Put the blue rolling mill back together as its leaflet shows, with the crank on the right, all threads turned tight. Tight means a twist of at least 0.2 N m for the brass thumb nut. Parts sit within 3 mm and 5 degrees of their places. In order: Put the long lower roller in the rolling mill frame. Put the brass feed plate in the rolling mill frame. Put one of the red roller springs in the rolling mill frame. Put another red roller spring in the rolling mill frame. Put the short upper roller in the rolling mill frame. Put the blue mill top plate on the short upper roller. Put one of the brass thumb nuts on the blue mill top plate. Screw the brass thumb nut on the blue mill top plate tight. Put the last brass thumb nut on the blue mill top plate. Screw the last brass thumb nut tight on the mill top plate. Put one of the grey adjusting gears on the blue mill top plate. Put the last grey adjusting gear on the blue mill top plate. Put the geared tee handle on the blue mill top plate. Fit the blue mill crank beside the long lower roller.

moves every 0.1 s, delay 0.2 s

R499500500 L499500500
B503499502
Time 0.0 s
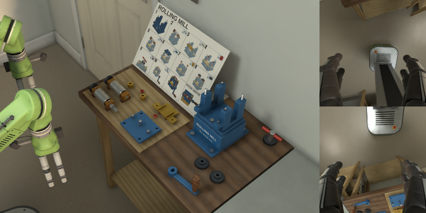C547 R419750425500600500462500592126t518426647i518574647m482574647r482426647e357715388 L384750502500600500538500408126t518574647i518426647m482426647r482574647e316715479

B511496507
B522491514
R504501500 B533487521
B542484527
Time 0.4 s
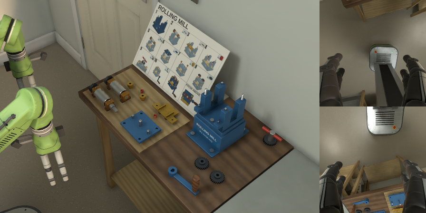C547 R422750427500600500460500591126t518426647i518574647m482574647r482426647e363715389 L385750503501600500540500408126t518574647i518426647m482426647r482574647e320715479

B549482532
B554481535
B557480537
B557479538
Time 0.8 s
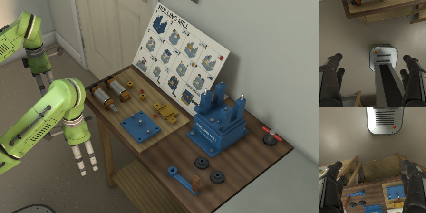C547 R445750437500600500451500587126t518426647i518574647m482574647r482426647e388715394 L402750510500600500549500413126t518574647i518426647m482426647r482574647e337715480

B555480536
B551481534
B545483530
B537486524
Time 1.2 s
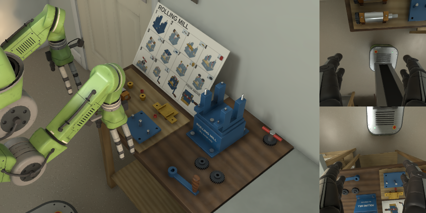C547 R469750453499600500442500582126t518426647i518574647m482574647r482426647e416715403 L418750520500600500558500418126t518574647i518426647m482426647r482574647e356715482

B528490518
B517494511
B507497505
hold
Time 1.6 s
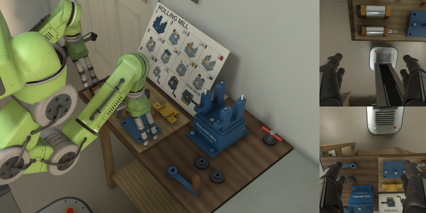C547 R481751462499600500438500578126t518426647i518574647m482574647r482426647e431715409 L426750526500600500562500422126t518574647i518426647m482426647r482574647e366715485

hold
hold
L502500501
hold
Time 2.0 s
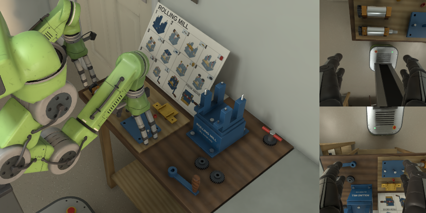C547 R480750461500600500437500578126t518426647i518574647m482574647r482426647e431715409 L425750526500600500563500422126t518574647i518426647m482426647r482574647e366715485

L501500500
hold
hold
R501499498499499499500
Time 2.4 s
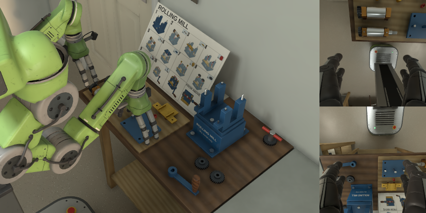C547 R481750462499600500437500578126t518426647i518574647m482574647r482426647e432715410 L426750526500600500563500422126t518574647i518426647m482426647r482574647e367715485

R516498493496496493500t500506500i500494500m500494500r500506500
R533497487492492486500t500512500i500489500m500489500r500511500e506509506
R543494485490489483500t500511500i500489500m500489500r500511500e508514508 Le500500500
R546490485488487481500t500509499i500489499m500489499r500510499
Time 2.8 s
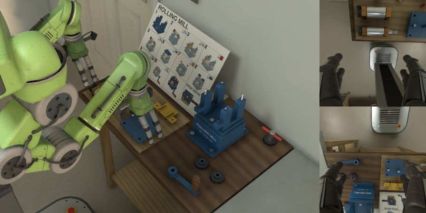C547 R488750459510599494433511574119t518432647i518568647m482568647r482432647e433716411 L425750526500600500563500422126t518574647i518426647m482426647r482574647e367715485

R547485485487487480500t500506500i500489500m500489500r500511500
R549480486486487479500t500505500i500489500m500489500r500511500
R551474489485486477500t500505500i500488500m500488500r500512500
R551469492484485477500t500507500i500489500m500489500r500511500
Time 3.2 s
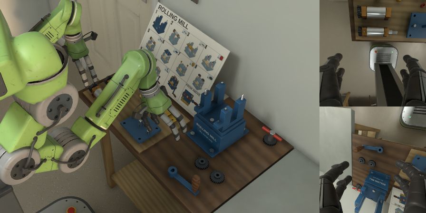C547 R510744452539590482428542555095t518443647i518554647m482554647r482446647e437721415 L426750526500600500563500422126t518574647i518426647m482426647r482574647e367715485

R550463495483484476500t500508500i500489500m500489500r500511500
R549458499482484476500t500509500i500488500m500488500r500512500
R547452503480484475500t500509500i500495500m500495500r500505500
R543448507479483475500t500509500i500495500m500495500r500505500
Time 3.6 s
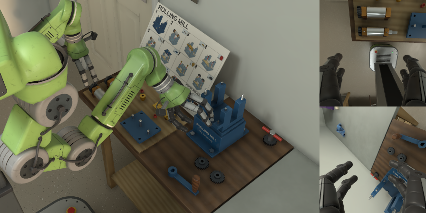C547 R533728450570567475438575525073t518452647i518540647m482540647r482459647e441724419 L426750526500600500563500422126t518574647i518426647m482426647r482574647e367715485

R538444513478483474500t500508500r500503500
R533441518478483474500t500504500
R527439525477482474500t500505500e504500505
R521438530476482473500t500505499i500491498m500491498r500509498
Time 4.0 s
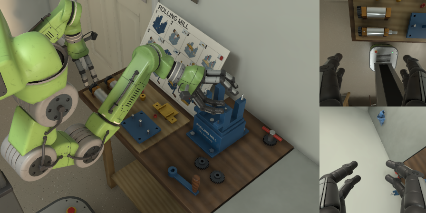C547 R551704456593529480468593486058t518462647i518536647m482536647r482464647e445726423 L426750526500600500563500422126t518574647i518426647m482426647r482574647e367715485

R513440536474482473500t500502500i500499500m500499500r500501500
R506442541474482473500t500501500i500501500r500499500
R498446545473482473500
R491451548472482473500
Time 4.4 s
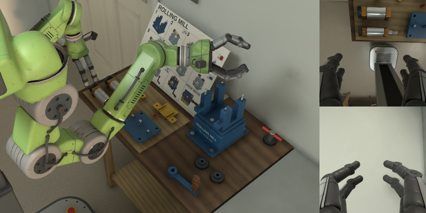C547 R558678472599488501511585448052t518465647i518533646m482533646r482467646e448725426 L426750526500600500563500422126t518574647i518426647m482426647r482574647e367715485

R484458552472482473500
R478466553472482473500
R472475553471483473500
R470483549473484474500
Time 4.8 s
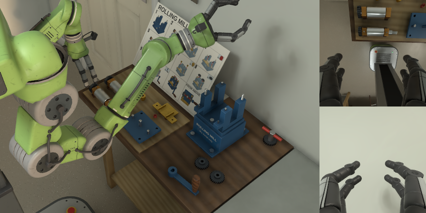C547 R552659495584460536552546428054t518465647i518535646m482534647r482465646e450722427 L426750526500600500563500422126t518574647i518426647m482426647r482574647e367715485

R475490533481488481500
R484497517490492490500
R490502511493495494500
R493503509494496496500
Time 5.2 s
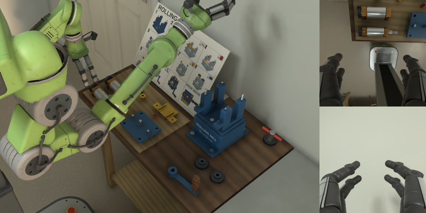C547 R542654510565453560571509430054t518465647i518535646m482535647r482465646e448711424 L425750526500600500563500422126t518574647i518426647m482426647r482574647e367715485

R493501508494496496500
R492500507494496496500
R491500507494496496500e502503501
R491499507494497496500e503504502
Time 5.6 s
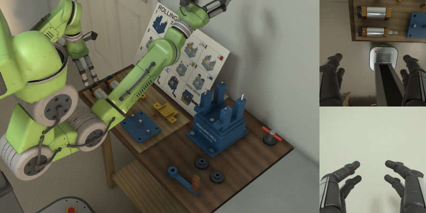C547 R539655515558454567575499434054t518465647i518535646m482535647r482465646e448711424 L426750526500600500563500422126t518574647i518426647m482426647r482574647e367715485

R493500507495497496500e503501502
R493500507495497495500e502499502
R493501508495497495500e502502502
R484506514490494491500e504507503
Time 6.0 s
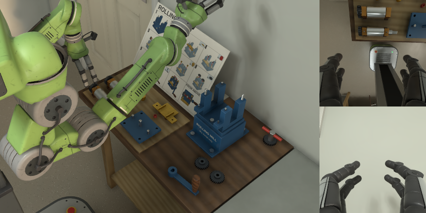C547 R536656518552456573577488438054t518465647i518535646m482535647r482465646e449711425 L426750526500600500563500422126t518574647i518426647m482426647r482574647e367715485

R470515525480489483500e507512505 Le500500500
R462527530473485477500e508510505
R459536526471484476500e506505503
R459544518470483476500
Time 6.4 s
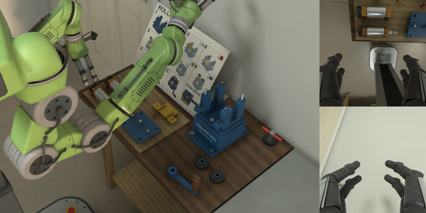C547 R524663528532467589578457456054t518465647i518535646m482535647r482465646e451715427 L426750526500600500563500422126t518574647i518426647m482426647r482574647e367715485

R461549510470483476500
R465554502471482477500
R469556495471482478500e505503502 Le500499500
R474557487471482479500
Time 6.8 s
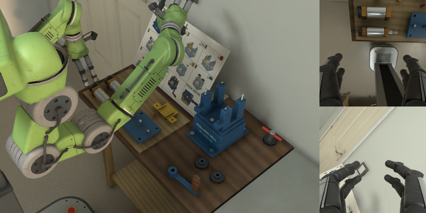C547 R507685534504502600562421499054t518465647i518535646m482535647r482465646e451716426 L426750526500600500563500422126t518574647i518426647m482426647r482574647e367715485

R479557480471482480500
R484555473472483481500
R488553467472483482500e503499501
R493549461472483483500e503498502
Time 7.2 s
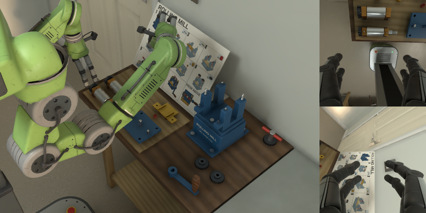C547 R498710526487543589531416545054t518465647i518535646m482535647r482465646e452716426 L426750526500600500563500422126t518574647i518426647m482426647r482574647e367715485

R498545458473483484500e502495501
R501540455474483485500e502495501
R504535453474484486500e502498502
R508528452475485487500e503497501
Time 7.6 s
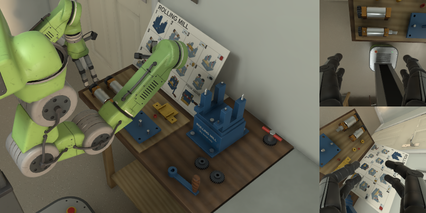C547 R497731507483576562497436577054t518465647i518535646m482535647r482465646e452716426 L426750526500600500563500422126t518574647i518426647m482426647r482574647e367715485

R510523452476485488500
R511518452477485489500
R512513453477486490500
R513509456478488491500
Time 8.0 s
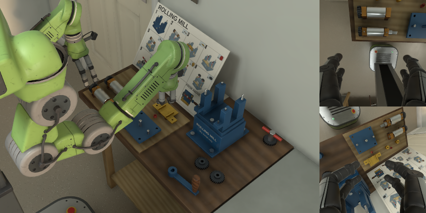C547 R502742486490595530469469590054t518465647i518535646m482535647r482465646e452714425 L426750526500600500563500422126t518574647i518426647m482426647r482574647e367715485

R514505459480489491500
R511502469485491493500
R505501484492495497500
hold
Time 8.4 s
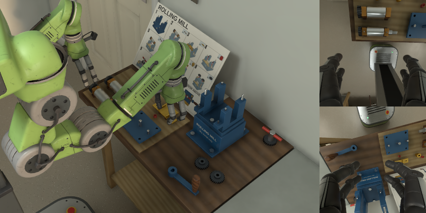C547 R508745469499600502453498588054t518465647i518535646m482535647r482465646e451711424 L426750526500600500563500422126t518574647i518426647m482426647r482574647e367715485

hold
hold
hold
hold
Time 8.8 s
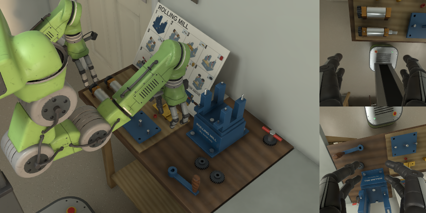C547 R508746467500600500452500588054t518465647i518535646m482535647r482465646e451711425 L426750526500600500563500422126t518574647i518426647m482426647r482574647e367715485

R498499499
hold
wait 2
R498509503 L505504508500498500500t500494500i500506500m500506500r500494500
R496522508 L512508517500496500500t500489500i500511500m500511500r500489500
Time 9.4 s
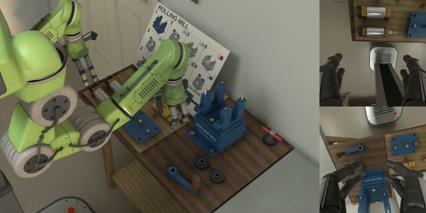C547 R508745467500600500452500588054t518465647i518535646m482535647r482465646e451711424 L426750526500600500563500422126t518574647i518426647m482426647r482574647e367715485

R493534515500502500500 L518512529500494500500t500489500i500512500m500512500r500488500
R489539522500505500500e495517503 L520515539500493500500t500491500i500511500m500511500r500489500
R483537531501514500500e493508504 L518513547501493499500t500493500i500511500m500511500r500489500e530506527
R476530536501524499500e494505507 L513508551501493499500t500495500i500511500m500511500r500489500e526498528
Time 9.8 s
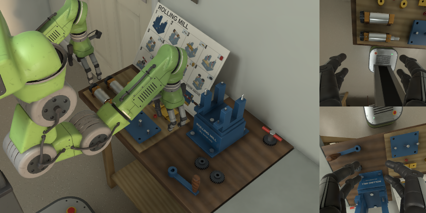C547 R506756472500600499454500589054t518465647i518535646m482535647r482465646e450718426 L431754536499600499568500426109t518563647i518438647m482438647r482562647e377718493

R470518538501531499500e494502510 L506501552501493499500t500495500i500511500m500511500r500489500e522494529
R466509539501533499500e495498512 L499496552501492499500t500494500i500511500m500511500r500489500e519494530
R464503540501533500500e497499507 L492491552502492499500t500492500i500504500m500504500r500496500e514488529
R463501539501531500500 L487487550502493499500t500491500i500504500m500504500r500496500
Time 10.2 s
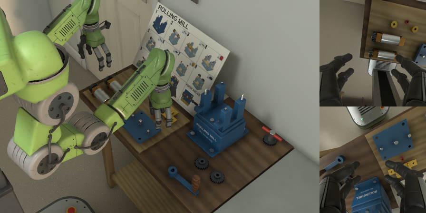C547 R496768488500600499489501599054t518465647i518535646m482535647r482465646e447719430 L436757558499600499575500434088t518555647i518451647m482451647r482549647e387716506

R462500539501529500500 L482485548502493499500t500491500
R460500537501528500500 L478484546501493499500t500495500i500514499m500514499r500486499
R459501536501526501500 L473483545501493500500t500502500i500502500m500502500r500498500
R459503535501524501500 L470483543501493500500t500499500i500499500m500499500r500501500
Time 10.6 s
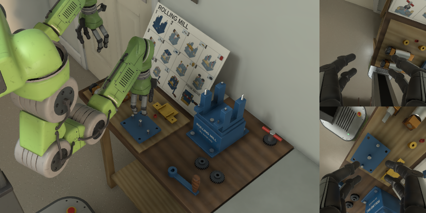C547 R480769505501600499533501594054t518465647i518535646m482535647r482465646e445716438 L430753579500600499582500443073t518544647i518456647m482456647r482544647e390710518

R460506534501522500500 L468484540501493500500
R460509533501521500500 L467486539501493500500
R460513532502519501500 L465489538502494500500
R461516531502516501500 L465492537502494500500
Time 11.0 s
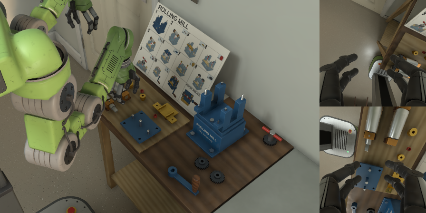C547 R462771520501600499564501577054t518465647i518535646m482535647r482465646e442713447 L417746598500600499588499452070t518543647i518458647m482458647r482542647e388703531

R465518526501510500500 L468496535501494500500
R471518520 L472499532501494501500
R479516514 L481499525501495500500
R487513509 L489499517501497500500
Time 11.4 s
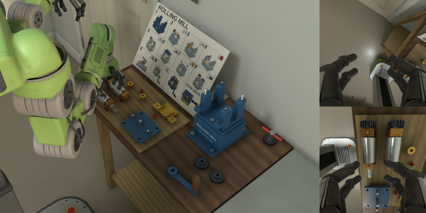C547 R446778533501600499578500562054t518465647i518535646m482535647r482465646e437712457 L402744614500600499592499460070t518543647i518458647m482458647r482542647e384699543

R494507503 L495499508
hold
R500499498
L500498498
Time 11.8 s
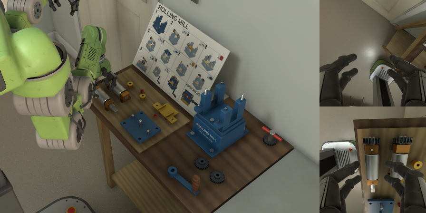C547 R441783537500600499578500562054t518465647i518535646m482535647r482465646e436713460 L398744621500600499593500463070t518543647i518458647m482458647r482543647e383698547

hold
hold
hold
R501499499
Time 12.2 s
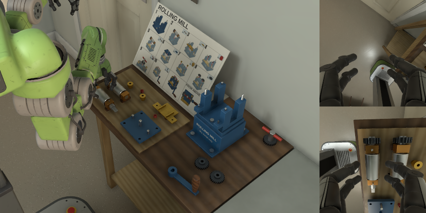C547 R441783536500600500578500563054t518465647i518535646m482535647r482465646e436713460 L398744621500600500593500463070t518543647i518458647m482458647r482543647e383698547

R501499498 L500498497
hold
hold
hold
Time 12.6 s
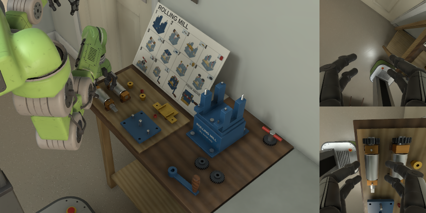C547 R441783537500600500578500563054t518465647i518535646m482535647r482465646e436713460 L398744621500600500593500463070t518543647i518458647m482458647r482543647e383698546

R500507498
R500515496500501500500
R500519496
R500518497
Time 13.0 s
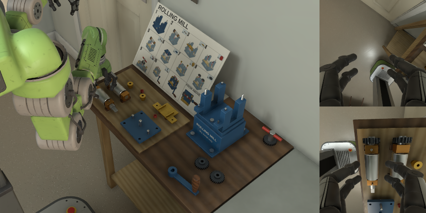C547 R441786536500600500578500562054t518465647i518535646m482535647r482465646e436714460 L398744621500600500593500463070t518543647i518458647m482458647r482543647e383698547

R500514498
R500509499
R500504499
hold
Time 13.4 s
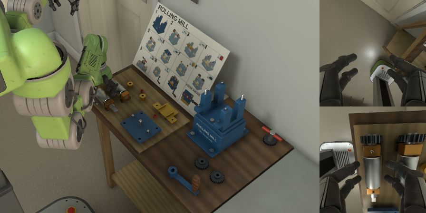C547 R441793536500600499579500562054t518465647i518535646m482535647r482465646e436716460 L398744621500600500593500463070t518543647i518458647m482458647r482543647e383698546

hold
Rt500503500i500497500m500497500r500503500
Rt500508500i500492500m500491500r500508500
Rt500512500i500488500m500488500r500512500
Rt500508500i500492500m500492500r500508500
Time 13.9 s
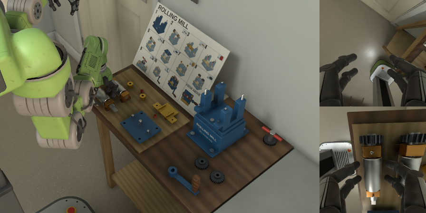C547 R441793536500600500579500562051t518467647i518534647m482533647r482466646e436716460 L398744621500600500593500463070t518543647i518458647m482458647r482543647e383698547

Rt500508498i500488497m500487497r500512497
Rt500520492i500472489m500471488r500528489
R500500499t500531485i500458477m500456476r500542477
Rt500532484i500456476m500455474r500543476
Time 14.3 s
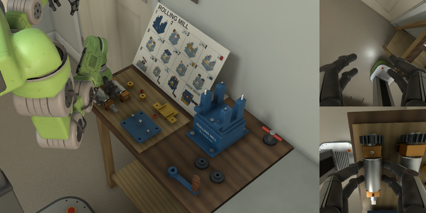C547 R441793536500600500578500562035t518475647i518526646m482525647r482475646e436716460 L398744621500600500593500463070t518543647i518458647m482458647r482543647e383698547

Ri500457477m500456475
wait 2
Rr500542477
R500497499
R501491498
R503483497
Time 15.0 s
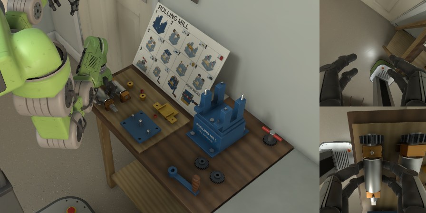C547 R441794536500600500578500562032t518476646i518524646m482524646r482476645e436716460 L398744621500600500593500463070t518543647i518458647m482458647r482543647e383698547

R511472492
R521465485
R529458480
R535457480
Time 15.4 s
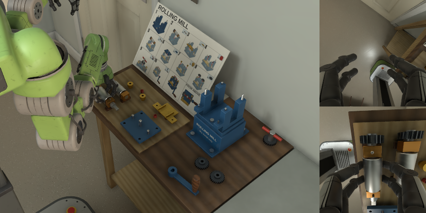C547 R445787533500600499579500562032t518477646i518525646m482524646r482476645e438715455 L398744621500600500593500463070t518543647i518458647m482458647r482543647e383698546

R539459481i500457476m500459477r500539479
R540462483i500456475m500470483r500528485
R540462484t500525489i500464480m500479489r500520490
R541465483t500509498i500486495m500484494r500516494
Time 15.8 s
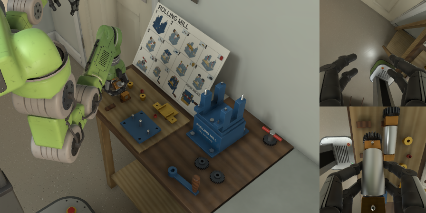C547 R460772525500600500578500562000t518491640i518506640m482505639r482495638e443710449 L398744621500600500593500463070t518543647i518458647m482458647r482543647e383698547

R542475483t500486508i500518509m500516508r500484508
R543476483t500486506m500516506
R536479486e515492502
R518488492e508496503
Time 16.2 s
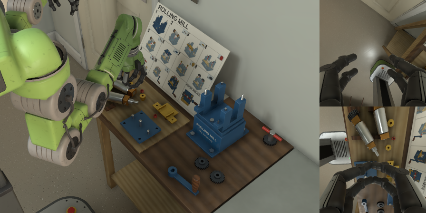C547 R478758519500600500578500562005t518488644i518508643m482509644r482490643e450704448 L398744621500600500593500463070t518543647i518458647m482458647r482543647e383698547

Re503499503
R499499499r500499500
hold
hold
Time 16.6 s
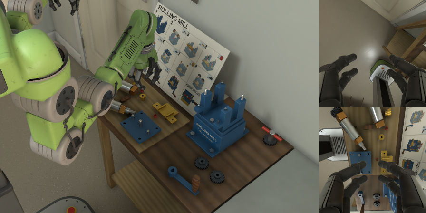C547 R485754517500600500578500562025t518479647i518520647m482520646r482479647e451703448 L398744621500600500593500463070t518543647i518458647m482458647r482543647e383698547

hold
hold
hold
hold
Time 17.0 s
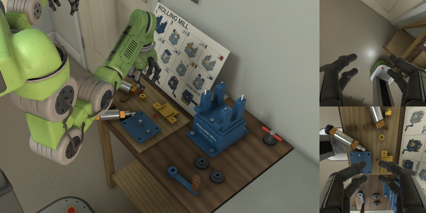C547 R485754517500600500578500562026t518479647i518521647m482521646r482479647e451703448 L398744621500600500593500463070t518543647i518458647m482458647r482543647e383698547

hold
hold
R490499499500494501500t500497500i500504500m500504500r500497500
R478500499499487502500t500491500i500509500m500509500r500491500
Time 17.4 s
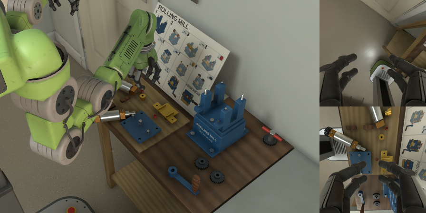C547 R485754517500600500578500562026t518479647i518521647m482521646r482479647e451703448 L398744621500600500593500463070t518543647i518458647m482458647r482543647e383698547

R466507499498480502500t500486500i500514500m500514500r500487500
R457515498498475502500t500489500
R459524494497471503500
R465531492496469503500
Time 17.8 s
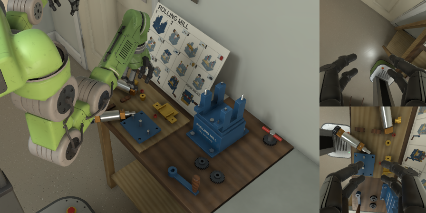C547 R474756517498600498563503578046t518468647i518531647m482531646r482470647e446705447 L398744621500600500593500463070t518543647i518458647m482458647r482543647e383698547

R472536490496468502500
R476538490496469502500
R476537492496471502500
R475533494497474501500
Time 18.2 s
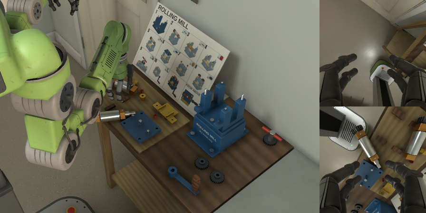C547 R460770514498600491520509597054t518465647i518535647m482535646r482466647e441713444 L398744621500600500593500463070t518543647i518458647m482458647r482543647e383698547

R480525496499480500500
R486518497500486500500e495514499 Le500499501
R493509498500493501500
hold
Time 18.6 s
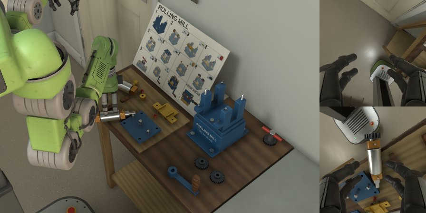C547 R451783512501599486486514598054t518465647i518535647m482535646r482466647e438720443 L398744621500600500593500463070t518543647i518458647m482458647r482543647e383698547

hold
hold
R499507498500501499500
R498514498
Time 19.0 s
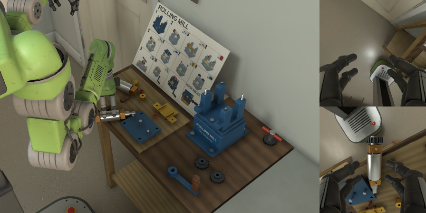C547 R450785511501599486482514597054t518465647i518535647m482535646r482466647e438721443 L398744621500600500593500463070t518543647i518458647m482458647r482543647e383698547

R499518498500500499500
R500518498
R500514499
R500508499
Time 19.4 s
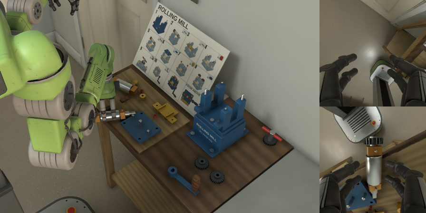C547 R449791511502599486483515597054t518465647i518535647m482535646r482466647e438723444 L398744621500600500593500463070t518543647i518458647m482458647r482543647e383698547

R500503499
hold
hold
R500500498t500503500i500497500m500498500r500503500
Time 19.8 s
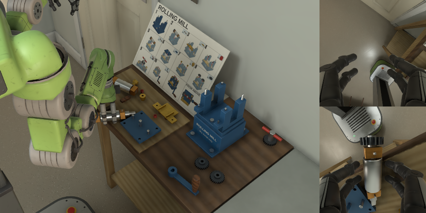C547 R450794511502599486483514597054t518465647i518535647m482535646r482466647e438724444 L398744621500600500593500463070t518543647i518458647m482458647r482543647e383698547

Rt500508500i500492500m500492500r500509500
Rt500512500i500488500m500488500r500513500
Rt500511500i500488500m500488500
Rt500505500i500495500m500495500
Rt500506498i500491497m500492498r500510497
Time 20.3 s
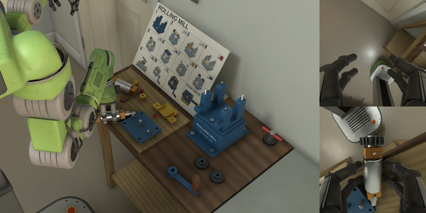C547 R450795511502599486483514597037t518474647i518527647m482527646r482474647e438724444 L398744621500600500593500463070t518543647i518458647m482458647r482543647e383698547

Rt500519492i500473489m500474490r500528488
Rt500529487i500459479m500460480r500542478
Rt500530486i500458478m500459479r500542477
Rt500530485i500456476m500457477r500543476
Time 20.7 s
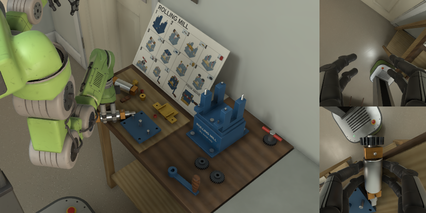C547 R450795511502599486483514597033t518476646i518525646m482525646r482476647e438724444 L398744621500600500593500463070t518543647i518458647m482458647r482543647e383698547

hold
hold
Rt500530485i500455475m500456476r500544475
Rt500531485m500456475
R499497500i500454474
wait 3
R500490499
R501481499
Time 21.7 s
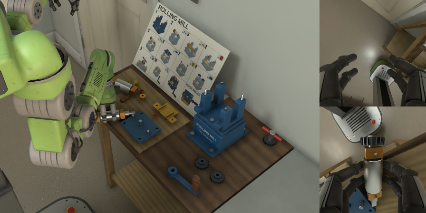C547 R450795511502599486483514597032t518477646i518525646m482525646r482477646e438724444 L398744621500600500593500463070t518543647i518458647m482458647r482543647e383698547

R509468498501501500500
R518455496501503500500
R529452493503507500500
R537455491504512500500t500530486i500455475m500456476
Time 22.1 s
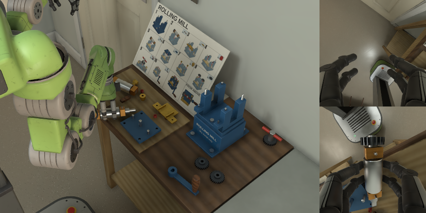C547 R452787511502599486484514598032t518477646i518525646m482525646r482477646e439720442 L398744621500600500593500463070t518543647i518458647m482458647r482543647e383698547

R542460488504514500500
R544461488504514500500
R545464487504515499500
R546466487504515499500
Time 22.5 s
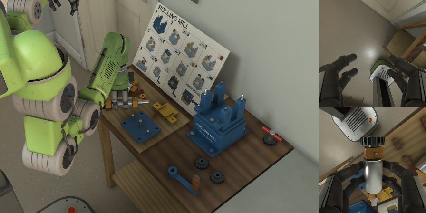C547 R468770507499600492500508600032t518477646i518525646m482525646r482477646e444714439 L398744621500600500593500463070t518543647i518458647m482458647r482543647e383698547

R546468486504514499500
R546468486505514498500r500543476
R547469486505515498500
R547470486504515498500
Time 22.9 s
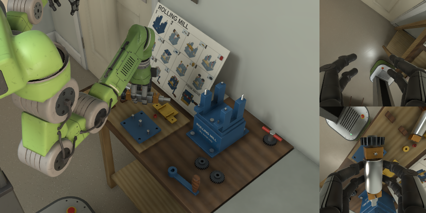C547 R488757502499600499522502598032t518477646i518525646m482525646r482477646e450708438 L398744621500600500593500463070t518543647i518458647m482458647r482543647e383698547

R547471486504514497500
R548472486505515497500
R548473487505515497500
R548474488505515496500
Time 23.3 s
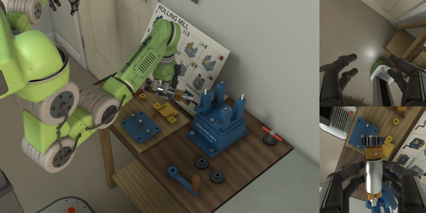C547 R509746497502600505543495590032t518477646i518525646m482525646r482477646e459703438 L398744621500600500593500463070t518543647i518458647m482458647r482543647e383698547

R549476489505516496500
R549478490505517495500
R550482493505517494500
R548489497505516494500
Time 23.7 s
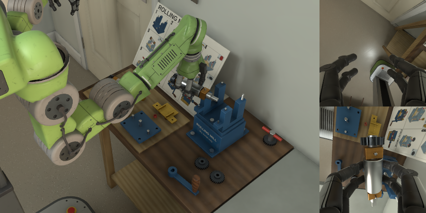C547 R531738493507599511563487577032t518477646i518525646m482525646r482477646e470698440 L398744621500600500593500463070t518543647i518458647m482458647r482543647e383698546

R541504503505511494500
R530517507505506493500
R516522507
R504516504
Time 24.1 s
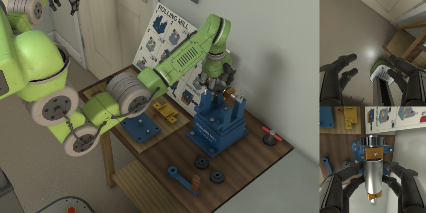C547 R551738494517598515575478562032t518477646i518525646m482525646r482477646e479698442 L398744621500600500593500463070t518543647i518458647m482458647r482543647e383698546

R498507501
hold
hold
hold
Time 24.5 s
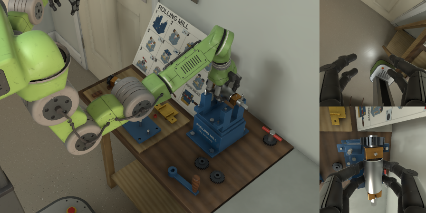C547 R554746495520597516575475561032t518477646i518525646m482525646r482477646e479702442 L398744621500600500593500463070t518543647i518458647m482458647r482543647e383698546

hold
hold
hold
R498495498
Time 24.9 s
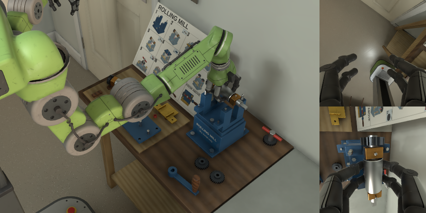C547 R554746496520597516575474561032t518477646i518525646m482525646r482477646e479702442 L398744621500600500593500463070t518543647i518458647m482458647r482543647e383698546

hold
hold
hold
R498498498
R497501498
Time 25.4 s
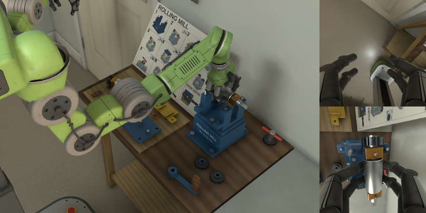C547 R554746496520597516575474561032t518477646i518525646m482525646r482477646e479702442 L398744621500600500593500463070t518543647i518458647m482458647r482543647e383698546

R497502498
R498501498501500500500
R498501498
R499501498
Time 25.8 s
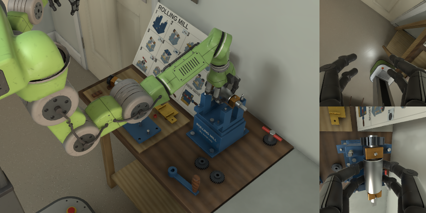C547 R554748495520597516575474561032t518477646i518525646m482525646r482477646e478703442 L398744621500600500593500463070t518543647i518458647m482458647r482543647e383698546

R499501499
R499500499
R498498498
hold
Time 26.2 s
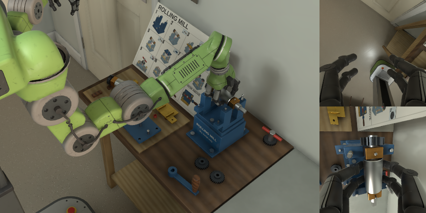C547 R554750496520597517575474561032t518477646i518525646m482525646r482477646e478704442 L398744621500600500593500463070t518543647i518458647m482458647r482543647e383698546

hold
hold
hold
R499505499
R499516499
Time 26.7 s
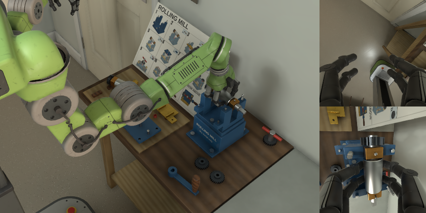C547 R554751495520597517575474561032t518477646i518525646m482525646r482477646e478705442 L398744621500600500593500463070t518543647i518458647m482458647r482543647e383698546

R498524498
R498524498
R498519498
R498512498
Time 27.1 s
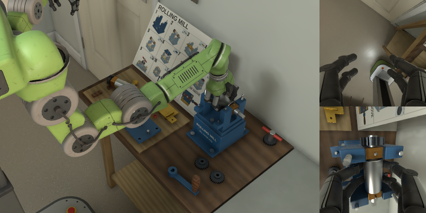C547 R554760495520597517575474561032t518477646i518525646m482525646r482477646e477709441 L398744621500600500593500463070t518543647i518458647m482458647r482543647e383698546

R498505498
R499505499t500523491i500464484m500465484r500534485
R499502499t500508498i500487497m500487497r500512497
Rt500499500i500501500m500501500r500500501
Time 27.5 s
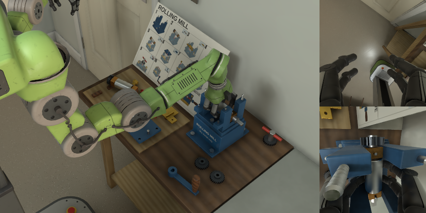C547 R554767495520597517575474561032t518477646i518525646m482525646r482477646e477711441 L398744621500600500593500463070t518543647i518458647m482458647r482543647e383698546

Rt500499500i500501500m500501500r500499500
Rt500499500i500501500m500501500r500499500
Rt500498499i500501499m500501499r500499499
Rt500495500i500505500m500505500r500494500
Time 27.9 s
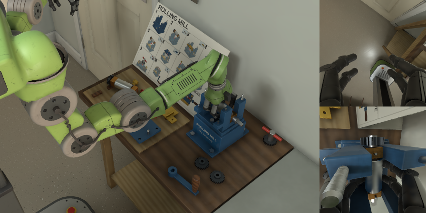C547 R554767496520596517575474560037t518474646i518528647m482528647r482474647e477711441 L398744621500600500593500463070t518543647i518458647m482458647r482543647e383698547

Rt500492500i500508500m500508500r500491500
Ri500506500m500506500r500493500
Ri500503500m500503500
hold
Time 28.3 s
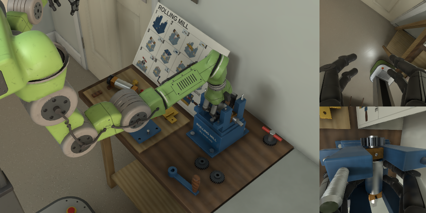C547 R553767496520596517575474561049t518468646i518533647m482533646r482468647e477711441 L398744621500600500593500463070t518543647i518458647m482458647r482543647e383698547

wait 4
R500500498
hold
hold
hold
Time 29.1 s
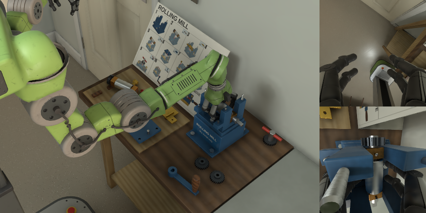C547 R554767495520597517575474561052t518466646i518534647m482534646r482466647e477711441 L398744621500600500593500463070t518543647i518458647m482458647r482543647e383698547

R500488498
R499476498t500497500i500503500m500503500r500497500
R499465498t500495500i500505500m500505500r500495500
R499459497i500504500m500504500
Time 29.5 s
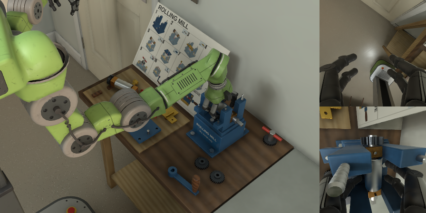C547 R554763495520596517575474561053t518466646i518535647m482535646r482466647e477709441 L398744621500600500593500463070t518543647i518458647m482458647r482543647e383698547

R498451494
R494451492499500501500
R481463496497500503500
R468481505496501506500
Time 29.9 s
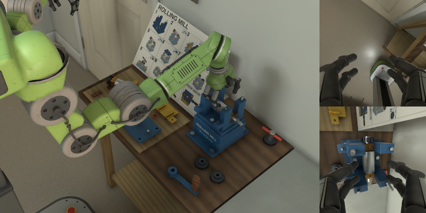C547 R552743493520596517575474561061t518461646i518539647m482538646r482462647e477701441 L398744621500600500593500463070t518543647i518458647m482458647r482543647e383698547

R462500516495501507500
R461515526494500507500
R462523530495500507500
R464526529496500506500
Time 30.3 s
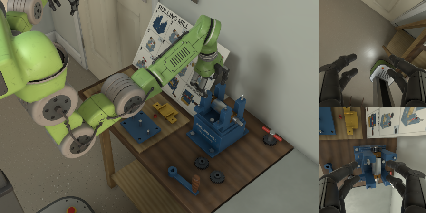C547 R537742500512599510577484562061t518461646i518539647m482539646r482461647e472698445 L398744621500600500593500463070t518543647i518458647m482458647r482543647e383698547

R465528528496500505500
R466530526497500505500
R467533523497500504500
R469536520498500504500
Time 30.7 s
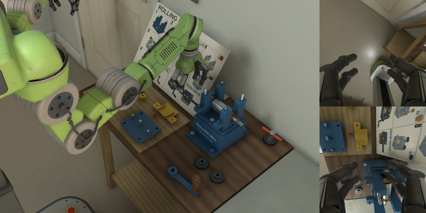C547 R522754512504600503578495562061t518461646i518539647m482539646r482461647e468699452 L398744621500600500593500463070t518543647i518458647m482458647r482543647e383698546

R472540516499500503500
R475543512
R479543507
R485541502
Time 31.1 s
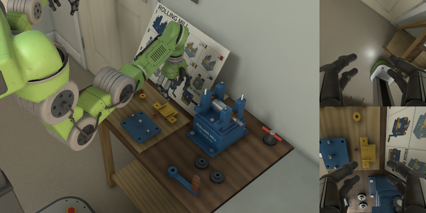C547 R509771520501600500579500562061t518461646i518539647m482539646r482461647e465705456 L398744621500600500593500463070t518543647i518458647m482458647r482543647e383698546

R491533498
R496523498
R499511499
R500502499500500500500
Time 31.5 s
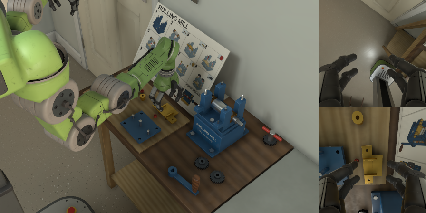C547 R505786521500600500579500562061t518461646i518539647m482539646r482461647e463711456 L398744621500600500593500463070t518543647i518458647m482458647r482543647e383698546

hold
R499499498
R499501498
R500510498
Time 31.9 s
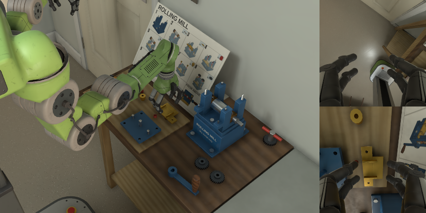C547 R505787521500600500579500562061t518461646i518539647m482539646r482461647e463711457 L398744621500600500593500463070t518543647i518458647m482458647r482543647e383698546

R500519499
R500519499
R500514499
R500507498
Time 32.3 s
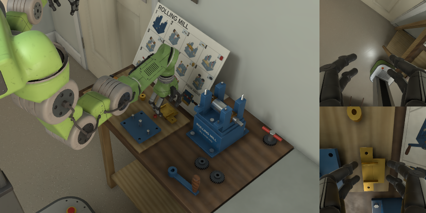C547 R505793521500600499578500562061t518461646i518539647m482539646r482461647e463713458 L398744621500600500593500463070t518543647i518458647m482458647r482543647e383698546

hold
hold
Rt500503500i500497500m500497500r500503500
Rt500508500i500492500m500492500r500508500
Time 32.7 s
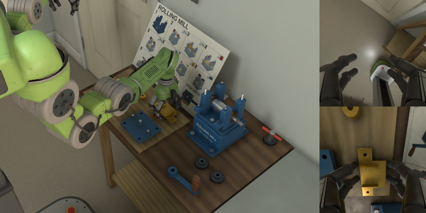C547 R505795520500600500579500562061t518461646i518539647m482539646r482461647e464714458 L398744621500600500593500463070t518543647i518458647m482458647r482543647e383698546

Rt500501500i500498500m500498500r500502500
Rt500505500i500492499m500492499r500508499
Rt500510498i500485497m500485497r500515497
Rt500514497i500480495m500480495r500520495
hold
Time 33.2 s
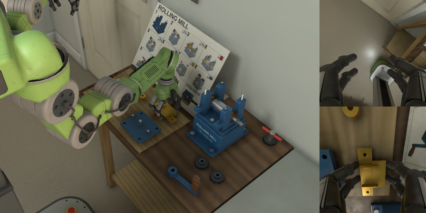C547 R505795521500600500579500562052t518466646i518534646m482534646r482466646e464714458 L398744621500600500593500463070t518543647i518458647m482458647r482543647e383698546

hold
R499492499m500481496
R498484496
R494474488
R492467477
R495463468
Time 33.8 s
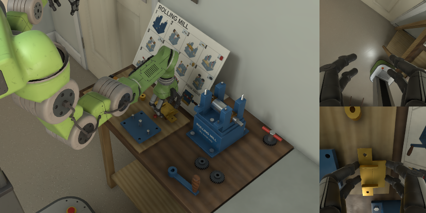C547 R504791520500600500579500562052t518466646i518534646m482534646r482466646e462713454 L398744621500600500593500463070t518543647i518458647m482458647r482543647e383698546

R502462461
R509464459
R515466460
R520466461e503494484
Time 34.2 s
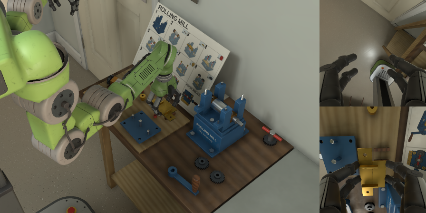C547 R504776506501600501578499562052t518466646i518534646m482534646r482466646e457711442 L398744621500600500593500463070t518543647i518458647m482458647r482543647e383698547

R524467462e507498488 Le501500501
R528467464
R532467467
R536467472
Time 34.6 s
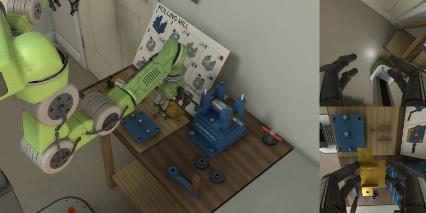C547 R513762490501600501578499562052t518466646i518534646m482534646r482466646e458708435 L398744621500600500593500463070t518543647i518458647m482458647r482543647e383698547

R539467478
R541468489499499500500
R541471500
R534482514
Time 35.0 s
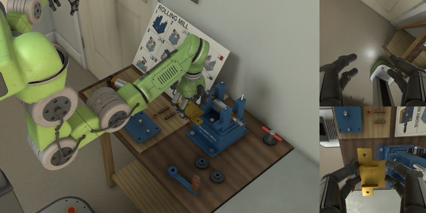C547 R529749480500600500578500562052t518466646i518534646m482534646r482466646e469700436 L398744621500600500593500463070t518543647i518458647m482458647r482543647e383698547

R525496522
R513509519
R504514510
R500510503
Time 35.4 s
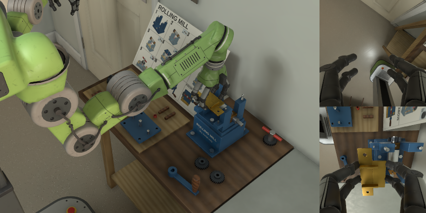C547 R542744487499600499578501563052t518466646i518534646m482534646r482466646e480694444 L398744621500600500593500463070t518543647i518458647m482458647r482543647e383698546

R499503499501500499500
hold
R499499499
hold
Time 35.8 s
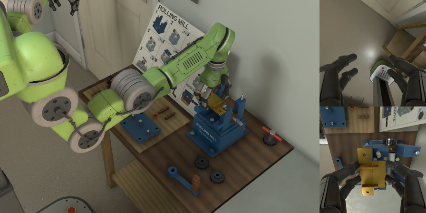C547 R543748488500600500578500563052t518466646i518534646m482534646r482466646e480696444 L398744621500600500593500463070t518543647i518458647m482458647r482543647e383698546

hold
hold
R499499499
hold
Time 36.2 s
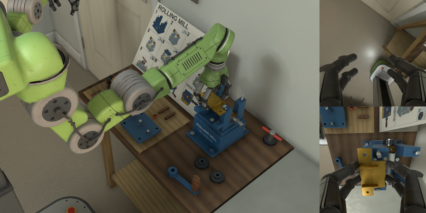C547 R543748489500600500578500563052t518466646i518534646m482534646r482466646e480696444 L398744621500600500593500463070t518543647i518458647m482458647r482543647e383698547

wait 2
R499504498
R499511498500501500500
R499518498
R500520498
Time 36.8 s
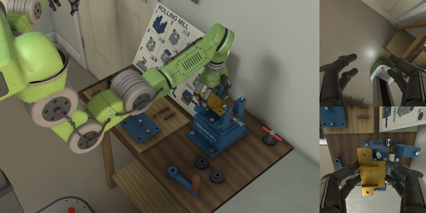C547 R542749489500600500578500563052t518466646i518534646m482534646r482466646e480697444 L398744621500600500593500463070t518543647i518458647m482458647r482543647e383698547

R499516498
R499510499
R499507499
R499505499
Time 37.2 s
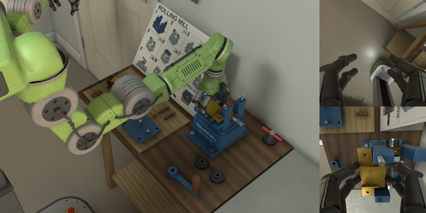C547 R542757488500600500578500562052t518466646i518534646m482534646r482466646e479701444 L398744621500600500593500463070t518543647i518458647m482458647r482543647e383698547

R500504498
R500504499
R499502499
hold
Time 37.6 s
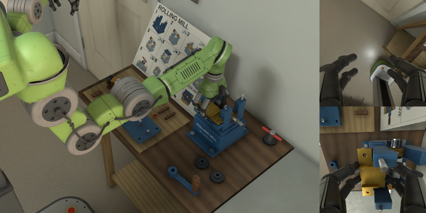C547 R542760488500600500578500562052t518466646i518534646m482534646r482466646e479703444 L398744621500600500593500463070t518543647i518458647m482458647r482543647e383698547

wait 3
R499499498
hold
R499498498
hold
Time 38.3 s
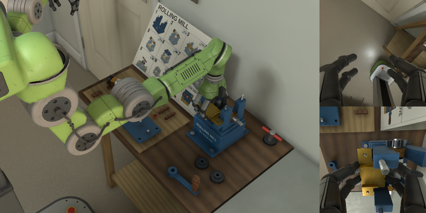C547 R542761488500600500578500562052t518466646i518534646m482534646r482466646e479703444 L398744621500600500593500463070t518543647i518458647m482458647r482543647e383698547

hold
hold
R499499499499500500500
Rt500509498i500486497m500486497r500514497
R500499498t500503499i500495499m500495499r500505499
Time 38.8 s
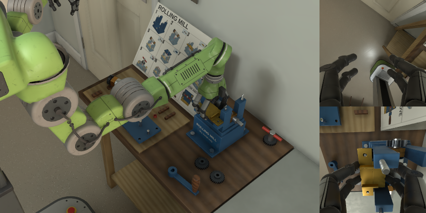C547 R542761488500600499578500562052t518466646i518534646m482534646r482467646e479703444 L398744621500600500593500463070t518543647i518458647m482458647r482543647e383698547

Rt500499500i500501500m500501500r500499500
Rt500499500i500501500m500501500r500499500
R499498499t500498500i500502500m500502500r500498500
Rt500498500i500502500m500502500r500498500
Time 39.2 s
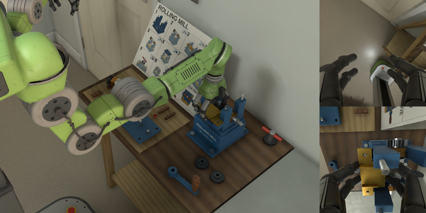C547 R542761488500600499578500562055t518465646i518535646m482536646r482465646e479703444 L398744621500600500593500463070t518543647i518458647m482458647r482543647e383698547

Rt500497500i500503500m500503500r500497500
Rm500502500
Rr500498500
hold
Ri500502500
hold
Ri500503500
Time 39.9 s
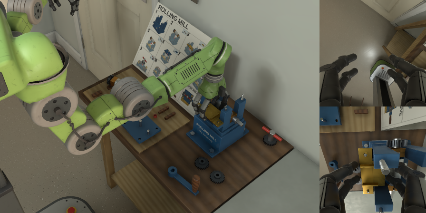C547 R542760488500600499578500562060t518461646i518538646m482538646r482462646e479703444 L398744621500600500593500463070t518543647i518458647m482458647r482543647e383698547

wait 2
Ri500503501
R501500499
hold
R500501498i500504500
hold
Ri500505500
R501494499i500505501
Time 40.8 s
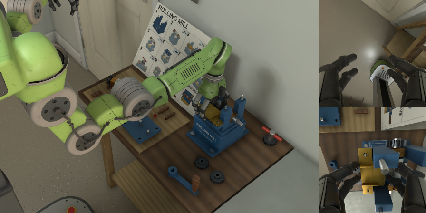C547 R542760488500600499578500562060t518461646i518537646m482538646r482462646e479703444 L398744621500600500593500463070t518543647i518458647m482458647r482543647e383698547

R502483499
R506470503t500505500i500496500m500495500r500505500
R511460509i500495500m500495501
R503458518501499500500r500505500
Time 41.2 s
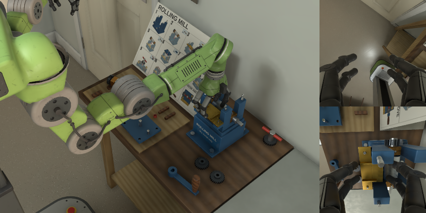C547 R544754489500600499578500562063t518462646i518541647m482538646r482462646e481698445 L398744621500600500593500463070t518543647i518458647m482458647r482543647e383698547

R484467526502496500500i500495500
R467481530503495499500t500503500i500494499m500495499r500505499
R457494531503494499500t500501501i500498500m500499500r500501500
R453503529502494500500i500499500
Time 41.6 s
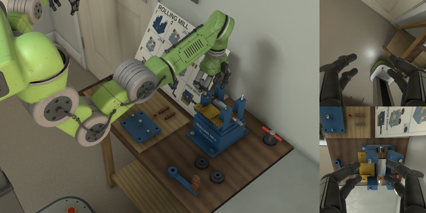C547 R539740500501600502575498566051t518467646i518534647m482533647r482467646e479690449 L398744621500600500593500463070t518543647i518458647m482458647r482543647e383698547

R452509527502495500500t500499500
R453513527502495500500m500501500
R454516527502495500500r500499500
R455517526502496500500
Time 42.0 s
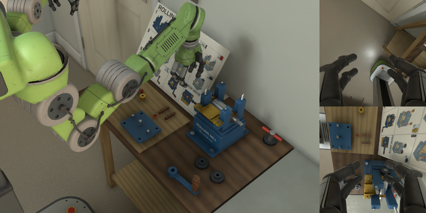C547 R518743513502600505570495572050t518467647i518533647m482532647r482468646e467694451 L398744621500600500593500463070t518543647i518458647m482458647r482543647e383698547

R454518525502496501500
R455519526502495501500
R456521526502495500500
R456523526502496500500
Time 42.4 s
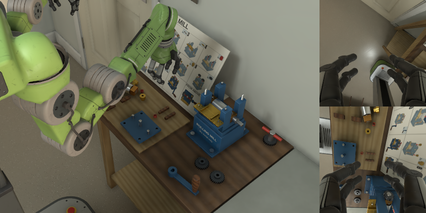C547 R498751525502600507565494576051t518467646i518533647m482533647r482467646e458698454 L398744621500600500593500463070t518543647i518458647m482458647r482543647e383698547

R457523526502496500500
R459524527502495500500
R461525527503495500500
R461528528503495500500
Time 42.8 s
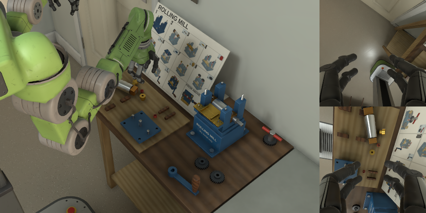C547 R480762537502600509560492580051t518467646i518533647m482533647r482467646e451703459 L398744621500600500593500463070t518543647i518458647m482458647r482543647e383698546

R463530528502495500500
R468530526502495501500
R474529523502496501500
R482526517502497500500
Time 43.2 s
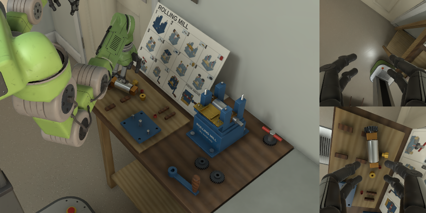C547 R464775549501599511554491584051t518467646i518533647m482533647r482467646e446706467 L398744621500600500593500463070t518543647i518458647m482458647r482543647e383698546

R489522510502497500500
R495515504
R499506500501499500500
hold
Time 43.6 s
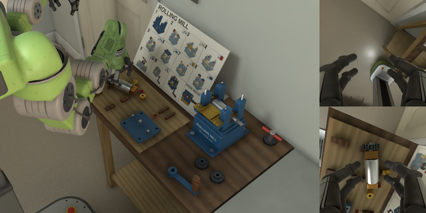C547 R458785555500599512550490586051t518467646i518533647m482533647r482467646e444707472 L398744621500600500593500463070t518543647i518458647m482458647r482543647e383698546

hold
hold
R501507498e501506502 Le500499502
R501514498
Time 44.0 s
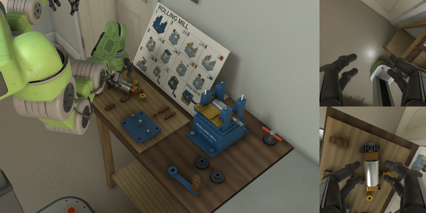C547 R458785555500599512550490586051t518467646i518533647m482533647r482467646e444708472 L398744621500600500593500463070t518543647i518458647m482458647r482543647e383698546

R500517498
R500513499
R500511499
R500508498
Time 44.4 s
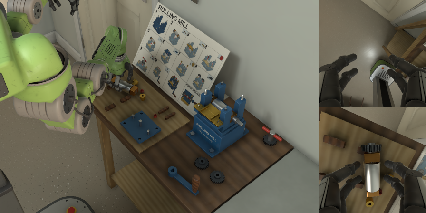C547 R459792555500599512550490586051t518467646i518533647m482533647r482467646e445710473 L398744621500600500593500463070t518543647i518458647m482458647r482543647e383697546

R500504498
hold
hold
Rt500502500i500497500m500497500r500502500
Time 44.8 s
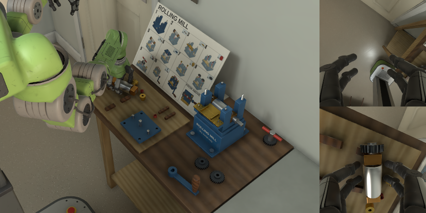C547 R459794555500599512550490586051t518467646i518533647m482533647r482467646e445711473 L398744621500600500593500463070t518543647i518458647m482458647r482543647e383697546

Rt500508500i500492500m500491500r500508500
Rt500503500i500498500m500498500r500501500
Rt500509498i500486497m500486497r500514497
Rt500502500i500498500m500498500r500502500
Rt500504500i500496500m500496500r500500501
Rt500510498i500485496m500484496r500516496
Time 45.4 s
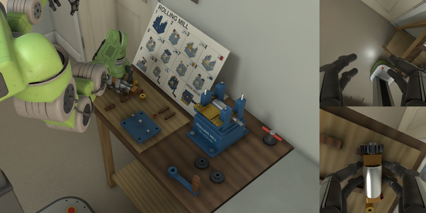C547 R459794555500599512550490586036t518473646i518526646m482525646r482474646e445711473 L398744621500600500593500463070t518543647i518458647m482458647r482543647e383697546

Rt500523491i500467485m500466485r500534485
Rt500533484i500455474m500455474r500546474
Rt500531485i500457476m500456475r500544476
hold
hold
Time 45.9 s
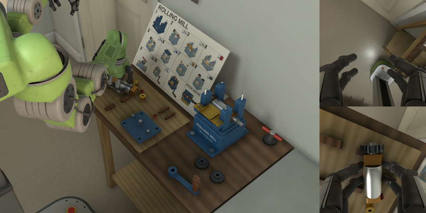C547 R459795555500599512550490586032t518476646i518524645m482523646r482476645e445711473 L398744621500600500593500463070t518543647i518458647m482458647r482543647e383697546

Ri500457476
hold
R500495498
hold
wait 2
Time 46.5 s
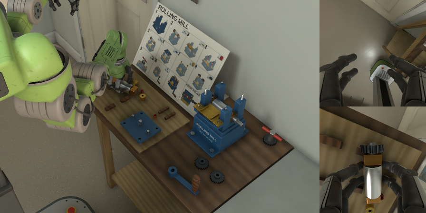C547 R459795554500599512550490586032t518476645i518524645m482524646r482476645e445711473 L398744621500600500593500463070t518543647i518458647m482458647r482543647e383697546

R500490499
R499485498
R498482498501503499500
R497480496500506499500
R495481496499510499500
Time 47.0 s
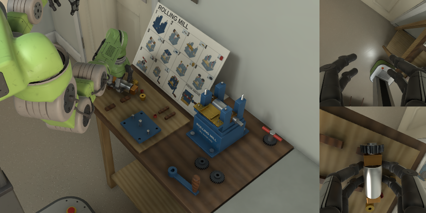C547 R459792554500599512551490586032t518476645i518524645m482524646r482476645e444711472 L398744621500600500593500463070t518543647i518458647m482458647r482543647e383697546

R494485496498514499500
R494491494497515498500
R495492495498514498500
R494494494498511499500
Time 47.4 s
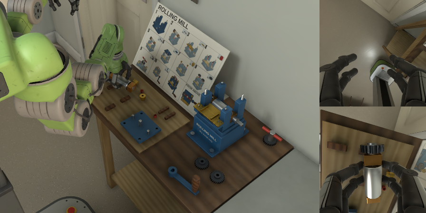C547 R457787553503599510564490576032t518476645i518524645m482524646r482476645e442708471 L398744621500600500593500463070t518543647i518458647m482458647r482543647e383697546

R494497493498508499500
R495498493499507499500
R495499494499506499500
hold
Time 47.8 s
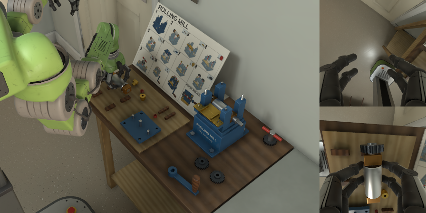C547 R455787551506600506575491565032t518476645i518524645m482524646r482476645e441708471 L398744621500600500593500463070t518543647i518458647m482458647r482543647e383697546

R499496498500501500500
hold
R499496498
hold
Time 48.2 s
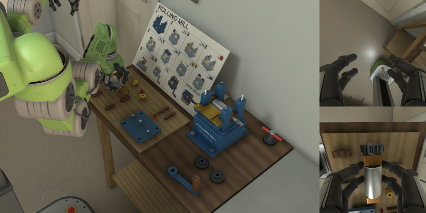C547 R454788550507600506578491562032t518476645i518524645m482524646r482476645e440708471 L398744621500600500593500463070t518543647i518458647m482458647r482543647e383697546

hold
R499496498
R499497498
hold
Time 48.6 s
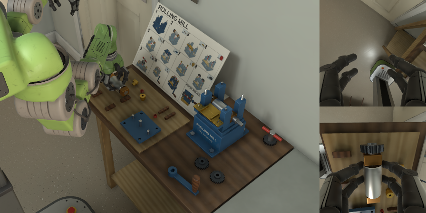C547 R454788550507600506578491562032t518476645i518524645m482524646r482476645e440708471 L398744621500600500593500463070t518543647i518458647m482458647r482543647e383697546

hold
hold
R499502498502500498500
R498510498504500497500
R498511498503499497500
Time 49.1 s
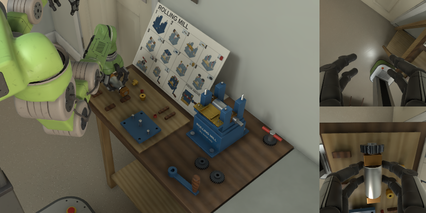C547 R454788550507600506578491562032t518476645i518524645m482524646r482476645e440709471 L398744621500600500593500463070t518543647i518458647m482458647r482543647e383697546

R499508499t500523490i500466484m500465483r500534484
R500503499501500500500t500508498i500487497m500487497r500513497
Rt500499500i500500501m500500501r500500501
Rt500499500i500501500m500501500r500499500
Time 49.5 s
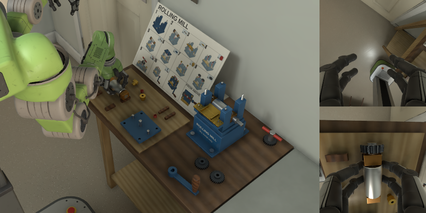C547 R453794551510599509577486562032t518476645i518524646m482524646r482476645e439712470 L398744621500600500593500463070t518543647i518458647m482458647r482543647e383697546

Rt500499500i500501499m500501499r500498500
Rt500499500i500501499m500501499r500498499
Rt500495500i500505500m500506500r500495500
Rt500493500i500506500m500507500r500495500
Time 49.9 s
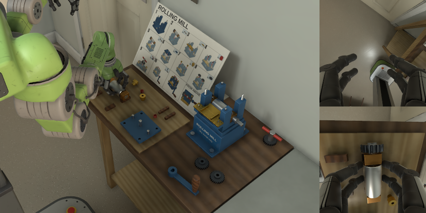C547 R453794551510599510577486562038t518473646i518527646m482527647r482473646e439712470 L398744621500600500593500463070t518543647i518458647m482458647r482543647e383697546

Rt500495500
Rm500502500
hold
hold
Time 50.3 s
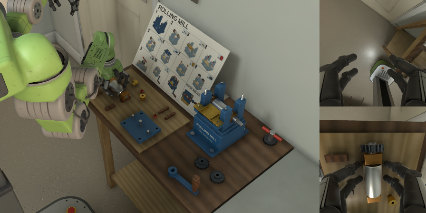C547 R453794550510599510577486562050t518467646i518533646m482533647r482468646e439712470 L398744621500600500593500463070t518543647i518458647m482458647r482543647e383697546

hold
Rt500500501
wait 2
R501489499e500500500
R501480498501501501500t500503500i500498500m500497500r500502500e501501495
R504476495506503505500t500509500i500492500m500492500r500508500e505507483
R508477491511505511500t500512500i500489501m500488500r500511501
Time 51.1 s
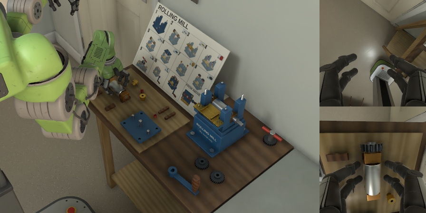C547 R454790551509599510578486561050t518467647i518533646m482532647r482468646e439712468 L398744621500600500593500463070t518543647i518458647m482458647r482543647e383697546

R516477489517508516500t500511500i500489500m500489500r500511500
R523478488521510518500t500506500i500495500m500495500r500505500
R529483491524511518500t500501500m500499500r500501500
R532489495525511517500t500505498i500493498m500493498r500507498
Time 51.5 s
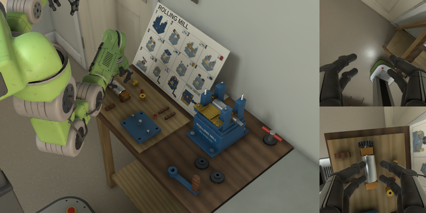C547 R459780548492594533586490550026t518480647i518522647m482521647r482479647e444718452 L398744621500600500593500463070t518543647i518458647m482458647r482543647e383697546

R534498498526510516500t500501500i500498500m500498500r500502500
R533507501527510514500t500503499i500497499m500496499r500504499
R529516502526510512500t500498501i500501501m500502501r500499501
R523520501523509509500
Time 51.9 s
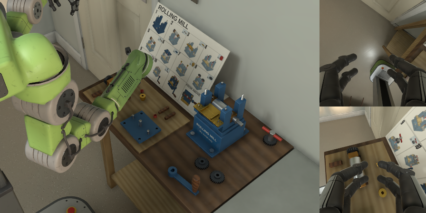C547 R473778548479572567594497533020t518482646i518519646m482518646r482482646e449726439 L398744621500600500593500463070t518543647i518458647m482458647r482543647e383697547

R516519500518507507500
R509515499513506505500r500499500
R504509499507504502500
hold
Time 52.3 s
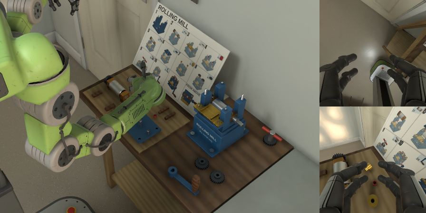C547 R480785550480549585597501523022t518481647i518519647m482519647r482481647e450734435 L398744621500600500593500463070t518543647i518458647m482458647r482543647e383697546

hold
hold
R500509498e503495504
R500518498
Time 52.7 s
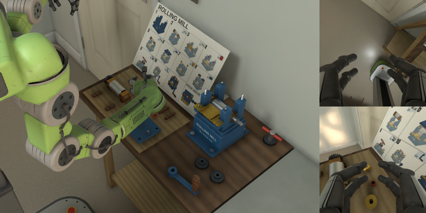C547 R480786550481547586598500522022t518481647i518519647m482519647r482481646e450735435 L398744621500600500593500463070t518543647i518458647m482458647r482543647e383697547

R500518499
R500513499
R500505499
hold
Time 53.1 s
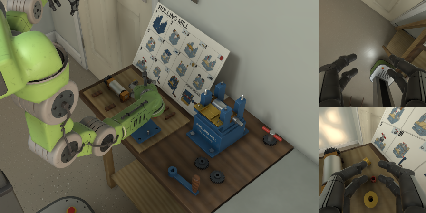C547 R480793550481547586598500522022t518481647i518519647m482519647r482481646e451734437 L398744621500600500593500463070t518543647i518458647m482458647r482543647e383697546

hold
Rt500503500i500497500m500497500r500502500
Rt500505500i500495500m500495500r500505500
Rt500506500i500495500m500495500
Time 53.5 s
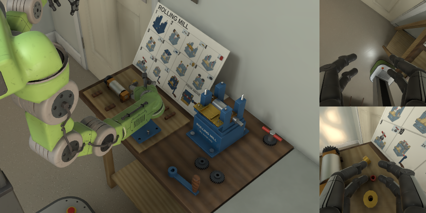C547 R480793550481547586598500522021t518482647i518519647m482519647r482481646e451734437 L398744621500600500593500463070t518543647i518458647m482458647r482543647e383697546

Rt500505500i500495500m500495500r500505500
Rt500505500i500495500m500495500r500505500
Ri500495500m500495500r500505500
Rt500502498i500497498m500496498r500504498
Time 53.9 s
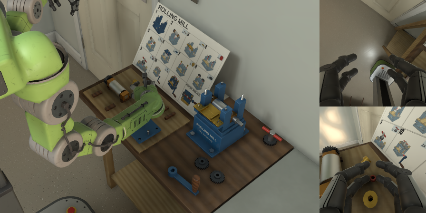C547 R480793550481547586598500522009t518489647i518513647m482514647r482486647e451734437 L398744621500600500593500463070t518543647i518458647m482458647r482543647e383697546

Rt500504498i500493497m500491496r500508496
Rt501500500i500499500m500495499r500505499
Rr500505500
Rt500498501m500495499r500506500
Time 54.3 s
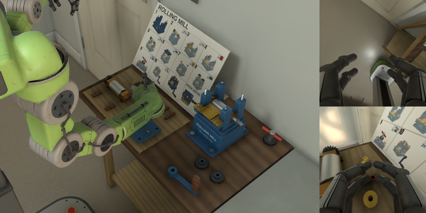C547 R480793550481547586598500522000t518492645i518508645m482513647r482487646e451734437 L398744621500600500593500463070t518543647i518458647m482458647r482543647e383697546

Rm500494499r500507499
Rm500493498r500507498
R500499499m500492498r500508498
R500493498r500508497
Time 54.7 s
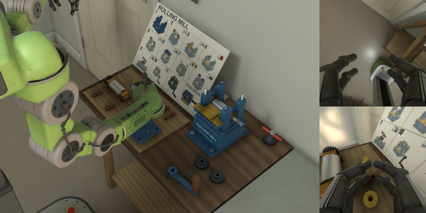C547 R480793550481547586598500522003t518490646i518509646m482513648r482487648e451734437 L398744621500600500593500463070t518543647i518458647m482458647r482543647e383697546

R502485497501501500500m500491497r500509497
R509476491502505500500m500490496r500509496
R516468485503511500500r500510496
R522462481504515500500m500489495
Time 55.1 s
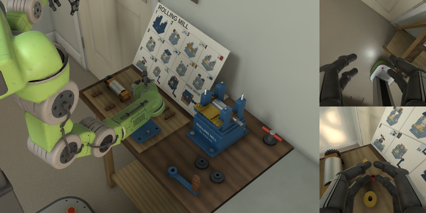C547 R482787548484546587598500519003t518490646i518509646m482513648r482488648e450734434 L398744621500600500593500463070t518543647i518458647m482458647r482543647e383697546

R527460480505516500500r500511495
R529460481505516500500m500489495
R530461481505517500500m500488495r500512495
R531461481505517500500r500512495
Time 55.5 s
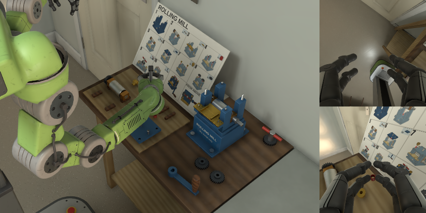C547 R494771540504541591600500496003t518490646i518509646m482512648r482488648e443732424 L398744621500600500593500463070t518543647i518458647m482458647r482543647e383697546

R532462480505516499500m500487494
R533462479504517499500r500513494
R533465478503517499500m500486494
R535467477503517499500m500495498r500505498
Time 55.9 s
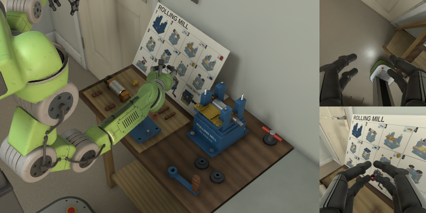C547 R508754532527535590596500471003t518490646i518509646m482507645r482493646e440728419 L398744621500600500593500463070t518543647i518458647m482458647r482543647e383697547

R536470476503517499500m500502501r500498501
R537474473501517499500m500503501r500497501
R538478471500517499500m500503501r500497501
R539483469500517499500m500502501
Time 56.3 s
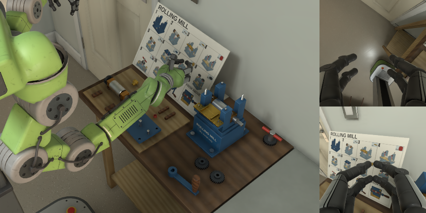C547 R524741522548532582586501449003t518490646i518509646m482508645r482492646e439723417 L398744621500600500593500463070t518543647i518458647m482458647r482543647e383697547

R539487468500517500500
R534494470500516500500
R527499474500514500500
R518503482500511500500
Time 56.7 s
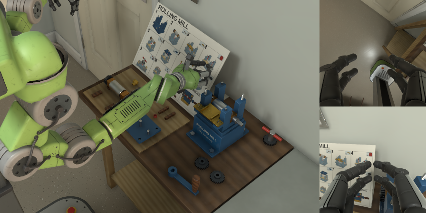C547 R541735509566532568572500430003t518490646i518509646m482509646r482491646e440719417 L398744621500600500593500463070t518543647i518458647m482458647r482543647e383697547

R511503488500508500500
R504502494500505499500
R501501497
hold
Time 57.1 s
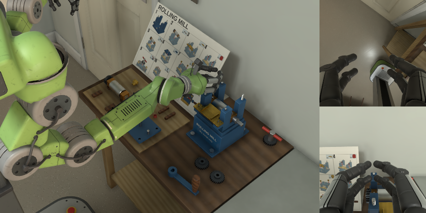C547 R546736504574531560563500422003t518490646i518509646m482510646r482490646e441719417 L398744621500600500593500463070t518543647i518458647m482458647r482543647e383697547

hold
hold
R493497508t500497500i500504500m500504500r500496500
R485495519500500501500t500491500i500510500m500509500r500491500
R475499529499498502500m500509500r500491500
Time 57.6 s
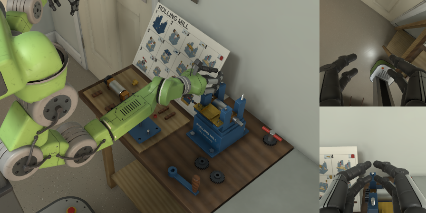C547 R546736505574531559563500422004t518490646i518510646m482510646r482490646e441719418 L398744621500600500593500463070t518543647i518458647m482458647r482543647e383697547

R467506534497496504500
R464516532491493509500
R464524527486489515500
R466531522483486518500
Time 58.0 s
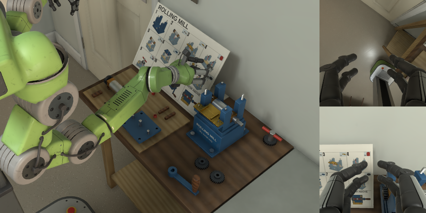C547 R533739519568540561567500425021t518481646i518519646m482519646r482481646e441718421 L398744621500600500593500463070t518543647i518458647m482458647r482543647e383697547

R468535519482485518500
R469537518481485517500
R470539519480485516500
R471539521480486514500
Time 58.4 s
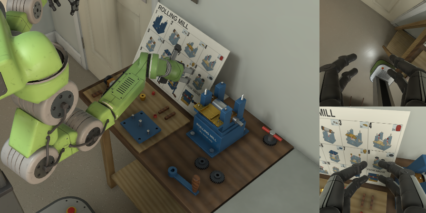C547 R518755528543570557580500440022t518481646i518519646m482519646r482481646e446713429 L398744621500600500593500463070t518543647i518458647m482458647r482543647e383697546

R472538523480487512500
R472536526481488510500
R472533528482489509500
R475528528484490508500
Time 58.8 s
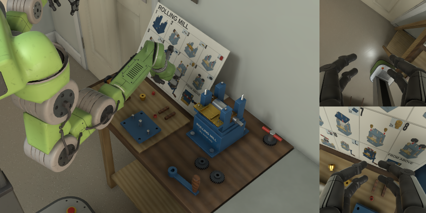C547 R505773538519590538590499457022t518481646i518519646m482519646r482481646e454709447 L398744621500600500593500463070t518543647i518458647m482458647r482543647e383697546

R480523525486491506500
R486518519489493504500
R491514512492495503500
R495507505496497502500
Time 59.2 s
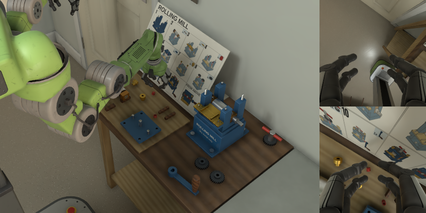C547 R495785549506598518595499470022t518481646i518519646m482519646r482481646e460702469 L398744621500600500593500463070t518543647i518458647m482458647r482543647e383697546

hold
hold
hold
R500506498
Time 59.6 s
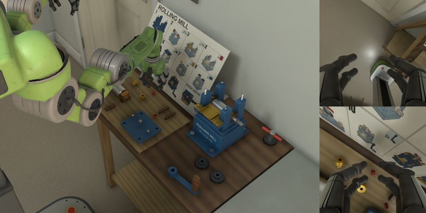C547 R494787550504599514596500472022t518481646i518519646m482519646r482481646e461700474 L398744621500600500593500463070t518543647i518458647m482458647r482543647e383697546

R500513499
R500515499
R500513499
R499511498
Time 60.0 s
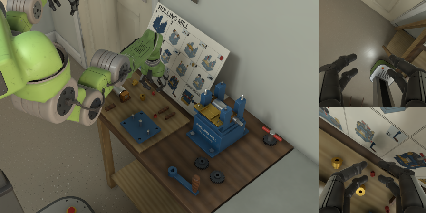C547 R494792550504599515596500472022t518481646i518519646m482519646r482481646e462701475 L398744621500600500593500463070t518543647i518458647m482458647r482543647e383697546

R499507498
hold
R500500498
Rt500502500i500498500m500498500r500502500
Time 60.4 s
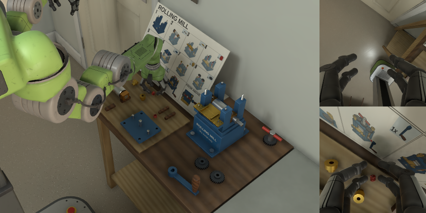C547 R494796550504599515596500472022t518481646i518519646m482519646r482481646e462703476 L398744621500600500593500463070t518543647i518458647m482458647r482543647e383697546

Rt500504500i500496500m500496500r500504500
Rt500504500
Rt500504500i500496500m500496500r500504500
Rt500504500i500496500m500496500r500504500
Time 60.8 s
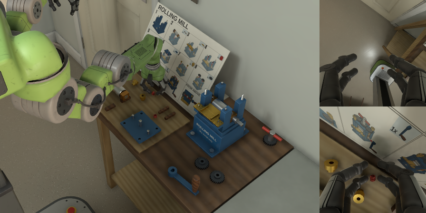C547 R494796550504599515596500472016t518485646i518516646m482516646r482483646e462703476 L398744621500600500593500463070t518543647i518458647m482458647r482543647e383697546

Rt500504500i500496500m500496500
Rt500504500i500496500m500496500r500504500
Rt500504500i500496500m500496500r500504500
Rt500504500i500496500m500501500r500499500
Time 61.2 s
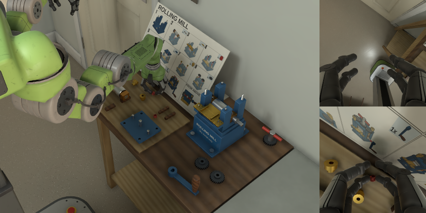C547 R494796550504599515596500472007t518489646i518512646m482513646r482486646e462703476 L398744621500600500593500463070t518543647i518458647m482458647r482543647e383697546

Rt500504500i500496500m500501500
Rt500504500i500495500
Ri500495500
Rt500502499i500496498m500495499r500505499
Rt500502498i500496497
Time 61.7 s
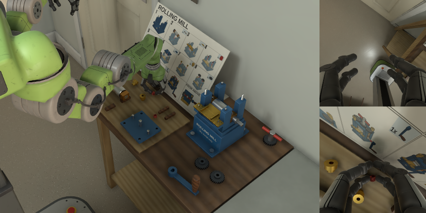C547 R494796550504599515596500472000t518494647i518508647m482513646r482486646e462703476 L398744621500600500593500463070t518543647i518458647m482458647r482543647e383697546

hold
Rt500504498i500495498m500494498r500506498
hold
R499499498t500503499
R499495498
R499490498501500500500e498505494
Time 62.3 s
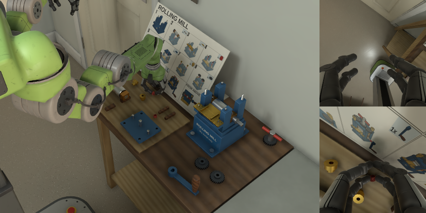C547 R494796550504599515596500472000t518494646i518507646m482512646r482487646e462703476 L398744621500600500593500463070t518543647i518458647m482458647r482543647e383697546

R500488498505497499500e494518483
R499490496510494498500e491528472 Le501500502
R499492494517491496500
R499493494523488496500e486540452
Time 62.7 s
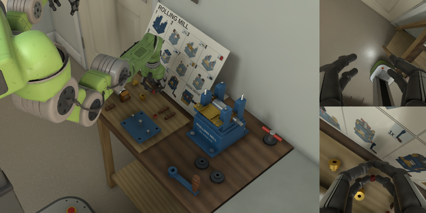C547 R494792551505598520597500475000t518494646i518507646m482512646r482487646e459710468 L398744621500600500593500463070t518543647i518458647m482458647r482543647e383697546

R500493492526486497500i500496498
R501492491527485497500r500505499
R502493490528485499500
R502495488529485501500
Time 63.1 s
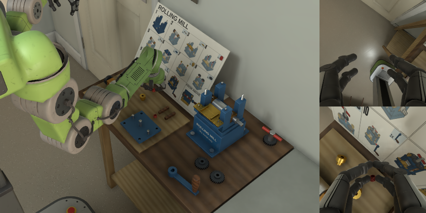C547 R493789549503586551600501493000t518494646i518507646m482512646r482487646e454725447 L398744621500600500593500463070t518543647i518458647m482458647r482543647e383697546

R502497486529485502500
R503500485528486503500
R503502486525488504500
R503504488521489504500t500502499
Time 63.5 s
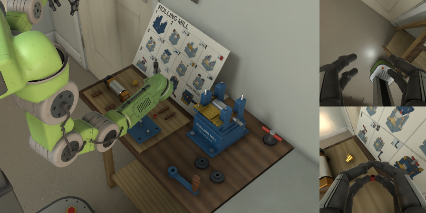C547 R494786545487559580599501516000t518494646i518507646m482512646r482487647e454734435 L398744621500600500593500463070t518543647i518458647m482458647r482543647e383697547

R503506491517491504500
R502506493512494504500
R501503496507497502500
hold
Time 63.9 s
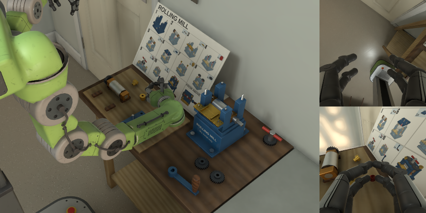C547 R494788541472533590595500530000t518494646i518507646m482512646r482487647e461736436 L398744621500600500593500463070t518543647i518458647m482458647r482543647e383697547

hold
R499500498i500497499
R499506499502500501500
R500511499503500501500
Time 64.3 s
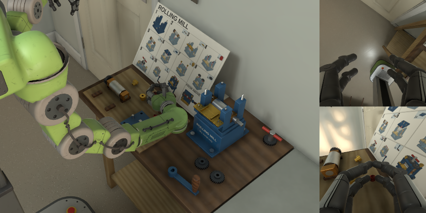C547 R495788540470529591595500532000t518494646i518507646m482512646r482487647e462736437 L398744621500600500593500463070t518543647i518458647m482458647r482543647e383697546

R501510499
R500507498r500505498
Rt500498499i500500499m500498499r500503498
Rt500491500i500508500m500503500r500498499
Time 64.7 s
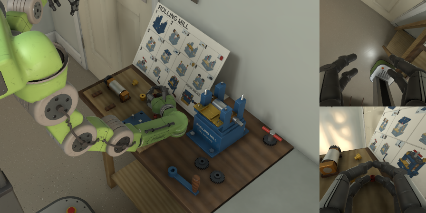C547 R495792541469527591595500532000t518494646i518507646m482512646r482487647e464736439 L398744621500600500593500463070t518543647i518458647m482458647r482543647e383697546

Rt500487500i500512500m500506500r500494500
Rt500489501m500506500
Ri500507501
Rt500499500
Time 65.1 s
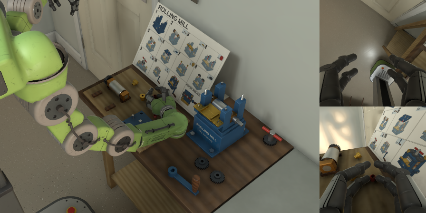C547 R494793540470527591595500532015t518484646i518515646m482516646r482484646e464736439 L398744621500600500593500463070t518543647i518458647m482458647r482543647e383697546

R500499499i500501500
hold
hold
R499499499497500499500
R499499500494500498500
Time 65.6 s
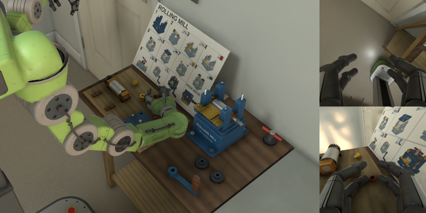C547 R494793540470527591595500532022t518481646i518519646m482519646r482481647e464736439 L398744621500600500593500463070t518543647i518458647m482458647r482543647e383697546

R499498501492500498500
R499498501492500497500
R499498501491500497500
R499499500491500497500
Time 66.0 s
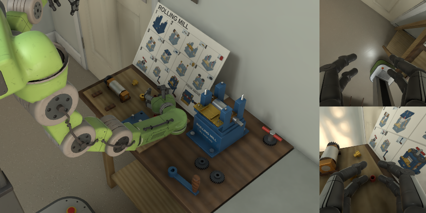C547 R494793541470536589595500532022t518481646i518519646m482519646r482481647e462736438 L398744621500600500593500463070t518543647i518458647m482458647r482543647e383697546

R499498501491500497500
R499499501491500497500
R499499501492500497500
R499499500494500498500
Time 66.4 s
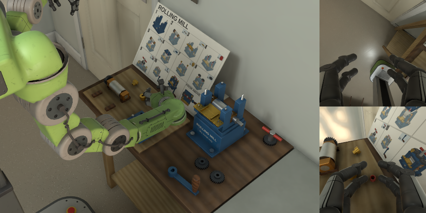C547 R494793542472549583595500532022t518481646i518519646m482519646r482481646e460734439 L398744621500600500593500463070t518543647i518458647m482458647r482543647e383697546

R499499499496500499500
hold
hold
Rt500502500i500498500m500498500r500502500
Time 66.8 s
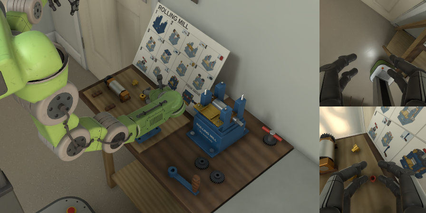C547 R494793542474556579595500532022t518481646i518519646m482519646r482481646e460733439 L398744621500600500593500463070t518543647i518458647m482458647r482543647e383697546

Rt500504500i500496500m500496500r500504500
hold
Rt500504500i500496500m500495500r500505500
Rt500504500i500496500m500495500r500505500
Ri500496500m500495500r500505500
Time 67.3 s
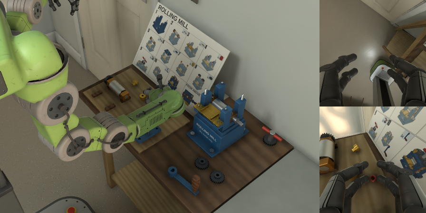C547 R494793542474556579595500532014t518485646i518515646m482516646r482485646e460733439 L398744621500600500593500463070t518543647i518458647m482458647r482543647e383697546

Rt500504500i500496500m500495500r500504500
Rt500501499i500498499m500497498r500504498
Rt500503498i500494497m500492496r500509496
Rt500506497i500490495m500487494r500513494
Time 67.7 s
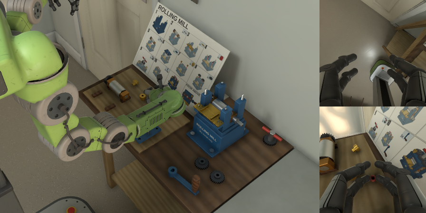C547 R494793542474556579595500532006t518490646i518511646m482513647r482487647e460733439 L398744621500600500593500463070t518543647i518458647m482458647r482543647e383697546

Ri500491496
Rr500513495
Rt501500500i500499500m500492497r500509497
Rt500497502i500504502m500496499r500504499
hold
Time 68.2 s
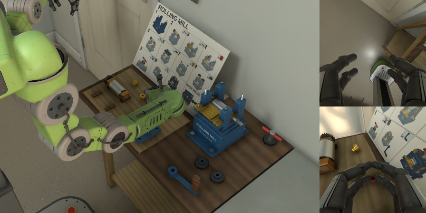C547 R494793542474556579595500532000t519492644i518506644m482512646r482488646e460733439 L398744621500600500593500463070t518543647i518458647m482458647r482543647e383697546

Rt500499500i500501500m500494498r500506497
Rt500504498i500494497m500489495r500512495
Rt500505497i500492496m500487494r500513494
Rm500487495r500513495
Rt500501500i500499500m500492497r500509497
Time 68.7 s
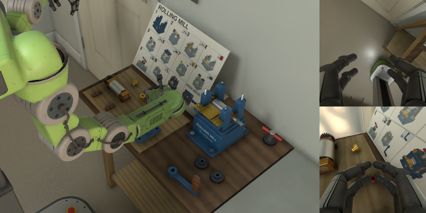C547 R494793542474556579595500532000t518492644i518506643m482512646r482488646e460733439 L398744621500600500593500463070t518543647i518458647m482458647r482543647e383697546

Rt500497501i500504502m500496499r500504499
Rm500496499
Rt500499500i500501501m500494498r500506498
Rt500504498i500495497m500489495r500511495
Rt500506498i500493497m500487495r500513495
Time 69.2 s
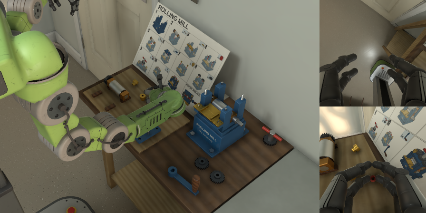C547 R494793542474556579595500532002t518490645i518508645m482513646r482487646e460733439 L398744621500600500593500463070t518543647i518458647m482458647r482543647e383697546

Ri500494497
Rt500500501i500499500m500492497r500509497
Rt500497502i500504502m500496499r500504499
Rt500497501
Rt500499500i500501501m500494498r500506498
Rt500504498i500494497m500489495r500511495
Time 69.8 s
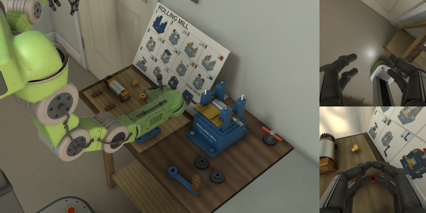C547 R494793542474556579595500532000t518491645i518507644m482513646r482488646e460733439 L398744621500600500593500463070t518543647i518458647m482458647r482543647e383697546

Rt500505497i500492496m500487494r500513494
hold
Rt500501500i500499500m500492497r500509497
Rt500497502i500504502m500496499r500504499
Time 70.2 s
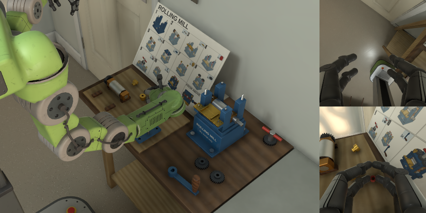C547 R494793542474556579595500532000t518492644i518505643m482512646r482488646e460733439 L398744621500600500593500463070t518543647i518458647m482458647r482543647e383697546

hold
Rt500499500i500501500m500494498r500506498
Rt500504498i500495497m500489495r500511495
Rt500506497i500493496m500487494r500513494
Rt500504498m500487495
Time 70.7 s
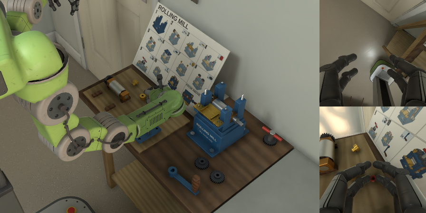C547 R494793542474556579595500532000t518491645i518507644m482513646r482488646e460733439 L398744621500600500593500463070t518543647i518458647m482458647r482543647e383697546

Rt500501500i500499500m500492497r500508497
Rt500497501i500504502m500496499r500504499
hold
Rt500499500i500501501m500494498r500506498
Rt500504499i500494498m500489496r500511496
Rt500505498i500492497m500487495r500513495
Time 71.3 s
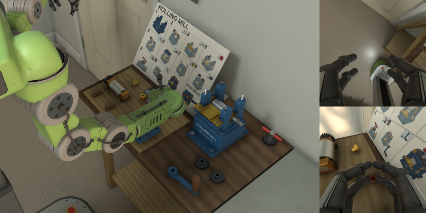C547 R494793542474556579595500532002t518490645i518508644m482513646r482488646e460733439 L398744621500600500593500463070t518543647i518458647m482458647r482543647e383697546

hold
Rt500500499i500499500m500492497r500509497
Rt500497501i500504501m500496498r500504498
hold
Rt500500501i500501500m500494497r500506497
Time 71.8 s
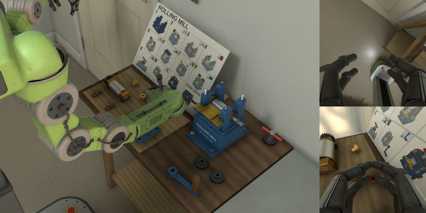C547 R494793542474556579595500532000t518491644i518506644m482513646r482488646e460733439 L398744621500600500593500463070t518543647i518458647m482458647r482543647e383697546

Rt500504499i500495498m500489496r500511496
Rt500505498i500492497m500487495r500513495
Rt500504498i500494497
Rt500500499i500499500m500492497r500509497
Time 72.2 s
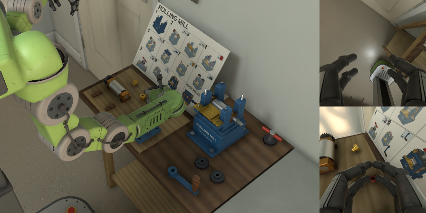C547 R494793542474556579595500532000t518492645i518506644m482512646r482488646e460733439 L398744621500600500593500463070t518543647i518458647m482458647r482543647e383697546

R500498499t500497501i500504502m500496499r500504499
R500492499
R501484498501502500500t500500501i500501500m500494498r500506497
R506473494502506500500t500504498i500495497m500489495r500512495
R512465489504511501500t500506497i500493496m500487494r500513494
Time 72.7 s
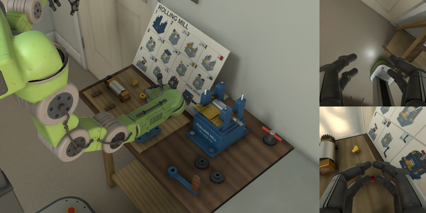C547 R494790542475556579595500530002t518490645i518508645m482513646r482487646e459733438 L398744621500600500593500463070t518543647i518458647m482458647r482543647e383697546

R519461486506515501500t500504498m500487495r500513495
R524462484506517501500t500501500i500499500m500492497r500509497
R526463484506518501500t500497501i500504502m500496499r500504499
R526464485506518500500t500497501m500496499
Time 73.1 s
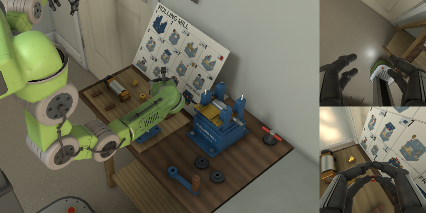C547 R502774537491550586599500510000t518492644i518505643m482512646r482488646e453734430 L398744621500600500593500463070t518543647i518458647m482458647r482543647e383697546

R526464485507518500500t500499500i500501500m500494498r500506497
R525463484507519499500t500504499i500495498m500489496r500512496
R524463483506519499500t500505498i500492497m500487495r500513495
R524463482505519499500
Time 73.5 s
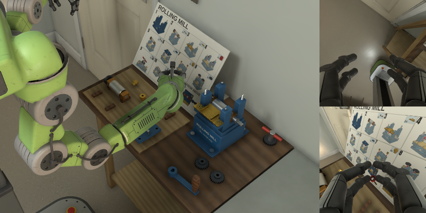C547 R514759531515542590599500483000t518491645i518507644m482513646r482488646e447733423 L398744621500600500593500463070t518543647i518458647m482458647r482543647e383697547

R526465481505519498500t500500499i500499500m500492497r500508497
R526468479505519497500t500497501i500504501m500496498r500504498
R527472477504519498500
R528476474503519498500t500500501i500501501m500494498r500506498
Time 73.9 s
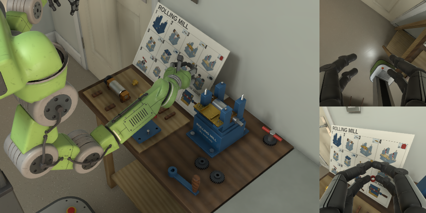C547 R526743523541535584590500457000t518491644i518506644m482513646r482488646e443731420 L398744621500600500593500463070t518543647i518458647m482458647r482543647e383697547

R530482471502519498500t500504499i500495498m500489496r500511496
R529488469501519499500t500506498i500493497m500487495r500513495
R525495473500516500500t500504498i500494497
R519501478500513500500t500500499i500499500m500492497r500508497
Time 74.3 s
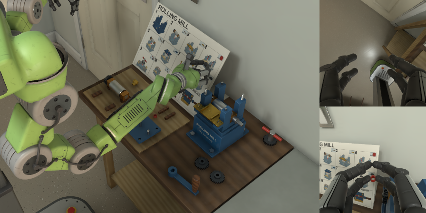C547 R539735511563531571575501434000t518492645i518506644m482512646r482488646e441728418 L398744621500600500593500463070t518543647i518458647m482458647r482543647e383697547

R513504485500510500500t500497501i500504502m500496499r500504499
R507505490499508500500
R503503494t500499500i500501500m500494498r500506498
R501501497500502500500t500504498i500494497m500489495r500511495
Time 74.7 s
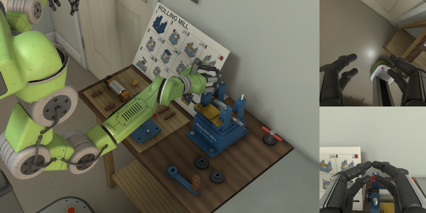C547 R546736504573532561564501423002t518491645i518508645m482513646r482487647e441728418 L398744621500600500593500463070t518543647i518458647m482458647r482543647e383697547

Rt500505497i500492496m500487494r500513494
Rt500504498
Rt500500501i500501500m500493497r500507497
Rt500497502i500504502m500496499r500504499
hold
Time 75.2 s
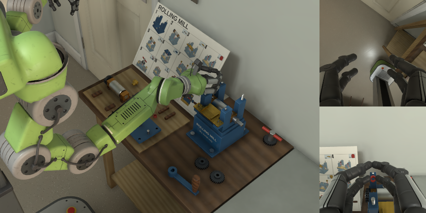C547 R546737504574532560563501422000t518492644i518505643m482512646r482488646e441728418 L398744621500600500593500463070t518543647i518458647m482458647r482543647e383697547

Rt500501500i500499500m500492498r500508497
Rt500505498i500493497m500487495r500513495
hold
hold
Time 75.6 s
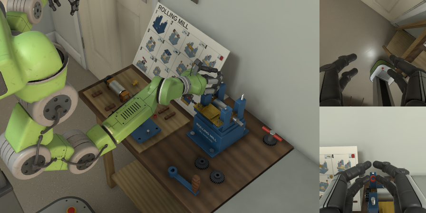C547 R546737504574532560563500422000t518492645i518506644m482512646r482488646e441728418 L398744621500600500593500463070t518543647i518458647m482458647r482543647e383697547

R499510498t500498501i500502501m500495498r500505498
R499522498t500497501i500504502m500496499r500504499
R499530499i500504501
R500532499t500502499i500498499m500491497r500509497
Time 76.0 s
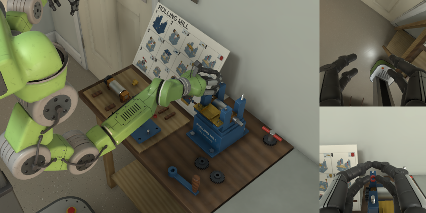C547 R546741504574532560563501422000t518491645i518507644m482513646r482487646e441729417 L398744621500600500593500463070t518543647i518458647m482458647r482543647e383697547

R500527498t500505497i500492496m500487494r500513494
R500520498r500513494
R499514498i500495498
R499509499t500500501i500500501m500492497r500508497
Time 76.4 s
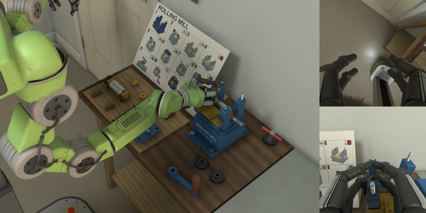C547 R546753504574532560563501422000t518492644i518505643m482512646r482488646e440732417 L398744621500600500593500463070t518543647i518458647m482458647r482543647e383697547

R500504499t500498501i500503501m500495498r500505498
Rt500493502i500508502m500501499r500499499
Rt500491501i500511502m500505500r500495500
Rt500492501i500510502m500505500r500494500
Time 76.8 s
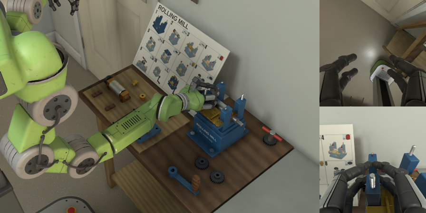C547 R546755504574532560563500422002t518490645i518508644m482513646r482487646e441732417 L398744621500600500593500463070t518543647i518458647m482458647r482543647e383697547

Rt500496501m500505501r500495501
Rm500502501r500498501
hold
hold
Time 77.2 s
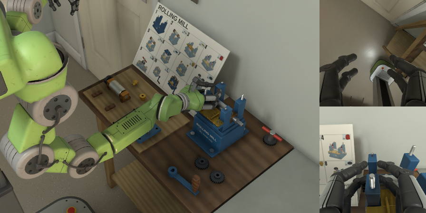C547 R546755504574532560563500422020t518482647i518518646m482518647r482482647e441732417 L398744621500600500593500463070t518543647i518458647m482458647r482543647e383697547

hold
R499488498
R499476498
R500468499
R499466499499498501500t500499500i500501501m500501500r500499500
R493467501495490505500
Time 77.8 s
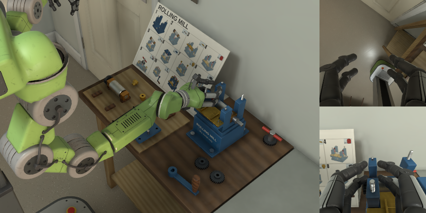C547 R546749504574532560563501422020t518482647i518518646m482518647r482482647e440731417 L398744621500600500593500463070t518543647i518458647m482458647r482543647e383697547

R484473503491480509500i500501500
R474482506488474511500
R468490508486471511500
R466499508484470510500
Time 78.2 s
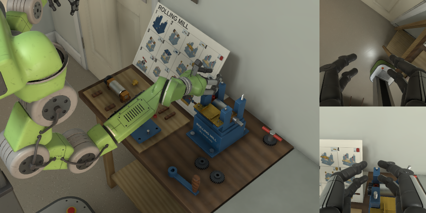C547 R541737505558543569576500435022t518481647i518519647m482519647r482481647e444725419 L398744621500600500593500463070t518543647i518458647m482458647r482543647e383697547

R467505506483469508500
R469509503482469506500
R472512502481470505500
R474514501481470503500
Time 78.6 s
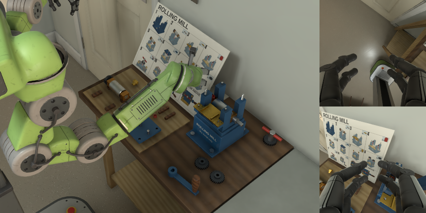C547 R526738509520566573596499474022t518481647i518519647m482519647r482481647e452717423 L398744621500600500593500463070t518543647i518458647m482458647r482543647e383697547

R477515499481470501500
R479517498481470498500
R481518498481471496500
R483518497482471494500
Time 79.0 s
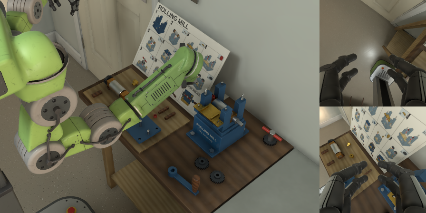C547 R514745509491584554598499518022t518481647i518519647m482519647r482481647e460710432 L398744621500600500593500463070t518543647i518458647m482458647r482543647e383697547

R485518497483471493500
R487519497485472491500
R488520497486471489500
R489521498487471487500
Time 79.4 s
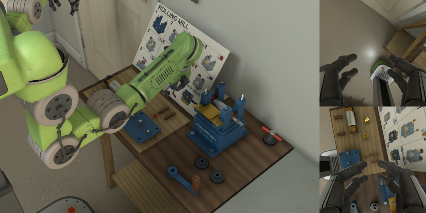C547 R507753507483595524582500557022t518481647i518519647m482519647r482481647e463708440 L398744621500600500593500463070t518543647i518458647m482458647r482543647e383697546

R490521498488471485500
R491521499490472484500
R491522500492472484500
R491523501494471483500
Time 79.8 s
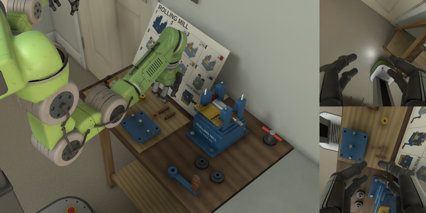C547 R503763506498600501550500587022t518481647i518519647m482519647r482481647e457713445 L398744621500600500593500463070t518543647i518458647m482458647r482543647e383697546

R492523503496471482500
R492523505498472481500
R492523506500472481500
R492522508502471482500
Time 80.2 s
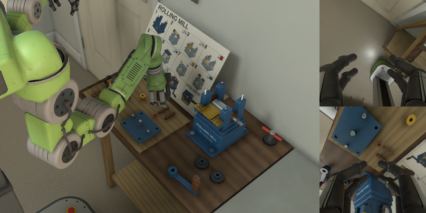C547 R501773508524597498509500600022t518481647i518519647m482519647r482481647e448725441 L398744621500600500593500463070t518543647i518458647m482458647r482543647e383697546

R492522510504471482500
R493519510505475484500
R494515508506479487500
R496510505506484491500
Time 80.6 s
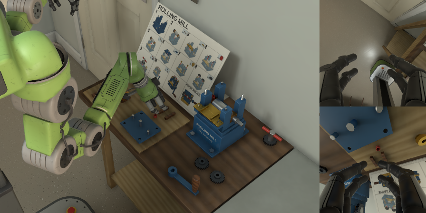C547 R498782512546587515467501594022t518481647i518519647m482519647r482481647e440735430 L398744621500600500593500463070t518543647i518458647m482458647r482543647e383697547

R498507502505488493500
R499503501503493496500e496509490 Le500499501
R499501499
hold
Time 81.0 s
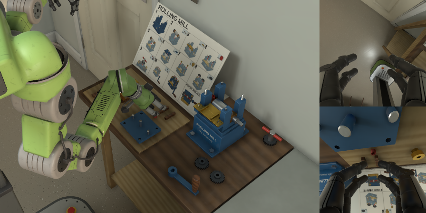C547 R497786515552579531447501585022t518481647i518519647m482519647r482481647e437739422 L398744621500600500593500463070t518543647i518458647m482458647r482543647e383697547

R500499499501500500500
R500500499
hold
hold
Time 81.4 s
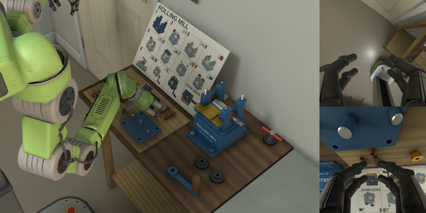C547 R497786515552579533446500584022t518481647i518519647m482519647r482481647e437740422 L398744621500600500593500463070t518543647i518458647m482458647r482543647e383697547

hold
hold
R500500500
hold
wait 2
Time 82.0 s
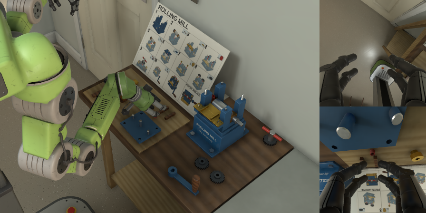C547 R497786516552579533446500584022t518481647i518519647m482519647r482481647e437740422 L398744621500600500593500463070t518543647i518458647m482458647r482543647e383697547

R500509498e501495501
R500518499e501496501
R500517499e501500502
R500513498e501503501
R500506498e500501501
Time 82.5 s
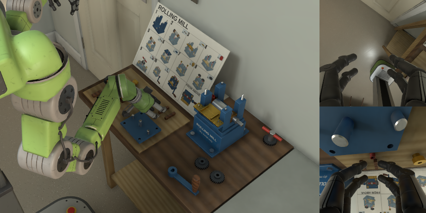C547 R497791516552579533446500584022t518481647i518519647m482519647r482481647e437739423 L398744621500600500593500463070t518543647i518458647m482458647r482543647e383697546

Re500500501
hold
Rt500503500i500498500m500496500r500504500
R500500499t500505500i500495500m500494500r500506500
Rt500505500r500506500
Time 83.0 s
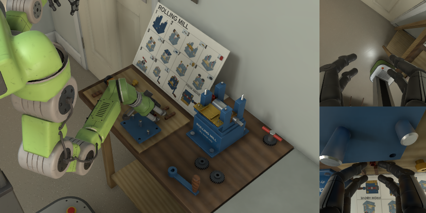C547 R497794515552579533446500584022t518481647i518519646m482519647r482481647e437739422 L398744621500600500593500463070t518543647i518458647m482458647r482543647e383697546

Rt500505500i500495500m500494499r500506499
Rt500505500i500495500m500495499r500505499
Ri500495500m500496500
Rt500503498i500495498m500496498r500504498
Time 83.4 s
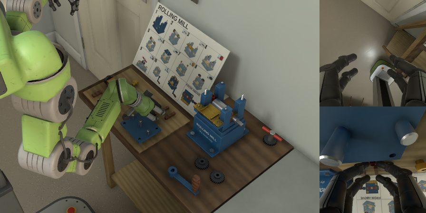C547 R497794516552579533446500584012t518487647i518515647m482512647r482488647e437739422 L398744621500600500593500463070t518543647i518458647m482458647r482543647e383697546

Rt500506497i500491496m500492497r500508497
Rt500509496i500486494m500489495r500511495
Rt500506498i500492497m500495498r500505498
Rt500505498i500494498m500498499r500503499
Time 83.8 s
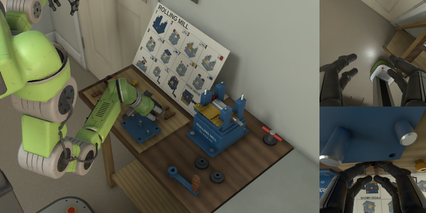C547 R497794516552579533446500584009t518488647i518513646m482507645r482493645e437739422 L398744621500600500593500463070t518543647i518458647m482458647r482543647e383697546

Rt500504498i500495498m500499499r500501499
Rt500503498i500496498m500500499
R500498499
R501492498m500499500r500501500
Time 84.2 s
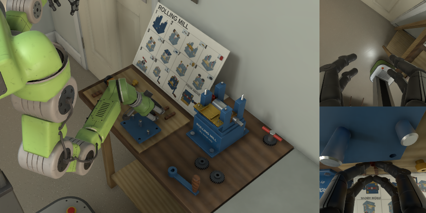C547 R497794515552579533446500584009t518488646i518513646m482507645r482493645e437739422 L398744621500600500593500463070t518543647i518458647m482458647r482543647e383697546

R503484495
R510475486
R517467478500499500500
R522462473501499499500
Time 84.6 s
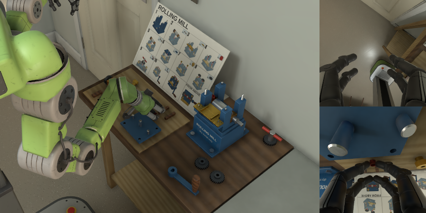C547 R498789514552579533446500584010t518488646i518513646m482508645r482493645e437738420 L398744621500600500593500463070t518543647i518458647m482458647r482543647e383697546

R526459472502499496500t500505499i500493498m500497499r500503499
R528458473503499495500t500506498i500492497m500495498r500505498
R529458475504499494500t500507497i500490496m500494497r500506497
R530457477504499493500t500508497i500489496m500493497r500507497
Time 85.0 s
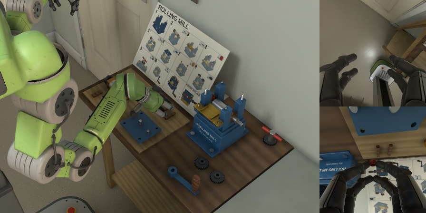C547 R508773503554576536445500583009t518488646i518513646m482507645r482493645e435736414 L398744621500600500593500463070t518543647i518458647m482458647r482543647e383697546

R531457479504499493500i500488495m500492496r500508496
R533458480505499493500t500507497i500490496m500494497r500506497
R535459482505499492500t500504498i500494498m500499499r500501499
R537461484506498491500t500503499i500496499m500500501r500500501
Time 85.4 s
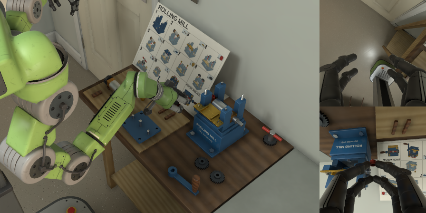C547 R522754494559569542443499582008t518488646i518513646m482506644r482494644e435734413 L398744621500600500593500463070t518543647i518458647m482458647r482543647e383697547

R540462486507498490500m500499500r500501500
R543468487507498489500
R546474488508498488500t500505498i500493498m500497498r500503498
R547488489509498488500t500506497i500492497m500495498r500505498
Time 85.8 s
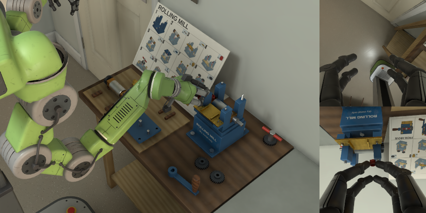C547 R539737489566556550440499580010t518488646i518513646m482507645r482493645e441733417 L398744621500600500593500463070t518543647i518458647m482458647r482543647e383697547

R545501490510498488500t500507497i500491496m500494497r500506497
R531511492508499490500t500508497i499490496m500493497r500507497
R517516494505500493500i499488495m500492496r500508496
R505512496t500508497
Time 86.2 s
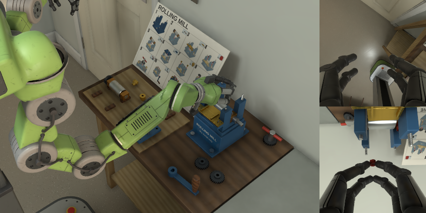C547 R558733485572537559437500578009t518488646i518513646m482506644r482494644e447736418 L398744621500600500593500463070t518543647i518458647m482458647r482543647e383697546

Rt500507497i499491497m500495498r500505498
R499501499t500504498i499495498m500499499r500501499
Rt500503499i499496499m500500501r500500501
R500502499501500500500i499496499
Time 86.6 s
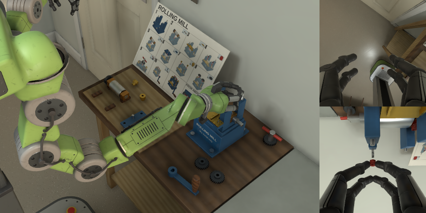C547 R561737484574532559437500578009t518488646i518513646m482506644r482494644e447737417 L398744621500600500593500463070t518543647i518458647m482458647r482543647e383697546

R500511499i499496499m500499500r500501500
R499521499i499495498
R499529499t500505498i499494498m500498499r500502499
R499532499
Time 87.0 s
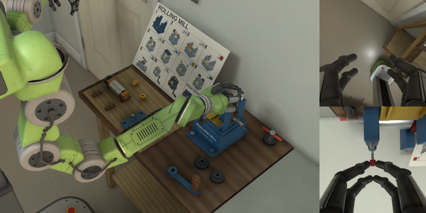C547 R561740485573532560437499578010t518488646i518513646m482507645r482493645e446738417 L398744621500600500593500463070t518543647i518458647m482458647r482543647e383697546

R499528499
R499522499i499494498m500497499r500503499
R499515499t501506498i499492498m500496498r500504498
R499509499t500505498i499494498
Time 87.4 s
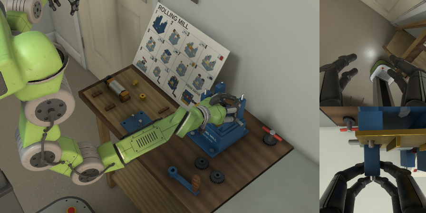C547 R561752485574532560437499578009t518488646i518513646m482507645r482493645e445741416 L398744621500600500593500463070t518543647i518458647m482458647r482543647e383697546

Rt500502500i500498500m500499500r500501500
Rt499500500i500501500m500501500r500499500
Rt500499500i500502500m500502500r500498500
Rt500498499i500503500m500503500r500497500
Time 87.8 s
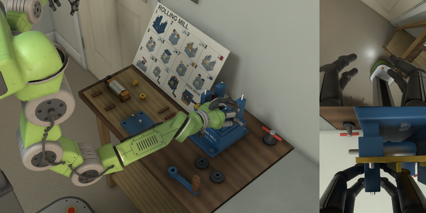C547 R561756485574532560437500578010t518487647i518512646m482507645r482493645e444741416 L398744621500600500593500463070t518543647i518458647m482458647r482543647e383697546

Rt500498499i500504500m500503500r500497500
Rt500496499i500507500m500505500r500495500
Rt500497500i500508501
Rt500499500i500508501
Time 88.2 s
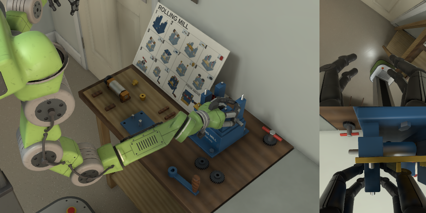C547 R561756485574532560437499578013t518484646i518513645m482510645r482490645e444741416 L398744621500600500593500463070t518543647i518458647m482458647r482543647e383697546

Ri500507501
Ri500506501
hold
hold
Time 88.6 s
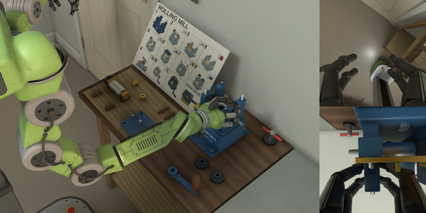C547 R561756485574532560437499578021t518482646i518519645m482513645r482487645e444741416 L398744621500600500593500463070t518543647i518458647m482458647r482543647e383697546

R500490499i500504502
R500478499
R500468499i500499501m500502501r500497501
R498465500t500496500i500499499m500507501r500493501
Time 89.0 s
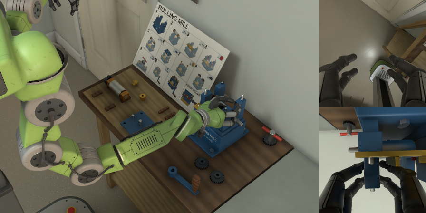C547 R561751485574532560437499578024t518482646i518523647m482513645r482487645e445740416 L398744621500600500593500463070t518543647i518458647m482458647r482543647e383697546

R489465508500497500500t500491500i500504499m500512501r500487501
R480469519500494500500t500486501i500511500m500517501r500483501
R471477528500489500500t500486500i500513500m500516500r500484500
R464486532500485500500i500509500m500511500
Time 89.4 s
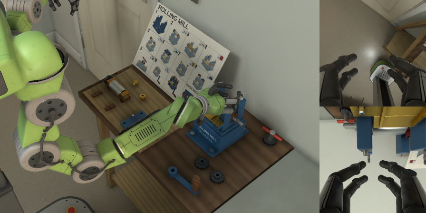C547 R557737489571532563434500575036t518474647i518526646m482524646r482476646e445738417 L398744621500600500593500463070t518543647i518458647m482458647r482543647e383697546

R460494533501483500500r500495500
R459499532500481500500
R458504530497480502500
R457508528493479504500
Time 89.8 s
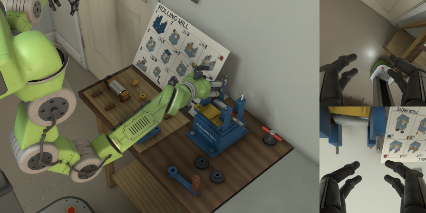C547 R539734504555533577418500558054t518465646i518535646m482535646r482466646e443738417 L398744621500600500593500463070t518543647i518458647m482458647r482543647e383697546

R456512526489478506500
R456516525486478506500
R457519522483478506500
R458523520481478505500
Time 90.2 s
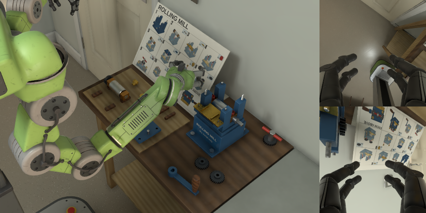C547 R520739516527548584405500531054t518465646i518535646m482535646r482465646e445736420 L398744621500600500593500463070t518543647i518458647m482458647r482543647e383697546

R459524519480478503500
R458526519479479502500
R458527519479480501500
R458528519479481499500
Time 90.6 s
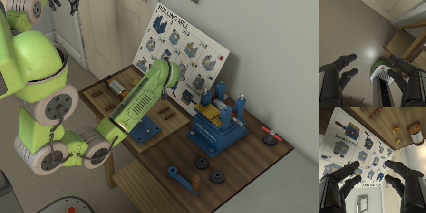C547 R501751524500571570400500500054t518465646i518535646m482535646r482465646e450732428 L398744621500600500593500463070t518543647i518458647m482458647r482543647e383697546

R459528520480482498500
R460528520481483497500
R459528521482484495500
R459528522482485494500
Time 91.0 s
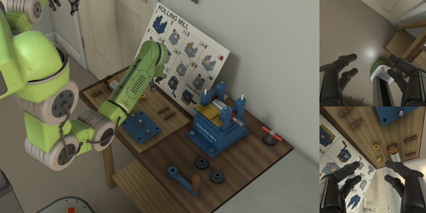C547 R483764532487589544404500473054t518465646i518535646m482535646r482465646e451727441 L398744621500600500593500463070t518543647i518458647m482458647r482543647e383697546

R459527522483485493500
R460527522484485492500
R466523520487487492500
R473518517489489493500
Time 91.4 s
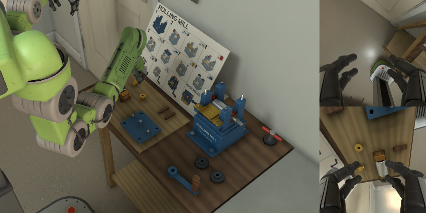C547 R465777541490598516412500452054t518465646i518535646m482535646r482465646e448722457 L398744621500600500593500463070t518543647i518458647m482458647r482543647e383697546

R481513512491490494500
R487509507493492494500
R493504503497495496500
hold
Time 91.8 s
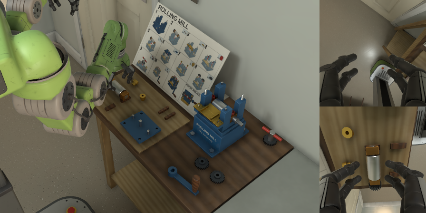C547 R456784547499600500420500439054t518465646i518535646m482535646r482465646e444716470 L398744621500600500593500463070t518543647i518458647m482458647r482543647e383697546

hold
hold
hold
hold
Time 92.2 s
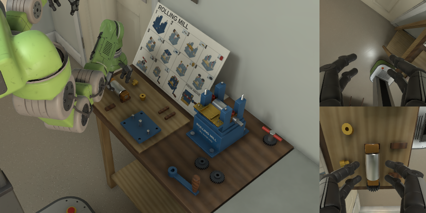C547 R456784547500600500422500438054t518465646i518535646m482535646r482465646e443716471 L398744621500600500593500463070t518543647i518458647m482458647r482543647e383697546

R500506499
R499514500500499500500
R499518499
R500517499
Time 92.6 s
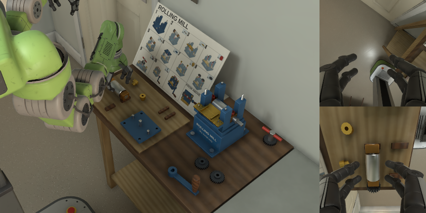C547 R456787548500600500422500438054t518465646i518535646m482535646r482465646e443716472 L398744621500600500593500463070t518543647i518458647m482458647r482543647e383697546

R500513498
R500508498
hold
R499500499
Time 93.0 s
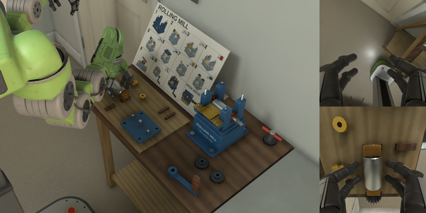C547 R456793548500600500422500437054t518465646i518535646m482535646r482465646e443717472 L398744621500600500593500463070t518543647i518458647m482458647r482543647e383697546

Rt501502500i500497500m500498500r500503500
Rt501508500i500492500m500492500r500508500
R500499498t500512500i500488500m500488500r500512500
Rt500512500i500489500m500488500r500511500
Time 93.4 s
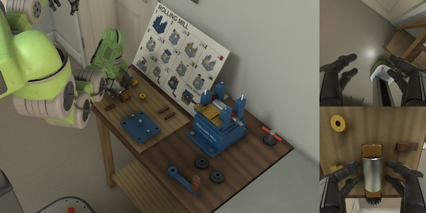C547 R456794548500600500422500437049t519467646i518532647m482533646r482468646e443717472 L398744621500600500593500463070t518543647i518458647m482458647r482543647e383697546

Rt500504499i500493499m500494499r500507499
Rt500513495i500479492m500480493r500521492
Rt500525489i500462482m500463482r500537482
Rt500532485i500455475m500456476r500544475
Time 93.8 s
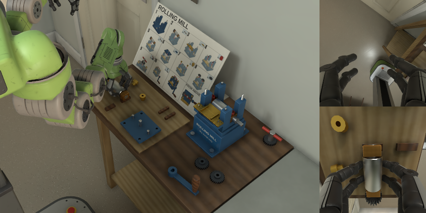C547 R456794548500600500422500437035t519475646i518525646m482525646r482475647e443717472 L398744621500600500593500463070t518543647i518458647m482458647r482543647e383697546

hold
Rt500530486i500457476
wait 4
R500496498
R500495498
hold
hold
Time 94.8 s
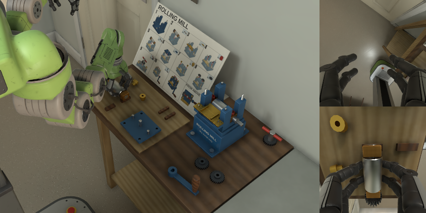C547 R456794548500600500422500437032t519476646i518524646m482524646r482476646e443717472 L398744621500600500593500463070t518543647i518458647m482458647r482543647e383697546

R501489498
R505482496
R517475490
R529467482
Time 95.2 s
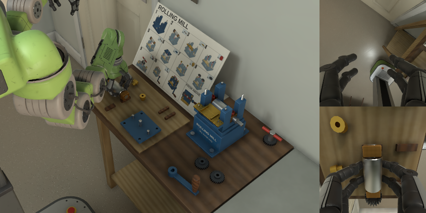C547 R456792547500600500422500437032t519476646i518524646m482524646r482476646e443717471 L398744621500600500593500463070t518543647i518458647m482458647r482543647e383697546

R536463478
R539461477
R539462477e517494491
R539461478e518493493
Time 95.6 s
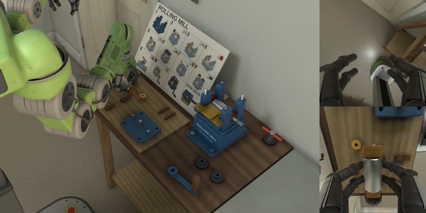C547 R469780540500600501422501437032t519476646i518524646m482524646r482476646e449717464 L398744621500600500593500463070t518543647i518458647m482458647r482543647e383697546

R538460478
R538460478
R539460478
R539461478
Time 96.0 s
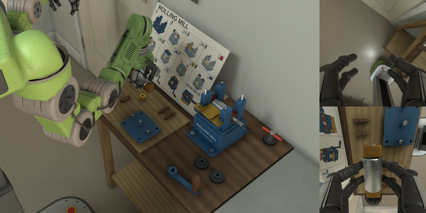C547 R486765531500600501422501437032t519476646i518524646m482524646r482476646e456714460 L398744621500600500593500463070t518543647i518458647m482458647r482543647e383696546

R539461477
R540461477
R540463477
R541465476
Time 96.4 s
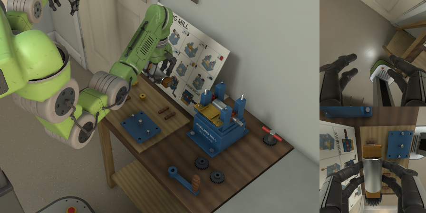C547 R503750523500600500422500437032t519476646i518524646m482524646r482476646e464706458 L398744621500600500593500463070t518543647i518458647m482458647r482543647e383697546

R543468475
R544471475
R545477474e526474495 Le501501502
R546482472e528479494
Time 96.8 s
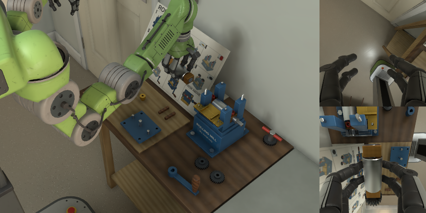C547 R521738513500600500422500437032t519476646i518524646m482524646r482476646e474697457 L398744621500600500593500463070t518543647i518458647m482458647r482543647e383697546

R546491472e528488494
R545502472
R540511475
R532518480
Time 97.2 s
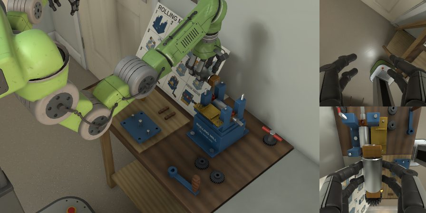C547 R542734502499600500422499437032t519476646i518524646m482524646r482476646e486691454 L398744621500600500593500463070t518543647i518458647m482458647r482543647e383697546

R519519486
R509515492
R501507497
hold
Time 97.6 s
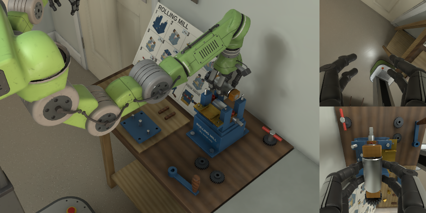C547 R555743495499600500422499437032t519476646i518524646m482524646r482476646e492695451 L398744621500600500593500463070t518543647i518458647m482458647r482543647e383697546

hold
hold
hold
R499496498
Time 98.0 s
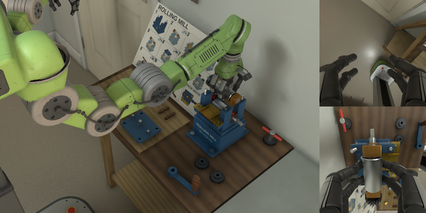C547 R555745495500600500422500437032t519476646i518524646m482524646r482476646e491696451 L398744621500600500593500463070t518543647i518458647m482458647r482543647e383697546

R499497498
R498497498
hold
hold
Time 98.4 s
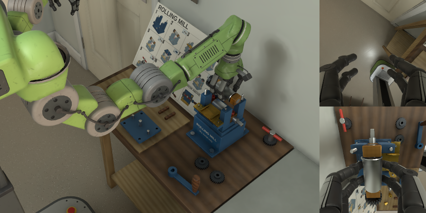C547 R555745495500600500422500437032t519476646i518524646m482524646r482476646e491696451 L398744621500600500593500463070t518543647i518458647m482458647r482543647e383697546

hold
R498499498
R497503498500500500500
R497502498
hold
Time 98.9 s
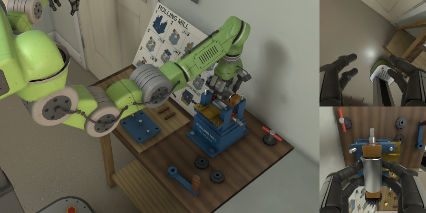C547 R554747495500600500422500437032t519476646i518524646m482524646r482476646e491698451 L398744621500600500593500463070t518543647i518458647m482458647r482543647e383697546

R499495499
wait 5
R498494499
hold
hold
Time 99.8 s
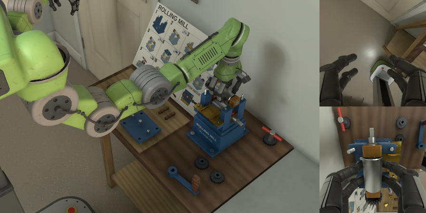C547 R554748495500600500422500437032t519476646i518524646m482524646r482476646e491698451 L398744621500600500593500463070t518543647i518458647m482458647r482543647e383697546

hold
R499498498
R499502497
R498503497
R498502498
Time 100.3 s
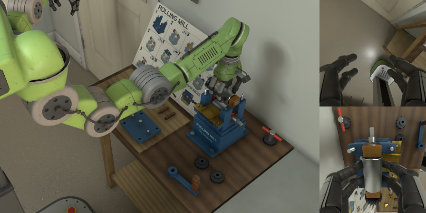C547 R554748495500600500422500437032t519476646i518524646m482524646r482476646e491698451 L398744621500600500593500463070t518543647i518458647m482458647r482543647e383697546

hold
R498498498
hold
hold
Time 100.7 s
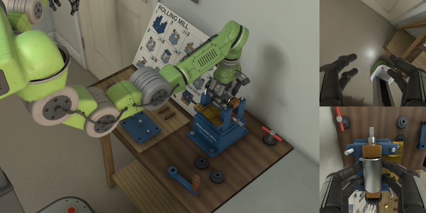C547 R554750495500600500422500437032t519476646i518524646m482524646r482476646e491699451 L398744621500600500593500463070t518543647i518458647m482458647r482543647e383697546

R498502498
R498508499
R498509499
R498505498
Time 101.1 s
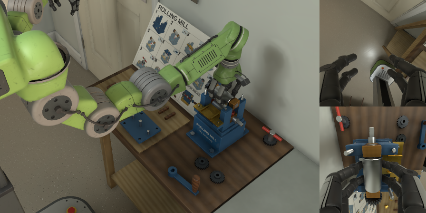C547 R554752495500600500422500437032t519476646i518524646m482524646r482476646e491701451 L398744621500600500593500463070t518543647i518458647m482458647r482543647e383697546

R499502498
R499504498500500499500t500523490i500466484m500466484r500535483
R498502498t500508498i500487497m500488497r500513497
Rt500499500i500500501m500500501r500500501
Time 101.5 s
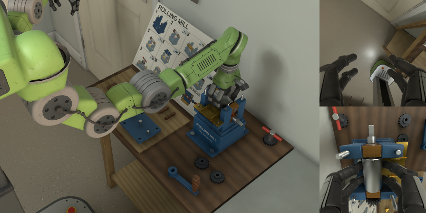C547 R554756495500600500422500437032t519476646i518524646m482524646r482476646e490703451 L398744621500600500593500463070t518543647i518458647m482458647r482543647e383697546

Rt500499500i500501500m500501500r500499500
Rt500499499i500501499m500502499r500499499
Rt500499499i500502499m500502499r500499499
R499500499t500495500i500506500m500506500r500495500
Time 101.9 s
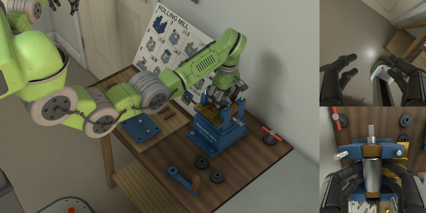C547 R554757495501600500422501437038t519473646i518526646m482526646r482473646e490703451 L398744621500600500593500463070t518543647i518458647m482458647r482543647e383697546

Rt500493501i500508500m500507501r500493500
Ri500506500
Rt500498500i500503500r500497500
hold
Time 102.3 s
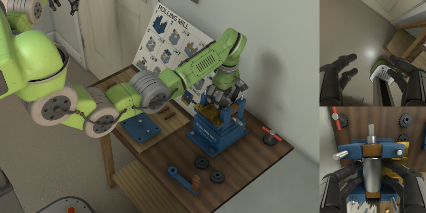C547 R554757495501600500422501437051t519466646i518533646m482532647r482467646e490703451 L398744621500600500593500463070t518543647i518458647m482458647r482543647e383697546

hold
Rt500500501
hold
R500500498
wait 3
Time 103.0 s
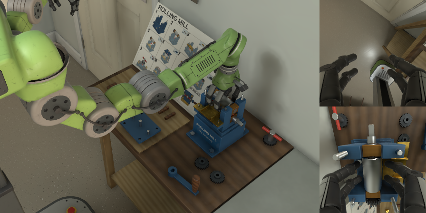C547 R554757495501600500422500437051t519466647i518533646m482533647r482466646e490703451 L398744621500600500593500463070t518543647i518458647m482458647r482543647e383697546

R499488498
R499476498t500497500i500503501m500503500r500498501
R498467498t500492500i500508501m500508500r500492501
R496462499t500487500i500513500m500514500r500487500
R486463502t500484500i500517500m500517500r500483500
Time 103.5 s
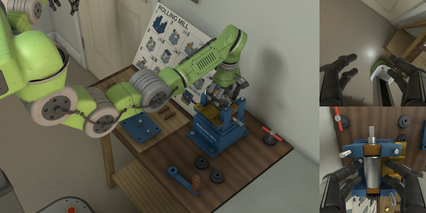C547 R554751495501600500422501437054t519465647i518535647m482535647r482465647e491699451 L398744621500600500593500463070t518543647i518458647m482458647r482543647e383697546

R473471506t500483500i500518500m500518500r500482500
R462487510t500482500i500519500m500518500r500481500
R456501512t500486499i500515499m500515499r500485499
R455511511i500509499r500491499
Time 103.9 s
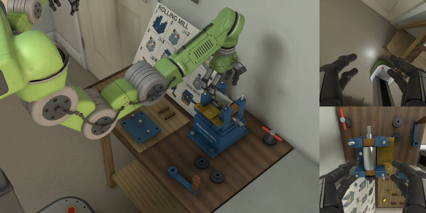C547 R547737497502600500422502437093t519445647i518554647m482554647r482446647e484695451 L398744621500600500593500463070t518543647i518458647m482458647r482543647e383697546

R455515509
R456519507500501502500t500499500m500501500
R457521506
R457523504
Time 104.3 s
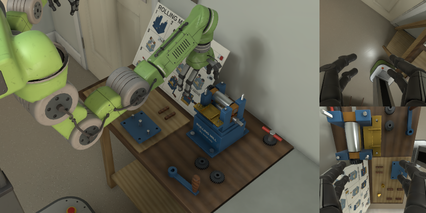C547 R527742502502600500422501437115t519434646i518566647m482566646r482434647e471702449 L398744621500600500593500463070t518543647i518458647m482458647r482543647e383697547

R458525502
R459527499
R460528498
R462528496
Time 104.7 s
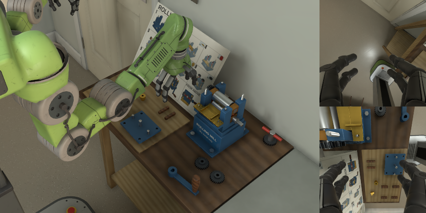C547 R509752503501600500422501438116t519434647i518566646m482566646r482434646e460710445 L398744621500600500593500463070t518543647i518458647m482458647r482543647e383697547

R463530495
R465532493
R468534492
R472535491
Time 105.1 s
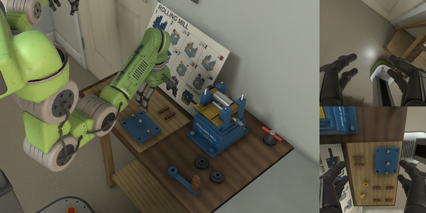C547 R493765502501600500422501438116t519434647i518566646m482566646r482434646e450719438 L398744621500600500593500463070t518543647i518458647m482458647r482543647e383697547

R477533491
R485527493
R492521495
R497511498
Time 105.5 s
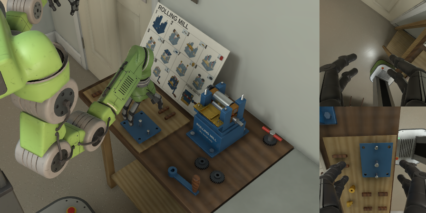C547 R482779499501600499422500438116t519434647i518566646m482566646r482434646e444726431 L398744621500600500593500463070t518543647i518458647m482458647r482543647e383697547

R499503499e500506499
Re501504501
Le500496500
hold
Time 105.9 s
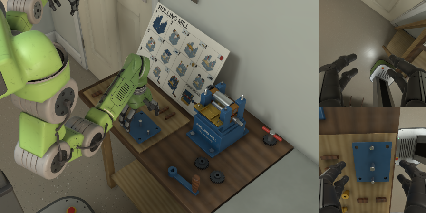C547 R480783498500600500422500438116t519434647i518566646m482566646r482434646e444728430 L398744621500600500593500463070t518543647i518458647m482458647r482543647e383697547

hold
hold
hold
R500508498
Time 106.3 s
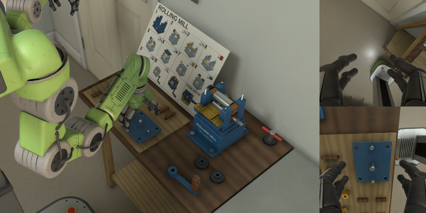C547 R480783498500600500422500438116t519434647i518566646m482566646r482434646e444727430 L398744621500600500593500463070t518543647i518458647m482458647r482543647e383696546

R500517498
R501521498
R501521499
R500516499501500500500
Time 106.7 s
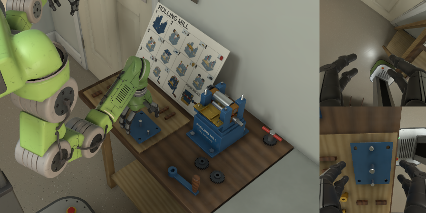C547 R480788498500600499422500438116t519434647i518566646m482566646r482434646e444729430 L398744621500600500593500463070t518543647i518458647m482458647r482543647e383696546

R499510499
R500504499
hold
hold
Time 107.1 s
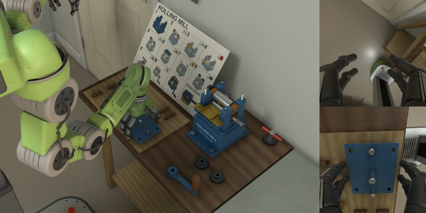C547 R481795498500600500422500438116t519434647i518566646m482566646r482434646e444731430 L398744621500600500593500463070t518543647i518458647m482458647r482543647e383696546

Rt500504500i500497500m500497500r500503500
Rt500509500i500491500m500491500r500509500
Rt500507501i500498501m500498501r500502501
Rt500506501i500490502m500490502r500510502
Rt500514502i500477502m500477502r500523502
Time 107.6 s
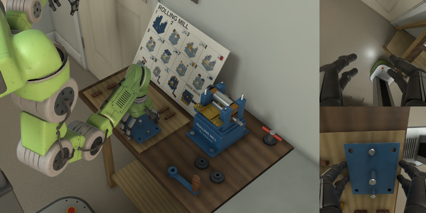C547 R481795498500600500422500438105t519440647i518561647m482561647r482439647e444731430 L398744621500600500593500463070t518543647i518458647m482458647r482543647e383696546

R499500498t500524500i500462499m500462499r500538499
Rt500525500i500464498m500464498r500537498
hold
hold
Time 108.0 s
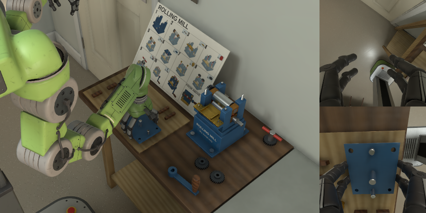C547 R481795498500600500422500438098t519443648i518557648m482556648r482442648e443731430 L398744621500600500593500463070t518543647i518458647m482458647r482543647e383696546

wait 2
R500493499
R501484499
R505468500
R510455501
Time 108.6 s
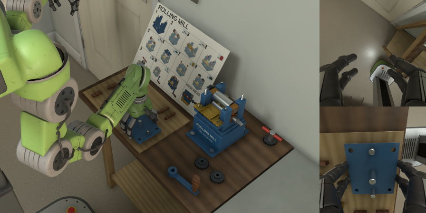C547 R480793498500600500422500438098t519443648i518557648m482556648r482443648e443730430 L398744621500600500593500463070t518543647i518458647m482458647r482543647e383696546

R517445500
R523442499
R528444499
R531449498
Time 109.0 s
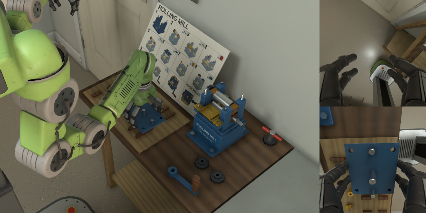C547 R487773498500600500422500438098t519443648i518557648m482556648r482443648e447723433 L398744621500600500593500463070t518543647i518458647m482458647r482543647e383696546

R534450498
R536453497
R538455496
R539458495
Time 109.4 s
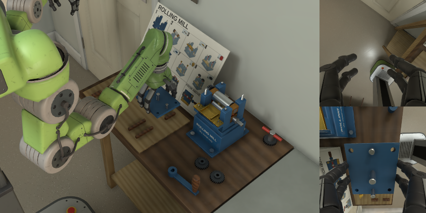C547 R501754498500600500422500438098t519443648i518557648m482556648r482443648e455711439 L398744621500600500593500463070t518543647i518458647m482458647r482543647e383696546

R542461495
R545465495
R547470495
R549475495
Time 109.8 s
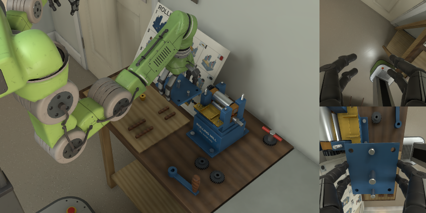C547 R520739496499600500422499438098t519443648i518557648m482556648r482443648e467699445 L398744621500600500593500463070t518543647i518458647m482458647r482543647e383696546

R552483495
R552492495e537478509 Le501501502
R546504495e531485507
R538513496
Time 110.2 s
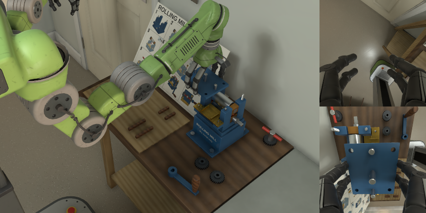C547 R542733495498600499422498438098t519443648i518557648m482556648r482443648e483690450 L398744621500600500593500463070t518543647i518458647m482458647r482543647e383697546

R524517498
R513513499
R503507499
hold
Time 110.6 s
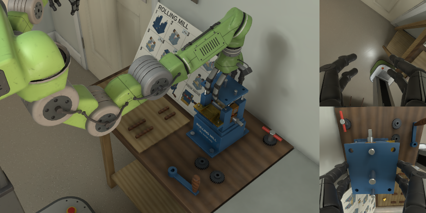C547 R555740495499600500422499438098t519443648i518557648m482556648r482443648e492690451 L398744621500600500593500463070t518543647i518458647m482458647r482543647e383697546

hold
hold
hold
hold
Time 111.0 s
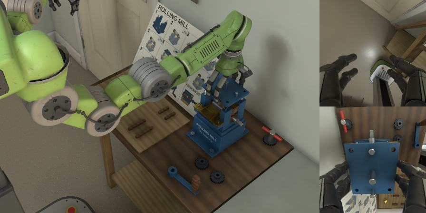C547 R555741495500600500422500438098t519443648i518557648m482556648r482443648e491691451 L398744621500600500593500463070t518543647i518458647m482458647r482543647e383697546

R498498499500499499500
R497499499
R497500499
R499500499
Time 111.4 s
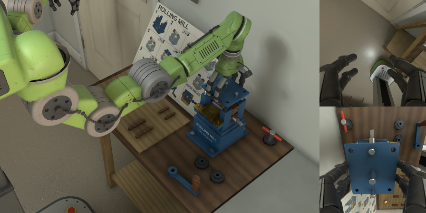C547 R554742495500600500422500437098t519443648i518557648m482556648r482443648e491692451 L398744621500600500593500463070t518543647i518458647m482458647r482543647e383697546

R499502499
R499501498
hold
hold
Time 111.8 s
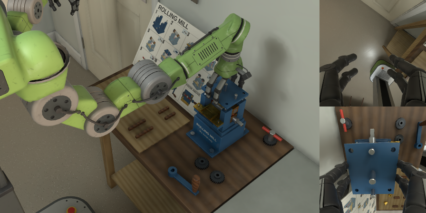C547 R554744495501600500422500437098t519443648i518557648m482556648r482443648e491693451 L398744621500600500593500463070t518543647i518458647m482458647r482543647e383697546

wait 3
R498496499
hold
hold
R498495498
hold
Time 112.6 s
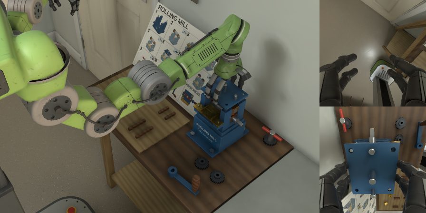C547 R554745495501600500422500437098t519443648i518557648m482556648r482443648e491694451 L398744621500600500593500463070t518543647i518458647m482458647r482543647e383697546

hold
R498502498
R499508498
R499509498
R499507499t500518500i500473500m500474500r500528500
R498503499t500506501i500491501m500491501r500509501
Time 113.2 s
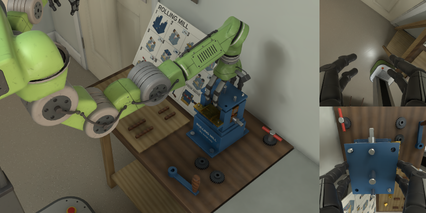C547 R554748495500600500422500437098t519443648i518557648m482556648r482443648e490696451 L398744621500600500593500463070t518543647i518458647m482458647r482543647e383697546

Rt500499500i500501500m500500501r500499500
R498500498t500499500m500501500r500499500
Rt500499500i500502500m500502500r500499500
Rt500498500i500502500m500502500r500499500
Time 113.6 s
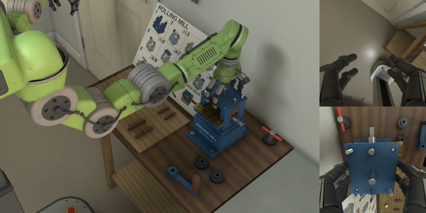C547 R554749495501600500422501437101t519441647i518558648m482558648r482441648e491696451 L398744621500600500593500463070t518543647i518458647m482458647r482543647e383697546

Rt500494500i500505500m500505500r500495500
Ri500505500m500505500r500493500
Rt500497499i500504499m500503499r500495499
Rm500502499r500499499
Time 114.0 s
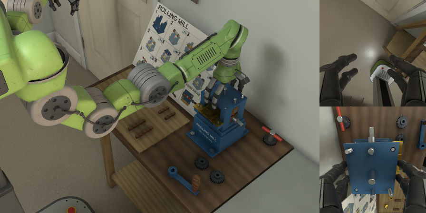C547 R554749495501600500422501437112t519435647i518563648m482563648r482435648e490696451 L398744621500600500593500463070t518543647i518458647m482458647r482543647e383697546

Rr500501499
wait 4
R500500498
hold
hold
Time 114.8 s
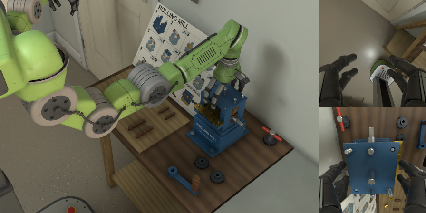C547 R554749495501600500422501437114t519435646i518564647m482565647r482435646e490696451 L398744621500600500593500463070t518543647i518458647m482458647r482543647e383697546

hold
R499488499 L509502491t500495500i500505500m500505500r500495500
R499477498t500503500i500498500m500498500r500503500 L520506483t500489500i500511500m500511500r500489500
R499473495t500509500i500492500m500493500r500509500 L531511475t500488500i500512500m500512500r500488500
R498476490t500512500i500489500m500489500r500512500 L538514469t500488500i500512500m500512500r500488500
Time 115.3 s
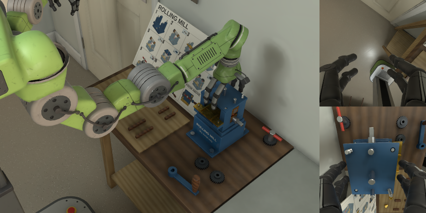C547 R554746495501600500422501437114t519435646i518564647m482565647r482435646e491694451 L401745619500600500593500463065t518540647i518460647m482460647r482540647e384699544

R497482483500501500500t500510500i500489500m500489500r500512500 L542517466499500500500t500495499i500507499m500507499r500493499
R495489476500502500500t500506500i500489500m500489500r500512500 L543518467t500484495i500522493m500522493r500478493
R493494473500502500500t500504500i500489500m500489500r500512500 L542519468499500500500t500497500i500503500m500503500r500497500
R493497472500502501500t500504500i500489500m500489500r500512500 L542519468t500490498i500513497m500513497r500487497
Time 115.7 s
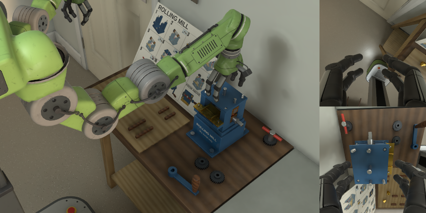C547 R553737490501600500422501438090t519447646i518553647m482553647r482448646e489692447 L418752606500600499593500463039t518528646i518473646m482473646r482527646e391706535

R492499472t500506500i500488500m500489500r500512500 L542519468499501500500t500505502i500493503m500493503r500507503
R491500473499502501500t500508500i500488500m500488500r500512500 L543519468499503500500i500494502m500494502r500506502
R490501473t500509500i500488500m500488500r500512500 L543518468499504500500
R490502474500502500500t500509500i500488500m500488500r500511500 L542519469499505500500
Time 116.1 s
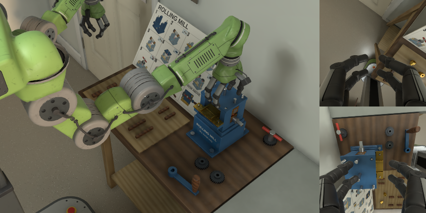C547 R550736479501600501420501440071t519453646i518539647m482540647r482462646e484694440 L436761593499600498593500462024t518521645i518481645m482481645r482519645e398712529

R488504475500502500500t500511500i500495500m500495500r500505500e486503486 L542519470500507499500
R486506476500502501500t500512500i500494500m500494500r500504500e486503486 L542520471499509499500e510504494
R485508477499502501500t500512500 L541523471499511499500e521501494
R484510479499502501500t500504499i500489497m500489497r500510498 L540526473499513500500
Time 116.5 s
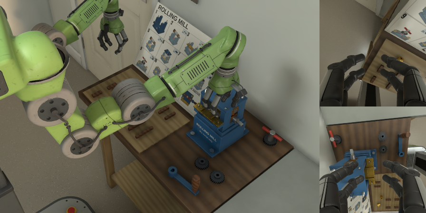C547 R546738468502600501418502442047t519465647i518528647m482529647r482473647e478697433 L455769580498600497589501454034t518525646i518475647m482475647r482525647e406715524

R483513483500502501500t500501500i500499500m500498500r500501500 L535527475499513500500
R482514486500502501500t500503499i500496499m500496499r500503499 L529525478500511499500
R481517490500502501500t500511498i500489497m500489497r500510497 L520522483500508499500
R480518493t500499500i500502500m500501500r500499500 L512515489500506499500
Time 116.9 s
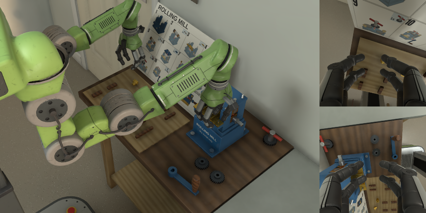C547 R540743460501600500416501445034t519472646i518522646m482522646r482478646e470702428 L472781569496600496579501439034t518525646i518475647m482475647r482525647e415716522

R480519496499501500500t500498501i500506501m500505501r500495501 L505507494
R481520499499502500500i500509502r500492502 L500502498
R482521501500502501500 L498500500500501499500
R483521502
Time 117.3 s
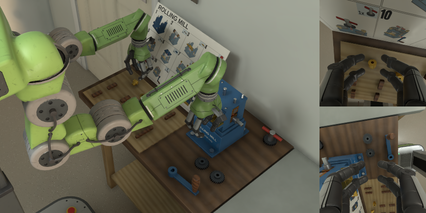C547 R532751457501600500415501447032t519475646i518523646m482522646r482477646e462708425 L477787565496600496575500433034t518525646i518475647m482475647r482525647e417717521

R484521504500501500500
R484522505500501500500e489516498 Le501498501
R484522506
R484521507500502500500
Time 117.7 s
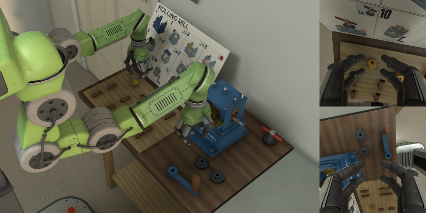C547 R525760458501600500414501449034t519475646i518525646m482525646r482475646e456714423 L477787565497600496574500433034t518525646i518475647m482475647r482525647e417717522

R486518506
R488516504
R492510502
R497503500501501500500
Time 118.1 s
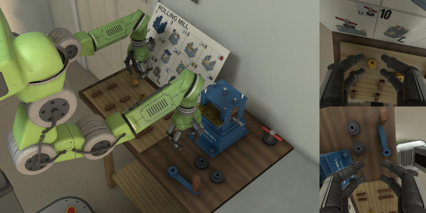C547 R519769461500600500413500450034t519475646i518525646m482525646r482475646e452719422 L477787565497600496574500433034t518525646i518475647m482475647r482525647e417717522

R499499500
hold
hold
hold
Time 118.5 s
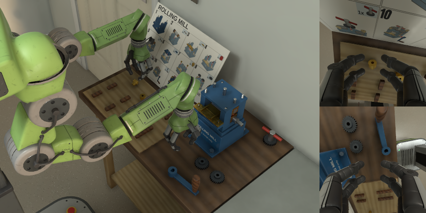C547 R518771462500600501413501451034t519475646i518525646m482525646r482475646e451719422 L477787565497600496574500433034t518525646i518475647m482475647r482525647e417717522

R499500500
L498499500
hold
R499499500
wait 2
L499507499
L499514499
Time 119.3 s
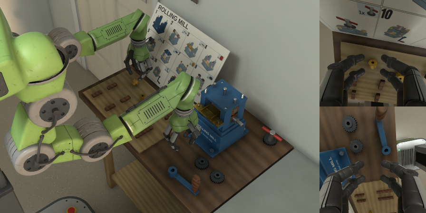C547 R517771462500600501413501451034t519475646i518525646m482525646r482475646e451719422 L477787565497600496574500433034t518525646i518475647m482475647r482525647e416717522

L499516499
L500514500
L499512499
L499507499
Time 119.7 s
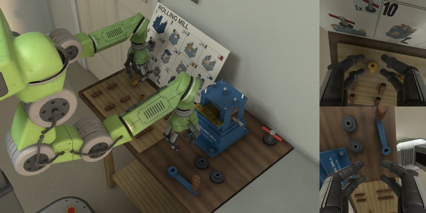C547 R518771462500600501413501451034t519475646i518525646m482525646r482475646e451719422 L477792565496600496574500433034t518525646i518475647m482475647r482525647e417718522

L499503499
hold
hold
Lt500498500i500503500m500503500r500497500
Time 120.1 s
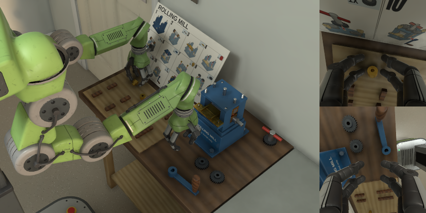C547 R517771462500600501413501451034t519475646i518525646m482525646r482475646e451719422 L477795565497600496574500433034t518525646i518475647m482475647r482525647e417719522

Lt500492500i500509500m500509500r500491500
Lt500497500i500505499m500505499r500495499
Lt500487496i500520493m500520493r500480493
Lt500497500i500503500m500503500r500497500
Lt500497501i500502502m500498501r500502501
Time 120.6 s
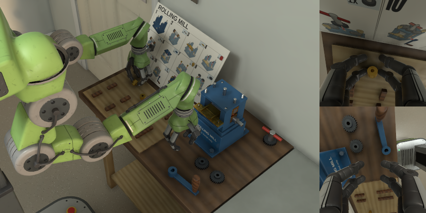C547 R517771462500600501413501451034t519475646i518525646m482525646r482475646e451719422 L477796565497600496574500433018t518518646i518484645m482482646r482518646e417719522

Lt500502501i500498501m500504499r500497499
Lt500488494i500518491m500522490r500478490
Lt500477488i500533480m500536480r500464480
Lt500478488i500531481m500538478r500462478
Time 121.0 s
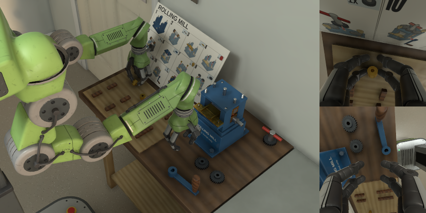C547 R517771462500600501413501451034t519475646i518525646m482525646r482475646e451719422 L477795565497600496574500433007t518513645i518490644m482483646r482517646e417719522

Lt500486493i500519489m500534482r500466482
Lt500493496i500510495m500525488r500475488
Lt500500499i500501500m500516494r500484494
Lt500507502i500491503m500506498r500494498
Lt500509503i500487505m500503500r500498500
Li500489504m500503499
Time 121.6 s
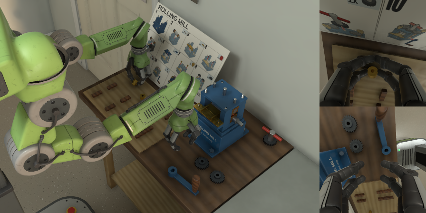C547 R517771462500600501413501451034t519475646i518525646m482525646r482475646e451719422 L477796565497600496574500433000t518510643i518497641m482483646r482517646e417719522

Lt500494497i500508496m500518493r500483493
Lt500479490i500528484m500533482r500467482
Lt500472484i500537474m500542472r500457472
Lt500481488i500526481m500541473r500458473
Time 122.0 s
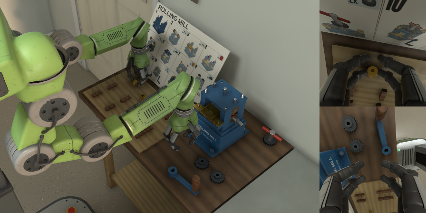C547 R517771462500600501413501451034t519475646i518525646m482525646r482475646e451719422 L477795565497600496574500433004t518512643i518492643m482483646r482517646e417719522

Lt500487493i500517489m500534481r500465481
Lt500494496i500509495m500526487r500474487
Lt500501500i500499500m500517493r500482493
Lt500507502i500491504m500508498r500492498
Lt500510504i500486506m500503500r500498500
Lt500503501i500495502m500510496r500490496
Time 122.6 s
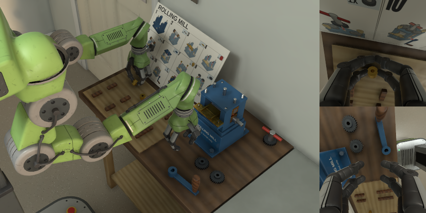C547 R517771462500600501413501451034t519475646i518525646m482525646r482475646e451719422 L477796565497600496574500433000t518510642i518497640m482483646r482517646e417719522

Lt500487494i500517490m500528486r500473486
Lt500473485i500535476m500542473r500459473
Lt500477487i500531479m500542473r500458473
Lt500484491i500521486m500539476r500461476
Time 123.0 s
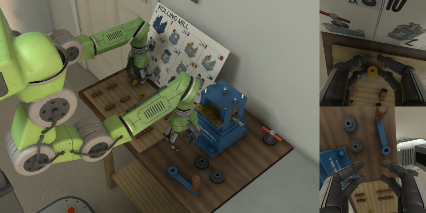C547 R517771462500600501413501451034t519475646i518525646m482525646r482475646e451719422 L477795565497600496574500433000t518509641i518497639m482483646r482516645e417719522

Lt500491495i500513493m500531484r500469484
Lt500497498i500504498m500523490r500478490
Lt500504501i500495503m500514495r500487496
Lt500510503i500486506m500504499r500497499
Lt500510504i500486506m500503500r500497500
Lt500501501i500497501m500510496r500489496
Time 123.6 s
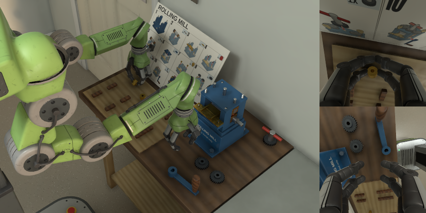C547 R517771462500600501413501451034t519475646i518525646m482525646r482475646e451719422 L477795565497600496574500433000t518511642i518496640m482483646r482517646e417719522

Lt500484493i500521489m500528486r500472486
Lt500472484i500537475m500542473r500458473
Lt500477486i500531478m500542472r500458472
Lt500484491i500521486m500539476r500461476
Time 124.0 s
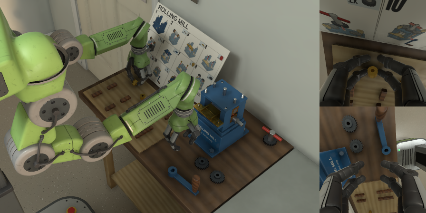C547 R517771462500600501413501451034t519475646i518525646m482525646r482475646e451719422 L477795565497600496574500433000t518509641i518497640m482483646r482517645e417719522

Lt500491495i500513493m500531483r500469483
Lt500498499i500504499m500523490r500477490
Lt500504502i500495503m500513495r500487495
Lt500511504i500486506m500503499r500497499
Li500486505m500503499r500497499
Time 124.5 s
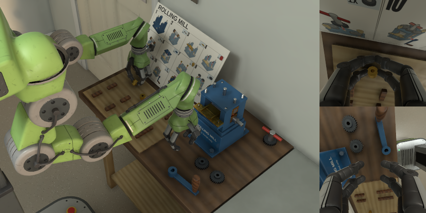C547 R517771462500600501413501451034t519475646i518525646m482525646r482475646e451719422 L477795565497600496574500433000t518510642i518497640m482483646r482517646e417719522

Lt500495498i500506497m500519492r500481492
Lt500478489i500528482m500535480r500465480
Lt500472484i500536475m500543472r500457472
Lt500482489i500525483m500542473r500458473
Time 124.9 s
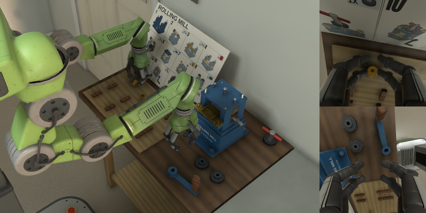C547 R517771462500600501413501451034t519475646i518525646m482525646r482475646e451719422 L477795565497600496574500433000t518509641i518497640m482483645r482517645e417719522

Lt500488493i500516490m500535480r500465480
Lt500495497i500508496m500527487r500473487
Lt500501500i500499501m500518493r500482493
Lt500508503i500490505m500509498r500492498
Lt500511505i500485507m500503500r500498500
Lt500504502i500494503m500510497r500490497
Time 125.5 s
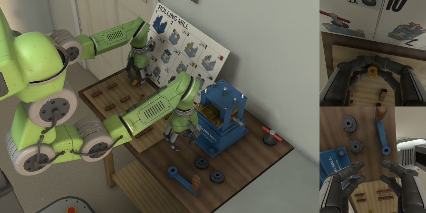C547 R517771462500600501413501451034t519475646i518525646m482525646r482475646e451719422 L477796565497600496574500433000t518510641i518497639m482483646r482517646e417719522

Lt500486494i500517490m500528486r500472486
Lt500472485i500535476m500542473r500458474
Lt500476486i500531478m500542472r500458472
Lt500485491i500521487m500539476r500461476
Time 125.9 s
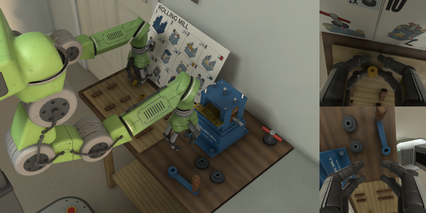C547 R517771462500600501413501451034t519475646i518525646m482525646r482475646e451719422 L477795565497600496574500433000t518509641i518497639m482483646r482516646e417719522

Lt500491495i500512493m500531483r500469483
Lt500498499i500504499m500523490r500477490
Lt500505502i500495503m500514495r500487495
Lt500511504i500486506m500504499r500497499
Lt500510503i500485506m500503499r500498499
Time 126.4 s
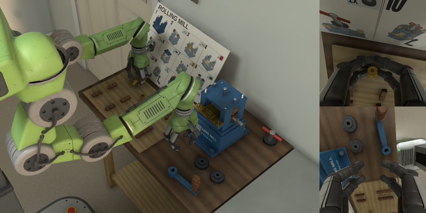C547 R517771462500600501413501451034t519475646i518525646m482525646r482475646e451719422 L477795565497600496574500433000t518510642i518497640m482483646r482517646e417719522

Lt500495498i500505498m500519492r500481492
Lt500478489i500528483m500535480r500464480
Lt500472484i500537474m500543472r500457472
Lt500482489i500525482
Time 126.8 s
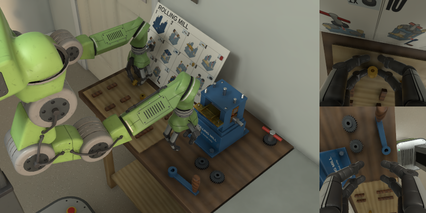C547 R517771462500600501413501451034t519475646i518525646m482525646r482475646e451719422 L477795565497600496574500433000t518509641i518496640m482483646r482517646e417719522

L499497500t500488493i500517489m500536479r500464479
L499492500t500494497i500509496m500528486r500472486
L499489499502498499500t500501500i500500501m500519492r500481492
L498488499505494496500t500508503i500491505m500509497r500491497
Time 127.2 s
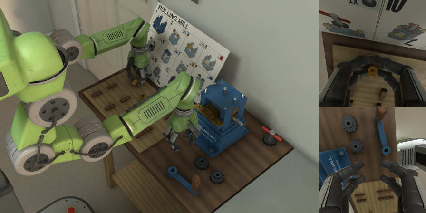C547 R518771462500600501413501451034t519475646i518525646m482525646r482475646e451719422 L477794565497600496574500433000t518508641i518498639m482484645r482516646e417719522

L498490498509489493500t500512504i500485506m500502499r500498499
L499490496514484490500t500505502i500492503m500508497r500492497
L499489494519482488500t500488495i500515492m500526488r500474488
L499489493522481488500t500473486i500534477m500540475r500460475
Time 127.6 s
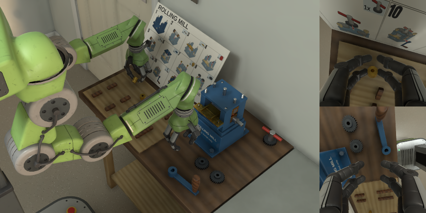C547 R517771462500600500413500451034t519475646i518525646m482525646r482475646e451719422 L477790565506599510584500445016t518518644i518487644m482482646r482518646e409725514

L500490492523481489500t500475486i500533477m500542472r500458472
L502492491524481491500t500484491i500522485m500540475r500461475
L502495490524480493500t500491495i500513493m500532483r500468483
L501496489524480495500t500497499i500505499m500524490r500477490
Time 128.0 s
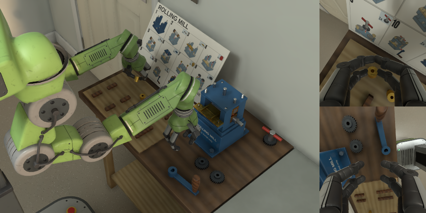C547 R517771462500600501413501451034t519475646i518525646m482525646r482475646e452719422 L477785563513588545596500471000t518508641i518498638m482484645r482516645e399733501

L500498487525481497500t500504502i500496503m500514495r500486495
L499500486526481499500t500511504i500487506m500504499r500496499
L499503486524482500500t500511503i500486505m500503499r500498499
L498505488521485501500t500497499i500503498m500518493r500482493
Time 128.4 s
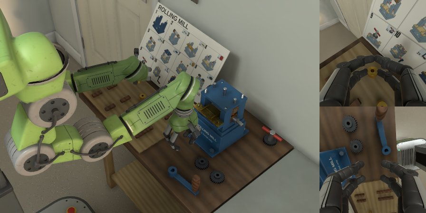C547 R517771462500600500413501451034t519475646i518525646m482525646r482475646e452719422 L477784558499565576600501500003t518513643i518494642m482483646r482517646e402736495

L498506491517488501500t500480490i500526484m500534482r500466482
L498506494512490501500t500472484i500536474m500543472r500457472
L498504497508494501500t500481489i500526482r500458473
Lt500487493i500517490m500536479r500464479
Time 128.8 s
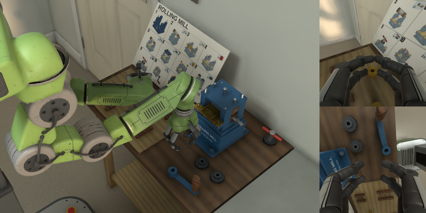C547 R518771462500600500413501451034t519475646i518525646m482525646r482475646e452719422 L477786555483544588598500519000t518508640i518498638m482484646r482516645e415733492

Lt500494497i500508496m500528486r500472486
Lt500501500i500500501m500519492r500481492
Lt500507503i500491505m500510497r500491497
Lt500511504i500485506m500502499r500498499
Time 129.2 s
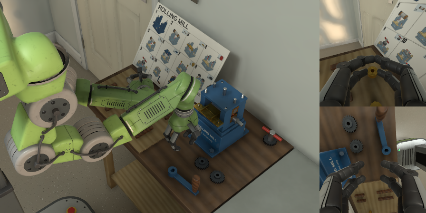C547 R518771462500600501413501451034t519475646i518525646m482525646r482475646e452719422 L476786554481540589598500521000t518509641i518498639m482483646r482516646e417733492

L500499500500499500500m500503499r500497499
Lt500492497i500510495m500521491r500479491
Lt500476488i500531481m500537479r500463479
Lt500472484i500537475m500543472r500457472
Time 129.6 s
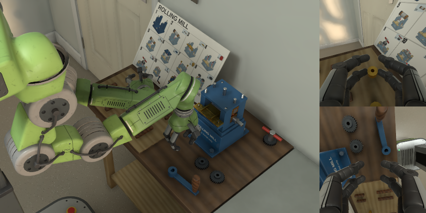C547 R518771462500600501413501451034t519475646i518525646m482525646r482475646e452719422 L476786554480540589598500522014t518517644i518487644m482483646r482517646e417732492

L498499500t500483490i500523484m500541474r500460474
Lt500490495i500514492m500533482r500467482
Lt500497498i500505498m500525488r500476489
Lt500503501i500496502m500516494r500485494
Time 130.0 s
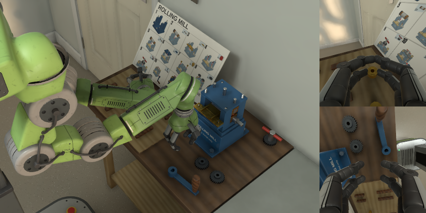C547 R518771462500600501413501451034t519475646i518525646m482525646r482475646e452719422 L476786554480541589598500522000t518508641i518498638m482484646r482516645e417732492

Lt500510504i500487506m500506498r500495499
Lt500511504i500485506m500502499r500497499
Lt500507503i500489505m500503499r500497499
L499502500499500500500t500492497i500510496m500518493r500482493
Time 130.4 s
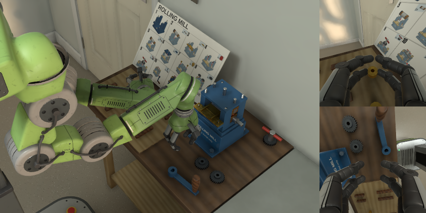C547 R518771462500600501413501451034t519475646i518525646m482525646r482475646e452719422 L476786554480541589598500522013t518517644i518488644m482482646r482518646e417732492

L499508500498500500500t500477489i500530483m500534481r500466481
L499511500t500471484i500538474m500543472r500457472
L499509500499500499500t500481489i500526482
L498506500t500485491i500521486m500539476r500461476
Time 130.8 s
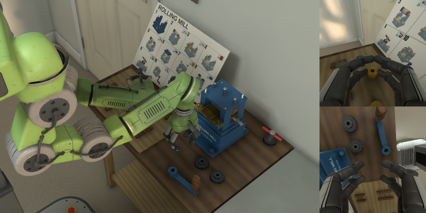C547 R518771462500600501413501451034t519475646i518525646m482525646r482475646e452719422 L476789555480542589598501522000t518508641i518498639m482484645r482516645e418732493

Lt500498498i500505497m500524488r500476488
Lt500514504i500483506m500502499r500499499
L499501500t500521505i500472508m500491501r500509501
Lm500490501r500510501
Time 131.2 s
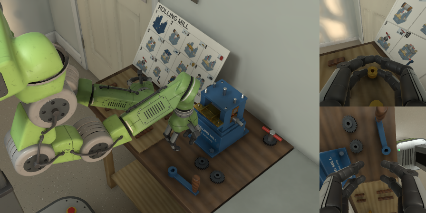C547 R517771462500600501413501451034t519475646i518525646m482525646r482475646e452719422 L476791554480543588598500522000t518511641i518496640m482483645r482517645e419732493

Lt500509502i500485503m500490501r500510501
Li500496501m500496501r500504501
Lt500499500
Lt500499500i500501500m500501500r500499500
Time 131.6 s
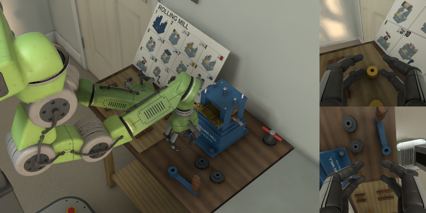C547 R518771462500600501413501451034t519475646i518525646m482525646r482475646e452719422 L476791555480543588598500522041t518528646i518472647m482473647r482527647e419732493

Lt500498501i500502500
Lm500501500r500499500
R499498500e502495501 L499498500e501497500
R499492500e502490501 L499492500t500499500e501491501
R499483500500500500500e502485501 L499483500e499487500
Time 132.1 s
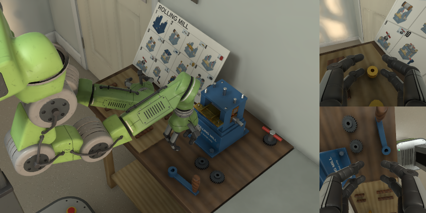C547 R518771462500600500413500451034t519475646i518525646m482525646r482475646e452719422 L476791554480543588598500522037t518526647i518473647m482474647r482526647e419732493

R498477500e502482501 L498478500t500499500i500501500e497485500
R498479500e501482501 L498479500e499484500
R499483500e501483501 L499482500e501482500
R499484500e502483501 L499483500e501482500
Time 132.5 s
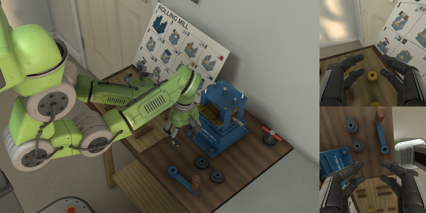C547 R517763462500600501413500451034t519475646i518525646m482525646r482475646e452712422 L476783554480543588598500522036t518526647i518474647m482474647r482526647e418726493

R499483500e501483501 L499483500e501482500
R499481500e501483501 L499482500e501482500
R498482500e501483501 L498483500e501482500
R498483500e501483501 L498483500e501482500
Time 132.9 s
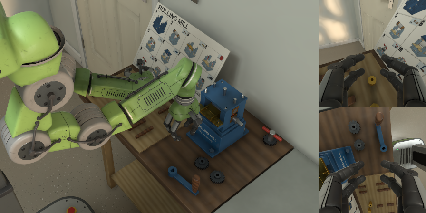C547 R518756462500600500413500451034t519475646i518525646m482525646r482475646e452704422 L476776555480543588598500522035t518525647i518474647m482474647r482526647e418718493

R499488500e501485501 L498488500e504482501
Re501492501 Le504488501
R499499500
hold
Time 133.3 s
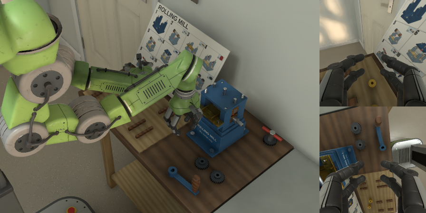C547 R518751462500600500413500451034t519475646i518525646m482525646r482475646e452698422 L476771555480543588598500522035t518525647i518474647m482474647r482526647e419712493

hold
hold
R493502511 L493496505495497499500
R488505524501501501500 L486494511489492497500
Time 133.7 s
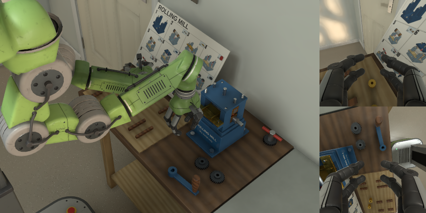C547 R518751462500600500413500451034t519475646i518525646m482525646r482475646e452698422 L476771555480543588598500522035t518525647i518474647m482474647r482526647e419712493

R483510536503501501500 L477495519484486495500
R479515544504501502500 L472497524481481493500
R477517549504501502500 L473498524480479491500
R477518549504501502500 L478498520480479489500
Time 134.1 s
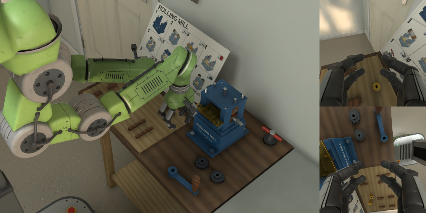C547 R511756476498600503412500452034t519475646i518525646m482525646r482475646e452699426 L467770561469562572592500540035t518525647i518474647m482474647r482526647e414712499

R478518549505501502500 L483499515480478487500
R478518548507501502500 L487499512482478486500
R477517547508502503500 L490499509484478485500
R477518547508503504500 L490499507484478484500
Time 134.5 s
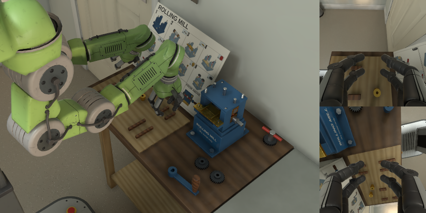C547 R502764497495599510411500454034t519475646i518525646m482525646r482475646e453701434 L460771568465585539574499567035t518525647i518474647m482474647r482526647e413709509

R477518548507504503500 L490499507486479482500
R476519548505504501500 L489499508488479481500
R476519547503503500500 L488499507490481483500
R477520546502503500500 L487499507492485486500
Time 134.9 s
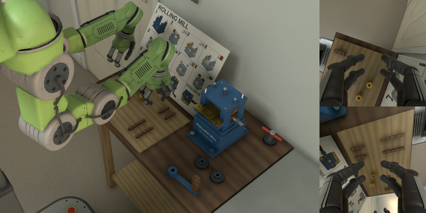C547 R492772518491598518409499458034t519475646i518525646m482525646r482475646e454703443 L456771570482598511549499587035t518525647i518474647m482474647r482526647e406710516

R478520543 L488500506495488489500
R481519538 L491499505497491491500
R486515528501501499500 L495499503
R491510519 L498499500499499499500
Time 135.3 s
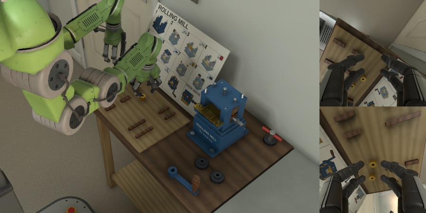C547 R482781537491598518408499460034t519475646i518525646m482525646r482475646e455700458 L452771573499600501531500595035t518525647i518474647m482474647r482526647e399713517

R495505509
L500499498
hold
hold
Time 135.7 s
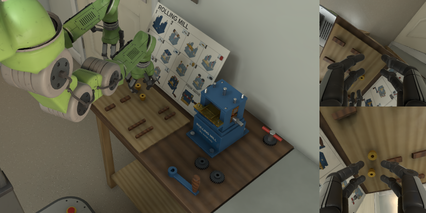C547 R479785543492598519408500461034t519475646i518525646m482525646r482475646e455699463 L452771573500600500530500595035t518525647i518474647m482474647r482526647e399713517

hold
hold
hold
R501499498 L500499498
R501499498
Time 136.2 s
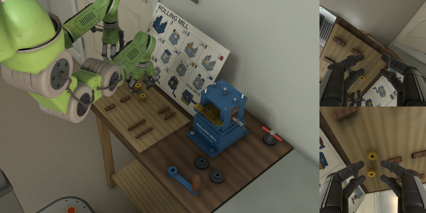C547 R480784543492598519408500461034t519475646i518525646m482525646r482475646e455699463 L452771573500600500530500595035t518525647i518474647m482474647r482526647e399713517

hold
hold
R500510498
R500520498
R500520498
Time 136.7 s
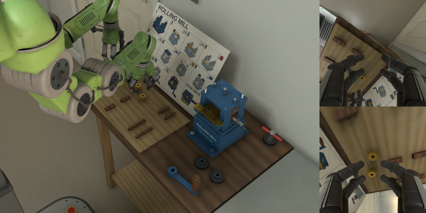C547 R480785543492598519408500461034t519475646i518525646m482525646r482475646e456699463 L452771573500600500530500595035t518525647i518474647m482474647r482526647e399713517

R500513499
R500506498
R499501498
hold
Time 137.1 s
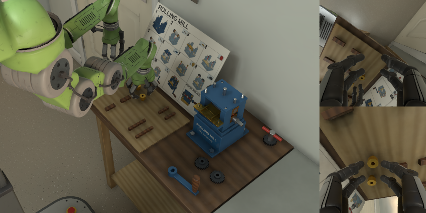C547 R480793542492598519408500461034t519475646i518525646m482525646r482475646e457700465 L452771573500600500530500595035t518525647i518474647m482474647r482526647e399713517

Rt500502500i500498500m500498500r500502500
Rt500508500i500492500m500492500r500508500
Rt500512500i500489500m500489500r500511500
Rt500503499i500496499m500496499r500504499
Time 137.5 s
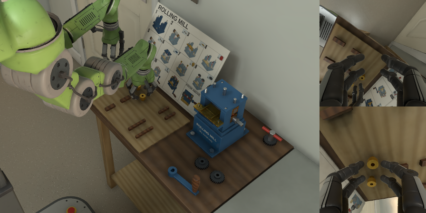C547 R480793542492598519408500461032t519476646i518524646m482524646r482476646e457700465 L452771573500600500530500595035t518525647i518474647m482474647r482526647e399713517

Rt500512495i500481493m500482493r500518493
Rt500523488i500466481m500468482r500531482
Rt500531483i500458473m500461475r500539475
Rm500472481r500528481
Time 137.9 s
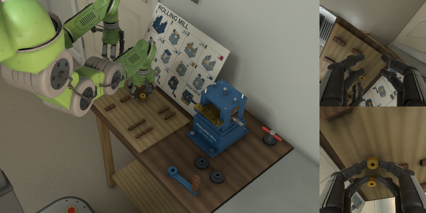C547 R480793542492598519408500461018t519483646i518517646m482509643r482490643e457700465 L452771573500600500530500595035t518525647i518474647m482474647r482526647e399713517

Rt500531483i500458474m500471481r500529481
Ri500458473
Rm500471480
R500498498
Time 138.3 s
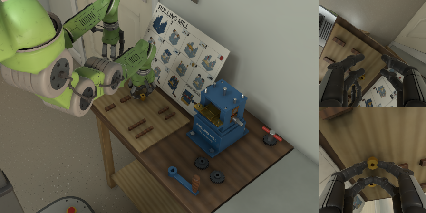C547 R480793542492598519408500461016t519484645i518516645m482504641r482495641e457700465 L452771573500600500530500595035t518525647i518474647m482474647r482526647e399713517

R500492498
R503485496
R511477489500499500500
R521470482500497500500
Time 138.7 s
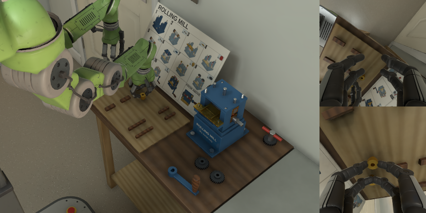C547 R481790542492598519408500461016t519484645i518517645m482504641r482495641e456700464 L452771573500600500530500595035t518525647i518474647m482474647r482526647e399713517

R527464478500493500500
R531461476500490500500
R532460477500489501500
R532460478499488501500
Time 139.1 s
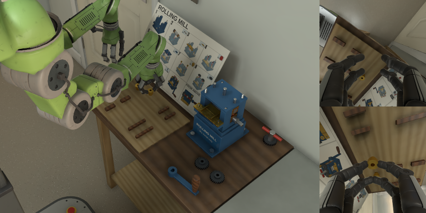C547 R491775534491598519412501453016t519484645i518517645m482504641r482495641e459699456 L452771573500600500530500595035t518525647i518474647m482474647r482526647e399713517

R531460478499487500500
R530459478499487500500
R531459478499487500500
R532459477499486500500
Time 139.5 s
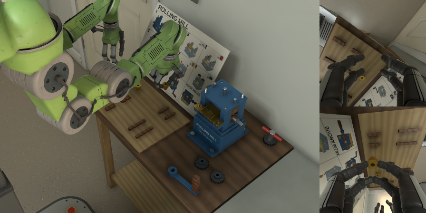C547 R505758525487598517422501438016t519484645i518517645m482504641r482495641e465693453 L452771573500600500530500595035t518525647i518474647m482474647r482526647e399713517

R532461475499485500500
R533464474500484500500
R535468471500483501500
R535474468499482501500
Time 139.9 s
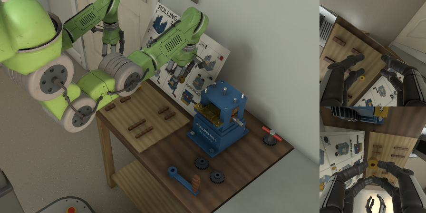C547 R519742515484598514437501423016t519484645i518517645m482504641r482495641e474685452 L452771573500600500530500595035t518525647i518474647m482474647r482526647e399713517

R531483470499484500500
R524492474500487500500
R516499481500489499500
R509502488500492499500
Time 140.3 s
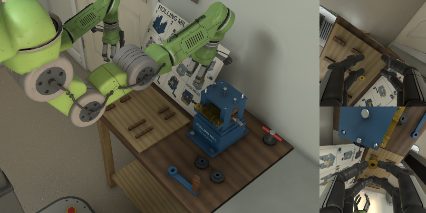C547 R533735503481598510457500410016t519484645i518517645m482504641r482495641e483678450 L452771573500600500530500595035t518525647i518474647m482474647r482526647e399713517

R503502494499496500500
R500499498
hold
R498499499500500499500
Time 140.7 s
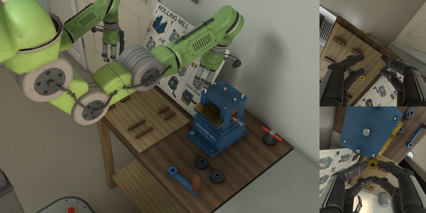C547 R535735500480598508464500407016t519484645i518517645m482504641r482495641e485678449 L452771573500600500530500595035t518525647i518474647m482474647r482526647e399713517

hold
R499499499
hold
R498502500501500499500
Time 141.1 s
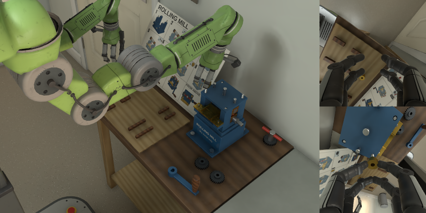C547 R535735500481598508464500407016t519484645i518517645m482504641r482495641e485678449 L452771573500600500530500595035t518525647i518474647m482474647r482526647e399713517

R497505500
R497506500500500499500
R498506499
R498507499
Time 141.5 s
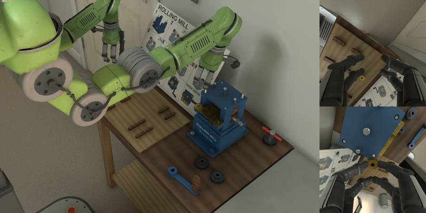C547 R535737500482598508464501407016t519484645i518517645m482504641r482495641e484680449 L452771573500600500530500595035t518525647i518474647m482474647r482526647e399713517

R499506499
R499503499
hold
hold
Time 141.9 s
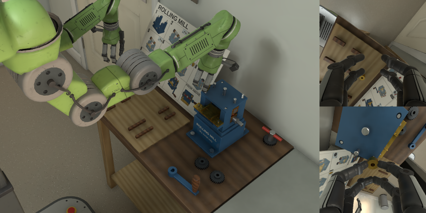C547 R535740500482598508464501407016t519484645i518517645m482504641r482495641e484682449 L452771573500600500530500595035t518525647i518474647m482474647r482526647e399713517

hold
hold
R498499499
hold
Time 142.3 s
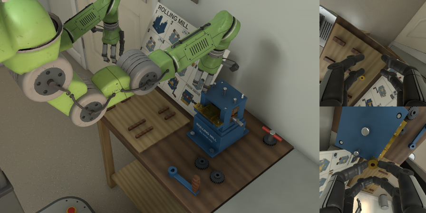C547 R535740500482598508464501407016t519484645i518517645m482504641r482495641e484682449 L452771573500600500530500595035t518525647i518474647m482474647r482526647e399713517

hold
hold
R499501499
R499503499500502500500
R500503501500514499500
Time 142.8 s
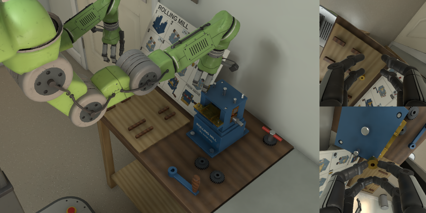C547 R535740500482598508464501407016t519484645i518517645m482504641r482495641e484682449 L452771573500600500530500595035t518525647i518474647m482474647r482526647e399713517

R501500503500529499500
R502500503501543500500
R504500504501552500500
R506500503500556500500
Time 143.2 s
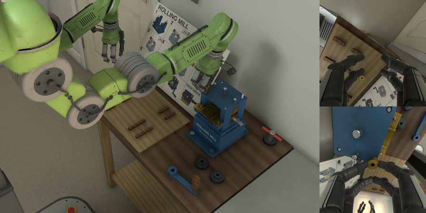C547 R536741501487598514431501428016t519484645i518517645m482504641r482495641e481683447 L452771573500600500530500595035t518525647i518474647m482474647r482526647e399713517

R506500502500558500500
R506500500500557500500
R506500499501557500500
R506500497501557500500
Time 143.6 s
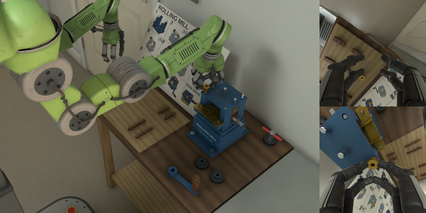C547 R539741503502598519400501504016t519484645i518517645m482504641r482495641e476685444 L452771573500600500530500595035t518525647i518474647m482474647r482526647e399713517

R505500496500557500500
R504500495500557500500
R503500494500557499500
R502500493500558499500e501495509
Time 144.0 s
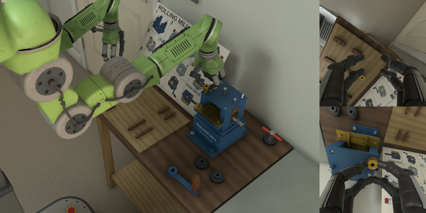C547 R542741501516598511437501578016t519484645i518517645m482504641r482495641e473683444 L452771573500600500530500595035t518525647i518474647m482474647r482526647e399713517

R501500492500558500500e505497511 Le501499501
R499500492500557500500e508498512 Le501497501
R497500493500557500500e509497513 Le501496501
R496500493500557500500e511495513 Le500502500
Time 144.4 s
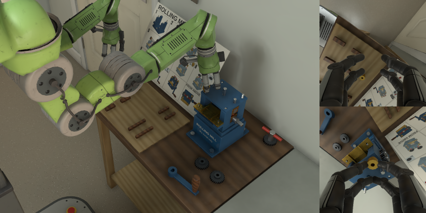C547 R543741497519598495518501598016t519484645i518517645m482504641r482495641e474682448 L452771573500600500530500595035t518525647i518474647m482474647r482526647e399712517

R495500494500558500500e513494512 Le501500501
R493500495500558500500e513496511 Le501498501
R493500496501558500500e514494509 Le500502500
R492500498501558500500e514494507 Le501500501
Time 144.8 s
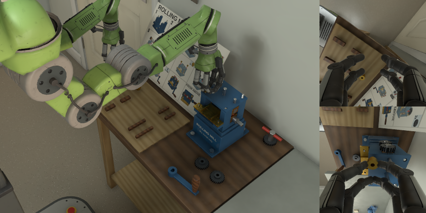C547 R541741494509598482586501551016t519484645i518517645m482504641r482495641e478680453 L452771573500600500530500595035t518525647i518474647m482474647r482526647e399712517

R492500499500558500500i501458473e513493505
R492500501500557500500e513493503
R492500502500557500500e510494500
R493500504501558500500e509499498
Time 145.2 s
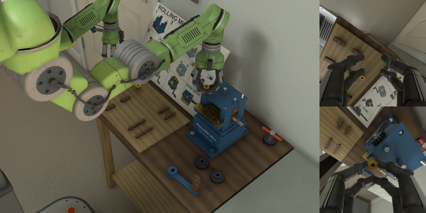C547 R537741494493598482595501469016t519484645i518517645m482504641r482495641e483677455 L452771573500600500530500595035t518525647i518474647m482474647r482526647e399712517

R494500505501556500500e507498495
R496500504501548501500e505501495 Le500502500
R497500504501537501500t500523488i501466482m500477486r500523486e503502496
R498500502500521500500t500508497i500487496m500492496r500508496
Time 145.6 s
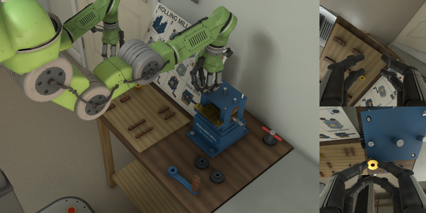C547 R535741496482598493543501410016t519484645i518517645m482504641r482495641e485677453 L452771573500600500530500595035t518525647i518474647m482474647r482526647e399712517

R499500500500507500500t500499500i500500501m500500501r500500501
Rt500499500i500501500m500501500r500499500
Rt500499500i500501500m500501500r500499500
Rt500498500i500501499m500501499r500499499
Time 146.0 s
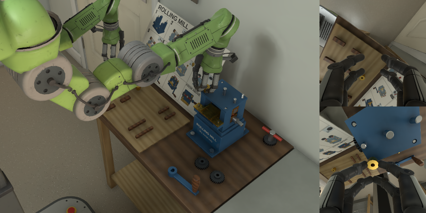C547 R535741497481598496525501403021t518482646i518519646m482506643r482493642e485677452 L452771573500600500530500595035t518525647i518474647m482474647r482526647e399712517

Rt500495500i500504500m500506501r500494501
Rt500494501i500505500m500512503r500489503
Rt500496501m500513504r500488504
Rt500499501i500501501m500510503r500490503
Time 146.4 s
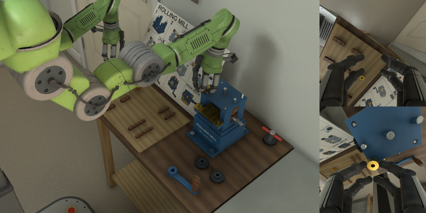C547 R535742497481598496526501403028t518478646i518522646m482512643r482488643e485677452 L452771573500600500530500595035t518525647i518474647m482474647r482526647e399712517

Rm500506501
Rm500504501r500496501
hold
hold
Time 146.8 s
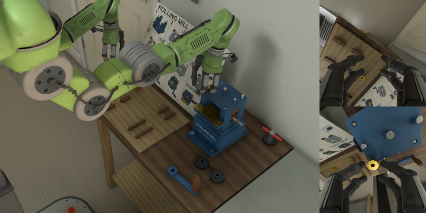C547 R535742497481598496526501403031t518477647i518524647m482522646r482478646e485677452 L452771573500600500530500595035t518525647i518474647m482474647r482526647e399712517

R500498498499486501500
R502497496499471501500
R503498495499459500500
R502499495499450500500e498511508 Le502498501
R503499495500446500500e498508506 Le501503501
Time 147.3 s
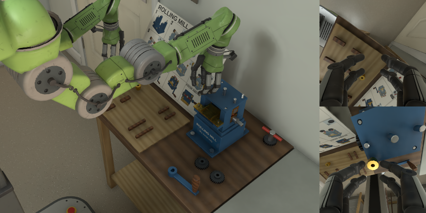C547 R536741496482598490552501414031t518477647i518523647m482523647r482477646e486677454 L452771573500600500530500595035t518525647i518474647m482474647r482526647e399712517

R504499495500445500500
R504498497500445500500
R505499498500446500500
R505500499500445500500
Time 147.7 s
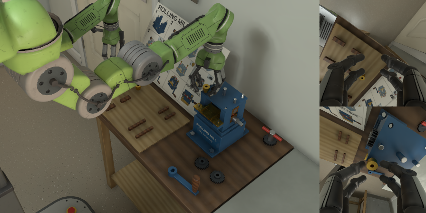C547 R538741495495598480598501478031t518477647i518523647m482523647r482477646e483683455 L452771573500600500530500595035t518525647i518474647m482474647r482526647e399713517

R505500501499445499500
R505499503500445499500
R504500503500445500500
R503500504499445500500
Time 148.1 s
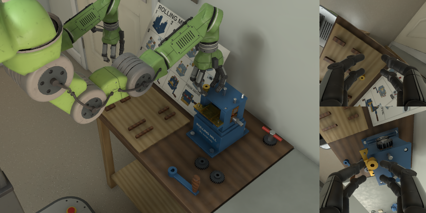C547 R541741495512598483583500556031t518477647i518523647m482523647r482477646e477693453 L452771573500600500530500595035t518525647i518474647m482474647r482526647e399713517

R502500504499445500500
R500499505500445500500
R499500505500445500500
R498499505500445500500
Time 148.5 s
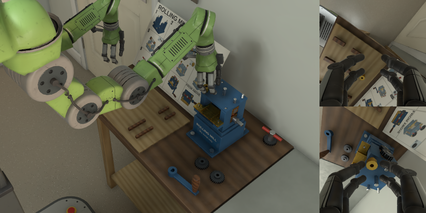C547 R543741498521598496515501599031t518477647i518523647m482523647r482477646e474700449 L452771573500600500530500595035t518525647i518474647m482474647r482526647e399713517

R497499505500445500500
R496499504500445500500
R495500504500445500500
R494499502500446500500
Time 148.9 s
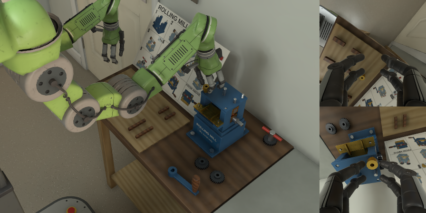C547 R542741501517598513438500578031t518477647i518523647m482523647r482477646e475703445 L452771573500600500530500595035t518525647i518474647m482474647r482526647e399713517

R493499501500445500500
R493499500500445500500
R493499499500445500500
R493499498500445500500
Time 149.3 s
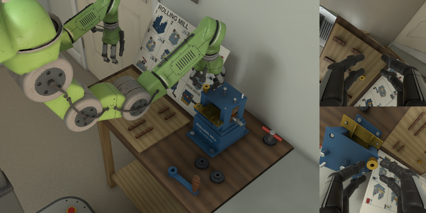C547 R539741502502598521400501508031t518477647i518523647m482523647r482477646e479701445 L452771573500600500530500595035t518525647i518474647m482474647r482526647e399713517

R493499496500447500500
R494499496500455500500
R496499496500465500500t500503500i500496500m500497500r500502500
R497499497500480500500t500505500i500494500m500495500r500505500
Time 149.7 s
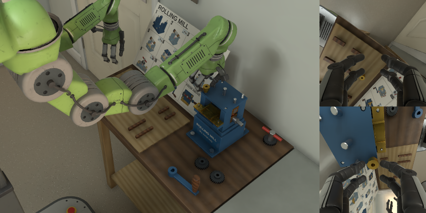C547 R536741501487598516425501434031t518477647i518523647m482523647r482477646e484697447 L452771573500600500530500595035t518525647i518474647m482474647r482526647e399713517

Rt500505500m500495500
Rt500505500i500495500m500495500r500505500
Rt500505498i500492497m500493498r500506498
R499499499500500500500t500514494i500479491m500481492r500518492
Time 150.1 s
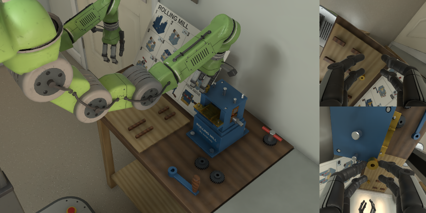C547 R535741501483598512444501417022t518481647i518519647m482519647r482481646e485696448 L452771573500600500530500595035t518525647i518474647m482474647r482526647e399713517

R499499500500502500500t500521490i500470485m500473486r500526487
R500498501500514500500t500517492i500475488m500482491r500518491
R502498501500528500500t500517493i500475489m500490495r500510496
R503498502500541499500t500514495i500478491m500493497r500508498
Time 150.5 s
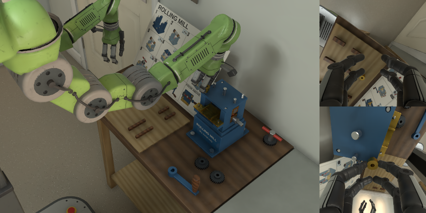C547 R535741501483598513440500420018t518484646i518517646m482505641r482494641e484696448 L452771573500600500530500595035t518525647i518474647m482474647r482526647e399713517

R504498502500550499500t500513495i500480492m500494498r500506498
R505498501500554500500t500512496i500481493m500495499r500505499
R505498500500555500500t500510496i500484494m500497499r500502499
R505499499500555500500t500509497i500487495m500499500r500499500
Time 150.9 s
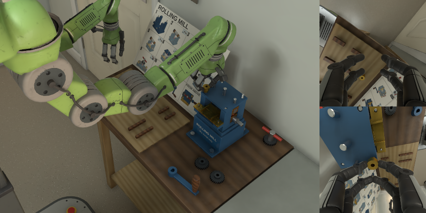C547 R538741502494598520404500471018t518483646i518517646m482506642r482494642e480700445 L452771573500600500530500595035t518525647i518474647m482474647r482526647e399713517

R505499497500554499500t500507498i500489497m500502501r500497501
R504499496500554499500t500505498i500492497m500504501r500496501
R504499495500555500500i500493498m500505502r500496502
R503499495500555500500t500504499i500494498m500505502r500495502
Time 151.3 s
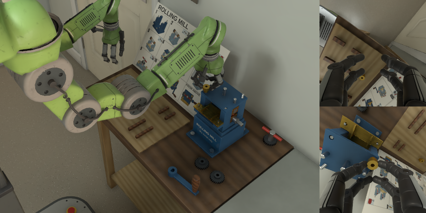C547 R541741502511598518414501550019t518483647i518518647m482507643r482491643e475701445 L452771573500600500530500595035t518525647i518474647m482474647r482526647e399713517

R502499494500555500500t500505498i500493498m500503501r500497501
R500499493500555500500t500506498i500492498m500500499r500501500
R499499493500555500500i500492497m500499499
R498499493500555499500t500508498i500490497m500497499r500503499
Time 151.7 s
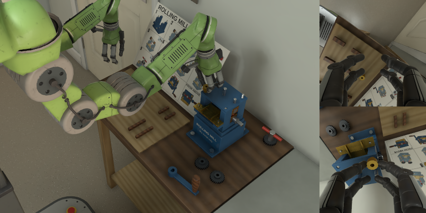C547 R543741499520598504478501598020t518482647i518518647m482512645r482487645e474698448 L452771573500600500530500595035t518525647i518474647m482474647r482526647e399713517

R497499493500555499500t500508497i500489496r500503499
R495499494501555500500r500502499
R494499495501555500500t501507497i500491497m500500501r500499500
R494499496500555500500t501506498i500492498m500502501
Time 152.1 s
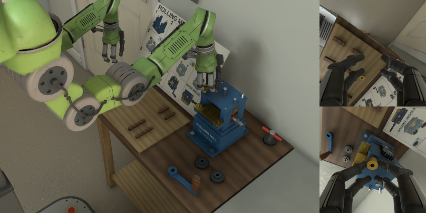C547 R542741496517598487557501582019t518482647i518517647m482509644r482490644e476690452 L452771573500600500530500595035t518525647i518474647m482474647r482526647e399713517

R493498497500555500500t501505498i499493498r500497501
R493499498501555500500
R493499500501555499500
R493499501500555500500t500507498i499492497r500501500
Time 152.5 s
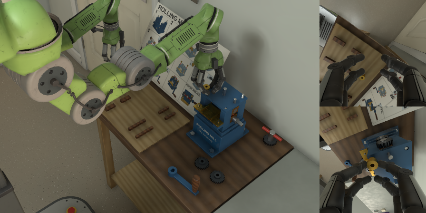C547 R539741494502598479599501515020t519482647i518518647m482510645r482488644e481679455 L452771573500600500530500595035t518525647i518474647m482474647r482526647e399713517

R493499502500555500500t500508497i499490496m500497498r500503498
R494499503501555500500t500509497i499488496m500496498r500504498
R495499504501554499500t500508497i499489496m500497499r500503499
R496499504500546500500t500509497i499487495m500498499r500503499
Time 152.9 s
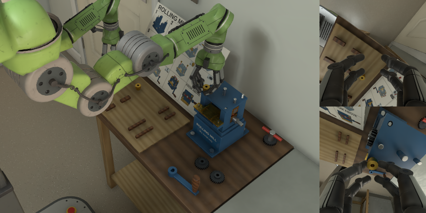C547 R536741495486598483578500437019t518483647i518518647m482509644r482489644e486670455 L452771573500600500530500595035t518525647i518474647m482474647r482526647e399713517

R497499503500535500500t500507498i500490497r500501500
R498498502501520500500t500502499i500497499m500501500r500499500
R499498500t500499500i500501500r500498500
R499499499500501500500t500498500i500501500m500502501r500497501
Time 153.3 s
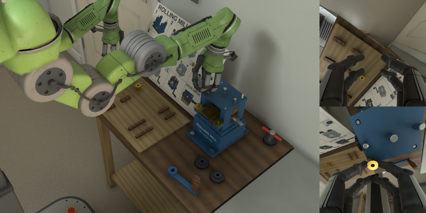C547 R535741497480598494528500404019t518483647i518518647m482507643r482492643e487670453 L452771573500600500530500595035t518525647i518474647m482474647r482526647e399713517

Rt500498500i500501500m500503501r500497501
Rt500497499i500502499m500504500r500497500
Rt500495500i500505500m500508501r500493501
Rt500497500i500504500m500510502r500491502
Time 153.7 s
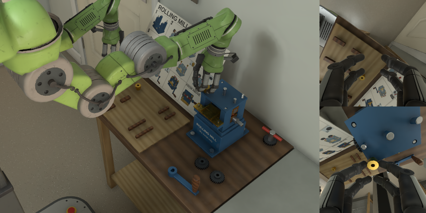C547 R535741497479598495525500403024t518481647i518520647m482509644r482489644e487670453 L452771573500600500530500595035t518525647i518474647m482474647r482526647e399713517

Ri500502500m500510503r500491503
Rm500507502r500493502
Rm500504501
Rm500503500
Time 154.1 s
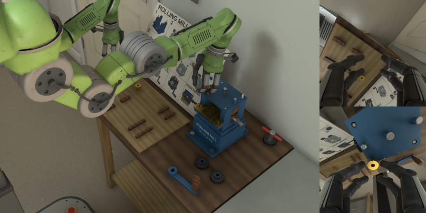C547 R535741497479598495525500403031t518477646i518524647m482520646r482480646e487670453 L452771573500600500530500595035t518525647i518474647m482474647r482526647e399713517

hold
Rm500501500
Rr500499500
R499499499500498500500
R500499497500486500500e501510503 Le502498501
R500499496500472499500
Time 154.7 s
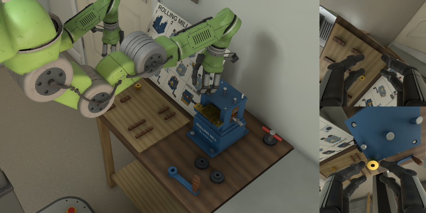C547 R535741497479598495526500403031t518477647i518523647m482523646r482477646e487670453 L452771573500600500530500595035t518525647i518474647m482474647r482526647e399713517

R501500495500459500500
R502499495500450500500
R504499495500447500500
R504499496500446500500
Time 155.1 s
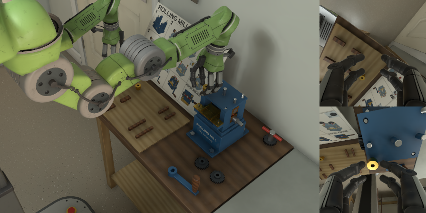C547 R536741496484598486567500426031t518477647i518523647m482523646r482476646e486675455 L452771573500600500530500595035t518525647i518474647m482474647r482526647e399713517

R504499497500445500500e490524501 Le502498502
R505500497500445500500
R505500499500445500500
R505499501500445500500
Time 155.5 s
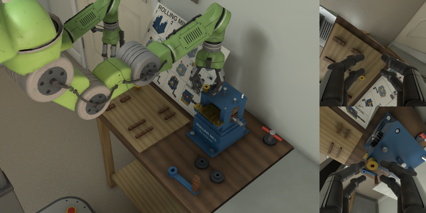C547 R539741495499598479600501498031t518477647i518523647m482523646r482476646e481685455 L452771573500600500530500595035t518525647i518474647m482474647r482526647e399712517

R504499502499445500500
R504500503499446500500
R503500504500445500500
R502500505500445500500
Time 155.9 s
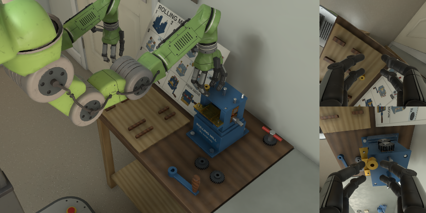C547 R542741496514598485569501572031t518477647i518523647m482523646r482476646e477694452 L452771573500600500530500595035t518525647i518474647m482474647r482526647e399712517

R501499505500445500500
R499499505500445500500
R497500505500445500500
R497499505500445500500
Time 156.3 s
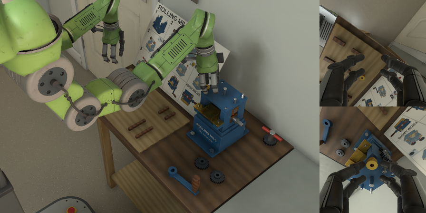C547 R543741499521598501494501600031t518477647i518523647m482523646r482476646e474701448 L452771573500600500530500595035t518525647i518474647m482474647r482526647e399712517

R496499504500446500500
R495500504500445500500
R494499503500445500500
R493499501500445500500
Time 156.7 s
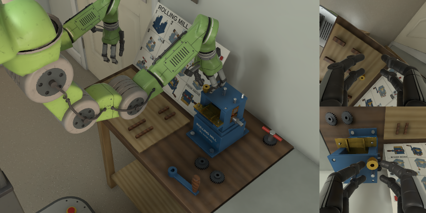C547 R541741501514598515423501564031t518477647i518523647m482523646r482476646e476703445 L452771573500600500530500595035t518525647i518474647m482474647r482526647e399712517

R493499500500445500500
R493500499500445500500
R493499497500445501500
R493499496500447501500
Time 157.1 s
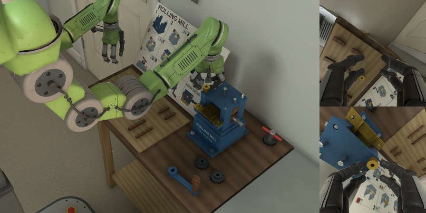C547 R538741502498598521401501487031t518477647i518523647m482523646r482476646e480700446 L452771573500600500530500595035t518525647i518474647m482474647r482526647e399712517

R495499496500455500500
R496499496500465500500t500503500i500497499m500498500r500502500
R497498497500480500500t500505500i500494499m500496500r500504500
Ri500495500r500504500e502503502
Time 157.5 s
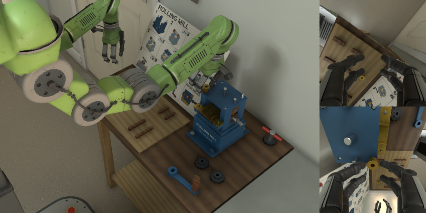C547 R536742501484598514435500424031t518477647i518523647m482523646r482476646e485696448 L452771573500600500530500595035t518525647i518474647m482474647r482526647e399712517

Rt500505500i500496500m500496500r500504500
Rt501500500i500501500m500496500r500504500
Rt500506498i500491497m500492498r500508498
Rt500518492i500474488m500477489r500523489
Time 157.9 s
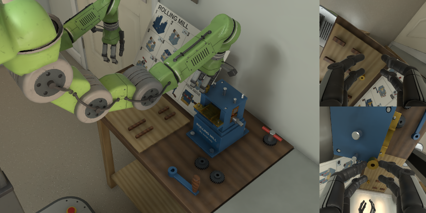C547 R535741501483598512444500417022t518482647i518520647m482519646r482481646e485696449 L452771573500600500530500595035t518525647i518474647m482474647r482526647e399712517

Rt500527486i500462479m500466480r500534480
R499499499500502500500t500524488i500466482m500476486r500525486
R500499500500514500500t500522490i500469485m500484492r500517492
R501499501500528499500t500520492i500472487m500487494r500514494
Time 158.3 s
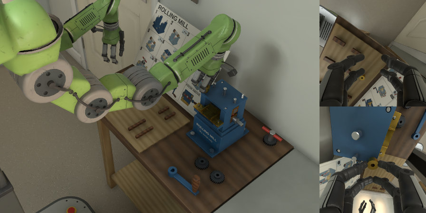C547 R535741501483598512443500418017t518484646i518517646m482505640r482495641e485696449 L452771573500600500530500595035t518525647i518474647m482474647r482526647e399712517

R503499502500541499500t500518492i500473488m500488495r500512494e493511495 Le502498501
R504499502500550500500t500517493i500475489m500490495r500510495
R505499501501554500500t500515494i500478491m500492497r500507497
R505499500501554500500t500513495i500481493m500494498r500505498
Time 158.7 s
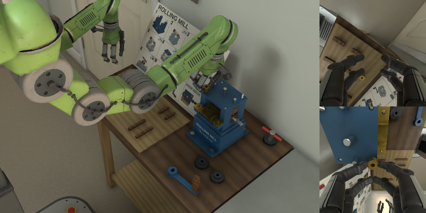C547 R537741502491598518412500453018t518484646i518517646m482506642r482495642e482700446 L452771573500600500530500595035t518525647i518474647m482474647r482526647e399712517

R505499499500554500500t500512496i500482494m500496499r500504499
R505499498500555500500t500511496i500484494m500498499r500502499
R504499496500555500500t500510497i500486495m500499500r500501500
R504499495500555500500t500508497i500489496m500501500r500498500
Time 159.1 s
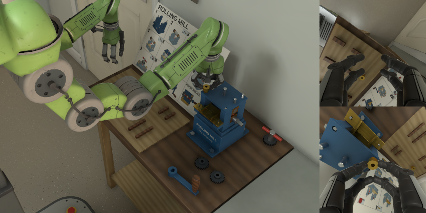C547 R540741502507598519405500532018t518483647i518518646m482506642r482494643e477703445 L452771573500600500530500595035t518525647i518474647m482474647r482526647e399712517

R503500495500555500500t500507497i500490497m500503501r500497501
R502499494500555499500t500506498i500492498m500504502r500496502
R500499493500555499500i500493498m500504502r500496502
R499500493500555500500t500509497i500489497m500499500r500501500
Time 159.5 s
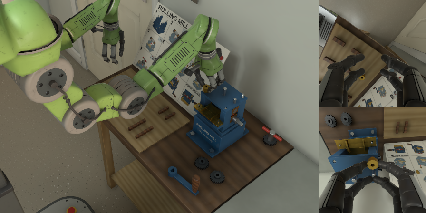C547 R543741500519598508459500591019t518482647i518518646m482508643r482492643e474701447 L452771573500600500530500595035t518525647i518474647m482474647r482526647e399712517

R498500493500555500500t500508497m500498499r500502499
R497499494500555500500i500490497m500499499r500501499
R496499494501555500500t500507498i500491497m500501500
R495499495501555499500i500492498r500498501
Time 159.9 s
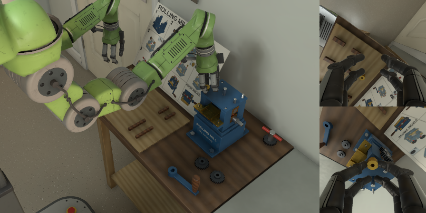C547 R543741497519598491539501592019t518482647i518517647m482509644r482491644e476694451 L452771573500600500530500595035t518525647i518474647m482474647r482526647e399712517

R494499496500555499500i500492497r500499500
R493500497500555500500t501508497i500491497
R493500498501555500500
R493500499501555500500i500492497
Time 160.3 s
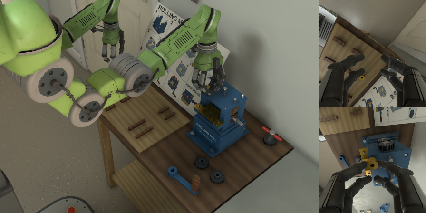C547 R540741495507598480594500535020t518482647i518518647m482510644r482490644e480684455 L452771573500600500530500595035t518525647i518474647m482474647r482526647e399712517

R493499501500555500500i500491497m500499500r500501500
R493499502500555500500t500509497i500489496m500498499r500502499
R494500503501555500500t500509497i500487496m500497499r500503499
R495500504501553500500
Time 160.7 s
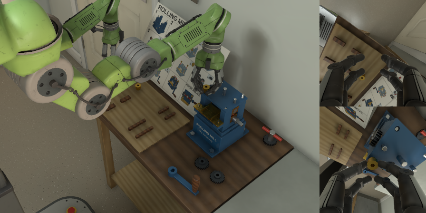C547 R537741495490598481589500455019t518483647i518518647m482510644r482490644e485673456 L452771573500600500530500595035t518525647i518474647m482474647r482526647e399712517

R496499504500546500500i500488496
R497499503500535500500t500506498i500491497
R499500501500520500500t500502499i500497499m500501500r500499500
Rt500499500i500501500
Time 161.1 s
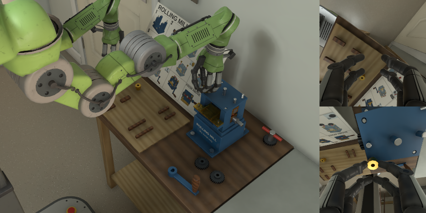C547 R535741497480598492536500407019t518483647i518518647m482508643r482492643e487671454 L452771573500600500530500595035t518525647i518474647m482474647r482526647e399712517

R499499499t500499500i500501500m500502500r500498500
Rt500498500i500502500m500503500r500497500
Rt500498500i500502500m500503501r500497501
Rt500495500i500505500m500508501r500492501
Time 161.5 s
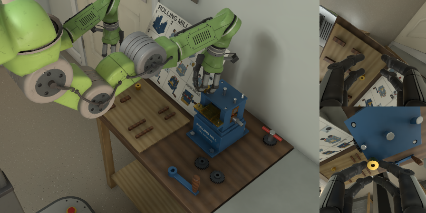C547 R535741497479598495525500403023t518481647i518520647m482509643r482491643e487671453 L452771573500600500530500595035t518525647i518474647m482474647r482526647e399712517

Ri500504500m500510502r500490502
Ri500502500m500510503r500490503
Rm500507502r500493502
hold
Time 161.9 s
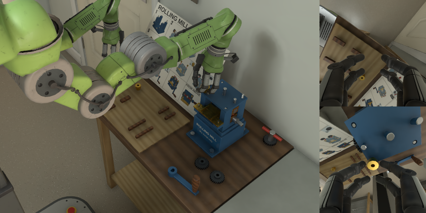C547 R535742497479598495525500403032t518477647i518524647m482517644r482483644e487671453 L452771573500600500530500595035t518525647i518474647m482474647r482526647e399712517

Rm500502501r500498501
Rr500498501
hold
Rm500501500
R499499499500498500500
R499499497500486500500e500510503 Le502498501
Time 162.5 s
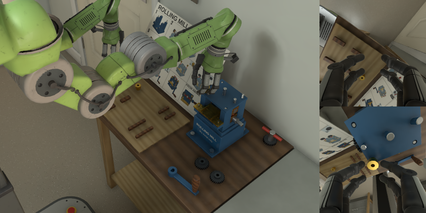C547 R535742497479598495526500403032t518476647i518524647m482523647r482477647e487671453 L452771573500600500530500595035t518525647i518474647m482474647r482526647e399712517

R500499496500472499500
R501500495500459500500
R502500495500450500500
R503499495500446500500
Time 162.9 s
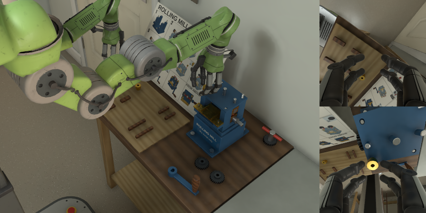C547 R536742496483598488560500420032t518476647i518524647m482524647r482477647e486675455 L452771573500600500530500595035t518525647i518474647m482474647r482526647e399712517

R504499495500445500500
R505499497500445500500e491524501 Le502498502
R505500498499446500500
R505499499499446500500
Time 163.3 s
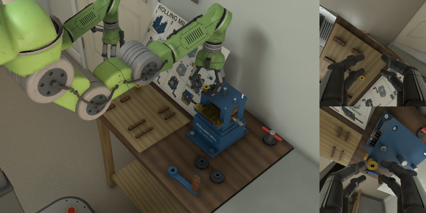C547 R538742495497598480599501488032t518476647i518524647m482524647r482477647e482683455 L452771573500600500530500595035t518525647i518474647m482474647r482526647e399711517

R505499501500445500500
R504500502500445500500
R504500503500446500500
R503500504500445500500
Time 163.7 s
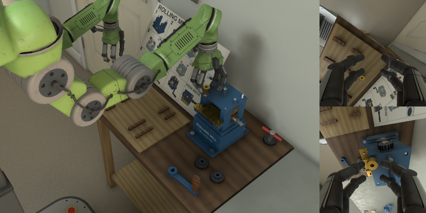C547 R541741495513598484577500564032t518476647i518524647m482524647r482477647e478693453 L452771573500600500530500595035t518525647i518474647m482474647r482526647e399711517

R502499504500445500500
R500500505500445500500
R500499506500445500500
R498500505499445500500
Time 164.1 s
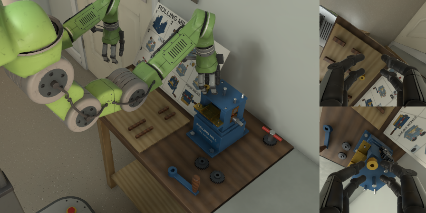C547 R543741498521598499505500600032t518476647i518524647m482524647r482477647e474701449 L452771573500600500530500595035t518525647i518474647m482474647r482526647e399711517

R497499505500445500500
R496500504500445500500
R494500503500445500500
R494499502500445500500
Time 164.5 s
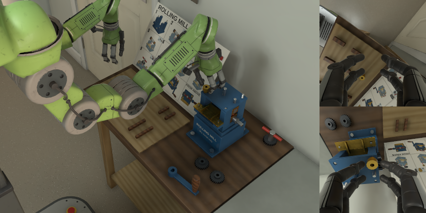C547 R542742501515598514430500572032t518476647i518524647m482524647r482477647e475703446 L452771573500600500530500595035t518525647i518474647m482474647r482526647e399711517

R493499501500445500500
R493499500500445500500
R493499499500445500500
R493499498500445500500
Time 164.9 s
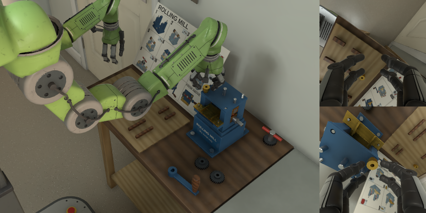C547 R539742502500598521400501498032t518476647i518524647m482524647r482476647e479702445 L452771573500600500530500595035t518525647i518474647m482474647r482526647e399711517

R493499496500447500500
R495499496500455500500
R496499496500465500500t500503500i500496500m500497500r500503500
R497499497500480500500t500506500i500494500m500495500r500506500
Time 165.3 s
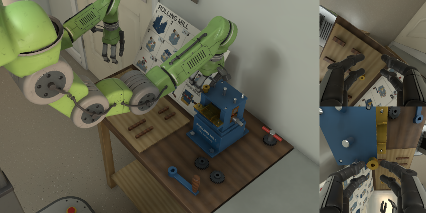C547 R536742501486598515430501429032t518476647i518524647m482524647r482476647e484698448 L452771573500600500530500595035t518525647i518474647m482474647r482526647e399711517

Ri500494500m500495500
Rt500505500i500495500m500495500r500505500
Rt500508497i500488496m500489496r500511496
R499499499500500500500t500517493i500476489m500477490r500523490
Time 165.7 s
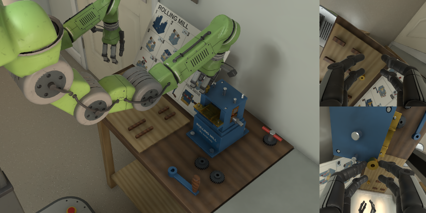C547 R535742501483598512443501418022t518481647i518520647m482519647r482482647e485697448 L452771573500600500530500595035t518525647i518474647m482474647r482526647e399711517

R499499500500502500500t500520490i500471485m500475487r500525487
R500498501500514500500t500516492i500476488m500486493r500514493
R501498501500528500500t500515494i500477491m500491497r500509496
R503498502500541500500t500513495i500479492m500493498r500507498
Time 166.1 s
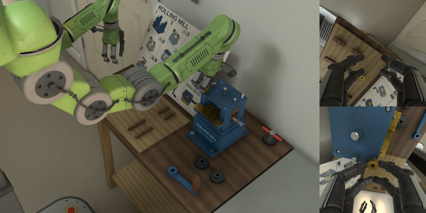C547 R536742501484598513437500422018t518484646i518518646m482506641r482495642e484697448 L452771573500600500530500595035t518525647i518474647m482474647r482526647e399711517

R504498502500550500500i500480493m500494498r500506498
R505498501500554499500t500512496i500481493m500495498r500505498
R505498500500555499500t500511497i500484494m500497499r500503499
R505498499500555499500t500509497i500486495m500499500r500501500
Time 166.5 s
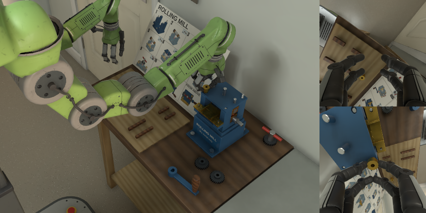C547 R538742502496598520402500481019t518483646i518518647m482506643r482494643e480700445 L452771573500600500530500595035t518525647i518474647m482474647r482526647e399711517

R505499498500554500500t500507498i500489497m500502501r500498501
R504499496501554500500t500506498i500492497m500504501r500496501
R504499495501555500500t500505499i500493498m500505502r500495502
R503499495500555500500t501504499i500494498m500505502r500495502
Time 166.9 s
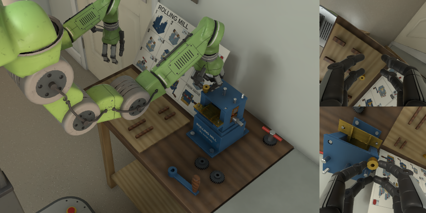C547 R541742502512598517419500559020t518482647i518518647m482508644r482492644e475702445 L452771573500600500530500595035t518525647i518474647m482474647r482526647e399711517

R502499494500555500500i500495498m500504501r500496501
R501499493500555500500t500503499i500496499m500503501r500497501
R499499493500555500500m500503501
R498499493500555500500i500496499r500498501
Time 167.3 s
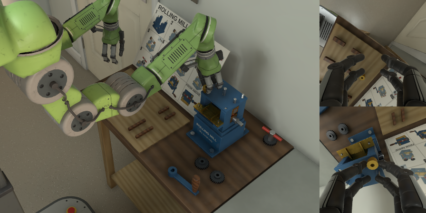C547 R543742499521598502489500599021t519482648i518518647m482513645r482487645e474699447 L452771573500600500530500595035t518525647i518474647m482474647r482526647e399711517

R497499494500555500500
R496499494500555500500i500497499m500501500
R495499495500555500500
R494499496500555500500
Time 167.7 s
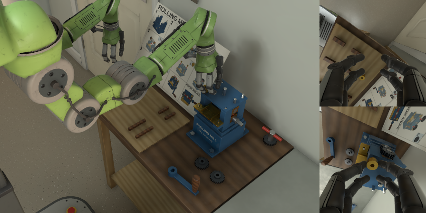C547 R542742496515598486565501576021t518481648i518518647m482515646r482485646e476691452 L452771573500600500530500595035t518525647i518474647m482474647r482526647e399711517

R493499496500555499500t501504498i500496498m500499499r500501499
R493499498500555499500t501505498i500495498
R493499499501555500500i500494498m500498499r500502499
R493499501501555500500t500509497i500490497m500494498r500506498
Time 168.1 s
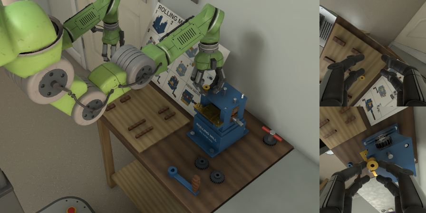C547 R539742494501598478600500504021t518481647i518518647m482515645r482486646e481679455 L452771573500600500530500595035t518525647i518474647m482474647r482526647e399711517

R493499502501555500500t500512496i500485495m500489497r500511496
R494499503500555500500t500513495i500483494m500489496r500511496
R495499503500553500500t500511496i500485495m500494498r500505498
R496499503500545499500t500508497i500488496m500501500r500499500
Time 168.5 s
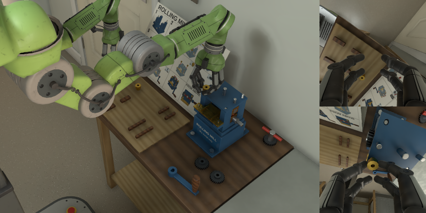C547 R536742496485598485571501429019t518483647i518518647m482507643r482494643e486671456 L452771573500600500530500595035t518525647i518474647m482474647r482526647e399711517

R497499502500535499500t500505499i500492498r500498501
R498499501501520500500t500502499i500497499r500500501
R499499500501507500500t500500499i500501500r500501500
R499499499t500499500r500500499
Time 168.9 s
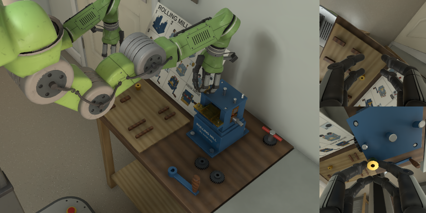C547 R535742497480598495527500404020t518482647i518519647m482508643r482492644e487672453 L452771573500600500530500595035t518525647i518474647m482474647r482526647e399711517

Rt500499500i500501500m500501500r500499499
Rt500498500i500502500m500502500r500497500
Rt500495499i500505499m500509501r500491501
Rm500511502r500488502
Rt500497500i500502500m500511503r500489503
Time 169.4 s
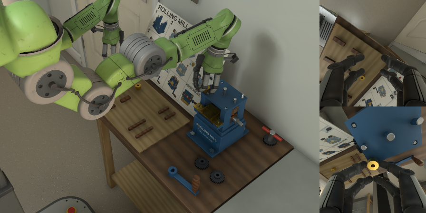C547 R535742497480598495526501403025t518480647i518521647m482509643r482491643e487672453 L452771573500600500530500595035t518525647i518474647m482474647r482526647e399711517

Rm500508502r500492502
hold
Rr500497501
hold
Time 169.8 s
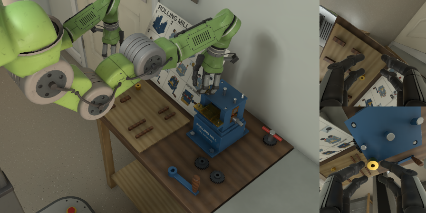C547 R535742497480598495526501403032t518476647i518524647m482521646r482479646e487672453 L452771573500600500530500595035t518525647i518474647m482474647r482526647e399711517

hold
R499499497500487500500e501510504 Le502498501
R500499496500471500500
R501500495500458500500
R503498495500450500500
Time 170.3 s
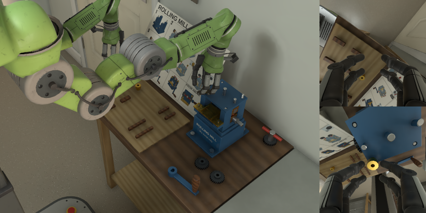C547 R535742497481598492538501408032t518476647i518524647m482523646r482477647e486675454 L452771573500600500530500595035t518525647i518474647m482474647r482526647e399711517

R503499495499446500500
R504499496499445500500e492521504 Le502498502
R505499497500445500500
R505500497500445500500
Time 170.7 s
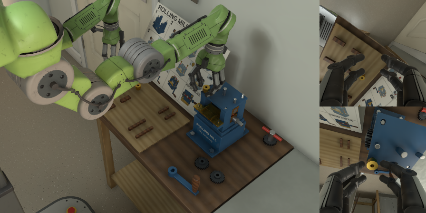C547 R537742495491598481591501459032t518476647i518524647m482523646r482477647e484681456 L452771573500600500530500595035t518525647i518474647m482474647r482526647e399711517

R505499499500445500500
R504500501500446500500
R504500502500446500500
R504499503500445500500
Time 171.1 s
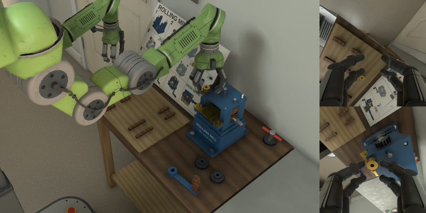C547 R540742495507598481592501539032t518476647i518524647m482523646r482477647e479691454 L452771573500600500530500595035t518525647i518474647m482474647r482526647e399711517

R503499504500445500500
R502499505499445499500
R501500505499445499500
R500500505500445500500
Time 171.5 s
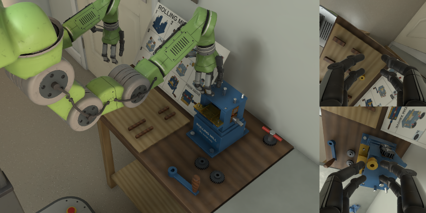C547 R543742497519598493535500594032t518476647i518524647m482523646r482477647e475700450 L452771573500600500530500595035t518525647i518474647m482474647r482526647e399711517

R498500505500445501500
R496499505500445500500m500501501
R496499504500445500500
R495500504500445500500
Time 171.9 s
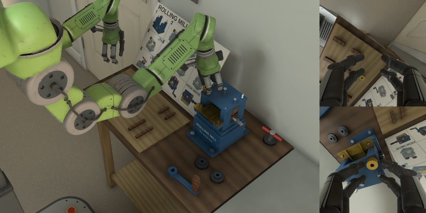C547 R542742500519598509455500589032t518476647i518524647m482523646r482477647e475704446 L452771573500600500530500595035t518525647i518474647m482474647r482526647e399711517

R494499503500445500500
R493499501500445500500
R492500500500445500500
R493500499500445500500
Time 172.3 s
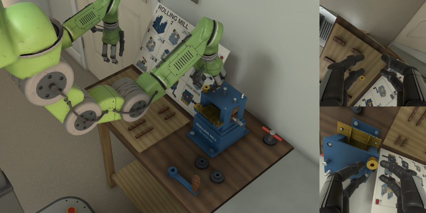C547 R540742502506598520404501528032t518476647i518524647m482524647r482476647e478704445 L452771573500600500530500595035t518525647i518474647m482474647r482526647e399711517

R493499498500446500500
R494499496500447500500
R495499495500454500500
R496499496500465500500t500503500i500496500m500496500r500503500
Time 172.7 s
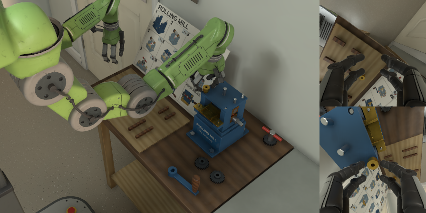C547 R537742502490598518414501449032t518476647i518524647m482524647r482477647e483700447 L452771573500600500530500595035t518525647i518474647m482474647r482526647e399711517

R497499497499480500500t500505500i500494500m500494500r500506500
Rt500505500i500494500m500494500
Rt500505500i500494500m500494500r500506500
Rt500505500i500499500m500494500r500506500
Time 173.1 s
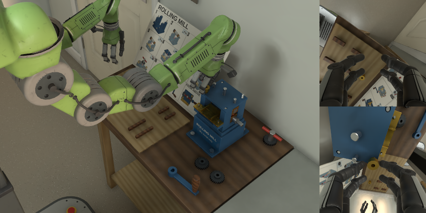C547 R535742501483598512444500417025t518480647i518520647m482520647r482480647e485697449 L452771573500600500530500595035t518525647i518474647m482474647r482526647e399711517

Rt500501500i500499499m500494500r500506500
Rm500494500r500506500
Rt500500499m500494500r500506500
Rm500494499r500506499
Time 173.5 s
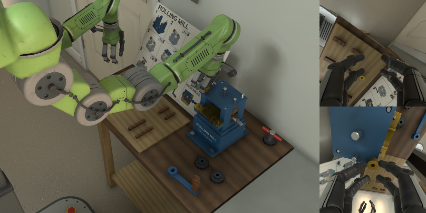C547 R536742501483598512444500417023t518481647i518520647m482513647r482487647e485697449 L452771573500600500530500595035t518525647i518474647m482474647r482526647e399711517

Rm500494499r500506499
Rt500507498i500490497m500491496r500508496
Rt500519492i500473488m500476486r500524486
Rt500530484i500459475m500463472r500537473
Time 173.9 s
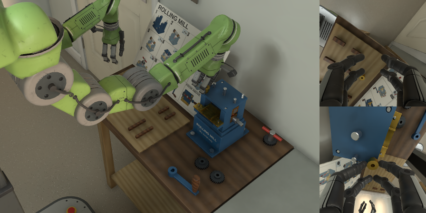C547 R535742501483598512443500418023t518481647i518520647m482507647r482493646e485697449 L452771573500600500530500595035t518525647i518474647m482474647r482526647e399711517

Rt500532482i500455471m500460468r500539469
R499498499501502500500
R500498500501514500500
R501498501500528500500m500461469
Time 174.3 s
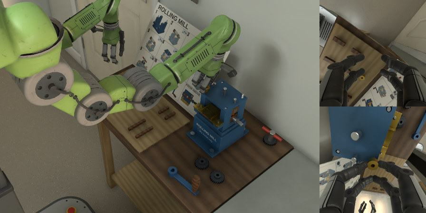C547 R535742501483598512443500418017t518484646i518517646m482505645r482495645e485697448 L452771573500600500530500595035t518525647i518474647m482474647r482526647e399711517

R502498502500541500500
R504498502500550499500
R505498501500554499500
R505498500500555500500
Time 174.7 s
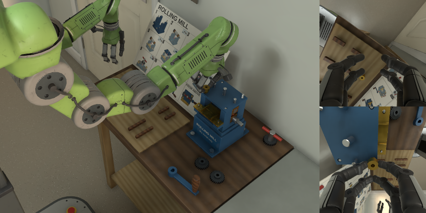C547 R537742502490598519412500453017t518484646i518517646m482504645r482495645e481701446 L452771573500600500530500595035t518525647i518474647m482474647r482526647e399711517

R505498499500555500500
R505498498500555500500
R504498496500555500500
R503498495500554499500
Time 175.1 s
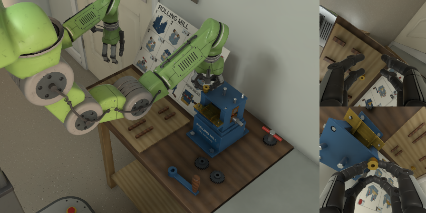C547 R540742502507598520405500532017t518484646i518517646m482504645r482495645e476703445 L452771573500600500530500595035t518525647i518474647m482474647r482526647e399711517

R502498495500554499500
R501498494500555500500
R500498494500555500500
R499498494500554500500
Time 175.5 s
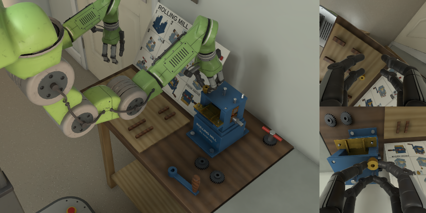C547 R543742500519598508459500591017t518484646i518517646m482504645r482495645e474701446 L452771573500600500530500595035t518525647i518474647m482474647r482526647e399711517

R498498494500555500500
R497498494500555500500
R495498494501555500500
R495498495501555500500
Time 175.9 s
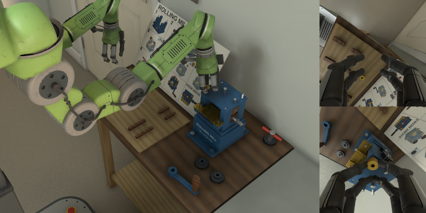C547 R543742497519598491539501592017t518484646i518517646m482504645r482495645e475694451 L452771573500600500530500595035t518525647i518474647m482474647r482526647e399711517

R494498496500555500500
R493498497500555500500
R493498499501555500500
R493498500501555500500
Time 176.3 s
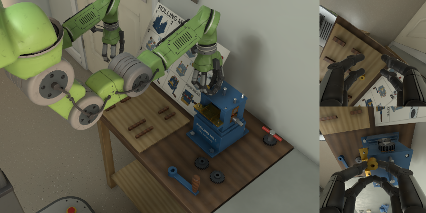C547 R540743494507598480594500535017t518484646i518517646m482504645r482495645e480683455 L452771573500600500530500595035t518525647i518474647m482474647r482526647e399711517

R493498501501556500500
R494497502501554500500
R494498500500546501500
R494498498500535501500
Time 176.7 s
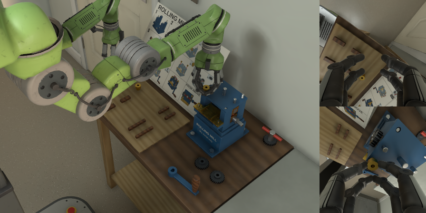C547 R537742496491598481590500456015t518485645i518517646m482504645r482495645e485673456 L452771573500600500530500595035t518525647i518474647m482474647r482526647e399711517

R494498496500521500500
hold
hold
L497498498
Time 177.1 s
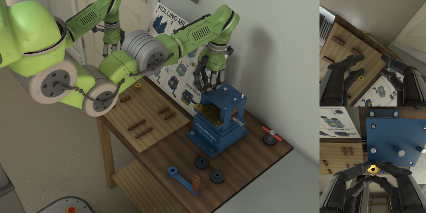C547 R538742498484598487563500422007t519490643i518513645m482504645r482495645e486672455 L453772573499600500530501595035t518525647i518474647m482474647r482526647e398711516

Rt500519490i500468481m500469479r500531479
Rt500507497i500488495m500488494r500512494e502504500
Rt500499500i500501500m500501500r500499500
Rt500499500i500501500
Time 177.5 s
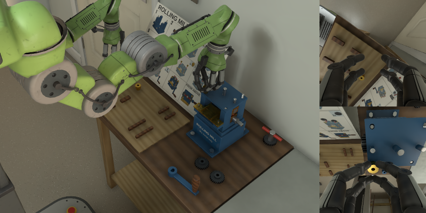C547 R537742498485598487563500422008t519490644i518514646m482505645r482495645e486672455 L452772573499600500530501595035t518525647i518474647m482474647r482526647e398711516

Rt499499500i500501500m500501500r500499500
R495501495500500501500t499500499i500500499m500501499r500499499
Rt499497499i500503499m500507500r500493500
Rt499491500i500507500m500515501r500485501
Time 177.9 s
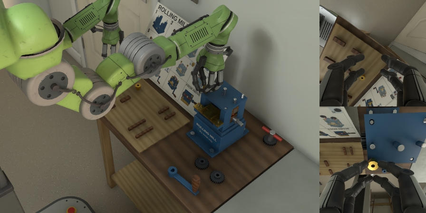C547 R536742496484598487562500422020t520483645i518519647m482507646r482493645e486673455 L452771573500600500530500595035t518525647i518474647m482474647r482526647e398711517

Rt499489501i500508500m500515501
Ri500505500r500490501
Rt500498501i500500501r500495500
Rt500503501i500498500r500497500
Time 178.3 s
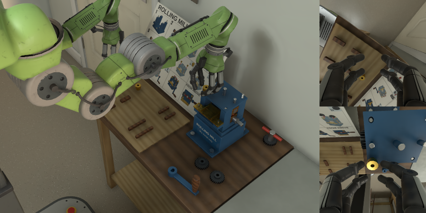C547 R536742496484598487562500422037t518473646i518526646m482522646r482479646e486673455 L452771573500600500530500595035t518525647i518474647m482474647r482526647e399711517

hold
R498499499
hold
R499497499
R499488499500499500500e501501501 Le502498501
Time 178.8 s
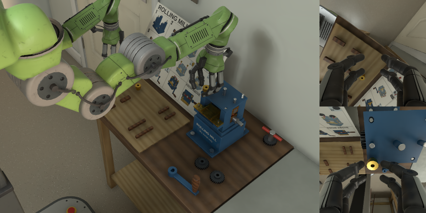C547 R536742496484598487562500422033t518476647i518524646m482523646r482476646e486673455 L452771573500600500530500595035t518525647i518474647m482474647r482526647e399711517

R498479499500496500500t500499500i500501500m500502500r500499500e500500501
R496480501500485500500
R494485504500474500500
R491490507500468500500
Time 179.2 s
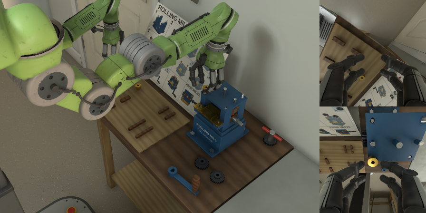C547 R536736496484598486567500425033t518475647i518525646m482524646r482476646e485673455 L452771573500600500530500595035t518525647i518474647m482474647r482526647e399711517

R489494510500465500500
R488497510499465500500
R488500510499465500500
R488503510500465500500
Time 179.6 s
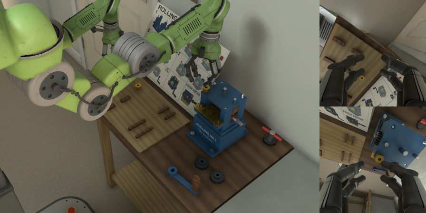C547 R532733500493598481594500465034t518475647i518525646m482525646r482475646e480675458 L452771573500600500530500595035t518525647i518474647m482474647r482526647e399711517

R487506510500465501500
R487508511500466500500
R486510511500466500500
R485513512500465500500
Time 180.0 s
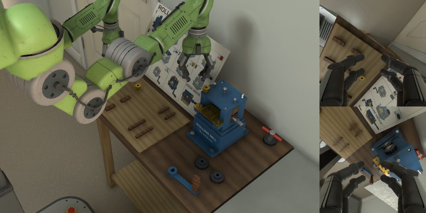C547 R528735505503598479599500517034t518475647i518525646m482525646r482475646e474683459 L452771573500600500530500595035t518525647i518474647m482474647r482526647e399711517

R485515512500465500500
R485518512500465500500
R484520514500465500500
R484522514500466500500
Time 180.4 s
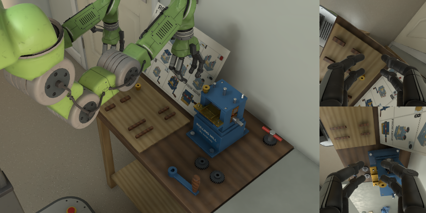C547 R522741510513598484577500564034t518475647i518525646m482525646r482475646e467693459 L452771573500600500530500595035t518525647i518474647m482474647r482526647e399711517

R483524515500465500500
R482526516500465500500
R480528518501465500500
R479530519501465500500
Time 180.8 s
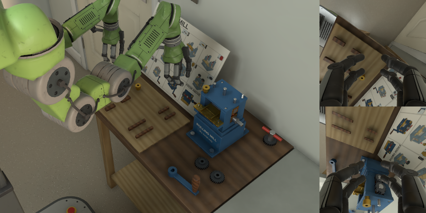C547 R515751517519598492534501594034t518475647i518525646m482525646r482475646e461702457 L452771573500600500530500595035t518525647i518474647m482474647r482526647e399711517

R478533520500465500500
R477534522500465500500
R477535523501465500500
R476537524501465500500
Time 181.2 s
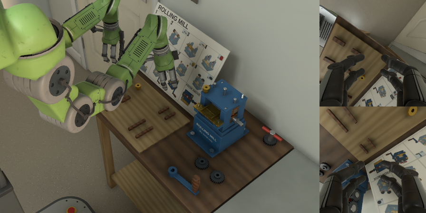C547 R506765527521598502483501599035t518475647i518525646m482525646r482475646e457709457 L452771573500600500530500595035t518525647i518474647m482474647r482526647e399711517

R475536525501465500500
R477531522501469500500
R481524518501475500500
R487517513501480501500
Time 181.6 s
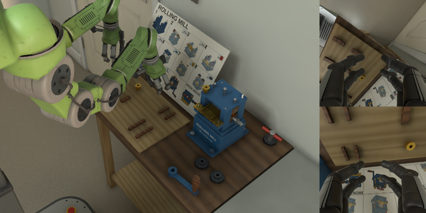C547 R495781538516598512436501577035t518475647i518525646m482525646r482475646e454711460 L452771573500600500530500595035t518525647i518474647m482474647r482526647e399711517

R491511509501485501500
R495505503501492500500
hold
hold
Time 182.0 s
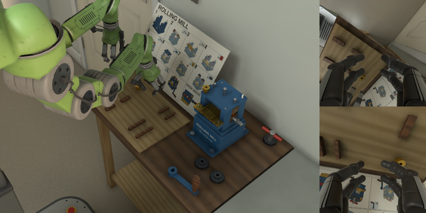C547 R490788544512598516418501557035t518475647i518525646m482525646r482475646e454710463 L452771573500600500530500595035t518525647i518474647m482474647r482526647e399711517

hold
hold
hold
R501499499
hold
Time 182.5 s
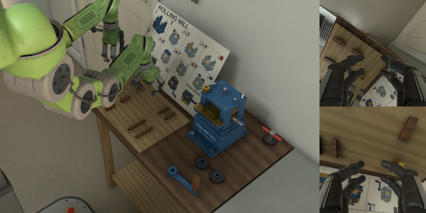C547 R490788543512598517418500557035t518475647i518525646m482525646r482475646e454710463 L452771573500600500530500595035t518525647i518474647m482474647r482526647e399711517

hold
hold
R500497499 L499497499
R500492499e501492502 L499492499e501494501
R500489498e501488501 L500489499e501489501
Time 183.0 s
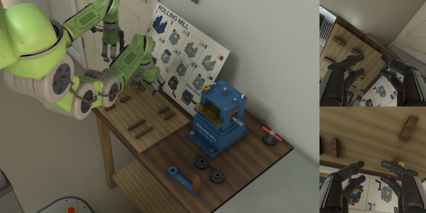C547 R490788544512598517418500557035t518475647i518525646m482525646r482475646e454710463 L452771573500600500530500595035t518525647i518474647m482474647r482526647e399711517

R499490498e501489501 L500490498e501490501
R499496498 Le501496500
hold
hold
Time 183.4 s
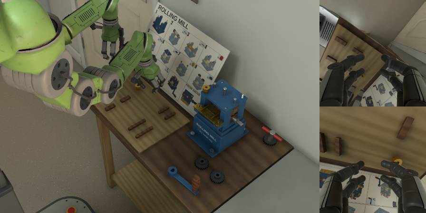C547 R490785543512598517418500557035t518475647i518525646m482525646r482475646e454707463 L452768573500600500530500595035t518525647i518474647m482474647r482526647e399707517

hold
L500499499 B501499503
B503494515
B506487533
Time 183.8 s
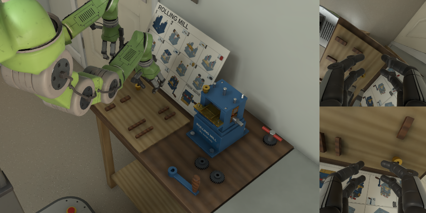C547 R490785544512598517417500556035t518475647i518525646m482525646r482475646e454707463 L452768573500600500530500595035t518525647i518474647m482474647r482526647e399708517

B508481549
B510478555
B509479552
B507484541
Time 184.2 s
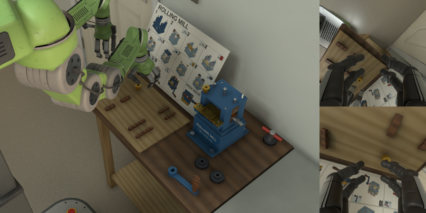C547 R483785553510598518411500545035t518475647i518525646m482525646r482475646e458707468 L441768577500600500517500598035t518525647i518474647m482474647r482526647e396708514

B504491523
hold
hold
hold
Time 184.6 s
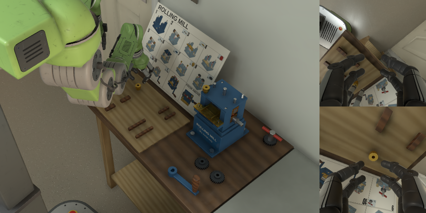C547 R478785557508598519408500538035t518475647i518525646m482525646r482475646e459707471 L435768578500600500510500600035t518525647i518474647m482474647r482526647e394708512

hold
hold
R502501498
R501510498
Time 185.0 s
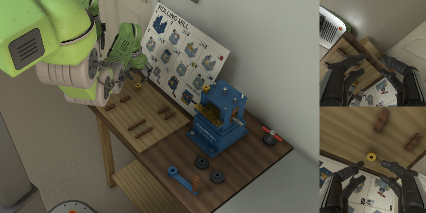C547 R477785558508598519408501538035t518475647i518525646m482525646r482475646e459707471 L434768579500600500510500600035t518525647i518474647m482474647r482526647e394708513

R501519498
R500519498
R500513498
R499506498
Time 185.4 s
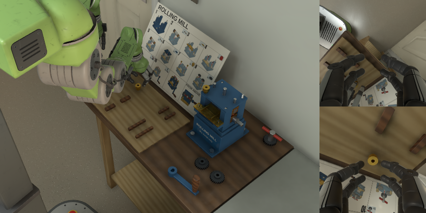C547 R478791557508598519408500538035t518475647i518525646m482525646r482475646e460706473 L434768578500600500510500600035t518525647i518474647m482474647r482526647e394708513

hold
hold
Rt500503500i500498500m500498500r500502500
Rt500509500i500492500m500492500r500508500
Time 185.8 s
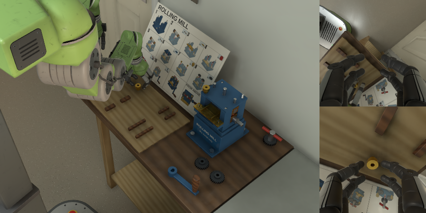C547 R478793557508598519408500538035t518475647i518525646m482525646r482475646e460706473 L434768578500600500510500600035t518525647i518474647m482474647r482526647e394708512

Rt500512500i500489500m500489500r500511500
Rt500501500i500498500m500498500r500502500
Rt500508497i500488496m500488496r500512496
Rt500520490i500471486m500474487r500526487
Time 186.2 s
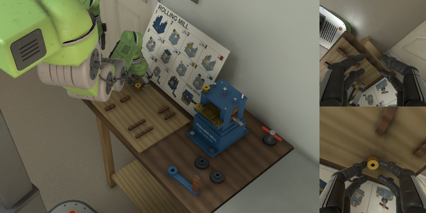C547 R478793557508598519408500538021t518482647i518519647m482517646r482483646e460706473 L434768578500600500510500600035t518525647i518474647m482474647r482526647e394708513

Rt500531482i500459474m500461475r500539475
Rt500531482i500459473m500469479r500531479
Rt500532482i500457473m500471481r500529481
hold
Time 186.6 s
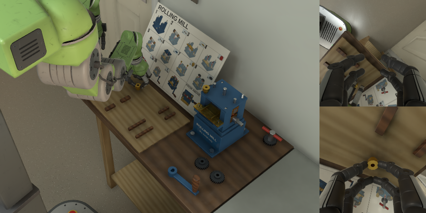C547 R478793557508598519408500538016t518485645i518517645m482505640r482495640e460706473 L434768578500600500510500600035t518525647i518474647m482474647r482526647e394708513

hold
R502493498i500457472r500529480
R506486495500499500500
R517480489500494500500
R528477482500488500500
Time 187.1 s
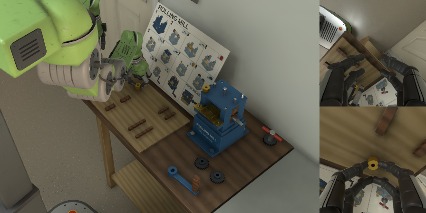C547 R479791557508598519408500538016t518485645i518517646m482505641r482496641e460707472 L434768579500600500510500600035t518525647i518474647m482474647r482526647e394708513

R536472479500486500500
R539469478500485500500
R540466479500484500500
R539466480499484500500
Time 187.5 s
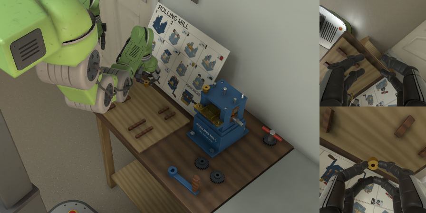C547 R491780550505598521402500522016t518485645i518517646m482505641r482496641e465710463 L434768578500600500510500600035t518525647i518474647m482474647r482526647e394708513

R539464481499484500500
R538463481499483500500
R538463481500482500500
R538463480500482500500
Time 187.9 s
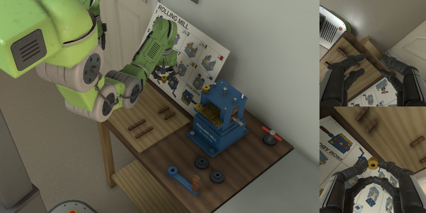C547 R508766542500598521400500498016t518485645i518517646m482505641r482496641e473708460 L434768578500600500510500600035t518525647i518474647m482474647r482526647e394708513

R538463478499482500500
R537465477499482500500
R538467475499482500500
R538470472499481500500
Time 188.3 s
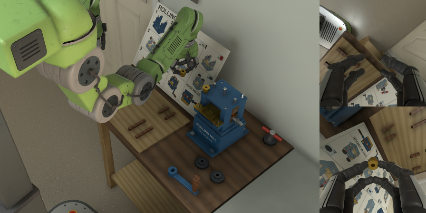C547 R524750534495598521404501472016t518485645i518517646m482505641r482496641e483701460 L434768578500600500510500600035t518525647i518474647m482474647r482526647e394708513

R538474469500481500500
R538477466500482500500
R538481464499482500500
R537486462499483500500
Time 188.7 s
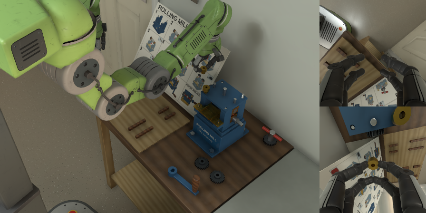C547 R541739522489598519416501446016t518485645i518517646m482505641r482496641e494693457 L434768578500600500510500600035t518525647i518474647m482474647r482526647e394708512

R536492460500484500500
R534497460500484500500
R529500464499486500500
R522502471499488499500
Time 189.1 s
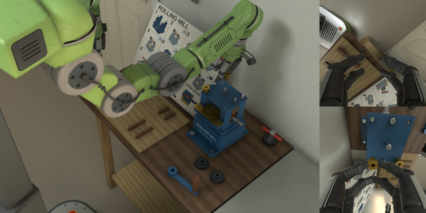C547 R557734506484598515432500426016t518485645i518517646m482505641r482496641e506687453 L434768578500600500510500600035t518525647i518474647m482474647r482526647e394708512

R515502479500490499500
R508502487500493499500
R502501494500496499500
hold
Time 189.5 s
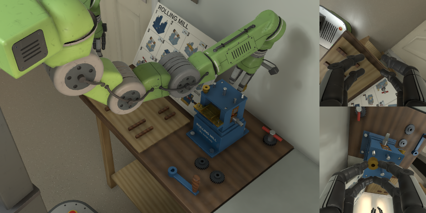C547 R567735494482598512446500416016t518485645i518517646m482505641r482496641e511685450 L434768578500600500510500600035t518525647i518474647m482474647r482526647e394708512

Rt500530483
hold
hold
hold
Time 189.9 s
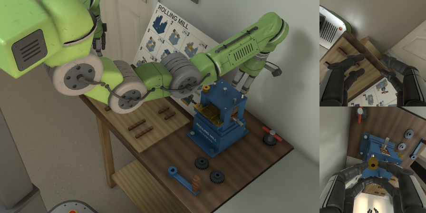C547 R567736494482598511448500415016t518485645i518517646m482505641r482496641e511686450 L434768578500600500510500600035t518525647i518474647m482474647r482526647e394708512

hold
R497499500
hold
R497498500
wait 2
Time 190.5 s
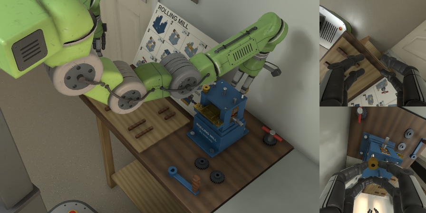C547 R567736494482598511448500415016t518485645i518517646m482505641r482496641e511686450 L434768578500600500510500600035t518525647i518474647m482474647r482526647e394708512

R498501500
R498504501499500501500
R498506501
R498506500500500500500
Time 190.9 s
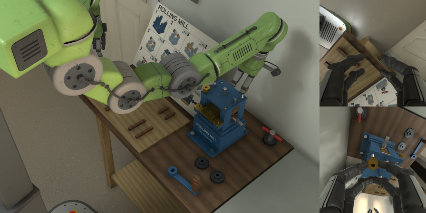C547 R567736494482598511448500415016t518485645i518517646m482505641r482496641e511686450 L434768578500600500510500600035t518525647i518474647m482474647r482526647e394708512

R499505499
R498505499
hold
hold
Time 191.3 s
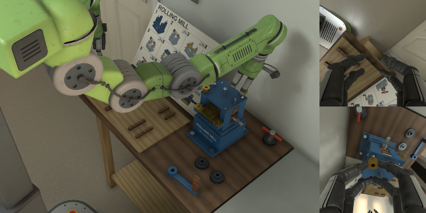C547 R567739494481598511448499415016t518485645i518517646m482505641r482496641e511687450 L434768578500600500510500600035t518525647i518474647m482474647r482526647e394708512

hold
R499501499
R499503499500502500500
R500502500500514500500e498506499
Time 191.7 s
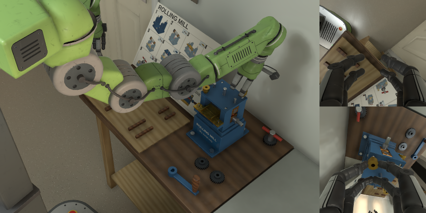C547 R566740495481598511448500415016t518485645i518517645m482505641r482496641e511687450 L434768578500600500510500600035t518525647i518474647m482474647r482526647e394708512

R501500502500529500500
R503500502500543500500
R504500502500552499500
R505500501500556499500
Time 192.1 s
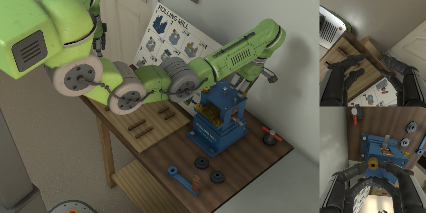C547 R567741495485598515425499434016t518485645i518517646m482505641r482496641e509691448 L434768578500600500510500600035t518525647i518474647m482474647r482526647e394708512

R505499500501557500500
R505499499501558500500e487513498 Le501499502
R505500497500558500500
R504500496500557500500
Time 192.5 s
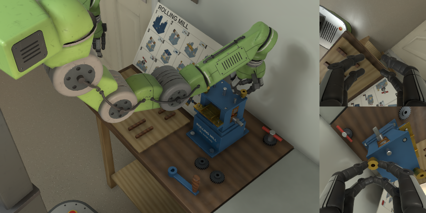C547 R571741496502598521401500511016t518485645i518517645m482505641r482496641e502696446 L434768578500600500510500600035t518525647i518474647m482474647r482526647e394708513

R503499495500557500500
R502499494500557500500
R500500493500557500500
R499499493500557499500t500530484i500456471m500471480
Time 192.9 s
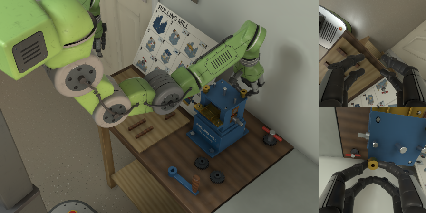C547 R574741494517598512443500582016t518485645i518517645m482505641r482496641e498697447 L434768578500600500510500600035t518525647i518474647m482474647r482526647e394708512

R498499493500557499500
R496499494500557500500e506487512 Le501499502
R495500494500557500500e509484513
R494500495500558500500e512480512
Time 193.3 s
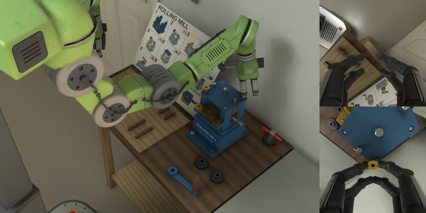C547 R574741491521598495525500597016t518485646i518517645m482505641r482496641e498693451 L434768578500600500510500600035t518525647i518474647m482474647r482526647e394708512

R493500496501558500500i500457472m500472481r500528481
R492500497501558500500
R492499498500557500500
R492499500500557500500t501529484i499458473m500472482r500527482e517474508
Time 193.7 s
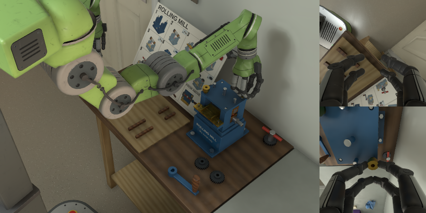C547 R572741488510598481590500544016t518485646i518517645m482505641r482496641e503683455 L434768578500600500510500600035t518525647i518474647m482474647r482526647e394707512

R492500501501557500500e516482505
R492500503501558500500e514488502
R493499504500558500500e513493500 Le501500502
R494499505500557500500e510494497
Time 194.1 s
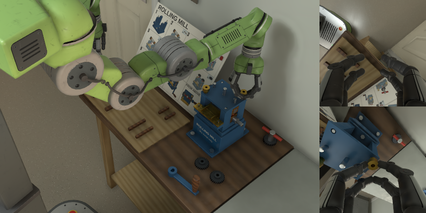C547 R568741488492598480592500462016t518485646i518517645m482505641r482495641e510675457 L434768578500600500510500600035t518525647i518474647m482474647r482526647e394707512

R495500506500555499500e506497494
R497500505501548499500t500528485i499459474m500473482e504500494
R498500504501537500500t500522490i499467483m500479488r500521488e502499494 Le501502501
R498500502501521500500t500508498i500488496m500492497r500508497e502499497
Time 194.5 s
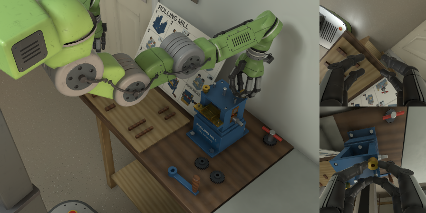C547 R566741491480598492534499406016t518485646i518517645m482505641r482495641e513674455 L434768578500600500510500600035t518525647i518474647m482474647r482526647e394707512

R498500501500507500500t500499500i500500501m500500501r500499500
Rt500499500i500501500m500501500
Rt500498499i500501499m500501499r500499499
Rt500498499i500501499m500502499r500499499
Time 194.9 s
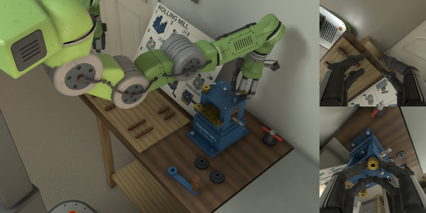C547 R566741492479598498508499400020t518483646i518519647m482506643r482493643e513673454 L434768578500600500510500600035t518525647i518474647m482474647r482526647e394707513

Rt500495500i500504500m500507501r500493501
Ri500505500m500511503r500489503
Rm500512504r500488504
Rt500498501i500501501m500510503r500490503
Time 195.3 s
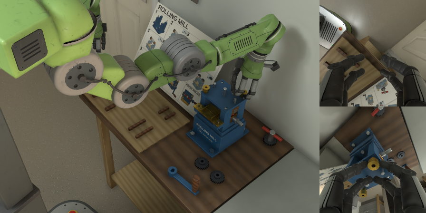C547 R566742492479598498508499400027t518480646i518522646m482511643r482490642e513674454 L434768578500600500510500600035t518525647i518474647m482474647r482526647e394707512

hold
Rr500496501
Ri500499500m500502501
hold
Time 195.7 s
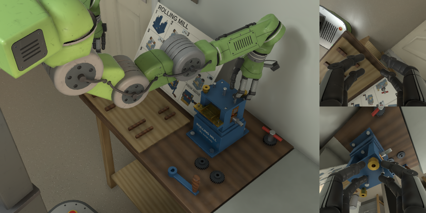C547 R566742492479598498508499400032t518477647i518524647m482522646r482478646e512674454 L434768578500600500510500600035t518525647i518474647m482474647r482526647e394707512

Rm500501500
R499498499500498500500
R499497497501487500500
R499497495501473500500
R500498494500459500500e499509507 Le501498502
R501499494500449500500
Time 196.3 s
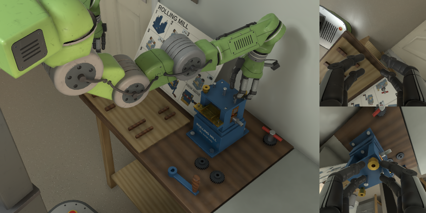C547 R566741491479598496522500402031t518477647i518524647m482523646r482477646e513674454 L434768578500600500510500600035t518525647i518474647m482474647r482526647e394707512

R502499494500446500500
R503498495500446500500
R503499496500445500500
R504499497500445500500
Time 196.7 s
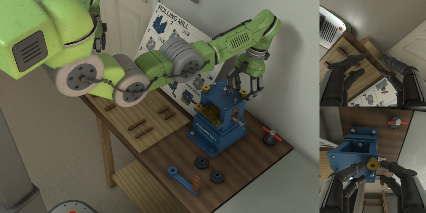C547 R568741489487598483582501443031t518477647i518524647m482523646r482477646e510680457 L434768578500600500510500600035t518525647i518474647m482474647r482526647e394707512

R505499498500445500500
R505499500500445500500
R504500501499445499500
R504500503500446499500
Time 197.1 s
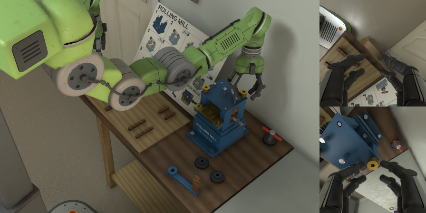C547 R571741488504598480598501522031t518477647i518524647m482523646r482477646e505690456 L434768578500600500510500600035t518525647i518474647m482474647r482526647e394707512

R503500504500446500500
R502499504499445500500
R501499504499445500500
R501499505500445500500
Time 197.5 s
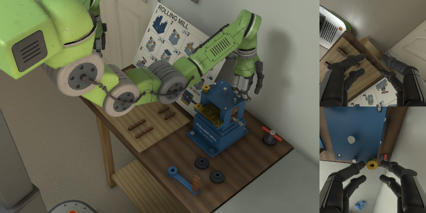C547 R573741490518598489551500586031t518477647i518524647m482523646r482477646e500698452 L434768578500600500510500600035t518525647i518474647m482474647r482526647e394707512

R499500506500445500500
R497500506500445500500
R496499505500445500500
R496499504500445500500
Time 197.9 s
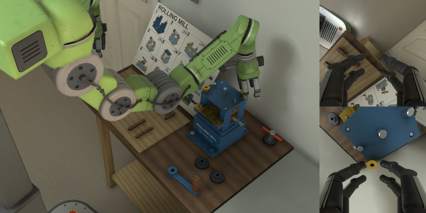C547 R574741493520598506471501596031t518477647i518524647m482523646r482477646e499702449 L434768578500600500510500600035t518525647i518474647m482474647r482526647e394707512

R495499503500445500500
R494499503500445500500
R492499501500446500500
R492499500500446500500
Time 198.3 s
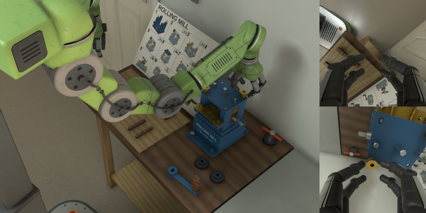C547 R572741496510598519410500544031t518477647i518524647m482523646r482477646e502701447 L434768578500600500510500600035t518525647i518474647m482474647r482526647e394707512

R493499499500445500500
R493499498500446500500
R494498497500454500500
R495499497500465500500t500503500i500497500m500498500r500502500
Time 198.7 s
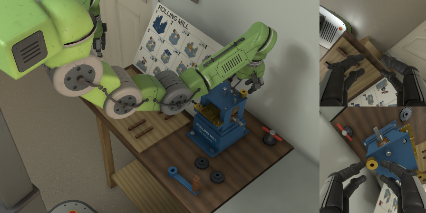C547 R569741496493598520406500465031t518477647i518524647m482523646r482477646e507696448 L434768578500600500510500600035t518525647i518474647m482474647r482526647e394707512

R496499497500481500500t500505500i500495500m500495500r500505500
R497498499500493500500t500505500i500495500
Rt500505500i500495500m500495500r500505500
R499499499t500503499i500495499m500496499r500504499
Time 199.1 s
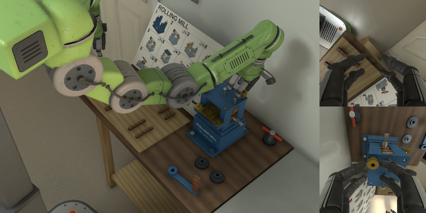C547 R567741495485598515430500429025t518480647i518521647m482521646r482480646e509694449 L434768578500600500510500600035t518525647i518474647m482474647r482526647e394707512

Rt500512495i500482493m500484494r500516494
R499499499500503500500t500520491i500471486m500473487r500527487
R500499500500514499500
R501498501500528499500i500474488m500487494r500513494
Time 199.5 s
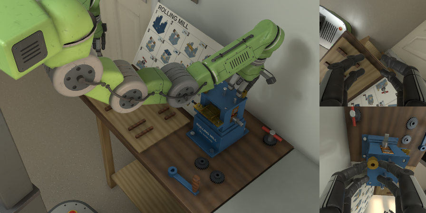C547 R567741495485598515430500429018t518484646i518518646m482510643r482490643e509694449 L434768578500600500510500600035t518525647i518474647m482474647r482526647e394707512

R503498501500541500500t501515494i500478491m500491497r500508497
R504498501500550500500t501513495i500481493m500495498r500505498
R504498500500554500500t501511496i500484494m500497499r500503499
R505499499500555500500t500509497i500487496m500499500r500501500
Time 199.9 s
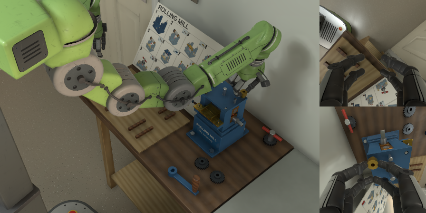C547 R569741496494598520405500469017t518484646i518517646m482506642r482494642e506698447 L434768578500600500510500600035t518525647i518474647m482474647r482526647e394707512

R504499497500555500500t500508498i500490497m500502501r500498501
R503499496500555500500t500506498i500492497m500504501r500496501
R503499495500554500500t500505498i500494498m500505502r500495502
R502499495500555500500i500496499m500505502r500495502
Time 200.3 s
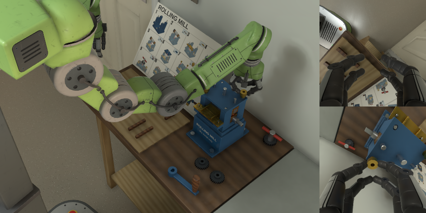C547 R572741496510598518412500548019t518483647i518517647m482507643r482493643e501701447 L434768578500600500510500600035t518525647i518474647m482474647r482526647e394707512

R501499494500555499500t501504499i500496499m500505502r500496502
R500499493500555500500m500502501
R498499493500555500500t501505498i500494498r500500499
R497499494500555500500t500505498m500499499r500501499
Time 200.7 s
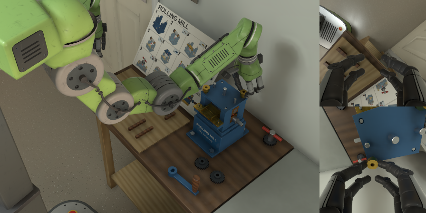C547 R574741493521598505476500597020t518482647i518518647m482513645r482487645e499699449 L434768578500600500510500600035t518525647i518474647m482474647r482526647e394707512

R496499494500555500500i500495498m500500499r500499500
R495499495500555500500i500494498m500499499r500500501
R494499495500555500500t500508497i500491497m500497499r500503499
R493499496500555500500t500509497i500488496m500494498r500507498
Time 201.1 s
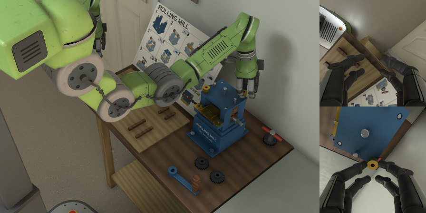C547 R573741490517598488555500584020t518483647i518518647m482513645r482487645e501693453 L434768578500600500510500600035t518525647i518474647m482474647r482526647e394707512

R493499498500555500500
R493499499500555500500m500497499r500503499
R492499500501555500500t501507498i500491497m500501501r500499500
R492499501501555499500t501506498i500493498m500503502r500496501
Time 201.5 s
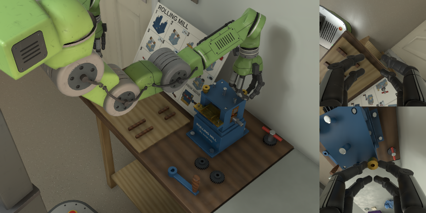C547 R571741488503598479598501518019t518483647i518518647m482508643r482493644e506681457 L434768578500600500510500600035t518525647i518474647m482474647r482526647e394707512

R493499502500555499500t501504499i500495499m500505502r500495502
R493499503500555500500i500496499m500505502r500495502
R494499504501555500500t500503499m500504501r500496501
R496499505501554500500i500496499m500503501r500497501
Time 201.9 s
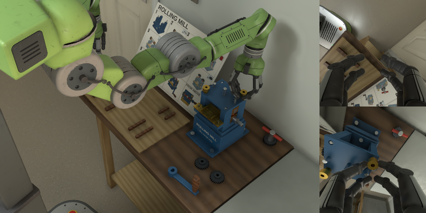C547 R567741489487598483580500440019t518483647i518518647m482511645r482489645e512669457 L434768578500600500510500600035t518525647i518474647m482474647r482526647e394707512

R497499504500546500500t500502499m500503500
R497499503500535500500i500497499m500501500
R498499501500520500500t500501500i500499500r500501500
R498499500t500499500i500501500m500499500
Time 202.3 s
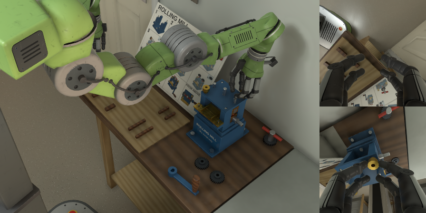C547 R566741491479598496519500402020t518483647i518519647m482515646r482486646e513667454 L434768578500600500510500600035t518525647i518474647m482474647r482526647e394707512

Ri500501500m500501500r500499500e497526498
Rt500498500i500502500r500498500e497526499
Rt500498500i500503500m500503500r500496500e497526499
Rt500495500i500505500m500506500r500493500e497526499
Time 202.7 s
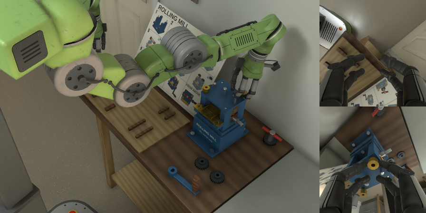C547 R566741492478598498508500400023t518481647i518521647m482515646r482485646e513667454 L434768578500600500510500600035t518525647i518474647m482474647r482526647e394707512

Ri500503499m500507500r500493500e497525498
Rm500505501e497525498
Rm500503501r500497501e497525498
Ri500499500e497525498
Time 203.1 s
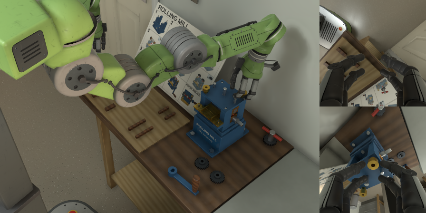C547 R566741492478598498508500400032t518477647i518524647m482522646r482478646e513667454 L434768578500600500510500600035t518525647i518474647m482474647r482526647e394707512

Rm500501500e497525498
Re497525498
Re497525498
Re497525498
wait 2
R498499497500487499500e499511502 Le501499502
R499499496500471499500
R500499495500458500500
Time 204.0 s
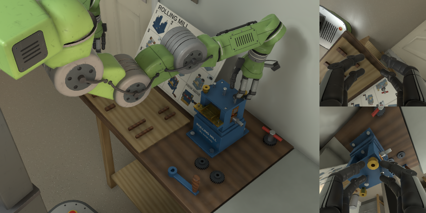C547 R566741491479598497516500401031t518476647i518523647m482523646r482477647e513669454 L434768578500600500510500600035t518525647i518474647m482474647r482526647e394707512

R501498494500450500500
R502499494500446500500
R503499495500445500500
R504499496500446500500
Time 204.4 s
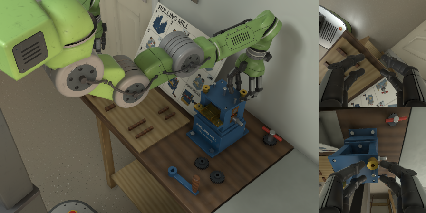C547 R567741489486598484576500435031t518476647i518523647m482523646r482477647e511674456 L434768578500600500510500600035t518525647i518474647m482474647r482526647e394707512

R504499497499445500500
R504499499499445500500
R505500500500445500500
R505500501500446500500
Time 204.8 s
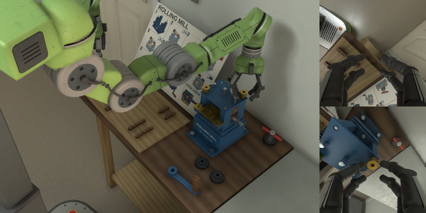C547 R570741488502598479599500512031t518476647i518523647m482523646r482477647e506684456 L434768578500600500510500600035t518525647i518474647m482474647r482526647e394707512

R504499503500446500500
R503499504500445500500
R503500504499445500500
R501500504499445500500
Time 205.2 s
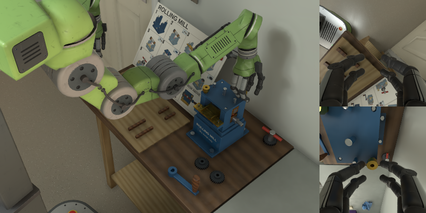C547 R573741490516598488559500580031t518476647i518523647m482523646r482477647e501693453 L434768578500600500510500600035t518525647i518474647m482474647r482526647e394707512

R500499505500445500500
R499499506500445500500
R498499506500445500500
R497499505500445500500
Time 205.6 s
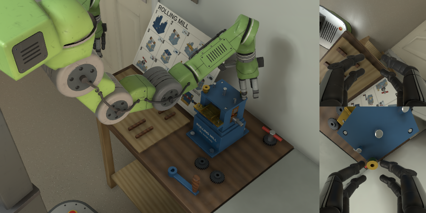C547 R574741493521598503481501598031t518476647i518523647m482523646r482477647e498699449 L434768578500600500510500600035t518525647i518474647m482474647r482526647e394707512

R495500504500445500500
R494500504500446500500
R494499502500445500500
R493499501500445500500
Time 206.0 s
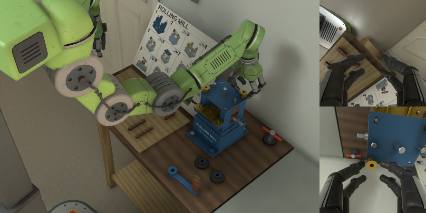C547 R572741495512598517416501554031t518476647i518523647m482523646r482477647e500700446 L434768578500600500510500600035t518525647i518474647m482474647r482526647e394707513

R492499500500445500500
R492499499500445500500
R493499498500447500500
R494498497500455500500
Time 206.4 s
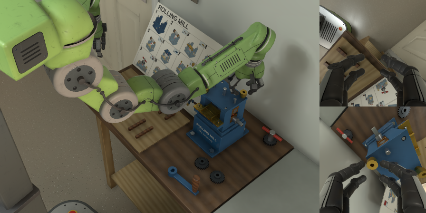C547 R569741496495598520403501474031t518476647i518523647m482523646r482477647e505696447 L434768578500600500510500600035t518525647i518474647m482474647r482526647e394707512

R495498497500464500500t500504500i500497500m500498500r500503500
R497499498500480500500t500506500i500495500m500495500r500506500
Rt500506500i500495500
R498499499t500504500i500495500m500495500r500505500
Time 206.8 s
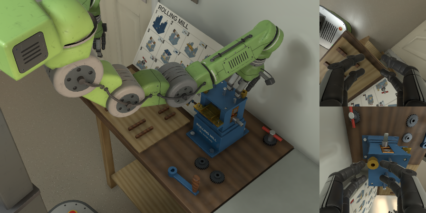C547 R567741495485598515430501429025t518480647i518521647m482522646r482479647e509692449 L434768578500600500510500600035t518525647i518474647m482474647r482526647e394707512

Rt500504498i500494498m500496498r500505498
R498499499500500500500t500512495i500483493m500485494r500516493
R499499500500502500500t500519491i500474488m500477489r500524488
R500498500500514500500t500517493i500477490m500482493r500518492
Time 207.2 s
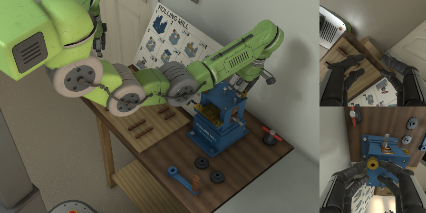C547 R567741495485598515430501429020t518483647i518518646m482514644r482488645e509692449 L434768578500600500510500600035t518525647i518474647m482474647r482526647e394707512

R501498501500528500500m500490496r500510496
R503498501500541500500t500514495i500480492m500493498r500507498
R504498501500550499500t500513495i500482493m500495498r500505498
R504498500500554499500t500512496i500484494m500496499r500503499
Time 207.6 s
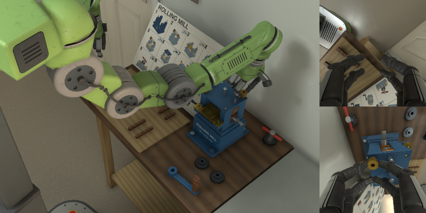C547 R568742496491598519409500459018t518484646i518518646m482507642r482495642e507695447 L434768578500600500510500600035t518525647i518474647m482474647r482526647e394707512

R504498499500555500500t500510497i500487496m500499500r500501500
R504498498500555500500t500508497i500490497m500501501r500499501
R504499497500555500500t500507497i500492497m500503501r500497501
R503499496500555500500t500506498i500494498m500505501r500495501
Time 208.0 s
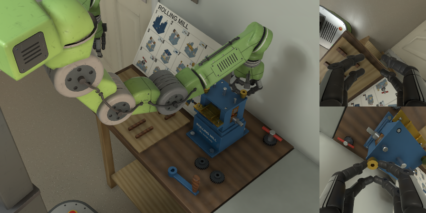C547 R572741496508598519408500539019t518483647i518518647m482508643r482494643e501698446 L434768578500600500510500600035t518525647i518474647m482474647r482526647e394707512

R502499495500555500500t501504499i500495499m500505502r500494502
R501499494500555500500i500496499m500505502
R500499494500555500500t501506498i500494498m500501500r500499500
R498499494500554500500
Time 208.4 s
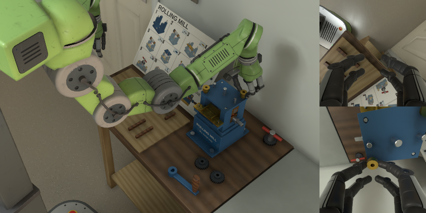C547 R574741493520598507466500594020t518482647i518519647m482513645r482489645e498697448 L434768578500600500510500600035t518525647i518474647m482474647r482526647e394707512

R497499493500555500500t500506498
R496499494500555500500t500507498i500493498m500499500r500501500
R495499495500555500500t500508497i500491497m500497499r500503499
R494498496500555500500t500509497i500490497m500496499r500504499
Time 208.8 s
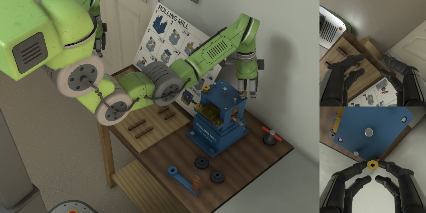C547 R574742490518598491546500589020t518482647i518518647m482513644r482489644e499692452 L434768578500600500510500600035t518525647i518474647m482474647r482526647e394707512

R493498497500555500500t500508497i500491497m500497499r500503499
R493499498500555500500t500507497i500492497m500499500r500500501
R492499499500554500500t500506498i500494498m500503501r500498501
R492498500501555500500t500506498i500496499m500504501r500496501
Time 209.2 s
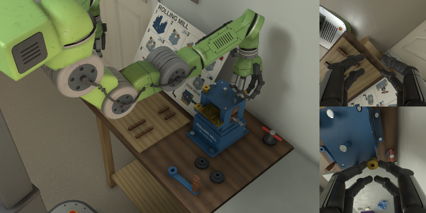C547 R571742488506598480596500527019t518482647i518518646m482510644r482492644e504681456 L434768578500600500510500600035t518525647i518474647m482474647r482526647e394707512

R492498501501555500500
R493499502501555500500i500495498r500498500
R493499503501555500500t501508497i500492497m500498499r500502499
R494498504501555500500t501509496i500489496m500495498r500505498
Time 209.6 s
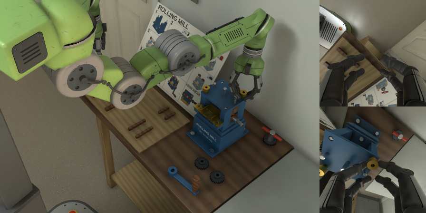C547 R568742489489598482586500449020t518483647i518519647m482513645r482489645e511669457 L434768578500600500510500600035t518525647i518474647m482474647r482526647e394707512

R495498505501553501500t501510497i500487496m500494498r500506498
R497498504501546501500t500510496i500486495m500495498r500505498
R498498503500536500500t500507497i500489496m500498499r500502499
R498499501500520500500t500502499i500496499m500501500r500499500
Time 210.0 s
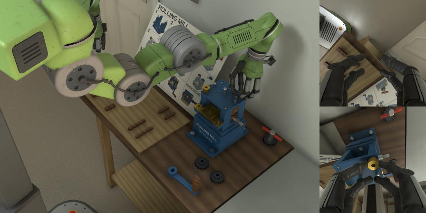C547 R566742491479598495526501403019t519484647i518519647m482508643r482494643e513668455 L434768578500600500510500600035t518525647i518474647m482474647r482526647e394707512

R498499500500507500500t500499500i500501500m500503501r500497501
Rt500499500i500502500m500503501r500497501
Rt500498500i500502500m500504501r500496501
Rt500498500i500502500m500504501r500496501
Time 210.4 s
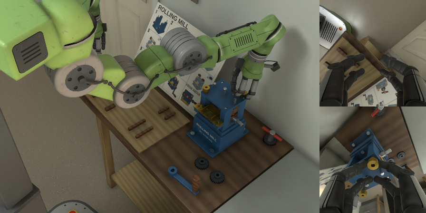C547 R566742492479598498508500400022t518482647i518520647m482510643r482492643e513668454 L434768578500600500510500600035t518525647i518474647m482474647r482526647e394707512

Rt500495500i500505500m500507501r500492501
Ri500503500m500508502r500490502
Rm500508502r500490502
Rm500506502
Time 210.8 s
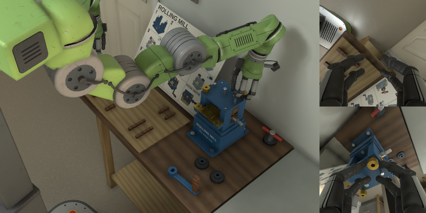C547 R566742492479598498508500400030t518477647i518524647m482517645r482484645e513668454 L434768578500600500510500600035t518525647i518474647m482474647r482526647e394707512

Rm500504501r500496501
hold
Rr500498501
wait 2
R499498498500487500500e500510503 Le501499502
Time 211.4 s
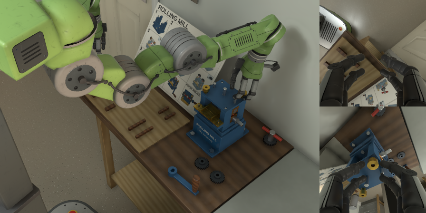C547 R566742492479598498508500400031t518477647i518524647m482523646r482477647e513668454 L434768578500600500510500600035t518525647i518474647m482474647r482526647e394707512

R499498496500471500500
R500499495500458500500
R501498494500450500500
R502500494500446500500
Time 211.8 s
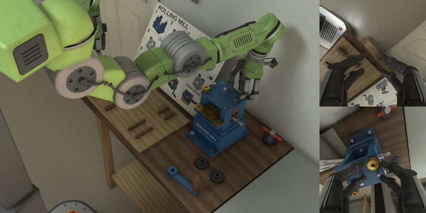C547 R566741490481598491544500410031t518477647i518524647m482523646r482477647e513672455 L434768578500600500510500600035t518525647i518474647m482474647r482526647e394706512

R503500495500445500500
R503499496500445500500
R504498497500446500500
R505499498500445500500
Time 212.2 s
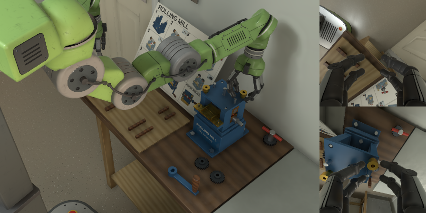C547 R569742488493598480596501471031t518477647i518524647m482523646r482477647e509679457 L434768578500600500510500600035t518525647i518474647m482474647r482526647e394706512

R505500500500445500500
R504500502499445500500
R504499502499445500500
R503499503500445500500
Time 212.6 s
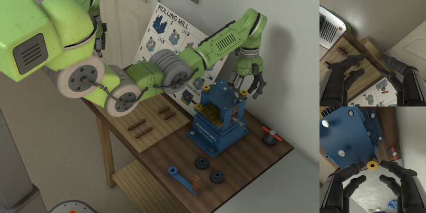C547 R572742489510598482587501550031t518477647i518524647m482523646r482477647e503690455 L434768578500600500510500600035t518525647i518474647m482474647r482526647e394706512

R502499504500445500500
R501500505500446500500
R501500506500446500500
R500499506500445500500
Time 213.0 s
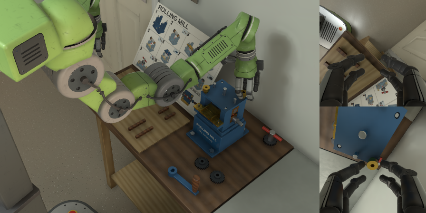C547 R574742491520598495522501598031t518477647i518524647m482523646r482477647e499698451 L434768578500600500510500600035t518525647i518474647m482474647r482526647e394706512

R498499505500444500500
R496499505500445500500
R495499505500445500500
R494499504500445500500
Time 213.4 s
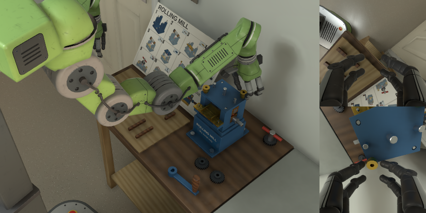C547 R573742494517598511444500583031t518477647i518524647m482523646r482477647e499701447 L434768578500600500510500600035t518525647i518474647m482474647r482526647e394706512

R494499502500445500500
R493499501500445500500
R493499500500445500500
R492499499500446500500
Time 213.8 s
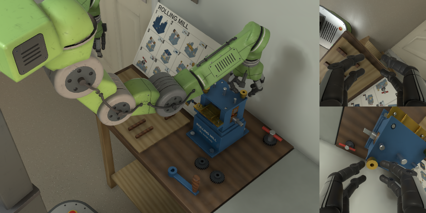C547 R570742496503598520401500515032t518477647i518524647m482523646r482477647e503699446 L434768578500600500510500600035t518525647i518474647m482474647r482526647e394706512

R492499498500447500500
R494499497500454500500
R496498497500465500500t500503500i500497500m500498500r500503500
R497498497500480500500t500505500i500494500m500496500r500506500
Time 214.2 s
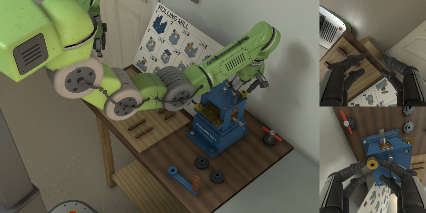C547 R568742495488598517418500442032t518477647i518524647m482523646r482477647e508695448 L434768578500600500510500600035t518525647i518474647m482474647r482526647e394706512

Rt500505500m500496500
R498499499t500505500i500494500m500496500r500505500
Rt500501499i500498499m500499500r500502499
Rt500509496i500486494m500488495r500513494
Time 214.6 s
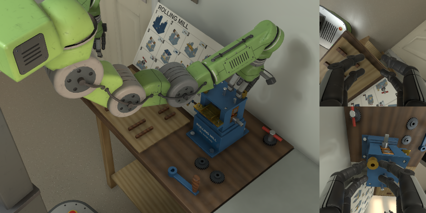C547 R567742495485598515430500429022t518481647i518520647m482519646r482482647e509693449 L434768578500600500510500600035t518525647i518474647m482474647r482526647e394706512

R499499500500502500500t500517492i500475488m500477490r500524489
R500499501500514500500t500521490i500470485m500474487r500526486
R501498501500528500500i500470485r500518491
R503498501500541499500t500518492i500472487m500486493r500514493
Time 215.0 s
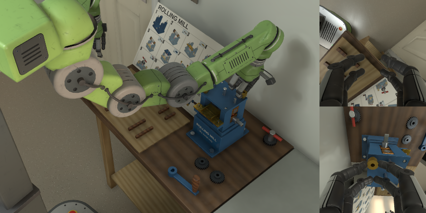C547 R567742495486598516424500435018t518484645i518518646m482507642r482496641e509694449 L434768578500600500510500600035t518525647i518474647m482474647r482526647e394706512

R504498501500550499500i500474488m500487494r500512494
R504498500500554500500t500517493i500475488m500488494r500511494
R505498499501555500500t500516493i500476489m500489495r500510495
R504498498500555499500i500477490m500490495r500509495
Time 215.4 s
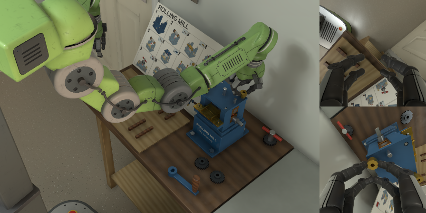C547 R570742496500598521400500499018t518483646i518517646m482507642r482496641e504698446 L434768578500600500510500600035t518525647i518474647m482474647r482526647e394706512

R504498497500555500500t500515494i500478491m500491496r500508496
R503498495500555500500t500515494i500479491
R502498495500555500500m500492496
R501498494500555500500t500514495i500480492m500492497r500507497
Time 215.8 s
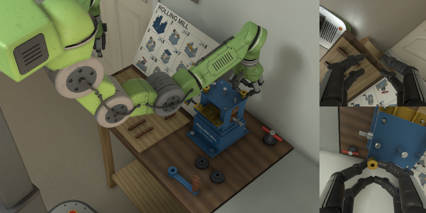C547 R573742495515598514431500572018t518483646i518517646m482507642r482495641e499700447 L434768578500600500510500600035t518525647i518474647m482474647r482526647e394706512

R500498493500555500500m500493497
R498499493500555500500
R497499493500555500500t501512495i500482493m500494498r500505498
R496498494500555500500t501511495i500484493m500496498r500504498
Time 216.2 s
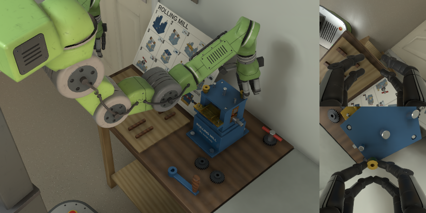C547 R574742492521598499506500600018t518483646i518517646m482507642r482495642e498696450 L434768578500600500510500600035t518525647i518474647m482474647r482526647e394706512

R495499495500555500500t501510496i500485494m500497499r500502499
R494499496500555500500i500486494m500498499
R493498496500555500500m500497499
R492498498500554500500t500511495i500485494m500496498r500504498
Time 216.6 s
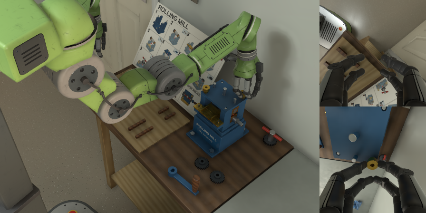C547 R573742489513598483577500563019t519482646i518517646m482507642r482494642e502688454 L434768578500600500510500600035t518525647i518474647m482474647r482526647e394706512

R492499499501554500500t500512496i500484494
R492499500501555500500r500505498
R492498501501556500500t500513495i500482493m500494497r500506497
R493498503501555500500
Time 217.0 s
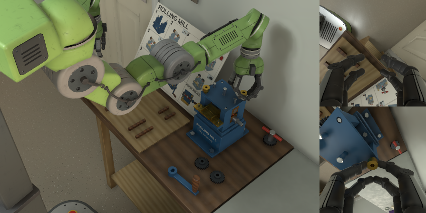C547 R569742488497598479599500487019t518483646i518517646m482507642r482495642e508676457 L434768578500600500510500600035t518525647i518474647m482474647r482526647e394706512

R493499504501555500500t500511495i500483493m500496498r500504498
R494499505501555500500t500511496i500484494m500497499r500503499
R495498505501553500500
R497498505500546500500
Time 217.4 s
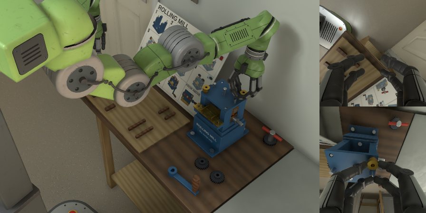C547 R566742490483598488558500418019t518483646i518518646m482507642r482495642e512668456 L434768578500600500510500600035t518525647i518474647m482474647r482526647e394706512

R498499504500536500500t500508497i500488496m500497499r500503499
R498499502501520500500t500503499i500496499m500499500r500501500
Rt500499500i500501500m500501500r500499500
Rt500498500m500501500r500499500
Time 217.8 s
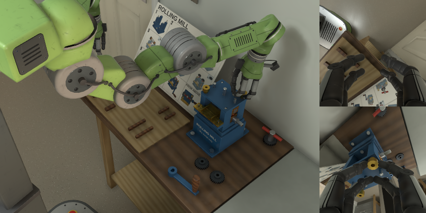C547 R566742492479598498509500400020t518483646i518519647m482508643r482494642e513669454 L434768578500600500510500600035t518525647i518474647m482474647r482526647e394706512

R499499499500500500500t500498500i500501500m500502500r500498500
Rt500498500i500501500m500503500r500497500
Rt500496500i500504500m500507501r500492501
Rm500510502r500488502
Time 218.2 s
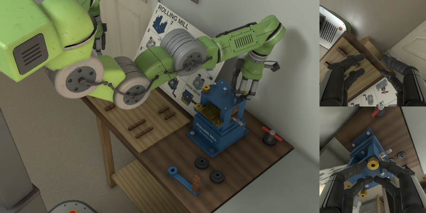C547 R566742492479598499508500400024t518480646i518521647m482510643r482492642e513669454 L434768578500600500510500600035t518525647i518474647m482474647r482526647e394706512

Ri500502500m500510503r500488503
Rm500508503r500491503
hold
Rr500497501
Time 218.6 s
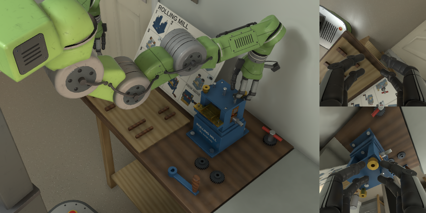C547 R566742492479598499508500400030t518477646i518524647m482520646r482480645e513669454 L434768578500600500510500600035t518525647i518474647m482474647r482526647e394706512

Rm500503501
R498499499
hold
R498499499500498500500m500503500e500504501
R498499498500486500500
R499500496500472500500
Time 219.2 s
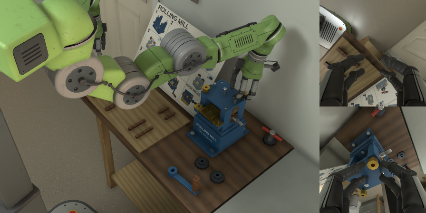C547 R566742492479598498509500400030t518477646i518523647m482523647r482477646e513669454 L434768578500600500510500600035t518525647i518474647m482474647r482526647e394707512

R501499495500459500500
R501499494500450500500m500499500
R502499494500446499500
R503499495500446499500
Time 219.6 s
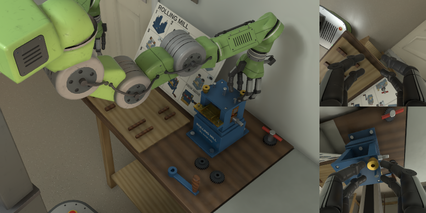C547 R567742490483598487561501421030t518477646i518523647m482525646r482477646e512672456 L434768578500600500510500600035t518525647i518474647m482474647r482526647e394707512

R503499496500445500500
R504499497500445500500
R505499499499445500500
R505499500499445500500
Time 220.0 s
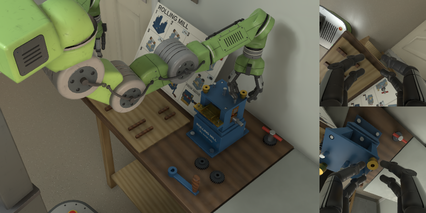C547 R569742488498598480600500491030t518477646i518523647m482523646r482477646e507681456 L434768578500600500510500600035t518525647i518474647m482474647r482526647e394707512

R505500501500446500500
R504500503500445500500
R503499504500445500500
R502499504499445500500
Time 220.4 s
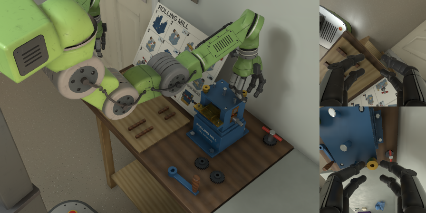C547 R573742489514598484575500567030t518477646i518523647m482523646r482477646e502692454 L434768578500600500510500600035t518525647i518474647m482474647r482526647e394707512

R501499504499445500500
R500500505500445500500
R499500506500445500500
R498500506500445500500
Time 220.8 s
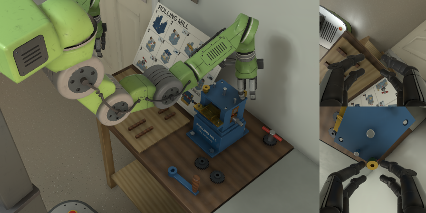C547 R574742492521598499502501600030t518477646i518523647m482523646r482477646e499699450 L434768578500600500510500600035t518525647i518474647m482474647r482526647e394707512

R497499505500445500500
R496499504500445500500
R494499503500445500500
R493499502500445500500
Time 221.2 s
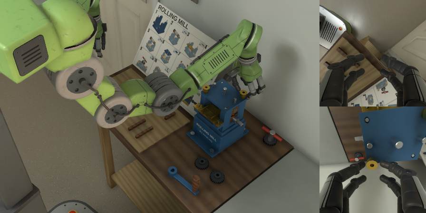C547 R573742495515598515428500569030t518477646i518523647m482523646r482477646e500701447 L434768578500600500510500600035t518525647i518474647m482474647r482526647e394707513

R493499502500445500500
R493499500500446500500
R492499499500446500500
R493499498500447500500
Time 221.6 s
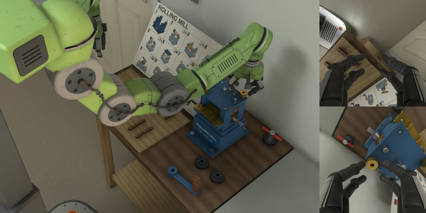C547 R570742496499598521400501494030t518477646i518523647m482523646r482477646e504698446 L434768578500600500510500600035t518525647i518474647m482474647r482526647e394707512

R494498497500454500500
R495498497500465500500t500502500i500496499m500498500r500502500
R497499498500481500500t500504500i500494499m500496500r500504500
R498499499500494500500i500495500m500496500
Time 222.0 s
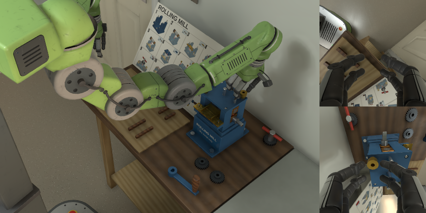C547 R567742495486598516426501433029t518477646i518523647m482523646r482477646e509694449 L434768578500600500510500600035t518525647i518474647m482474647r482526647e394707512

R498498499t500504500i500496500m500496500r500504500
R498499499500500500500t500504500i500501500m500496500r500504500
Rt500499500m500496500r500504500
Rm500496500r500504500
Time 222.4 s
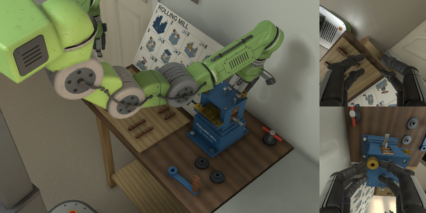C547 R567742495485598515430500429022t518481647i518520647m482518646r482482646e509693449 L434768578500600500510500600035t518525647i518474647m482474647r482526647e394707512

Rm500496500r500504500
Rm500496500r500504500
Rm500496500r500504500
Rm500495500r500504500
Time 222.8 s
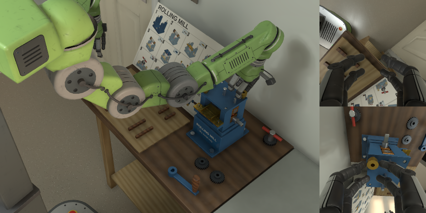C547 R567742495485598515430500429025t518480646i518521647m482514646r482487646e509693449 L434768578500600500510500600035t518525647i518474647m482474647r482526647e394707512

Rm500495500r500504500
Rm500495500r500504500
Rm500495500r500504500
Rm500496500r500504500
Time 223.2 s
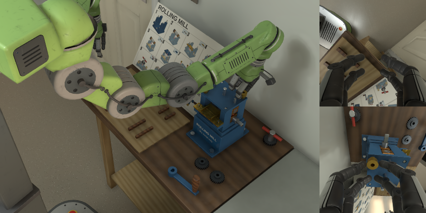C547 R567742495485598515430500429025t518480646i518521647m482508647r482491646e509693449 L434768578500600500510500600035t518525647i518474647m482474647r482526647e394707512

Rt500506498i500490497m500492496r500508496
Rt500519492i500472488m500475485r500525485
Rt500500501i500501500m500498500r500503500
Rt501510496i500484494m500483491r500517492
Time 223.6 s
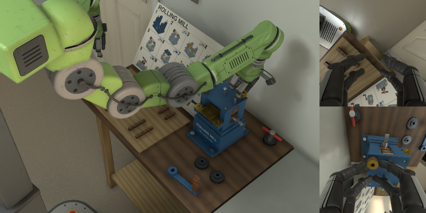C547 R567742495485598515430500429020t518482646i518518646m482505646r482494646e509693449 L434768578500600500510500600035t518525647i518474647m482474647r482526647e394707512

Rt501522489i500468483m500468478r500532479
R499498499500502500500t500531482i500457472m500458465r500542466
R500498500500514500500t500530483i500458473m500459466
R502498501500528499500m500459467
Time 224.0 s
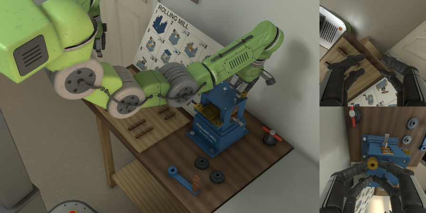C547 R567742495485598515429500429017t519484645i518517645m482505645r482495646e509693449 L434768578500600500510500600035t518525647i518474647m482474647r482526647e394707512

R503498501500541499500t500529484
R504498501500550500500
R505498500500553500500
R505498499500555500500
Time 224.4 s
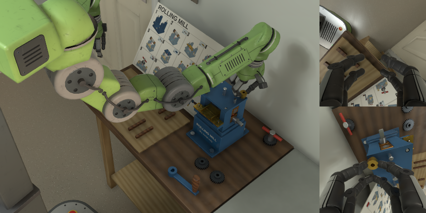C547 R569742496496598521402500479017t518484645i518517645m482504645r482495646e505697447 L434768578500600500510500600035t518525647i518474647m482474647r482526647e394707512

R504498497500555499500
R503498496500554499500
R503498496500554500500
R502498495500555500500
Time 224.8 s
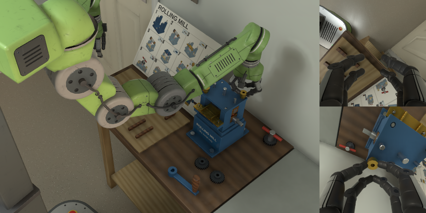C547 R572742495512598517418500557017t518484645i518517645m482504645r482495646e500700446 L434768578500600500510500600035t518525647i518474647m482474647r482526647e394707512

R500498494500555500500
R499498494500555500500
R498498494500555500500
R497498494500554500500
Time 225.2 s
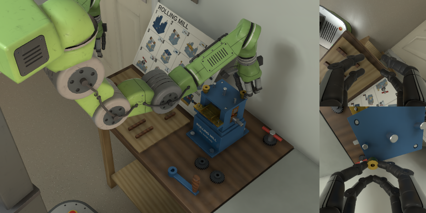C547 R574742492521598503486500599017t518484645i518517645m482504645r482495646e498697449 L435768578500600500510500600035t518525647i518474647m482474647r482526647e394707512

R495498494500555500500
R494498495500555500500
R494498496500555501500
R493498497500555501500
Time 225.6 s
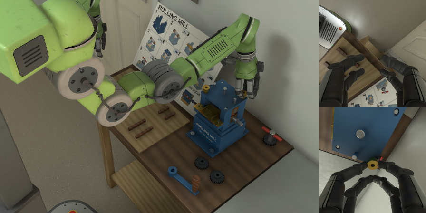C547 R573742489517598487562500578017t518484645i518517645m482504645r482495646e500690453 L434768578500600500510500600035t518525647i518474647m482474647r482526647e394707512

R492498498500555500500
R492498499500555500500
R492498501501555500500
R492498502501555500500
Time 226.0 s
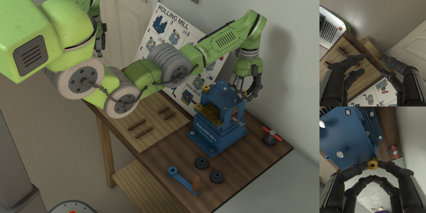C547 R570742488501598479600500508017t518484645i518517645m482504645r482495646e506678456 L434768578500600500510500600035t518525647i518474647m482474647r482526647e394707512

R493497503501555500500
R494497504501553500500
R495497504501546500500
R496498503501536500500
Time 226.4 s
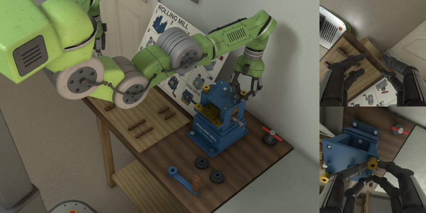C547 R567742489486598484575500434018t517483645i518517645m482504645r482495646e512669457 L434768578500600500510500600035t518525647i518474647m482474647r482526647e394707512

R495498501500521501500
hold
hold
hold
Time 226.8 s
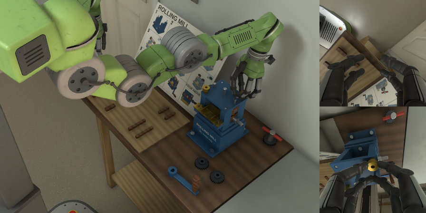C547 R567742490481598490548500412016t518484645i518517645m482505645r482496645e513669456 L435768578499600500510500600035t518525647i518474647m482474647r482526647e394707512

R496498500500512500500e501509498 Le502498502
R496498502500525500500e500514496
R496498502501530500500
R496498502501529500500
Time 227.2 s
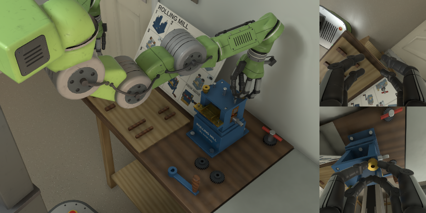C547 R566742491480598493532500405016t517484645i518517645m482505645r482496645e513672455 L435768578500600500510500600035t518525647i518474647m482474647r482526647e394707512

R497498501500518500500
hold
R498498500500502500500
hold
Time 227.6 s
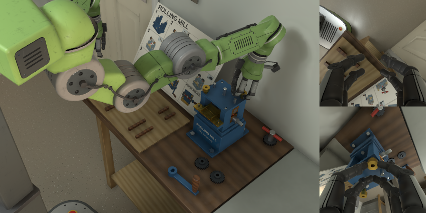C547 R566742492479598499506500400017t517484645i518517645m482505645r482496645e513671453 L434768578500600500510500600035t518525647i518474647m482474647r482526647e394707512

Rt502523489i500467483m500467478r500533478
Rt501508497i500488496m500487494r500512494
Rt500499500i500500501m500501500r500499500
Rt500499500i500501500
Rt500499500i500501500m500501500r500499500
Rt500499499i500501499m500501499r500499499
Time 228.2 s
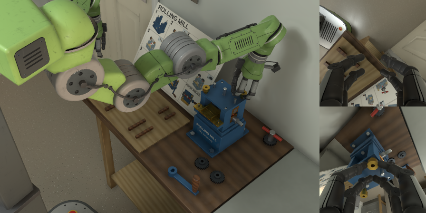C547 R566742492479598499505500400022t517481646i518519646m482507646r482493646e513671453 L434768578500600500510500600035t518525647i518474647m482474647r482526647e394707512

Rt500494500i500505500m500506500r500494500
Rt501492500i500508500m500514500r500486500
Rt501494501i500508501m500515501r500485501
Rt501499501i500503501
R498499499500498500500t501502500i500499500
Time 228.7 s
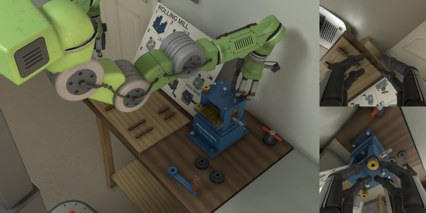C547 R566742492479598499505500400034t517475646i518525646m482515646r482485646e513671453 L434768578500600500510500600035t518525647i518474647m482474647r482526647e394707512

R498499497500485500500t501503500i500496500e501511503 Le501499502
R499499495500472500500m500503500
R499500495500466500500
R500500496500465500500
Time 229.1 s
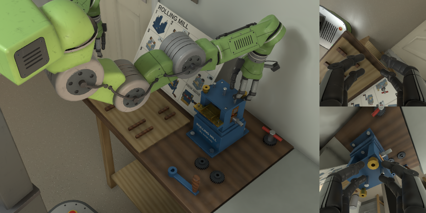C547 R566742491479598496520501402033t518476646i518525647m482521646r482477647e513674454 L434768578500600500510500600035t518525647i518474647m482474647r482526647e394707512

R501499496500465500500
R501498496500465499500
R501499496500466499500
R501499496500466500500
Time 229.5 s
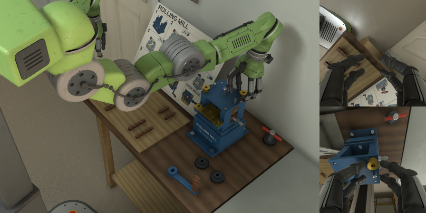C547 R567742489484598487566501425031t518477646i518524647m482524646r482477647e511677456 L434768578500600500510500600035t518525647i518474647m482474647r482526647e394707512

R502499497500465500500
R502499498500468500500t500502500i500497500m500498500r500503500
R500499498499480500500t500504500i500495500m500496500r500501500
Rt500504500i500495500m500496500r500502499
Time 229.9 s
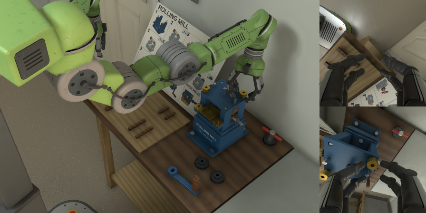C547 R569742488493598481595501467031t518477646i518524647m482524646r482475647e509682457 L434768578500600500510500600035t518525647i518474647m482474647r482526647e394707512

R499500499500499500500t500504500i500495500m500496500
Rt500504500i500500499m500496500
Rt500504500i500501500m500496500
Rt500499500m500496500
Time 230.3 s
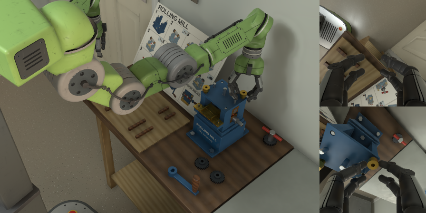C547 R569742488495598479598501479022t518482646i518519647m482520646r482476646e508683457 L434768578500600500510500600035t518525647i518474647m482474647r482526647e394707512

Rm500496500
Rm500496500
Rm500496500
Rm500496500
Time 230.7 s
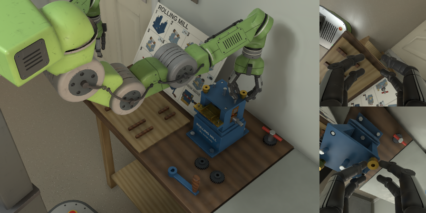C547 R569742488495598479598501479024t518481647i518521647m482514646r482476646e508683457 L434768578500600500510500600035t518525647i518474647m482474647r482526647e394707512

Rm500496500
Rm500496500
Rm500495500
Rm500495500
Rm500495500
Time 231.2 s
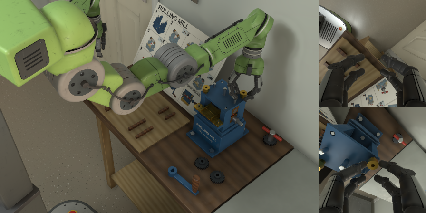C547 R569742488495598479598501479024t518481647i518521647m482509646r482476646e508683457 L434768578500600500510500600035t518525647i518474647m482474647r482526647e394707512

Rt500512496i500482494m500485492r500517495
Rt500525489i500465483m500470480r500534485
Rt500528486i500461477m500468475r500538480
Rt500528485i500460476
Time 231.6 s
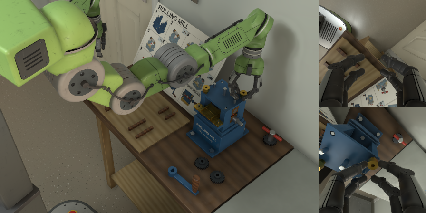C547 R569742488495598479598501479018t518484646i518518646m482497642r482486644e508683457 L434768578500600500510500600035t518525647i518474647m482474647r482526647e394707512

R498499499500502500500t500530482i500457472m500471476r500534479
R497499500500512500500
R496499500500524499500t500529483
R496499501500529499500
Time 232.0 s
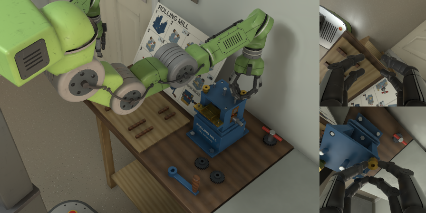C547 R569742488493598480596501471016t519485645i518517646m482496641r482487643e509682457 L434768578500600500510500600035t518525647i518474647m482474647r482526647e394707512

R496498500501528500500
R497498500501518500500
R498498499500507500500
hold
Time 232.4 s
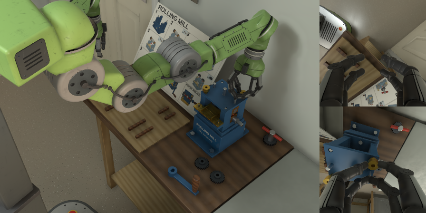C547 R567742489487598484579501439017t517485645i518517646m482496641r482487643e511677456 L434768578500600500510500600035t518525647i518474647m482474647r482526647e394707512

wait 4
R499498498
hold
hold
Rt501523488i499467482m500477483r500526485
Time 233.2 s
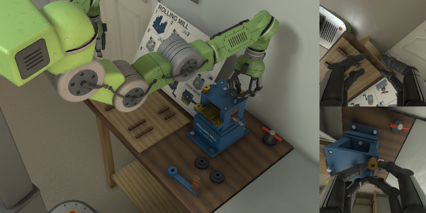C547 R567742489487598483579500439017t517484645i518517646m482496641r482487643e511677457 L434768578500600500510500600035t518525647i518474647m482474647r482526647e394707512

Rt500508497i500487496m500492495r500510496
Rt500499500i500500501m500501500r500500501
Rt500499500i500501500r500499500
Rt501499500i500502500m500501500r500499500
Rt501499499i500502499m500501499r500498499
Rt501496499i500506500m500508501r500495500
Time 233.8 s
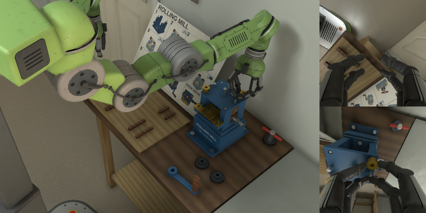C547 R568742489487598483579500438022t517481646i518518646m482499642r482485644e511677456 L434768578500600500510500600035t518525647i518474647m482474647r482526647e394707512

Rt501494500i500506500m500517503r500494501
R498499499i500504500m500521504r500494502
Rt501499501i500501500m500517503r500496502
Rm500511502
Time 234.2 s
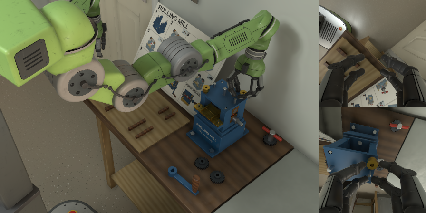C547 R568742489487598484578500438032t518476646i518524646m482509643r482480644e511677456 L434768578500600500510500600035t518525647i518474647m482474647r482526647e394707512

Rr500498501
Rm500503501
hold
hold
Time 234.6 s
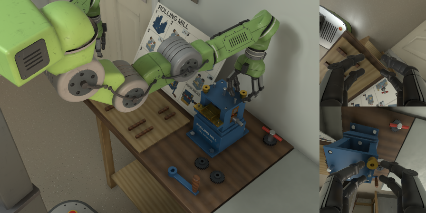C547 R567742489486598484578500438032t519476646i518524646m482524646r482476646e511677456 L434768578500600500510500600035t518525647i518474647m482474647r482526647e394707512

hold
hold
R498499500
hold
Re500503500
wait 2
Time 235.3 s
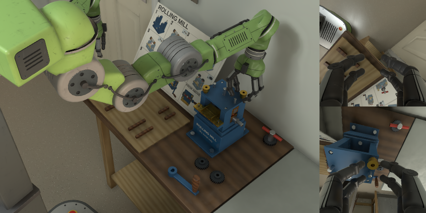C547 R567742489487598484578500438032t519476646i518524646m482524646r482476646e511677457 L434768578500600500510500600035t518525647i518474647m482474647r482526647e394707512

R498488499500499500500
R498478497500496500500t500497500i500503500m500503500r500497500
R495477491500486500500t500492500i500507500m500508500r500492500
R490483483500474500500
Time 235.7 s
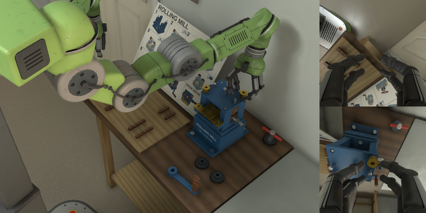C547 R567737489487598483580500440033t519476647i518524646m482524646r482476646e510675456 L434768578500600500510500600035t518525647i518474647m482474647r482526647e394707512

R485489475500467500500
R482494467501465500500
R480501462501465501500e469525474
R478508461501465501500e466522472 Le501499502
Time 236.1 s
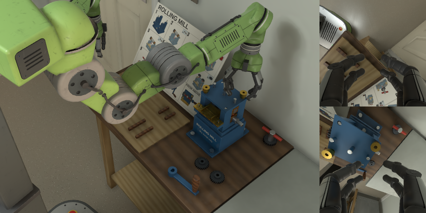C547 R563732479497598481598500480047t519468647i518531646m482531646r482469647e500682449 L434768578500600500510500600035t518525647i518474647m482474647r482526647e394707512

R477514462502465501500e465525471
R477519464502465502500
R477524466502465502500
R478527469502465502500
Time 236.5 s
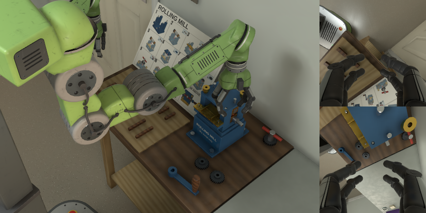C547 R554738463505599485595500532047t519468647i518531646m482532646r482468647e485694436 L434768578500600500510500600035t518525647i518474647m482474647r482526647e394707513

R478532473502465503500
R480534478502465504500
R482536484502465504500
R484538489501466503500
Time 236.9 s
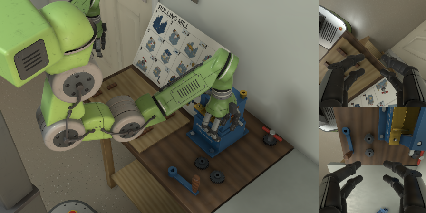C547 R545751451508599493566500576047t519468647i518531646m482532646r482468646e472708426 L434768578500600500510500600035t518525647i518474647m482474647r482526647e394707513

R486540496501466503500
R489540504501465504500
R492540511500465504500
R494539517500465504500
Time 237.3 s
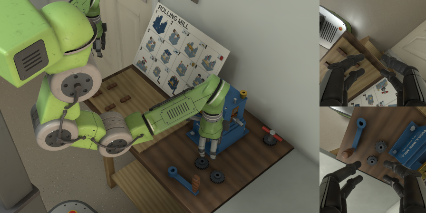C547 R539768450505600498520501598047t519468647i518531646m482532646r482468646e465717423 L434768578500600500510500600035t518525647i518474647m482474647r482526647e394707513

R496535520500468503500
R497530519500472502500
R496522512500478501500
R495514506501484500500
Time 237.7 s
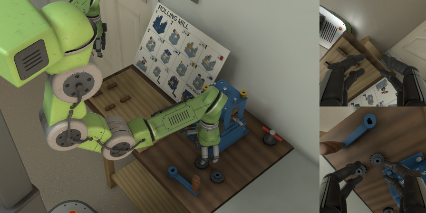C547 R537784458500600499472501596047t519468647i518531646m482532646r482468646e468722425 L434768578500600500510500600035t518525647i518474647m482474647r482526647e394707513

R497507501501492499500
hold
hold
R499499500
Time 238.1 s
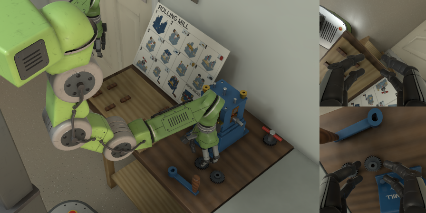C547 R536788459500600499458501591047t519468647i518531646m482532646r482468646e467723425 L434768578500600500510500600035t518525647i518474647m482474647r482526647e394707513

hold
R499494500e501498501 L499495499e500493501
R499488499e501492501 L499488499e500487501
R500485499e501487501 L499484499e501485501
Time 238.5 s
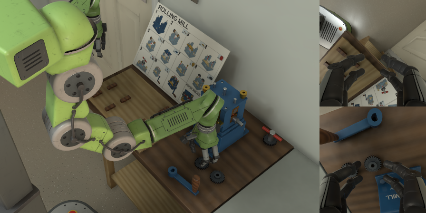C547 R536787459500600499459501591047t519468647i518531646m482532646r482468646e467723425 L434767578500600500510500600035t518525647i518474647m482474647r482526647e394706513

R499488499e501488501 L499488499e501488501
hold
hold
hold
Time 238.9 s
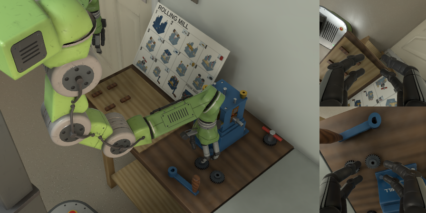C547 R536782459500600500459500591047t519468647i518531646m482532646r482468646e467718425 L434762578500600500510500600035t518525647i518474647m482474647r482526647e394702513

hold
hold
R499507499
R499514499
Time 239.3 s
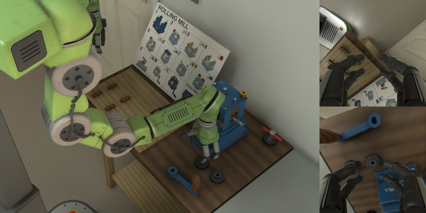C547 R536783459500600499459501591047t519468647i518531646m482532646r482468646e467719425 L434763578500600500510500600035t518525647i518474647m482474647r482526647e394702513

R500517499
R500514500
R499508500
R499502499
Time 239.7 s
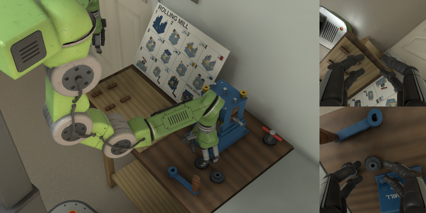C547 R536789459500600499459500591047t519468647i518531646m482532646r482468646e468720425 L434763578500600500510500600035t518525647i518474647m482474647r482526647e394702513

hold
hold
R499510500
R500520500
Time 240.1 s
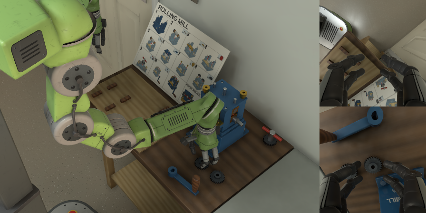C547 R536790459500600499459501591047t519468647i518531646m482532646r482468646e467720425 L434763578500600500510500600035t518525647i518474647m482474647r482526647e394702513

R500520499
R500514499
R499507499
R499501500
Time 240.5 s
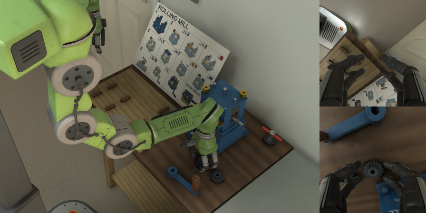C547 R536798459500600499459501591047t519468647i518531646m482532646r482468646e468721426 L434763578500600500510500600035t518525647i518474647m482474647r482526647e394702513

hold
Rt500503500i500498500m500498500r500503500
Rt500508500i500493500m500492500r500508500
Rt500512500i500489500m500488500r500512500
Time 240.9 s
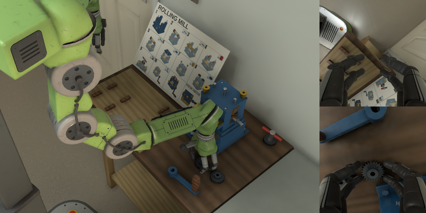C547 R536798459500600500459500591046t519469647i518531646m482531646r482469647e468721426 L434763578500600500510500600035t518525647i518474647m482474647r482526647e394702513

Rt500511500i500489500m500489500r500511500
Rt500503499i500496499m500496499r500505499
Rt500505497i500491497m500491496r500510496
Rt500507496i500488495m500487495r500514494
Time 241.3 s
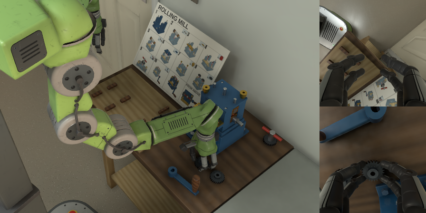C547 R536798459500600500459500591029t519478647i518523647m482524647r482476647e468721426 L434763578500600500510500600035t518525647i518474647m482474647r482526647e394702513

Rt500505498i500491497m500490497r500511496
Rm500491498r500510497
hold
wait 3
R500499500
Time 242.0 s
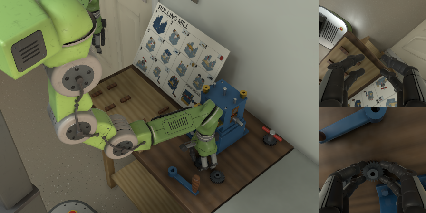C547 R536798459500600500459500591028t519479645i518522646m482523646r482477646e468721426 L434763578500600500510500600035t518525647i518474647m482474647r482526647e394702513

hold
R500499500
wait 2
R498493499
R497485500
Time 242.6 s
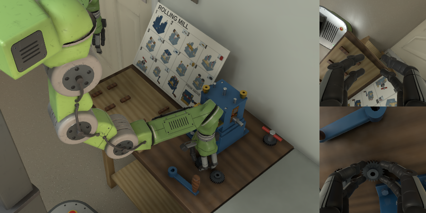C547 R537798460500600500459500591028t519479645i518522646m482523646r482477646e469721426 L434763578500600500510500600035t518525647i518474647m482474647r482526647e394702513

R493474503
R488464505
R488455507500499500500t499506498i500489497m500488496r500513496
R492450509500497501500t499507498i500488496m500487495r500514495
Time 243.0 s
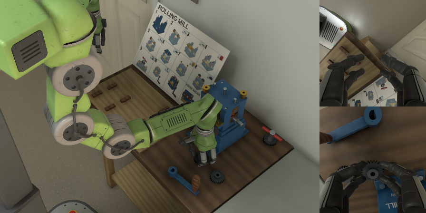C547 R534788461501600500459501591028t519479645i518522646m482523646r482477646e465720425 L434763578500600500510500600035t518525647i518474647m482474647r482526647e394702513

R498448511500497501500i500487496m500486495r500515495
R502449514500497501500
R506449516500496501500t500508498
R509451518500496501500
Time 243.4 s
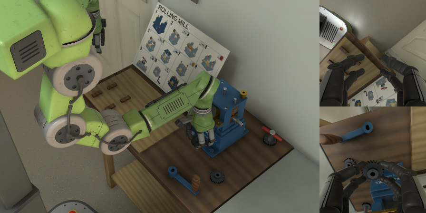C547 R532767466501600500455500589027t518479646i518522645m482522646r482477646e466714426 L434763578500600500510500600035t518525647i518474647m482474647r482526647e394702513

R512452521500496501500
R513454524500495500500
R515458529500495500500
R516463533500495500500
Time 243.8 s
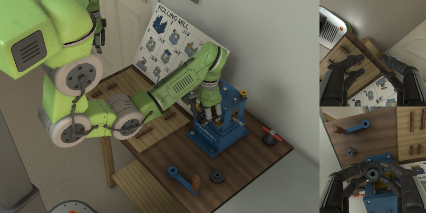C547 R537747475500600500449500586027t519479646i518522645m482522646r482477646e475704433 L434763578500600500510500600035t518525647i518474647m482474647r482526647e394702513

R517471539500495500500
R516480543501495500500
R512492543501495500500
R508503539501495500500
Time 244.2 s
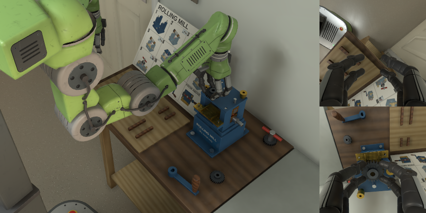C547 R545735492500600500443500582027t519479646i518522645m482522646r482477646e486692445 L434763578500600500510500600035t518525647i518474647m482474647r482526647e394702513

R503511528501496499500
R500513516501497499500
R498508506501498499500
R499502500
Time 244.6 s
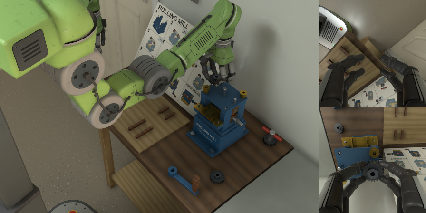C547 R547738504499600499438500578027t519479646i518522645m482522646r482477646e491691454 L434763578500600500510500600035t518525647i518474647m482474647r482526647e394702512

hold
hold
hold
hold
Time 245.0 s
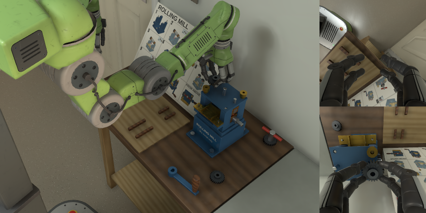C547 R547739505500600500437500578027t519479646i518522645m482522646r482477646e491692454 L434763578500600500510500600035t518525647i518474647m482474647r482526647e394702512

R498501499
R498503498499501500500
R498504498
R499504499
R499504499
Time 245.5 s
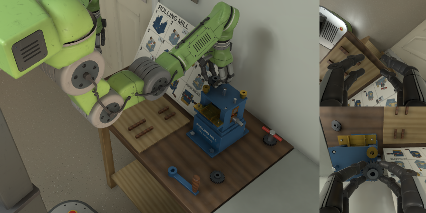C547 R547740505500600499438501578027t519479646i518522645m482522646r482477646e491692454 L434763578500600500510500600035t518525647i518474647m482474647r482526647e394702512

R499504499
hold
hold
hold
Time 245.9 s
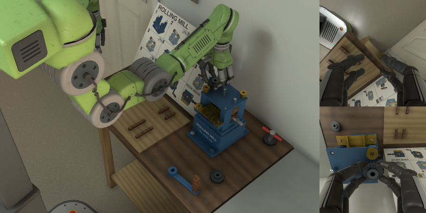C547 R547743505500600499438501578027t519479646i518522645m482522646r482477646e490693454 L434763578500600500510500600035t518525647i518474647m482474647r482526647e394702512

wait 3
R498499498
hold
hold
R499501499
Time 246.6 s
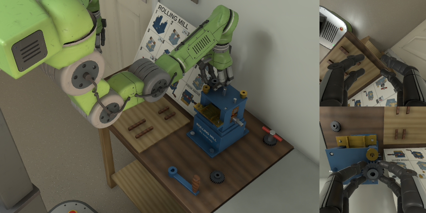C547 R547743504500600499438501578026t519479646i518522645m482522646r482477646e490693453 L434763578500600500510500600035t518525647i518474647m482474647r482526647e394702512

R499504499
R499505499
R499505499t500505498i500491497m500490497r500512497
Rt500502499i500497499m500496499r500504499
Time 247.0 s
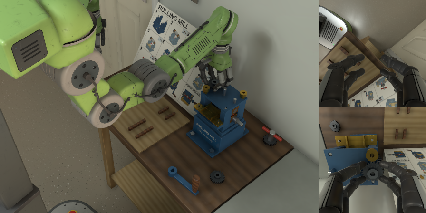C547 R547745504500600499438501578026t519479646i518522645m482522646r482477646e490694453 L434763578500600500510500600035t518525647i518474647m482474647r482526647e394702512

R499500499t500499500i500501500m500501500r500499500
Rt500499500i500501500m500501500r500499500
Rt500498500i500502500m500502500r500498500
Rt500498500i500502500m500502500r500498500
Rt500497500i500503500m500503500r500497500
Rr500497500
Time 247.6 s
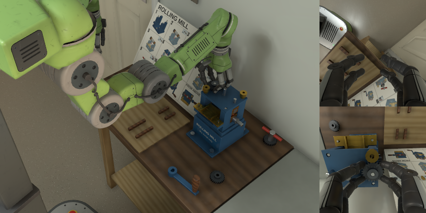C547 R547746504500600499438501578033t519476646i518525646m482526646r482474646e490695453 L434763578500600500510500600035t518525647i518474647m482474647r482526647e394702512

Ri500501500m500501500r500497500
Rr500497500
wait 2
R499488499
R499476498t500497500i500502500m500502500r500497500
R497465492t500495500i500504500m500503500r500498500
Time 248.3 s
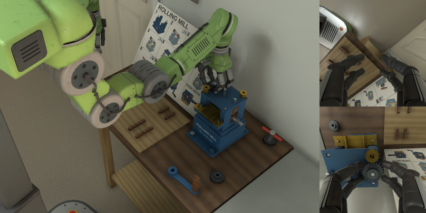C547 R546745504500600499438501578036t519474646i518526646m482527646r482471646e490694453 L434763578500600500510500600035t518525647i518474647m482474647r482526647e394702512

R494461483500501500500i500504501m500504501
R491472469500504500500i500503501r500499501
R490490455500507501500t500499501i500502501e484495473 Le501501502
R492507449500509501500m500501500e483501469 Le501502502
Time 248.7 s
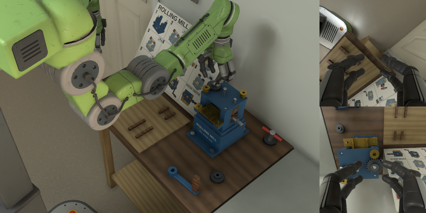C547 R545731500501600500439501579044t519470646i518530646m482530646r482469646e488688449 L434763578500600500510500600035t518525647i518474647m482474647r482526647e394702512

R496517449499510501500i500501500
R499524451499511501500
R502527454499511501500
R504530457499510500500
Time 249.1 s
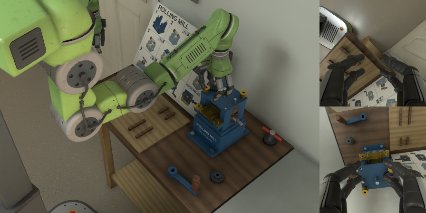C547 R543734479500600500450500587046t519469647i518531647m482531647r482468647e480692436 L434763578500600500510500600035t518525647i518474647m482474647r482526647e394702513

R505533458500511500500
R506536461500511500500
R507539465499511500500
R507542470499511499500
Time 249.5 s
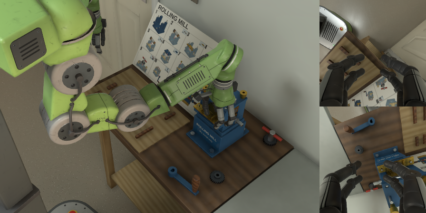C547 R545748460499600500465499594047t519469647i518531647m482531647r482468647e476700428 L434763578500600500510500600035t518525647i518474647m482474647r482526647e394702513

R506545475500511499500
R504548480500510499500
R502548485500509499500
R501543491500507499500
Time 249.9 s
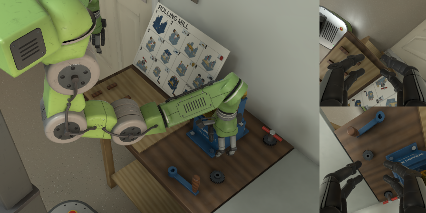C547 R548767448499600500481500598047t519469647i518531647m482531647r482468647e476708424 L434763578500600500510500600035t518525647i518474647m482474647r482526647e394702513

R499539495500506499500
R499530498500504498500
R499521500
R498511500
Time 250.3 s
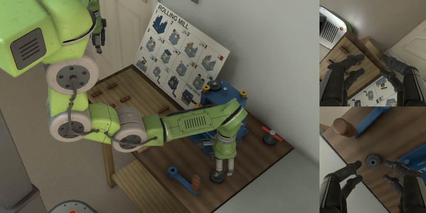C547 R549786444498600500491500600047t519469647i518531647m482531647r482468647e476712424 L434763578500600500510500600035t518525647i518474647m482474647r482526647e394702513

hold
hold
hold
hold
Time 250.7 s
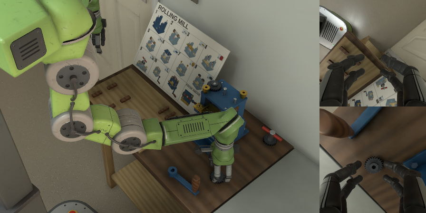C547 R549790444500600500492500600047t519469647i518531647m482531647r482468647e476713424 L434763578500600500510500600035t518525647i518474647m482474647r482526647e394702513

hold
R500500501
hold
hold
hold
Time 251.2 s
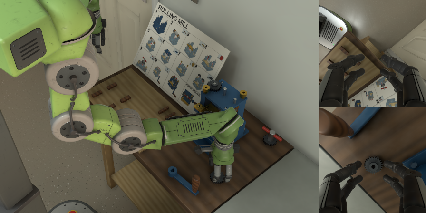C547 R549790445500600500492500600047t519469647i518531647m482531647r482468647e476713424 L434763578500600500510500600035t518525647i518474647m482474647r482526647e394702513

R499510500
R500520501
R500520501e505506502
R499513500e502506501 Le501498501
R498507499
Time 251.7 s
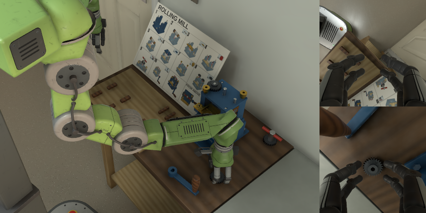C547 R549796445500600500492500600047t519469647i518531647m482531647r482468647e478715424 L434763578500600500510500600035t518525647i518474647m482474647r482526647e394703513

hold
hold
Rt500504500i500497500m500497500r500503500
Rt500509500i500492500m500492500r500509500
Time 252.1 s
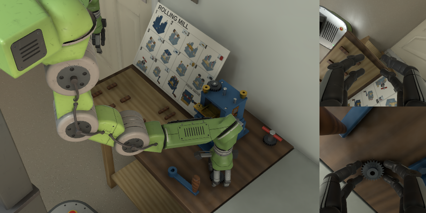C547 R549798445500600500492500600047t519469647i518532647m482531647r482468647e477716424 L434763578500600500510500600035t518525647i518474647m482474647r482526647e394702513

Rt500512500i500488500m500488500r500512500
Rt500506500i500488500m500489500r500511500
Rt500500499i500495500m500495500r500506500
Rt499505498i500496498m500496498r500504498
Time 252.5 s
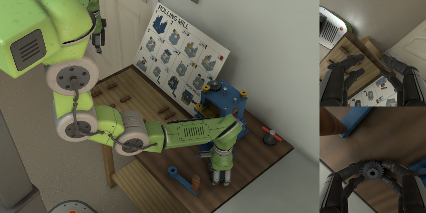C547 R549798445500600500492500600031t519478647i518525647m482524647r482476647e477716424 L434763578500600500510500600035t518525647i518474647m482474647r482526647e394702513

Rt499510497i500490496m500490496r500511496
Rt500514496i500484494m500484494r500517494
Ri500483494m500483494r500517494
Rt500512496
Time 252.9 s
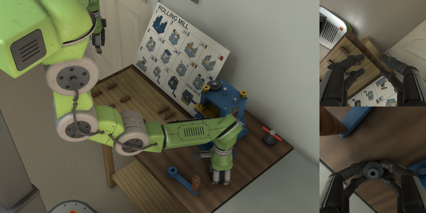C547 R549798445500600500492500600028t519479646i518523646m482522646r482478646e477716424 L434763578500600500510500600035t518525647i518474647m482474647r482526647e394702513

Ri500483495r500515495
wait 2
R499493500
R500484501500499500500
R503471504500496500500
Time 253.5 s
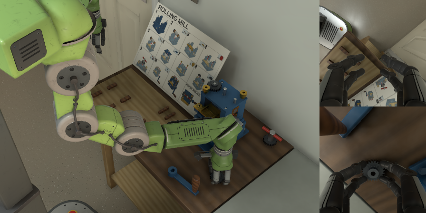C547 R549798445500600500492500600027t519480646i518523646m482522646r482479646e477715424 L434763578500600500510500600035t518525647i518474647m482474647r482526647e394702513

R505461507500493500500
R509452511500491500500
R511449513500489500500
R514448515500489500500
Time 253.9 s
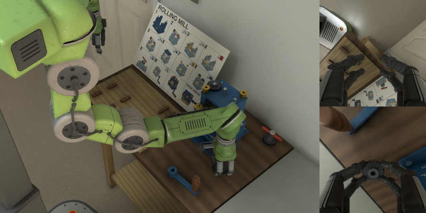C547 R551783448500600500483500599027t519480646i518523646m482522646r482479646e478712425 L434763578500600500510500600035t518525647i518474647m482474647r482526647e394702513

R514449516500489501500
R514449519500489501500
R513450521500489501500
R512451525500489500500
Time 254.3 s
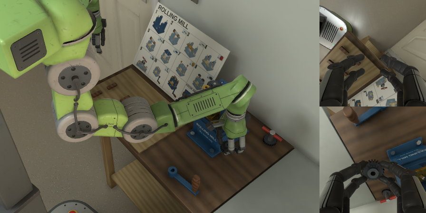C547 R557761455500600500467500594027t519480646i518523646m482522646r482479646e485703429 L434763578500600500510500600035t518525647i518474647m482474647r482526647e394702513

R511453529501488500500
R508458534501488500500
R505464539500488500500
R501477542500489500500
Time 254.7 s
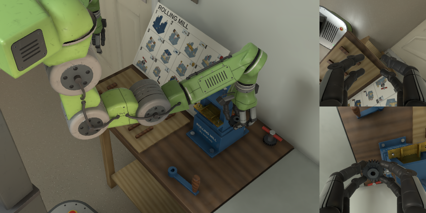C547 R562742468500600500451500587027t519480646i518523646m482522646r482479646e493692436 L434763578500600500510500600035t518525647i518474647m482474647r482526647e394702513

R499489541500490500500
R498502529501493500500
R498509516501496500500
R498507506501498500500
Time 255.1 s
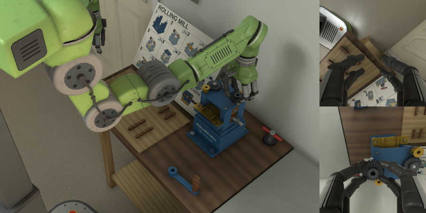C547 R563737484499600500439500579027t519480646i518523646m482522646r482479646e497687445 L434763578500600500510500600035t518525647i518474647m482474647r482526647e394702512

R498501500
hold
hold
hold
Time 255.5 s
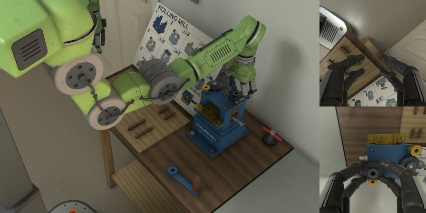C547 R562739486499600500437499578027t519480646i518523646m482522646r482479646e497688445 L434763578500600500510500600035t518525647i518474647m482474647r482526647e394702512

R499499500
R499499500500499500500
R499499499499498500500
R499499498499497500500
R499500498500496500500
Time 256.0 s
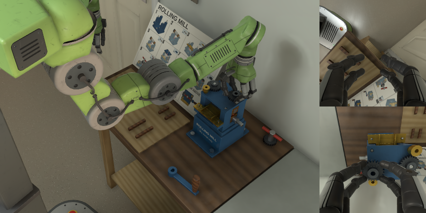C547 R562739486499600500437499577027t519480646i518523646m482522646r482479646e497688446 L434763578500600500510500600035t518525647i518474647m482474647r482526647e394702512

R499501499500497500500
R498503499
R498504500500499499500
R499506499
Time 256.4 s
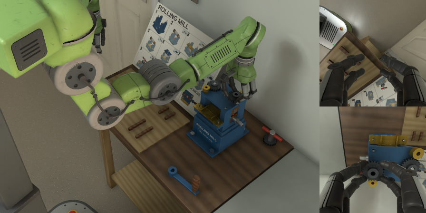C547 R562740486499600499433500575027t519480646i518523646m482522646r482479646e497688446 L434763578500600500510500600035t518525647i518474647m482474647r482526647e394702512

R499504499
R499501499
hold
hold
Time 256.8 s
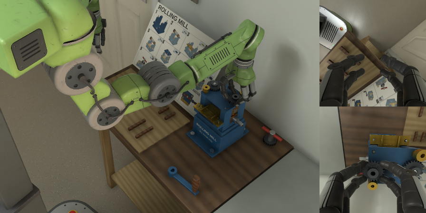C547 R562743485500600499433500574027t519480646i518523646m482522646r482479646e497690446 L434763578500600500510500600035t518525647i518474647m482474647r482526647e394702512

hold
hold
R498499499
hold
R498498499
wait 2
R499501499
R499504499
R499505499
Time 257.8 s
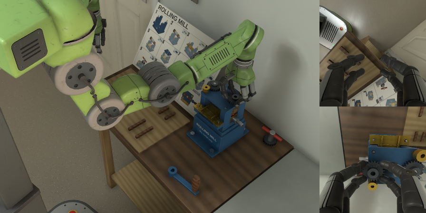C547 R562743485500600499433500574027t519480646i518523646m482522646r482479646e497690445 L434763578500600500510500600035t518525647i518474647m482474647r482526647e394702512

R498505499t499509497i501487496m501488496r501511497
R498503499t500503499i500496499m500496499r500504499
Rt500499500i500501500m500501500r500499500
Rt500499500i500501500m500501500r500499500
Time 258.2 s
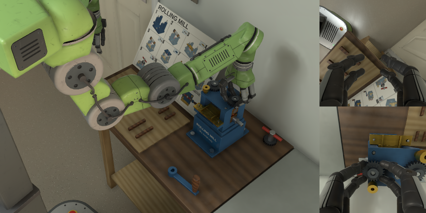C547 R562745485500600499433500574027t519480646i518523646m482522646r482479646e497691445 L434763578500600500510500600035t518525647i518474647m482474647r482526647e394702512

Rt500498500i500502500m500502500r500499500
Rt500498500i500502500m500502500r500498500
Rt500494500i500505500m500505500r500495500
Rt499494500i500506500m500506500r500494500
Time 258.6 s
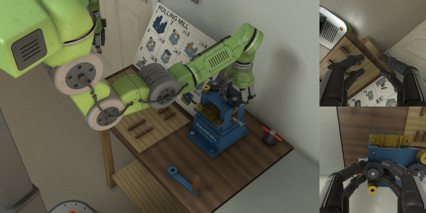C547 R562745485500600500433500574032t520477647i518525646m482524646r482477646e497691445 L434763578500600500510500600035t518525647i518474647m482474647r482526647e394702512

Rt499496500i500506500m500506500
Rm500505500r500498500
Ri500503500
Rr500501500
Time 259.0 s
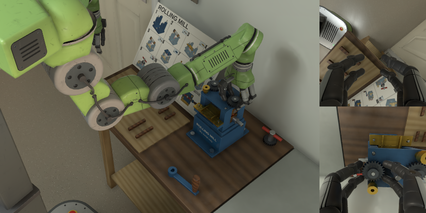C547 R562745485500600500433500574043t519472647i518531646m482530646r482471647e497691445 L434763578500600500510500600035t518525647i518474647m482474647r482526647e394702512

hold
Rm500500501
Ri500500501
R499498500i500499501 L499498499
R499489500500502500500i500496500m500499500 L499489499500499500500
R499479500500506501500t500503500i500497500m500497500r500503500e504493502 L499479500500498500500
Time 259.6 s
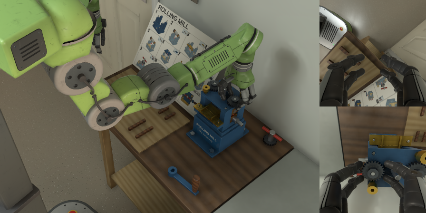C547 R562745485500600500433500574045t519472647i518533647m482531647r482472647e497691445 L434762578500600500510500600035t518525647i518474647m482474647r482526647e394702512

R499476500502516502500t500504500i500494500m500494500r500504500e505488500 L499469500500496500500e502495503
R500478500505527503500t500504500i500494500r500504500 L499465500500494500500
R500483502507532503500t500501500i500498500m500498500r500501500 L500469500
R500487505507533502500t500505499i500494498m500493498r500507499 L499478500500498500500
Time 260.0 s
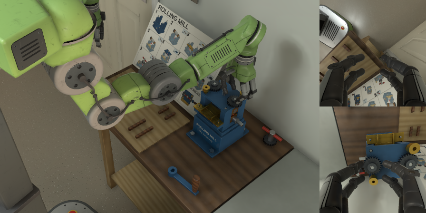C547 R562736486498600503452496588036t519475647i518527647m482527647r482475647e498686445 L434751578500600500504500600035t518525647i518474647m482474647r482526647e394699513

R501491506507533502500t500501500i500498500m500498500r500501500 L499488500
R502492508508533501500
R502495510508533499500 Le502490502
R501496511508533498500t500499500 L499500499
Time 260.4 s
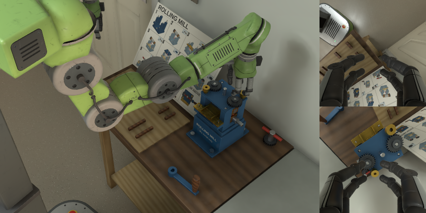C547 R563732489499599515500485599031t519477646i518524647m482524647r482478646e497683443 L434745579500600500502500600035t518525647i518474647m482474647r482526647e394697514

R499497511508533498500t500499500
R498498512508533497500
R498499512506529496500
R498499512505525496500
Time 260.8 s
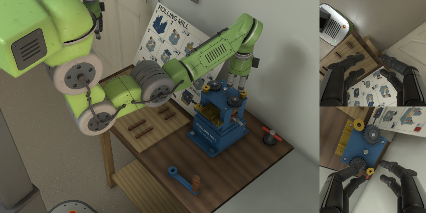C547 R564731495512596524546473585032t519476647i518524647m482524647r482477646e491686441 L434745578500600500502500600035t518525647i518474647m482474647r482526647e394696513

R498498510504519496500
R498498508503514497500
hold
R499498500500502499500
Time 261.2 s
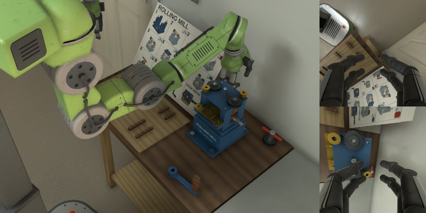C547 R564731499524594524568466565032t519476647i518524647m482524647r482477646e486688442 L434745579500600500502500600035t518525647i518474647m482474647r482526647e394696514

R499499499
R499499499500500500500
hold
hold
hold
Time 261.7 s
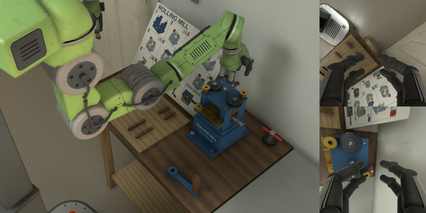C547 R564731500525594523569466564032t519476647i518524647m482524647r482477646e486688442 L434745579500600500502500600035t518525647i518474647m482474647r482526647e394696514

L498499500
hold
hold
hold
B499497500
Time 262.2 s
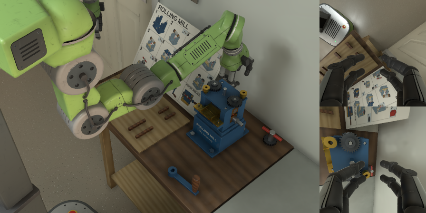C547 R564731500525594523569466564032t519476647i518524647m482524647r482477646e486688442 L434745579500600500502500600035t518525647i518474647m482474647r482526647e394695514

B497489500
B493478501
B489466501
B486456500
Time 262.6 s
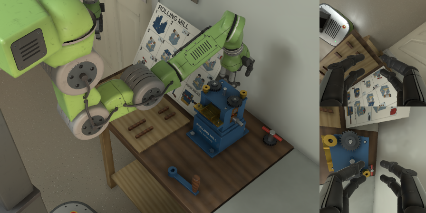C547 R565730497526594523569466564032t519476647i518524647m482524647r482477646e489688438 L436746576500600499502501600035t518525647i518474647m482474647r482526647e397695510

B485448500
B484445501
B483444501
B483445501
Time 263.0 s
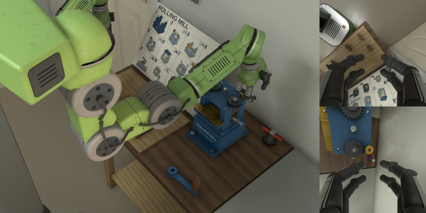C547 R579730477525594523569466564032t519476647i518524647m482524647r482477646e501689420 L449744556500600500502500600035t518525647i518474647m482474647r482526647e409695491

B484449500
B487456500
B490466500
B493477501
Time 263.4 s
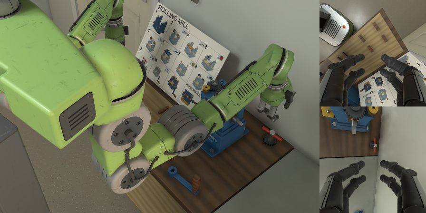C547 R592731458525594523569466564032t519476647i518524647m482524647r482477646e514688401 L462745537500600500502500600035t518525647i518474647m482474647r482526647e422695472

L497502503499500500500 B496488500
hold
hold
R497499501
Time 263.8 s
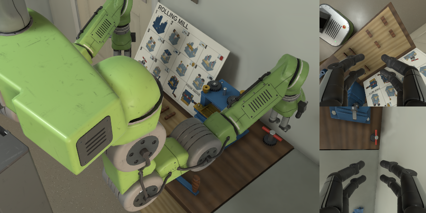C547 R596731453525594523569466564032t519476647i518524647m482524647r482477646e518688395 L466745531499600500502500600035t518525647i518474647m482474647r482526647e426695467

hold
hold
hold
hold
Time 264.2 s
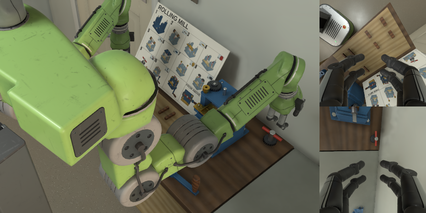C547 R595731454525594523569466564032t519476647i518524647m482524647r482477646e517689395 L465745532500600499502501600035t518525647i518474647m482474647r482526647e426695467

hold
hold
hold
R499501499 L499502499
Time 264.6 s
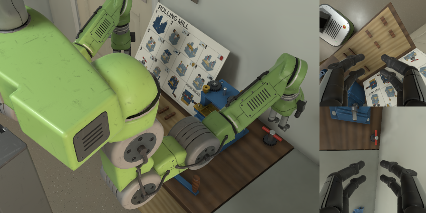C547 R595731453525594523569466564032t519476647i518524647m482524647r482477646e518689395 L465745532499600500502500600035t518525647i518474647m482474647r482526647e426695467

R499506498e501507501 L499506498e501507501
R499513498e501515501 L499513498e501514501
R499520499e501519501 L499519499e501519502
R500524500e501521501 L500524500e501522501
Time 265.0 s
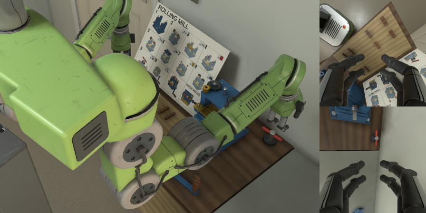C547 R595734453525594523569466564032t519476647i518524647m482524647r482477646e517692395 L465748532500600500502500600035t518525647i518474647m482474647r482526647e426698467

R499525500e501523501 L499525500e501523501
R499522500e501523501 L499523500e501523501
R499521499e501522501 L499521499e501522501
R499521499e501522501 L499520499e501522501
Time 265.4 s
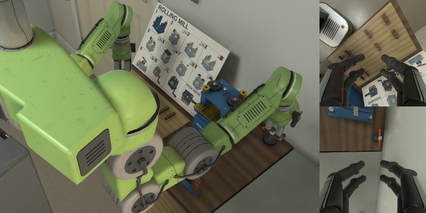C547 R595745454525594523569466564032t519476647i518524647m482524647r482477646e517701395 L465759532499600500502500600035t518525647i518474647m482474647r482526647e426708467

R499522499e501522501 L499521499e501522501
R499520499e501521501 L499521499e501522501
R499521499e501521501 L499521499e501522501
R499521499e501522501 L500521499e501521501
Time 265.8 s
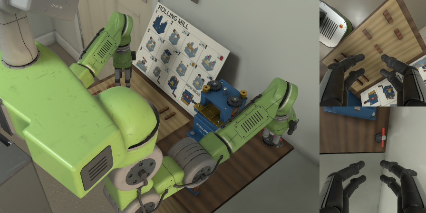C547 R595754453525594523569466564032t519476647i518524647m482524647r482477646e517711395 L465769532500600500502500600035t518525647i518474647m482474647r482526647e426718467

R499520499e501521501 L500521500e501521501
R499520499e501521501 L499520499e501521501
R499519499e501520501 L499518499e501520501
R499514499e502518502 L499514499e501517502
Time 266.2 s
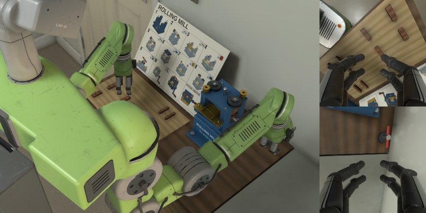C547 R595764453525594523569466564032t519476647i518524647m482524647r482477646e517720395 L465778532499600500502500600035t518525647i518474647m482474647r482526647e426727467

R499507500e502511502 L499508500e501511502
hold
hold
hold
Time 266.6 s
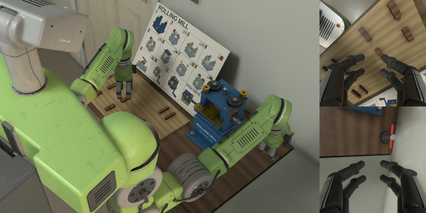C547 R595768453525594523569466564032t519476647i518524647m482524647r482477646e517726395 L465782532500600500502500600035t518525647i518474647m482474647r482526647e426732467

hold
R500500499
R501502503
R502507511
R508513520
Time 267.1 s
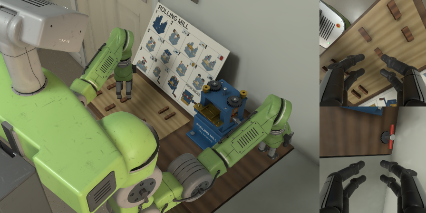C547 R595768453525594523569466564032t519476647i518524647m482524647r482477646e518725396 L465782532500600500502500600035t518525647i518474647m482474647r482526647e426732467

R517520527
R522522534
R521520539 L500500499
R514516541
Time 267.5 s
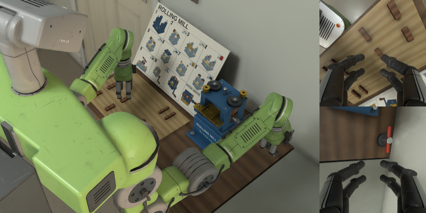C547 R600775463525594523569467564032t519476647i518524647m482524647r482477646e525723404 L465782532500600500502500600035t518525647i518474647m482474647r482526647e426732467

R503510540
R494505534
R490503524
R490502514
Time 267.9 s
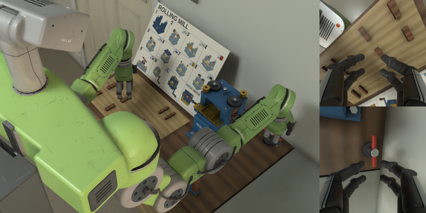C547 R605782481524594522569467564032t519476647i518524647m482524647r482477646e532717416 L465782532499600500502500600035t518525647i518474647m482474647r482526647e426732467

hold
hold
R500499499
hold
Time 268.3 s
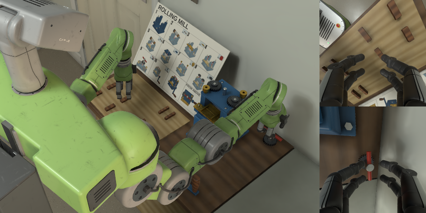C547 R602782486525594523569466564032t519476647i518524647m482524647r482477646e531717418 L465782532500600500502500600035t518525647i518474647m482474647r482526647e426732467

R499504499
R499513499
R500518500
R500516499
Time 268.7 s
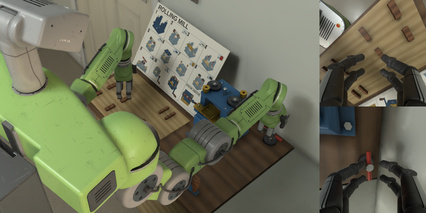C547 R602784486525594523569466564032t519476647i518524647m482524647r482477646e531718418 L465782532500600500502500600035t518525647i518474647m482474647r482526647e426732467

R499510499
hold
hold
hold
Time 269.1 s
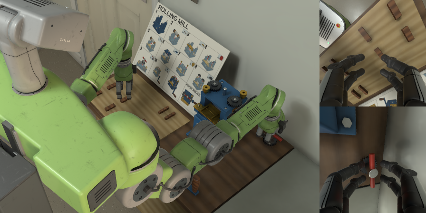C547 R603790486525594523569466564032t519476647i518524647m482524647r482477646e532719418 L465782532500600500502500600035t518525647i518474647m482474647r482526647e426732467

Rt500505500i500494500m500494500r500505500
hold
Rt500505500i500494500m500494500
Rt500505500i500494500m500494500r500505500
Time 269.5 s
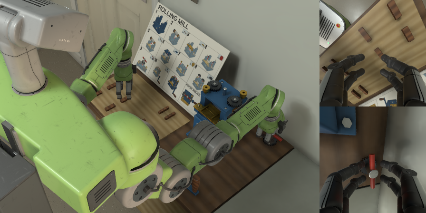C547 R602790486525594523569466564027t519478647i518522647m482522647r482478646e532719418 L465782532500600500502500600035t518525647i518474647m482474647r482526647e426732467

Rt500505500i500494500m500494500r500505500
Rt500505500i500494500m500494500r500505500
Rt500505500i500494500m500494500r500505500
Rt500505500i500494500m500494500r500505500
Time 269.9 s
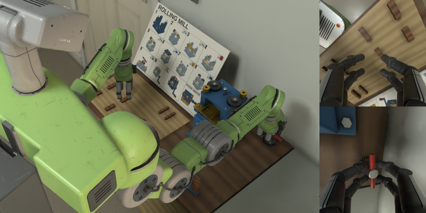C547 R602790486525594523569466564014t519485647i518515647m482515647r482484647e532719418 L465782532500600500502500600035t518525647i518474647m482474647r482526647e426732467

Rt499500500i500499499m500497499r500502500
Rt500508496i500488494m500488494r500511495
R499500499t500516492i500476487m500477487r500523488
Rt500523488i500468481m500468481r500531482
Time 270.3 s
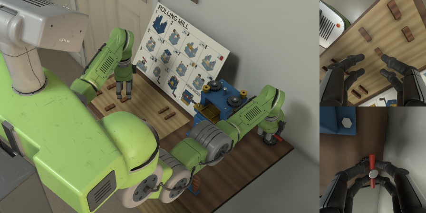C547 R602790486525594523569466564008t518487647i518512647m482511647r482487647e532719418 L465782532500600500502500600035t518525647i518474647m482474647r482526647e426732467

Rm500469482
Rt500521489m500470482
hold
hold
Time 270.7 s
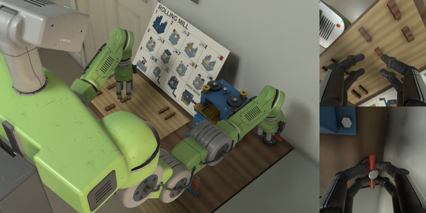C547 R602791486525594523569466564005t518489646i518510646m482510646r482488646e532719418 L465782532500600500502500600035t518525647i518474647m482474647r482526647e426732467

hold
hold
R500497498
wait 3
R499492497
R501485493
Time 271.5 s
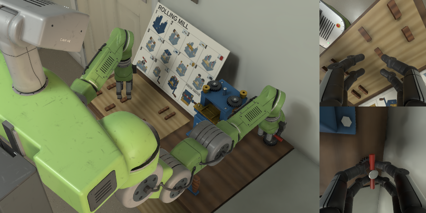C547 R603790486525594523569466564006t518489646i518510646m482510646r482488646e532719418 L465782532500600500502500600035t518525647i518474647m482474647r482526647e426732467

R505477483500501500500
R508470473500501500500
R506460471
R500452475500501500500
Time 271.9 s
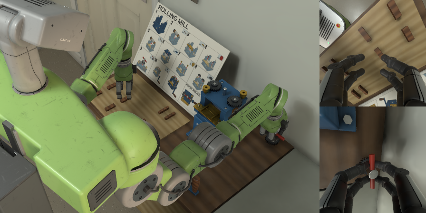C547 R605784481525594523569466564005t518489646i518510646m482510646r482488646e531718414 L465782532500600499502501600035t518525647i518474647m482474647r482526647e426732467

R492448483
R486446491
R480447498499501501500
R476449502e493484504
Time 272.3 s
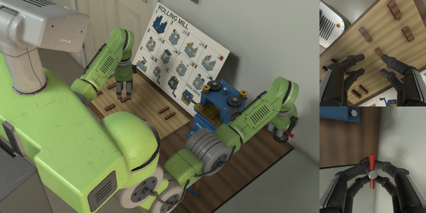C547 R604763472526594524569465563005t518489646i518510646m482510646r482488646e528714408 L465782532499600500502500600035t518525647i518474647m482474647r482526647e426732467

R472451507500501501500e491483506 Le501502502
R470454511500502501500e489479507 Le501502502
R466456514
R463460517
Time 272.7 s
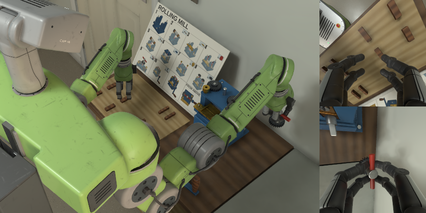C547 R594742474526594523570465562005t518489646i518510646m482510646r482488646e523707410 L465782532499600500502500600035t518525647i518474647m482474647r482526647e426733467

R460465520500501500500
R457469522e485488516
R455476523499501501500
R454484525500501501500
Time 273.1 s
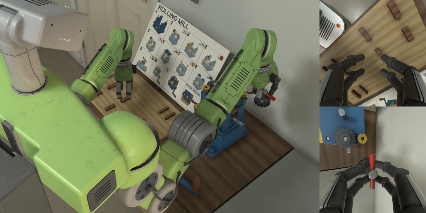C547 R578727482527594523571465560005t518489646i518510646m482510646r482488646e516700414 L465782532499600500502500600035t518525647i518474647m482474647r482526647e426733467

R456496524500501500500
R461507520500501500500
R474514512500501501500
R487515506
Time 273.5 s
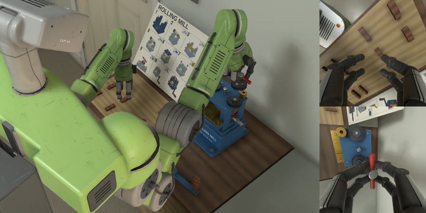C547 R559723492527594522572465560005t518489646i518510646m482510646r482488646e507698418 L465782532500600500502500600035t518525647i518474647m482474647r482526647e426733467

R496509501t500521488i500470483m500471483
hold
R499499498
hold
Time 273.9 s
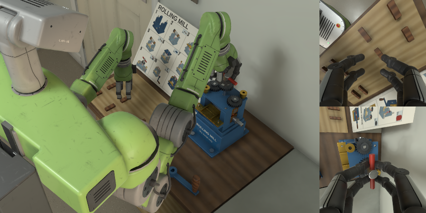C547 R554728495527594521573466559005t518489646i518510646m482510646r482488646e506701418 L465782532500600500502501600035t518525647i518474647m482474647r482526647e426733467

hold
R499500499
R499502500500499501500
R499503500
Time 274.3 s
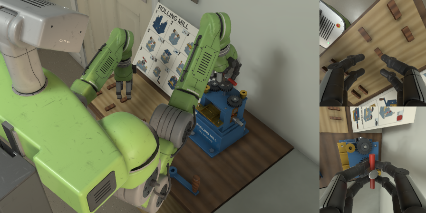C547 R554728495527594521573466559005t518489646i518510646m482510646r482488646e506701418 L465782532500600500502500600035t518525647i518474647m482474647r482526647e426733467

R500503499
R500504498
R499504498
hold
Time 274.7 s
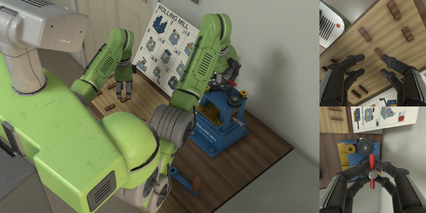C547 R554730495526594521573467560005t518489646i518510646m482510646r482488646e506702418 L465782532500600500502500600035t518525647i518474647m482474647r482526647e426733467

hold
hold
R500500499
R500497499
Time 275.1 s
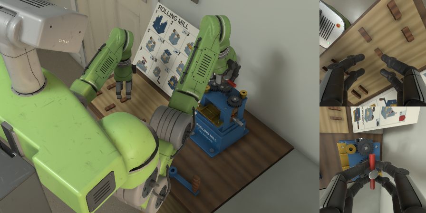C547 R554730495526594522573466560005t518489645i518510646m482510646r482489645e506702418 L465782532500600500502500600035t518525647i518474647m482474647r482526647e426733467

R500494499
R500492498
R499494498
R499497498
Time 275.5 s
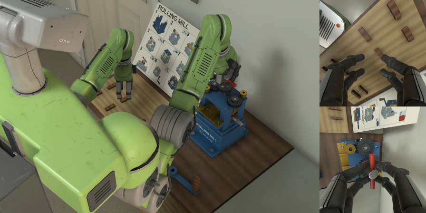C547 R554729495526594521573467560005t518489645i518510646m482510646r482488646e506701418 L465782532500600499502501600035t518525647i518474647m482474647r482526647e426733467

hold
hold
hold
hold
R499499498
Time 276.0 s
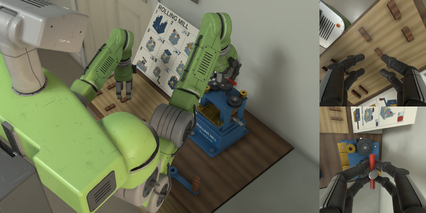C547 R554729495526594522573467560005t518489645i518510646m482510646r482488646e506701419 L465782532500600500502500600035t518525647i518474647m482474647r482526647e426733467

R500500498
hold
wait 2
R499501499
R499504499500500499500
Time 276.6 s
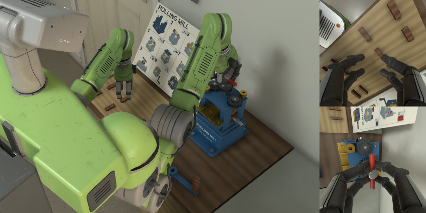C547 R554729495526594522573467560005t518489645i518510646m482510646r482488646e506701418 L465782532500600500502500600035t518525647i518474647m482474647r482526647e426733467

R499505498
R499504498
hold
hold
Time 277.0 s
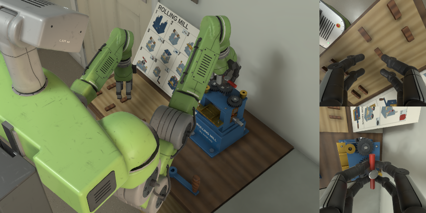C547 R554731495526594521573466560005t518489645i518510646m482510646r482488646e505703418 L465782532500600500502500600035t518525647i518474647m482474647r482526647e426733467

hold
R499502499
R499505499
R499506499
R499505499501500500500
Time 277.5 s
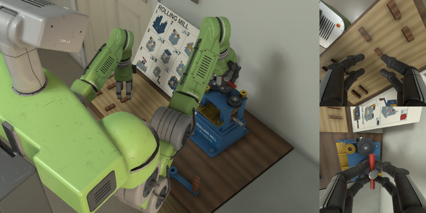C547 R554733495526594521573466560005t518489646i518510646m482510646r482488646e505704418 L465782532500600500502500600035t518525647i518474647m482474647r482526647e426733467

R499506499
R499506498
hold
hold
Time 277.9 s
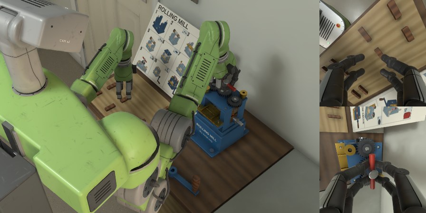C547 R554736495526594522573466559005t518489646i518510646m482510646r482488646e505706417 L465782532500600500502500600035t518525647i518474647m482474647r482526647e426733467

hold
R499501499
R499504499t500516492i499476488m499477488r499523488
Rt500506498i500491497m500492497r500508497
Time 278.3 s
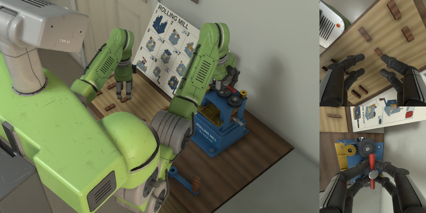C547 R554737495526594522573466559005t518489646i518510646m482510646r482488646e505706417 L465782532500600500502500600035t518525647i518474647m482474647r482526647e426733467

Rt500499500i500501500m500501500r500499500
Rt500499500i500501500m500501500r500499500
Rt500499500i500501500m500501500r500499500
Rt500498500i500501500m500501500r500498500
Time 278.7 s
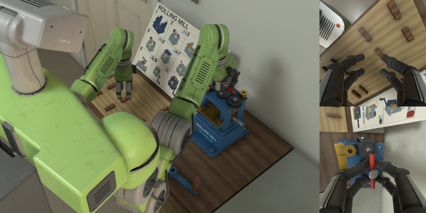C547 R554738495526594522573466559010t518487646i518513647m482512647r482486646e505707417 L465782532500600500502500600035t518525647i518474647m482474647r482526647e426733467

Rt500494500i500507500m500507500r500494500
Rt500492500i500509499m500509500r500493500
Rt500495500m500507500r500495500
Ri500503500
hold
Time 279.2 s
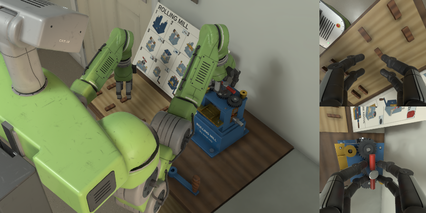C547 R554738495526594522573466560025t518479646i518520646m482520647r482480646e505707417 L465782532500600500502500600035t518525647i518474647m482474647r482526647e426733467

hold
R500489499
R497479497t500497500i500503500m500503500r500496500
R487478487500499500500t500492500i500508500m500508500r500491500e496496495
R476484477e489510487 Le501495501
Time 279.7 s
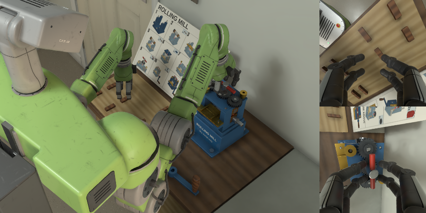C547 R554735495526594522573466559026t518479646i518521647m482521647r482480646e505704417 L465782532500600500502500600035t518525647i518474647m482474647r482526647e426733467

R469498470500498500500
R466513467
R467526467499498501500
R471531469499498501500
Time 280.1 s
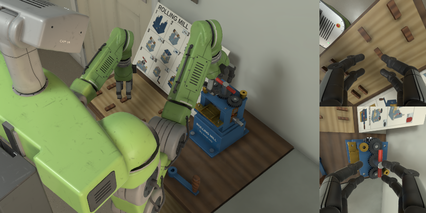C547 R544731486527594523571465561041t518472646i518528647m482528647r482471646e498711407 L465782532500600499502501600035t518525647i518474647m482474647r482526647e426732467

R474537471499498501500
R477539473498498502500
R479541474496498503500
R481542474495498505500
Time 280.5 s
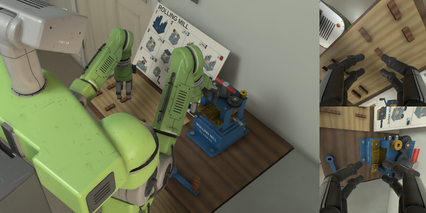C547 R531745473526594524569465563041t518471646i518529647m482529647r482471646e490725393 L465782532500600499502501600035t518525647i518474647m482474647r482526647e426732467

R483543474494498506500
R485542475493498507500
R484542474492498509500
R483539473491498509500
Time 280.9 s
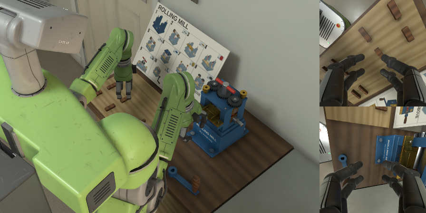C547 R523763462518597518569474567041t518471646i518529647m482529647r482471646e486732383 L465782532500600499502501600035t518525647i518474647m482474647r482526647e426732467

R483534473491497509500
R484528475491498508500
R488522481493499506500
R492517488496499504500
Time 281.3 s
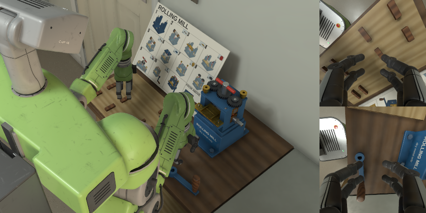C547 R516779450505600506569492572041t518471646i518529647m482529647r482471646e484733377 L465782532500600500502500600035t518525647i518474647m482474647r482526647e426732467

R496509494498499503500
hold
hold
hold
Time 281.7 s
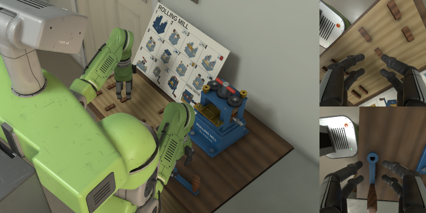C547 R513785446500600500568500573041t518471646i518529647m482529647r482471646e484734376 L465782532500600500502500600035t518525647i518474647m482474647r482526647e426732467

R500508499500502500500
R499517499500504500500
R499524499
R500526499501501499500
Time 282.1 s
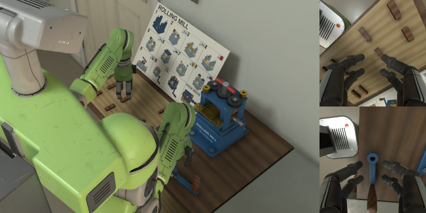C547 R513787446500600500570501572041t518471646i518529647m482529647r482471646e484735376 L465782532500600500502500600035t518525647i518474647m482474647r482526647e426732467

R500522499
R499514499
R499507499
R500502498500500500500
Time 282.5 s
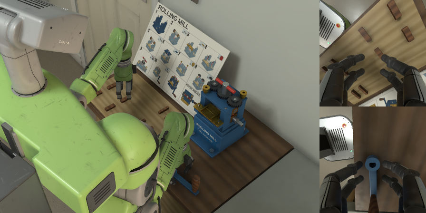C547 R513797446500600500571500570041t518471646i518529647m482529647r482471646e483739375 L465782532500600500502500600035t518525647i518474647m482474647r482526647e426732467

R500500499
Rt500502500i500497500m500497500r500502500
Rt500508500i500492500m500492500r500508500
Rt500511500i500488500m500488500r500511500
Rt500511500i500488500m500488500r500511500
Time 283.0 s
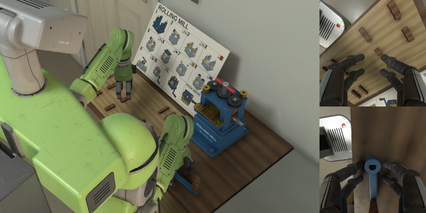C547 R513798446500600500571500570039t518472646i518527646m482528647r482471646e483739375 L465782532500600500502500600035t518525647i518474647m482474647r482526647e426732467

Rt500498500i500498500m500488500r500511500
Ri500501499m500495500r500509500
Rm500500499r500501500
Rt500512496i500485495m500487494r500511495
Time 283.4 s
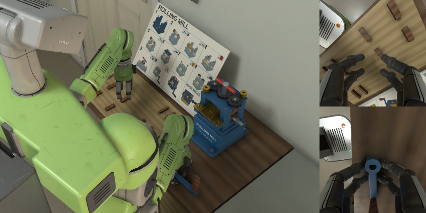C547 R513798446500600500571499570030t518477647i518523648m482516647r482483647e483739375 L465782532500600500502500600035t518525647i518474647m482474647r482526647e426732467

Rt500521493i500472490m500475488r500522489
Rt500526490i500464484m500467482r500531483
Ri500466484m500468483
hold
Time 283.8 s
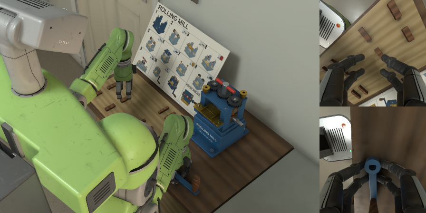C547 R513798446500600500571500570026t518479646i518521646m482515646r482484646e483739375 L465782532500600500502500600035t518525647i518474647m482474647r482526647e426732467

Rt500518494i500474490m500476489r500522490
Rt500517494i500475491m500477490r500521491
Ri500475490
R500499499 L501498499
R500494499 L508491501
R501486500501500501500 L517483502500501500500
R506477508504500504500t500519493i500473489m500476488r500523489 L528475504500503500500
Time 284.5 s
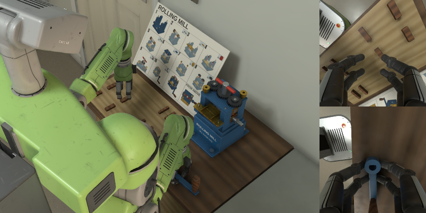C547 R513798446500600500571500570026t519479646i518521646m482515646r482484646e483739375 L465782532500600499502501600035t518525647i518474647m482474647r482526647e427731468

R512470516508501508500t500521492i500470487m500473486r500527487 L536470505500506500500
R519466521514501514500t499523490i500467484m500470483r500529484 L538469506500508500500
R524465522520501519500t499524489i500466483m500469482r500531483 L535472506500509499500
R526464519523502520500 L527478505501507499500
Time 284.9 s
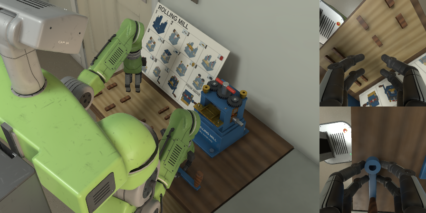C547 R516788451490599509571500570025t519480646i518521646m482514646r482484646e487735379 L478771534499600499508501600035t518525647i518474647m482474647r482526647e436722474

R526463516523502521500i500466484m500469483r500530484 L518484503501505499500
R525462511523502521500 L508491501
R524461507524502521500
R522461503524503520500 L499499499500500500500
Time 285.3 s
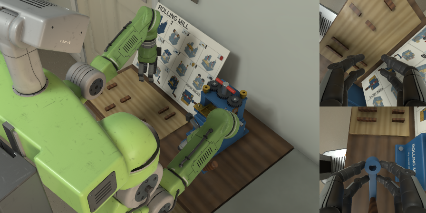C547 R527773461461583541573500568025t518480646i518521646m482514646r482485646e496731383 L489763537499600500518500598035t518525647i518474647m482474647r482526647e442716478

R520461499524503520500
R518461494524502520500
R516462490524502520500
R513466488522502518500
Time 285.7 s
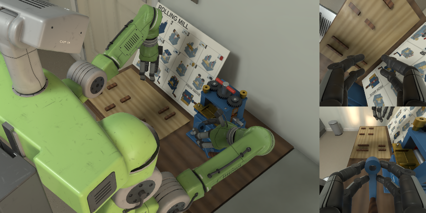C547 R536755462443547567576500565025t518480646i518521646m482514646r482485646e505728382 L489762537499600500518501598035t518525647i518474647m482474647r482526647e442715478

R511470488520502516500
R508476491516501512500
R506482495511500508500
R503489498505500504500
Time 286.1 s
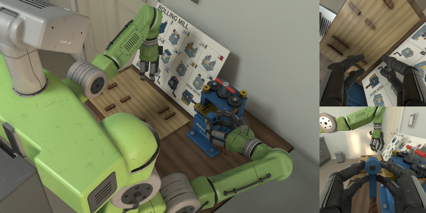C547 R542741458438509578578500563025t518480646i518521646m482514646r482485646e510727381 L489762537499600500518500598035t518525647i518474647m482474647r482526647e442715478

hold
hold
R498499500500500500500
hold
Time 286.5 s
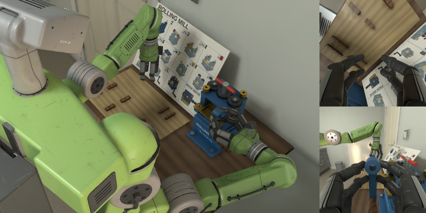C547 R544737457437500578578500563025t518480646i518521646m482514646r482485646e511727381 L489762537499600500518500598035t518525647i518474647m482474647r482526647e442715478

R499503500e501504501 L499503499e501504501
R499509499e501511501 L499510499e501511501
R499517499e501518501 L499518499e501518501
R499522499e501522501 L499523500e501522501
R499527500e502524501 L499528500e500526501
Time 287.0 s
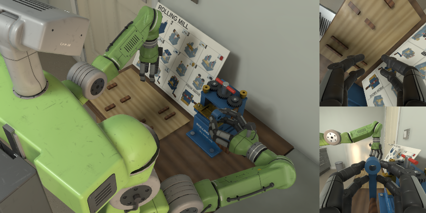C547 R544740457437500578578500563025t518480646i518521646m482514646r482485646e511732381 L489766537499600500518500598035t518525647i518474647m482474647r482526647e442720478

R499525500e502524501 L499526500e500525501
R498522499e501523501 L498522499e500523501
R498520499e501522501 L498520499e501522501
R498519499e501522501 L499520499e501521501
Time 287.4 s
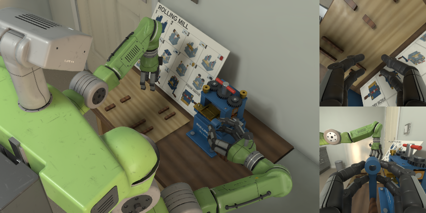C547 R544752457437500578578500563025t518480646i518521646m482514646r482485646e511742381 L490777537499600500518501598035t518525647i518474647m482474647r482526647e442731478

R499520499e502522501 L499520499e501521501
R499519500e502521501 L499519499e501520501
R499515500e501519501 L499516500e501518501
R499508499e501513501 L499509500e501512502
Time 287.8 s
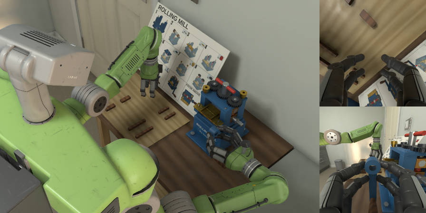C547 R544761457437500578578500563025t518480646i518521646m482514646r482485646e511751381 L489786537499600500518500598035t518525647i518474647m482474647r482526647e442740478

hold
hold
hold
hold
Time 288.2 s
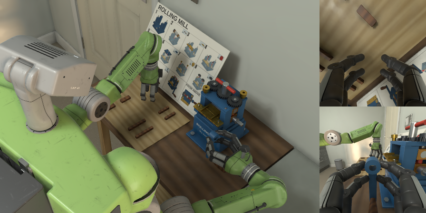C547 R544764457437500578578500563025t518480646i518521646m482514646r482485646e511755381 L489790537500600500518500598035t518525647i518474647m482474647r482526647e442743478

hold
R508501502e511503504
R519503504 L499499499
R532504503
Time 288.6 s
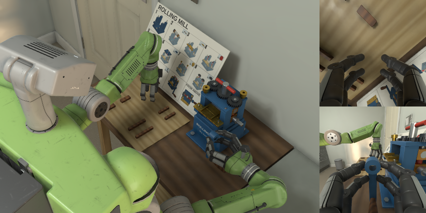C547 R545765457437500578578500563025t518480646i518521646m482514646r482485646e513755382 L489790537500600500518500598035t518525647i518474647m482474647r482526647e442743478

R541505502
R544507507
R542509514
R534508519
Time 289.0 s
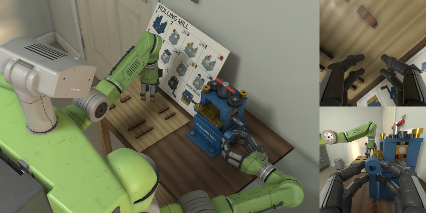C547 R562768460437499577577500563025t518480646i518521646m482514646r482485646e530752386 L490790537499600500518500598035t518525647i518474647m482474647r482526647e442743478

R525507521
R514505519
R506503516
R501501509
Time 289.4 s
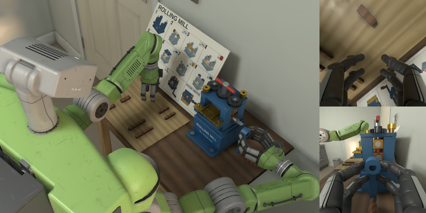C547 R573771468436499577577500564025t518480646i518521646m482514646r482485646e544748394 L490790537499600500518500598035t518525647i518474647m482474647r482526647e442743478

Rt500524489i500466483r500529485e498518500
R499499500
hold
hold
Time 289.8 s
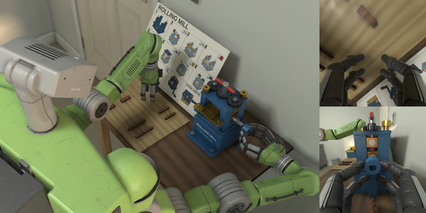C547 R574772471437500578578500563025t519480646i518521646m482514646r482485646e545748395 L489790537499600500518500598035t518525647i518474647m482474647r482526647e442743478

hold
hold
R497498500
hold
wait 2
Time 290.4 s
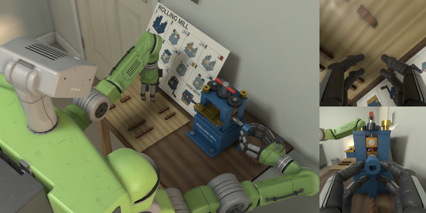C547 R574772471437500578578500563025t519480646i518521646m482514646r482485646e545748395 L489790537499600500518500598035t518525647i518474647m482474647r482526647e442743478

R498497500500500499500
R497496501500500498500e497505500
R496497502e496508500
R495498502500500499500
R495498503
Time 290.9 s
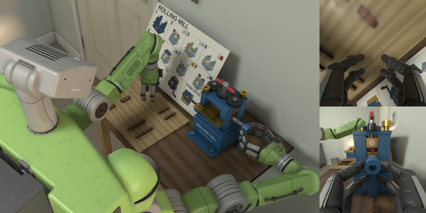C547 R574771472437501578578499563025t519480646i518521646m482514646r482485646e543750395 L489790537499600500518500598035t518525647i518474647m482474647r482526647e442744478

R495497504
R495498504
R495498504
hold
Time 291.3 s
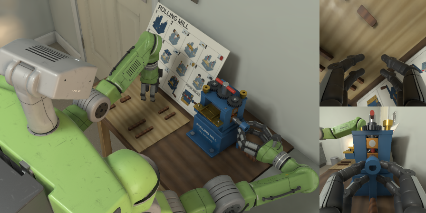C547 R572771474437501578578498563025t519480646i518521646m482514646r482485646e542751395 L489790537499600500518500598035t518525647i518474647m482474647r482526647e442744478

hold
hold
R495499504
R491499508
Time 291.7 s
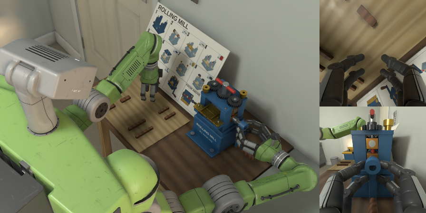C547 R572771474437501578578498563025t519480646i518521646m482514646r482485646e542751396 L489790537499600500518500598035t518525647i518474647m482474647r482526647e442744478

R491498509
R493499507t500519492i500473489m500476488r500522490
Rt500507498i500490497m500491497r500508497
R497499500t500499500i500501500m500501500r500499500
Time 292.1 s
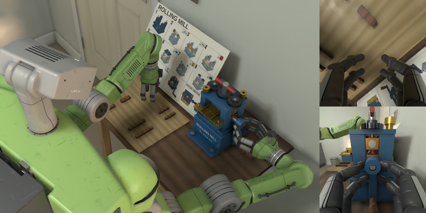C547 R569771478437501578578498563025t519480646i518521646m482514646r482485646e540752397 L489790537499600500518500598035t518525647i518474647m482474647r482526647e442744478

Rt500499500i500501500m500501500r500499500
Rt500498500i500501500m500502500r500499500
Rt500498500i500501500m500502500r500498500
R498499500t500495500i500505500m500507500r500493500
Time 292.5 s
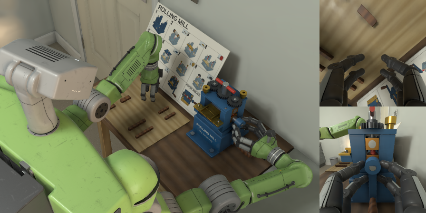C547 R569771478437501578578498563030t519477646i518523647m482517647r482482646e539752397 L490790537499600500518500598035t518525647i518474647m482474647r482526647e442744478

Rt500493500i500509500m500512500r500489500
Rt500496500i500506500
Ri500502500
Rm500502500
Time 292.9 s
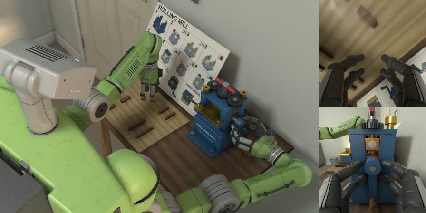C547 R568771478437501578578498563043t519471647i518530647m482527647r482473647e539752397 L489790537499600500518500598035t518525647i518474647m482474647r482526647e442744478

hold
hold
R505499491
R512499483
R516498478
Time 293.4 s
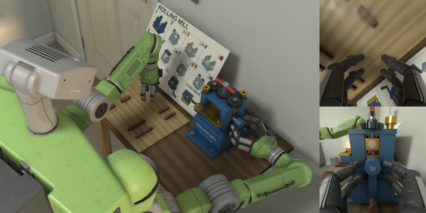C547 R569771477437501578578498563042t519471647i518530647m482529647r482471647e540752396 L489790537499600500518500598035t518525647i518474647m482474647r482526647e442744478

R515498478t500497500i500502500m500503500r500497500
R513495481t500491500i500508500m500508500r500492500
R509493486t500489500i500510500m500511500r500489500
R507491488
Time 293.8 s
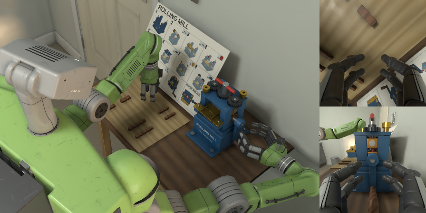C547 R577771468438501578578498562048t519468647i518532647m482531647r482468647e546748393 L490790537499600500518500598035t518525647i518474647m482474647r482526647e442744478

R508491488r500495500
R508491488
R506492489
R503495493
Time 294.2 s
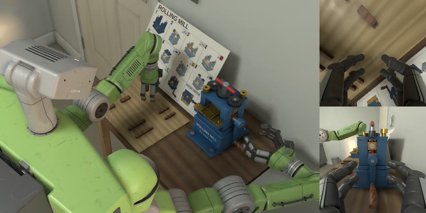C547 R581767463438501578578498562063t519460647i518539647m482540647r482460647e549745391 L489790537499600500518500598035t518525647i518474647m482474647r482526647e442744478

hold
hold
hold
hold
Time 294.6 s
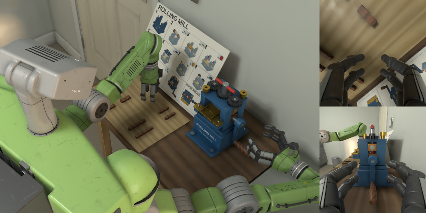C547 R582766461437501578578498563063t519460647i518539647m482540647r482460647e550744391 L489790537499600500518500598035t518525647i518474647m482474647r482526647e442744478

hold
hold
hold
hold
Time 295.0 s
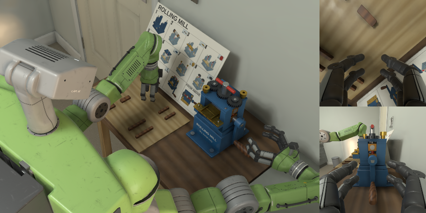C547 R582766461437501578578498563063t519460647i518539647m482540647r482460647e550744391 L489790537499600500518500598035t518525647i518474647m482474647r482526647e442744478

hold
hold
hold
hold
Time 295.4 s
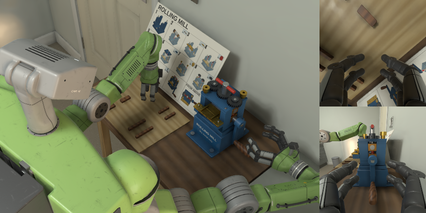C547 R582766461437501578578498563063t519460647i518539647m482540647r482460647e550744391 L489790537499600500518500598035t518525647i518474647m482474647r482526647e442744478

done
